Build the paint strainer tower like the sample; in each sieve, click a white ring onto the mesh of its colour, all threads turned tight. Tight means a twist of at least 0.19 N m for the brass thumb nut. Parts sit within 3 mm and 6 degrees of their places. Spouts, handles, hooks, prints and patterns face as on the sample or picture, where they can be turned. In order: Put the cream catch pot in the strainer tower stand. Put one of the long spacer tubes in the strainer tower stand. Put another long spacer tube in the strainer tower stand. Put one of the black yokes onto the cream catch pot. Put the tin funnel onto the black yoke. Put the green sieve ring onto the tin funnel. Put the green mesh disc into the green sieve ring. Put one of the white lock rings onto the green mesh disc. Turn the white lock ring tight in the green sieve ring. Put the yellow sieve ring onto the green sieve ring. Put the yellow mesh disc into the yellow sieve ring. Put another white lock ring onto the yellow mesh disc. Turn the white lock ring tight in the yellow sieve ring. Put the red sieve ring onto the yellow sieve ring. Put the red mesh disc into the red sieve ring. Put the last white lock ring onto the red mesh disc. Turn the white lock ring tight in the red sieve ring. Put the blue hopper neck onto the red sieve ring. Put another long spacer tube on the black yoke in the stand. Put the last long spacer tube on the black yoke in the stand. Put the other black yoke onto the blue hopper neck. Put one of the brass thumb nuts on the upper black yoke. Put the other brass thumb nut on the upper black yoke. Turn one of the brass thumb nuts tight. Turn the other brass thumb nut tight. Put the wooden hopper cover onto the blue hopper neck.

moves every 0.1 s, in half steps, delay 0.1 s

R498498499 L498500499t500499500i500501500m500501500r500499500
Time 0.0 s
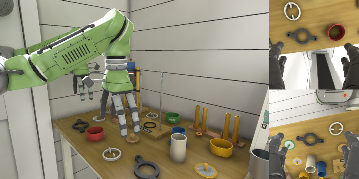C512 R489544364500600500448500586126t518426647i518574647m482574647r482426647e421508341 L439544444500600500551500414126t518574647i518426647m482426647r482574647e367501424

L493506506500496500500t500495500i500505500m500505500r500495500
R498500499 L485516515500492500500i500505500m500505500r500495500
L471530527500484500500t500496500i500505500m500505500r500495500
L460544540501476498500i500501500m500501500r500499500
L461544542501476498500t500490502i500516503m500516503r500484503
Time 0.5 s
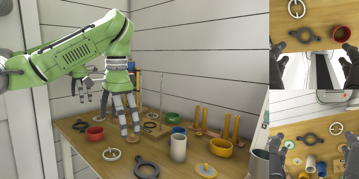C512 R489544364500600500448500586126t518426647i518574647m482574647r482426647e421508341 L435549448500600500559500419120t518568647i518432647m482432647r482568647e365503423

L469534533500482500500t500499500i500501500m500501500r500499500
L482518518502488501500t500494502i500510502m500510502r500490502
Lt500503499i500494498m500494498r500506498
L498500499
hold
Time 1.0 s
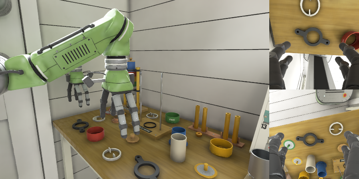C512 R489544364500600500448500586126t518426647i518574647m482574647r482426647e421508341 L430555454500600500569500427109t518564648i518438648m482438648r482562648e361507421

L498500499
hold
hold
L496498498
hold
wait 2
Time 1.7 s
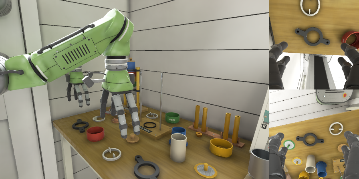C512 R489544364500600500448500586126t518426647i518574647m482574647r482426647e421508341 L429555454500600500568500427116t518566647i518434647m482434647r482566647e361507421

B502497501
B507490504
B514480509
B521471513
B528462516
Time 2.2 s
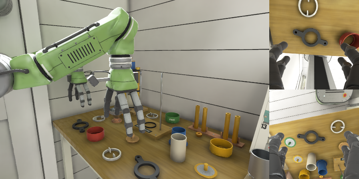C512 R494543364501600500447501585126t518426647i518574647m482574647r482426647e426508339 L433555453501600500570499428116t518566647i518434647m482434647r482566647e365507419

B533456518
B536451521
B537449522
B538449523
B537451522
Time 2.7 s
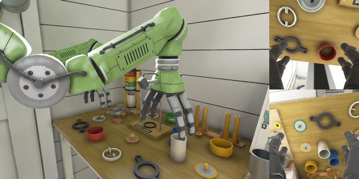C512 R525544361500600500440500580126t518426647i518574647m482574647r482426647e456508332 L458555445500600500575500434116t518566647i518434647m482434647r482566647e389507407

B534454520
B530459518
B525465515
B519473511
B512483507
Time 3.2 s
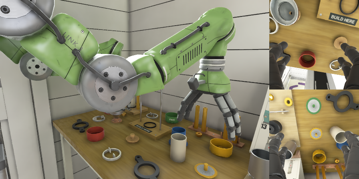C512 R552544361499600500435500576126t518426647i518574647m482574647r482426647e486508327 L479555440500600500579501439116t518566647i518434647m482434647r482566647e414507397

B505493503
L490500502
hold
hold
hold
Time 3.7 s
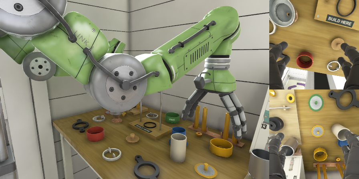C512 R554544362500600500434500575126t518426647i518574647m482574647r482426647e492508326 L480555440500600500580500440116t518566647i518434647m482434647r482566647e419507395

hold
hold
hold
hold
hold
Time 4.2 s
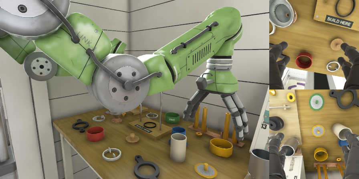C512 R555544361500600500434500575126t518426647i518574647m482574647r482426647e492508326 L481556440500600500580500440116t518566647i518434647m482434647r482566647e419507396

R488506512500496500500t500505500i500495500m500495500r500505500 L500492515500496500500t500494500i500505500m500505500r500495500
R482518527500490500500t500510500i500490500m500490500r500510500 L506486533500492500500t500488500i500511500m500511500r500489500
R471532549501480498500t500511500i500489500m500489500r500511500e494516500 L513476557500488500500t500488500i500512500m500512500r500488500
R462542566501474498500t500509500i500489500m500489500r500511500e494514500 L518466581500484500500i500512500m500512500r500488500
R453548578500472500500t500507500i500489500m500489500r500511500e498516504 L521460595500480500500t500496500i500505500m500505500r500495500
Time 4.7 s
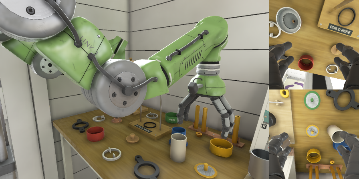C512 R550549369500600500427501568109t518437647i518563647m482563647r482437647e491510326 L483552449500600500584500446093t518554647i518445647m482445647r482555647e424506399

R450550579502470501500t500506500i500489500m500489500r500511500 L520458599500478500500t500497500i500505500m500505500r500495500
R456544570502472501500t500505500i500489500m500489500r500511500 L520458599501478498500t500501500i500502500m500502500r500498500
R464534556502478501500t500506500i500489500m500489500r500511500 L515460595503478499500t500495500i500518499m500518499r500482499
R478518532502488501500t500507500i500489500m500489500r500511500 L496472578503478499500t500501500i500501500m500501500r500499500
R492506508t500508500i500489500m500489500r500511500 L471488559503478499500t500496500i500504500m500504500r500496500
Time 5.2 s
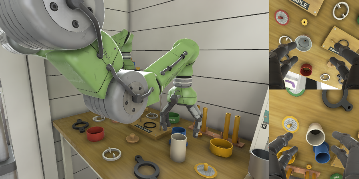C512 R540561388500600499413501549083t518447647i518546647m482546647r482454647e492515329 L488541476500600499593500464075t518550647i518458646m482458646r482542646e439499417

Rt500509500i500496500m500496500r500504500 L439512538502478501500t500499499i500493500m500493500r500507500
Rt500509500i500495500m500495500r500505500 L414528521502478501500
Rt500509500 L400536511502478501500
Rt500501499i500494499m500494499r500506499 L397540507500478500500
Rt500513497i500476494m500476494r500524494 L399540508500480500500i500499500m500499500
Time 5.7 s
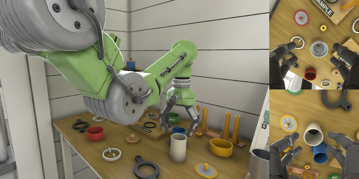C512 R539561388500600500413500549060t518461647i518537647m482537647r482463647e492515329 L468547485500600500599500484080t518548646i518453646m482453646r482547646e434501419

Rt500501500i500498500m500498500r500502500 L406538507502480501500
Rt500502501i500506501m500506501r500494501 L424530505501484503500
L445522503499488502500
R499498497 L471510501
hold
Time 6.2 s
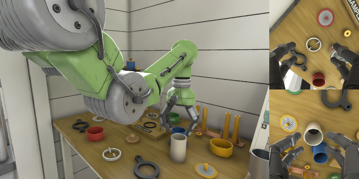C512 R539561388500600500413500549054t518464647i518534647m482534647r482466647e492515329 L448555487501600500600499499080t518548646i518452647m482452647r482548646e428506414

hold
hold
L499498497
hold
R499498497
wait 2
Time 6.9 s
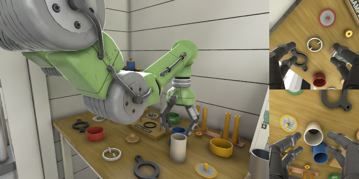C512 R539561388500600500413500548055t518465647i518535647m482535647r482465647e492515329 L447555487500600500600500499080t518548646i518452647m482452647r482548646e427506413

R499500497
hold
R499502497
R501514498
R503528499
R503540499
R499546497
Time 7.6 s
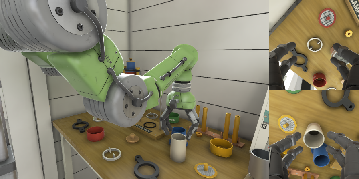C512 R540565388500600500413500548055t518465647i518535647m482535647r482465647e492517329 L447555487500600500600500499080t518548646i518452647m482452647r482548646e427506413

R499536497
R499522497
hold
hold
hold
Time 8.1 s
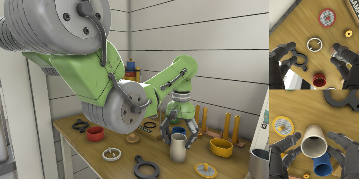C512 R540572388500600500413500549055t518465647i518535647m482535647r482465647e492519328 L447555487500600500600500499080t518548646i518452647m482452647r482548646e427506413

hold
Rt500506500i500495500m500495500r500505500
hold
Rt500506500i500495500m500495500r500505500
Rt500506500i500495500m500495500r500505500
Rt500506500i500495500m500495500r500505500
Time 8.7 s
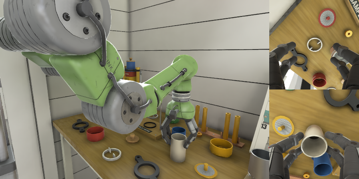C512 R540572388500600500413500549044t518471647i518531647m482531647r482469647e492519328 L447555487500600500600500499080t518548646i518452647m482452647r482548646e427506413

Rt500506500i500495500m500495500r500505500
Rt500502499i500499500m500499500r500501500
Rt500505498i500493498m500493498r500506498
Rt500507497i500490497m500490497r500509497
Rt500507498r500508498
R498496499i500492498
R497486501
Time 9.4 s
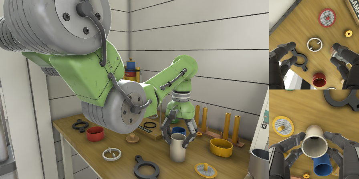C512 R540572388500600500413500549037t519475646i518528646m482528646r482473646e492519328 L447555487500600500600500499080t518548646i518452647m482452647r482548646e427506413

R489478511501494498500
R476472527500486500500
R458474543500478500500
R444478563502472501500
R433484574502466501500
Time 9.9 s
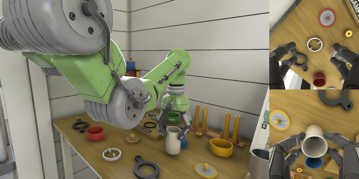C512 R534567394501600500408501540037t519475647i518528646m482528646r482473646e492518330 L447555487500600500600500499080t518548646i518452647m482452647r482548646e427506413

R429486579500464500500
R429488579500462500500
R429488579501462503500
R429488579501464503500
R433488578502464501500
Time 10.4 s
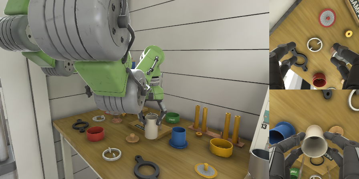C512 R518564413501600499401501510037t519475647i518528646m482528646r482473646e494516343 L447555487500600500600500499080t518548646i518452647m482452647r482548646e427506413

R450488574502468501500
R477490571502476501500
R509494567502484501500
R544496561
R558498552
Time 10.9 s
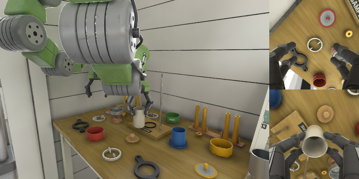C512 R506562436501600499402501481037t519475647i518528646m482528646r482473646e494511361 L447555487500600500600500499080t518548646i518452647m482452647r482548646e427506413

R557502545
R545506534502500501500
R527508518
R513506505
hold
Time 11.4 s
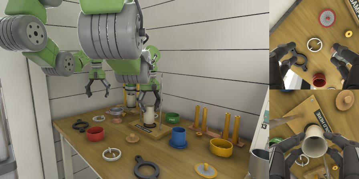C512 R518563447500600499402500480037t519475647i518528646m482528646r482473646e500506373 L447556487500600500600500499080t518548646i518452647m482452647r482548646e427506413

hold
R502498496
hold
hold
R501500498
R502504496
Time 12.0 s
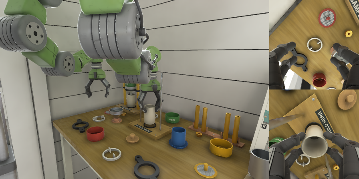C512 R519564448500600500402500481037t519475647i518528646m482528646r482473646e500506373 L447556487500600500600500499080t518548646i518452647m482452647r482548646e427506413

R502510496
R502514496
R502516496
R502514496
R501508498
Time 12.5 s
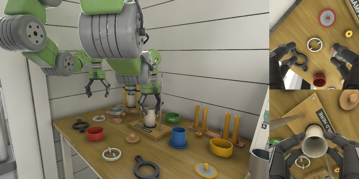C512 R519567448500600500402500481037t519475647i518528646m482528646r482473646e501507373 L447555487500600500600500499080t518548646i518452647m482452647r482548646e427506413

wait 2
R500500496t500505499i500494499m500494499r500506499
Rt500502500i500498500m500498500r500502500
Rt500499500i500501500m500501500r500499500
R500500496t500499500i500501500m500501500r500499500
R500490496t500498500i500502500m500502500r500498500
R500478496t500498500i500502500m500502500r500498500
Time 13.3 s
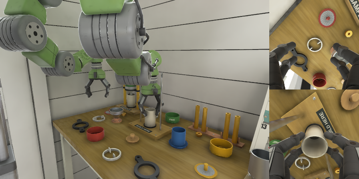C512 R519568447500600500402500481040t519473647i518529646m482529646r482471646e501507372 L447556487500600500600500499080t518548646i518452647m482452647r482548646e427506413

R501458498502502501500t500493500i500505500m500505500r500495500
R505440498502506501500t500494500i500504500
R512426496503512499500i500502500m500503500r500497500
R519420497504520500500m500501500
R525418497506528500500
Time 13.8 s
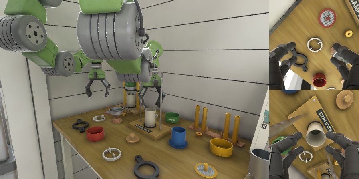C512 R521556447500600502401500485051t519467647i518533646m482534646r482467646e501504372 L447555487500600500600500499080t518548646i518452647m482452647r482548646e427506413

R529416497506534500500
R532414496506536500500
R532414496506536500500e516460504 Le501502503
R532414496507536499500e515458506 Le501504503
R532414496507536499500
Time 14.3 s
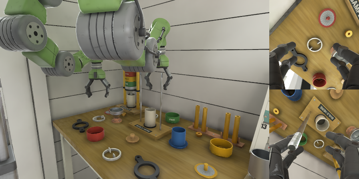C512 R528535447501600508401500513051t519466647i518533646m482534646r482467646e505496373 L447556487500600500600500499080t518548646i518452647m482452647r482548646e427506413

R532416496508536497500
R532414496508536497500
R532414496508534497500
R532416496506534496500
R532418496506536496500
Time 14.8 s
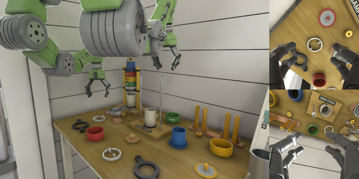C512 R538510447508599514412500548051t519466647i518533646m482534646r482467646e508485375 L447555487500600500600500499080t518548646i518452647m482452647r482548646e427507413

R530426495507536494500
R530458495507536494500
R532494496505536493500
R534534497505536493500
R534564497505536493500
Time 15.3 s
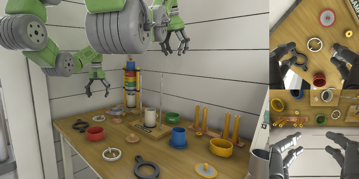C512 R547496447518597515434500575051t519466647i518533646m482534646r482467646e511478378 L447555487500600500600500499080t518548646i518452647m482452647r482548646e427507413

R532580496505534493500
R532582496506536492500
R532582496504536491500
R532582496503536493500
R532584496503536493500
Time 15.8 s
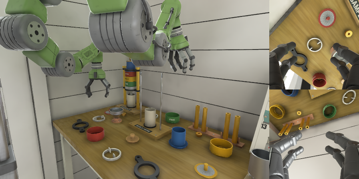C512 R557517447529595511463501593051t519466647i518533646m482534646r482467646e512495378 L447555487500600500600500499080t518548646i518452647m482452647r482548646e427507413

R534584497504536491500
R534582497502534490500
R531582498502534490500
R529578497501534492500
R528572496501532492500
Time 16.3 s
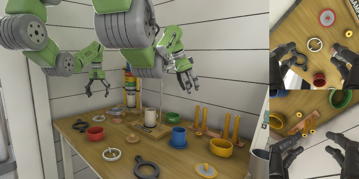C512 R566540446539592501496501600051t519466647i518533646m482534646r482467646e512503378 L447555487500600500600500499080t518548646i518452647m482452647r482548646e427507413

R522554498500524494500
R513536499502514496500
R506514496
hold
R499498497500500500500
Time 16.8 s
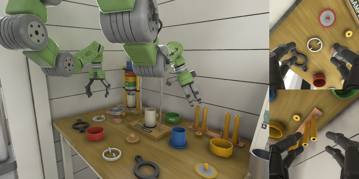C512 R571553446542590493515500599051t519466647i518533646m482534646r482467646e513503380 L447556487500600500600500499080t518548646i518452647m482452647r482548646e427507413

hold
hold
R502510496t500503500i500497500m500497500r500503500
R503524497t500509500i500492500m500492500r500508500
R504538495t500502500i500498500m500498500r500502500
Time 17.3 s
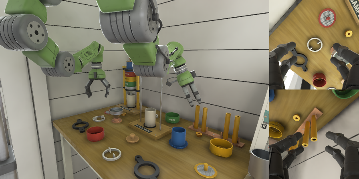C512 R571554446542590493515500599050t519467647i518533646m482533646r482467646e513502380 L447556487500600500600500499080t518548646i518452647m482452647r482548646e427507413

R502546494t500505499i500492499m500492499r500508499
R502536496t500504500i500496500m500496500r500504500
R499522497t500505500i500495500m500495500r500504500
R499508497t500501500i500499500m500499500
Rt500505499i500493499m500493499r500507499
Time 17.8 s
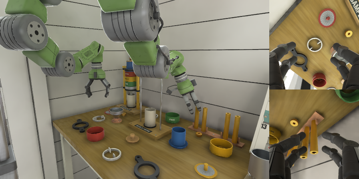C512 R572563446542590493516501599033t519476647i518525646m482525646r482475646e514503380 L447555487500600500600500499080t518548646i518452647m482452647r482548646e427507413

Rt500501500i500499500m500499500r500501500
Rt500505499i500495499m500495499r500505499
Rt500499501i500502501m500501501r500498501
hold
Rt500504501i500497501m500497501r500503501
Rm500495500r500505500
Rt500506500i500495500m500495500r500506500
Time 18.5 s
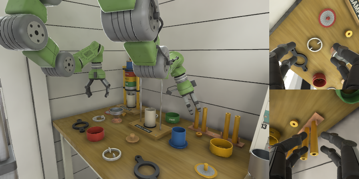C512 R572564446542590493515500599027t519479647i518522647m482522647r482478647e514503380 L447556487500600500600500499080t518548646i518452647m482452647r482548646e427507413

Rt500506500i500494500m500495500r500506500
Rt500506500i500494500m500495500r500505500
Rt500506500i500494500m500495500r500506500
Rt500506500i500494500m500499500r500500499
Rt500506499i500494499m500500499r500500499
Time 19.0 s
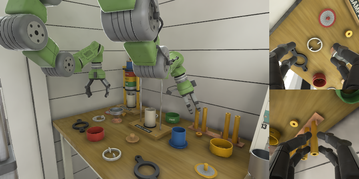C512 R572564446542590493515500599008t519489647i518513647m482516647r482485647e514503380 L447555487500600500600500499080t518548646i518452647m482452647r482548646e427507413

Rt500505500i500494500
Rt500501499i500497499m500498499r500502499
R501494498t500503498i500495498m500492498r500507498
R502488496502500501500t500508496i500489494m500486495r500513495
R500480496i500490495
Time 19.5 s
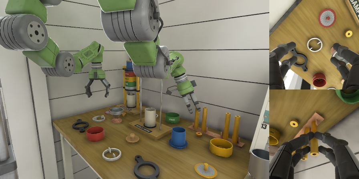C512 R572563446542590493515500599000t519494646i518507647m482515647r482484647e514503380 L447556487500600500600500499080t518548646i518452647m482452647r482548646e427507413

R500470496t500502499i500497498m500494498r500506498
R501456498
R499448497i500497499
R494440500i500497499r500506498
R485436500500498500500
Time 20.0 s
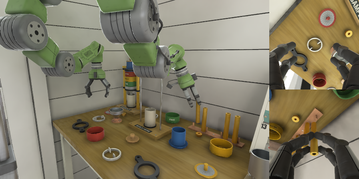C512 R572556446542591494515500599000t519494646i518507646m482515647r482485647e514503379 L447555487500600500600500499080t518548646i518452647m482452647r482548646e427507413

R473434502500496500500
R459432505500494500500
R445430508498492499500
R431430510498490499500
R421430513500490500500
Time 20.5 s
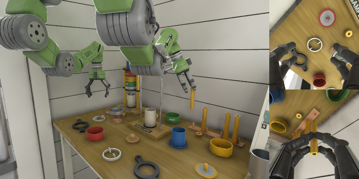C512 R563537448542591496511499599000t519494646i518508646m482515647r482484647e510501381 L447555487500600500600500499080t518548646i518452647m482452647r482548646e427507413

R417430513499490502500
R417428513497488501500
R417428513498488499500
R415430512500488500500
R415430512499488502500
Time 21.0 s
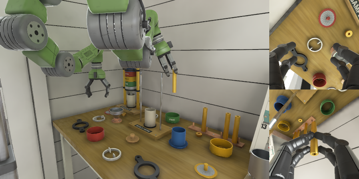C512 R541517452543590501500499600000t519494646i518508646m482515647r482484647e501495384 L447556487500600500600500499080t518548646i518452647m482452647r482548646e427507413

R417428513499488502500
R417428511500488500500
R417430511500488500500
R422434511500490500500
R432442509500490500500
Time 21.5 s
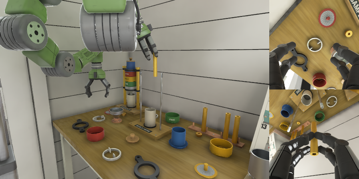C512 R518499457542591506488499599000t519494646i518508646m482515647r482484647e490479385 L447556487500600500600500499080t518548646i518452647m482452647r482548646e427507413

R443454507500492500500
R457468504499494502500
R471480503499496502500
R483490499500498500500
R493496497
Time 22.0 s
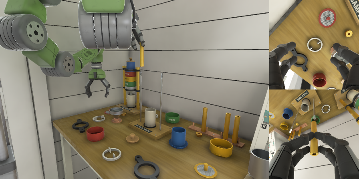C512 R504488459541591508481500598000t519494646i518508646m482515647r482484647e484466386 L447556487500600500600500499080t518548646i518452647m482452647r482548646e427507413

R500500496
hold
R500500496
hold
hold
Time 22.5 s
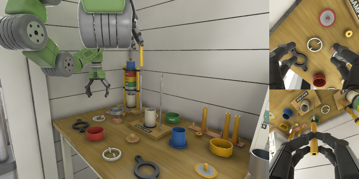C512 R504488459542591508481500598000t519494646i518508646m482515647r482484647e483466386 L447555487500600500600500499080t518548646i518452647m482452647r482548646e427507413

hold
hold
R500496496
Re501464481
Re501468483
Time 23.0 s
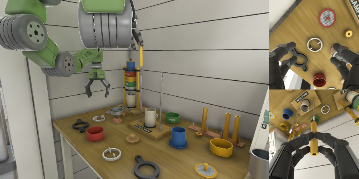C512 R503488459542591508481500598000t519494646i518508646m482515647r482484647e483466386 L447556487500600500600500499080t518548646i518452647m482452647r482548646e427507413

hold
hold
R500504496
R500510496
R502514496e501508498
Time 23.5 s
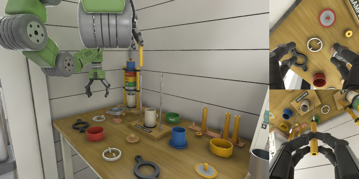C512 R503488459542591508481500598000t519494646i518508646m482515647r482484647e483467386 L447555487500600500600500499080t518548646i518452647m482452647r482548646e427507413

R501512498e501506498
R499512497e501506498
R499512497e501506498
R500508496e501504498
R500508496e501504498
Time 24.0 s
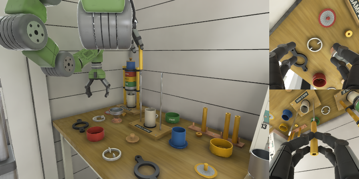C512 R503492460542591508481500598000t519494646i518508646m482515647r482484647e483469385 L447555487500600500600500499080t518548646i518452647m482452647r482548646e427507413

R500510496e501504498
R500512496e501506498
Re500506500
R499508497
hold
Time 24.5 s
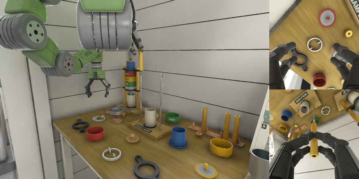C512 R503494459542590508481500598000t519494646i518508646m482514646r482485646e483470384 L447555487500600500600500499080t518548646i518452647m482452647r482548646e427507413

hold
R502494496
R502484496e501478498 Le499502502
R500474496
R500468496
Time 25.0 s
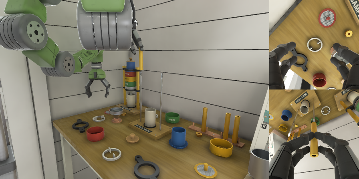C512 R504493460542591508481500598000t519494646i518508646m482515647r482484647e483468384 L447556487500600500600500499080t518548646i518452647m482452647r482548646e427507413

R500480496
R500490496
hold
hold
hold
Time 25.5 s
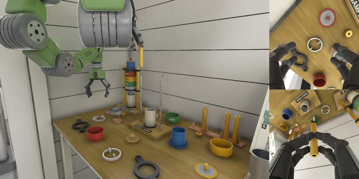C512 R503489460542591508481500598000t519494646i518508646m482515647r482484647e483464384 L447555487500600500600500499080t518548646i518452647m482452647r482548646e427507413

hold
hold
hold
R500504496 Le501512503
R499510497
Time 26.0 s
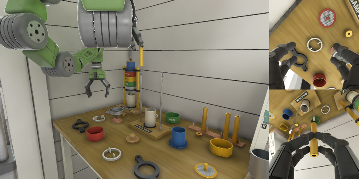C512 R504489460542591508481500598000t519494646i518508646m482515647r482484647e483464384 L447555487500600500600500499080t518548646i518452647m482452647r482548646e427507413

R499514497e500508500
R499512497e499504497
R498512495e499508497
R498510495e500508500
R499508497e500506500
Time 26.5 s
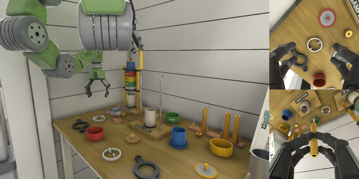C512 R503493460542591508481500598000t519494646i518508646m482515647r482484647e483466384 L447556487500600500600500499080t518548646i518452647m482452647r482548646e428508413

R499508497
R500510496
R500512496
hold
hold
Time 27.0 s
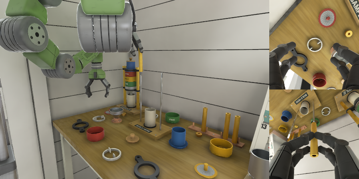C512 R503496460542591508481500598000t519494646i518508646m482515647r482484647e483469383 L447556487500600500600500499080t518548646i518452647m482452647r482548646e428508413

hold
R499514497
R502534496
R502554496
R503570497
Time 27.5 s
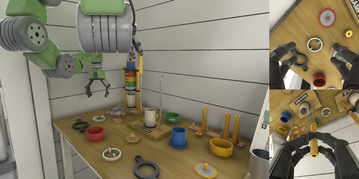C512 R503500460542591508481500598000t519494646i518508646m482515647r482484647e483472383 L447555487500600500600500499080t518548646i518452647m482452647r482548646e428508413

R502578496
R502582496
R499588497
R499592497e501550487
R500594496
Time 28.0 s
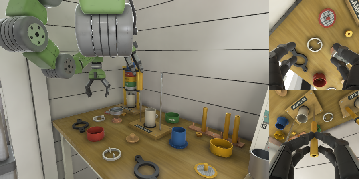C512 R504522460542591508481500598000t519494646i518508646m482515647r482484647e484487381 L447555487500600500600500499080t518548646i518452647m482452647r482548646e428508413

R500592496
R500592496502498501500
R499592497
R499586497
R499576497
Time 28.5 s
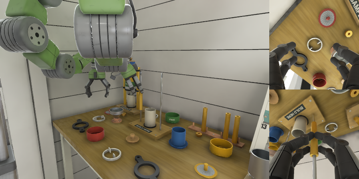C512 R504548460542591508481500598000t519494646i518508646m482515647r482484647e484499378 L447555487500600500600500499080t518548646i518452647m482452647r482548646e428508413

R499556497
R499534497
R500518496
R500510496
hold
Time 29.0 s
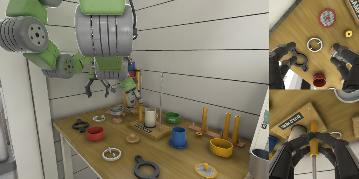C512 R504562460541591508481500598000t519494646i518508646m482515647r482484647e484504377 L447556487500600500600500499080t518548646i518452647m482452647r482548646e428508414

hold
R501504498
Rt500498500i500501499m500498499r500503499
Rt500489501i500509501m500504500r500497500
Rt500484500i500515500m500508500r500493500
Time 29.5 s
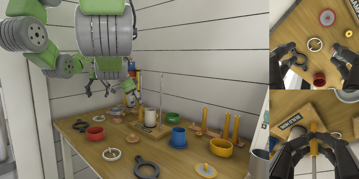C512 R504563460542591509481500598000t519494646i518508646m482515646r482484646e484504377 L447555487500600500600500499080t518548646i518452647m482452647r482548646e428508414

R501490498t500486500i500513501m500508500r500493500
R501474498
R499454497500502500500m500502500
R499436497
R499418497500504500500i500501500
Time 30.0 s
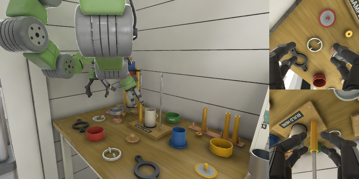C512 R504558460541591508481500598029t519477646i518522647m482523646r482477646e484503377 L447556487500600500600500499080t518548646i518452647m482452647r482548646e428508414

R499406497498506499500e498456514 Le501502503
R501396498499508497500
R501390498501510498500
R499390497501510498500
R499388497499510497500
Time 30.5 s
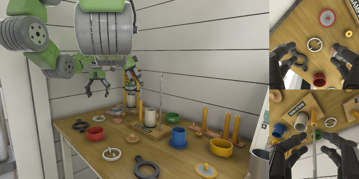C512 R504532460542590506486499599030t519477646i518523647m482523646r482477646e484492380 L447556487500600500600500499080t518548646i518452647m482452647r482548646e428509414

R499390497499510497500
R501390498499510497500
R503394497498510499500
R507406494500510500500
R525438487501510498500
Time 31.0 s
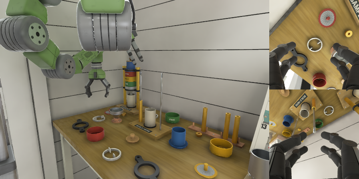C512 R504503460544590502495500600030t519477646i518523647m482523646r482477646e483473386 L447555487500600500600500499080t518548646i518452647m482452647r482548646e428509414

R544476477499508497500
R562516470499508497500e527508481 Le501502503
R577542465501510498500
R585554462501510498500
R585556462499510497500
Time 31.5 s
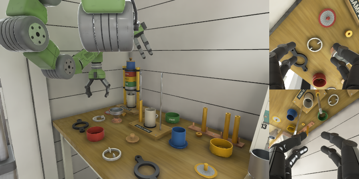C512 R517500454545589498504500600030t519477646i518523647m482523646r482477646e489470382 L447555487500600500600500499080t518548646i518452647m482452647r482548646e428509414

R583558461499508497500
R581556462501508498500
R583556463501510498500
R583556461499510497500
R583556461499510497500
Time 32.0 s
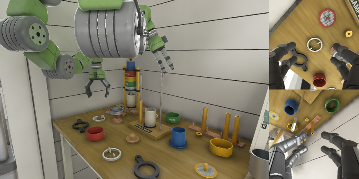C512 R540515444546589494513500599030t519477646i518523647m482523646r482477646e498485376 L447555487500600500600500499080t518548646i518452647m482452647r482548646e428509414

R583556461501508498500
R585556462501508498500
R583556461499508497500e530526484
R583556463499510497500e529520486
R583556463501510498500 Le501494498
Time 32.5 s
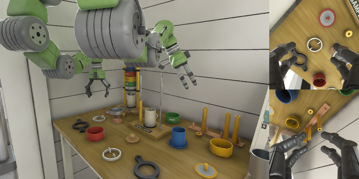C512 R564531434547588489521501598030t519477646i518523647m482523646r482477646e507494371 L447555487500600500600500499080t518548646i518452647m482452647r482548646e428509414

R583556463502508496500
R583554463502508496500
R578552463501508498500
R572546467501506498500
R554536475501504498500
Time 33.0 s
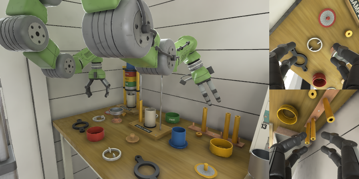C512 R586547424547587485530500595030t519477646i518523647m482523646r482477646e516499368 L447555487500600500600500499080t518548646i518452647m482452647r482548646e428508413

R535522484501504498500
R516508492
hold
hold
hold
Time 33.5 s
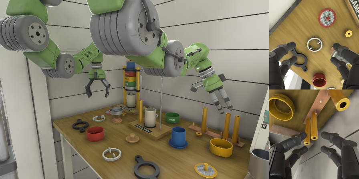C512 R595553421547587484533500595030t519477646i518523647m482523646r482477646e520500368 L447555487500600500600500499080t518548646i518452647m482452647r482548646e427508413

hold
hold
hold
R498500499
hold
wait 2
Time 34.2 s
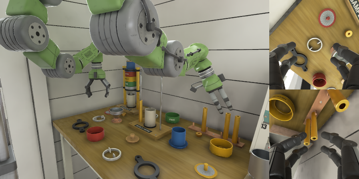C512 R595553421547587484533500595030t519477646i518523647m482523646r482477646e520500368 L447555487500600500600500499080t518548646i518452647m482452647r482548646e428508413

R500510496
R500524496
R502538496
R501544498
R499536497
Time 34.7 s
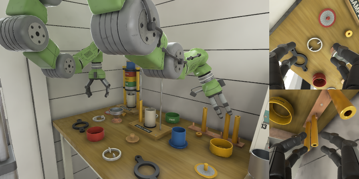C512 R595560421547587483533500595030t519477646i518523647m482523646r482477646e520501368 L447555487500600500600500499080t518548646i518452647m482452647r482548646e428508413

R499520497
R499508497
hold
hold
hold
Rt500504500i500495500m500496500r500505500
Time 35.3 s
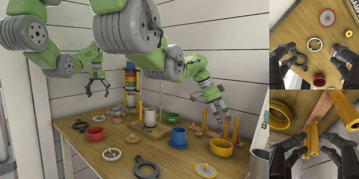C512 R595564421547587484533500595030t519477646i518523647m482523646r482477646e520503368 L447555487500600500600500499080t518548646i518452647m482452647r482548646e428508413

hold
Rt500504500i500495500m500496500r500505500
Rt500504500i500495500m500495500r500505500
Rt500504500i500495500r500505500
Rt500504500i500495500m500495500r500505500
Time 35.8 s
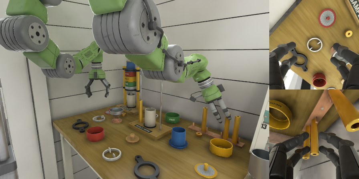C512 R595564421547587484533500595018t519483646i518516647m482517646r482483647e520503368 L447555487500600500600500499080t518548646i518452647m482452647r482548646e428508413

Rt500504500i500495500m500495500r500505500
Rt500504500i500495500m500501500r500500499
Rt500504501i500495500m500501500r500499500
Rt500504500i500494499
Rt500505500i500494500
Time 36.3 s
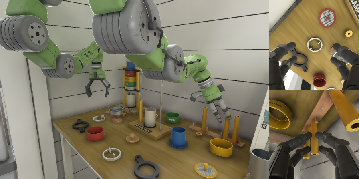C512 R595564421547587484533500595004t519489647i518509647m482517647r482484647e520503368 L447555487500600500600500499080t518548646i518452647m482452647r482548646e428508413

Rt500506500
Rt500501500i500499500m500497499r500502499
Rt500505498i500493497m500491497r500509497
R499496497i500493497m500491498 L507500494502496501500
R499490497r500508498 L518502488502490501500
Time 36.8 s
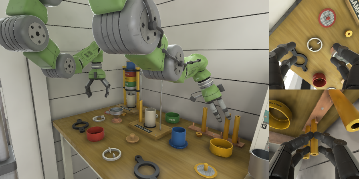C512 R595564421547587484533500595000t519493647i518506647m482516647r482485647e520503368 L448555487500600500600500500080t518548646i518452647m482452647r482548646e428508413

R499478497m500493498 L532506481500482500500
R499468497 L546510472500474500500
R501458498 L555514466500468500500
R501448498t500503498i500495497 L561516462501464498500
R494440498500498500500 L565516464501462498500
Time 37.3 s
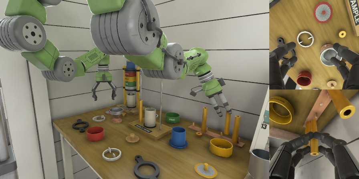C512 R595556421547587484532500595000t519493647i518505647m482515647r482485647e520502368 L459559480499600500597501522080t518548646i518452647m482452647r482548646e429511411

R486438498500494500500i500495498 L563516463500462500500
R476438501500488500500 L555514466498466499500
R464438503498482499500 L544510473499474497500
R450436505498476499500 L529506482501482498500
R439436507500470500500
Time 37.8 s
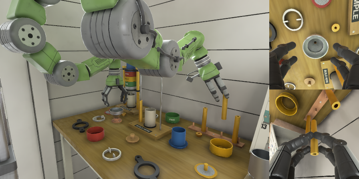C512 R589539422549586489521500598000t519493646i518505647m482515647r482485647e516500366 L474563472499600500587500550080t518548646i518452647m482452647r482548646e431515410

R432438507500464500500t500503499
R428438507500462500500i500496498 L499498497
R428438507499464502500
R428438507497464501500
R428438507498462499500
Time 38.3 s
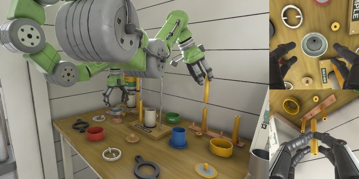C512 R570522425550587506488499599000t519493647i518505646m482515647r482485647e507500359 L475563471500600500585500552080t518548646i518452647m482452647r482548646e431515409

R427438509500462500500
R427438509499462502500
R428438507499462502500t500502499
R430438508500462500500
R430438508500462500500
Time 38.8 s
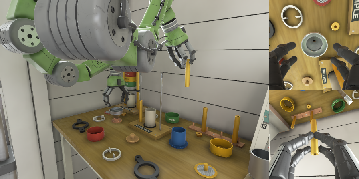C512 R550506428545586523454500589000t519493647i518505646m482515647r482485647e500495354 L475563472500600500586500552080t518548646i518452647m482452647r482548646e431515410

R430440508499464502500e489482506
R432442507499466502500e491486511
R439450507500468500500e491486511
R450460505500472500500e494488510
R462474502500480500500e497490507
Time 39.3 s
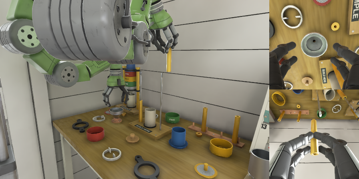C512 R532491431535586536428500569000t519492647i518505646m482515647r482485647e497491354 L475563472500600500586500552080t518548646i518452647m482452647r482548646e431515410

R474484500499488502500e498494506 L499498497
R486492498499492502500
R494498500500496500500t500502498
hold
R501500498
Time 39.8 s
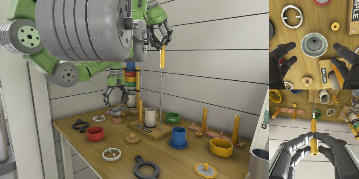C512 R528488431531587539422500563000t519492646i518505646m482515647r482485647e496489355 L475563472500600500586500552080t518548646i518452647m482452647r482548646e431515410

hold
hold
hold
hold
hold
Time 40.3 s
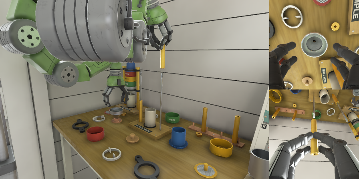C512 R528488431531587539422500563000t519492646i518505646m482515647r482485647e496490355 L475563472500600500586500552080t518548646i518452647m482452647r482548646e431515410

L502498496
hold
hold
hold
R497504497
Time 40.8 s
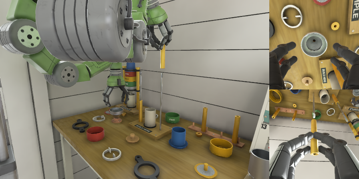C512 R528488431531587539422500563000t519492646i518505646m482515647r482485647e496490355 L475563471500600500586500552080t518548646i518452647m482452647r482548646e431515410

R497510497
R497514497
R497514497
R497512497
R500510496
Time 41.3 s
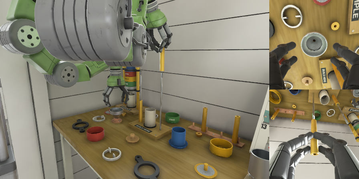C512 R527491431531587539422500563000t519492646i518505646m482515647r482485647e495492355 L475563471500600500586500552080t518548646i518452647m482452647r482548646e431515410

R500508496
R499508497
R499512497
R499512497
hold
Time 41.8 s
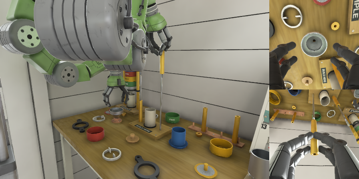C512 R527495431531587539422500563000t519492646i518505646m482515647r482485647e495494354 L475563471500600500586500552080t518548646i518452647m482452647r482548646e431515410

hold
Rt500503499
hold
R499502497
R499516497
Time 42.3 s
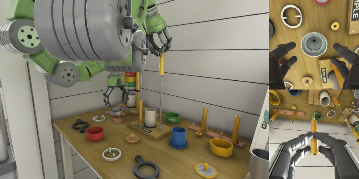C512 R527495431531587539422500563000t519492646i518505646m482515647r482485647e495495354 L475563471500600500586500552080t518548646i518452647m482452647r482548646e431515410

R499532497
R500552496
R500568496
R500578496
R499582497
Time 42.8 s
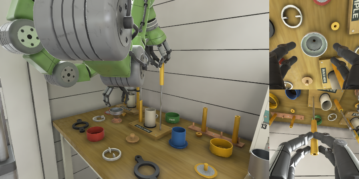C512 R527509431531587539422500563000t519492646i518505646m482515647r482485647e495504351 L475563471500600500586500552080t518548646i518452647m482452647r482548646e431515410

R499588497
R497592497
R498594495
R498594495
R498596495
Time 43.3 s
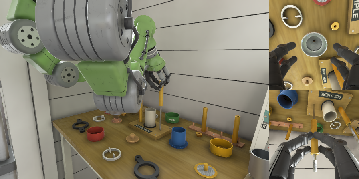C512 R527534431531587539422500563000t519492646i518505646m482515647r482485647e493516343 L475563471500600500586500552080t518548646i518452647m482452647r482548646e431515409

R497594497
R497588497
R497578497
R498558495
R498538495
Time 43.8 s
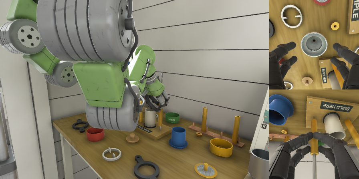C512 R527557431531587539422500563000t519492646i518505646m482515647r482485647e491523335 L475563471500600500586500552080t518548646i518452647m482452647r482548646e431515409

R497522497
R499512497
hold
Ri500497498
Rt500502499
hold
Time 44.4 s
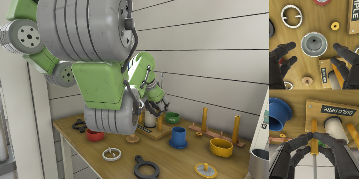C512 R527561431531587539422500563000t519492646i518505646m482515647r482485647e491524333 L475563471500600500586500552080t518548646i518452647m482452647r482548646e431515409

Ri500498499r500507498
R498502495t500491502i500509502m500503500r500497500
R496502494t500470503i500531503m500522501r500478501
Rt500460501i500544501m500533500r500466500
Rt500467499i500537499m500530499r500469499
R500488500
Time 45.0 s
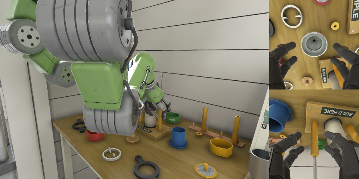C512 R527562431531587539422500563063t519459648i518538649m482539648r482462648e490524333 L475563471500600500586500552080t518548646i518452647m482452647r482548646e431515410

R501476498
R498464490499498502500
R493462480497496503500i500501500
R488480456491490505500t500501500i500499500
R484502433485484509500i500499500
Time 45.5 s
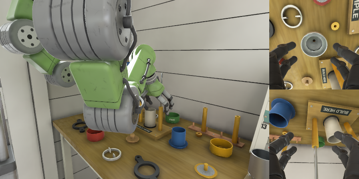C512 R526555428529588538421500561088t519448647i518552647m482550647r482450647e490523333 L475563471500600500586500552080t518548646i518452647m482452647r482548646e431515410

R479522414482480512500
R475534403479476513500
R474540401478476512500
R474540401478476511500
R474542401476476510500e475482446 Le500502500
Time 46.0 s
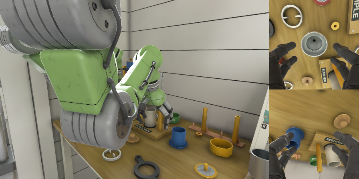C512 R520562406514595528411500545086t519449647i518551647m482551647r482450647e486522319 L475563471500600500586500552080t518548646i518452647m482452647r482548646e431515410

R474540401475476509500 L498498499
R473540402475476507500
R474540405475476507500
R478534417479478504500
R482526434484484502500
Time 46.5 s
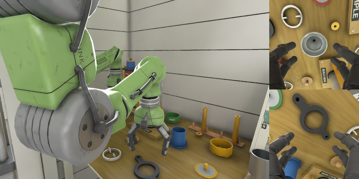C512 R512574376501600506402500521086t519449647i518551647m482551647r482450647e479518305 L475563471500600500586500552080t518548646i518452647m482452647r482548646e431516410

R489514463490492502500
R496504488
R498500499
hold
R500502500
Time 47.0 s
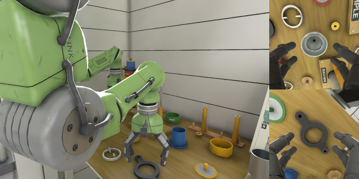C512 R510576370500600500401500516086t519449647i518551647m482551647r482450647e477516300 L475563471500600500586500552080t518548646i518452647m482452647r482548646e431516410

R500514500
R499526502
R499538502
R500546500
R498538499501500498500
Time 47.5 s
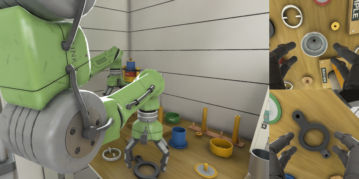C512 R510583370499600500401500516086t519449647i518551647m482551647r482450647e477518301 L475563471500600500586500552080t518548646i518452647m482452647r482548646e431516410

R498522499
R498510499
R501504498500500500500
hold
hold
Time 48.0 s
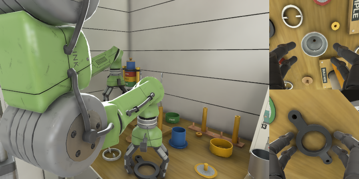C512 R510587370500600500401500516086t519449647i518551647m482551647r482449646e477519301 L475563471500600500586500552080t518548646i518452647m482452647r482548646e431516410

Rt500503500i500497500m500497500r500503500
Rt500505500i500495500m500495500r500505500
hold
Ri500494500m500495500r500506500
Ri500494500m500494500r500506500
R499504497t500502499i500494500r500506500
Rt500502500i500494501m500494501r500506501
Rt500502500i500494501r500506501
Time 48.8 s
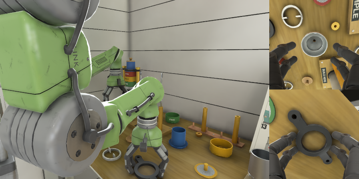C512 R510587370500600500401500516076t519454646i518546646m482546646r482454646e477519301 L475563471500600500586500552080t518548646i518452647m482452647r482548646e431516410

Rt500503500m500495500
Rt500504500i500495500m500495500r500505500
Rt499500500i500495500m500500499r500505500
Rt500499500m500501500
Rr500501500
hold
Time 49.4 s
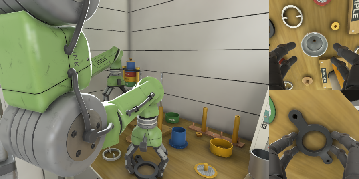C512 R510587370500600500401500516071t519457647i518544646m482544646r482457646e477519301 L475563471500600500586500552080t518548646i518452647m482452647r482548646e431516410

hold
Ri500499500
Rt500506500i500492500m500492500r500509500
Rt500512499i500483499m500483499r500517499
R501502498t500515498i500477497m500477497r500523497
R501496498i500477497
R504486500
R515462511
R527444524500496500500
R543432537500494500500
R554426548498494499500
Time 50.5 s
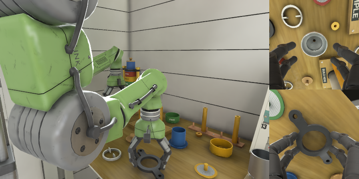C512 R513582372500600500401500515068t519458646i518542647m482543646r482458646e478518304 L475563471500600500586500552080t518548646i518452647m482452647r482548646e431516410

R558424552498494499500
R560424553500494500500
R562424554500494500500
R560424553500494500500
R558424552501494498500
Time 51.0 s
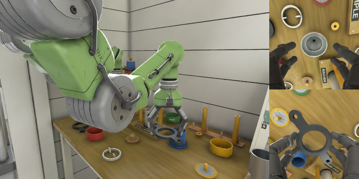C512 R530560387500600500400500509068t519458646i518542647m482543646r482458646e489515325 L475563471500600500586500552080t518548646i518452647m482452647r482548646e431516410

R558424552501494498500
R560424553501494498500
R560424553501494498500
R561424551500494500500
R559424550500494500500
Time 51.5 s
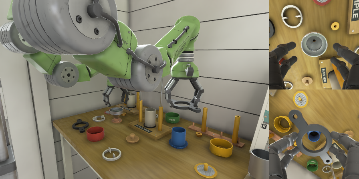C512 R546539402500600500400500503068t519458646i518542647m482543646r482458646e503502344 L475563471500600500586500552080t518548646i518452647m482452647r482548646e431516410

R559424550501494498500
R558426552501492498500
R552428552501492498500
R538434550501494498500
R503450551501494498500
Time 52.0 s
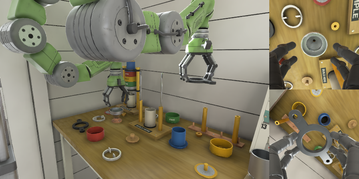C512 R563519417500600499400500496068t519458646i518542647m482543646r482458646e517483361 L475563471500600500586500552080t518548646i518452647m482452647r482548646e431516409

R464468550503494499500
R431484547503494499500
R407494546500494500500
R398500547500494500500
R400500548502494501500
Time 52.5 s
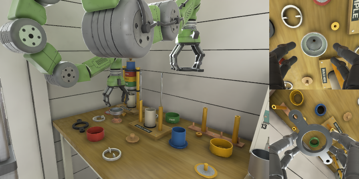C512 R552511431501600499400501491068t519458646i518542647m482543646r482458646e515476369 L475563471500600500586500552080t518548646i518452647m482452647r482548646e431516409

R400500548502494501500
R403498546500494500500
R414502540500494500500
R429508531501494503500
R455510520
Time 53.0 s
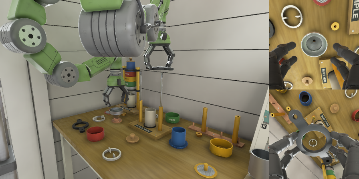C512 R526512444501600499401501485068t519458646i518542647m482543646r482458646e504477376 L475563472500600500586500552080t518548646i518452647m482452647r482548646e431516410

R477510508
hold
R500500496
hold
hold
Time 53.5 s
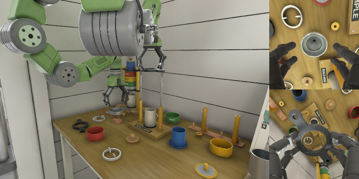C512 R519514448500600500401500484068t519458646i518542647m482543646r482458646e502479378 L475563471500600500586500552080t518548646i518452647m482452647r482548646e431516409

hold
R499500497500498500500
R501500498
R501500498e499494502
R501500498500498500500e501490498 Le502498501
R499502497e498496499
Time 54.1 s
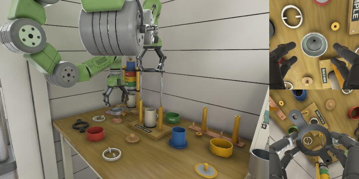C512 R519514448500600500402500483068t519458646i518542647m482543646r482458646e502479378 L475563472500600500586500552080t518548646i518452647m482452647r482548646e431515409

R500508496e498504499
R499512497e498508499
R499508497e500506500
Re500502500
hold
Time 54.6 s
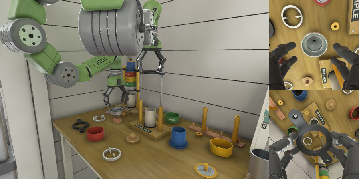C512 R519517448500600499402500482068t519458646i518542647m482543646r482458646e501479377 L475563471500600500586500552080t518548646i518452647m482452647r482548646e431516409

hold
R500512496e500504496 L501512498
R500530496e500514494 L501526498e501506503
R501552498e501510498 L501540498e498512499
R501564498 L501546498
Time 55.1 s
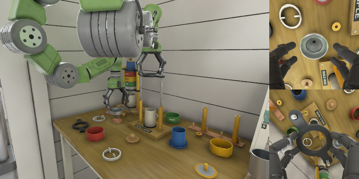C512 R519521448500600499402500482068t519458646i518542647m482543646r482458646e501480377 L475567472500600500586500552080t518548646i518452647m482452647r482548646e431516409

R500572496 L501536498
R499570497503500499500 L501520498
R499568497 L499508497
R500566496 L499502497
R499560497
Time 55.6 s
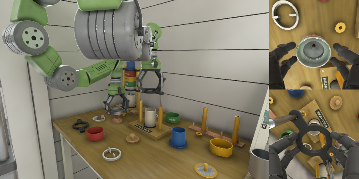C512 R519541448500600500402500482068t519458646i518542647m482543646r482458646e501490374 L475574472500600500586500552080t518548646i518452647m482452647r482548646e431519409

R499552497
R499538497
R500526496
R500516496
R501510498
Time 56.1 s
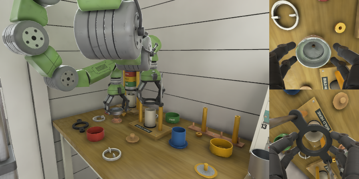C512 R519553448500600500402500482068t519458646i518542647m482543646r482458646e500497373 L475574472500600500586500552080t518548646i518452647m482452647r482548646e431519409

hold
hold
Rt499510499i501484498m501484498r501516498 Lt500497500i500503500m500503500r500497500
Rt500503500i500494500m500495500r500505500 Lt500494500i500505500m500505500r500495500
R499500497t500499500i500501500m500501500r500499500 Li500505500m500505500r500495500
Rt500499500i500501500m500501500r500499500 Lt500496500i500505500m500505500r500495500
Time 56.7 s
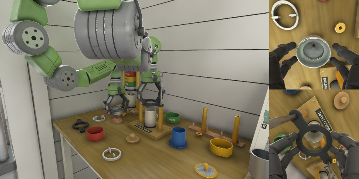C512 R519553448500600500402500482069t519457647i518543647m482543646r482458646e500497373 L475574472500600500586500552075t518546646i518454646m482454646r482546646e431519409

Rt500498500i500502500m500502500r500499500 Lt500495500i500505500m500505500r500495500
Rt500498500i500502500m500502500r500498500 Li500505500m500505500r500495500
Rt500495500i500506500m500505500r500494500 Lt500500501i500501500m500505500r500495500
Ri500505500 Lt500498500i500503500m500503500r500497500
Ri500503500m500503500r500497500 Lt500494499i500508499m500508499r500492499
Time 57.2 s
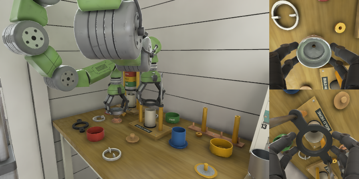C512 R519554448500600500402500482079t519452647i518548647m482547646r482453647e500497373 L475574472500600500586500552067t518542647i518458647m482459647r482540647e431519409

Rr500499500 Lt500490499i500514499m500513499r500487499
R500496496 L499496497t500490499i500515498m500515498r500486498
R500486496 L499488497
R499474493 L499478497
R489466485 L499464497
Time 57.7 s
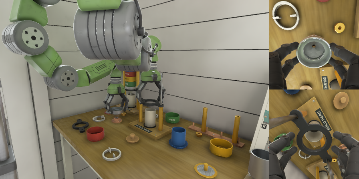C512 R519552448500600500402500482083t519451647i518549647m482549646r482451646e500497373 L475573472500600500586500552064t519540646i518460646m482461646r482539646e431519409

R474464474 L499450497
R455474458 L502442494
R439486442 L505440489498498499500
R444496431499504502500 L512444477500490500500
R461504426499510502500 L525448461500482500500
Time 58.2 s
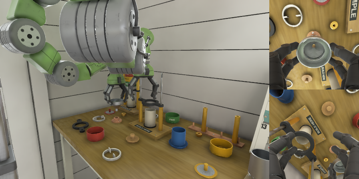C512 R508545438501600501402501482083t519451647i518549647m482549646r482451646e496498364 L476559471500600500585500553064t519540646i518460646m482461646r482539646e431515410

R495510418497520501500 L538454444500472500500
R525514413497530501500e499538435 L545460432500466500500e500474485
R546516411497536501500e501542434 L548462427500464500500e499468482
R555518408498538499500e500528431 L548462425498464499500
R558518407498538499500 L548460427498464499500
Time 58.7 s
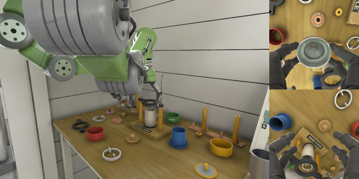C512 R510548418500600501400500503083t519451647i518549647m482549646r482451646e493506345 L485548456500600501569499573064t519540646i518460646m482461646r482539646e431509406

R558518407498538499500 L545460428498464499500
R560518408498538499500 L546462430498464499500
R560518408498538499500 L549466438498468499500
R557518409498540499500 L552472463498476499500
R556516413498538499500 L555480492500482500500
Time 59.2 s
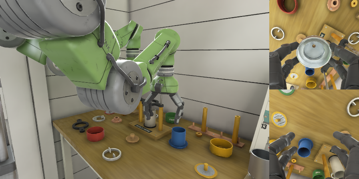C512 R528553391500600501409500541083t519451647i518549647m482549646r482451646e490510328 L500537436500600500539500592064t519540646i518460646m482461646r482539646e435504405

R548514425498532499500 L559490524500490500500
R537512442498524499500 L562496545
R520508467498514499500 L555504551
L544514544
L527524529
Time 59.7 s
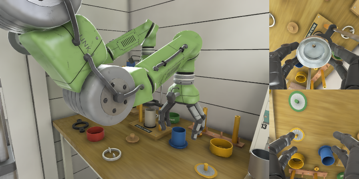C512 R537556376499600500420499560083t519451647i518549647m482549646r482451646e486512322 L516537444499600500533500595064t519540646i518460646m482461646r482539646e450500412

L512530514
L500528504501500498500
L497520501
hold
L498502499
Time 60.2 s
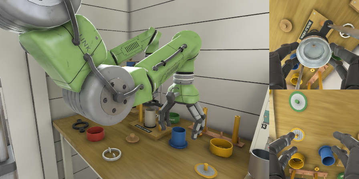C512 R537556376500600500420500560083t519451647i518549647m482549646r482451646e486512322 L519543447500600500533500595064t519540646i518460646m482461646r482539646e454505414

hold
hold
hold
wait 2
R496500498
hold
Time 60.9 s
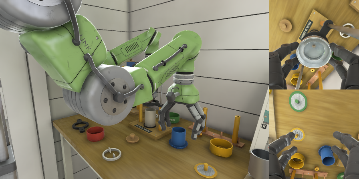C512 R537556376500600500420500560083t519451647i518549647m482549646r482451646e486512322 L519544447500600500533500595064t519540646i518460646m482461646r482539646e454506414

hold
R498498499
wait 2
L496500500
L496506500
L497510501e498502499
L499512502e498502499
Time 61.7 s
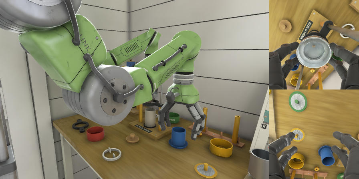C512 R537556376500600500420500560083t519451647i518549647m482549646r482451646e486512322 L519545448500600500533500595064t519540646i518460646m482461646r482539646e454506414

L497516501e496504498
L498518499
L498518499
L498516499
L497512497
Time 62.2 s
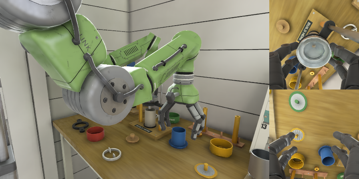C512 R537556376500600500420500560083t519451647i518549647m482549646r482451646e486512322 L519549448500600500533500595063t519540646i518460646m482461646r482539646e453508414

L496508498
hold
hold
L497502501t500493499i500510499m500510499r500490499
Lt500498500i500503500m500503500r500497500
Lt500501500i500499500m500499500r500501500
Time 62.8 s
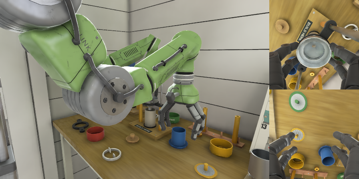C512 R537556376500600500420500560083t519451647i518549647m482549646r482451646e486512322 L519551448500600500533500595064t519540646i518460646m482460646r482539646e453509414

Lt500502500i500499500m500499500r500501500
L496492500t500502500i500499500m500499500r500502500
L497478503t500502500i500498500m500498500r500502500
L499460513499498497500t500505500i500495500m500495500r500506500
L499450528499494497500t500506500i500494500m500493500r500507500
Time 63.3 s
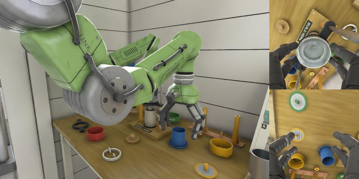C512 R537556376500600500420500560083t519451647i518549647m482549646r482451646e486512322 L519549448500600500533500595069t519542646i518458646m482458647r482542646e453508414

Re500502500 L499452556499488497500e516460528
L500462578499484497500m500497500
L506472589500480496500
L513488588500478496500
L529514571500478494500
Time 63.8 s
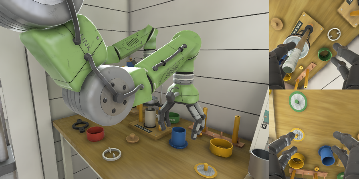C512 R537556376500600500420500560083t519451647i518549647m482549646r482451646e486512322 L520538465503600499521500598080t519548646i518452646m482451647r482548647e458499423

L545542549500478494500
L558564533502478494500
L566576523502478494500
L567576517503480493500
L561572514503482493500
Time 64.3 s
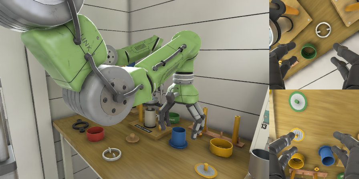C512 R537556376500600500420500560083t519451647i518549647m482549646r482451646e486512322 L533551479506600499500501600080t519548646i518452646m482451647r482548646e468500433

L547556511503484493500
L531534504502490494500
L513516499502496496500
hold
hold
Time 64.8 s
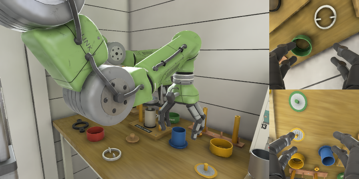C512 R537556376500600500420500560083t519451647i518549647m482549646r482451646e486512321 L544563482510600501489500599080t519548646i518452646m482451647r482548646e475497436

hold
B500499500
B499491500
B498479500
R502500494 B497469500
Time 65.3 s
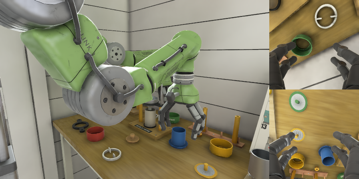C512 R537556375500600500420500560083t519451647i518549647m482549646r482451646e486512320 L545564481511599501489500599080t519548646i518452646m482451647r482548646e476497435

B497469499
B498478499
L498498499
hold
hold
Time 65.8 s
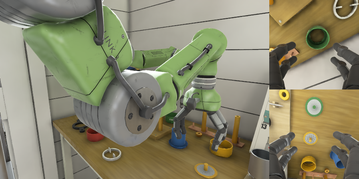C512 R547556362499600501420499560083t519451647i518549647m482549646r482451646e494512310 L554563468510600503489499599080t519548646i518452646m482451647r482548646e483497424

hold
hold
hold
hold
hold
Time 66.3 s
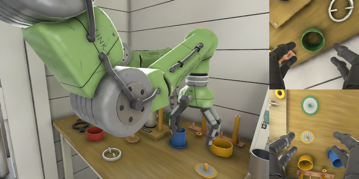C512 R544556366500600500420500560083t519451647i518549647m482549646r482451646e493512311 L552564472511599501489500599080t519548646i518452646m482451647r482548646e482497425

hold
hold
L494498504498496499500
L497496501498490499500
L498494499500482500500
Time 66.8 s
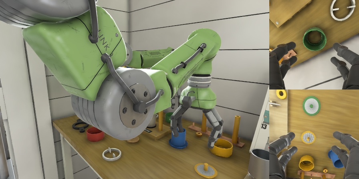C512 R545556365500600500420500560083t519451647i518549647m482549646r482451646e494512311 L552564471510599501488500599080t519548646i518452646m482451647r482548646e483497425

L497492501500478500500
L497492501500482500500
L497494503500488500500
L497498501500494500500
hold
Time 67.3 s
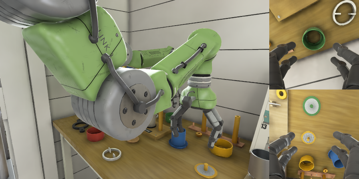C512 R545556365500600500420500560083t519451647i518549647m482549646r482451646e493512311 L552562471510599502473500596080t519548646i518452646m482451647r482548646e483497425

hold
hold
hold
hold
R498504499 L498502499
R498518499e502518501 L498516499e500518500
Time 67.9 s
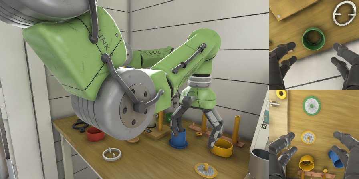C512 R545556365500600500420500560083t519451647i518549647m482549646r482451646e493512311 L552562472510599502472501596080t519548646i518452646m482451647r482548646e483497425

R498532499e501534503 L498532499e500536500
R499538497e501542503 L498538499e500542500
R498532499e501536503 L498530499e500534500
R498518499e501522503 L498518499e500520500
Le500504500
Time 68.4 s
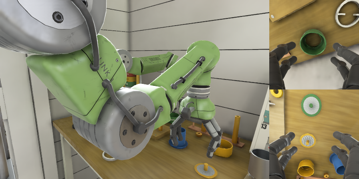C512 R545563365500600500420500560083t519451647i518549647m482549646r482451646e493520311 L552570472510599502472501596080t519548646i518452646m482451647r482548646e483506425

hold
hold
hold
hold
L499498497500504500500
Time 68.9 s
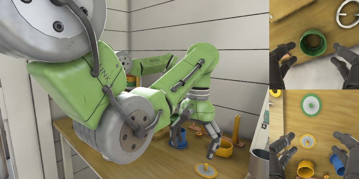C512 R545564365500600500420500560083t519451647i518549647m482549646r482451646e493521311 L552571472510599502472500596080t519548646i518452646m482451647r482548646e483506425

L499498497503510499500
L500498496503516499500
L500498496500520500500
L500498496500518500500
L501498498500512500500
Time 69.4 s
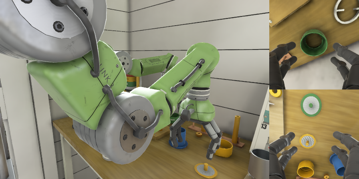C512 R545564365500600500420500560083t519451647i518549647m482549646r482451646e493521311 L552571471511599502484500599080t519548646i518452646m482451647r482548646e482506425

L501498498500506500500
hold
hold
L496510498
L496526498
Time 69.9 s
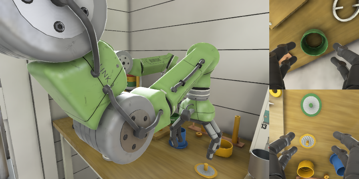C512 R545564365500600500420500560083t519451647i518549647m482549646r482451646e493521311 L553571471511599502488500599080t519548646i518452646m482451647r482548646e483506425

L498540499
L498544499
L496536498
L498522499
hold
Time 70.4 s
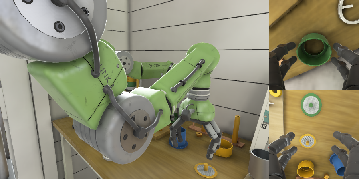C512 R545564365500600500420500560083t519451647i518549647m482549646r482451646e493521311 L552581471510599501488500599080t519548646i518452646m482451647r482548646e484506426

hold
hold
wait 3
Lt500494500i500505500m500505500r500495500
hold
Li500505500m500505500r500495500
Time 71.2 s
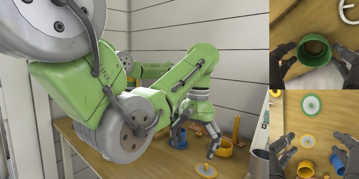C512 R545564365500600500420500560083t519451647i518549647m482549646r482451646e493521311 L552582471511599502488500599078t519547646i518453646m482452647r482548646e484506426

Lt500495500i500505500m500505500r500495500
Li500505500m500505500r500495500
Lt500501500i500501500m500505500r500495500
Lt500501500m500500499r500495500
Lt500497500i500504500m500503500r500497500
Lt500492499i500510499m500509499r500491499
Lt500489499i500515498m500515498r500486498
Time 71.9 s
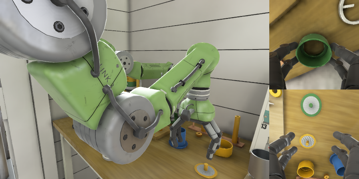C512 R545564365500600500420500560083t519451647i518549647m482549646r482451646e493521311 L552582471511599502488500599067t519541646i518458647m482458646r482540647e484506426

L497494497i500515498m500515498r500485498
L497482497500502500500
L498462490500504500500
L496440479500506500500
L497418466500510500500
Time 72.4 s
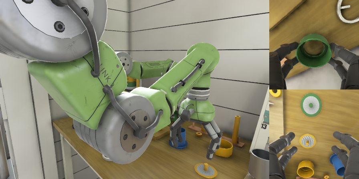C512 R545564365500600500420500560083t519451647i518549647m482549646r482451646e493521311 L552576470511599501490500599065t519540646i518459646m482460646r482539646e483507425

L494406456499514502500
L493402449497516501500
L494402446497518501500
L494402446499518502500
L494402446499518502500
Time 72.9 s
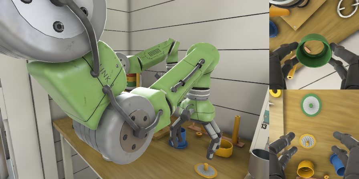C512 R545564365500600500420500560083t519451647i518549647m482549646r482451646e494521311 L551551457511599500504500600065t519540646i518459646m482460646r482539646e480508419

L494400448499516502500
L495400448499516502500
L495404448497516501500
L495408450497516501500
L495422459499514502500
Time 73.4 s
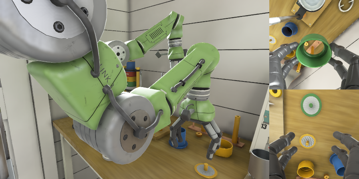C512 R545564365500600500420500560083t519451647i518549647m482549646r482451646e494521311 L550525443511599498519500598065t519540646i518459646m482460646r482539646e481497414

L495444470499510502500
L496468483499506502500
L497486492
hold
hold
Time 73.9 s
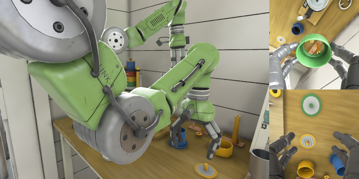C512 R545564365500600500420500560083t519451647i518549647m482549646r482451646e494521311 L549514438510599497525500597065t519540646i518459646m482460646r482539646e480486411

hold
B500503500
B500513500
B500527500
B500539500
B500549500
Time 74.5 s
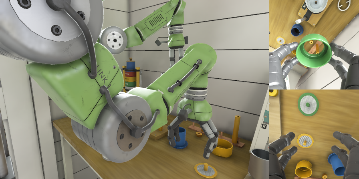C512 R542565368499600501420499560083t519451647i518549647m482549646r482451646e490521315 L547514440509600498525500597065t519540646i518459646m482460646r482539646e476486415

B500554500
B500555500
B500551500
B500543500
B500532500
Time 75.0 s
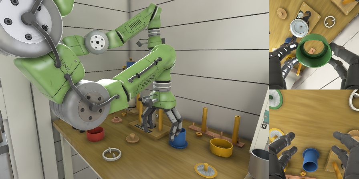C512 R524564389500600500420500560083t519451647i518549647m482549646r482451646e471521336 L528515462510599497525500597065t519540646i518459646m482460646r482539646e458486436

B500520500
hold
hold
hold
hold
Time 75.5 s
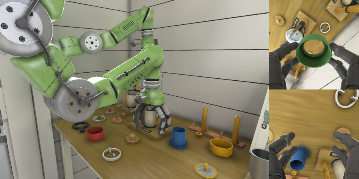C512 R516564398500600500420500560083t519451647i518549647m482549646r482451646e465521344 L521514471510599497525500597065t519540646i518459646m482460646r482539646e452486443

hold
hold
L492498488500504500500
L493500465501506498500
Re502502501 L493504439501512498500e480498470
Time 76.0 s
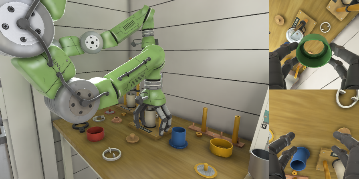C512 R516564398500600500420500560083t519451647i518549647m482549646r482451646e465521343 L521514470510599497526500596065t519540646i518459646m482460646r482539646e451486442

Re502504501 L493514422500516500500e474494463
L493536428500520500500e477514467
L491562442498520499500e478536474
L494576461497518501500e480540481
Re500492500 L497576477500516500500
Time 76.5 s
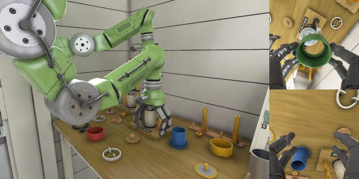C512 R517564397500600500420500560083t519451647i518549647m482549646r482451646e465522344 L519523452510599496541500591065t519540646i518459646m482460646r482539646e445490434

L496558488500510500500
L496534490498504499500
L496514494
hold
hold
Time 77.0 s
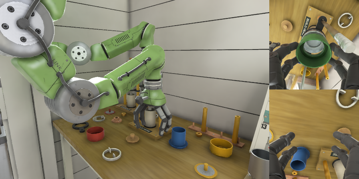C512 R517564398500600500420500560083t519451647i518549647m482549646r482451646e465521344 L519536448509599494548501588065t519540646i518459646m482460646r482539646e442497432

hold
L500506500
L501514498
L501522498
L499524497
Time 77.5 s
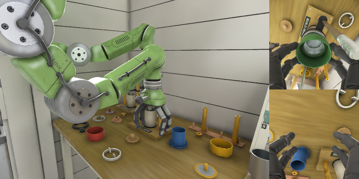C512 R517564398500600500420500560083t519451647i518549647m482549646r482451646e465521344 L519538448509599494548501588065t519540646i518459646m482460646r482539646e442498432

L498524499
L498518499
L498510499
hold
hold
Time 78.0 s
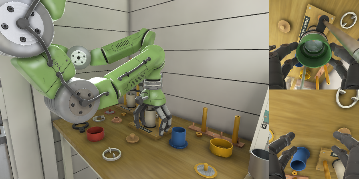C512 R517564398500600500420500560083t519451647i518549647m482549646r482451646e465521344 L520543448509599494548501588065t519540646i518459646m482460646r482539646e442501432

R499500491501506498500t499503500i500497500m500497500r500503500 L500500496502502501500t500493499i500511499m500510499r500490499
R499502480504512495500t499509500i500492500m500491500r500509500 L500500494t500498500i500504500m500504500r500497500
R497502471507520494500t500512500i500488500m500488500r500512500 L500500496t500501500i500499500m500499500r500501500
R494502463508526492500t500509500i500488500m500488500r500512500 L499498497t500501500m500499500r500501500
R491502459508532490500t500509500i500488500m500488500r500512500 L499490497t500502500i500498500m500498500r500501500
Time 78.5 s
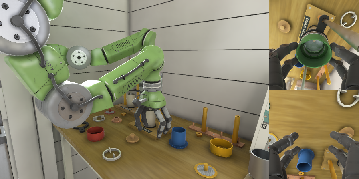C512 R517565393503600503428500569064t518461647i518540647m482540646r482460647e462522340 L520543447509599495549500587068t519542646i518458646m482459646r482541646e442501431

R489502459509534489500t500511500i500488500m500488500r500512500 L497478501t500502500i500498500m500498500r500502500
R490504457509534489500t500512500i500488500m500488500r500512500 L489460506500504500500t500504500i500495500m500495500r500506500
R490504457508534486500t500512500i500488500m500488500r500512500 L476448512500508500500m500496500r500505500
R489502459506534485500t500502499i500496499m500497499r500503499 L453450526501516503500i500498500
R489502459505534487500t500506499i500491498m500491498r500509498 L431458541503524503500
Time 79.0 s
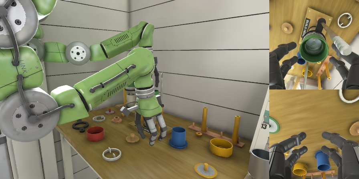C512 R515566382517598508453500588030t518477647i518523647m482523647r482477647e448523330 L517534449509599495553500585076t519546646i518453646m482454646r482546647e441497432

R489502459505536487500t500504500i500496500m500497500r500504500e475492481 L417470550504530506500e454482507
R489504459503536486500t500503500i500497500m500497500r500503500e455482462 L411482554504534506500e453494504
R491504459504534484500i500501501m500501501r500499501e457476458 L411502554504534506500e450510501
R493504458502534484500t500501500i500498500m500498500r500502500 L411518552506534507500
R499504461500534485500t500505499i500493498m500493498r500507498 L413534548506532507500
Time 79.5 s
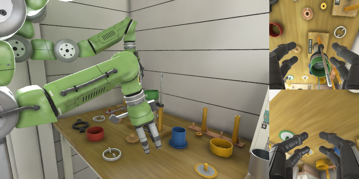C512 R513567370531595505484500599023t518480646i518519646m482519646r482481646e436520320 L494530463504600497575499566077t519546646i518453646m482454646r482546647e428494433

R508504464500534485500t500500501i500499500m500499500r500501500 L421540545505530504500
R517504468500536485500t500500501i500502501m500502501r500498501e496494488 L440534536505524504500e470530494
R527504472500536485500e502496494 L460522524503516503500e484526498
R530504474498534484500e504496500 L480512511501508503500e494514500
R530504474495534485500
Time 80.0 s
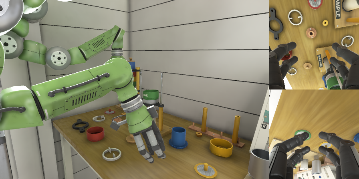C512 R518568361544590492517500599020t518482647i518518647m482518646r482482647e432517315 L478538473501600500587499549077t519546646i518453646m482454646r482546647e418502432

R530504474495536487500
R530504474495536487500
R530504474495534487500 L498498499
R530504475493534486500
R530502475491534485500
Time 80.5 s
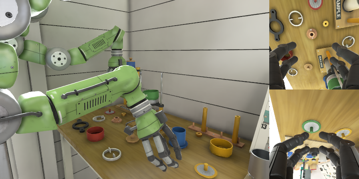C512 R526569353549583473548500588021t518482647i518518647m482518647r482482647e437520319 L478538473500600500588500548077t519546646i518453646m482454646r482546647e418502432

R530502475490534487500
R530504475491534490500 L500500500
R529504477491530490500
R520502482492522492500
R512500488495514496500
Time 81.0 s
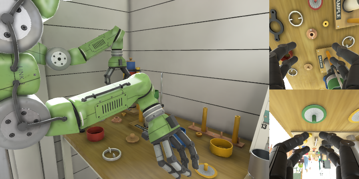C512 R534570346546574452572500569021t518482647i518518647m482518647r482482647e445526328 L478538473500600500588500548077t519546646i518453646m482454646r482546647e418502432

R505500493499508497500
hold
R498498499
hold
hold
hold
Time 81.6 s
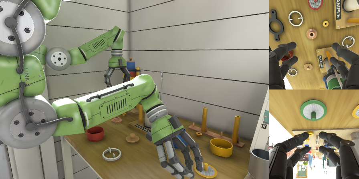C512 R536570345545573449576500565021t518482647i518518647m482518647r482482647e447527330 L478538473500600500588500548077t519546646i518453646m482454646r482546647e418502432

hold
R501500498 L500500500
hold
R498500499
hold
R498500499
R498506499
R498518499
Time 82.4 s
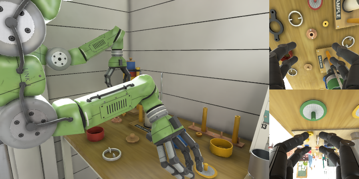C512 R536570345545573449576500565021t518482647i518518647m482518647r482482647e447527330 L478538473500600500588500548077t519546646i518453646m482454646r482546647e418502432

R498532499
R498546499
R498544499
R498530499
R498514499
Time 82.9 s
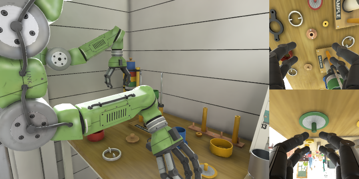C512 R536579345544573448576500565021t518482647i518518647m482518647r482482647e447528330 L478538473500600500588500548077t519546646i518453646m482454646r482546647e418502432

hold
R498500499
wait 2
Rt500506500i500495500m500495500r500505500
hold
Rt500506500i500495500m500495500r500505500
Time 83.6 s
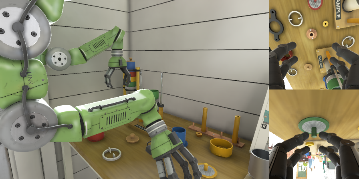C512 R536581345545573449576500565019t518483647i518518647m482518647r482483647e447529330 L478538473500600500588500548077t519546646i518453646m482454646r482546647e418502432

Rt500506500i500495500m500495500r500505500
Rt500506500i500495500m500495500r500505500
Rt500501500i500499500m500495500r500505500
Rt500500499m500495500r500505500
Ri500499499m500495500r500505500
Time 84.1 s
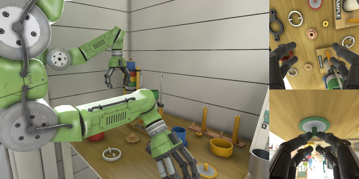C512 R535581345545573449576500566008t518490648i518514648m482510647r482490647e447529330 L478538473500600500588500548077t519546646i518453646m482454646r482546647e418502432

Rt500505498i500494498m500497499r500503499
Rt500509497i500489496m500493496r500507496
R498494499i500490496m500494496r500506496
R497484501500498500500
R493472512498494499500e501504492 Le500498500
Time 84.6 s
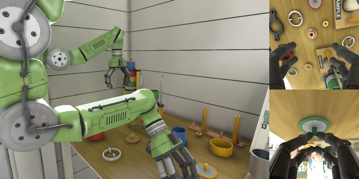C512 R535581345545573449576500566006t518491647i518513647m482506646r482494646e447529330 L478538473500600500588500548077t519546646i518453646m482454646r482546647e418502432

R489458528498488499500
R482448549500480500500i500489496r500506497
R474444567500472500500m500494497
R469446580500468500500
R467444584500466500500
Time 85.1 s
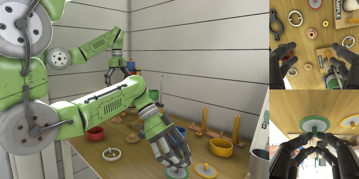C512 R533571354551573454567500574005t518491647i518512647m482506645r482494645e450528325 L478538473500600500588500548077t519546646i518453646m482454646r482546647e418502432

R469444587500464500500
R469444587499464502500
R469444587499464502500
R469444587502464501500
R469444587502464501500
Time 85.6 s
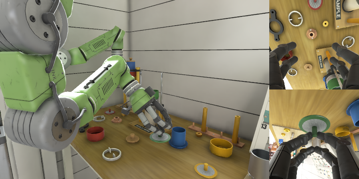C512 R524554380564573475536501593004t518491647i518512647m482506645r482494645e461526324 L478538473500600500588500548077t519546646i518453646m482454646r482546647e418502432

R469444587500464500500
R469444587500464500500
R469444587500464500500
R471444585500464500500
R474446584502464501500
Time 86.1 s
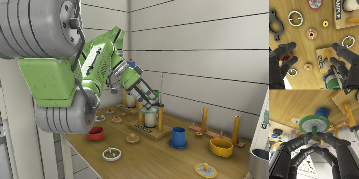C512 R516539405568573497503501600004t518491647i518512647m482506645r482494645e467525336 L478538473500600500588500548077t519546646i518453646m482454646r482546647e418502432

R484454586502464501500 L499498497
R499466591500464500500
R516480591500464500500
R531492593502464501500
R537500589503466499500
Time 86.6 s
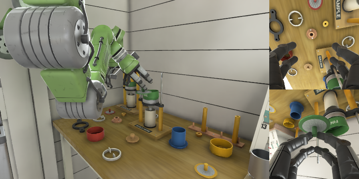C512 R514529430565573520470501595004t518491647i518512647m482506645r482494645e468524353 L478538473500600500588500548077t519546646i518453646m482454646r482546647e418502432

R533506577503472499500
R523510555502478501500
R514512529502486501500
R507510509
Ri500492497m500495498r500505498
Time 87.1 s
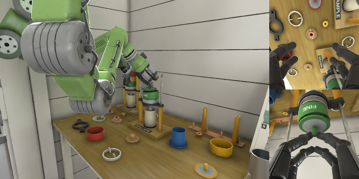C512 R521530449559573534449501586004t518491647i518512647m482506645r482494645e471525363 L478538473500600500588500548077t519546646i518453646m482454646r482546647e418502432

Rt500504498i500494498m500498499r500503499
hold
Rm500497499
R500500500
R502500501
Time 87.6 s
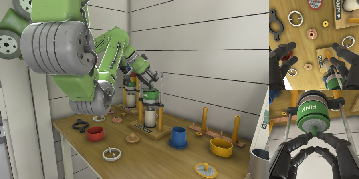C512 R521531449559573535448500586005t518491647i518512647m482507645r482494645e471526363 L478538473500600500588500548077t519546646i518453646m482454646r482546647e418502432

R504504500
R504510500
R504516500
R503524499
R499528497
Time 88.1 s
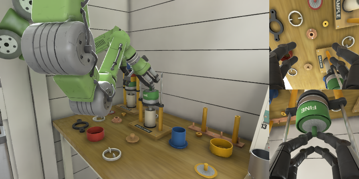C512 R523533450559573535449500586005t518491647i518512647m482507646r482494646e472526363 L478538473500600500588500548077t519546646i518453646m482454646r482546647e418502432

R499526497
R499520497
R499514497
R499508497
hold
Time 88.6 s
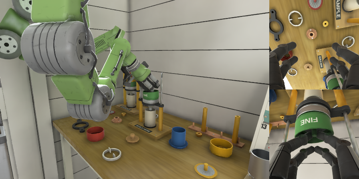C512 R523540450559573535448500586005t518491647i518512647m482507646r482494646e471528360 L478538473500600500588500548077t519546646i518453646m482454646r482546647e418502432

hold
hold
hold
R498498499t500504499i500496499m500498499r500502499 L512498503t500497500i500503500m500503500r500497500
R498496499t500501500i500498500m500499500r500501500 L531498509502502501500t500491500i500509500m500509500r500491500
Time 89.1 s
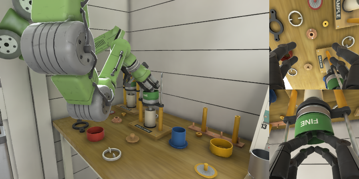C512 R523540449559573535449500586005t518491647i518512647m482507646r482494646e471528360 L478538473500600500588500548077t519546646i518453646m482454646r482546647e418502432

Rt500499500i500501500m500501500r500499500 L558498517502504501500t500488500i500512500m500512500r500488500
R501498498t500499500m500501500r500499500 L581498525500506500500t500488500i500512500m500512500r500488500e565484536
R501490498t500498500i500502500m500502500r500498500 L594498528501508498500t500488500i500512500m500512500r500488500e575474539
R499478497t500497500i500502500m500503500r500497500 L599498528501508498500t500488500i500512500m500512500r500488500
R492462492t500496500i500504500m500504500r500496500 L601498529501508498500t500488500i500512500m500512500r500488500
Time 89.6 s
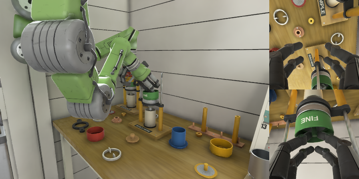C512 R523538450559573535449500586009t518489647i518514647m482509646r482492646e471528360 L498538480499600500590501544043t519529647i518469646m482470646r482530647e433498440

R483454484i500502499m500505500r500495500 L600498530502508496500t500488500i500512500m500512500r500488500
R468464467t500498499i500500499r500495500 L594504528502508496500t500495500i500510500m500510500r500495500
R458478450499500502500m500503501r500496501 L583514524502508496500t500496500i500505500m500505500r500495500
R469492433494498508500i500499500 L560538518502508496500i500501500m500501500r500498500
R492504421489498515500 L537564511502508496500t500495498i500505498m500505498r500493498
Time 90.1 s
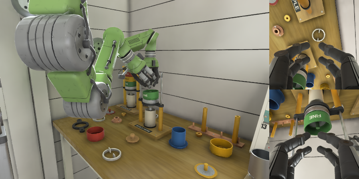C512 R516530441557574535448500585015t518485646i518516646m482514646r482486646e470526357 L523541487499600499593502537017t519516647i518483646m482484646r482518647e455492450

R523512412487498521500 L516588502502508496500t500499500i500502500m500501500r500498500
R547514407483498525500 L504600500502508496500t500498499i500503499m500503499r500497499
R558514407481496529500 L498602499503506497500t500496499i500506498m500507498r500493498
R564514414481496529500 L498594499501506498500t500501501i500499501m500499501r500500501
R575516429480496527500 L498572499501506498500r500502501
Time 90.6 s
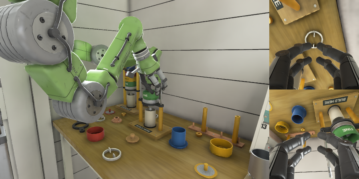C512 R525534417538589526445499584014t518485646i518515646m482515647r482485647e469523348 L526566488499600500595501531007t519511645i518488645m482489645r482511645e459499451

R587516447479498526500 L497546501
R597516464480498527500 L496522498
R605514476480496527500
R605512483481496525500e596432550 Le500504500
R597512484482496523500 L498498499
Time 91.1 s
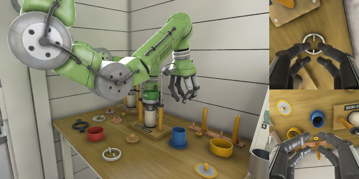C512 R550539406512599510442499582014t518485646i518515646m482515647r482485647e484513358 L526574488500600500596500529013t519514647i518485647m482485647r482515646e459502451

R574508487487498516500
R547504491490498509500 L496500498
R521500496
R503498499498500499500
hold
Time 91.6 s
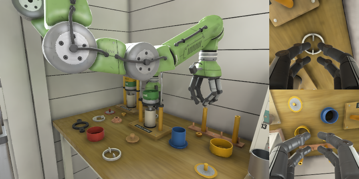C512 R565541403500600500441500580014t518485646i518515646m482515647r482485647e501501366 L527574488500600500596500529013t519514647i518485647m482485647r482515646e459503451

hold
hold
hold
Re500490500 Le504500502
R497498501
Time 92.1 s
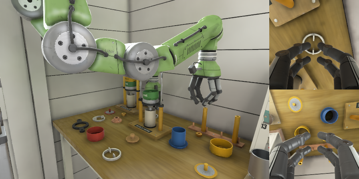C512 R565541403500600500441500581014t518485646i518515646m482515647r482485647e501501366 L527574488500600500596500529013t519514647i518485647m482485647r482515646e459503451

R497498501
hold
hold
hold
L496512498
L496526498500502500500
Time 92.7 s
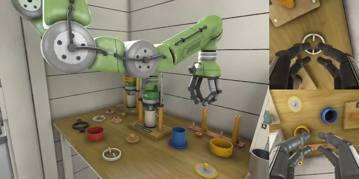C512 R565541403500600500441500581014t518485646i518515646m482515647r482485647e501500366 L527574488500600500596500529013t519514647i518485647m482485647r482515646e459503451

L496538498
L496544498
L496536498
L496520498
L496508500
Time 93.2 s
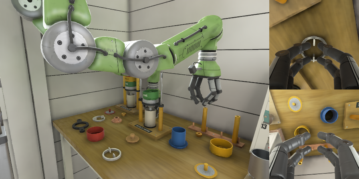C512 R565541403500600500441500581014t518485646i518515646m482515647r482485647e501500366 L526584488499600500596501528013t519515647i518485647m482485647r482515646e460503452

hold
L496498498
hold
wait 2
Lt499501500
hold
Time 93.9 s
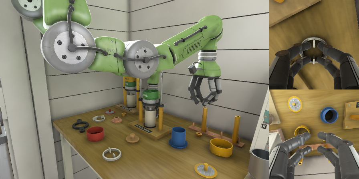C512 R565541403500600500441500581014t518485646i518515646m482515647r482485647e501500366 L526585488500600500596500528013t519514647i518485647m482485647r482514646e460503452

hold
hold
L496498498
Lt501495500i500505500m500505500r500496500
hold
Lt500494500i500505500m500505500r500495500
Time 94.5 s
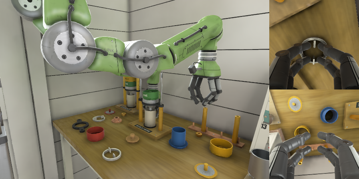C512 R565541403500600500441500581014t518485646i518515646m482515647r482485647e501500366 L526586488500600500596500528012t518514647i518486647m482486647r482514646e460504452

Lt500494500i500506500m500505500r500495500
Lt500495500i500505500m500505500r500495500
Lt500499500i500501500m500506500r500495500
Lt500497498i500505497m500504498r500497498
Lt500493496i500510495m500509495r500492496
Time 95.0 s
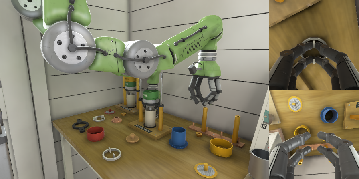C512 R565541403500600500441500581014t518485646i518515646m482515647r482485647e501500366 L526585488500600500596500528001t519508648i518491648m482492648r482509647e460504452

Lt500489495i500515493m500513493r500487493
hold
L496492498r500487494
L496482498t500491496
L500466496
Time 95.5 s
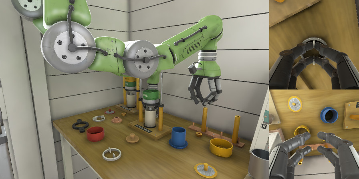C512 R565541403500600500441500581014t518485646i518515646m482515647r482485647e501500366 L526585488500600500596500528000t519507646i518492646m482493646r482508646e460504452

L506442492
L513424484498502499500
L520408478
L523400475500502500500
L524400473500504500500
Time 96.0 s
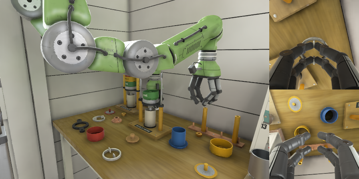C512 R565541403500600500441500581014t518485646i518515646m482515647r482485647e501500366 L529569485501600500596499527000t519507646i518492646m482493646r482508646e460502450

L526398474499504502500
L526396474499504502500
L519404469
L509416463500502500500
L489438448500504500500
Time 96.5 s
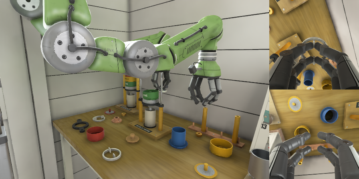C512 R565541403500600500441500581014t518485646i518515646m482515647r482485647e501500366 L536542478501600500597499524000t519507646i518492646m482493646r482508646e465491447

L467462434499504502500
L448484422499504502500
L439496416
L440502421499504502500
L448508431
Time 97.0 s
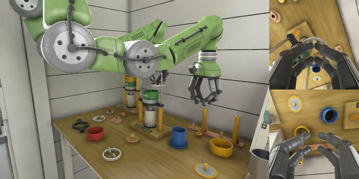C512 R565541403500600500441500581014t518485646i518515646m482515647r482485647e501500366 L528532459501600501598499521000t519507646i518492646m482493646r482508646e456493437

L462512450
L477514473
L489512489
hold
L496500498
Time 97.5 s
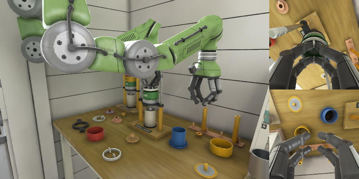C512 R565541403500600500441500581014t518485646i518515646m482515647r482485647e501500366 L519535448500600500598500520000t519507646i518492646m482493646r482508646e448497431

hold
hold
hold
L497500501498502499500
L497502501
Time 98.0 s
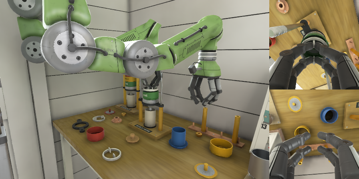C512 R565541403500600500441500581014t518485646i518515646m482515647r482485647e501500366 L519535447500600500598500519000t519507646i518492646m482493646r482508646e448497431

L497510501e500504500
L497518501e498504499
L497524501
L496526498
L496520498
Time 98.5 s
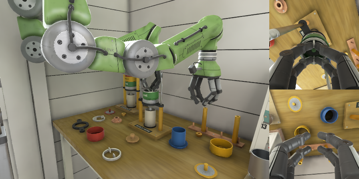C512 R565540403500600500441500581014t518485646i518515646m482515647r482485647e501500366 L519539448500600499598500519000t519507646i518492646m482493646r482508646e447498431

L498514499
L497506501
hold
hold
hold
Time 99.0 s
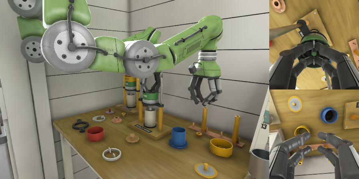C512 R565541403500600500441500581014t518485646i518515646m482515647r482485647e501500366 L519542448500600499598500519000t519507646i518492646m482493646r482508646e447501431

Lt500495498i500507497m500506497r500493497
Lt501500500i500501500m500501500r500499500
Lt500501500i500499500m500499500r500501500
Lt500502500i500499500m500499500r500502500
Lt500502499i500498499m500498499r500502499
Lt500502500i500497500m500497500r500503500
Lt500503500i500496500m500497500r500503500
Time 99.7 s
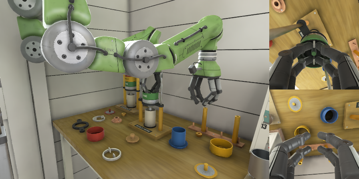C512 R565541403500600500441500581014t518485646i518515646m482515647r482485647e501500366 L519542448500600499598500519004t519510646i518490646m482490646r482510646e447501431

Li500497500
Lr500502500
Li500498500r500502500
L498494499
L498486499r500503501
L497484501r500501501
L496490500t500501500i500501500m500499500r500499500
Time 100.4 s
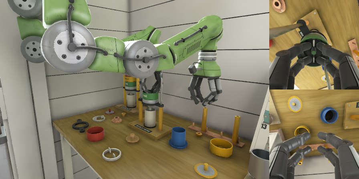C512 R565541403500600500441500581014t518485646i518515646m482515647r482485647e501500366 L520541448500600499598500519010t519512647i518486646m482488647r482513646e447500431

Lr500499500
hold
hold
Lt500495500i500504500m500505500r500495500
hold
Lt500495500i500504500m500505500r500495500
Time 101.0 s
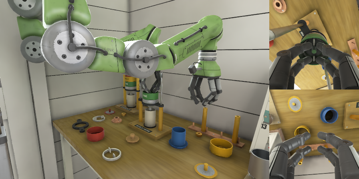C512 R565541403500600500441500581014t518485646i518515646m482515647r482485647e501500366 L519540448500600499598500519006t519511647i518489646m482489647r482511647e447499431

Lt500495500i500504500m500505500r500495500
L498502499i500504500m500505500r500495500
L498506499i500504500
L498510499t500495498i500507498m500508497r500493497
L497516501t500491496i500511495m500512494r500488494
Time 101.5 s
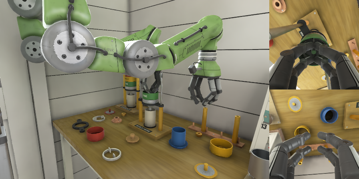C512 R565541403500600500441500581014t518485646i518515646m482515647r482485647e501500366 L520541448500600499598500519000t519505647i518493647m482494647r482506647e447500431

L496524500t500494497i500508496m500509495r500491496
L496532500m500509496
L496542500
L496548500
L496552500500500504500
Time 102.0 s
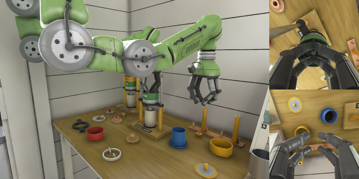C512 R564540403500600500441500581014t518485646i518515646m482515647r482485647e501500366 L520542448502600500598498519000t519503646i518493645m482494646r482504646e447501431

hold
L496552500
hold
L495544502
L496530500
L496516500
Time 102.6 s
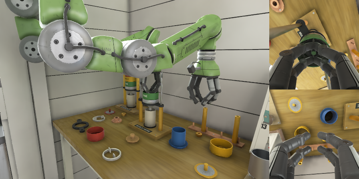C512 R564540403500600500441500581014t518485646i518515646m482515647r482485647e501500366 L520542448502600500598498519000t519503646i518493645m482494645r482504645e447501431

L496506500
L496500500
hold
hold
hold
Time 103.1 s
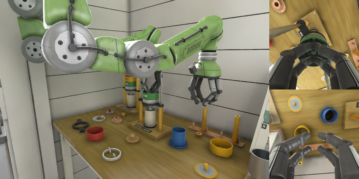C512 R565541403500600500441500581014t518485646i518515646m482515647r482485647e501500366 L520541448500600500598500519000t519503646i518494646m482494647r482505646e447500431

Lt500494498i500509497m500510496r500491496
Lt500493497i500510496m500511495r500490495
Lt500495497i500508496m500509496r500493496
Lt500501498i500502498m500501498r500500498
Lt500507500i500495500m500494500r500506500
Lt500509501i500493501m500492501r500507501
Li500493501m500492501
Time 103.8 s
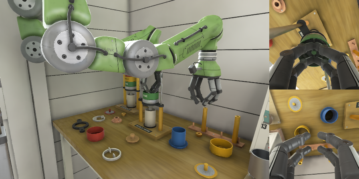C512 R565540403500600500441500581014t518485646i518515646m482515647r482485647e501500366 L520542448500600500598500519000t519507646i518493645m482494645r482507645e447500431

Lm500496500
Lr500502500
hold
L496502500
L497506501
L498506499
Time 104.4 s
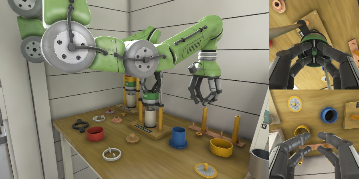C512 R565540403500600500441500581014t518485646i518515646m482515647r482485647e501500366 L519542448500600500598500519011t519513647i518487646m482487646r482513647e447501431

Li500500501
Lm500500501
hold
Lt500499500i500501501r500500501
Lt500495500i500505500m500505500r500496501
Li500506500
Lt500495500i500506500m500506500r500495500
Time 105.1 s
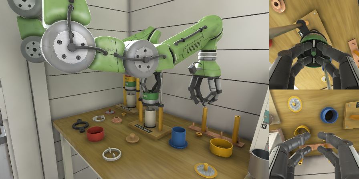C512 R565540403500600500441500581014t518485646i518515646m482515647r482485647e501500366 L520542448500600500598500519007t519512647i518489647m482488647r482511647e447501431

Lt500495500i500501500m500505500
L496500500t500497498i500505497m500504498r500495497
L496498500t500494497i500511495m500509495r500490495
L497496501t500491495i500516493m500513493r500485493
L498492499i500514494r500486494
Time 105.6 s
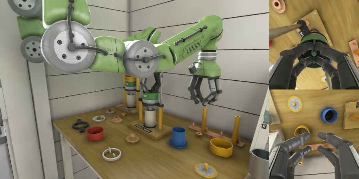C512 R565541403500600500441500581014t518485646i518515646m482515647r482485647e501500366 L519543448500600500598500519000t519508647i518492647m482493646r482508646e447501431

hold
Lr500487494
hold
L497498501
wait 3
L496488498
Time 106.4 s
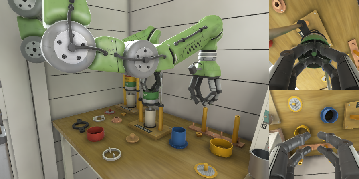C512 R565541403500600500441500581014t518485646i518515646m482515647r482485647e501500366 L519542448500600500598500519000t519508646i518493647m482493646r482508646e447500431

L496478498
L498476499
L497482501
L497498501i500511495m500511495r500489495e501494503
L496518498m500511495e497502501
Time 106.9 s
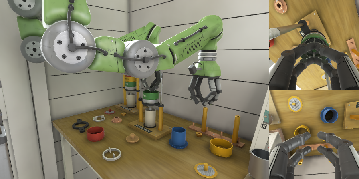C512 R565540403500600500441500581014t518485646i518515646m482515647r482485647e501500366 L520538448500600500598500519000t519506646i518495646m482495645r482505645e447498431

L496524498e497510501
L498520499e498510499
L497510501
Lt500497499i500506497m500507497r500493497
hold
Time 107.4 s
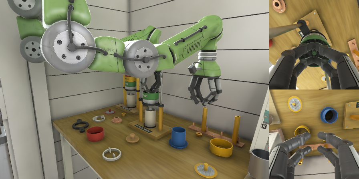C512 R565540403500600500441500581014t518485646i518515646m482515647r482485647e501500366 L520541448500600500598500519000t519505645i518496646m482494645r482505646e446499431

hold
Lt500497499i500505498m500505498r500494498
Lt500502500i500500499m500500499r500500499
Lt500506501i500494501m500494501r500506501
Lt500507501i500492501m500493501r500508501
Lt499507501i500491501m500493501r500509502
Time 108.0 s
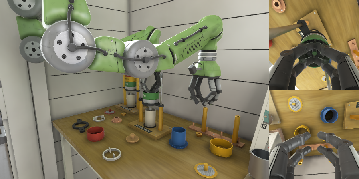C512 R565541403500600500441500581014t518485646i518515646m482515647r482485647e501500366 L519542448500600500598500519000t519509646i518493646m482492645r482507645e446499431

Li500495501m500496501
L498494499t500501500
L496486498
L496482498t500499500r500500501
Lr500499500
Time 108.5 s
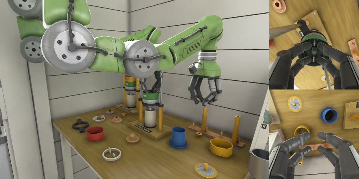C512 R565541403500600500441500581014t518485646i518515646m482515647r482485647e501500366 L519540448500600500598500519011t519514647i518487647m482487647r482514647e446498431

hold
hold
Lt500495500i500506500m500505500r500495500
hold
Lt500495500i500506500m500506500r500495500
Lt500495500i500506500m500506500r500494500
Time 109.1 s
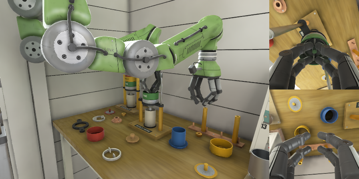C512 R565541403500600500441500581014t518485646i518515646m482515647r482485647e501500366 L519540448500600500598500519001t518509647i518491647m482490647r482510647e447498431

L497502501t500497499i500505498m500505498r500495498
L497506501t500487493i500520489m500519490r500481490
L497510501t500482491i500526485m500525486r500475486
L497516501t500490496i500515493m500514494r500486494
L496520498t500498499i500505498m500504499r500496499
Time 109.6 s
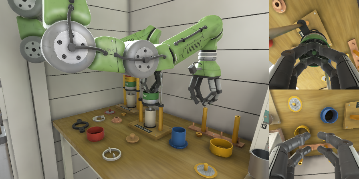C512 R565540403500600500441500581014t518485646i518515646m482515647r482485647e501500366 L520541448500600500598500519000t518505646i518495646m482495646r482505646e446499431

L496532500t500487493i500521489m500519490r500481490
L497540501t500490495i500515493m500513494r500486493
L497550501t500495498i500508497m500507498r500492497
L497554501
L496556500
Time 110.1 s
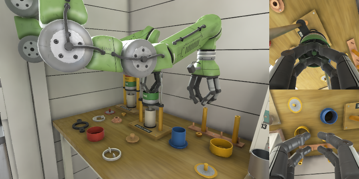C512 R564540403500600500441500581014t518485646i518515646m482515647r482485647e501500366 L520542448502600500598498519000t518505646i518495646m482495644r482505645e447500431

hold
hold
L496546500
L496530500
L497516501
L497506501
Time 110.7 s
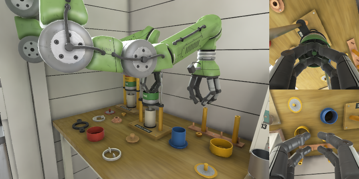C512 R564540403500600500441500581014t518485646i518515646m482515647r482485647e501500366 L520542448502600500598498518000t518505645i518495646m482495644r482505646e447500431

L496500500
hold
hold
hold
hold
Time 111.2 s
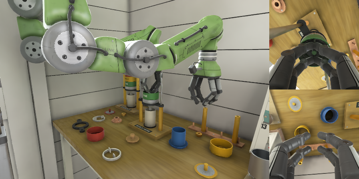C512 R565541403500600500441500581014t518485646i518515646m482515647r482485647e501500366 L520541448500600500598500519000t518505646i518494647m482495645r482505646e447499431

Lt500496498i500508496m500506497r500493496
Lt500500499i500502498m500501499r500498498
Lt500506500i500495499m500494500r500506500
Lt500507500i500493500m500492501r500507500
Lt500506501r500507501
Lr500505501
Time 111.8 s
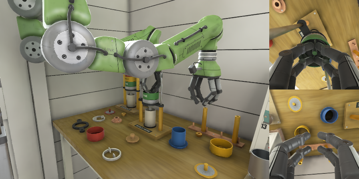C512 R565540403500600500441500581014t518485646i518515646m482515647r482485647e501500366 L519542448500600500598500519004t518510646i518491646m482491646r482509646e446499431

L498500499r500502501
L498504499
L498506499
hold
L496504500r500501500
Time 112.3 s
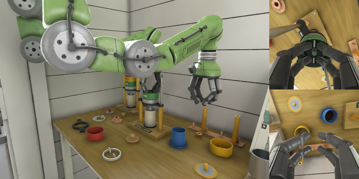C512 R565540403500600500441500581014t518485646i518515646m482515647r482485647e501500366 L520542448500600500598500519009t518513647i518488646m482488646r482512646e446499431

Lm500499501
Li500499501
Lt500495500i500504500m500504500r500496500
Lm500505500
Lt500495500i500505500m500505500
Lt500495500i500504500m500505500r500496500
Lt500499499i500501500m500502499r500499500
L496498500t500496498i500505498m500507497r500495498
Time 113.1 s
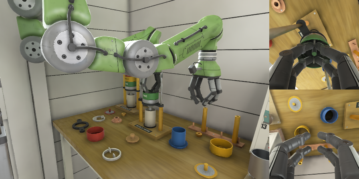C512 R565540403500600500441500581014t518485646i518515646m482515647r482485647e501500366 L520543448500600500598500519001t518508647i518491647m482491647r482509647e446499431

L496496500t500492496i500510495m500511494r500490495
L498494499t500490496i500513494m500513494r500487494
L498494499t500491496
Li500512494
hold
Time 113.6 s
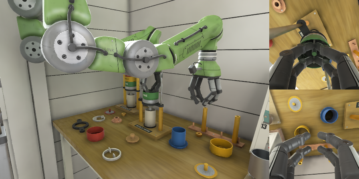C512 R565541403500600500441500581014t518485646i518515646m482515647r482485647e501500366 L519542448500600500598500519000t518507646i518492646m482493646r482508646e446499431

hold
L497488501
L497478501
L498476499
L496482498
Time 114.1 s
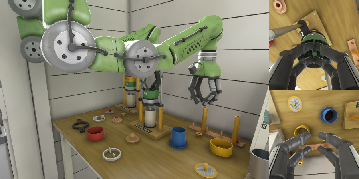C512 R565541403500600500441500581014t518485646i518515646m482515647r482485647e501500366 L519539448500600500598500519000t518507646i518492646m482493646r482508646e447498431

L496498498
L498516499
L497522501
L497520501
L496512500
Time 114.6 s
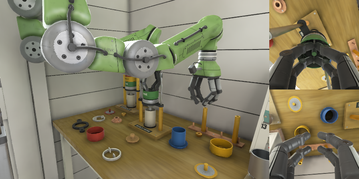C512 R565541403500600500441500581014t518485646i518515646m482515647r482485647e501500366 L519541448500600500598500519000t518507646i518492646m482493646r482508646e447498431

hold
hold
Lt500493496i500510495m500510495r500490495
L498500499t500497498i500504498m500504498r500496498
Lt500501500i500499500m500499500r500501500
Lm500499500r500501500
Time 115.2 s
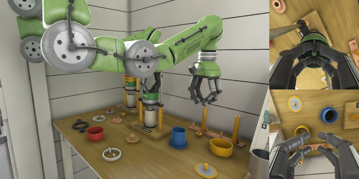C512 R565540403500600500441500581014t518485646i518515646m482515647r482485647e501500366 L519542448500600500598500519000t518508646i518492646m482492646r482508646e446499431

Lt500502500i500499500m500499500r500502500
Lt500502500i500498500m500498500r500502500
Lt500503500i500497500m500497500r500503500
Lr500502500
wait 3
L496492500i500499500
L496482500i500498500
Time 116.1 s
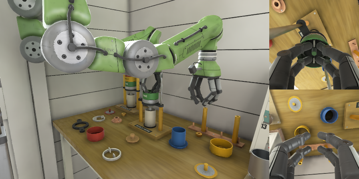C512 R565541403500600500441500581014t518485646i518515646m482515647r482485647e501500366 L520542448500600500598500519008t518512647i518488646m482488647r482511646e446499431

L498484499t500501500i500499500
Lm500499500r500501500
hold
hold
Lt500496500i500504500m500505500r500496500
Lt500495500
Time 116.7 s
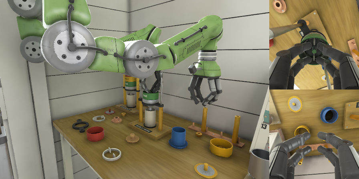C512 R565541403500600500441500581014t518485646i518515646m482515647r482485647e501500366 L520540448500600500598500519010t518513647i518487646m482487647r482512646e447498431

Lt500495500i500504500m500505500
Lt500495500i500504500m500505500r500496500
Lt500496500i500504500m500504500r500496500
L497504501i500504500r500496500
L497510501t500494498i500508497m500509496r500492497
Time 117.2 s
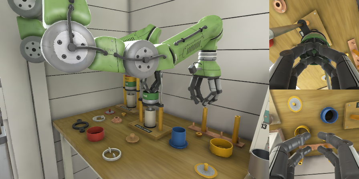C512 R565541403500600500441500581014t518485646i518515646m482515647r482485647e501500366 L520540448500600500598500519000t518506647i518492647m482493647r482507647e447498431

L496516500t500486493i500519490m500520489r500482490
L496520498t500493497i500509496m500510496r500492496
L496528498
L496540500
L496550500
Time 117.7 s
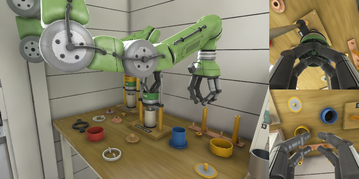C512 R564540403500600500441500581014t518485646i518515646m482515647r482485647e501500366 L520542448502600500598498519000t518504646i518494646m482494646r482505645e446499431

L496556500
L496558500
hold
hold
L494550500
L494534500
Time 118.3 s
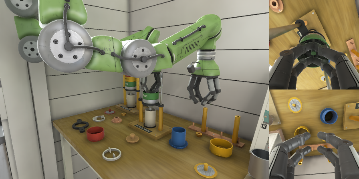C512 R564540403500600500441500581014t518485646i518515646m482515647r482485647e501500366 L520542448503600500598497519000t518502645i518493646m482493646r482504643e447500431

L494518500
L494506500
L494500500
hold
hold
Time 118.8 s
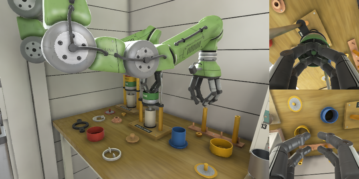C512 R565541403500600500441500581014t518485646i518515646m482515647r482485647e501500366 L520542448500600500598500519000t518504646i518493646m482494647r482504645e447499431

hold
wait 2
Lt500496498i500508497m500508496r500495498
Lt500502499i500502498m500501498r500501500
Lt500507500i500496500m500494499r500507501
Lt500508500i500494500m500493499r500508501
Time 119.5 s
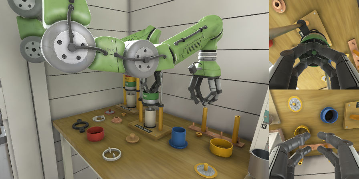C512 R565540403500600500441500581014t518485646i518515646m482515647r482485647e501500366 L520541448500600500598500519000t518505646i518493647m482494647r482505645e446499431

Lm500495500r500509502
Lr500505501
L498498499r500502500
hold
L498502499
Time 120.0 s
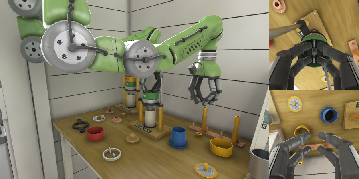C512 R565540403500600500441500581014t518485646i518515646m482515647r482485647e501500366 L519542448500600500598500519010t518513646i518487647m482488646r482514646e446499431

L497506501
L496506500
Lm500499500r500500501
hold
Lr500501501
Lr500500501
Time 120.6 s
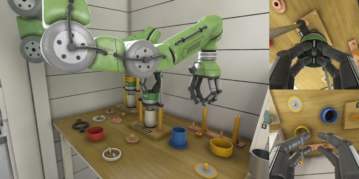C512 R565540403500600500441500581014t518485646i518515646m482515647r482485647e501500366 L520542448500600500598500519009t518513646i518488646m482488646r482512646e446500431

Lt500496500i500504500m500504500r500496500
Lr500495500
Lt500496500i500504500m500504500r500495500
Lt500496500i500504500m500504500r500495500
Lt500496500i500499500m500499500r500500499
Lt500499500i500501500m500502500r500497499
Lt500497498i500507497m500507497r500492497
Lt500494496i500513494m500513494r500487494
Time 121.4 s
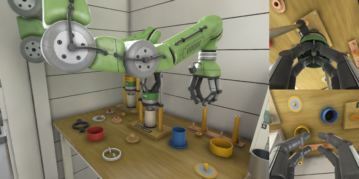C512 R565540403500600500441500581014t518485646i518515646m482515647r482485647e501500366 L519543448500600500598500519001t518508647i518490647m482490647r482508647e446500431

Lt500492495i500514493m500514493r500485493
Lt500492496i500513494m500513494
L498498499i500512495r500486494
L498496499
L497494501
L497492501
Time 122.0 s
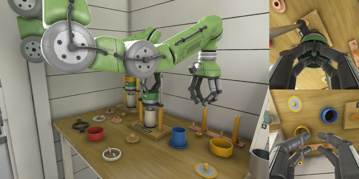C512 R565541403500600500441500581014t518485646i518515646m482515647r482485647e501500366 L519543448500600500598500519000t518507646i518492646m482492646r482507647e446500431

hold
hold
hold
L496502498
L496506498
hold
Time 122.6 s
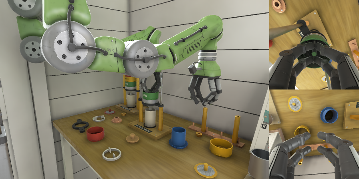C512 R565541403500600500441500581014t518485646i518515646m482515647r482485647e501500366 L519542448500600500598500519000t518507646i518492646m482492646r482507647e446499431

hold
hold
R508502512t500494500i500506500m500506500r500494500 L497502501t500496498i500506497m500507497r500493497
R522504526t500488500i500512500m500512500r500488500 Lt500499500i500501500m500501500r500499500
R541508547t500484500i500516500m500516500r500484500 L497502501500498500500t500501500i500499500m500499500r500501500
R555514566t500483500i500518500m500518500r500482500 L497500501t500502500i500498500m500498500r500502500
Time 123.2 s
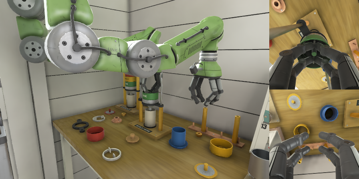C512 R567541406500600500441500581025t518479646i518520647m482520647r482480647e504500368 L519543448500600500598500519000t518508646i518492646m482491646r482507647e446500431

R564514576t500483500i500518500m500518500r500482500 L499492502t500502500i500498500m500498500r500502500
R564514576t500484500i500518500m500518500r500482500 L497482501t500502500i500497500m500498500r500503500
R552510563t500489500 L490468498500498500500t500501500
R536504545 L479462493500496500500t500501500i500498500m500498500r500504500
R517500522e517490516 L455474488500488500500t500501500r500503500e466486493
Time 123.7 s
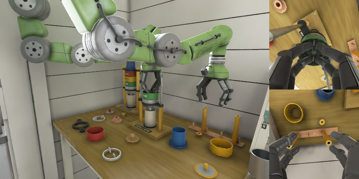C512 R584546424499600499441500581076t518454646i518546647m482546647r482454647e521493382 L519539448500600500598500520006t518511646i518489646m482489646r482510647e446498431

Re507504505 L433494485500482500500t500502500e443500487
L413516479500476500500
L403528477500472500500
L403534484499470502500i500499501
L405536493499470502500
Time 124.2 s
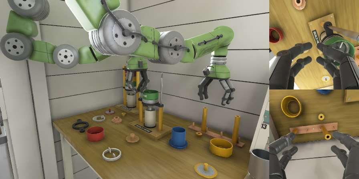C512 R586546427500600500441500581080t518452646i518548647m482548647r482452647e523493384 L501539443501600500593499537009t518513646i518488646m482487647r482513647e428501427

L408536512499470502500i500499500
L412534531499470502500
Re500492500 L416534547499470502500
L420534558499470502500
L425534560501472503500
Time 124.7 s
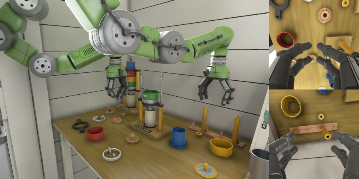C512 R587546427500600500441500581080t518452646i518548647m482548647r482452647e523492384 L477548449501600500579499562010t518513646i518487646m482487647r482513647e407509422

L431532556501474503500
L448522541502480501500
L465514527502488501500
L482508512
L494502504
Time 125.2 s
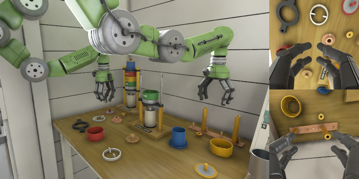C512 R586546427500600500441500581080t518452646i518548647m482548647r482452647e523492384 L462555461501600500565500576010t518513646i518487646m482487647r482513647e400512419

hold
hold
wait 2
R496496498
hold
hold
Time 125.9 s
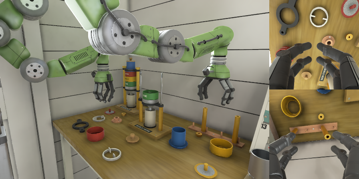C512 R586546427500600500441500581080t518452646i518548647m482548647r482452647e523492384 L461556462500600500564500577010t518513646i518487646m482487647r482513647e400512418

hold
B497496500
B488488500
B477478500
B467470500
B462465499
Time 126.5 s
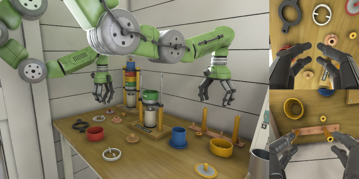C512 R586546422500600499441501581080t518452646i518548647m482548647r482452647e522492377 L461556457500600499564500577010t518513646i518487646m482487647r482513647e399512411

B463465499
B469471500
B480481500
B492493500
R499502519
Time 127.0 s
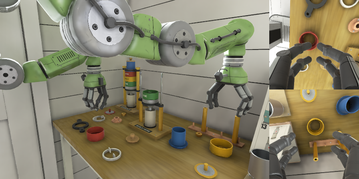C512 R583545394500600501441499581080t518452646i518548647m482548647r482452647e520492353 L458555429500600501565499576010t518513646i518487646m482487647r482513647e397512388

hold
hold
hold
hold
hold
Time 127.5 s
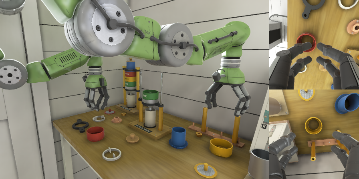C512 R583546398500600499441500581080t518452646i518548647m482548647r482452647e519492353 L458556433500600500564500576010t518513646i518487646m482487647r482513647e397512388

hold
hold
hold
R493512506e501516503
R489528506e496524505
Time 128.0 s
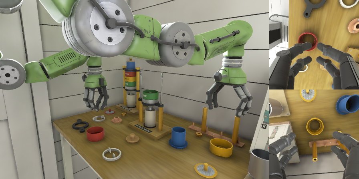C512 R583546396500600500441500581080t518452646i518548647m482548647r482452647e520492353 L458556431500600500564500576010t518513646i518487646m482487647r482513647e397512388

R482550512e491524507
R479568519
R475582524
R477578525
R482560518
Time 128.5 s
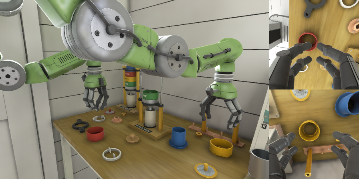C512 R579561401500600500441500581080t518452646i518548647m482548647r482452647e517499355 L458555431500600500564499576010t518513646i518487646m482487647r482513647e397513388

R486538512
R494516504
hold
R497498497
hold
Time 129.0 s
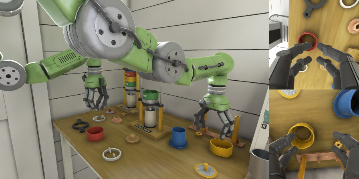C512 R576571404500600500441500581080t518452646i518548647m482548647r482452647e516501356 L458556431500600500564500576010t518513646i518487646m482487647r482513647e397513388

B500499500
B500491500
B500480500
B501473500
B501477500
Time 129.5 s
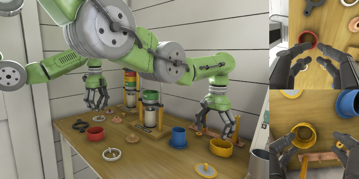C512 R578570402500600499441501581080t518452646i518548647m482548647r482452647e518502353 L460556430501600500564500576010t518513646i518487646m482487647r482513647e399513385

hold
hold
hold
hold
hold
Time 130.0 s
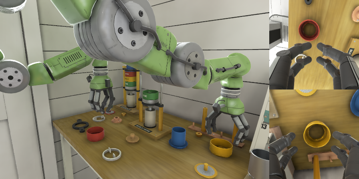C512 R583571396500600500441500581080t518452646i518548647m482548647r482452647e522502349 L465556424500600500564500576010t518513646i518487646m482487647r482513647e404513380

hold
hold
hold
hold
hold
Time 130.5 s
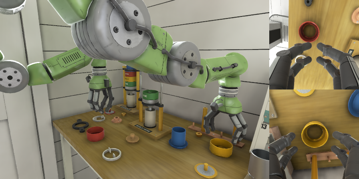C512 R583571396500600500441500581080t518452646i518548647m482548647r482452647e522502349 L465556424500600500565500576010t518513646i518487646m482487647r482513647e403513381

R494510504
R495524502
R496538500
R498546499
R500536500
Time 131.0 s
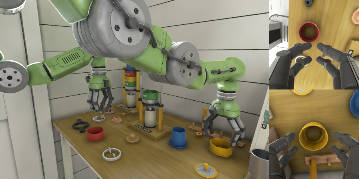C512 R582576397500600500441500581080t518452646i518548647m482548647r482452647e523502349 L464556424500600500564500576010t518513646i518487646m482487647r482513647e403513381

R498520499
R496508498
hold
hold
hold
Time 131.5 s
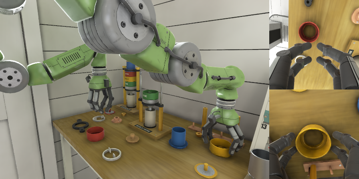C512 R582582397500600500441500581080t518452646i518548647m482548647r482452647e523502350 L465556424500600500564500576010t518513646i518487646m482487647r482513647e403513381

Rt500504500i500497500m500498500r500502500 Lt500502501i500498500m500498500r500502500
Rt500506500i500495500m500496500r500504500
Rm500496500r500504500
Rt500504500i500495500m500496500r500505500 Lt500501500
Rt500504500i500495500m500495500r500505500
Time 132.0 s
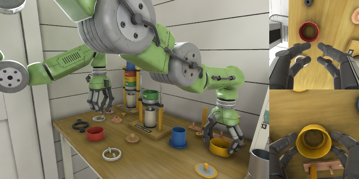C512 R582582397500600500441500581071t518457646i518544647m482545647r482455647e523502350 L465556424500600500564500576014t518515647i518485646m482485647r482515647e403513381

Rt500504500i500495500r500505500
Rt500499500i500495500m500495500r500505500
Rt500502500i500497500m500497500r500503500
Rt500506499i500492499m500492499r500508499
Rt500511499i500487498m500487498r500514498
R498496499i500486498m500486498r500515498 L499500502
R499488497r500514498 L504502512500498500500
R496478494500498500500 L507508529
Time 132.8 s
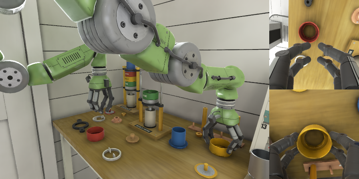C512 R582582397500600500441500581063t518460646i518540646m482541647r482460647e523502350 L465556424500600500564500576014t518515647i518485646m482485647r482515647e404513381

R477466493500490500500 L513516557500496500500
R455456494500482500500 L514524581500494500500
R430452493500474500500 L514526597500492500500
R411448489498466499500 L510528602501492498500
R402450490497462501500 L494528597503494499500
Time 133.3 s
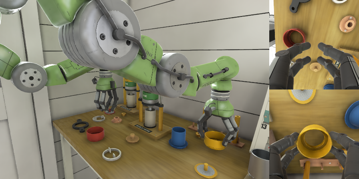C512 R574572396501600501431500573063t519461646i518540646m482541647r482460646e514509345 L469561442499600499561501579014t518515647i518485646m482485647r482515647e414515390

R402450496499462502500 L475528591503492499500
R406448509499462502500 L452530584503492499500
R411448522499462502500 L435530579503492499500
R417448539499462502500 L429528572503494499500
R420448551497462501500 L431526567503494499500
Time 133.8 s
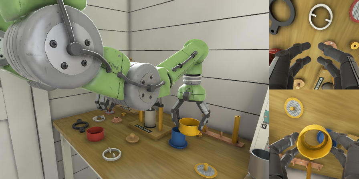C512 R549559397501600501410501544063t519461646i518540646m482541647r482460646e498512340 L460569466500600499555501584014t518515647i518485646m482485647r482515647e419517402

R422446557497462501500 L444520551502494501500
R423446555499462502500 L465512533
R423446555501462503500 L483506515
R424446553499462502500
R424446553499462502500
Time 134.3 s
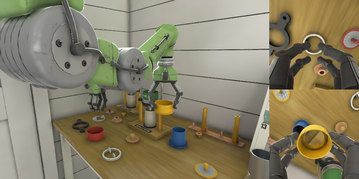C512 R528544412501600500400501510062t519461647i518539646m482541647r482460646e492504347 L448574479500600499552501585014t518515647i518485646m482485647r482515647e417517408

R426446554501462503500
R428446555502462501500 L499498497
R432448554500464500500
R456458553500470500500e489442543 Le501502503
R486468555502478501500
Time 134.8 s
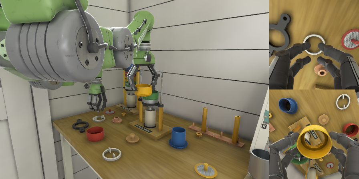C512 R508530428501600500403501474062t519461647i518539646m482541647r482460646e486492358 L448574479500600500552500585014t518515647i518485646m482485647r482515647e417518408

R523482555
R551494554502496501500
R560500549
R554504542
R537508526
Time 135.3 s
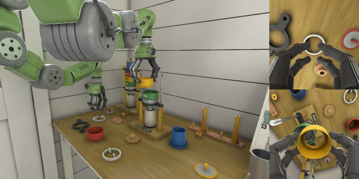C512 R514526444500600499407500463062t519461647i518539646m482541647r482460646e491480372 L448574479500600500552500585014t518515647i518485646m482485647r482515647e417518408

R521508511
R511504500
R503500497
hold
hold
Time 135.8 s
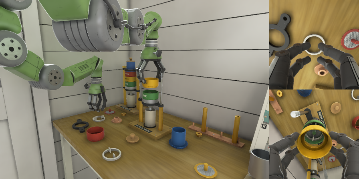C512 R519528448500600500407500464062t519461647i518539646m482541647r482460646e494479376 L448574479500600500552500585014t518515647i518485646m482485647r482515647e417518408

hold
hold
R500498494 L501498498
R502498494
L502498496
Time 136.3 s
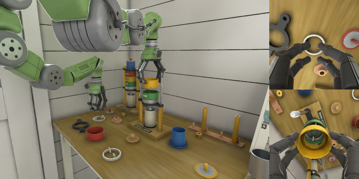C512 R519528448501600500407501464062t519461647i518539646m482541647r482460646e494479376 L448574479500600500552500585014t518515647i518485646m482485647r482515647e417518408

hold
hold
hold
R498504495
R499512493
R499520493
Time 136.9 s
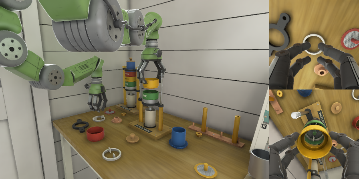C512 R520529448501600500407501464062t519461647i518539646m482541647r482460646e494480375 L448574479500600500552500585014t518515647i518485646m482485647r482515647e417518408

R500524494
R500524496
R499520497
R499510497
hold
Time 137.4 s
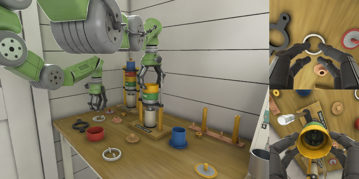C512 R519535447500600500407500464062t519461647i518539646m482541647r482460646e494483375 L448574479500600500552500585014t518515647i518485646m482485647r482515647e417518408

hold
R498500495t500507499i501489499m501488499r501511499 L499496497500494500500
Rt500503500i500495500m500495500r500505500 L497496497500486500500
Rt500499500i500501500m500501500r500499500 L499496497502478501500
R500498496t500499500i500501500m500501500r500499500 L499498497502470501500
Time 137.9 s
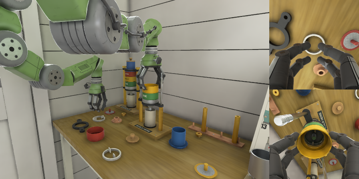C512 R519535447501600500407501464062t519461647i518539646m482541647r482460647e494484375 L448574479500600500548500588014t518515647i518485646m482485647r482515647e417518408

R500490496t500498500i500502500m500502500r500499500 L499498497500464500500
R500478494t500498500i500502500m500502500r500498500 L499498497500462500500
R505464487502504501500t500495500i500505500m500505500r500496500 L501498498500462500500
R511456474503508503500t500495500i500505500r500495500 L502496496500462500500
R525466450507516503500m500502500r500497500 L500496496500464500500
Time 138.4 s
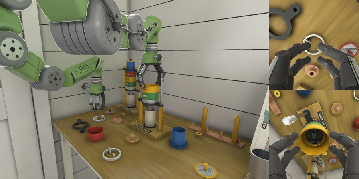C512 R520531446500600501406500465069t519457647i518543647m482544647r482456647e494482374 L448574479500600500517500599014t518515647i518485646m482485647r482515647e417519408

R539480427510524502500 L500498496500464500500
R547500413512528503500 L500498496500462500500
R549518408514532503500 L501496498502462501500
R548538410514534503500 L501498498502462501500
R546552415512534503500 L499500497500462500500
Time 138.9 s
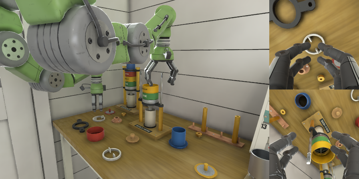C512 R530528428499599512401501487076t519454647i518546647m482547647r482454647e496492357 L448574478500600500481500598014t518515647i518485646m482485647r482515647e417520408

R543560418513534501500 L498500499500462500500
R542562420513534499500 L498498499500464500500
R543562418514532497500 L501498498500466500500
R543562418514532497500 L501498498500468500500
R542564420514534497500 L499498497500474500500
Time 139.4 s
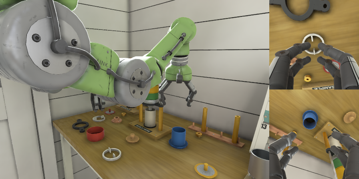C512 R542544407505597525402500518076t519454647i518546647m482547647r482454647e494512336 L448574479500600500448500586014t518515647i518485646m482485647r482515647e417521408

R542564420513534495500 L499498497501484498500
R540562419514534493500 L499498497501492498500
R539562421512532492500 L499500497500498500500
R538560425512532492500
R535554432512530492500
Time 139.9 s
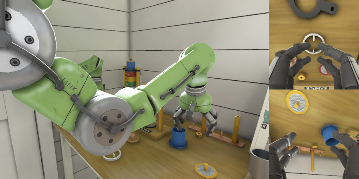C512 R554561385518592534412500548076t519454647i518546647m482547647r482454647e484524318 L448574478500600500437500577014t518515647i518485646m482485647r482515647e417522408

R528540449507522494500
R516526466504514495500
R508512482
hold
hold
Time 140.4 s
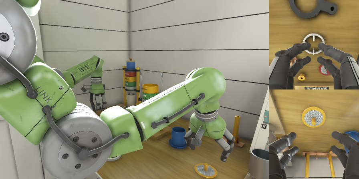C512 R560571373528589536422500563076t519454647i518546647m482547647r482454647e477528312 L448574478500600500437500578014t518515647i518485646m482485647r482515647e417522408

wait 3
R498498499
hold
hold
R500500500
hold
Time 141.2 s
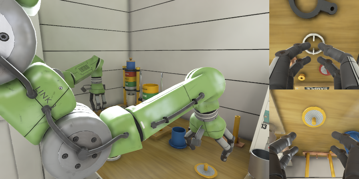C512 R560570373529589535422500563076t519454647i518546647m482547647r482454647e477528312 L448574478500600500437500578014t518515647i518485646m482485647r482515647e417522408

R498502499t500503500i500497500m500497500r500503500
R498512499t500509500i500491500m500492500r500508500
R500526500t500512500i500488500m500488500r500512500
R501540498500502500500t500512500i500488500m500488500r500512500
R499546497t500512500i500488500m500488500r500512500
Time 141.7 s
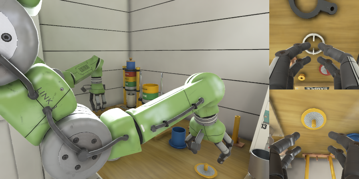C512 R561575374529589535422500563057t519464647i518537647m482538647r482462647e477529312 L448574478500600500437500578014t518515647i518485646m482485647r482515647e417522408

R499536497t500512500i500488500m500488500r500512500
R498520499t500512500i500488500m500488500r500512500
R498510499t500505500i500494500m500489500r500507500
Rt500504500i500495500m500495500r500505500
R499498497t500503499i500497499m500498499r500503499
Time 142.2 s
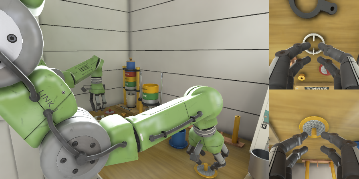C512 R561582374529589535423500563027t519479647i518522647m482521647r482478647e477530312 L448574478500600500437500578014t518515647i518485646m482485647r482515647e417522408

Rt500507498i500492498m500494498r500508498
Rt500503500i500496500m500496500r500505500
Rt500503501i500497501
Rt500503501i500498501m500497501r500503501
Rt500504500i500496500m500496500r500504500
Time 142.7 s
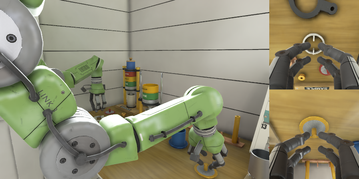C512 R561582374529589535423500563016t519485647i518516646m482516646r482484646e477530312 L448574478500600500437500578014t518515647i518485646m482485647r482515647e417522408

Rt500505500i500495500m500495500r500505500
Rt500505500i500495500m500495500r500505500
Rt499500500i500500501m500495500r500505500
Ri500500499m500495500r500505500
Ri500500499m500495500r500505500
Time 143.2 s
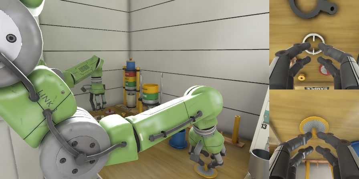C512 R561582374529589535423500563009t518488647i518514647m482509647r482491647e477530312 L448574478500600500437500578014t518515647i518485646m482485647r482515647e417522408

Rt500502500i500497499m500499500r500501500
Rt500505498i500492497m500495497r500505497
Rt500507497i500489496m500493496r500507496
R498498499i500492497m500494497r500506497
R498490499i500492498
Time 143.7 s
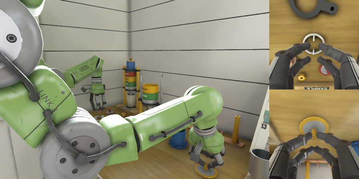C512 R561582374529589535423500563007t518489646i518512646m482506646r482494646e477530312 L448574478500600500437500578014t518515647i518485646m482485647r482515647e417522408

R495476502
R483458510i500491497
R469444524
R452434537500504500500m500494497r500506497
R440428546i500490496 L498498499
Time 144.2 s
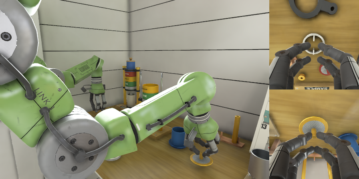C512 R556572377529589535423500564007t518490646i518512647m482506646r482494646e476529311 L448574478500600500437500578014t518515647i518485646m482485647r482515647e417522408

R436426551502504501500
R436426551502506501500
R436428551499506502500
R435428553499504502500
R435426553499504502500
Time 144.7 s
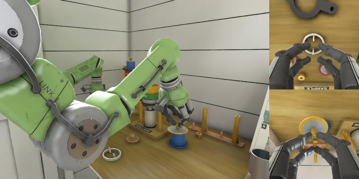C512 R538552392531589533427501568006t518489646i518512647m482506645r482494645e475526313 L448574478500600500437500578014t518515647i518485646m482485647r482515647e417522408

R433426552502504501500
R433426552502504501500
R436428551499504502500
R437428552499504502500
R440432555500504500500
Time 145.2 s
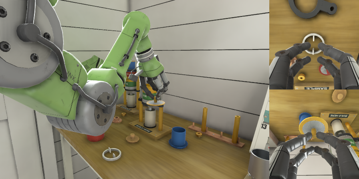C512 R521532406532589532430500571006t518489646i518512647m482506645r482494645e478519324 L448574479500600500437500578014t518515647i518485646m482485647r482515647e417522408

R451444566500504500500
R463460580502504501500
R480478591502504501500
R496492600502504501500
R514498597502504501500
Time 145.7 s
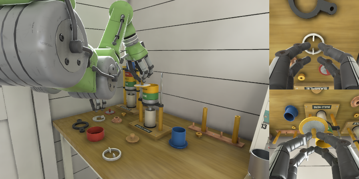C512 R510521428534589530433501574006t518489646i518512647m482506645r482494645e478509344 L448574479500600500437500578014t518515647i518485646m482485647r482515647e417522408

R528500585
R542502567
R548506550
R540510529
R524512514
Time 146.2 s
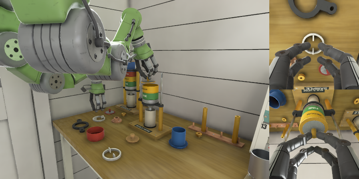C512 R519522449534589529434501575006t518489646i518512647m482506645r482494645e483502362 L448574479500600500437500578014t518515647i518485646m482485647r482515647e417522408

R512510503
Re502488496
hold
hold
L503512497
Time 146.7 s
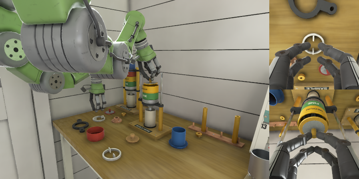C512 R521524450534589530434500575006t518489646i518512647m482506645r482494645e484501363 L448574479500600500437500578014t518515647i518485646m482485647r482515647e417522408

R502500496500502500500 L505526498
R502506496 L503540497
R500512496 L502544496
R500520496 L500536496
R500526496 L501520498
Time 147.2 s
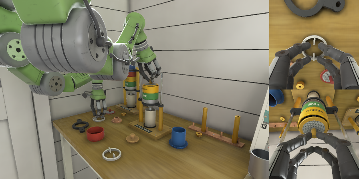C512 R522526450534589530435500576006t518489646i518512647m482506645r482494645e484502363 L449583478500600500437500578014t518515647i518485646m482485647r482515647e417524408

R500528496 L501508498
R499524497
R499516497
R499510497
hold
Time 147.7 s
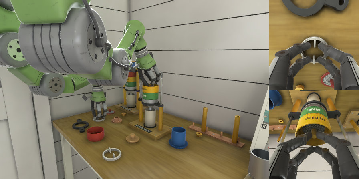C512 R522532450534589529435500576006t518489646i518512647m482506645r482494645e484505361 L449585478500600500437500578014t518515647i518485646m482485647r482515647e417525407

hold
hold
hold
hold
R502498496
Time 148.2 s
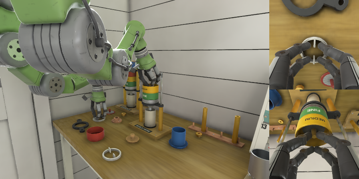C512 R521533450534589530435500576006t518489646i518512647m482506645r482494645e483505361 L449585478500600500437500578014t518515647i518485646m482485647r482515647e417525407

hold
R500498496
hold
hold
Rt500504499i500492497m500495498r500505498 Lt500497500i500502500m500503500r500497500
Rt500501500i500497499m500498500r500502500 Lt500495500i500505500m500505500r500495500
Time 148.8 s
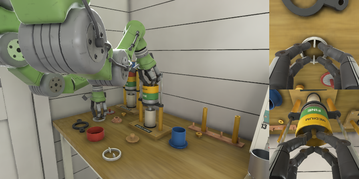C512 R522533450534589530435500576006t518489646i518512647m482506645r482494645e484505361 L449585478500600500437500578014t518515647i518485646m482485647r482515647e417525407

Rt500499500i500501500m500501500r500499500 Lt500495500r500494500
Ri500502500m500501500r500499500 Lt500495500i500505500m500505500r500494500
Rt500499499i500502500m500502499r500498499 Lt500495500i500505500m500505500r500494500
Rt500498500i500502500m500503500r500497500 Lt500495500i500505500m500505500r500495500
Rt500497500i500502500 Lt500498499i500502499m500502499r500497499
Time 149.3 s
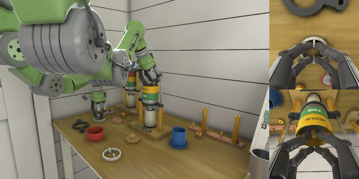C512 R522533450534589530435500576010t518488646i518514647m482508646r482492646e484505361 L449585478500600500437500578002t518508647i518490647m482491647r482509647e417525407

Rt500499500i500502500m500502500r500498500 Lt500496497i500507496m500507496r500492496
Lt500492496i500512494m500512494r500487493
Lt500491496i500513494m500514493r500486493
R500496496 L499496497
R502488496 L501486498
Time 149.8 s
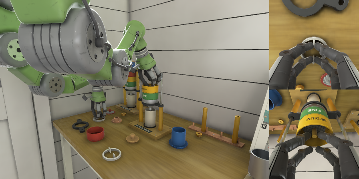C512 R522533450534589530435500576014t518486646i518516647m482510645r482490645e484505361 L449586478500600500437500578000t518507646i518492646m482492646r482507647e417525407

R500478496i500499500m500503501r500497501 L503474497502502501500
R498464490t500499500m500504501r500496501 L516454493
R491458479499500502500e501478498 L527436492500500500500e507494505
R483468458495500507500 L542422487
R475488435492502510500 L555412486
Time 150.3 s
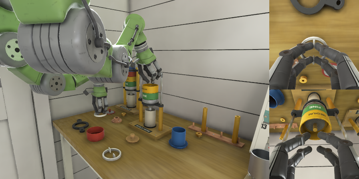C512 R521526448534589530435500576014t518485646i518515647m482514646r482487646e484502361 L452576478500600501437499578000t518507646i518492646m482492646r482507647e418523408

R467504417491504511500m500501500r500499500 L562408487
R465514406488504512500 L563408485500498500500
R480518403488502514500 L561408484
R498518404488502514500 L561408484498498499500
R521520403486504514500 L562408487
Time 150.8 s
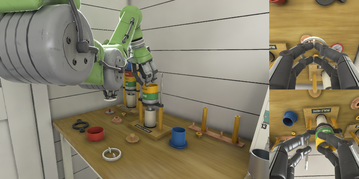C512 R513527426525594522436499577014t518485646i518515647m482515646r482485646e481505347 L468552474500600501437499577000t518507646i518492646m482492646r482507647e427513413

R536522402486504514500 L563408485
R545522402488504514500 L562416480
R547522402488504514500 L562424471500498500500
R545522402488504514500 L559444451
R545520402488504514500 L558466433
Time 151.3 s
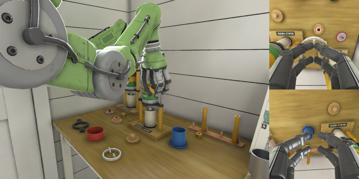C512 R522532400513599511438499579014t518485646i518515647m482515646r482485646e483506332 L485529470500600500436499577000t518507646i518492646m482492646r482507647e437494416

R543520405488504514500 L558484418
R540518415488502512500 L559496410500498500500
R529516436491502507500 L558500412
R517510459494502504500 L560500423
R508504480 L560500455
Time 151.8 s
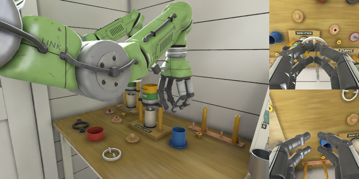C512 R532537377501600502440499580014t518485646i518515647m482515646r482485646e484502323 L502524448499600501435499576000t518507646i518492646m482492646r482507647e442490407

L560500490
L555504518
L545508532
L528508527
L512508514
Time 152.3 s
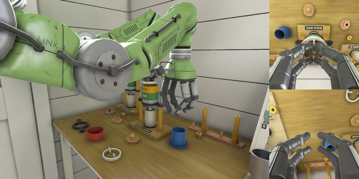C512 R534538375500600500441500581014t518485646i518515647m482515646r482485646e484502322 L518526446499600500435499576000t518507646i518492646m482492646r482507647e455489410

hold
L496500500
hold
hold
hold
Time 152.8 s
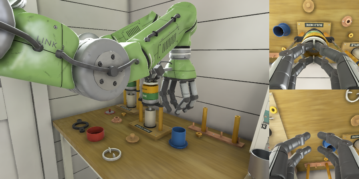C512 R534538375500600500441500581014t518485646i518515647m482515646r482485646e484502322 L519527447499600500435499576000t518507646i518492646m482492646r482507647e456491411

hold
R497500501
L496498500
hold
hold
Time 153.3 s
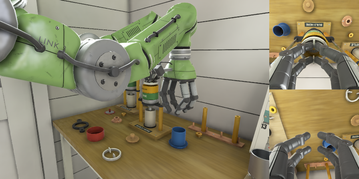C512 R534538375500600500441500581014t518485646i518515647m482515646r482485646e484502322 L519527448499600501435499576000t518507646i518492646m482492646r482507647e456491411

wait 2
L496500498
L496508498
L498516499e499506502
L498522499e498506499
L498526499e496508498
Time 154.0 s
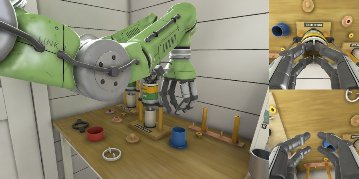C512 R534538375500600500441500581014t518485646i518515647m482515646r482485646e484502322 L519529448499600500435499576000t518507646i518492646m482492646r482507647e456492411

L496522498e498510499
L496514498e500510500
L498508499e501506503
hold
hold
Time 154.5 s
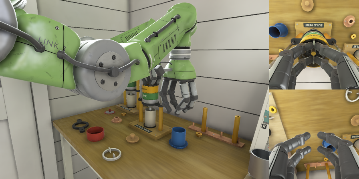C512 R534538375500600500441500581014t518485646i518515647m482515646r482485646e484502322 L519534448499600500435499576000t518507646i518492646m482492646r482507647e455494411

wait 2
Lt500494497i500510496m500510496r500490496
Lt500498499i500503499m500504499r500497499
Lt500501500i500499500m500499500r500501500
Lt500501500i500499500m500499500r500501500
Lt500502500i500498500m500498500r500501500
Lt500502500i500498500m500498500r500502500
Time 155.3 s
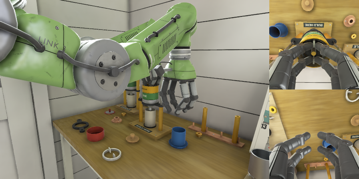C512 R534538375500600500441500581014t518485646i518515647m482515646r482485646e484502322 L519534448499600500435499576002t518508647i518490647m482490647r482509647e455494411

Lt500503500i500497500m500496500r500504500
Lm500496499r500504499
Lm500497500
Li500498500m500498500r500503500
L496498498
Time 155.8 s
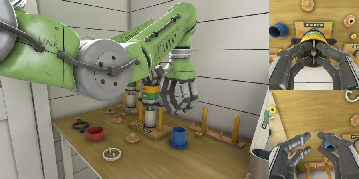C512 R534538375500600500441500581014t518485646i518515647m482515646r482485646e484502322 L519534448500600501435499576008t518512647i518488646m482487646r482511646e455494411

L496490498i500498500
L498484499i500498500m500501500
L498486499t500501500i500499500
Li500501500
hold
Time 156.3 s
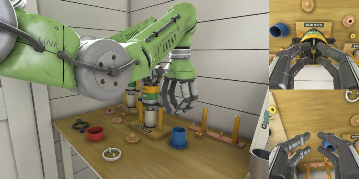C512 R534538375500600500441500581014t518485646i518515647m482515646r482485646e484502322 L519532448500600501435499576010t518512647i518486646m482487646r482513646e455492411

hold
Lt500495500i500504500m500504500r500495500
hold
Lt500495500i500504500m500504500r500495500
Lt500495500i500504500m500504500r500495500
L498500499i500504500m500504500r500495500
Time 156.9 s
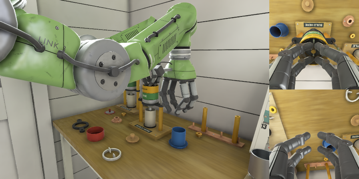C512 R534538375500600500441500581014t518485646i518515647m482515646r482485646e484502322 L519532448499600501435499576001t518507647i518490646m482491646r482509647e455492411

L498504499i500504500m500504500
L498510499t500496498i500505498m500505498r500495498
L498516499t500492497i500509496m500509496r500490496
L496522498r500491496
L494532498
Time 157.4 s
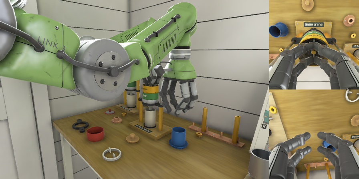C512 R533538375500600500441500581014t518485646i518515647m482515646r482485646e484502322 L519533448500600501435499576000t518504646i518494646m482494646r482505646e455493411

L496540498i500508497
R501502503499500502500 L496548498
L496552498
hold
L496552498
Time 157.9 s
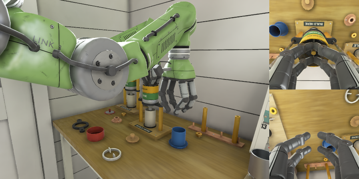C512 R533538374500600501441500581014t518485646i518515647m482515646r482485646e484502322 L519534448502600502435500576000t518503646i518493645m482494645r482504646e455495411

hold
L496544498
L496530498
L498516499
L498506499
L496502498
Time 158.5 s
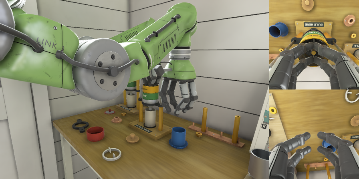C512 R533538375500600500441500581014t518485646i518515647m482515646r482485646e484502322 L519534448500600501435499576000t518504647i518493646m482494646r482504646e455494411

L495502496
L495502496
hold
Lm500508497
Lt500495497i500508497m500507497r500494497
Lt500501498i500502498m500501498r500499498
Lt500508500i500496500m500495500r500506500
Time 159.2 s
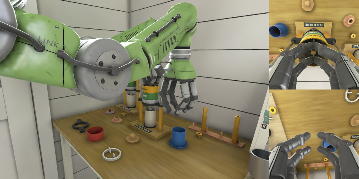C512 R533538375500600500441500581014t518485646i518515647m482515646r482485646e484502322 L519533448500600501435499576000t518503647i518493646m482494646r482505646e455493411

Lt500509501i500494501m500493501r500508501
Lt500508501i500493501m500493502r500508501
Lt500503500m500496501
Li500498500
hold
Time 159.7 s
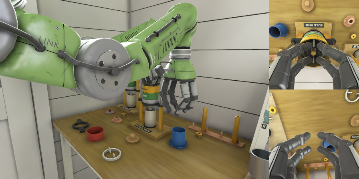C512 R534538375500600500441500581014t518485646i518515647m482515646r482485646e484502322 L519534448499600500435499576010t518513647i518487647m482487647r482513646e455494411

L498500499
L498506499
L498506499
hold
Lr500501501
hold
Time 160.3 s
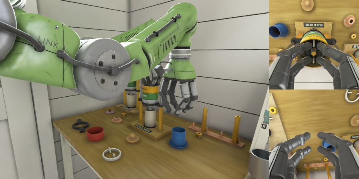C512 R533538375500600500441500581014t518485646i518515647m482515646r482485646e484502322 L519534448500600501435499576009t518513647i518488646m482487647r482512646e455494411

hold
Lt500495500i500504501m500505500r500496501
Lr500496500
Lt500495500i500505500m500505500r500495500
Lt500495500i500501500m500506500r500494500
Lt500498499i500504498m500504498r500496498
L496498498t500495497i500510495m500509495r500492495
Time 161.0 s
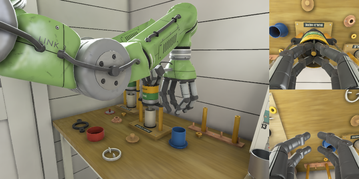C512 R534538375500600500441500581014t518485646i518515647m482515646r482485646e484502322 L519535448500600501435499576001t518508647i518491647m482491647r482508647e455494411

L496496498t500492495i500515493m500514492r500487493
L498492499m500513494
L498492499t500495498i500509497m500508497r500491497
Li500508497
hold
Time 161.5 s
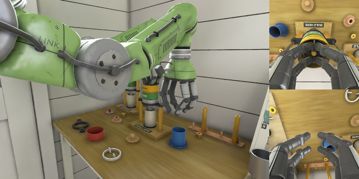C512 R534538375500600500441500581014t518485646i518515647m482515646r482485646e484502322 L519534448500600500435499576000t518507646i518492646m482492646r482507646e455494411

Lm500509496
hold
L498500499500494500500
L499502497500486500500
L497504497500482500500
L497504497500480500500
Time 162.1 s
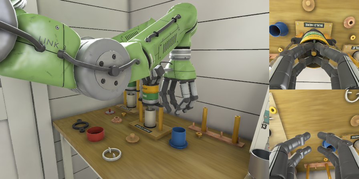C512 R534538375500600500441500581014t518485646i518515647m482515646r482485646e484502322 L519534448499600500431499572000t518508646i518492646m482492647r482507647e455494411

L499504497500484500500
hold
hold
Lt500493497i500510496m500511495r500489495
Lt500492496i500511495m500512494r500488494
Rt500494500i500506500m500506500r500494500 L496502498t500496498i500506497m500506497r500494497
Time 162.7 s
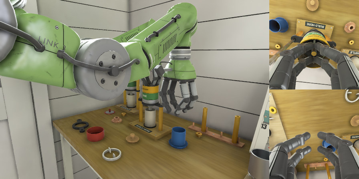C512 R534538375500600500441500581014t518485646i518515647m482515646r482485646e484502322 L519535448499600500424499565000t518508646i518492646m482492646r482507647e455495411

Rt500489500i500511500m500512500r500488500 L496504498499500497500t500501500i500499500m500500501r500500501
Rt500484500i500516500m500516500r500484500 Lm500499500r500501500
Rt500483500i500518500m500518500r500482500 Lt500502500i500498500m500498500r500502500
Rt500483500i500519500m500518500r500481500 L496498498t500502500i500498500m500498500r500503500
Rt500483500i500518500m500518500r500482500e502502501 L496490498t500503500i500496500m500497500r500504500e500484500
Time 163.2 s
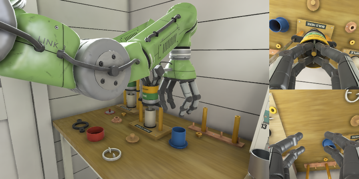C512 R533538375500600500441500581046t518468647i518530647m482530647r482470647e484502322 L519535447501600500424501565002t518509646i518491646m482490647r482508647e455496411

L495474496i500496500m500496500r500504500
L490458492m500498500r500503500
R490502502 L477458482t500501500
R478504511 L459468468
R461514521 L441486465
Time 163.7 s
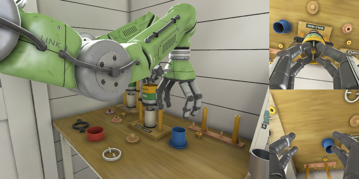C512 R533539376500600500441500581080t518452647i518548647m482548647r482452647e484502322 L516527445501600500424500565009t518512646i518487646m482487647r482513647e453490409

R441522534 L426504476499498502500
R425528545 L415518495499496502500
R418532553 L409528516499494502500
R416534556 L407536531499494502500e436516487
R415536554 L407538537499494502500
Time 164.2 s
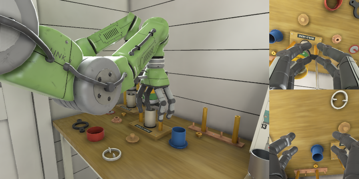C512 R515546387500600500441500581080t518452647i518548647m482548647r482452647e480509324 L495530443501600500422500562010t518513646i518487646m482487647r482513647e436494403

R416536552 L406536539500492500500
R416534552 L407534537500492500500
R414534551 L407536537499494502500
R416532552 L407536537501494503500
R416534552 L407536537501494503500
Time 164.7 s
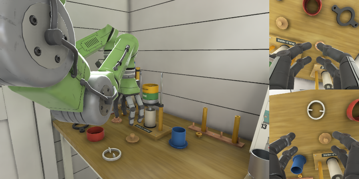C512 R492556402500600499441501581080t518452647i518548647m482548647r482452647e476517330 L469540454501600500418501557010t518513646i518487646m482487647r482513647e422500399

R416534552502500501500 L409536536501494503500
R416534552 L409536536501492503500
R416532552 L409534538502492501500
R418532551 L412532535500494500500
R424530547 L415530532499494502500e485504500
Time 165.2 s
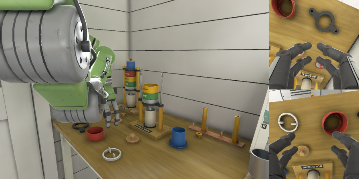C512 R469566417501600499441501581080t518452647i518548647m482548647r482452647e471522341 L444550465501600500414501552010t518513646i518487646m482487647r482513647e413506397

R436526539e487502521 L431526526501494503500e488498502
R457516526 L452518517
R477508514 L473508508502498501500
Re498462504
hold
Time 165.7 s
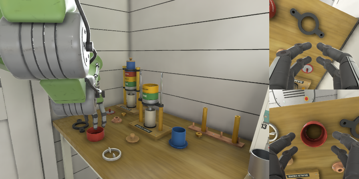C512 R456571425500600500441501581080t518452647i518548647m482548647r482452647e466521350 L430556471501600500413501548010t518513646i518487646m482487647r482513647e410507397

hold
hold
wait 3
L502498496
R502498496
hold
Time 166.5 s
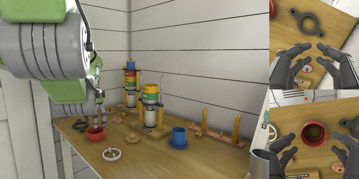C512 R456571425500600500441500581080t518452647i518548647m482548647r482452647e466521349 L431556471500600500412500548010t518513646i518487646m482487647r482513647e410507397

hold
R499512497
R500526496
R500540496
R500546496
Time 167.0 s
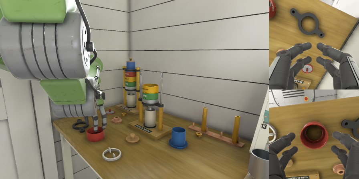C512 R456574425500600500441500581080t518452647i518548647m482548647r482452647e466522349 L431556471500600500412500548010t518513646i518487646m482487647r482513647e410507397

R500536496
R501520498
R501508498
hold
hold
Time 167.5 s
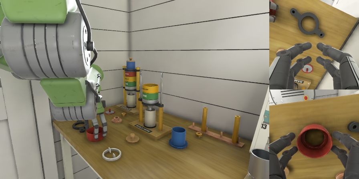C512 R456582425500600500441500581080t518452647i518548647m482548647r482452647e466524348 L431556471500600500412500548010t518513646i518487646m482487647r482513647e410507397

Rt500504500i500498500m500497500r500503500
Rt500506500i500496500m500495500r500505500
Rm500495500r500505500
Rt500503500i500496500m500495500r500505500
Rt500504500i500495500m500495500r500505500
Rt500504500m500495500r500505500
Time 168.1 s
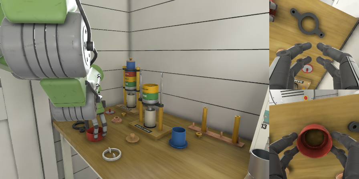C512 R456582425500600500441500581071t518457647i518544647m482543647r482457647e466524348 L431556471500600500412500548010t518513646i518487646m482487647r482513647e410507397

Rt500505500i500495500m500499500r500505500
Rt500502500i500497500m500497500r500503500
Rt500505499i500491499m500491499r500508499
Rt500509499i500486498m500485498r500513498
R499498497i500485498m500485498r500514498
R501490498t500509499
R503476499
R512454503500492500500
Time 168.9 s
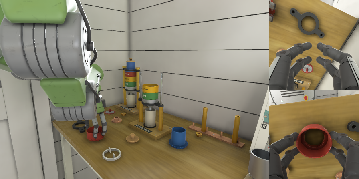C512 R456581425500600500441500581064t518460647i518540647m482540646r482460646e466524348 L431556471500600500412500548010t518513646i518487646m482487647r482513647e410507397

R523434507500484500500
R535416510500474500500
R544408514500468500500
R550404516498466499500
R551404517498464499500
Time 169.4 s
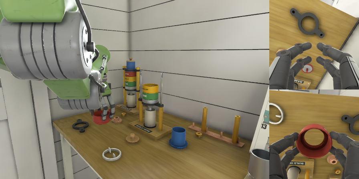C512 R464563427500600501427499569064t518460647i518540647m482540646r482460646e468518352 L431556471500600500412500548010t518513646i518487646m482487647r482513647e410507397

R551404517500462500500
R551402517501464498500
R550402516499464497500
R550404516498464499500
R554410516500464500500
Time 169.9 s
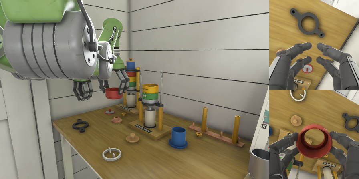C512 R479534433500600500407500537064t518460647i518540647m482540646r482460646e474501360 L431556471500600500412500548010t518513646i518487646m482487647r482513647e410507397

R561418519500464500500
R573440523500462500500
R584464528501462498500
R593484532501464498500
R597496533501466498500
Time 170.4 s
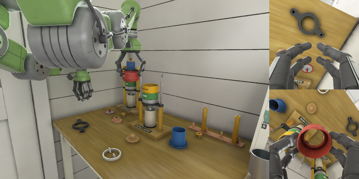C512 R499518440500600500400500503064t518460647i518540647m482540646r482460646e483482368 L431556471500600500412500548010t518513646i518487646m482487647r482513647e410507397

R592502529503468499500
R576506525503474499500
R550508514503482499500
R526508506503490499500
R509506499
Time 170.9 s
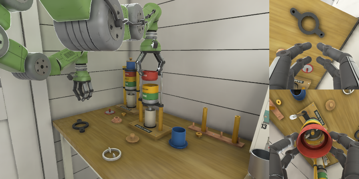C512 R519520447500600500402500479064t518460647i518540647m482540646r482460646e494475376 L431556471500600500412500548010t518513646i518487646m482487647r482513647e410507397

R501500498
Re499464497
Re499462497
hold
hold
R500506496
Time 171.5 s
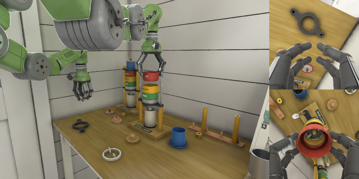C512 R519520448500600500402500479064t518460647i518540647m482540646r482460646e495476377 L431556471500600500412500548010t518513646i518487646m482487647r482513647e410507397

R500514496
R500522496
R499524497
R499524497
R500520496
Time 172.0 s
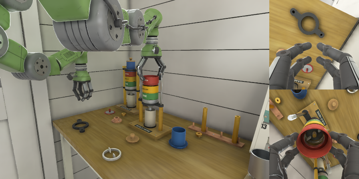C512 R519525448500600500402500479064t518460647i518540647m482540646r482460646e495479376 L431556471500600500412500548010t518513646i518487646m482487647r482513647e410507397

R500510496
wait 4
R500500496
hold
hold
Rt500505500i500493500m500493500r500507500 L508500508503500497500t500506500i500495500m500494500r500506500
R500500496t500499500i500499500m500499500r500501500 L519504521508500497500
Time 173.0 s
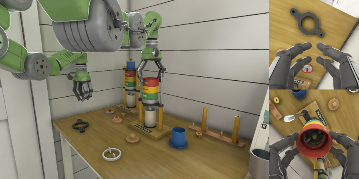C512 R519527448500600500402500479064t518460647i518540647m482540646r482460646e494481376 L431556471500600500412500548010t518513646i518487646m482487647r482513647e410507397

Ri500501500m500501500r500499500 L535512541516500493500
R500498496t500499500i500502500m500502500r500498500 L550522557520500489500m500498500r500502500
R500490496t500498500i500502500m500502500r500498500 L557528567522500488500
R500480496t500497500i500503500m500503500r500497500 L561528573525500487500
R505464489500498500500t500495500i500504500m500504500r500496500 L563528574528500485500
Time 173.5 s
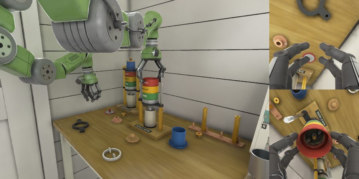C512 R519527447500600500402500479069t518458647i518543647m482542646r482458647e494481376 L441561484507599513412500548020t518519646i518482646m482481647r482519647e413513403

R512456477i500503500 L561528573528500485500
R527464455500494500500t500498500 L558526569528500485500
R540478434500492500500 L554524563525500487500
R551490417497490501500r500499500e518496447 L541518547520500489500e508510512
R557496409497490501500 L527510529514500493500
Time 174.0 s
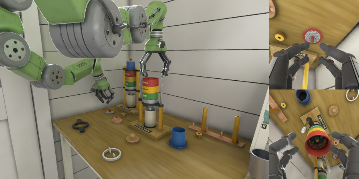C512 R525519439500600501403500475076t518454647i518546647m482546647r482455647e496478370 L458569505519592534412500548021t518519646i518482646m482481647r482519647e418518411

R556500406498490499500e515498437 L512504512e505504504
R552504405498490499500
R539512406498488499500
R522524405497488501500
R503536404497490501500
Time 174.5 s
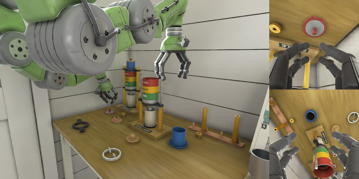C512 R538519415500600501406501465076t518454647i518546647m482546646r482454647e499479352 L461570509522589540412500548021t518519646i518482646m482481647r482519647e418519412

R490544403500490500500e471552429 Le500500504
R482548402498490499500e466564430 Le501498503
R481548404497490501500e467562434 L499498497e501496503
R482546408497490501500e483530467 Le501494503
R483542415497490501500
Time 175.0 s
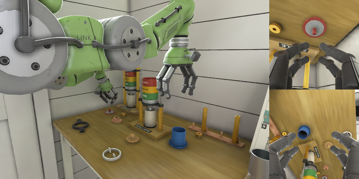C512 R536531389500600501410501457076t518454647i518546647m482546646r482454647e490493332 L461570509522589540412500548021t518519646i518482646m482481647r482519647e418519412

R486534434500492500500
R490522457
R496510479498498499500
hold
hold
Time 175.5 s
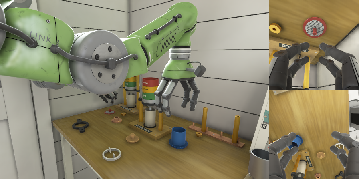C512 R533538375500600500413500452076t518454647i518546647m482546646r482454647e483499321 L461570509522589540412500548021t518519646i518482646m482481647r482519647e418518412

hold
L500512500
Re505514504 L500526500501500498500e501500503
L501540498
L499546497
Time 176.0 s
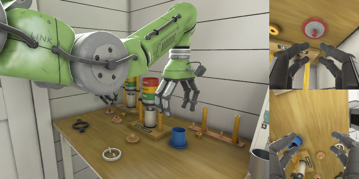C512 R533538375500600500413500451076t518454647i518546647m482546646r482454647e483500322 L462574509522589540412500548021t518519646i518482646m482481647r482519647e419518413

L499536497
R499500497 L498520499
L500506500
hold
hold
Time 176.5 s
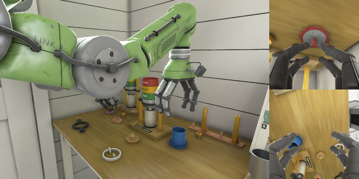C512 R533538375500600500413500451076t518454647i518546647m482546646r482454647e484501322 L462582509522589540412500548021t518519646i518482646m482481647r482519647e419520413

hold
Lt500496500i500504500m500505500r500495500
L499500497
Lt500496500i500504500m500505500r500495500
L499498497t500496500i500504500m500506500r500494500
Lt500496500i500504500m500505500r500494500
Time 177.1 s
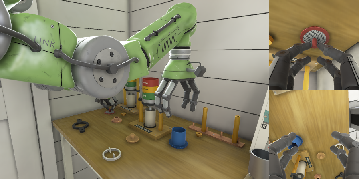C512 R533538375500600500413500451076t518454647i518546647m482546646r482454647e484501322 L462582509522589540412500548012t518514646i518486646m482486647r482514647e419520413

Lt500496500i500504500m500506500r500494500
Lt500501500i500500501m500506500r500494500
Lt500501500i500499500m500506500r500495500
Lt500496499i500506498m500504498r500495498
Lt500492497i500511495m500508495r500492495
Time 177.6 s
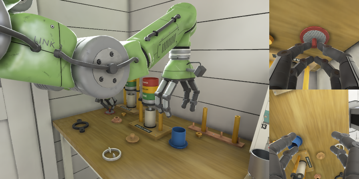C512 R533538375500600500413500451076t518454647i518546647m482546646r482454647e484501322 L462582509522589540412500548010t518513647i518487647m482493648r482507648e419520413

L501492498i500510496
L502484496500502500500
L506466490m500507497
L514446482500504500500
L527428470500506500500
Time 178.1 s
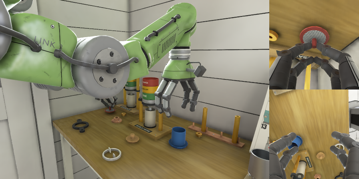C512 R533538375500600500413500451076t518454647i518546647m482546646r482454647e484501322 L463577508523589540413500549006t518511646i518489646m482494646r482506646e418519412

L540416460500506500500
L548412453500508500500
L548410451500510500500
L548410451499510502500
L548412451497508501500
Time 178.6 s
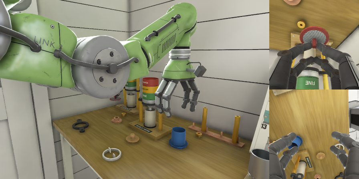C512 R533538375500600500413500451076t518454647i518546647m482546646r482454647e484501322 L474554497525589539417500555006t518511646i518489646m482494646r482506646e420516407

L548412451498508499500
L548410451500508500500
L548410451500510500500
L548410451498510499500
L548410451498510499500
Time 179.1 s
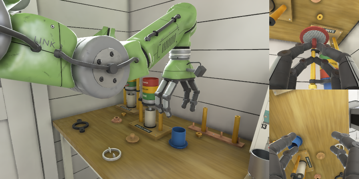C512 R533538375500600500413500451076t518454647i518546647m482546646r482454647e484501322 L488530484528589536421500562006t518511646i518489646m482494646r482506646e425508407

L548412451500508500500
L548410451500508500500
L547412450498510499500
L548420451498510499500
L549436449500508500500
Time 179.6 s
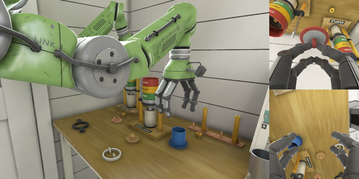C512 R534538375500600500413500451076t518454647i518546647m482546646r482454647e484501322 L501506470531589533427500568006t518511646i518489646m482494646r482506646e433497408

L551468445500508500500
L554508442500510500500
L555540445500510500500
L553558446500508500500
L543560453499506497500
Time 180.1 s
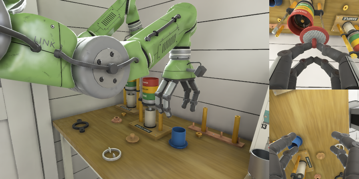C512 R534538375500600500413500451076t518454647i518546647m482546646r482454647e484501322 L516506456533589531433499574006t518511646i518489646m482494646r482506646e441493404

L528550468499504497500
L514530482
L503512493500502500500
hold
hold
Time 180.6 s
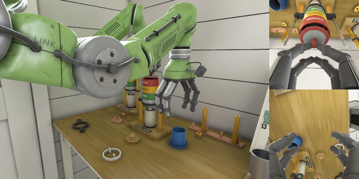C512 R534538375500600500413500451076t518454647i518546647m482546646r482454647e484501322 L522515450534589530435500576006t518511646i518489646m482494646r482506646e442500401

hold
L498498499
hold
hold
L496498500
hold
L498498499
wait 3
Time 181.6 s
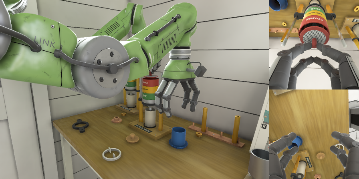C512 R534538375500600500413500451076t518454647i518546647m482546646r482454647e484501322 L522515450534589530435500576006t518511646i518489646m482494646r482506646e442500401

L499500497
L499506497
L499514497
L499522497
L498526499
L498526499
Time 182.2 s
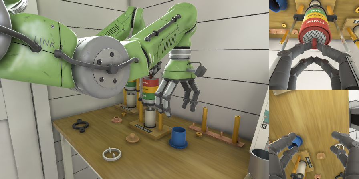C512 R534538375500600500413500451076t518454647i518546647m482546646r482454647e484501322 L522519450534589530435500576006t518511646i518489646m482494646r482506646e441502401

L498524499
L496516498
L496508498
L498502499
hold
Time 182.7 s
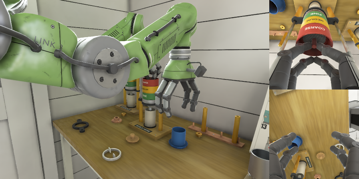C512 R534538375500600500413500451076t518454647i518546647m482546646r482454647e484501322 L522524450534589530435500576006t518511646i518489646m482494646r482506646e440505400

hold
R485508505t500503500i500497500m500497500r500503500 Lt500495498i500507498m500505498r500494498
R467518512t500508500i500492500m500491500r500508500 Lt500498499i500502499m500502499r500498499
R443532518t500512500i500488500m500488500r500512500 Lt500501500i500499500m500499500r500501500
R426546521t500512500i500488500m500488500r500512500 Lt500502500i500499500m500499500r500501500
R415556523t500512500i500488500m500488500r500512500e471528481 L498488499t500502500i500499500m500498500r500502500
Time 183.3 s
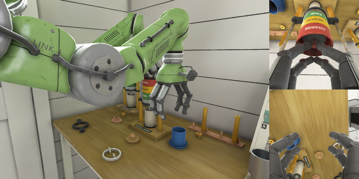C512 R527542377500600500413500451062t518461647i518539647m482539647r482461647e481505321 L522524450534589530435500576008t518512646i518487647m482493646r482507646e440505400

R411556526t500512500i500488500m500488500r500512500 L496476498t500502500i500498500m500498500r500502500
R409558527t500512500i500488500m500488500r500512500 L492462492t500502500i500497500m500497500r500503500
R409560527t500512500i500488500m500488500r500512500 L482456486t500501500i500499500m500495500r500506500
R409558527t500502499i500497499m500497499r500503499 L466464473500498500500m500495500
R409556525t500506498i500491497m500492497r500508497 L447478465
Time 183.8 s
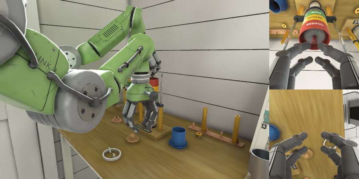C512 R503558385501600499413500451025t518480647i518521647m482521647r482479647e474515316 L520517448534589530435500576014t518515646i518485647m482489646r482511646e440501400

R412554524t500503500i500496500m500496500r500504500e492522499 L433488483497494501500m500497501
R418552525t500502500i500497500m500498500r500503500 L426496511496488505500
R438540520501500503500t500504499i500494499m500494499r500506499 L425500545492482508500
R460526514t500500501i500499501m500499501r500501501 L427502572492478510500r500501501
R482512508t500502500i500497500m500498500r500502500 L429502583492476510500
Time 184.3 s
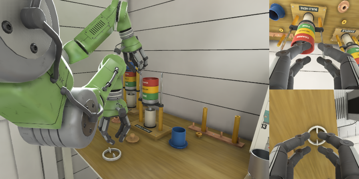C512 R481572391501600499413500451013t518485646i518515646m482515645r482485645e472521316 L503514448530591530428501570013t518515646i518485647m482485647r482514646e430501397

Rt500499501i500502501m500502501r500498501 L427500582491476507500e496486535
R499498497 L426498580491476507500e498488540
L425500577492474508500e498486540
L428510563492476508500e492490529
L430526543491476505500e485500515
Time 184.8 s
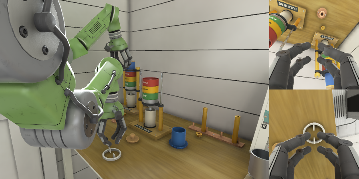C512 R479574392500600500413500451013t518486647i518514646m482515646r482485646e472522316 L483515471517595527415501552013t518515646i518485647m482485647r482515647e429497407

L433550511491476505500e476520495
L434570486491476505500e468530474
L436578471490476504500e461532462
Re499498502 L437580465490476504500e464538461
L437582463490476504500
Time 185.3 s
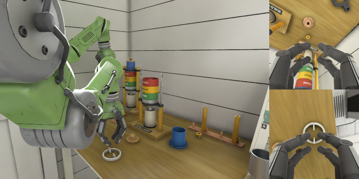C512 R479574392500600500413500451013t518486647i518515646m482515646r482485646e472522316 L465529474508598520405501531013t518515646i518485647m482485647r482515647e421502404

L437582465490476504500
L438584468488476504500
L438584468488476502500
L436582467488476502500
L435582464488478502500
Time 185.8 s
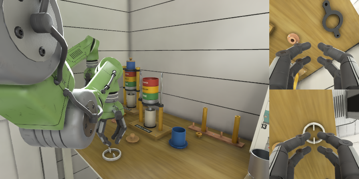C512 R479574392500600500413500451013t518486647i518515646m482515646r482485646e472522316 L447553465502599511400501509013t518515646i518485647m482485647r482515647e412514393

L437580465489478500500
L441576469491478501500
L454560475493482501500
L468540483496488500500
L482520491
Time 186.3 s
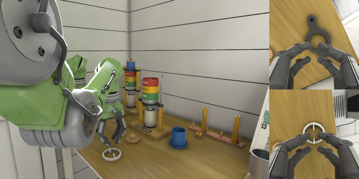C512 R479574392500600500413500451013t518486647i518515646m482515646r482485646e472522316 L432572457500600502400500490013t518515646i518485647m482485647r482515647e407521384

L495506496
L501498498500500500500
hold
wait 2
R500498500
hold
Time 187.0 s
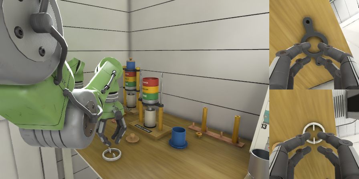C512 R479574392500600500413500451013t518486647i518515646m482515646r482485646e472522316 L429576456500600500401500486013t518515646i518485647m482485647r482515647e406522382

hold
hold
R499514497
R499528497
R499540497
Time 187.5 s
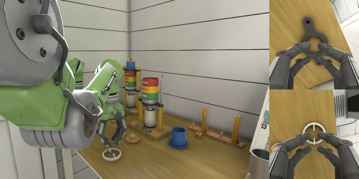C512 R479576392500600499413500451013t518486647i518515646m482515646r482485646e472522317 L429576456500600500401500486013t518515646i518485647m482485647r482515647e406522382

R499546497
R499538497
R499522497
hold
hold
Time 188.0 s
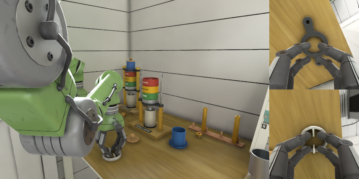C512 R479585392500600499413499451013t518486647i518515646m482515646r482485646e472525316 L429576456500600500401500486013t518515646i518485647m482485647r482515647e406522382

R501500498
hold
Rt500503500i500498500m500498500r500502500
Rt500505500i500496500m500496500r500504500
Rt500505500i500495500
Rt500505500i500495500m500496500r500504500
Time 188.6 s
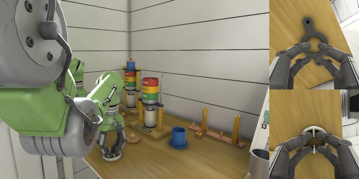C512 R479585392500600500413500451007t518489647i518512646m482512646r482487646e472525316 L429576456500600500401500486013t518515646i518485647m482485647r482515647e406522382

Rt500505500i500495500m500496500r500504500
Rt500505500i500495500m500496500r500504500
Rt500499500i500500499m500496501r500504501
Rt500502499i500497499m500499500r500501500
Rt500506497i500492496m500495497r500505497
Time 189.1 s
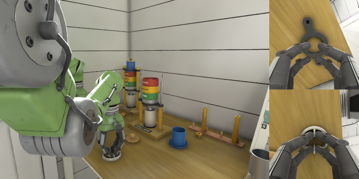C512 R479585392500600500413500451002t518492647i518510647m482509647r482491647e472525316 L429576456500600500401500486013t518515646i518485647m482485647r482515647e406522382

Rt500510496i500487495m500490495r500510495
R499498497t500511495i500485494m500487494r500513494
R500488500
R501476503
R509456510503504499500
R517436522502510501500
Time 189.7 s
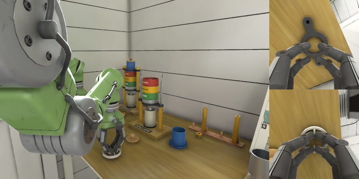C512 R479582393500600500412500452000t518494647i518508647m482508646r482492646e472524316 L429576456500600500401500486013t518515646i518485647m482485647r482515647e406522382

R527422535500514500500
R535414547498518499500
R537410552498520499500
R537408552500520500500
R538408550500520500500
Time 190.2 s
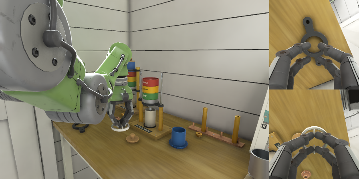C512 R488560405500600500406500466000t518494647i518508647m482508646r482492646e475517329 L429576456500600500401500486013t518515646i518485647m482485647r482515647e406522382

R538408550500520500500
R538408550501520498500e520420560 Le500502500
R538410550501518498500
R538410550500520500500 L499500497
R536410549500520500500
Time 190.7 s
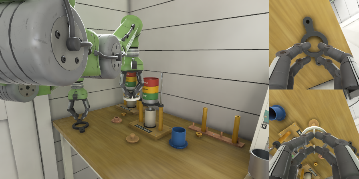C512 R497537418500600500402500482000t518494647i518508647m482508646r482492646e480498346 L429576456500600500401500486013t518515646i518485647m482485647r482515647e406522382

R538408550501520498500
R540414549503520499500
R541432554502520501500
R545456560500520500500
R549490564501518498500
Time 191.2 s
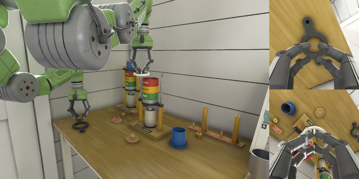C512 R508515432500600500400500501000t518494647i518508647m482508646r482492646e487479363 L429576456500600500401500486013t518515646i518485647m482485647r482515647e406522382

R548520563503516499500e530480553 Le501502503
R537532548504512500500e522488535
R524530531505508498500
R510520513503504499500
hold
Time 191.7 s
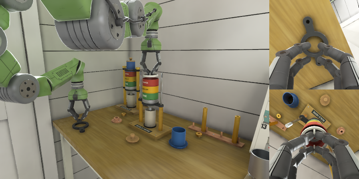C512 R519519448500600499401500515000t518494647i518508647m482508646r482492646e494473376 L429576456500600500401500486013t518515646i518485647m482485647r482515647e406523382

R500500496503500499500
hold
R499500497
hold
R498502495
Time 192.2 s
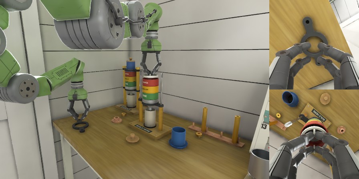C512 R519519448500600500401500515000t518494647i518508647m482508646r482492646e495474377 L429576456500600500401500486013t518515646i518485647m482485647r482515647e406523382

R498508495
R498516495
R500524496
R500524496
R500520496
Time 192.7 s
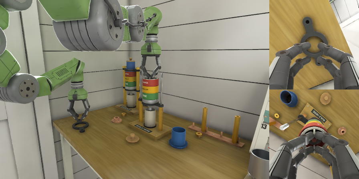C512 R519524448500600500401500515000t518494647i518508647m482508646r482492646e494477376 L429576456500600500401500486013t518515646i518485647m482485647r482515647e406523382

R500514496
R499506497
hold
hold
hold
hold
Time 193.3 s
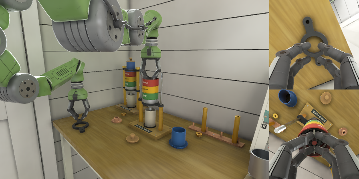C512 R519526448500600500401500515000t518494647i518508647m482508646r482492646e494479376 L429576456500600500401500486013t518515646i518485647m482485647r482515647e406523382

hold
R500498494
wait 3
Rt500505498i500493497m500494497r500506497
Rt500499500i500499500m500499500r500501500
Ri500501500m500501500r500499500
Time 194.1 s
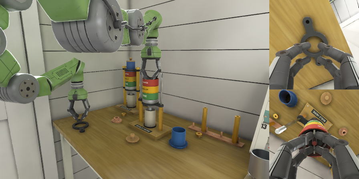C512 R519526447500600500401500515000t518493647i518509647m482508646r482492646e494479376 L429576456500600500401500486013t518515646i518485647m482485647r482515647e406523382

Rt500499500i500502500m500502500r500498500
Rt500499500i500502500m500502500r500498500
Rt500497500i500503500m500503500r500497500
Rt500496500i500503500m500503500r500497500
Rm500502500r500498500
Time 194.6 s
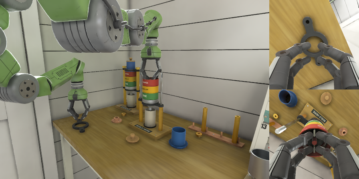C512 R519526447500600500401500515005t518490647i518511647m482511647r482489646e494479376 L429576456500600500401500486013t518515646i518485647m482485647r482515647e406523382

hold
hold
R500494496
R500486496i500501499e502500501 Le501490503
R499484497
R501490498
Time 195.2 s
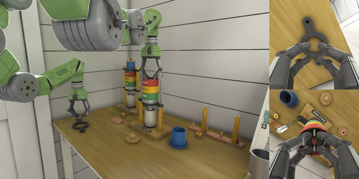C512 R519524447500600500401500515010t518487647i518513647m482513647r482488646e494479376 L429576456500600500401500486013t518515646i518485647m482485647r482515647e406522382

hold
hold
Rt500504499i500498500m500497500r500502500
Rt500506499i500496500m500495500r500504500
Rt500506499r500505500
Rt500505500i500496500m500495500r500505500
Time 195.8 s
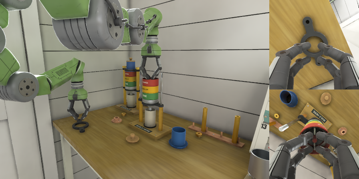C512 R519524447500600500401500515004t518492646i518511646m482509647r482490646e494479376 L429576456500600500401500486013t518515646i518485647m482485647r482515647e406522382

Ri500496500m500495500r500505500
R500502496i500496500r500504500
R500508496i500495500
R500514496t500503498i500496498m500494497r500506497
R499518497t500507497i500492496m500490495r500510495
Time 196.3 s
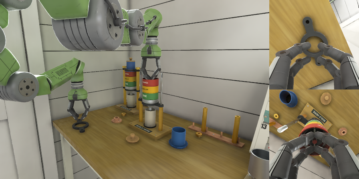C512 R519525447500600500401500515000t518495647i518507647m482506647r482494647e494479376 L429576456500600500401500486013t518515646i518485647m482485647r482515647e406522382

R500526496m500491496
R500534496
R502544496
R502550496
R502550496
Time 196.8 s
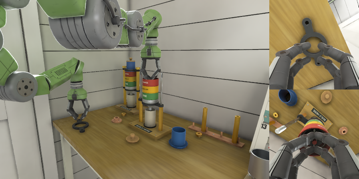C512 R519526447501600502401501515000t518496646i518507645m482505646r482495646e495481376 L429576455501600501401501486013t518515646i518485647m482485647r482515647e406522382

R500552496
hold
R500548496
R500536496
R502520496
R502510496
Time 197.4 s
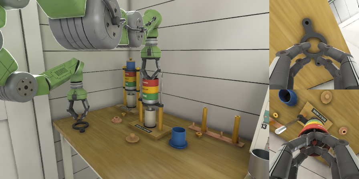C512 R519526447501600502401501515000t518497646i518507645m482505646r482495646e495481376 L429576455500600501401501486013t518515646i518485647m482485647r482515647e406522382

R500500496
R500500496
R498500495
hold
Ri500492497
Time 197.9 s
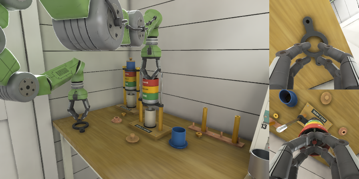C512 R519525447500600500401500515000t518496646i518508646m482505646r482495646e494480376 L429576456500600500401500486013t518515646i518485647m482485647r482515647e406522382

Rt500506497i500491497m500490496r500509496
hold
Rt500502498i500496498m500495497r500504498
Rt500495500i500502500m500503499r500497500
Rt500491501i500506501m500508500r500492501
Rt500492501i500507501
Rr500494501
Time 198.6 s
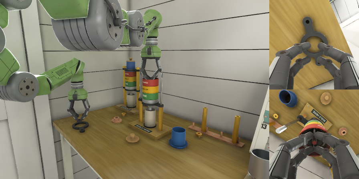C512 R519526447500600500401500515004t518490647i518510646m482509646r482490646e494480376 L429576456500600500401500486013t518515646i518485647m482485647r482515647e406522382

Ri500502500r500498500
hold
R500500496
R500504496
R501506498
hold
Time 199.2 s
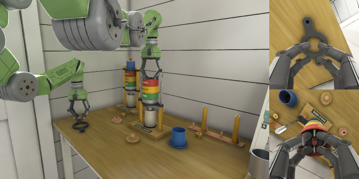C512 R519526447500600500401500515010t518487647i518513646m482513646r482487647e494480376 L429576456500600500401500486013t518515646i518485647m482485647r482515647e406522382

hold
R500504496t500502500i500500501m500499500r500501500
Rt500505500i500496500m500495500r500504500
Rt500505500r500504500
Rt500505500i500495500m500495500r500504500
Rt500505500i500501500m500495500r500505500
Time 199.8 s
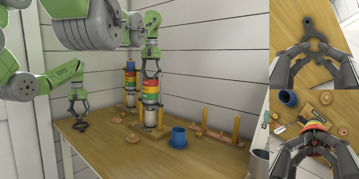C512 R519527447500600500401500515003t518491647i518510646m482509647r482491646e494481376 L429576456500600500401500486013t518515646i518485647m482485647r482515647e406522382

R500500496t500503499i500497499m500497499r500503499
R500496496t500505497i500491496m500492496r500508496
R500494496t500508495i500485493m500486492r500512493
R501492498m500487493r500512494
R499492497i500488494m500488494
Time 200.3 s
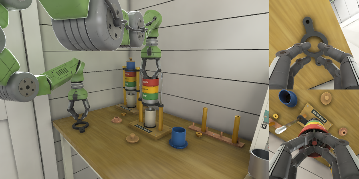C512 R519526447500600500401500515000t518493646i518508646m482507646r482492646e494480376 L429576456500600500401500486013t518515646i518485647m482485647r482515647e406522382

hold
R500498496i500488495
hold
hold
R499504497
R499508497
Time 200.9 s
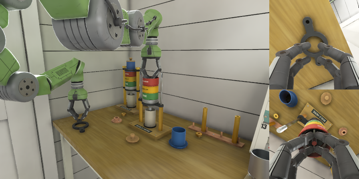C512 R519526447500600500401500515000t518493646i518508646m482507646r482492646e494480376 L429576456500600500401500486013t518515646i518485647m482485647r482515647e406522382

R499506497
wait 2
R498500495t500504498i500494497m500494497r500506497
Rt500501500i500499500m500499500r500501500
Rt500499500i500501500m500501500r500499500
Rt500498500i500502500m500502500r500498500
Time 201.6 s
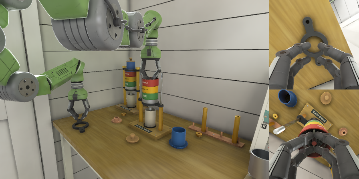C512 R519527447500600500401500515001t518492647i518509646m482508646r482492646e494481376 L429576456500600500401500486013t518515646i518485647m482485647r482515647e406522382

R500492496t500498500i500502500m500502500r500498500
R500478496t500497500i500503500m500503500r500497500
R498460488500502500500t500497500
R494446478500506500500m500502500r500498500
R487444453500512500500t500498500i500501500m500502500
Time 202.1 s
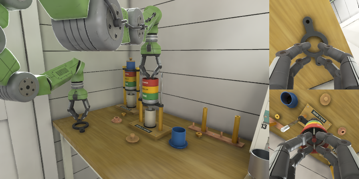C512 R519521446500600500401500516008t518488647i518512646m482511646r482488646e494479375 L429576456500600500401500486013t518515646i518485647m482485647r482515647e406522382

R481452431500518500500
R487476421499522502500r500499500
R499502424499524502500
R522540437497526501500
R541568454497526501500
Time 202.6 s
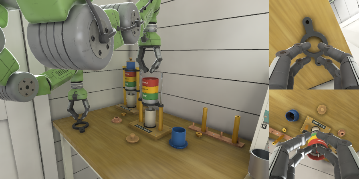C512 R516514431500600501405500532010t518487647i518513646m482513646r482487646e491479362 L429576456500600500401500486013t518515646i518485647m482485647r482515647e406522382

R549586464497526501500
R552590468498526499500
R553590466500524500500
R551590465501524498500
R551590465501526498500
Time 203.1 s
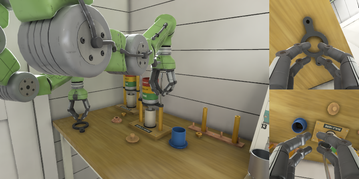C512 R530539420500600500417500556010t518487647i518513646m482513646r482487646e495497355 L429576456500600500401500486013t518515646i518485647m482485647r482515647e406522382

R551588467500526500500
R550584469500524500500
R546578472501522498500
R535558478501516498500
R521536485503510499500
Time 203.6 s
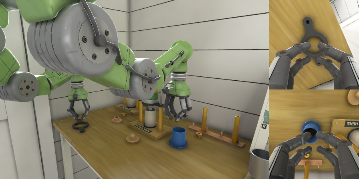C512 R544562412500600499432500573010t518487647i518513646m482513646r482487646e500511350 L429576456500600500401500486013t518515646i518485647m482485647r482515647e406522382

R509514493503506499500
R502504496
hold
hold
hold
hold
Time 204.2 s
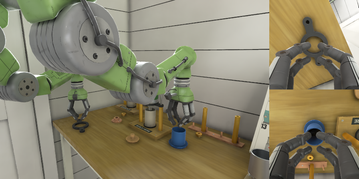C512 R546565411500600500434500575010t518487647i518513646m482513646r482487646e501513349 L429576456500600500401500486013t518515646i518485647m482485647r482515647e406522382

R499502497t500494500i500506500m500506500r500494500
R499506497t500489500i500512500m500512500r500488500
R499512497t500484500i500517500m500516500r500484500
R499520497t500483500i500518500m500518500r500482500
R499534497
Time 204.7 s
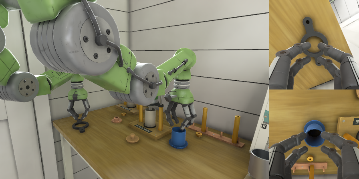C512 R546567411500600500434500576037t518473647i518526646m482526646r482474646e501513349 L429576456500600500401500486013t518515646i518485647m482485647r482515647e406522382

R499544497r500493500
R498536499
R500520500
R499508497
hold
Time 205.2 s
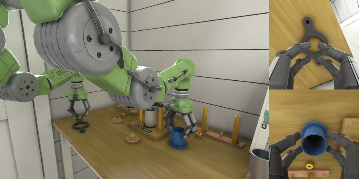C512 R546576411500600500434500575055t518464647i518535646m482536646r482465646e500515348 L429576456500600500401500486013t518515646i518485647m482485647r482515647e406522382

R499500497
hold
Rt500503500i500498500m500497500r500502500
Rt500505500i500495500m500495500r500505500
Rt500505500
Rt500505500i500495500m500495500r500505500
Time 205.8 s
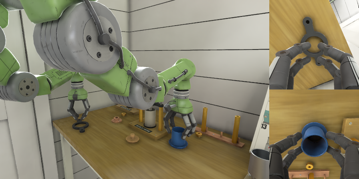C512 R546576411500600500434500575049t518468647i518533646m482533646r482468646e500515348 L429576456500600500401500486013t518515646i518485647m482485647r482515647e406522382

Rt500505500i500495500m500495500r500505500
Rt500506500m500495500r500505500
Rt500502500i500499500m500499500r500501500
Rt500504499i500494499m500493499r500506499
R499498497t500506498i500491498m500491498r500508498
R499488497
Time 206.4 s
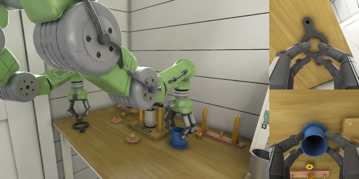C512 R546576411500600500434500575041t518472647i518529647m482529647r482471647e500515348 L429576456500600500401500486013t518515646i518485647m482485647r482515647e406522382

R496476498
R487454501498500499500
R474432505
R462416508
R451406508
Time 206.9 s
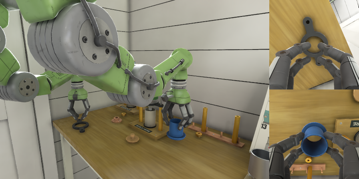C512 R542565412501600500434501575040t518473647i518529646m482529647r482472646e499514348 L429576456500600500401500486013t518515646i518485647m482485647r482515647e406522382

R447402508
R446402510
R445402512
R445402512
R444402509
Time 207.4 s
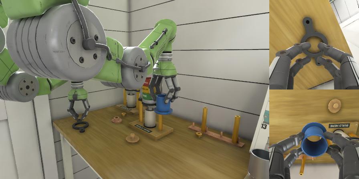C512 R528539415501600500434501575040t518473647i518529646m482529647r482472646e494504350 L429576456500600500401500486013t518515646i518485647m482485647r482515647e406522382

R444400509
R445400508
R446404510
R452416521
R461430538
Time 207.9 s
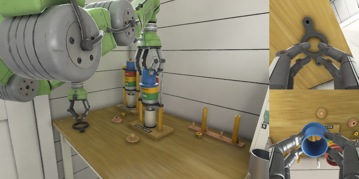C512 R513513418501600500434501575040t518473647i518529646m482529647r482472646e488480351 L429576456500600500401500486013t518515646i518485647m482485647r482515647e406522382

R475454561
R491476580
R512490587
R529498581
R541504562e530490558
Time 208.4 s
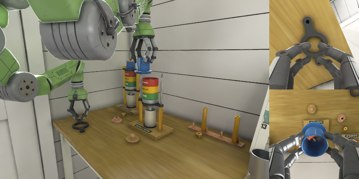C512 R511504438500600498434502575040t518473647i518529646m482529647r482472646e489468367 L429576456500600500401500486013t518515646i518485647m482485647r482515647e406522382

R545506542e527484539
R535508525e521492524
R521508511
R508506501
hold
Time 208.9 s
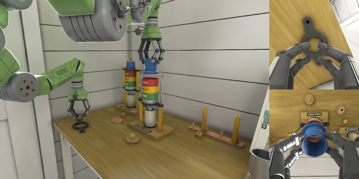C512 R519506448500600499434501575040t518473647i518529646m482529647r482472646e495464378 L429576456500600500401500486013t518515646i518485647m482485647r482515647e406522382

R501500498503500499500
hold
hold
R500506494
R499514493
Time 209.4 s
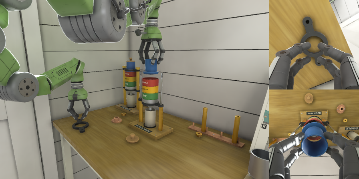C512 R519506448500600500434500575040t518473647i518529646m482529647r482472646e495465378 L429576456500600500401500486013t518515646i518485647m482485647r482515647e406522382

R498522495
R498524495
R498524495
R500518496
R500510496
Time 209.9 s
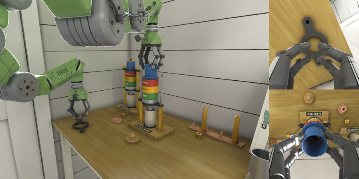C512 R519513447500600500434500575040t518473647i518529646m482529647r482472646e495470377 L429576456500600500401500486013t518515646i518485647m482485647r482515647e406522382

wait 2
Rt500504499i500494499m500494499r500505499
Rt500501500i500498500m500498500r500502500
Rt500499500i500501500m500501500r500499500
R500498496t500499500i500501500m500501500r500499500
R500488496t500498500i500502500m500502500r500498500
R500476496t500498500i500503500m500503500r500498500
R507460494t500496500i500504500m500504500r500496500
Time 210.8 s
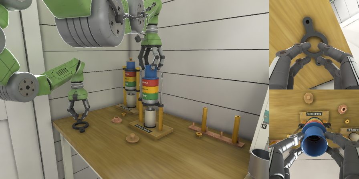C512 R519512447500600500434500575044t518470647i518531646m482531647r482470647e495471377 L429576456500600500401500486013t518515646i518485647m482485647r482515647e406522382

R518454492503500499500i500503500m500502500r500497500
R542458487507500494500i500501500m500501500
R569474479508500490500
R591488475509500489500
R600500472510500487500
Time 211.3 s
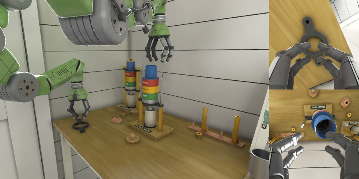C512 R531503445505600505434500575051t518467647i518533646m482533647r482467647e498466375 L429576456500600500401500486013t518515646i518485647m482485647r482515647e406522382

R598516473512500486500
R588536476512500486500
R573560480513500484500
R560578481513500484500e507574466
R555590482513500484500e504578465 Le501498503
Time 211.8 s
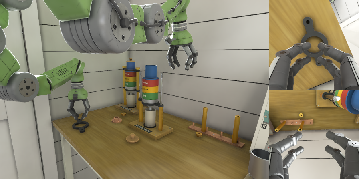C512 R555513440518597516434500575051t518467647i518533646m482533647r482467647e506478369 L429576456500600500401500486013t518515646i518485647m482485647r482515647e406522382

R554592484513500484500
R554596484512500486500
R554594485514500486500
R552594485515500485500
R549588486512500486500
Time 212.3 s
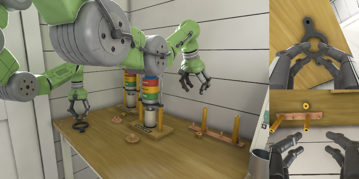C512 R571538436531591527434500575051t518467647i518533646m482533647r482467647e507497359 L429576456500600500401500486013t518515646i518485647m482485647r482515647e406522382

R540570486511500489500
R526550489508500490500
R511526494
R503506499
hold
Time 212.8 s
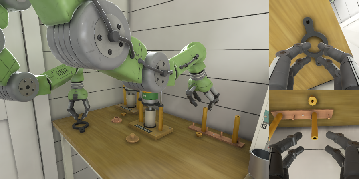C512 R579553434538587532434500575051t518467647i518533646m482533647r482467647e507507354 L429576456500600500401500486013t518515646i518485647m482485647r482515647e406522382

hold
hold
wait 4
R498512499t500505500i500495500m500494500r500506500
R496526498i500490500m500490500r500510500
R496540498t500506500i500495500m500495500r500505500
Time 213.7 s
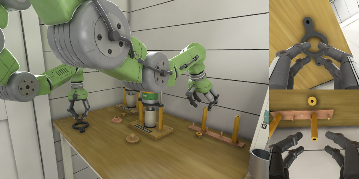C512 R579555434538587532434500575046t518469647i518531647m482531647r482469647e507507354 L429576456500600500401500486013t518515646i518485647m482485647r482515647e406522382

R499546497t500506500i500495500m500495500r500505500
R499536497t500501500i500499500m500499500r500501500
R499522497t500504499i500493499m500492499r500507499
R499508497t500502500i500498500m500498500r500502500
Rt500504499i500497499m500496499r500503499
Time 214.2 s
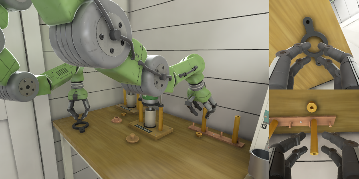C512 R579564434538587532434500575031t518476646i518523646m482522646r482477646e507509353 L429576456500600500401500486013t518515646i518485647m482485647r482515647e406522382

Rt500501500i500501500m500502500r500499500
hold
Rt500502501i500499501m500498501r500501501
Rt500504501i500497501m500496501r500504501
Rt500505500i500496500m500495500
Rt500506500i500495500m500494500r500505500
Rt500506500i500495500m500494500r500506500
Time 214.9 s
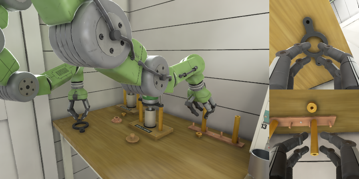C512 R579564434538587532434500575023t518481647i518520647m482519647r482480647e507509353 L429576456500600500401500486013t518515646i518485647m482485647r482515647e406522382

Rt500506500i500495500m500494500r500506500
Rt500506500i500495500m500497500r500503500
Rt500506500i500495500m500499499r500501499
Rt500506500i500495500
Rt500505500i500495500
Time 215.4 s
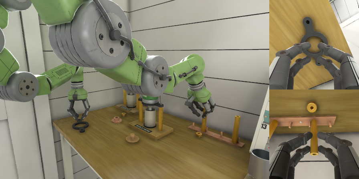C512 R579564434538587532434500575007t518491647i518513647m482515648r482484648e507509353 L429576456500600500401500486013t518515646i518485647m482485647r482515647e406522382

Ri500495500
Ri500495500r500501500
Rt500502499i500498499m500498499r500502499
R498492499502500501500t500506497i500493496m500492497r500508497
R498486499i500494497m500493498
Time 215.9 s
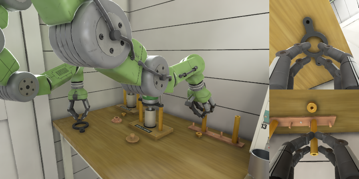C512 R579564434538587532434500575000t518495647i518508647m482516647r482484647e507509353 L429576456500600500401500486013t518515646i518485647m482485647r482515647e406522382

R501474498t500504498i500495498m500494498r500506498
R500466496i500496498
R499454497
R496446498
R492436499501498498500
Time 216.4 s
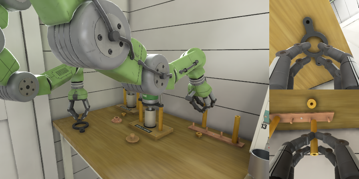C512 R579557434537587533434500575000t518496646i518508646m482515647r482485646e507508353 L429576456500600500401500486013t518515646i518485647m482485647r482515647e406522382

R484434496500494500500
R472430495500490500500
R461426495500484500500t500503498i500496498
R451422493500480500500
R440418493500476500500
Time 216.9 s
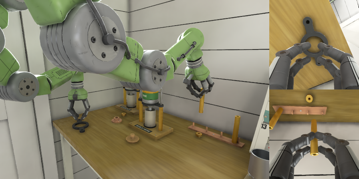C512 R573538434535586536429500570000t518496646i518509646m482515647r482485646e505506352 L429576456500600500401500486013t518515646i518485647m482485647r482515647e406522382

R434418492499472502500t500502499
R432418491499470502500
R432418491500470500500
R432418491498472499500
R430416493497472501500
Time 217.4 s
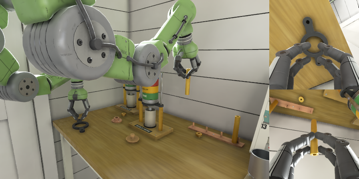C512 R555516432525586544413500550000t518496646i518508646m482515647r482485646e501502351 L429576456500600500401500486013t518515646i518485647m482485647r482515647e406522382

R430416493499470502500e490454502 Le499502502
R434422492499472502500i500497499
R438428494499474502500
R447440493499476502500
R459454494500482500500
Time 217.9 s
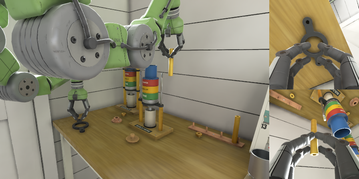C512 R537495431513586549404500526000t518496646i518509646m482515647r482485646e498492351 L429576456500600500401500486013t518515646i518485647m482485647r482515647e406522382

R472472495500488500500
R482484497500492500500
R491494496
R497498497
hold
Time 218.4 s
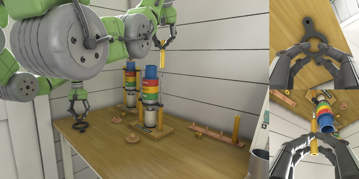C512 R530488431508586550401500516000t518496646i518509646m482515647r482485646e496487351 L429576456500600500401500486013t518515646i518485647m482485647r482515647e406522382

hold
R499504497
R499510497
R500514496
R498514495
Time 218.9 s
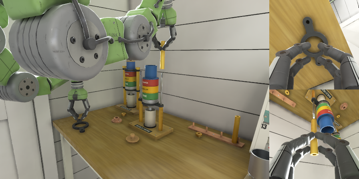C512 R530489431508586550401500516000t518496646i518509646m482515647r482485646e496488351 L429576456500600500401500486013t518515646i518485647m482485647r482515647e406522382

R497512497
R499510497
R499508497
R499508497
R499510497
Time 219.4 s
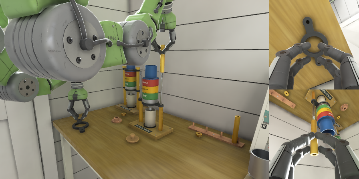C512 R529493431508586550401500516000t518496646i518509646m482515647r482485646e496491350 L429576456500600500401500486013t518515646i518485647m482485647r482515647e406522382

R500512496
hold
hold
R499498497
hold
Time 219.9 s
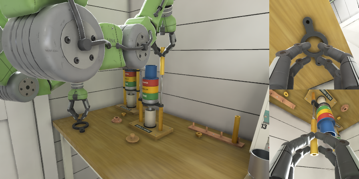C512 R530495430508586550401500516000t518496646i518509646m482515647r482485646e495493350 L429576456500600500401500486013t518515646i518485647m482485647r482515647e406522382

R499502497
R499514497
R499530497
R499550497
R499568497
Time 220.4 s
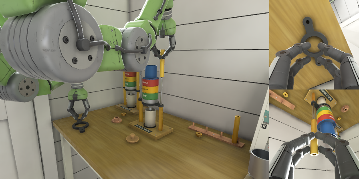C512 R529498431508586550401500516000t518496646i518509646m482515647r482485646e495495349 L429576456500600500401500486013t518515646i518485647m482485647r482515647e406522382

R502578496
R502582496
R499580497
R497574497
R499554497
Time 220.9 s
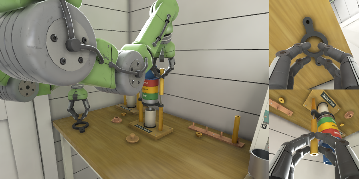C512 R530518431508587549401500516000t518496646i518509646m482515647r482485646e492507344 L429576456500600500401500486013t518515646i518485647m482485647r482515647e406522382

R499536497
R499520497
R499510497
R499502497
hold
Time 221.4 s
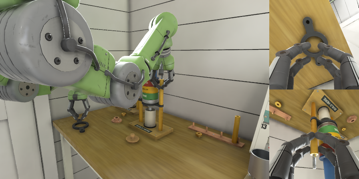C512 R530530431508586550401500516000t518496646i518509646m482515647r482485646e490512341 L429576456500600500401500486013t518515646i518485647m482485647r482515647e406522382

hold
R502500496t500502499
Rt500497500i500502500m500498499r500502499
Rt500487501i500510501m500504500r500497500
R499498497t500482500i500515501m500507500r500493500
R499488497t500485500m500508500r500493500
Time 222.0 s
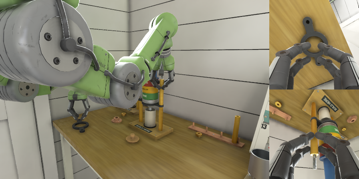C512 R530530430508586550401500516004t518491646i518511646m482516646r482484646e490512341 L429576456500600500401500486013t518515646i518485647m482485647r482515647e406522382

R500476496m500505500
R502466490499500502500
R503460482497502501500
R512470462497506501500
R518490436496508500500t500501500i500499499
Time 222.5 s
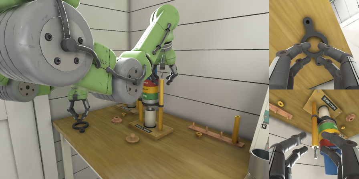C512 R530523429508587549401500517031t518476646i518524647m482523647r482477646e491509342 L429576456500600500401500486013t518515646i518485647m482485647r482515647e406522382

R524508415493512501500
R529518404493514501500
R530524400493516501500e484508446 Le500502500
R533526405490516502500
R542528424490516502500
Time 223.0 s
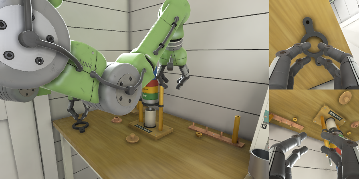C512 R537525406512589544404500528029t518477646i518523646m482523647r482477646e489512329 L429576456500600500401500486013t518515646i518485647m482485647r482515647e406522382

R556530448492514503500
R575534481492514503500
R588534506490516502500
R594534519493516501500
R597534523493516501500
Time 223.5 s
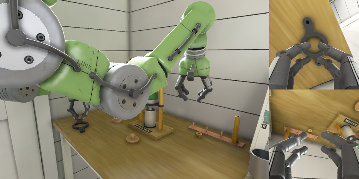C512 R555534396515593535409499541029t518477646i518523646m482523647r482477646e494512329 L429576456500600500401500486013t518515646i518485647m482485647r482515647e406522382

R596534524493516501500
R594532524495516502500
R594534524495516502500
R596534524495516502500
R592532523496516500500
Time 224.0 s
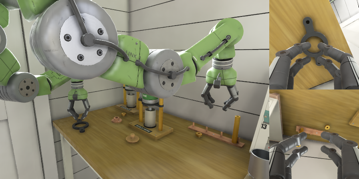C512 R581544402515595526416499554029t518477646i518523646m482523647r482477646e513505340 L429576456500600500401500486013t518515646i518485647m482485647r482515647e406522382

R583528524496514500500
R562520517497510501500
R539510510500506500500
R516504504
R502498501
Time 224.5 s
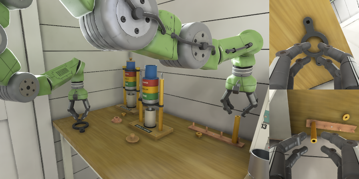C512 R601551407515597520422499562029t518477646i518523646m482523647r482477646e528492349 L430576456500600500401500486013t518515646i518485647m482485647r482515647e406522382

hold
hold
hold
hold
R498500499
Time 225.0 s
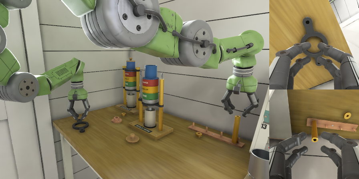C512 R602551407516597521422499563029t518477646i518523646m482523647r482477646e529491349 L429576456500600500401500486013t518515646i518485647m482485647r482515647e406522382

R498500499
hold
hold
R496510498498502499500
R496524498
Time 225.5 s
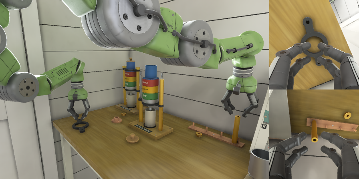C512 R602552408516597521422499563029t518477646i518523646m482523647r482477646e529491349 L429576456500600500401500486013t518515646i518485647m482485647r482515647e406522382

R496538498
R498544499
R498536499
R499520497
R497506497
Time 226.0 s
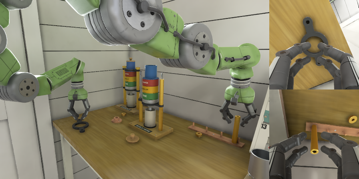C512 R601561408516597520423500563029t518477646i518523646m482523647r482477646e529493350 L429576456500600500401500486013t518515646i518485647m482485647r482515647e406522382

R497502497
hold
hold
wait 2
R497496497
hold
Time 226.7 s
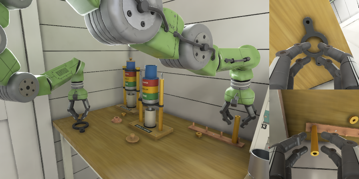C512 R601563408516597520423500563029t518477646i518523646m482523647r482477646e529493350 L429576456500600500401500486013t518515646i518485647m482485647r482515647e406522382

hold
hold
Rt500504500i500496500m500495500r500504500
hold
Rt500504500m500495500r500504500
Rt500504500i500496500m500495500r500504500
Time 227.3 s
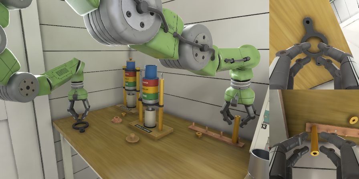C512 R601562408516597520423500563023t518481646i518520646m482519647r482480646e529493350 L429576456500600500401500486013t518515646i518485647m482485647r482515647e406522382

Rt500504500i500496500m500495500r500504500
Rt500504500m500495500r500504500
Rt500504500i500496500m500499500r500501500
Rt500504501i500496501r500499500
Rt500504501i500496501
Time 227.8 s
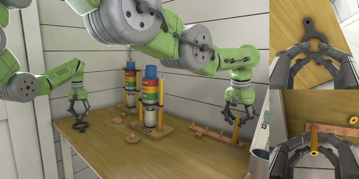C512 R601562408516597520423500563012t518487646i518514646m482516647r482483647e529493350 L429576456500600500401500486013t518515646i518485647m482485647r482515647e406522382

Rt500505500i500495500
Rt500506500i500494500
Rt500506500i500494500r500501500
Rt500504500i500494500
Rt500503498i500496497m500494498r500506498
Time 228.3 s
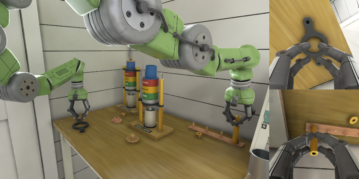C512 R601562408516597520423500563000t518494647i518508647m482516647r482482647e529493350 L429576456500600500401500486013t518515646i518485647m482485647r482515647e406522382

R498494499i500495497
R498488499i500496497
R498478499501498498500
R496470498
R496458498500500500500
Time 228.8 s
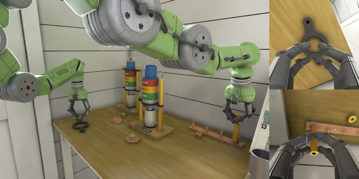C512 R601559408517597520422500563000t518494646i518507646m482514647r482483646e528493350 L429576456500600500401500486013t518515646i518485647m482485647r482515647e406522382

R496446498
R493438501500502500500
R484438508500504500500
R473436519500508500500
R461434527500512500500
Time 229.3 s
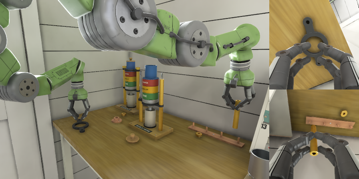C512 R599544409517596520424500565000t518494646i518507646m482514647r482483646e527491350 L429576456500600500401500486013t518515646i518485647m482485647r482515647e406522382

R449434540500518500500
R437436548499522502500
R430436553499524502500
R427436556500524500500
R426436558500524500500
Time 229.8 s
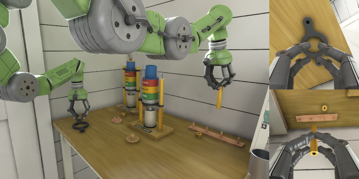C512 R584527422521596516437500578000t518494646i518507646m482514647r482483646e520488357 L429576456500600500401500486013t518515646i518485647m482485647r482515647e406522382

R427436556500524500500
R428436555499524502500e469450543 Le501502503
R426436554499524502500
R425436556500524500500
R427436556500526500500
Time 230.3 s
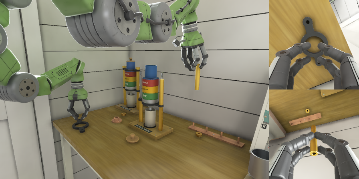C512 R566512436523597511455500589000t518494646i518507646m482514647r482483646e511477368 L429576456500600500401500486013t518515646i518485647m482485647r482515647e406522382

R428436555500526500500
R428436555502524501500t500502499
R427438552502524501500
R424440549500524500500i500497499
R420448543500524500500
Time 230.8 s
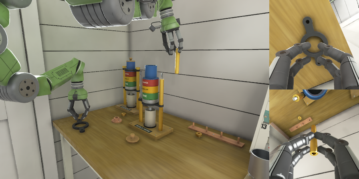C512 R544493453526597505480500598000t518494646i518507646m482514647r482483646e502460381 L429576456500600500401500486013t518515646i518485647m482485647r482515647e406522382

R413456533502524501500
R407468522502524501500i500497498
R400480511500524500500
R403492503500522500500
R412498498502520501500e455494505
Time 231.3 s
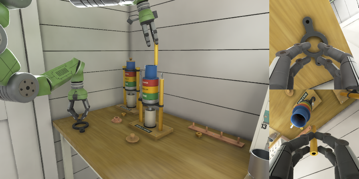C512 R519485461526597499503501600000t518494646i518508646m482514647r482483646e489447389 L429576456500600500401500486013t518515646i518485647m482485647r482515647e406522382

R428504496500516500500i500496499
R446504495500512500500
R466504494500508500500
R483506493
R493504495
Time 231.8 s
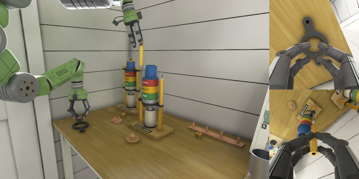C512 R503486462526596496515500599000t518494646i518507646m482514647r482483646e480446390 L429576456500600500401500486013t518515646i518485647m482485647r482515647e406522382

hold
R500498496
hold
hold
hold
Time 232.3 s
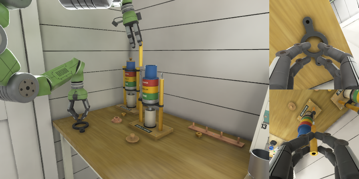C512 R503487462526596496515500599000t518494646i518507646m482514647r482483646e479447390 L429576456500600500401500486013t518515646i518485647m482485647r482515647e406522382

R500498494
R501498492
R502498490
hold
hold
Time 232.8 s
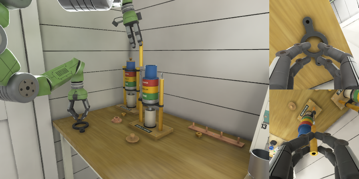C512 R503487461526596496515500599000t518494646i518507646m482514647r482483646e479447390 L429576456500600500401500486013t518515646i518485647m482485647r482515647e406522382

hold
R497504497 Le502512505
R499510497
R499512497
R499510497
R500512496
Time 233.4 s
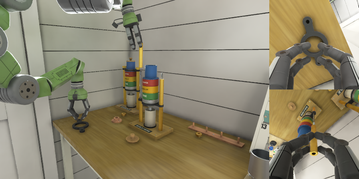C512 R503488461526596496515500599000t518494646i518507646m482514647r482483646e479449390 L429576456500600500401500486013t518515646i518485647m482485647r482515647e406524382

R500510496
R500508496
R500508496
R500510496
R500512496
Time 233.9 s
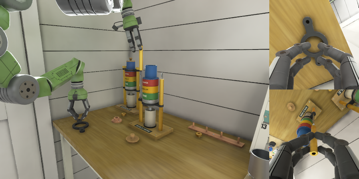C512 R503492462526596496515500599000t518494646i518507646m482514647r482483646e479452390 L429576456500600500401500486013t518515646i518485647m482485647r482515647e406524382

R500506496
hold
hold
R499514493 Lt500503500i500497500m500497500r500502500
R499534493 L499500497t500508500i500492500m500492500r500508500
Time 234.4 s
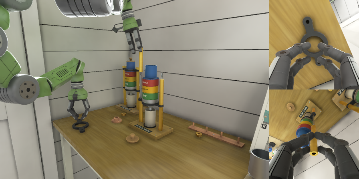C512 R503494462526596496515500599000t518494646i518507646m482514647r482483646e479453390 L429576456500600500401500486013t518515646i518485647m482485647r482515647e406524382

R500554496 L499502497t500513500i500487500m500487500r500513500
R500566496 L501504498t500516500i500483500m500484500r500517500
R500578496 L501506498t500517500i500482500m500482500r500518500
R500580496 L501508498t500518500i500481500m500481500r500519500
R500580496 L499510497t500518500i500482500m500481500r500518500
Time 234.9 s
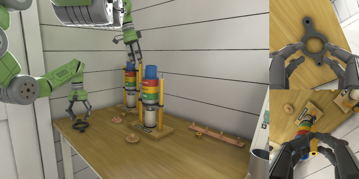C512 R503509462526596496515501599000t518494646i518507646m482514647r482483646e479466389 L429577456500600500401500486050t518533647i518468647m482468647r482533647e406524382

R500574496 L499514497t500512500r500513499
R500554496 L500528496m500493499
R500534496502502501500 L501542498
R498520495 L501536498
R500510496 L499520497
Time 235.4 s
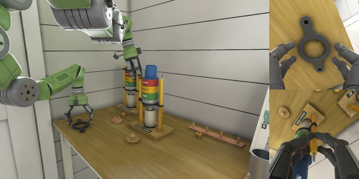C512 R503527462526597495516500599000t518494646i518507646m482514647r482483646e479477388 L429584456500600500401500486085t518551647i518450647m482449647r482551647e406526382

L499508497500500500500
Li500499500
hold
R499500497
Lt500496500i500502500m500503500r500496500
Rt500498500i500500499m500498499r500502499 Lt500495500i500505500m500505500r500494500
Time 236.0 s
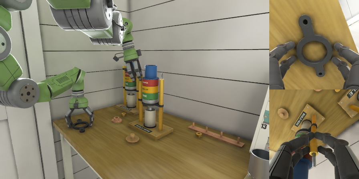C512 R503528461526597496516500599000t518494646i518507646m482514646r482483646e479478388 L429587456500600500401500486085t518551647i518450647m482449646r482551646e406527382

Rt500490500i500508500m500503500r500499500 Lm500505500
Rt500486500i500513500m500506500r500496500 Lt500497500i500505500m500506500r500494500
Rt500488500i500512501m500506500 Li500505500m500505500r500494500
Li500505500m500505500r500494501
Lt500498500i500505500m500505500r500494501
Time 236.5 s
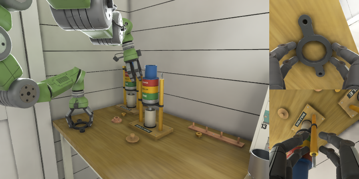C512 R503529461526597496516500599023t518480646i518519646m482520646r482480646e479478388 L429587456500600500401500486076t518546647i518453646m482456646r482545646e406527382

Lt500497500i500505500m500505500
Lt500501500i500505500m500500501r500495500
Lt500498500i500504500m500504500r500496500
Lt500492499i500511499m500512499r500488499
Lt500485499i500519498m500520498r500480498
R502496496 L500500496t500484498i500521497m500522497r500477497
R501488498 L502494496i500521497
R501476498500498500500 L505482498
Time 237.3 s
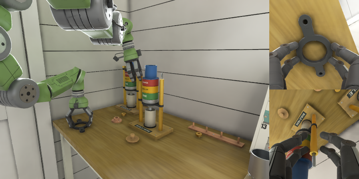C512 R503528462526597496516500599025t518479646i518520647m482521646r482479646e479478388 L429587456500600500401500486069t518543647i518458646m482459646r482542646e406527382

R499456497 L518458503500498500500r500479497
R498436495499496502500 L531440509500496500500
R500414496501492503500 L550428516500496500500
R502402494500486504500 L563422522500494500500
R500396494500482504500 L568418524500494500500
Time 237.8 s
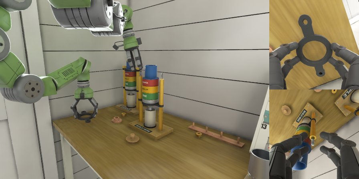C512 R503512462525597497511500599025t518479646i518520647m482521646r482479646e480471389 L438573459500600500401500484069t519543646i518458646m482459646r482542646e408524387

R502398490500480506500e508426497 L570418525500494500500e519484534
R508422475500480506500 L572418525500494500500
R513454458500480506500 L572418525498494499500
R521500433498480506500 L571418523498494499500
R529530415498480506500 L571418523500494500500
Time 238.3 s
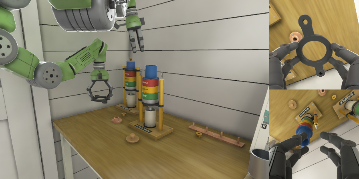C512 R505492456519598502492499600025t518479646i518520647m482521646r482479646e482458385 L457552466500600500403500478069t519543646i518458646m482459646r482542646e418515402

R533548405498480506500 L571418523500494500500
R532552403497480507500 L571418523501494498500
R532554403497480507500 L569418522501492498500
R533554405495480507500 L568418524501492498500
R533556405495482507500 L568418524503494499500
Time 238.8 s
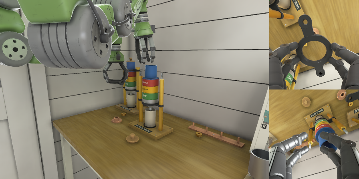C512 R514505432513599505472499596025t518479646i518520647m482521646r482479646e486474363 L477530473499600499404499471069t519543646i518458646m482459646r482542646e431497415

R533556405495482507500 L570420525503494499500
R533556403496480505500 L569422522500494500500
R533554403496480505500e502546432 L569422516500494500500
R533554403493480506500e502548438 L567436495501494498500
R533556403493480506500e502550442 L562454471501494498500e533446494
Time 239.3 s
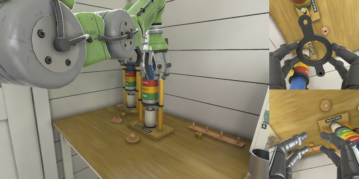C512 R522519407507600505455499589025t518479646i518520647m482521646r482479646e487487342 L496508479499600499406499466069t519543646i518458646m482459646r482542646e446475426

R532556403496480505500 L557474441503494499500e524464473
R531554405496480505500 L554486416503494499500e521492459
R529552408494480504500e496514472 L553496403501494498500e520508456
R528546416494482504500 L552498405501494498500
R520536437497486503500 L545506417500494500500
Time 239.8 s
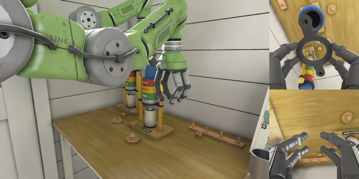C512 R531533382501600501438500579025t518479646i518520647m482521646r482479646e485498326 L512503460500600501408500460069t519543646i518458646m482459646r482542646e453467418

R510524459497492501500 L536510433498496499500
R504512480 L522512457498498499500
Re505510504 L508508480
L500506494
L496502498
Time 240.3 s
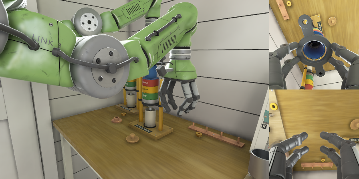C512 R533538375500600500434500575025t518479646i518520647m482521646r482479646e483501321 L520506447500600500409500458069t519543646i518458646m482459646r482542646e457471411

hold
hold
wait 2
R497500501
R497500503 L498498499500498500500
hold
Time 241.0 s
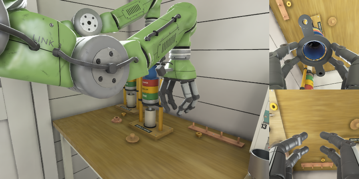C512 R533538375500600500435500576025t518479646i518520647m482521646r482479646e483501321 L519506447500600500409500458069t519543646i518458646m482459646r482542646e456471411

hold
R498498499
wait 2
L496500498500502500500
Li501521497m501522496r501479497
L496500500
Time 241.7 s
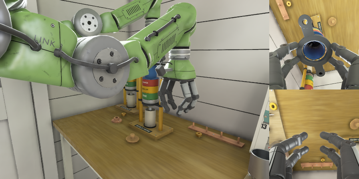C512 R533538375500600500435500576025t518479646i518520647m482521646r482479646e483501322 L519507447500600500409500458069t519543646i518458646m482459646r482542646e457471411

L497500501
L498502499
L496504498
L496512498
L498518499e496508498
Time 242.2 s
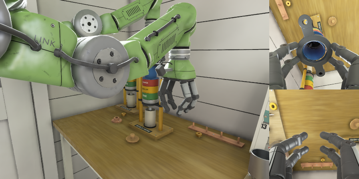C512 R533538375500600500435500576025t518479646i518520647m482521646r482479646e483501322 L519507447499600500409500458069t519543646i518458646m482459646r482542646e456472412

L498526499
L496530498
L496532500
L498524499
L498512499i501521497m501521496r501479497
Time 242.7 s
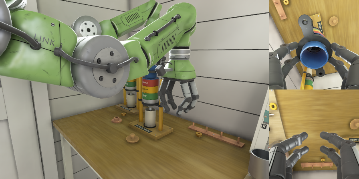C512 R533538375500600500435500576025t518479646i518520647m482521646r482479646e483501321 L519515448500600500409500458069t519543646i518458646m482459646r482542646e456477411

Li501521497m501522496r501479497e500500500
Li501521497m501522496r501479497
L497496497i501521497m501522496r501479497
Li501521497m501521496r501479497
L497500497i501521497m501521496r501479497
L497504497i501521497m501522496r501479497
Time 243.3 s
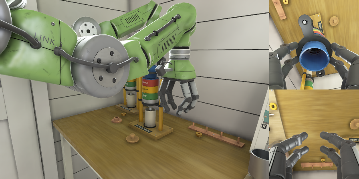C512 R533538375500600500435500576025t518479646i518520647m482521646r482479646e483501321 L519517448500600500409500458069t519543646i518458646m482459646r482542646e455478411

L497510497i501521497m501522496r501479497
L496518498i501521497m501521496r501479497e502510501
L496520498i501521497m501521496r501479497e500510500
L497516497i501521497m501522496r501479497e500506500
L497510497i501521497m501522496r501479497e500502500
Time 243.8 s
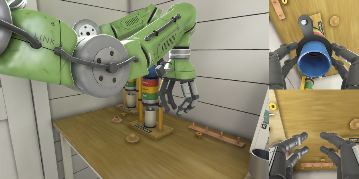C512 R533538375500600500435500576025t518479646i518520647m482521646r482479646e483501321 L519520448500600500409500458069t519543646i518458646m482459646r482542646e455480411

Re505506504 Li501521497m501522497r501479497e500498500
L497500497i501521497m501521497r501479497
Li501521497m501521497r501479497
Li502521497m502522496r502479497
R499504502t500503500i500497500m500496500r500503500 Lt500493500i501512499m501512499r501488499
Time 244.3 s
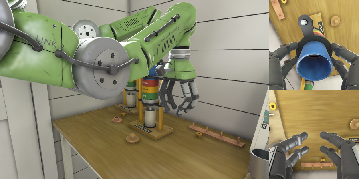C512 R533538375500600500435500576025t518479646i518520647m482521646r482479646e483501322 L519522448500600500409500458069t519543646i518458646m482459646r482541646e454480411

R504510512t500503499i500494498m500495498r500505499 L496500498t500499500i500501500m500501500r500499500
R507522529500498500500t500501500i500499500m500499500r500500501 Lt500501500i500499500m500499500r500501500
R514540549t500501500i500497500m500497500r500502500e525516539 Lt500502500i500499500m500499500r500502500
R520552567500500500500t500506498i500491497m500491497r500509497 L498494499t500502500i500499500m500499500r500502500
R523558576t500499500i500499500m500500501r500501500 L498486499t500503500i500498500m500498500r500503500
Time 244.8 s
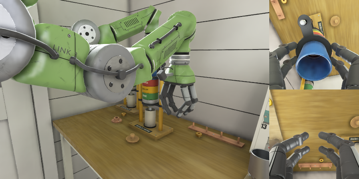C512 R535544382500600500434500575020t518481646i518517646m482518646r482481646e487504326 L519522448500600500409500458073t519544646i518455646m482456646r482543646e454480411

R523560581t500504499i500494498m500494498r500507498 L498470499t500504500i500495500m500494500r500506500
R524562579t500498502i500505502m500505502r500496502 L496452498i500496500r500505500
R522560578 L496440500m500497500
R524560579 L492434503500502500500
R522560578 L483442515500504500500
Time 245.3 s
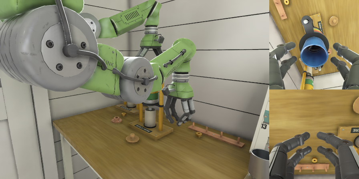C512 R542561403499600499434501575016t518483646i518515646m482516646r482485646e497510343 L519512448500600500409500458081t519549647i518451646m482451646r482549647e455473411

R521556574 L469458533500508500500
R517548563i500501500 L454474553500514500500
R511532546 L441488571500520500500
R505518526 L433498578500522500500
R501506509e505494509 L430500579500520500500e480512544
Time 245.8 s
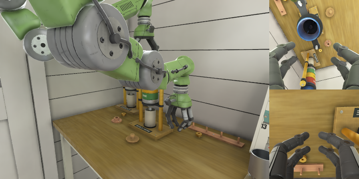C512 R547574420499600499434500575019t518482647i518517646m482518647r482483647e505506358 L512503457500600500406500466082t519549647i518451646m482451646r482549646e450465416

L434508570500520500500
R500498496 L439524553502522501500
L443546528501522503500
L449570503501522503500
L453584487500522500500
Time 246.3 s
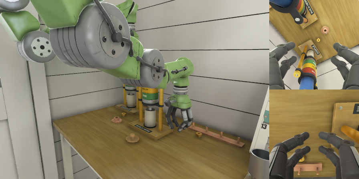C512 R548576423500600500434500575019t518482647i518518646m482518647r482483647e505505359 L493508476500600500401500487082t519549647i518451646m482451646r482549646e443470422

L454590481500522500500
L455590479502520501500
L458588481502520501500
L466574484500516500500
L475552487499512502500
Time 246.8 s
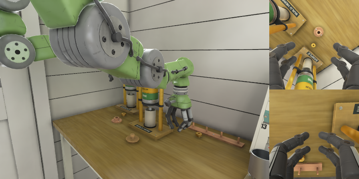C512 R548576423500600500434500575019t518482647i518518646m482518647r482483647e505505359 L480533473500600500400500508082t519549647i518451646m482451646r482549646e432489414

L484530491499508502500
hold
Re501496503 Le501510503
hold
hold
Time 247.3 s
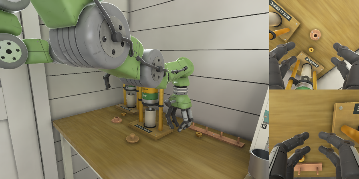C512 R548576423500600500434500575019t518482647i518518646m482518647r482483647e505505359 L477541471500600500401500514082t519549647i518451646m482451646r482549646e430495412

hold
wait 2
L500500496
hold
L502498496
hold
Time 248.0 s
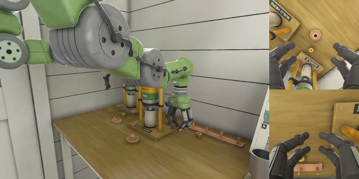C512 R548576423500600500434500575019t518482647i518518646m482518647r482483647e505505359 L477541471500600500401500514082t519549647i518451646m482451646r482549646e430495412

L499498497
hold
R499492497e504492502 L499492497e500494500
R499484497e504484502 L499484497e500484500
R499480497e503480503 L499482497e502482501
L499488497
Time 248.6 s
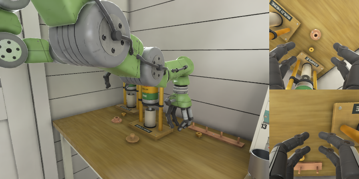C512 R548574423500600500434500575019t518482647i518518646m482518647r482483647e505504359 L477539471500600500401500514082t519549647i518451646m482451646r482549646e430493412

L499496497
hold
hold
hold
B501499500
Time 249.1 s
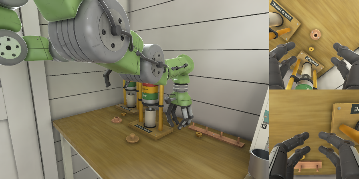C512 R548573423500600500434500575019t518482647i518518646m482518647r482483647e505502359 L477538471500600500401500514082t519549647i518451646m482451646r482549646e430492412

B507496500
B518490500
B529483499
B537479499
B539478500
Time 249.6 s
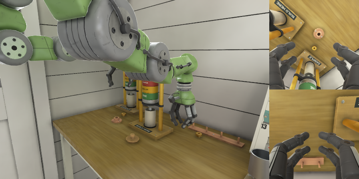C512 R554572424501600500434501575019t518482647i518518646m482518647r482483647e513502360 L483537472500600500401500514082t519549647i518451646m482451646r482549646e438492414

B535480500
B525485500
B512493500
hold
hold
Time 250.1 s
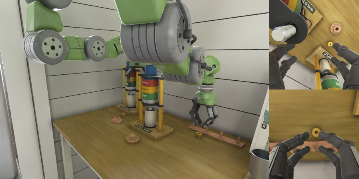C512 R576574428499600500434499575019t518482647i518518646m482518647r482483647e530503363 L505538476499600500401499514082t519549647i518451646m482451646r482549646e455492417

hold
hold
hold
L511502500500500500500
hold
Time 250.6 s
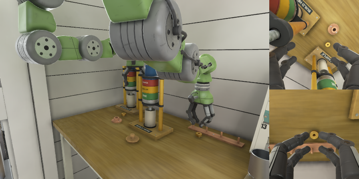C512 R573573427500600500434500575019t518482647i518518646m482518647r482483647e530502364 L502538476500600500401500514082t519549647i518451646m482451646r482549646e455492417

hold
hold
R494510498
R496528498
R497544501
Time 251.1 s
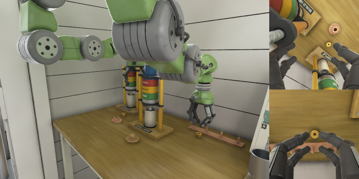C512 R573574427500600500434500575019t518482647i518518646m482518647r482483647e530503363 L502538476500600500401500514082t519549647i518451646m482451646r482549646e455492417

R500552500
R499548497
R497532497
R497516497
hold
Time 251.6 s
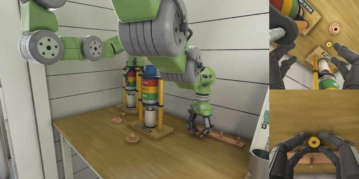C512 R573586428500600499434500575019t518482647i518518646m482518647r482483647e531504365 L503538476500600500401500514082t519549647i518451646m482451646r482549646e455492417

hold
hold
R499498497
hold
Rt500506500i500495500m500495500r500505500
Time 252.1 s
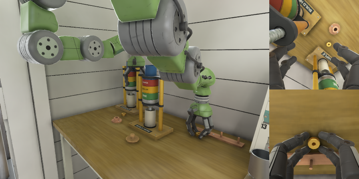C512 R573587428500600500434500575019t518482647i518518646m482518647r482483647e531504365 L503538476500600500401500514082t519549647i518451646m482451646r482549646e455492417

hold
Rt500506500i500495500m500495500r500505500
Rt500506500i500495500m500495500r500505500
Rt500506500i500495500m500495500r500505500
Rt500506500i500495500m500495500r500506500
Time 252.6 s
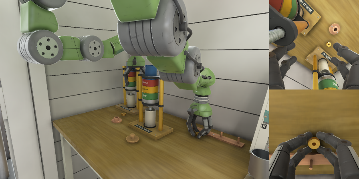C512 R573586428500600500434500575008t518489647i518513647m482513647r482488647e531504365 L503538476500600500401500514082t519549647i518451646m482451646r482549646e455492417

Ri500495500m500499500r500501500
Rt500501499i500497500m500498499r500503499
Rt500504498i500495498m500493497r500507497
Rt500508496i500490495m500488495r500513495
R499494497t500509496i500489494m500487494r500514494
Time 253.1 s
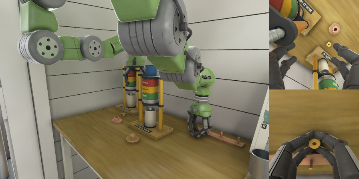C512 R573586428500600500434500575000t519494647i518508647m482510647r482491647e531504365 L503538476500600500401500514082t519549647i518451646m482451646r482549646e455492417

R501484498t500509496i500489494m500487494
R498468499500496500500t500507497i500491496m500491497r500509496
R489450500500486500500m500492497r500508496
R478436500500478500500
R470424500500470500500t499507497i500490496m500491496r500509496
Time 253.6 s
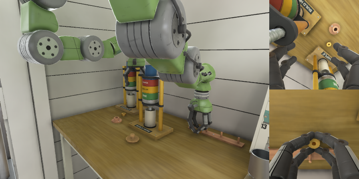C512 R572580428500600500431500572000t519496646i518507646m482507646r482494646e530504364 L503538476500600500401500514082t519549647i518451646m482451646r482549646e455492417

R466420503500464500500t499508496i500488495m500489495r500511495
R464422503500462500500t499509495i500487494m500488494r500512494
R464422504499460502500
R465422505497460501500
R466420503498462499500
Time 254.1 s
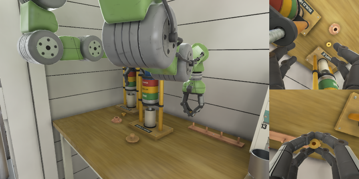C512 R563560429500600501411500546000t519496646i518507646m482506646r482495646e524501362 L503538476500600500401500514082t519549647i518451646m482451646r482549646e455492417

R464422503500462500500
R464422503499462502500
R462420502497460501500
R464420503498460499500
R464422504500462500500
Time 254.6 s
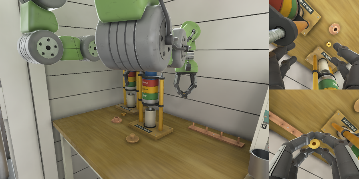C512 R554538431500600501401500512000t519496646i518507646m482506646r482495646e520492362 L503538476500600500401500514082t519549647i518451646m482451646r482549646e455492417

R464422503499462502500
R464420503499462502500
R462426504499462502500
R457434504500462500500
R450450505498464499500
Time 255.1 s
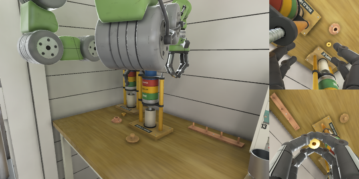C512 R544517433500600501403500476000t519496646i518507646m482506646r482495646e516478364 L503538476500600500401500514082t519549647i518451646m482451646r482549646e455492417

R443472507500466500500
R450494505500474500500t499506498i500491496m500492497r500508497
R464508503500482500500
R480508501499490502500
R493504497
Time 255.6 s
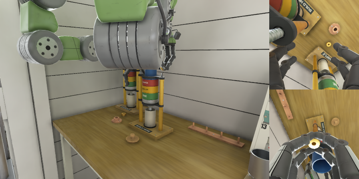C512 R531512435500600500413501450000t519496647i518507646m482507646r482494646e511472364 L502538476500600500401500514082t519549647i518451646m482451646r482549646e455492417

hold
hold
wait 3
R502498496
hold
hold
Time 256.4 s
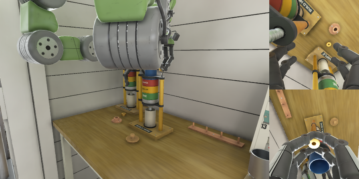C512 R530512435500600500414500449000t519496647i518507646m482507646r482494646e511473364 L502538476500600500401500514082t519549647i518451646m482451646r482549646e455492417

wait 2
R500500496
R500506496
R499510497
R499516497
R500518496
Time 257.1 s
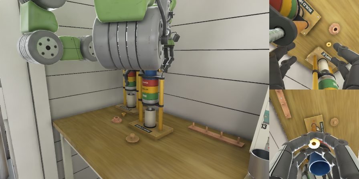C512 R530514435500600500414500449000t519496647i518507646m482507646r482494646e511474364 L503538476500600500401500514082t519549647i518451646m482451646r482549646e455492417

R500516496
R499510497
hold
hold
R499502497t500507497i500490496m500491496r500509496 L490506504500504500500t500496500i500504500m500503500r500497500
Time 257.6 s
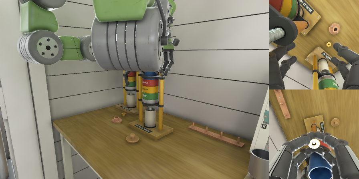C512 R530517435500600500414500449000t519496647i518507646m482507646r482494646e510476363 L503538476500600500401500514082t519549647i518451646m482451646r482549646e455492417

Rt500503497i500494497m500495497r500505497 L477518514500508500500t500491500i500509500m500509500r500491500
R499502497t499496499i500500499m500501499r500498499 L456530523500514500500t500488500i500513500m500512500r500488500
Rt499492500i500505500m500506500r500493500 L437540526500520500500t500490500i500512500m500512500r500488500
R499490497t499492501i500506501m500506501r500493501 L436546508503522499500t500489500i500512500m500512500r500488500
R502478496t500494501m500505501r500493501 L447548480503524499500t500489500i500512500m500512500r500488500
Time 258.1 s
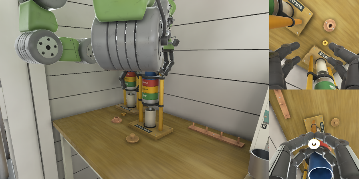C512 R530518435500600500414499449000t519492646i518508646m482508645r482493645e510477364 L494544481500600499403500524058t519537647i518463646m482462646r482538647e451495418

R506464492i500504501r500496501 L462546450502524501500t500488500i500512500m500512500r500488500
R516460483t500499500i500501500r500499500 L477542430499520502500t500488500i500512500m500512500r500488500e470534442
R535478469 L487532436499516502500t500498500i500502500m500502500r500498500
R555504456t500501500e520516478 L492520456500510500500t500494498i500509498m500509498r500491498e491508481
R570526447 L498508478500506500500t500496500i500504500m500504500r500496500
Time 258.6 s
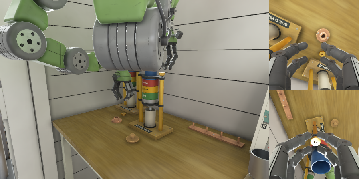C512 R534511432500600500414500449011t518486647i518514647m482513646r482486647e512472362 L484556469500600500410500543027t519521647i518478646m482478647r482522647e443503405

R578540441 L499504491t500497499i500504499m500504499r500495499
R576544436501500498500 Lt500493498i500510497m500510497r500490497
R569546431 Lt499500500i500501500m500501500r500499500
R550544421 Lt500496499i500506498m500506498r500494498
R530542411 Lt500503502i500495502m500496502r500504502
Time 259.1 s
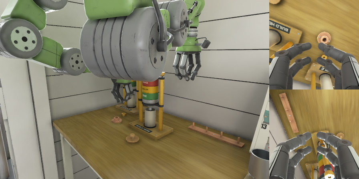C512 R554521416500600501414500449010t518487647i518513647m482513646r482487646e518482351 L484558467500600500411500545011t518515645i518487644m482486644r482513644e441503402

R516544403 Li500496502r500504502
R507544399
R502544401
R501542409
R500532431
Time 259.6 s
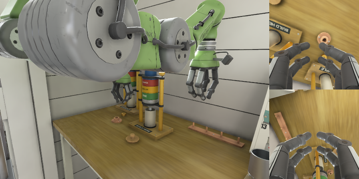C512 R559533390500600501414501449010t518487647i518513647m482513646r482487646e512494333 L484558467500600500411500545018t518517647i518483646m482483646r482517647e441503402

R499520454
R499510476
hold
hold
hold
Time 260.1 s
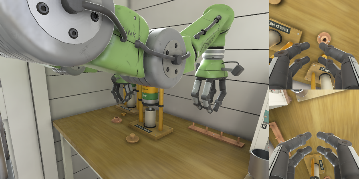C512 R559538379500600501414501449010t518487647i518513647m482513646r482487646e508498326 L484558467500600500411500545018t518517647i518483646m482483646r482517647e442503403

hold
hold
B492505500
B479512500
B466519500
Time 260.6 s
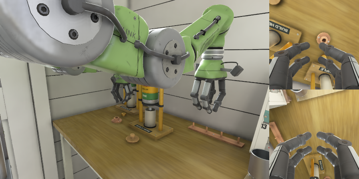C512 R558539379500600500414500449010t518487647i518513647m482513646r482487646e507498326 L483558466500600500411500545018t518517647i518483646m482483646r482517647e440503402

B459523501
B458524501
B465520501
B479512500
hold
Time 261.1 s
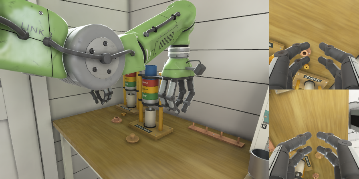C512 R531537374501600501414501449010t518487647i518513647m482513646r482487646e484498321 L456557461501600500411501545019t518518647i518483646m482483646r482517647e417503398

hold
hold
hold
hold
hold
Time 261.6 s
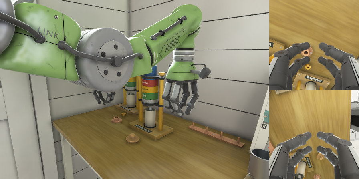C512 R536539375499600500414500449010t518487647i518513647m482513646r482487646e483498321 L460558462499600500411500545019t518518647i518483646m482483646r482517647e416503398

hold
hold
hold
hold
L511506509e508490512
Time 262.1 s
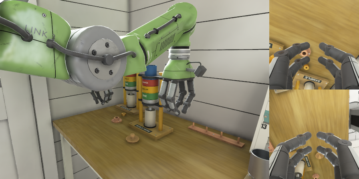C512 R533538375500600500414500449010t518487647i518513647m482513646r482487646e483498321 L458558462500600500411500545019t518518647i518483646m482483646r482517647e416503398

L519512523
L532524543500502500500
L548536561
L561540573502502501500
L566542577503504499500
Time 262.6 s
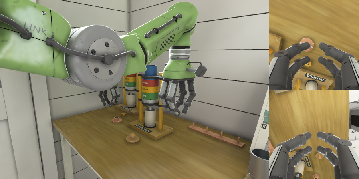C512 R533538375500600501414501449010t518487647i518513647m482513646r482487646e483498321 L467565473499600499411500546019t518518647i518483646m482483646r482517647e423503408

L566542575
L559538568503502499500
L545528553503502497500
L530518536503502497500
L515508517
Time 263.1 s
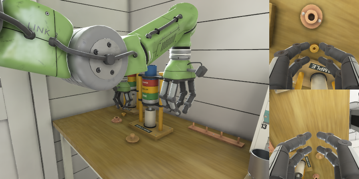C512 R534538375500600500414500449010t518487647i518513647m482513646r482487646e483498321 L483575491499600499412500548019t518518647i518483646m482483646r482517647e438500428

hold
L498498499
hold
hold
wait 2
L496498498
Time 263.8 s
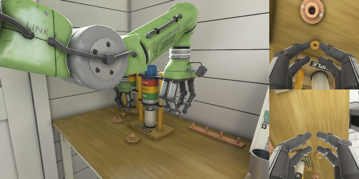C512 R534538375500600500414500449010t518487647i518513647m482513646r482487646e483498321 L484576492500600500413500548019t518518647i518483646m482483646r482517647e440499430

hold
hold
hold
L499510497
L496524498
L496538498
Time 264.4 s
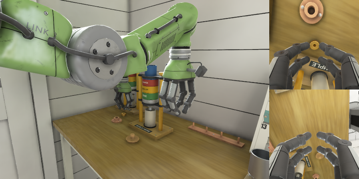C512 R534538375500600500414500449010t518487647i518513647m482513646r482487646e483498321 L484577492500600500413500548019t518518647i518483646m482483646r482517647e440500430

L499546497
L499536497
L499520497
L499508497
hold
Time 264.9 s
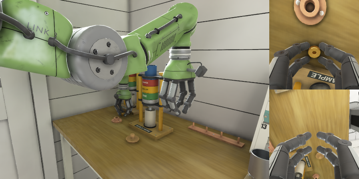C512 R534538375500600500414500449010t518487647i518513647m482513646r482487646e483498321 L484586493500600500413500548019t518518647i518483646m482483646r482517647e441502432

hold
Lt500497500i500503500m500502500r500497500
Lt500495500i500505500m500504500r500495500
Lt500495500r500495500
Lt500495500i500505500m500504500r500495500
Lt500495500i500505500m500504500r500495500
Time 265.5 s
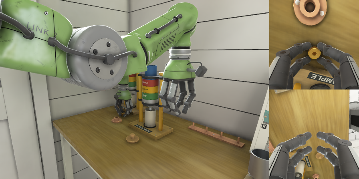C512 R534538375500600500414500449010t518487647i518513647m482513646r482487646e483498321 L484587492500600500413500548010t518513647i518487647m482486646r482514647e441502432

Lt500495500i500505500m500504500r500495500
Lt500495500i500505500m500504500r500494500
Lt500495500i500505500m500504500r500494500
Lm500504501
Lt500499499i500504499m500502500
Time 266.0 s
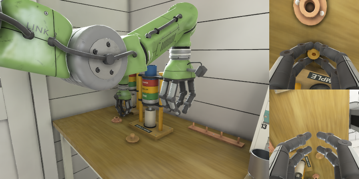C512 R534538375500600500414500449010t518487647i518513647m482513646r482487646e483498321 L484587492500600500413500548000t518506647i518492647m482491647r482507647e441502431

Lt500495498i500507497m500506498r500493497
Lt500492496i500512495m500510495r500489495
L499498497t500488495i500516492m500514493r500484492
L499488497
L499474497500498500500
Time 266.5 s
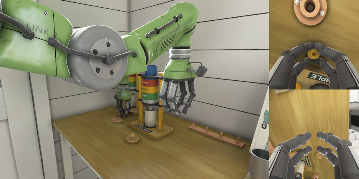C512 R534538375500600500414500449010t518487647i518513647m482513646r482487646e483498321 L484587492500600500413500548000t519505647i518493647m482493646r482504647e441502431

L503448493500492500500t500494497i500510495m500509496r500491495
L506426485500484500500t499492496i500512494m500511495r500489494
L512406481500474500500
L516396476500468500500
L519390475498466499500
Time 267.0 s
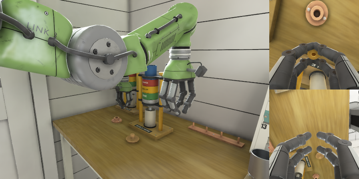C512 R533538375500600500414500449010t518487647i518513647m482513646r482487646e483498321 L485571490500600501407500538000t519502646i518496646m482495645r482501645e439500428

L518390473498464499500
L518390473499464502500
L520392473499464502500
L519390475497464501500
L518390473498464499500
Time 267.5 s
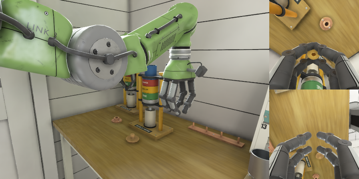C512 R534538375500600500414500449010t518487647i518513647m482513646r482487646e483498321 L490542484500600501400500506000t519503646i518496646m482495645r482501645e441491424

L520390473498464499500i500513494
L520394472497464501500
L529412460499464502500t500494497i500510495m500508496r500492496
L538434449500464500500t500492496i500513494m500511495r500489495
Re501502503 L548464436500466500500e521470474
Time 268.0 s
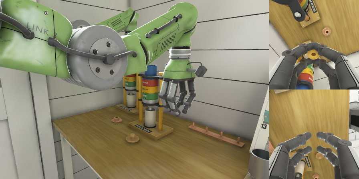C512 R534538375500600500414500449010t518487647i518513647m482513646r482487646e483498321 L496515476500600500404500472000t519502646i518496646m482495645r482501645e445477423

L551488430500470500500t499492496r500489494
L542504441498478499500
Re502502501 L527512461498484499500e514508486
L512510481e509504495
Le504502500
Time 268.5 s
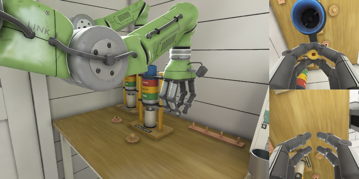C512 R534538375500600500414500449010t518487647i518513647m482513646r482487646e483498321 L508512461500600500414500449000t519502646i518496646m482495646r482501645e450474416

hold
Lt499495497i500510495m500508496r500493496
hold
Lt499491496i500513494m500511495r500489495
hold
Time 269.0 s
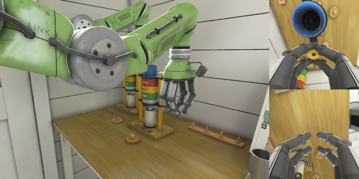C512 R534538375500600500414500449010t518487647i518513647m482513646r482487646e483498321 L508512461500600500414500449000t519503646i518496646m482495645r482502645e450475416

L496498498r500488494
L496502498
L496508498
L497514497
L497518497
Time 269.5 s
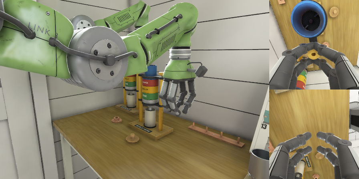C512 R534538375500600500414500449010t518487647i518513647m482513646r482487646e483498321 L508513460500600500414500449000t519502646i518496647m482495646r482501646e449476416

L497518497
L498514499t499496498i500508497m500506498r500495498
L498508499
Lt499491495i500514493m500511494r500488494
Lm500511494
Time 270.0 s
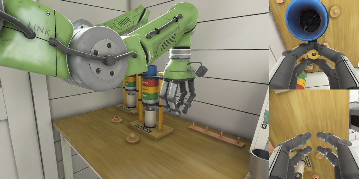C512 R534538375500600500414500449010t518487647i518513647m482513646r482487646e483498321 L508518460500600500414500449000t519503646i518496647m482495646r482502646e449479416

Lt499496498i500507497m500505498r500495497
Lt499491496i500513493m500511495r500488494
Lt499493497i500511494m500510496r500490495
Lt499500498i500503497m500503498r500498498
Lt499508500i500494500m500495500r500508500
Lt499510501i500491501m500492501r500511501
Lt500510501i500490501m500491501r500512501
Li500491501m500492501r500510501
Lt500501500i500496500m500497500r500503500
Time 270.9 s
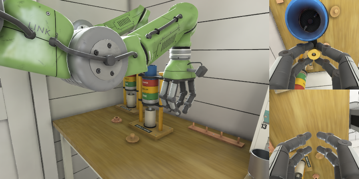C512 R534538375500600500414500449010t518487647i518513647m482513646r482487646e483498321 L508518460500600500414500449007t518512647i518489646m482489646r482511646e449479416

L498500499i500500501
R496494505 L498496499i500501500m500501500r500498500
R492486518501498503500 L499488497
R491476537503496503500e522500531 L498486499495500496500e498484506
R494464560505494504500e531496545 L497488503486500488500i500501500e489488515
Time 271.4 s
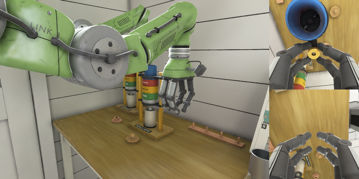C512 R533537377499600501414500448010t518487647i518513647m482513646r482487646e483497322 L508517460500600500414500449011t518513647i518486647m482486646r482513646e449479416

R496456578508492506500 L493490506480500481500e486498524
R496450589508492506500 L492490508476500479500e483500525
R495450591508494506500 L494494504477478486500e489504521
R496448589510492506500 L497496501482438501500e497502512
R496450587510492506500 L497500497484412513500
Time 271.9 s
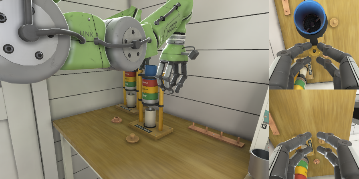C512 R532527396495600505418499443010t518487647i518513647m482513646r482487646e492491337 L508514461513598485415503447010t518513647i518487647m482486646r482513646e445477420

R498448588510492506500 L497498497484404517500
R498448588510492506500 L499498497485402520500
R498448590513494505500 L499498497486402518500e504498502
R497460581511494505500 L499500497488424512500
R496476563509494504500 L497498497493464506500
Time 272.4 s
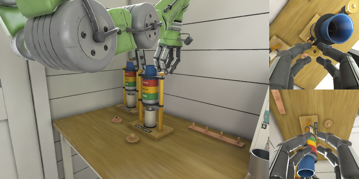C512 R532512423487598513423498437010t518487647i518513647m482513646r482487646e501481355 L508515461515597483493484402010t518513647i518487647m482486646r482513646e446480421

R498498542
R498518521506500500500
R500528506
R501524498502500501500
R500514496
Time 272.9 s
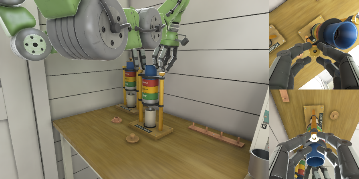C512 R531513435485597517424500435010t518487647i518513647m482513646r482487646e504482363 L507515461515597482509481402010t518513647i518487647m482486646r482513646e445480421

hold
hold
hold
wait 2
R497500497
hold
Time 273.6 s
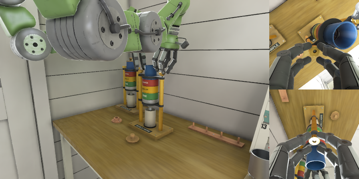C512 R531515435484597518424500435010t518487647i518513647m482513646r482487646e504484362 L507515461515597482509481402010t518513647i518487647m482486646r482513646e446480421

R497498497
hold
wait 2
R500498496501492498500
R500498496508456492500
R499498497514420486500
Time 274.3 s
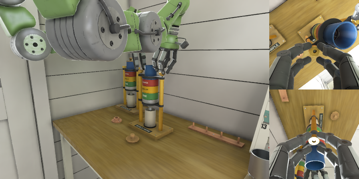C512 R531515434484597517426500433010t518487647i518513647m482513646r482487646e504484362 L507515461515597482509481402010t518513647i518487647m482486646r482513646e446480421

R499498497516404483500
R499498497517400481500
R499498497517400481500
R497498497517400481500
R498498495517398481500
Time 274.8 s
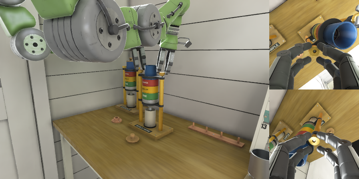C512 R531515435484597517504518402010t518487647i518513647m482513646r482487646e503480361 L507515461515597482509481402010t518513647i518487647m482486646r482513646e446480421

R500500496517398481500
R499498497516400483500
R499498497516400483500
R499498497517398481500
R500498496516406483500
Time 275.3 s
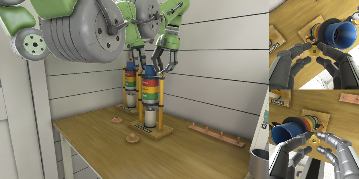C512 R531515434485597517584522451010t518487647i518513647m482513646r482487646e502475360 L507515461515597482509481402010t518513647i518487647m482486646r482513646e446480421

R499498497510442491500
R499498497503480497500
hold
hold
R498510499t500503500i500497500m500498500r500502500 L500510494t500497500i500503500m500502500r500498500
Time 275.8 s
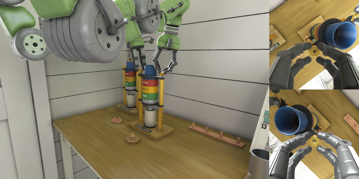C512 R531515434484597517598517495010t518487647i518513647m482513646r482487646e502473359 L507515461515597482509481402010t518513647i518487647m482486646r482513646e446480421

R496520500t500505500i500495500m500496500r500505500 L501520492t500495500i500505500m500504500r500496500
R496516498t500505500i500495500m500496500 L500514494t500495500i500505500m500504500r500496500
R499504497500508500500t500505500i500494500m500495500r500505500 L499504497503506499500t501500500i500505500m500504500r500496500
R499498497493544506500t500504500i500494500m500495500r500505500 L499500497508544492500t500501500i500500499m500505500r500495500
R499498497488582514500m500495500r500505500 L499498497512584486500t500495498i500505497m500504498r500495498
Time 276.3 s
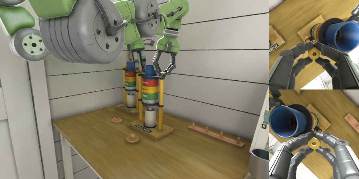C512 R530518435485597518598517492000t518493647i518508647m482510647r482491647e501475359 L508518461515597483507481402002t519510647i518491647m482490646r482510647e446482421

R499500497483600519500t500505498i500494497m500494498r500505498 L499498497517600481500t500489495i500515493m500512494r500486493
R499500497483604519500t500512495i500484492m500484493r500514493 L499498497517604481500t500483492i500523488m500519489r500480488
R499500497483606519500t500518490i500476486m500476486r500522487 L499498497517604481500t500484492i500523488m500520489r500479488e498476499
R497498497483606519500t500519489i500474485m500475485r500523486 L499496497517606481500
R497498497483606519500t500518490 L497496497517606481500
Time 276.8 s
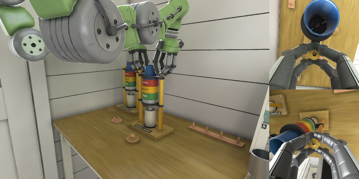C512 R530518435485597517551523417000t519495647i518506647m482507647r482496646e502479360 L508518461515597482426499433000t519503644i518497644m482497643r482503644e445478420

R497498497483604519500m500476486r500522487 L497496497517604481500e499492502
R497498497483604519500i500478487e502508505 L497496497517604481500i500521488m500517491e503498503
R497498497483604519500e503496503 L497496497517604481500e504502506
R497498497483604519500 L496496498517606481500r500482490
R497496497485606520500e504502506 L496498498517606481500e504502506
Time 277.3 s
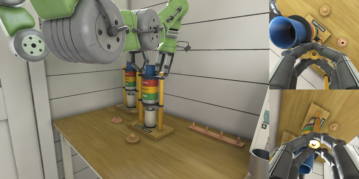C512 R530518435485597517464511407000t520496646i518503645m482505646r482498645e502482361 L508518461515597482403518517000t520502644i518496645m482497644r482504644e444476419

R499496497485606520500m500478487 L497498497517604481500
R499496497485606520500e507502505 L497496497517604481500e503502503
R499496497485606520500 L499496497517606479500m500517490r500481489
R499496497485604520500 L497496497517606479500
R499496497485604520500r500519489 L497498497517604481500t499491496i500524486
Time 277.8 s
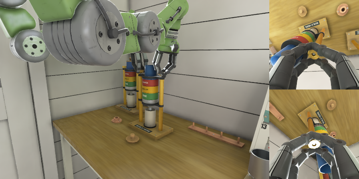C512 R530518435485597518401487490000t520495647i518502644m482505646r482499644e502484361 L508518461515597482475522594000t520500642i518494646m482497644r482504645e444475419

R500496496483604519500 L497498497517604481500
R497496497483604519500e505504504 L497498497517606479500
R497498497483606519500 L496500498517606479500m500517490
R498498495483606519500 L496500498517604479500
R498500495483604519500 L496500498517604479500r500479488
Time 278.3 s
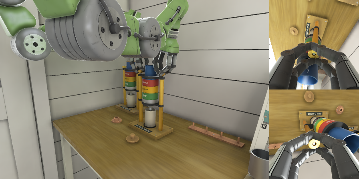C512 R530518435485597518442477578000t520493648i518502644m482506646r482499644e503487363 L508518461515597482569503573000t519499642i518493647m482499644r482505645e443470419

R497500497483604519500e501486498 L496500498517606481500e511550511
R497500497483606521500e498478495 L496500498517606481500e512554512
R497500497485606522500 L496500498517604481500
R499500497485606520500e504502502 L498500499515604480500i500527484e503502503
R499500497483606519500e502496501 L498500499515606480500i500528484e504508506
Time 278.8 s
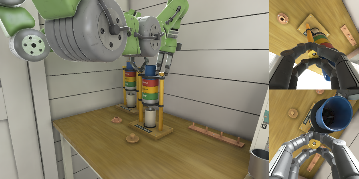C512 R530518435485597517527487595000t519494647i518502644m482507646r482500643e503487362 L508518460515597482598484492000t519499642i518491648m482499643r482506646e444475419

R497502497483604519500 L498500499517606481500
R497502497483604521500e505508504 L498500499517604481500t499491496e500496500
R499502497485598520500 L499500497517598481500
R499502497491562511500 L499498497510562487500
R497502497 L499498497r500476486
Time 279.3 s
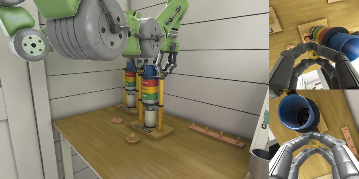C512 R531518435485597517597511521000t519495647i518501644m482507647r482500643e504488363 L508518461515597483535478409000t519499642i518491648m482499643r482507646e444475419

R497502497499504502500 Lt499494497i500525486m500513494r500479489
hold
Lt499496499i500522489m500510496r500481491
Ri500481490r500516491 Li500521489m500509496r500482491
Rt499512493i500488494m500482490r500510495 Lt499500500i500516492m500505498r500487494
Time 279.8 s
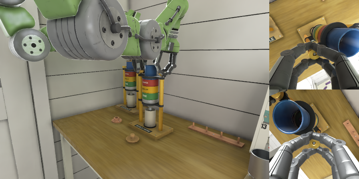C512 R531518435485597517599513511000t519495647i518500644m482508647r482500643e504488363 L508518461515597482526479406000t519499643i518491648m482499643r482509647e444474419

Rt499501497i500502499m500494496r500497500 Lt499508502i500505496m500495501r500497497
Rt499493499i500511502m500504499r500488503 Lt499513503i500497498m500489503r500504499
Rt499493500i500513503m500506500r500487503 Lt499512503i500496498m500488503r500506500
Rt499492501i500514504r500486504 Lt499508502m500488504r500507501
Rt500497501i500512503m500505501r500489503 Lt500504501m500492502r500503501
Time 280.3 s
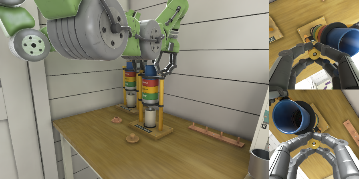C512 R530518435485597517598513511001t519489646i518506644m482510645r482493644e504488363 L508518461515597482526479406005t519510646i518489646m482491645r482511646e444474419

Ri500505501m500502501r500497501 Lt500501501m500498501
R499496497i500499500r500501500 L499496497m500501500
R500486496m500499500 L496486498
R502476494503492499500m500499500 L496478500499494502500
R502482494508456490500r500501500 L496482500494456508500
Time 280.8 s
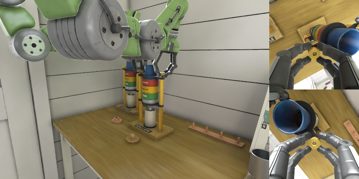C512 R530517435485597517598514511012t518486647i518515647m482514647r482486647e504488363 L508517461516597482526479406010t518513647i518487646m482486647r482514647e444474419

R500492494513416484500 L498492499487416516500
R498498495516396483500 L499500497483400519500
R499498497517394481500 L499498497483396519500
R499500497517394481500 L499500497483394519500
R499498497517394481500e502492501 L497500497483396519500e503508503
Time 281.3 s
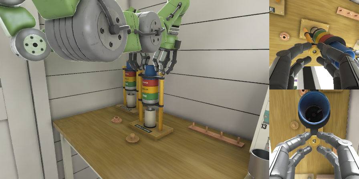C512 R531515434485597518566497575011t518486647i518514647m482513647r482487647e503484362 L507515461515597482583478449010t518513647i518487646m482486647r482514647e445476420

R499498497517394481500e505498504 L498498495483396519500e502498501
R499498497517394481500e503500503 L500496496486396518500e502498501
R499498497518394482500e504500502 L499498497485396520500e504500502
R500498496518394482500e506500502 L499498497483396519500e503498503
R500500496517394479500e504502502 L499498497483394519500e503498503
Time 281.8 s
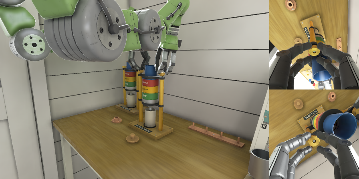C512 R531515434484597518471478593011t518486647i518514647m482513647r482487647e503483362 L507515461515597482589494545010t518513647i518487646m482486647r482514647e445477420

R499500497517392479500e501500503 L499500497483394519500e503502503
R497498497517392481500e503496503 L499498497483396519500e503502503
R497498497517394481500e503498503 L499498497483396519500e503500503
R499498497517394481500e503500503 L499498497483394519500e501498503
R499498497517394481500e501500503 L499498497483394519500e501500503
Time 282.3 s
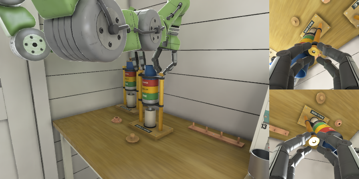C512 R531515434484597518404481521011t518486647i518514647m482513647r482487647e503483362 L507515461515597482511516598010t518513647i518487646m482486647r482514647e445477421

R499496497517394481500e503496503 L499498497483396519500e503502503
R499498497517394481500e503498503 L499498497483396519500e503500503
R499498497519394480500e503502503 L499498497483394519500e502498501
R500500496519394480500e500504500 L497498497483394519500e502500501
R500498496517394481500e502500501 L497500497483396519500e504502502
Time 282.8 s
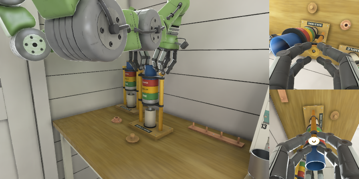C512 R531515435484597517424499435011t518486647i518514647m482513647r482487647e503483362 L508515461515597482428523566010t518513647i518487646m482486647r482514647e445477421

R499498497517394481500e503498503 L499498497483396519500e503500503
R499498497517394481500e501500503 L499498497483396519500e504498502
R499500497517394481500e504500502 L499498497483396519500e502500501
R499498497517394481500e503498503 L499500497483396519500e504502502
R499498497517392479500e503500503 L499498497483394519500e502500501
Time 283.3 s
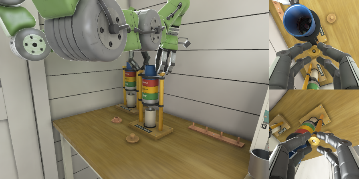C512 R531515434484597517515520403011t518486647i518514647m482513647r482487647e503483362 L507515461515597482404510472010t518513647i518487646m482486647r482514647e445477421

R498498495519392480500 L499498497485394520500
R498498495518394482500 L497498497485396520500
R499498497517394481500 L500498496484396517500
R499500497514402482500 L499498497485402515500
R499500497509438489500e500492500 L499498497491438511500e503506503
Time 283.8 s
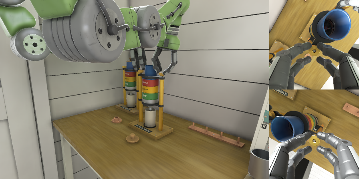C512 R531515434485597518595519475011t518486647i518514647m482513647r482487647e503480361 L508515461515597482481485403010t518513647i518487646m482486647r482514647e446480421

hold
L497498497500498500500
R500498496500500500500
L499498497
hold
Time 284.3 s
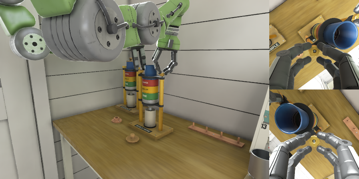C512 R531515434485597517599515503011t518486647i518514647m482513647r482487647e502479361 L507515461515597482509481402010t518513647i518487646m482486647r482514647e446481421

R499500497t500503500i500497500m500497500r500503500e502494501 L499500497t500496500i500502501m500503500r500497500
R496510498t500506500i500495500m500495500r500505500e500496500 L500510496t500494500i500504501m500506500r500495500
R494518500i500495500m500495500r500505500e498502499 L500518494t500494500i500505500r500494500
R496516498t500506500i500495500m500494500r500505500e500502500 L500514494t500494500i500506500m500506500r500494500
R498504499499508502500t500505500i500495500m500495500r500505500e504498502 L499506497503508499500i500506500m500505500r500494500
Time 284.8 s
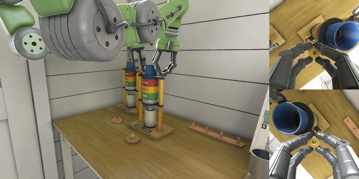C512 R530517435485597517599515503003t518491647i518510647m482509647r482490647e502479360 L508517461515597482509481402002t519508647i518490647m482491647r482510647e446483421

R499500497494544508500t500504498i500495498m500495498r500505498e505504504 L499502497508544492500t500494497i500509496m500509496r500491496
R499500497487584516500t500511495i500485493m500484493r500515493 L499502497512582486500t500488493i500518490m500517490r500483490
R499500497483602519500t500517491i500476487m500476487r500523487 L499502497516602483500t499484490i500524485m500524486r500477486
R499500497483606519500t500518490i500475486m500474485r500524486 L499500497517606481500m500522487
R499498497483608519500 L499500497517606481500t499484491i500524486r500477487
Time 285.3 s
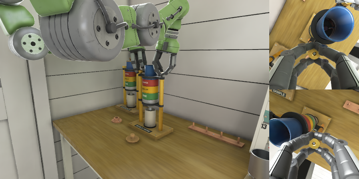C512 R530518435484597517585522452000t519497646i518504645m482504646r482497645e502480361 L508518461515597483458490410000t519504646i518494646m482495645r482506646e445481420

R497498497483608519500r500521488 L499498497517604481500m500522488
R497498497483606519500 L499498497517604481500
R498498499483606519500m500476486 L499498497517604481500i500522487
R498498499483606519500t499517491 L498498499517604481500
R499498497483606521500i500480489e504508506 L499498497515606480500e501494503
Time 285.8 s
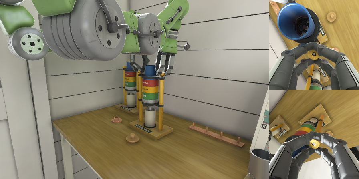C512 R530518435485597518500518402000t520496646i518502644m482505646r482497645e503485362 L508518461515597483402513486000t519501644i518495646m482497645r482504645e444477419

R499498497483606521500 L499498497517606481500t499488494
R499498497483606521500e505500504 L499498497517604481500r500479488e503498503
R499498497485606520500e504498502 L499498497517604481500e503502503
R499498497485606520500e502500501 L499498497517604481500e503502503
R499498497485606522500e504500500 L499498497517606481500e503502503
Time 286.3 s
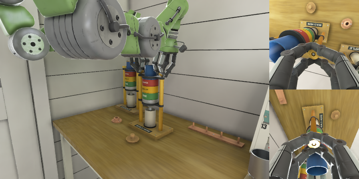C512 R530518435485597518415496447000t520495646i518502644m482505647r482498645e503487362 L508518461515597482439524576000t519499643i518493647m482497645r482505645e444476419

R499498497485606522500 L499498497517606481500
R499498497483606519500e504502502 L498498495517606479500e502502501
R500498496483606519500e502496501 L498498495517606479500r500477487e500510500
R500498496483608519500 L497498497517604479500i500526485
R500498496483608519500e506502502 L497500497517604481500e502502501
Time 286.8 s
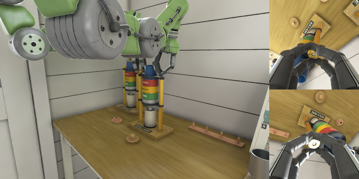C512 R530518435485597518413478544000t520494647i518502644m482505646r482499645e503487362 L508518461515597482535512593000t519498643i518491647m482499645r482506646e444476420

R497498497483606519500e502496501 L497500497517604481500e503508503
R497500497485606520500 L497500497517606481500
R497500497483606519500e503502503 L496500498517606479500e501500503
R497500497483606521500e504494502 L496500498517604479500e501510503
R497500497483608521500e503494499 L496502498517604481500e501512503
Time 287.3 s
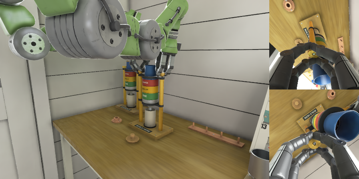C512 R531518435486597518495481598000t520494647i518502644m482506647r482500644e503488363 L508518461515597482597489521000t519497642i518490648m482500644r482507647e444475419

R497500497485608522500e502498501 L498502499517606481500e505508504
R499500497485606522500 L498502499517606481500
R499500497483606521500 L498502499517604481500
R499502497483606521500 L498502499517604481500e500492500
R497500497486600518500e507512505 L498500499517598481500e501502503
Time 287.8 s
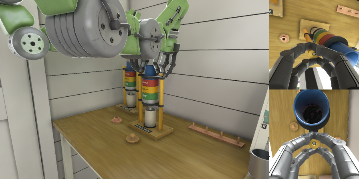C512 R531518435485597517583503556000t519496647i518502645m482506647r482500643e504488363 L508518461515597482567477430000t519497643i518490648m482501643r482508647e444475419

R497500497491562511500 L499500497509562489500
R497500497498522506500 L499498497504522495500
Lt499494497i500525486m500513493r500476487
Lt499496499i500522489m500510496r500480490
Rt499516491r500517490 Lt499496498
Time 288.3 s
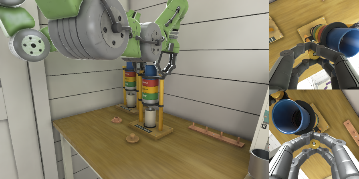C512 R530518435485597517598514511000t520496646i518502645m482507647r482500643e504490364 L508518461515597483525479406000t519497643i518490648m482501643r482509648e444475419

Rt499510494i500487493m500481490r500511495 Lt499500500i500516492m500504498r500485493
Rt499499498i500500499m500494496r500497500 Lt499508502i500506496m500494502r500495497
Rt499492500i500510501m500504498r500488503 Lt499514503i500498497m500487503r500503498
Rt499490501i500512502m500506499r500486503 Lt500513503i500497498
Rt499491502i500512503m500507501r500485505 Lt500509502m500487503r500506500
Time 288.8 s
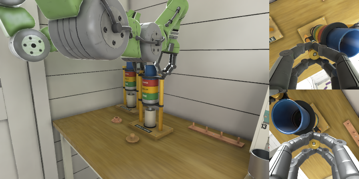C512 R530518435485597517598514511000t519494645i518503644m482507646r482498643e504490364 L508518461515597483526479406000t519504644i518490647m482497644r482508646e444475419

Rt500496501i500509502m500506501r500490503 Lt500504501m500492502
Rt500499500i500503501m500503501r500498501 Lm500498501
Rt500501500i500499500m500500501r500502500 L499498497t499500500
R502486496m500499500 L496486498t500499500m500502500
R503476493501492498500 L496478500499492502500r500499500
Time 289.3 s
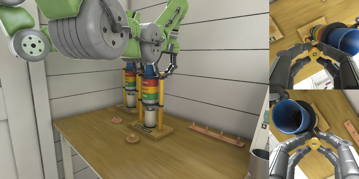C512 R530518435484597518598514512013t519486647i518515647m482515647r482485647e504490363 L508518461515597483526479406010t518514647i518487646m482486647r482514646e444475419

R500482494508456490500 L496482500492456508500
R498494495513416484500 L499492497487418516500
R499498497517398481500 L499498497483400519500
R499498497517394481500 L499498497483396519500
R499498497517394481500 L499500497483394519500e505514504
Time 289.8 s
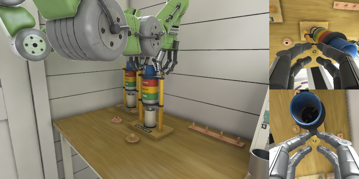C512 R531515434485597518585504552010t519487647i518513647m482513647r482487647e504486363 L507515461515597482563477426009t519513647i518487646m482487647r482513646e445475420

R499498497517394481500e503488499 L500498496484394517500e503504503
R500498496517394481500e506496502 L498498495483396519500e502500501
R498500495517394481500e505500504 L497498497483396519500e503500503
R499498497517394481500e503498503 L499498497483396519500e503500503
R499498497517394481500e503500503 L501498498483396519500e503498503
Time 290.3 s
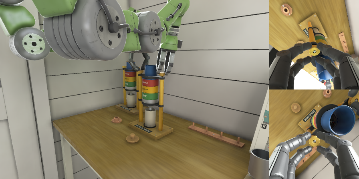C512 R531515434485597518491481598010t519487647i518513647m482513647r482487647e503484362 L507515461515597482596490527009t519513647i518487646m482487647r482513646e445477420

R499498497517394481500e503500503 L499498497483396519500e504498502
R499498497517394481500e503498503 L499498497485396520500e504500502
R499498497517392481500e503496503 L499498497483394519500e503502503
R499498497519392480500e503498503 L499498497483394519500e503500503
R499498497518394482500e502502501 L497500497483396519500e503498503
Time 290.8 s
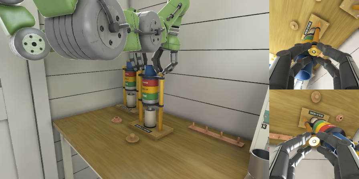C512 R531515434484597517411479540010t519487647i518513647m482513647r482487647e503484362 L508515461516597482530513595009t519513647i518487646m482487647r482513646e445477420

R498498495517394481500e504500502 L499498497483396519500e503500503
R500498496517394479500e501500503 L499498497483394519500e503500503
R499498497517394479500e502502501 L499498497483394519500e503498503
R499498497517394481500e503500503 L499500497483396519500e503498503
R497498497517394481500e502498505 L499498497483396519500e503500503
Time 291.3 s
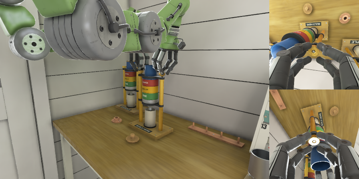C512 R531515434485597518418497443010t519487647i518513647m482513647r482487647e503484362 L507515461515597482435524573009t519513647i518487646m482487647r482513646e445477420

R499498497517394481500e501498503 L499498497483396519500e503502503
R499500497517394481500e504498502 L499498497483396519500e503502503
R499498497517394481500e503496503 L499498497483394519500e503502503
R500498496518394482500e501500503 L497498497483394519500e502502501
R500498496518394482500e504502502 L497498497484396517500e502500501
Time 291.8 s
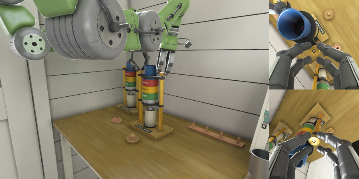C512 R531515434484597517494516402010t519487647i518513647m482513647r482487647e503483362 L508515461515597482401514492009t519513647i518487646m482487647r482513646e445477421

R498498495517394479500e506502502 L499498497483396519500e502498501
R497498497517392479500 L499498497483396519500
R499498497517392481500e500490500 L499498497483394519500e507512505
R499498497517394481500 L499498497483394519500
R499498497516402483500 L499498497486402518500
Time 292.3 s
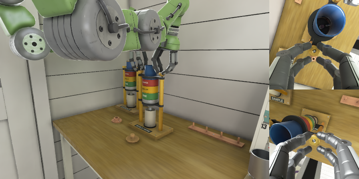C512 R531515434485597517582522448010t519487647i518513647m482513647r482487647e503483362 L507515461515597482453491412009t519513647i518487646m482487647r482513646e445478421

R499500497511438489500 L500498496491440511500
L498500495497478503500
R500498496500496500500 L497498497
R500498496500500500500
R499498497
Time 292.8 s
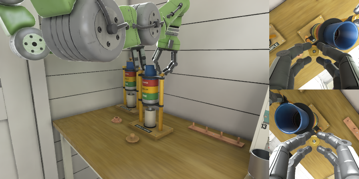C512 R531515434484597517599515503010t519487647i518513647m482513647r482487647e502479360 L507515461515597482510481402009t519513647i518487646m482487647r482513646e446481421

hold
R499500497t500503500i500497500m500497500r500504500 L499500497t500497500i500502500m500503500r500498500
R496510498t500506500i500494500m500495500r500506500e502498501 L500510496t500495500i500504500m500505500r500496500
R496518500m500495500r500506500e498498499 L500520494t500495500i500504500m500505500r500496500
R496514498t500506500i500494500m500495500r500506500e500498500 L500514494t500495500i500504500m500505500r500496500
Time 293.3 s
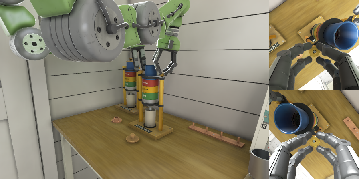C512 R531516435484597518599515503005t519490647i518511647m482511647r482490647e502479360 L508516461516597482509481402005t519510647i518488646m482489647r482511646e446482421

R499506497499508502500i500495500m500495500e502498501 L500504496503508499500t500496500i500504500m500505500r500496500
R499500497492544508500t500505498i500493497m500493498r500508497 L499502497508544492500i500505500r500496500
R499500497486584514500t500512494i500483491m500483492r500518491 L499502497512584486500t500497499i500504499m500505498r500496499
R499500497484602517500t500516492i500478488m500478488r500522488 L499500497516602483500t499491495i500513494m500513493r500488494
R499500497483606519500t500518490i500474485m500474485r500525485 L499500497517606481500t499485491i500521488m500522487r500479488
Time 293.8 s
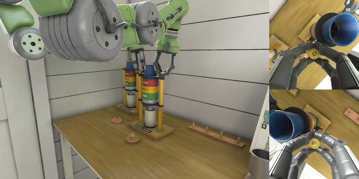C512 R530518435485597517593520470000t519494647i518506647m482507647r482495647e502480360 L508518461515597482477486404000t519506647i518492647m482493647r482508647e445482421

R499500497483608519500 L499500497517606481500t499483491i500524486m500524486r500477487
R499498497483608519500i500475486 L499498497517604481500
R497498497483606519500 L499498497517604481500
R497498497483606519500 L499498497517604481500
R499498497483606519500 L497498497517604481500
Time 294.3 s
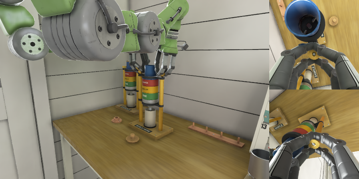C512 R530519435485597517520520404000t519495646i518503645m482506646r482498646e503484361 L508518461515597482406509467000t519500644i518495646m482497645r482505645e444478420

R499498497483606521500e508506508 L499498497517606481500r500479488e501492503
R499498497485606522500i500479488 L499498497517606481500
R499498497485606520500e503504503 L499498497517606481500e503500503
R499498497483606519500 L499498497517604481500
R499498497483606521500e503498503 L499498497517604481500e503502503
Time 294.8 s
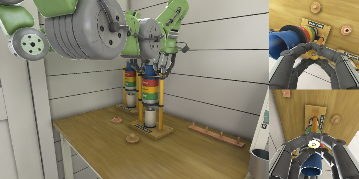C512 R530519435485597518427501431000t520495646i518502645m482505646r482499646e503487362 L508518461515597482425523562000t519500644i518494646m482498645r482506645e444476419

R499498497485606522500e504496502 L499498497517604481500e503506503
R499498497485606520500 L497498497517604481500
R499498497483606519500e504502502 L497498497517606479500e502502501
R499498497483606519500r500521487e502496501 L497498497517606479500e501508503
R500498496483606519500 L497500497517604481500m500519489r500477487e504504502
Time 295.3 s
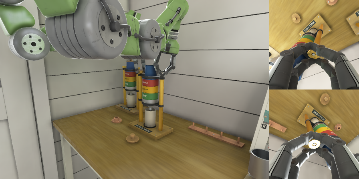C512 R530519435485597517405481525000t520494647i518501644m482506646r482499645e503488363 L508518461515597482515516598000t519498643i518492647m482499644r482506646e444475419

R498498495483608519500m500476486e502500501 L497500497517604481500e503502503
R497498497483608519500 L497500497517606479500
R497498497485606520500e504500502 L497500497517606479500e502502501
R497498497485606520500e502496501 L496500498517604481500e503508503
R497500497483606521500e502494501 L496502498517604481500i500527485e505508504
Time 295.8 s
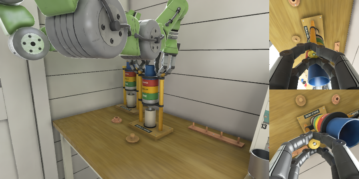C512 R530518435485597518475479595000t520494647i518501645m482507647r482500644e503488362 L508518461515597482591493541000t519497642i518490648m482500644r482507646e444475419

R497500497483606521500t499519490 L496502498517606481500
R499500497483608521500e505502504 L496502498517606481500e503500503
R499502497483608519500r500519489 L498502499517606481500
R499502497483606519500e503510503 L498504499517604481500e501502503
R499502497483606521500 L498504499517604481500
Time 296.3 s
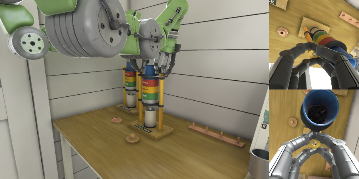C512 R530518435485597518570498572000t519495647i518501645m482508647r482501643e503488363 L508518460515597482580478445000t519497642i518489648m482502643r482508647e444475419

R499502497485600520500e507504505 L499502497514598482500e501502503
R499502497491562511500 L499500497509562489500
R497502497498522506500 L499500497504522495500
Lt499494497i500524487m500513493r500476487
Lt499493496i500527485m500515491r500474485
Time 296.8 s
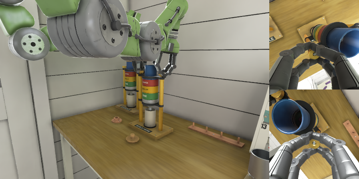C512 R530518435485597517598513512000t519495647i518501644m482509647r482501643e504489363 L508518461515597482526479406000t519497642i518489648m482501643r482510648e444475419

Ri500481489 Lt500495498i500523488m500512494r500478488
Rt499512493i500488493m500480489r500511494 Lt499500500i500517491m500506497r500483492
Rt499501497i500502499m500493496r500497500 Lt499509503i500506496m500494502r500494497
Rt499493499i500511502m500503499r500487503 Lt499515504i500499498m500487504r500502499
Rt499492500i500513503m500505500r500485503 Li500497499m500486504r500504500
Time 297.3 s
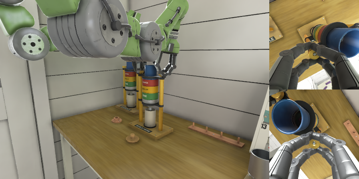C512 R530518435485597518598514511000t519495646i518501644m482508647r482501643e504489363 L508518461515597482526479406000t519499643i518489648m482500643r482509647e444475419

Rt499492502i500514504m500507501r500484504 Lt500510503i500497500m500486504r500506501
Rt500497501i500511503m500506501r500488503 Lt500506501m500490502
Ri500505501m500503500r500497501 Lt500502501m500498501r500501500
R502496496i500499500m500500499r500502500 L498496499m500501500
R502486494m500499500 L496486498t500499500
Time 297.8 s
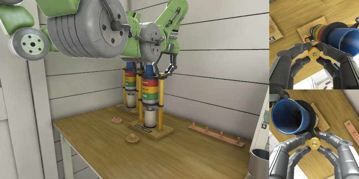C512 R530519435484597518598514511013t518486647i518516647m482514647r482484647e504490363 L508519461515597482526479406011t518515647i518487647m482484647r482513647e444475419

R500476494501492498500 L496478500499492502500
R500482494506456490500 L496482498492456508500
R500494496513416484500 L498492499488418514500
R499498497516396483500 L499498497486400518500
R499498497517394481500 L499498497483396519500
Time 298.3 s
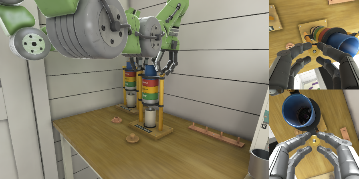C512 R531516434485597517590506543011t518486647i518513647m482514647r482487647e504486363 L507515461515597482555477420010t518514647i518487647m482486647r482513647e444475420

R499498497518394482500e499494497 L499498497483394519500e506510507
R497498497517394481500e504500502 L499498497483394519500e503500503
R499498497517394481500e503500503 L500498496483396519500e502498501
R499498497517394481500e503498503 L499498497483396519500e503500503
R500498496517394481500e502498505 L499498497483396519500e503500503
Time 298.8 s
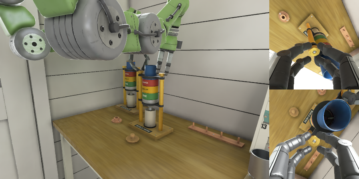C512 R531516434485597518511484598011t518486647i518513647m482514647r482487647e503485362 L507515461515597482599486507010t518514647i518487647m482486647r482513647e445477420

R500498496517394481500e501500503 L499498497483394519500e502500501
R499500497517394481500e504500502 L499498497483394519500e502500501
R499498497517394481500e503498503 L499498497483396519500e504500502
R499498497518392482500e502498505 L499498497483396519500e504500502
R499498497518392482500e504500502 L499498497483396519500e502500501
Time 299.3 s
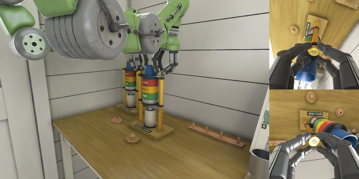C512 R531516434485597517422477558011t518486647i518513647m482514647r482487647e503484362 L507515461515597482548509587010t518514647i518487647m482486647r482513647e445477421

R500498496517394479500e505500504 L499498497483396519500e502498501
R497498497517394479500e500500504 L497500497483396519500e504500502
R497500497517394481500e502500501 L497500497483394519500e504502502
R499498497517394481500e502498505 L499498497483394519500e504500502
R500498496517394481500 L500498496483396519500
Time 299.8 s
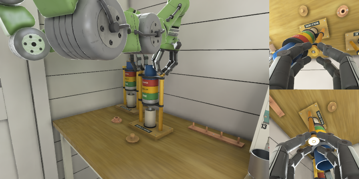C512 R531516434484597518408492461011t518486647i518513647m482514647r482487647e503485362 L507515461516597482452523585010t518514647i518487647m482486647r482513647e444477420

R500498496517394481500e500494500 L500498496483396519500e505502504
R499498497518394482500e504500502 L499498497483396519500e503496503
R499498497518394482500e503504503 L499498497483394519500e503496503
R497500497517394479500e504504502 L497500497483394519500e503500503
R499498497517394479500e500502500 L499498497483396519500e503500503
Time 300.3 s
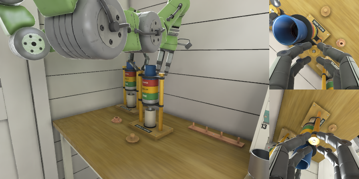C512 R531516434484597517484515402011t518486647i518513647m482514647r482487647e504484362 L508515461515597482401516502010t518514647i518487647m482486647r482513647e445477420

R499498497517394481500e503500503 L499498497483396519500e503498503
R499498497517392481500e505500504 L499498497483394519500e501498503
R500498496517392481500 L499498497484394517500
R500498496517394481500e501492498 L499498497484396517500e505512504
R497498497518394482500 L497498497483396519500
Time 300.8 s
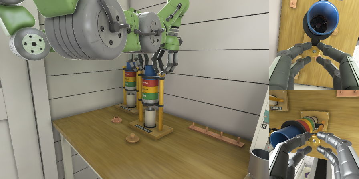C512 R531516434485597517576522439011t518486647i518513647m482514647r482487647e503484362 L508515461515597482444494417010t518514647i518487647m482486647r482513647e445478420

R499498497516402483500 L497498497484402517500
R499498497509438489500 L499498497491438511500
R499498497504478495500
hold
hold
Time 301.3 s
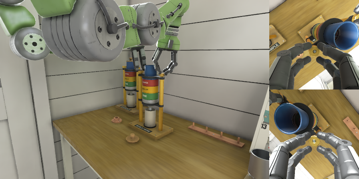C512 R531516435485597517599515503011t518486647i518513647m482514647r482487647e502479361 L507515461515597482509481402010t518514647i518487647m482486647r482513647e446481421

R499510497t500503500i500497500m500497500r500503500e503496499 L500510496t500497500i500503500m500504500r500496500
R496520500t500505500i500495500m500495500r500505500e499496497 L500520494500500500500t500494500i500505500m500507500r500494500
R496516500t500505500i500495500m500494500r500505500e500498500 L500514494i500505500r500494500
R497506497499508502500t500505500i500495500m500494500r500506500e504498502 L499504497503506499500t500499500i500506500m500507500r500494500
R499498497494544508500t500505500i500495500m500494500r500506500e505504504 L499500497508544492500t500498499i500502499m500504498r500497499
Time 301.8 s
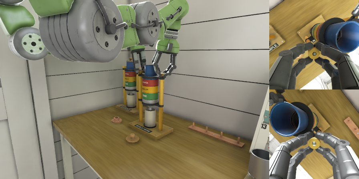C512 R530519435485597517599515503003t518491647i518509647m482510647r482490647e502479360 L508518461515597482509481402002t519509647i518491647m482491648r482508647e446483421

R499498497487584516500t500505498i500493497m500493497r500507497 L499500497512584486500t500492496i500510495m500512494r500489494
R499498497483602519500t500509495i500487493m500486492r500513493 L499500497517602481500t500485493i500519490m500520489r500480489
R499500497483606519500t500513492i500480489m500479488r500519489 L499498497517604481500t500483491i500523486m500524486r500476486
R497498497483606519500t500516491i500477487m500476486r500522487 L499498497517604481500i500522487
R497496497483606519500t500516491i500477487m500475486r500522487 L497496497517604481500
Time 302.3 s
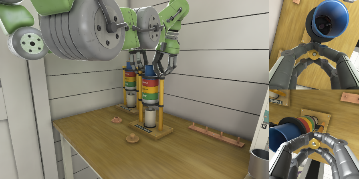C512 R530519435484597517573523435000t519494646i518505646m482507646r482495646e502482361 L508519461515597483440495420000t519502644i518496645m482495646r482506646e445480420

R499498497483606519500 L497496497517606481500t499491495i500518490m500520489r500479489
R499498497483606519500t500516492 L499496497515606480500t499490495i500521488m500519489r500478488
R497496497483606519500i500481489m500477487 L499496497515604480500
R497498497483606519500e504508506 L497496497517604481500e501496503
R499498497483608521500 L497496497517604481500t499490495
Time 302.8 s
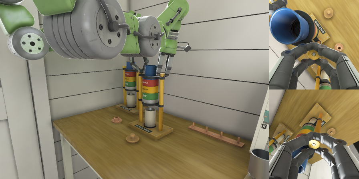C512 R530519435485597518480515403000t519495646i518502644m482505646r482498645e503487362 L508519461515597482402517507000t520501643i518495645m482498644r482505646e444476419

R499496497483608521500e504500506 L499496497517606481500e503500503
R499496497483606519500e503496503 L499496497517606481500e505504504
R499496497483606519500 L497498497517606481500i500522487m500520489r500476486
R499496497485606522500e506500502 L497498497517604481500e501500503
R499498497485606520500r500519489e504498500 L496498498517604479500e503506503
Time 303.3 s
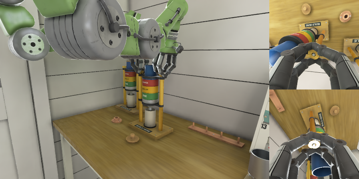C512 R530519435485597517406492466000t520495646i518501643m482505646r482498644e503488363 L508519461515597482457523587000t519500643i518494646m482498644r482506647e444476419

R499498497485606520500e502498501 L496498498517606479500t499490495e503506503
R497496497483606519500 L496498498517606481500
R500498496483606519500e504500502 L498498499517604481500e503498503
R500498496483606519500e504498502 L497498497517604479500
R498498495483608519500m500476486e504498502 L497498497517606479500m500520488e501504503
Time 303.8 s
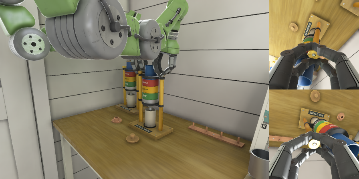C512 R530519435485597518424477561000t520493647i518501643m482506646r482499644e503488362 L508519461515597482553508585000t519500643i518493646m482499645r482506647e444476419

R497498497483608519500i500481490e504498502 L496498498517606479500i500524487r500476486e504508506
R497500497483606521500e504498502 L496498498517604481500
R497500497485606522500e505498504 L498498499515604480500e503502503
R497500497483606519500t499519490 L498498499515606480500
R497500497483606519500e503500503 L496498498517606479500i500526485e503506503
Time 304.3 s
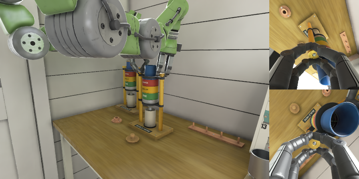C512 R531519435485597518516485597000t519494647i518501644m482506647r482500643e503488362 L508519460515597482599486502000t519499643i518492647m482499645r482506647e444476419

R499502497483608521500 L498498499517604479500
R497502497485608522500e506504507 L498498499517604481500t499490495e503498503
R497502497485606522500 L498498499517606481500
R499502497485598520500e506508502 L499498497516598483500e503498503
R499502497491562511500 L499498497509562489500r500474485
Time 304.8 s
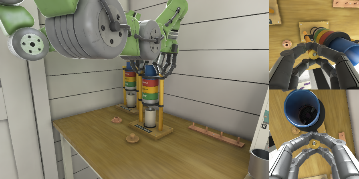C512 R530519435485597517592507539000t519495646i518501644m482507647r482500643e504489363 L508519461515597483551477417000t519500643i518491648m482500644r482507647e444475419

R497502497496522505500 L499498497t499492496i500524487m500515492r500477488
R497502497499504502500 Lt499494497i500520489m500511494r500480490
hold
Rm500473485
Rt499516491 Lr500481490
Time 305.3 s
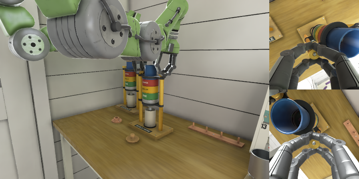C512 R531519435485597517599513511000t519495647i518500644m482507647r482500643e504489363 L508519461515597482526479406000t519500644i518491648m482500644r482507647e444475419

Rt499511494i500489494m500481490r500511495 Lt499498499i500515492m500506497r500487493
Rt499500498i500502500m500494496r500498500 Lt499506502i500504497m500495501r500498497
Rt499493500i500512502m500505499r500488503 Lt499512503i500497499m500488503r500506500
Rt499492500i500513503m500506500r500487503 Lt499512503i500494500m500487503r500508501
Rt499492501i500515504m500508501r500486504 Lt499510502i500492501m500486503r500508501
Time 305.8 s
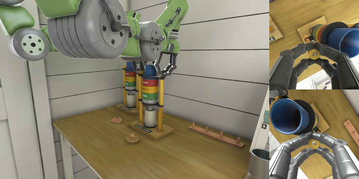C512 R530519435485597517598513511000t519491646i518504643m482508645r482496643e504489363 L508519461515597482526479406001t519508646i518492646m482495645r482508646e444475419

Rt500497500i500512503m500506501r500489503 Li500496500m500490502
Ri500504501m500502500r500497501 Lt500501500i500499500m500497501r500501500
R499496497t500501500i500499500r500501500 Lt500499500m500501500
R500486496m500499500e503498503 L496486498m500503499
R501476492503492499500e508492506 L496476500499494502500t500499500
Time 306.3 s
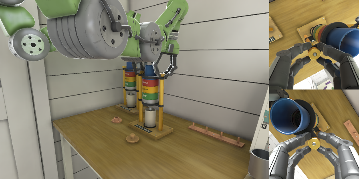C512 R530519435485597517598514511012t518487646i518515647m482514646r482485647e504489363 L508519461515597482526479406011t518514647i518487647m482485647r482514647e444475419

R502480494508456492500i500499500r500501500e506486502 L496482500494456508500
R500492496513416484500i500499500 L499494497488416514500
R497500497517396481500 L499498497484398517500
R499500497517394481500 L499498497483396519500
R499498497517394481500 L499500497483396519500
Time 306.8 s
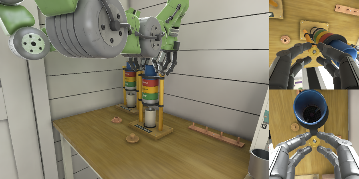C512 R531516434485597518573499568010t518487646i518513647m482514646r482487647e504487363 L507516461515597482578477441011t518514647i518487647m482487646r482513647e444476420

R500498496517394481500e500494500 L499500497483396519500e503502503
R500498496517394481500e504502502 L497498497483396519500e502494501
R499498497517394481500e503504503 L497498497483394519500e501498503
R499498497517394481500e502504505 L499498497483394519500e503500503
R499496497517394481500e507500505 L499498497483396519500e503498503
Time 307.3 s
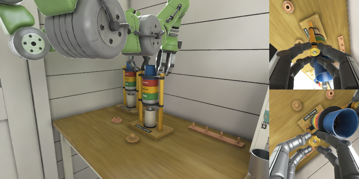C512 R531516434485597518481480596010t518487646i518513647m482514646r482487647e503486362 L507516461515597482593492536011t518513647i518487647m482487646r482513647e445477420

R499498497517394481500 L499498497483396519500
R499498497517392481500e500496500 L499498497483396519500e505502504
R497498497517392481500e503500503 L499498497483396519500e504496502
R497498497518394482500e503502503 L500498496483396519500e502496501
R500500496518394482500e503502503 L500498496483394519500e504500502
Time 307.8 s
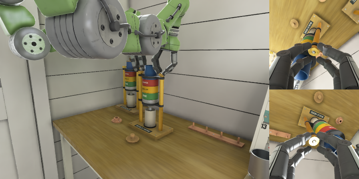C512 R531516434484597517407480530010t518487646i518513647m482514646r482487647e504485362 L507516461516597482520515597011t518513647i518487647m482487646r482513647e445478421

R500500496517394479500e504502502 L499498497483394519500e503500503
R499498497517394479500e499502502 L499500497483396519500e503500503
R499496497517394481500e502500501 L499498497483396519500e503498503
R499498497517394481500e503498503 L497498497483396519500e503500503
R499498497517394481500e503498503 L499498497483394519500e503500503
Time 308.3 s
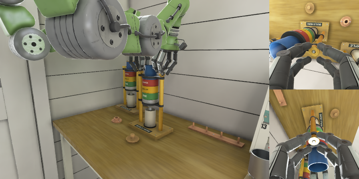C512 R531516434484597518424500435010t518487646i518513647m482514646r482487647e504486362 L508516461516597482429524566011t518513647i518487647m482487646r482513647e445478420

R499498497517392481500e501498503 L499500497483394519500e503502503
R500498496517392481500e501498503 L499498497483396519500e503502503
R500498496518394482500 L499498497483396519500e503502503
R499498497518394482500e501494498 L499498497483396519500e503498503
R497498497517394479500e501500503 L497498497483394519500e502498501
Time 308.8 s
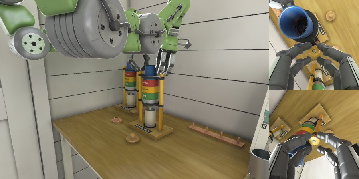C512 R531516434484597517515520403010t518487646i518513647m482514646r482487647e504485362 L508516461515597482404510472011t518513647i518487647m482487646r482513647e445478420

R497500497517394479500e501506503 L497500497483394519500e502502501
R499498497517394481500e503504503 L499498497483396519500e503502503
R500498496517394481500 L499498497483396519500
R500498496517394481500 L499498497483396519500
R499498497516400483500 L499498497486402518500
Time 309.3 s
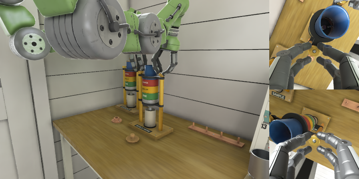C512 R531516434485597517592520465010t518487646i518513647m482514646r482487647e503485362 L507516461515597482471487405011t518513647i518487647m482487646r482513647e445479421

R499498497511438489500 L499498497492438510500
L499498497498478504500
L497498497
R499498497500500500500
hold
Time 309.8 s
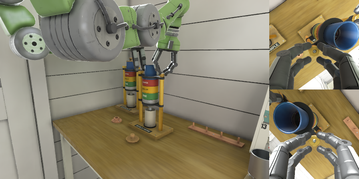C512 R531516434485597517599515503010t518487646i518513647m482514646r482487647e502480360 L507516461515597483509481402011t518513647i518487647m482487646r482513647e446482421

hold
R498510499t500502500i500497500m500497500r500503500e500496500 L500510496t500496500i500503500m500502500r500497500
R496518500t500504500i500495500m500495500r500505500e499498497 L500520494t500494500i500505500m500504500r500495500
R496514498t500504500i500495500r500505500e498498499 L500514494t500494500i500505500r500495500
R499504497499508502500t500504500i500495500m500495500r500506500e502498501 L500504496501508498500t500500499i500505500m500504500r500495500
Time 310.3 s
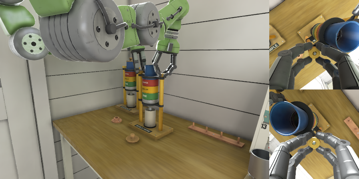C512 R530519435485597517599515503004t518490646i518510647m482510647r482490647e502479360 L508518461515597483509481402004t518510647i518490647m482489646r482510647e446484421

R499500497492544508500t500504500i500495500m500495500r500506500e505504504 L499500497506544492500i500505500m500504500r500495500
R499500497488584514500t500505500m500495500 L498500499512582486500i500501500m500505500r500499500
R497500497484602517500t500504498i500494497m500494497r500506497 L499500497517600481500t500494499i500506497m500505498r500494497
R499500497483606519500t500509495i500485492m500485492r500515492 L499498497517604481500t500487495i500515492m500513493r500485492
R499500497483608519500t500515491i500477486m500477486r500523486 L497498497517606481500t500482492i500523487m500521488r500476487
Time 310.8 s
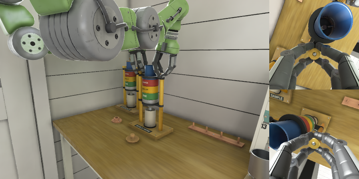C512 R530519435485597517585522452000t518493647i518506647m482508647r482494647e502482360 L508519461515597483458490410001t518510646i518493647m482492647r482508647e445482420

R499498497483606519500t500516491i500477486m500476486r500523486 L499496497517606481500t500484492i500523487m500521488r500477487
R497498497483606519500i500477487 L499496497517604481500i500523487e500476500
R497498497483606519500 L499496497517604479500
R497498497483606519500t500515492 L499496497517606479500
R497498497483606519500i500480489e504508506 L499496497517604481500e503496503
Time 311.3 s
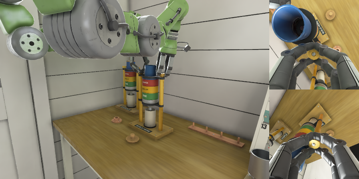C512 R530519435485597517490516402000t519495645i518502644m482505645r482497645e503486362 L508519461516597483401515497000t519503644i518497645m482497644r482503645e444477419

R499498497485606522500 L499496497517604481500t499488494m500518490
R499498497485606522500e507504505 L499496497517606481500r500479488e505500504
R499498497483606521500 L499496497517606481500
R497498497483608519500e504498502 L499496497517604481500e503502503
R497498497485608520500 L499498497517604481500i500522487m500518490r500477487
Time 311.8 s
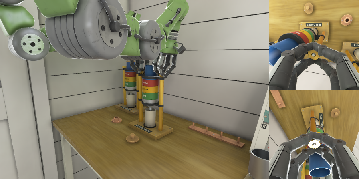C512 R530519435485597517410494456000t519494645i518501644m482505646r482498645e503488363 L508519461515597482448524582000t519502644i518496646m482497644r482505646e444476419

R499498497485606520500e506500502 L497498497519606480500e502502501
R499498497485606522500e506496502 L497498497517606479500t499494497i500516492m500511495r500484492e502508501
R499498497485606522500e502496501 L499498497517604479500e503508503
R499498497483606519500 L498498499517604479500t500492497i500519491m500513493r500481490
R497498497483608519500r500519489e504502502 L497500497517606479500t500494498i500517492m500511494r500485492e501502503
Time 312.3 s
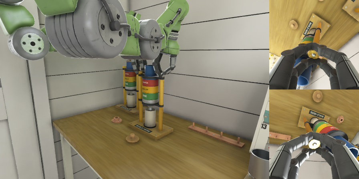C512 R530519435484597518418477553000t519494646i518501645m482506646r482499644e503488362 L508519461515597482543510590000t519501643i518495646m482497645r482504646e444476419

R497498497483608519500 L497500497517606481500r500484491
R497498497483606519500e503498503 L496500498517604481500t499492496i500520490m500514492r500481490e502502505
R497500497483606519500 L498500499515604478500t499490495i500522488m500516490r500479488e502506505
R497500497483606521500i500481488e504496502 L498500499515606478500t499488494i500524486m500518489r500477486e500506504
R499500497485606522500t499514493i500483490m500478489r500516492e504492500 L498500499515606480500i500525486e503504503
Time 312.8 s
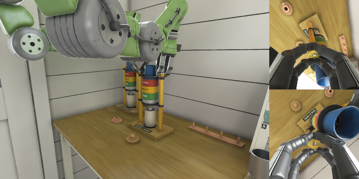C512 R530519435486597518506483598000t519494646i518501645m482507646r482501643e503489363 L508519460515597483598487512000t519501644i518495646m482498644r482504646e444476419

R499502497483606519500t499515492i500481489m500476487r500517490e501494498 L498500499515604480500e502504505
R497502497483608519500i500482489 L498500499515606480500
R499502497483608521500m500474486 L499500497517606481500e501496503
R499502497483606521500t500517491e506510507 L499500497517604481500t499490495i500523488m500515492r500478488
R499502497485600520500e503504503 L499500497516598483500t499492496i500521489m500512494r500480490e500494500
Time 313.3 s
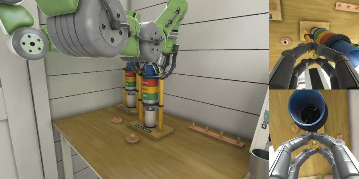C512 R530519435485597517588505548000t518492647i518499643m482508647r482501643e504489363 L508519461515597483560477423000t519501644i518493648m482499644r482506647e444476419

R497502497491564511500i500484491 L499498497509562489500t499490495i500524487m500514493r500477488
R497502497496524505500 L500498496502522494500t499492496i500521489m500511494r500479489
L500500496501504498500t499491495i500524487m500514493r500476487
Lt499490494i500527485m500516491r500474485
Ri500485491 Lt499489494i500528484m500517491r500473485
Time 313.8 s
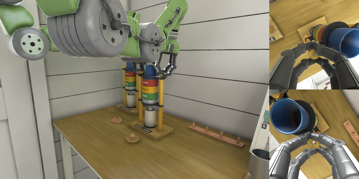C512 R531519435485597518599513511000t518490647i518498643m482510648r482502643e504490363 L508519461515597482526479406000t520500644i518491648m482498644r482508648e444475419

Rt500515493i500492495m500479489r500509495 L499500497t499495496i500521488m500511494r500480489
Rt500505497i500504501m500492495r500496501 Lt499505501i500507495m500498500r500494496
Rt500498499i500514504m500502499r500486504 Lt499512502i500497498m500490502r500504498
Rt500498499i500515504m500503499r500484504 Lt499512503i500496499m500489503r500505499
Ri500518506r500481505 Lt499513504
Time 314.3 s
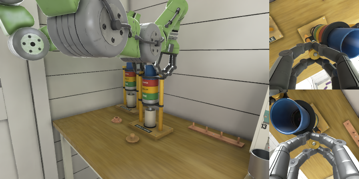C512 R530519435485597518599513511000t518487647i518499641m482511647r482501642e504490363 L508519461515597483526479406000t520503643i518489647m482494644r482510646e444475419

Ri500521507m500502500r500479506 Lt499514505m500494502
Ri500524508r500476507 Lt499511503m500498500r500502500
R500500496i500526508r500475507 L499494497t499502500
R500492496i500528508r500474507 L497486501t500497499
R503484493501494498500i500528508r500481505 L497478503499494502500
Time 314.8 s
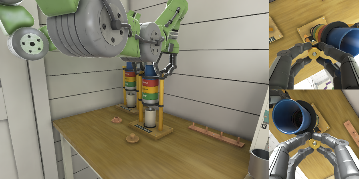C512 R530518435485597518598513512007t518487647i518510645m482513647r482484647e504490363 L508519461515597483526479406013t518517647i518487647m482487646r482513646e444475419

R503484493505466493500i500504501r500504500 L497482501493460506500
R500492494509436489500i500490498r500511498 L497492497488426512500t500499500
R499496497512420486500i500486497r500512498 L498498495486410518500
R499496497514416486500 L500498496486406518500
R499498497514418486500 L499500497485406515500
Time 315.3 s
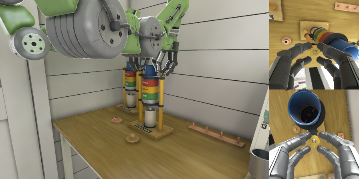C512 R531516434485597517582503557013t518487647i518516647m482513647r482485647e504487363 L507516461515597482573477436010t518513647i518487647m482487646r482514646e444475420

R499498497512424486500 L499500497485408515500
R499498497508452490500e500496500 L499498497486408518500e503500503
L499498497486408518500
Re503502503 L499498497487406516500e501498503
L499500497485406515500
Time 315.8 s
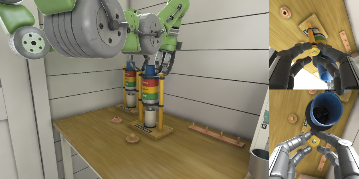C512 R531516434485597518549492587011t518487647i518514647m482513647r482487647e503485362 L508516461515597482599487510010t518513647i518487647m482487646r482514646e445478420

L497498497484406517500
L497500497484406517500
L499498497486408518500
L499498497487414516500
L499498497492446510500
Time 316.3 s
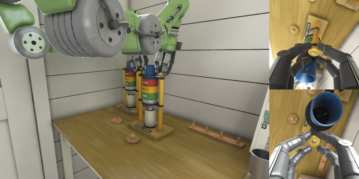C512 R531516434485597518549492587011t518487647i518514647m482513647r482487647e503485362 L507516461515597482548509588010t518513647i518487647m482487646r482514646e445481421

L499498497497482503500
hold
hold
L500510494t500497500i500503500m500502500r500498500
L501520492t500495500i500505500m500504500r500495500
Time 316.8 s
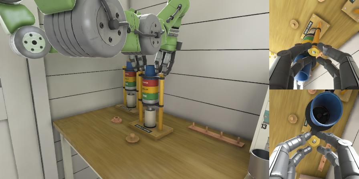C512 R531516434485597518549492587011t518487647i518514647m482513647r482487647e503485362 L507516461515597482533512594010t518513647i518487647m482487646r482514646e446482422

L500514494t500495500i500505500
L499504497503506499500t500495500i500506500m500504500r500495500
L499500497508542492500t500495500i500505500m500499500r500495500
L499500497512582486500i500501500r500498500
L499500497516602483500t500495497i500510495m500508497r500491496
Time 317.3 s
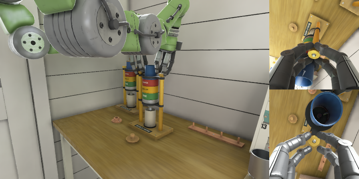C512 R531516434485597518549492587011t518487647i518514647m482513647r482487647e503485362 L508519461515597482553507585000t519506647i518492648m482489647r482509648e446484421

L500498496517604481500t500489494i500520490m500519492r500481490
L499498497517604481500t500483490i500527484m500526487r500474485
L499496497517604479500t499486493i500523488m500519491r500480489
L498496499517604479500t499489495i500521490m500514493r500482491
L498496499517604481500t499489494i500524488m500516492r500479490
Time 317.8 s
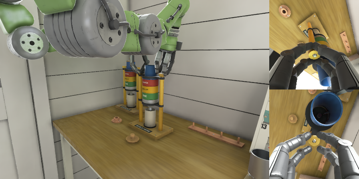C512 R531516434485597518549492587011t518487647i518514647m482513647r482487647e503485362 L508519460515597482598487512000t519502645i518492647m482496644r482507646e445479420

L498496499517604481500t499487493i500527486m500518490r500477488
L502496496517598481500i500528485m500517490r500478488e505500504
L501496498511562489500t499487493i500527485r500476486
L499496497
Li500528484
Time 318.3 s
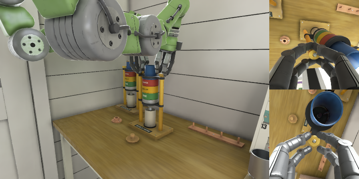C512 R531516434485597518549492587011t518487647i518514647m482513647r482487647e503486362 L508519461515597482570477433000t519500644i518492648m482499643r482507647e444477419

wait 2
Lt499494496i500521488m500510494r500481489
Lt499505500i500507495m500498500r500494496
Lt499512502i500497498m500489503r500504499
Lt499511503i500496499m500488504r500504500
Lr500503500
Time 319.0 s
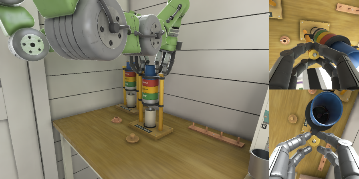C512 R531516434485597518549492587011t518487647i518514647m482513647r482487647e503486362 L508519461515597482570477433000t519505644i518491647m482498643r482510647e444477419

Lt500504501i500497500m500489503
Lm500491502
L498498499i500499500m500497501
L496488498m500501500
L496478500500494500500
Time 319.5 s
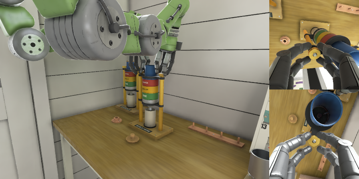C512 R531516435485597518549492587011t518487647i518514647m482513647r482487647e503486362 L508519461515597482570477433011t519513647i518486647m482485647r482513647e444476419

L496482498493460506500
L497492497488422514500
L499498497484404517500
L501500498484402517500e508512506
L499500497484402517500e505504504
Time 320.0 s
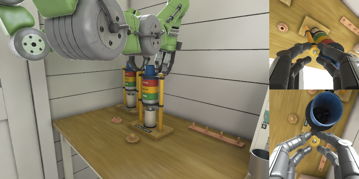C512 R531516434485597518549492587011t518487647i518514647m482513647r482487647e503486362 L507516461515597482592480466011t519514647i518486647m482486647r482513647e445477420

L499498497486402518500e504500502
L497496497486402518500e503498503
L498498495484402517500e505498504
L499500497484402517500
Re503502503 L499500497484402517500e505500504
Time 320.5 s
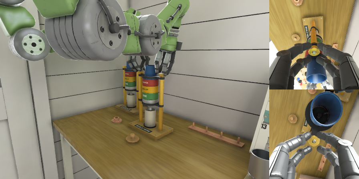C512 R531516434485597518549492587011t518487647i518514647m482513647r482487647e503486362 L507516461515597482577499564011t519514647i518486647m482486647r482513647e445478420

L499498497484402517500e504494502
L499498497483402519500
Re503502503 L499498497483402519500e505500504
L499498497486402518500e501496503
L499498497486400518500e502498501
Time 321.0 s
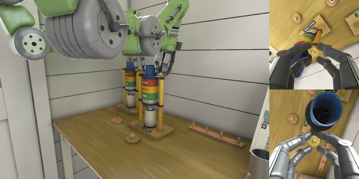C512 R531516434485597518549492587011t518487647i518514647m482513647r482487647e504486362 L507516461515597482504518598011t519514647i518486647m482486647r482513647e445478421

L500498496484400517500e503502503
L499498497484402517500e505502504
L497498497484402517500e503498503
L497498497484402517500
Re503502503 L499498497484402517500e503500503
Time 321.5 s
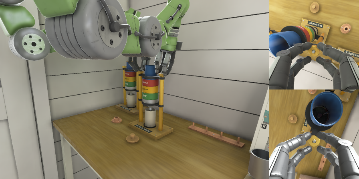C512 R531516434485597518549492587011t518487647i518514647m482513647r482487647e504486362 L507516461516597482416522549011t519514647i518486647m482486647r482513647e445478420

L499500497484402517500
L499498497486402518500
L497500497483400519500
L499498497484400517500
L499498497484402517500
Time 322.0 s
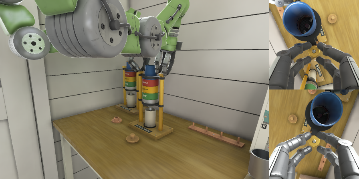C512 R531516434485597518549492587011t518487647i518514647m482513647r482487647e504487362 L507516461515597482409507459011t519514647i518486647m482486647r482513647e445481421

L499498497487410516500
L499498497492444510500
L498498495497480503500
hold
L499498497
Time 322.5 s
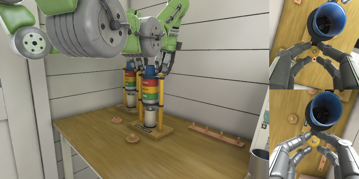C512 R531516434485597518549492587011t518487647i518514647m482513647r482487647e504487362 L507516461516597482451492413011t519514647i518486647m482486647r482513647e446484422

hold
R500498496t500497500i500502500m500503500r500497500 L498498499t500502500i500498500m500498500r500503500
R506498492t500491500i500508500m500508500r500492500 L491498501t500508500i500492500m500492500r500508500
R514500488t500490500i500510500m500510500r500490500 L485498505t500510500i500490500m500490500r500510500
R516506487 L483506504t500507500e495498502
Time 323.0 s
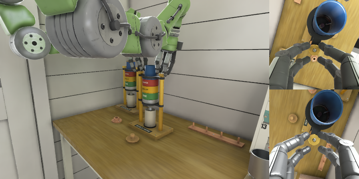C512 R532516434485597518549492587021t518481647i518518647m482518647r482482647e504487362 L506516462516597482451492413020t519519647i518482647m482482647r482517647e446483422

R514514488i500504500m500504500 L486514503i500496500e492500499
R508518492 L491518501
R502518496 L496516500
R499510497 L496512498
hold
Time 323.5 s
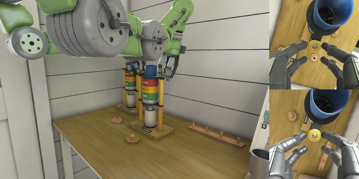C512 R534520432485597518549492587031t518477647i518524647m482523647r482476647e505489361 L504520463516597482451492413031t519523647i518477647m482476647r482523647e443485421

hold
hold
Rt500506500i500494500m500494500r500506500e501488503 Lt500494500i500506500m500506500r500494500
Rt500510500i500490500m500490500
Rt500505500i500495500m500495500r500506500 Lt500494500i500506500m500506500r500494500
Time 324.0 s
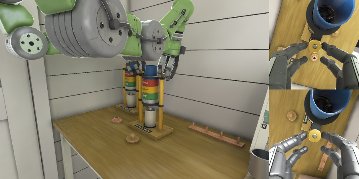C512 R534521432485597518549492587025t518480647i518521647m482521647r482479647e505489361 L504521463516597482451492413025t519521647i518479647m482479647r482521647e443485421

Rt500501500i500500499m500494500r500506500 Lt500500499i500503500m500506500r500494500
Rt500508497i500488495m500491496r500510496 Lt500491497i500511496m500510496r500490496
R499500497t500521490i500468485m500473486r500527486 Lt500477490i500531485m500528486r500472486
Rt500532482i500455473m500461474r500538474 Lt500466481i500544471m500539472r500461472
Rt500534480i500453469m500467476r500533476 Lt500464478i500547467m500534474r500466474
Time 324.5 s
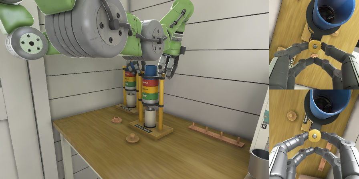C512 R534521432485597518550492586019t519484646i518519646m482505642r482494642e505489361 L504521463516597482450492413020t519518647i518483646m482495642r482505642e443485421

R498498495498506499500t500533481i500454470m500469478r500531478 L501496498502506501500t500464479i500546468m500533476r500467476
R498498495497516503500t500532482i500454471m500470479r500530479 L502496501503516497500t500465480m500532477r500468477
R498498495496524505500i500455471 L501496503504522495500
R496498494496526505500t500531483i500455472m500471480r500530480 L501496503504526495500
R498498495498520504500 L502496501504522495500
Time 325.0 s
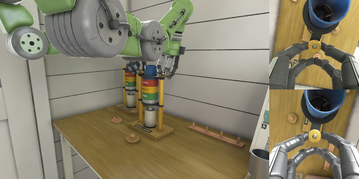C512 R534521432485597517560495580018t518484646i518519646m482504641r482495642e505489361 L504521463515597483440495420018t519517646i518483646m482495641r482504641e444485421

R500498496499510502500t501530483i500456473r500529481 Le502480501
R500498496m500472481
R500498496500502500500i500457474r500528481
hold
R500498496499510502500t501529484e502502501 L500496500501508498500e503488503
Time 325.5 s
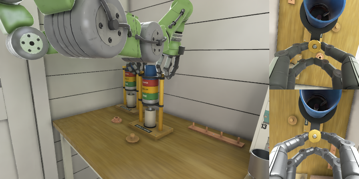C512 R534521432485597517565497576018t517485646i518519646m482504642r482495642e505490361 L505521464515597483434497425018t520517646i518483646m482495641r482504641e443483421

R498498495497522503500 L502496501503520497500i500545470m500532478r500469478
R498498495497522503500 L502496501504522495500
R498498495498514504500 L500496500502514496500
R500498496499506502500
Lt498466481i501545470m500531478
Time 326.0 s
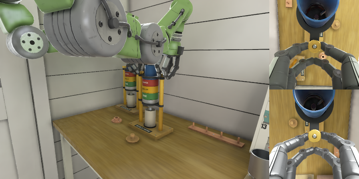C512 R533521431485597518574499567018t517484646i518518646m482504642r482495642e504491360 L505521464515597482426499433018t520517646i518483646m482495642r482505642e444482421

hold
L501496498503508499500t498467482i501544471r500470479
Ri499457474 L502496501504522495500
Ri499457474 L502496501504524495500
Ri498457474 Li501544471m500530479
Ri498457474 Li501544471
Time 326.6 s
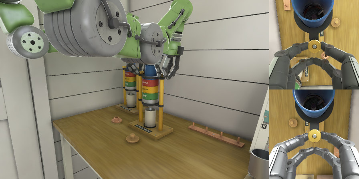C512 R533521431485597517574499568018t517484646i518518646m482504642r482495642e504490360 L505521464515597482419502441018t520517646i518483646m482495642r482505642e444481422

Ri498457474 Li501544471
Ri498457474 Li502544471
R498498495499510502500i498457474 L500496500501510498500i502544471
R496498494497522503500i498457474 L502496501504522495500i502544471
R496498494496524505500i497457474 L502496501504524495500i502544471
R498498495i497457474 Li502543471
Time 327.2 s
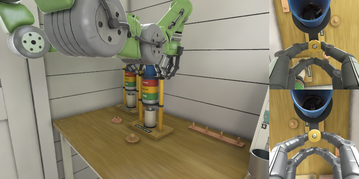C512 R533521431485597517578501562018t516484646i518519646m482504642r482495642e504491360 L506521465515597482415504447018t520517646i518483646m482495642r482505642e444480422

Ri497457475 Li502544471
Ri497457475 Li502544471
R499498497500502500500i497457475m500473482 Li502544471
Ri497457475 Li502544471
Ri497457475r500528482 Li502544471
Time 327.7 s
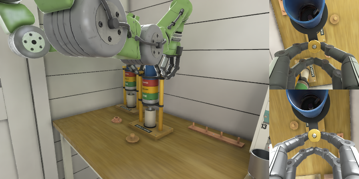C512 R533521431485597517581502558018t517484646i518518646m482504642r482495642e504491360 L506521465515597482412505452018t519517646i518483646m482495642r482505642e444480422

R497498497499508502500i497457475 L500498500502508496500i502544471
R495498496496520505500t502530484i496458475 L502496501504520495500i503544471
R495498496496522505500i496457475 L502496501504522495500t498468482i503544471
Ri496458475 Li503544471
R497498497499506502500i496458475r500527482 Li503544471
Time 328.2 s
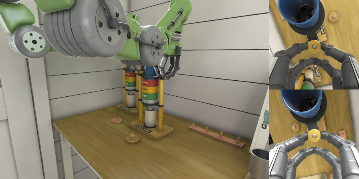C512 R533521431485597518587505549018t517484646i518518646m482504642r482495642e504492360 L506521465515597482408507463018t520517646i518483646m482495642r482505642e445479422

Rt502529484i496458476 Li503544471
Ri496458476m500474483r500527483 Li503544471
R498498495499510502500i496459476r500526483 L500498500503510497500i503544471
R496498494496522505500i496459476 L502496501504522495500i503544470
R495498496496524505500i495459476 L503496499504524495500t498467482i503544471
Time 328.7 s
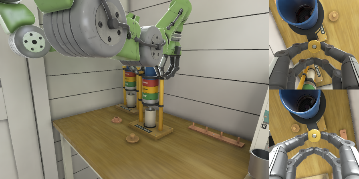C512 R532521431485597518589506545019t517484646i518519646m482504642r482494642e504492360 L507521465515597482406508467018t520517646i518483646m482495642r482505642e445479422

Ri495458476r500527483 Li503544470
Ri495458476 Li503544470
Ri495458476 Li503544470
Ri495459476 L500498500501502498500i503544470
Ri495459476 Li503544470
Ri495459476 Lt499468483i504544471
Rt501516494i497477491m500486493r500514493 Lt499483493i502525488m500516491r500484491
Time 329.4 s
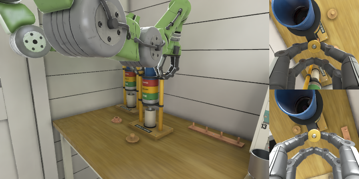C512 R532521430485597518592507537019t518484646i518519646m482504642r482494642e504493360 L507521465515597482404510475018t519517646i518483647m482495642r482505642e445479422

Rt499500500i500499500m500499500r500501500 Lt499500500i500501500m500501500r500499500
Rt500499500i500501500m500501500r500499500 Lt500501500i500499500m500499500r500501500
Rt500499500i500501500r500499500 L499498497t500501500i500499500m500499500r500501500
Rt501499499i500501499m500501499r500499499 Lt500501499i500498499m500499499r500501499
Rt501498500i500502500m500502500r500498500 Lt500501500i500498500m500498500r500502500
Rt501494500i500505500m500511502r500490502 Lt499505500i500495500m500490502r500510502
Rm500513503r500488503 Lt499505500i500496500m500487503r500512503
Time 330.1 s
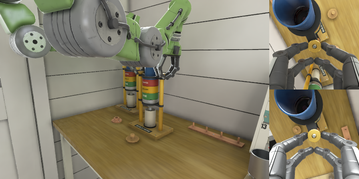C512 R532521430485597518593508537025t518481646i518522646m482507642r482491643e504493360 L507520465515597482404511475025t519521646i518480647m482492642r482508642e445479422

Rt500498500i500502500m500512503r500489503 Lt499503500m500488503r500512503
Ri500499500m500508502r500493502 Lt500499500m500492502r500508502
R500498496501494498500r500496501 L497498497499492502500
R501498498503482497500m500503501 L495498496497478503500
R501498498504474495500r500498500 L493500495496468505500
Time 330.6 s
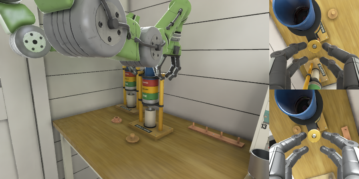C512 R532521430485597517592507538032t518477647i518524646m482522646r482478646e504492360 L507520465515597482404510473032t518524646i518476647m482478646r482522646e445479422

R503498499505470493500 L492500494495466507500m500499501r500501501
R503498499505470493500 L493498495495466507500
R502498501504470495500 L493498495493464506500
R502498501504470495500 L494498493493464506500
R503498499506470496500 L494498493495466507500
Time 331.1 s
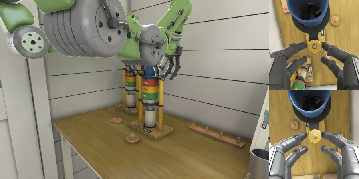C512 R533521431485597517579501562031t518477647i518524646m482523646r482476646e504491361 L505521464516597482417503444031t519524646i518476647m482477647r482523647e444481422

R503498499507470494500 L495498491495466507500
R502498501505472493500 L495498491495466507500
R502496501504472495500 L496498494495466507500
R502496501504470495500 L496498494495466507500
R502498501504476495500 L496498494496474505500
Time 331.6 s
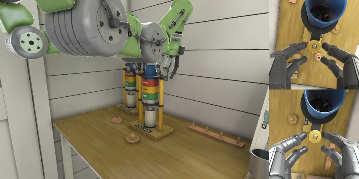C512 R534521432485597517558495581031t518477647i518524646m482523646r482476646e505490361 L504520463515597483440495420031t519524646i518476647m482477647r482523647e443484421

L498498495497488501500
L499498497500496500500
hold
hold
Rt500505500i500495500m500495500r500505500 Lt500495500i500506500m500506500r500495500
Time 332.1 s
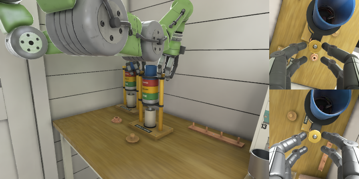C512 R534521433485597518549492587031t518477647i518524646m482523646r482476646e505489361 L504521463515597483451492413031t519524646i518476647m482477647r482523647e443485421

Ri500489500m500490500r500510500 Lt500490500i500511500
Rt500505500m500495500 Lt500495500i500505500m500506500r500494500
Rt500505500i500501500m500495500r500504500 Lt500501500i500502500m500506500r500494500
Rt500507497i500489496m500492497r500507497 Li500500499r500494500
Rt500520491i500469485m500473487r500525487 Lt500484494i500521491m500519492r500482492
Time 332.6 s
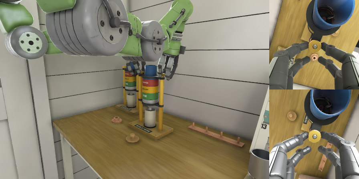C512 R534520433485597518549492587023t518482647i518521647m482515647r482485646e505489361 L504520463515597483451492413023t519521647i518481647m482484647r482516647e443485421

Rt500531482i500454471m500461473r500539474 Lt500470486i500539478m500534479r500467479
Rt500533480i500451466m500465473r500535474 Lt500463478i500549466m500541468r500460469
R500498496500506500500t500533480i500452467m500467475r500533476 L499498497501506498500t500464479i500547468m500533475r500467476
R499498493498516504500t500532481i500452468m500467476r500532477e502504501 L500498500503518497500i500546469r500469478e503486503
R499498491496526505500 L500496500504526495500t499466480m500531477
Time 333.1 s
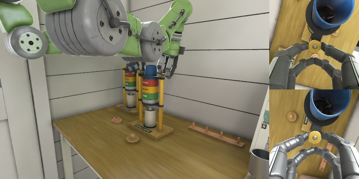C512 R534521433485597518551492586018t519484645i518518646m482505642r482495641e505489361 L504521463516597483449493414018t519518646i518484646m482496642r482505641e443485421

R499498491496530505500t500531482i500452467 L502496501504530495500t499466481i500545470
R500496489496532505500 L502496501505532493500
R500498489495532507500 L502496501507532494500
R501498487493532506500i500453468 L503496499507534494500m500531478r500470479
R501498487493534506500t500530483i500454469m500468477r500532478 L504496500507534494500
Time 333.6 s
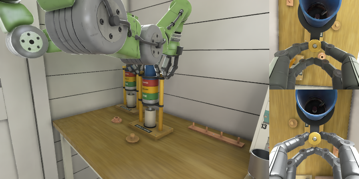C512 R532521432484597518573499568017t518485645i518518646m482505642r482495641e504491361 L505521464515597483427499432019t522518646i518483646m482496642r482505641e443482421

R502498486496534505500 L503496499505534493500
R502498486496532505500t501529484i500454470m500469478r500531479 L498496504506532496500i501543472m500530479r500471480
R503498486496526505500 L498498506506524496500t497468483i501543473m500529480r500472481
R503500486i500454471m500469479r500530479 Lt497469483i502541474m500528481r500473482
Ri500456472m500470479r500529480 Lt497470484i502540475r500473483
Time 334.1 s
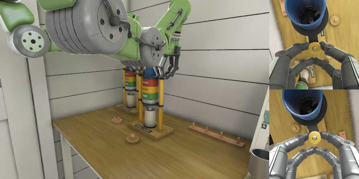C512 R532521432485597518587505549018t518485646i518518647m482505642r482495642e504492361 L507521464515597482413505451016t521517646i518485646m482495642r482505641e444481421

Rt500529484i500456473m500471480r500528481 Lt497471484i502540475m500527482r500474483
Rt500528484 Lt497471485i502539476m500526483r500474484
R499498491497510501500t500528485i500457474m500472481r500527482 L495498507503508499500t497472485i502538477r500475484
R498498490494522504500 L497498507505522498500i503538477m500525484
R498500490496522505500 L497498507506524496500i503538477
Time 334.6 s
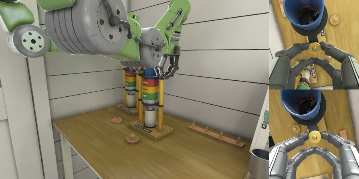C512 R532521431485597518590506544018t518485646i518519647m482505642r482495642e504493361 L507521464516597482410506456016t521517646i518484646m482495642r482505642e444480422

R499500491497514503500 L495498507i503538477r500475485
Re500490494 Li503538478
Li504538478
R500500494500502500500t501527485i501458475m500473482r500526483 Li504538477
Li504538477
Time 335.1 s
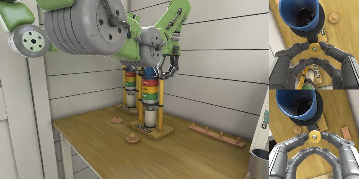C512 R531521431485597518593508537018t518484646i518519647m482505642r482495642e504492360 L507520464516597482408508463016t521517646i518484646m482495642r482505642e444480422

Li504538478r500476485
R501498492t500515494i500477491m500485493r500514493 L492498510t498485494i502521491m500513493r500487493
R503496488497504501500t499500500i500499500m500499500r500501500 L489496515503504499500t500499500i500501500m500501500r500499500
R505492489t500499500i500501500m500501500r500499500 L489490517504504500500t500501500i500499500m500499500r500501500
R504484491t500498499m500501499r500499499 L490480513t499501500m500499500r500501500
R498470495t500499499i500501499m500501499r500499499 L492468503t499501499i500500499m500499499r500501499
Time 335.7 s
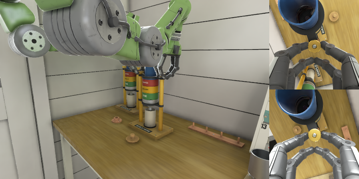C512 R532520430485597517593508536023t517482646i518521648m482507643r482493643e504492360 L506520465515597483407508464022t522519647i518481647m482494643r482507643e444479422

R490454494500498500500t500498500i500502500m500502500r500498500 L487454499502502501500t500501499i500499499m500498500r500502500
R474454485499494497500t500495500i500504499m500510502r500490502 L470456500503502503500t499504500i500495500m500489502r500510502
R452464474500488496500t501496501i500502500m500512503r500487503 L446470506504500506500t498503500m500487503r500512503
R437490470498482495500m500512503r500488503 L429498510508500508500m500488503r500512503
R432518470497478492500m500508502r500492502 L424528512511500509500m500493502r500508502
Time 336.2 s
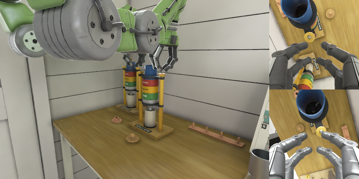C512 R527511427486598516591506540030t518478646i518524647m482515644r482485644e500483357 L499511468513598485407507465028t520523646i518478647m482485644r482515644e441473422

R442548474495474491500e461530473 L433560511511500511500m500496501
R456574480495474491500 L444582509511500511500
R469592485495474491500e476554479 L456592508511500511500
R475598487497474492500r500499501e487530490 L461590506511500511500r500501501e479554476
R475600487496474494500t500499500 L464574503510500508500
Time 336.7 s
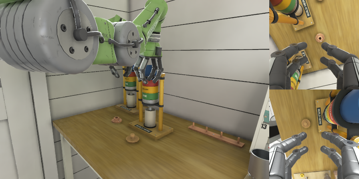C512 R513526421491599510580501560031t518477647i518524647m482522646r482478646e489493349 L482528471505600495406503465030t519523646i518477647m482478646r482522646e432485416

R474598485497474492500 L474548500508500506500t499501500m500499500
R472602484495474491500 L484530498
R473598487495474491500 L494510498
R475596487496474494500
R479592489496476494500 L501498498
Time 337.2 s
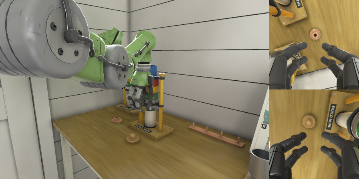C512 R506553418497600503563500578032t518476647i518524647m482523646r482477647e483505344 L476540472500600500406500465031t518524646i518477647m482477646r482524647e429492412

R482574491498480495500
R487552490499486497500
R490528492498494499500
R495510496
Re500514500
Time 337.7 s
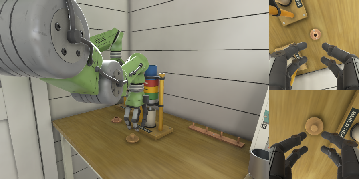C512 R502571416500600499549501587032t518476647i518524647m482523646r482477647e481511342 L476540472500600500406500466031t518524646i518477647m482477646r482523647e429492412

hold
hold
hold
R499512497500498500500t500501500i500499500r500501500
R499526497
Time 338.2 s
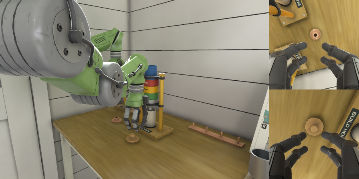C512 R502572416500600499550501587032t518476647i518524647m482523646r482477647e481512342 L476540473500600500406500466031t518524646i518477647m482477646r482523647e429492412

R501538498503498499500
R501546498
R499536497
R499520497
R499510497
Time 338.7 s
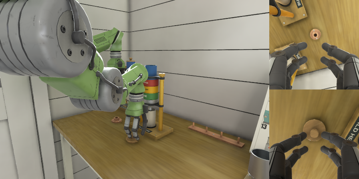C512 R502581416500600500548500588030t518477647i518523647m482523646r482478647e481515342 L476540472500600500406500466031t518524646i518477647m482477646r482523647e429492412

hold
R499498497500500500500
hold
Rt500503500i500496500m500498500r500503500
Rt500505500i500494500m500496500r500505500
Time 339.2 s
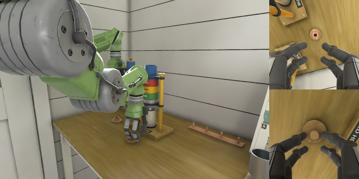C512 R502583416500600500548500588030t518477647i518523647m482523646r482478647e481516342 L476540472500600500406500466031t518524646i518477647m482477646r482523647e429492412

Rt500505500i500494500r500505500
Rt500505500i500494500m500496501r500505500
Rt500505500i500494500m500496501r500505500
Rt500505500i500494500m500495500r500505500
Rt500499500i500499500m500494500r500505500
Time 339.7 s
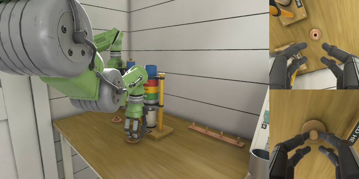C512 R502583416500600500548500588016t518484647i518516648m482517647r482485647e481516342 L476540472500600500406500466031t518524646i518477647m482477646r482523647e429492412

Ri500499499m500494500r500506500
Rm500494500r500506500
Rt500501500m500494500r500506500
Rm500494500r500505500
Rt500503499i500496499m500497499r500503499
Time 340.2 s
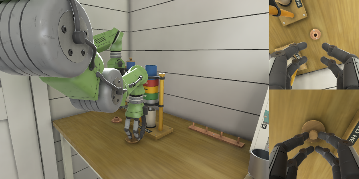C512 R502583416500600500548500588017t518483647i518516647m482508647r482493647e481516342 L476540472500600500406500466031t518524646i518477647m482477646r482523647e429492412

Rt500506497i500491496m500493496r500507496
Rt500509496i500486494m500489493r500511493
R501498498t500509497i500485494m500488494r500512494
R501488498t500509497
R503474499
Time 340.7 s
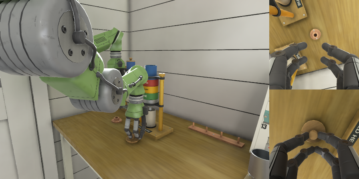C512 R502582416500600500548500588014t518484646i518514646m482506646r482495645e481516342 L476540472500600500406500466031t518524646i518477647m482477646r482523647e429492412

R506450500500496500500i500487495
R514428503500490500500
R519408506500486500500
R526396506500484500500
R527392507498482499500
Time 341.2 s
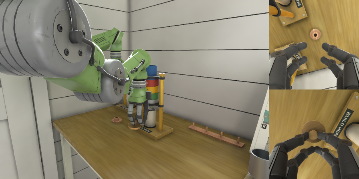C512 R505564418500600501541499591014t518484646i518514646m482506646r482495646e482511343 L476540472500600500406500466031t518524646i518477647m482477646r482523647e429492412

R529392508498480499500
R529392508500480500500
R527390507499480502500
R527392507497480501500
R527392507498480499500
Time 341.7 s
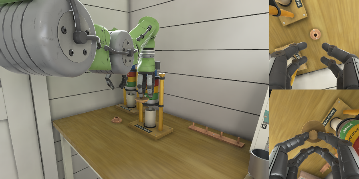C512 R513535420500600500524500597014t518484646i518514646m482506646r482495646e486496350 L476540472500600500406500466031t518524646i518477647m482477646r482523647e429492412

R528392505500482500500
R530390506500482500500
R527392507500480500500
R527396509500480500500
R524410516500482500500
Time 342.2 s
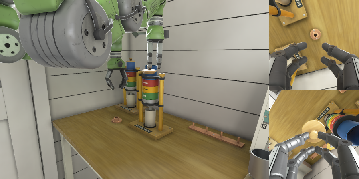C512 R521506423500600500505500600014t518484646i518514646m482506646r482495646e492472356 L476540472500600500406500466031t518524646i518477647m482477646r482523647e429492412

R519430532501482498500
R509466558501480498500
R499500580500480500500
R495520585500482500500
R494530578503486499500
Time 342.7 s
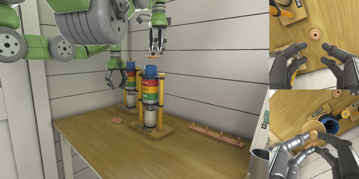C512 R525495438499600499487501599014t518484646i518514646m482506646r482495646e496457368 L476540472500600501406500466031t518524646i518477647m482477646r482523647e429492412

R494528552503490499500
R496522524
R498512506
hold
R500500496503500499500
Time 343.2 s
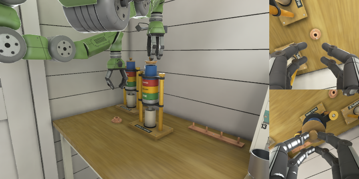C512 R524501448500600499481501598014t518484646i518514646m482506646r482495646e497459379 L476540472500600501406500466031t518524646i518477647m482477646r482523647e429492412

hold
hold
R498500499
R498500499
R500504500
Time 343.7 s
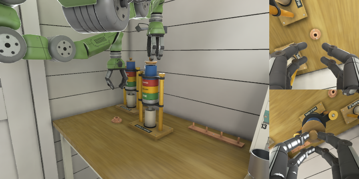C512 R524501449500600500481500598014t518484646i518514646m482506646r482495646e497460379 L476540473500600500406500465031t518524646i518477647m482477646r482523647e429492412

R501510498
R500514496
R500516496
R500510496
hold
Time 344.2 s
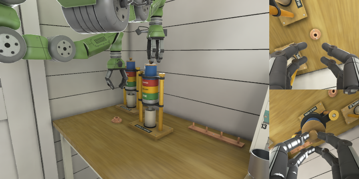C512 R524505449500600500481500598014t518484646i518514646m482506646r482495646e497462379 L476540472500600500406500466031t518524646i518477647m482477646r482523647e429492412

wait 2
Rt500506498i500492498m500493497r500507497 Lt500505500i500495500m500495500r500505500
Rt500501500i500499500m500499500r500501500 Lt500510500i500489500m500489500r500511500
Rt500499500i500501500m500501500r500499500 Lt500515500i500485500m500485500r500515500
R500498496t500498500i500501500m500501500r500499500 Lt500514500i500485499m500485500r500515499
R500490496t500498499i500502499m500502499r500498499 Li500490499
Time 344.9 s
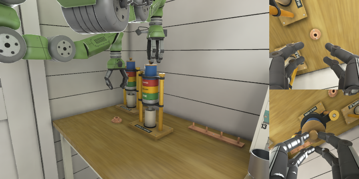C512 R524505449500600500481500598016t518483647i518515647m482508646r482494646e497463379 L476540472500600500406500466050t518534646i518468647m482467646r482533647e429492412

R496478494500498500500t500497500i500502500m500502500r500497500 Li500494500r500506500
R486466486501496498500t500493500i500507500m500511500r500489500 Lr500502500
R473466476502492494500t500488500i500512500m500518501r500481501
R453490461503486488500t500485500i500516500m500521501r500478501
R439518449504482484500t500483500i500518500m500521500r500478500e449544444
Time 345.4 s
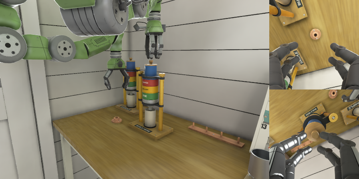C512 R522500448501600500479500598027t518477647i518520647m482514646r482487646e495460377 L476540473500600500406500466069t518543646i518457647m482458646r482543647e429492412

R430546443504480484500t500483500i500519500m500520500r500479500
R430564443505478483500t500482500i500519500m500520500r500480500
R436572445505476483500t500483500i500519500m500519500r500481500
R441570450504478484500t500483500i500519500m500519500r500481500
R454556459505484489500t500487500m500514500r500485500
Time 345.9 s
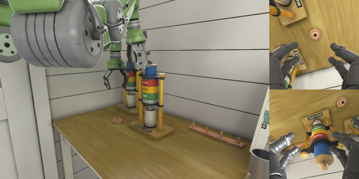C512 R506510435516599507462499592081t518450647i518547647m482546647r482454647e480480358 L476540472500600500406500466069t518543646i518457647m482458646r482543646e429492412

R468538472503490493500t500494499m500509499
R483518484502494496500t500500499
Rt500501500
hold
hold
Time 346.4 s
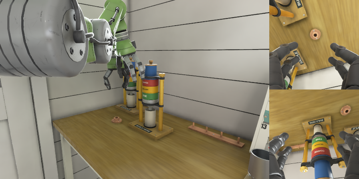C512 R497520428522597513451499587110t518437646i518563647m482563646r482437647e475490349 L476540472500600500406500466069t518543646i518457647m482458646r482543646e429492412

hold
hold
hold
hold
hold
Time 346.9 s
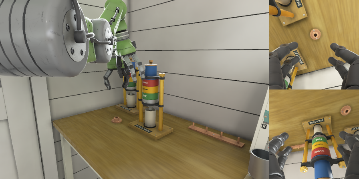C512 R497520428522597513451500587110t518436647i518563647m482563646r482437647e475490349 L476540472500600500406500466069t518543646i518457647m482458646r482543646e429492412

hold
hold
hold
hold
hold
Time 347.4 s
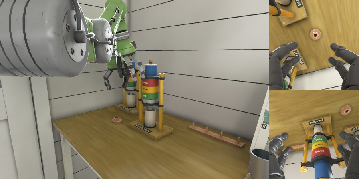C512 R497520428522597513451500587110t518436647i518563647m482563646r482437647e475490349 L476540473500600500406500466069t518543646i518457647m482458646r482543646e429492412

done
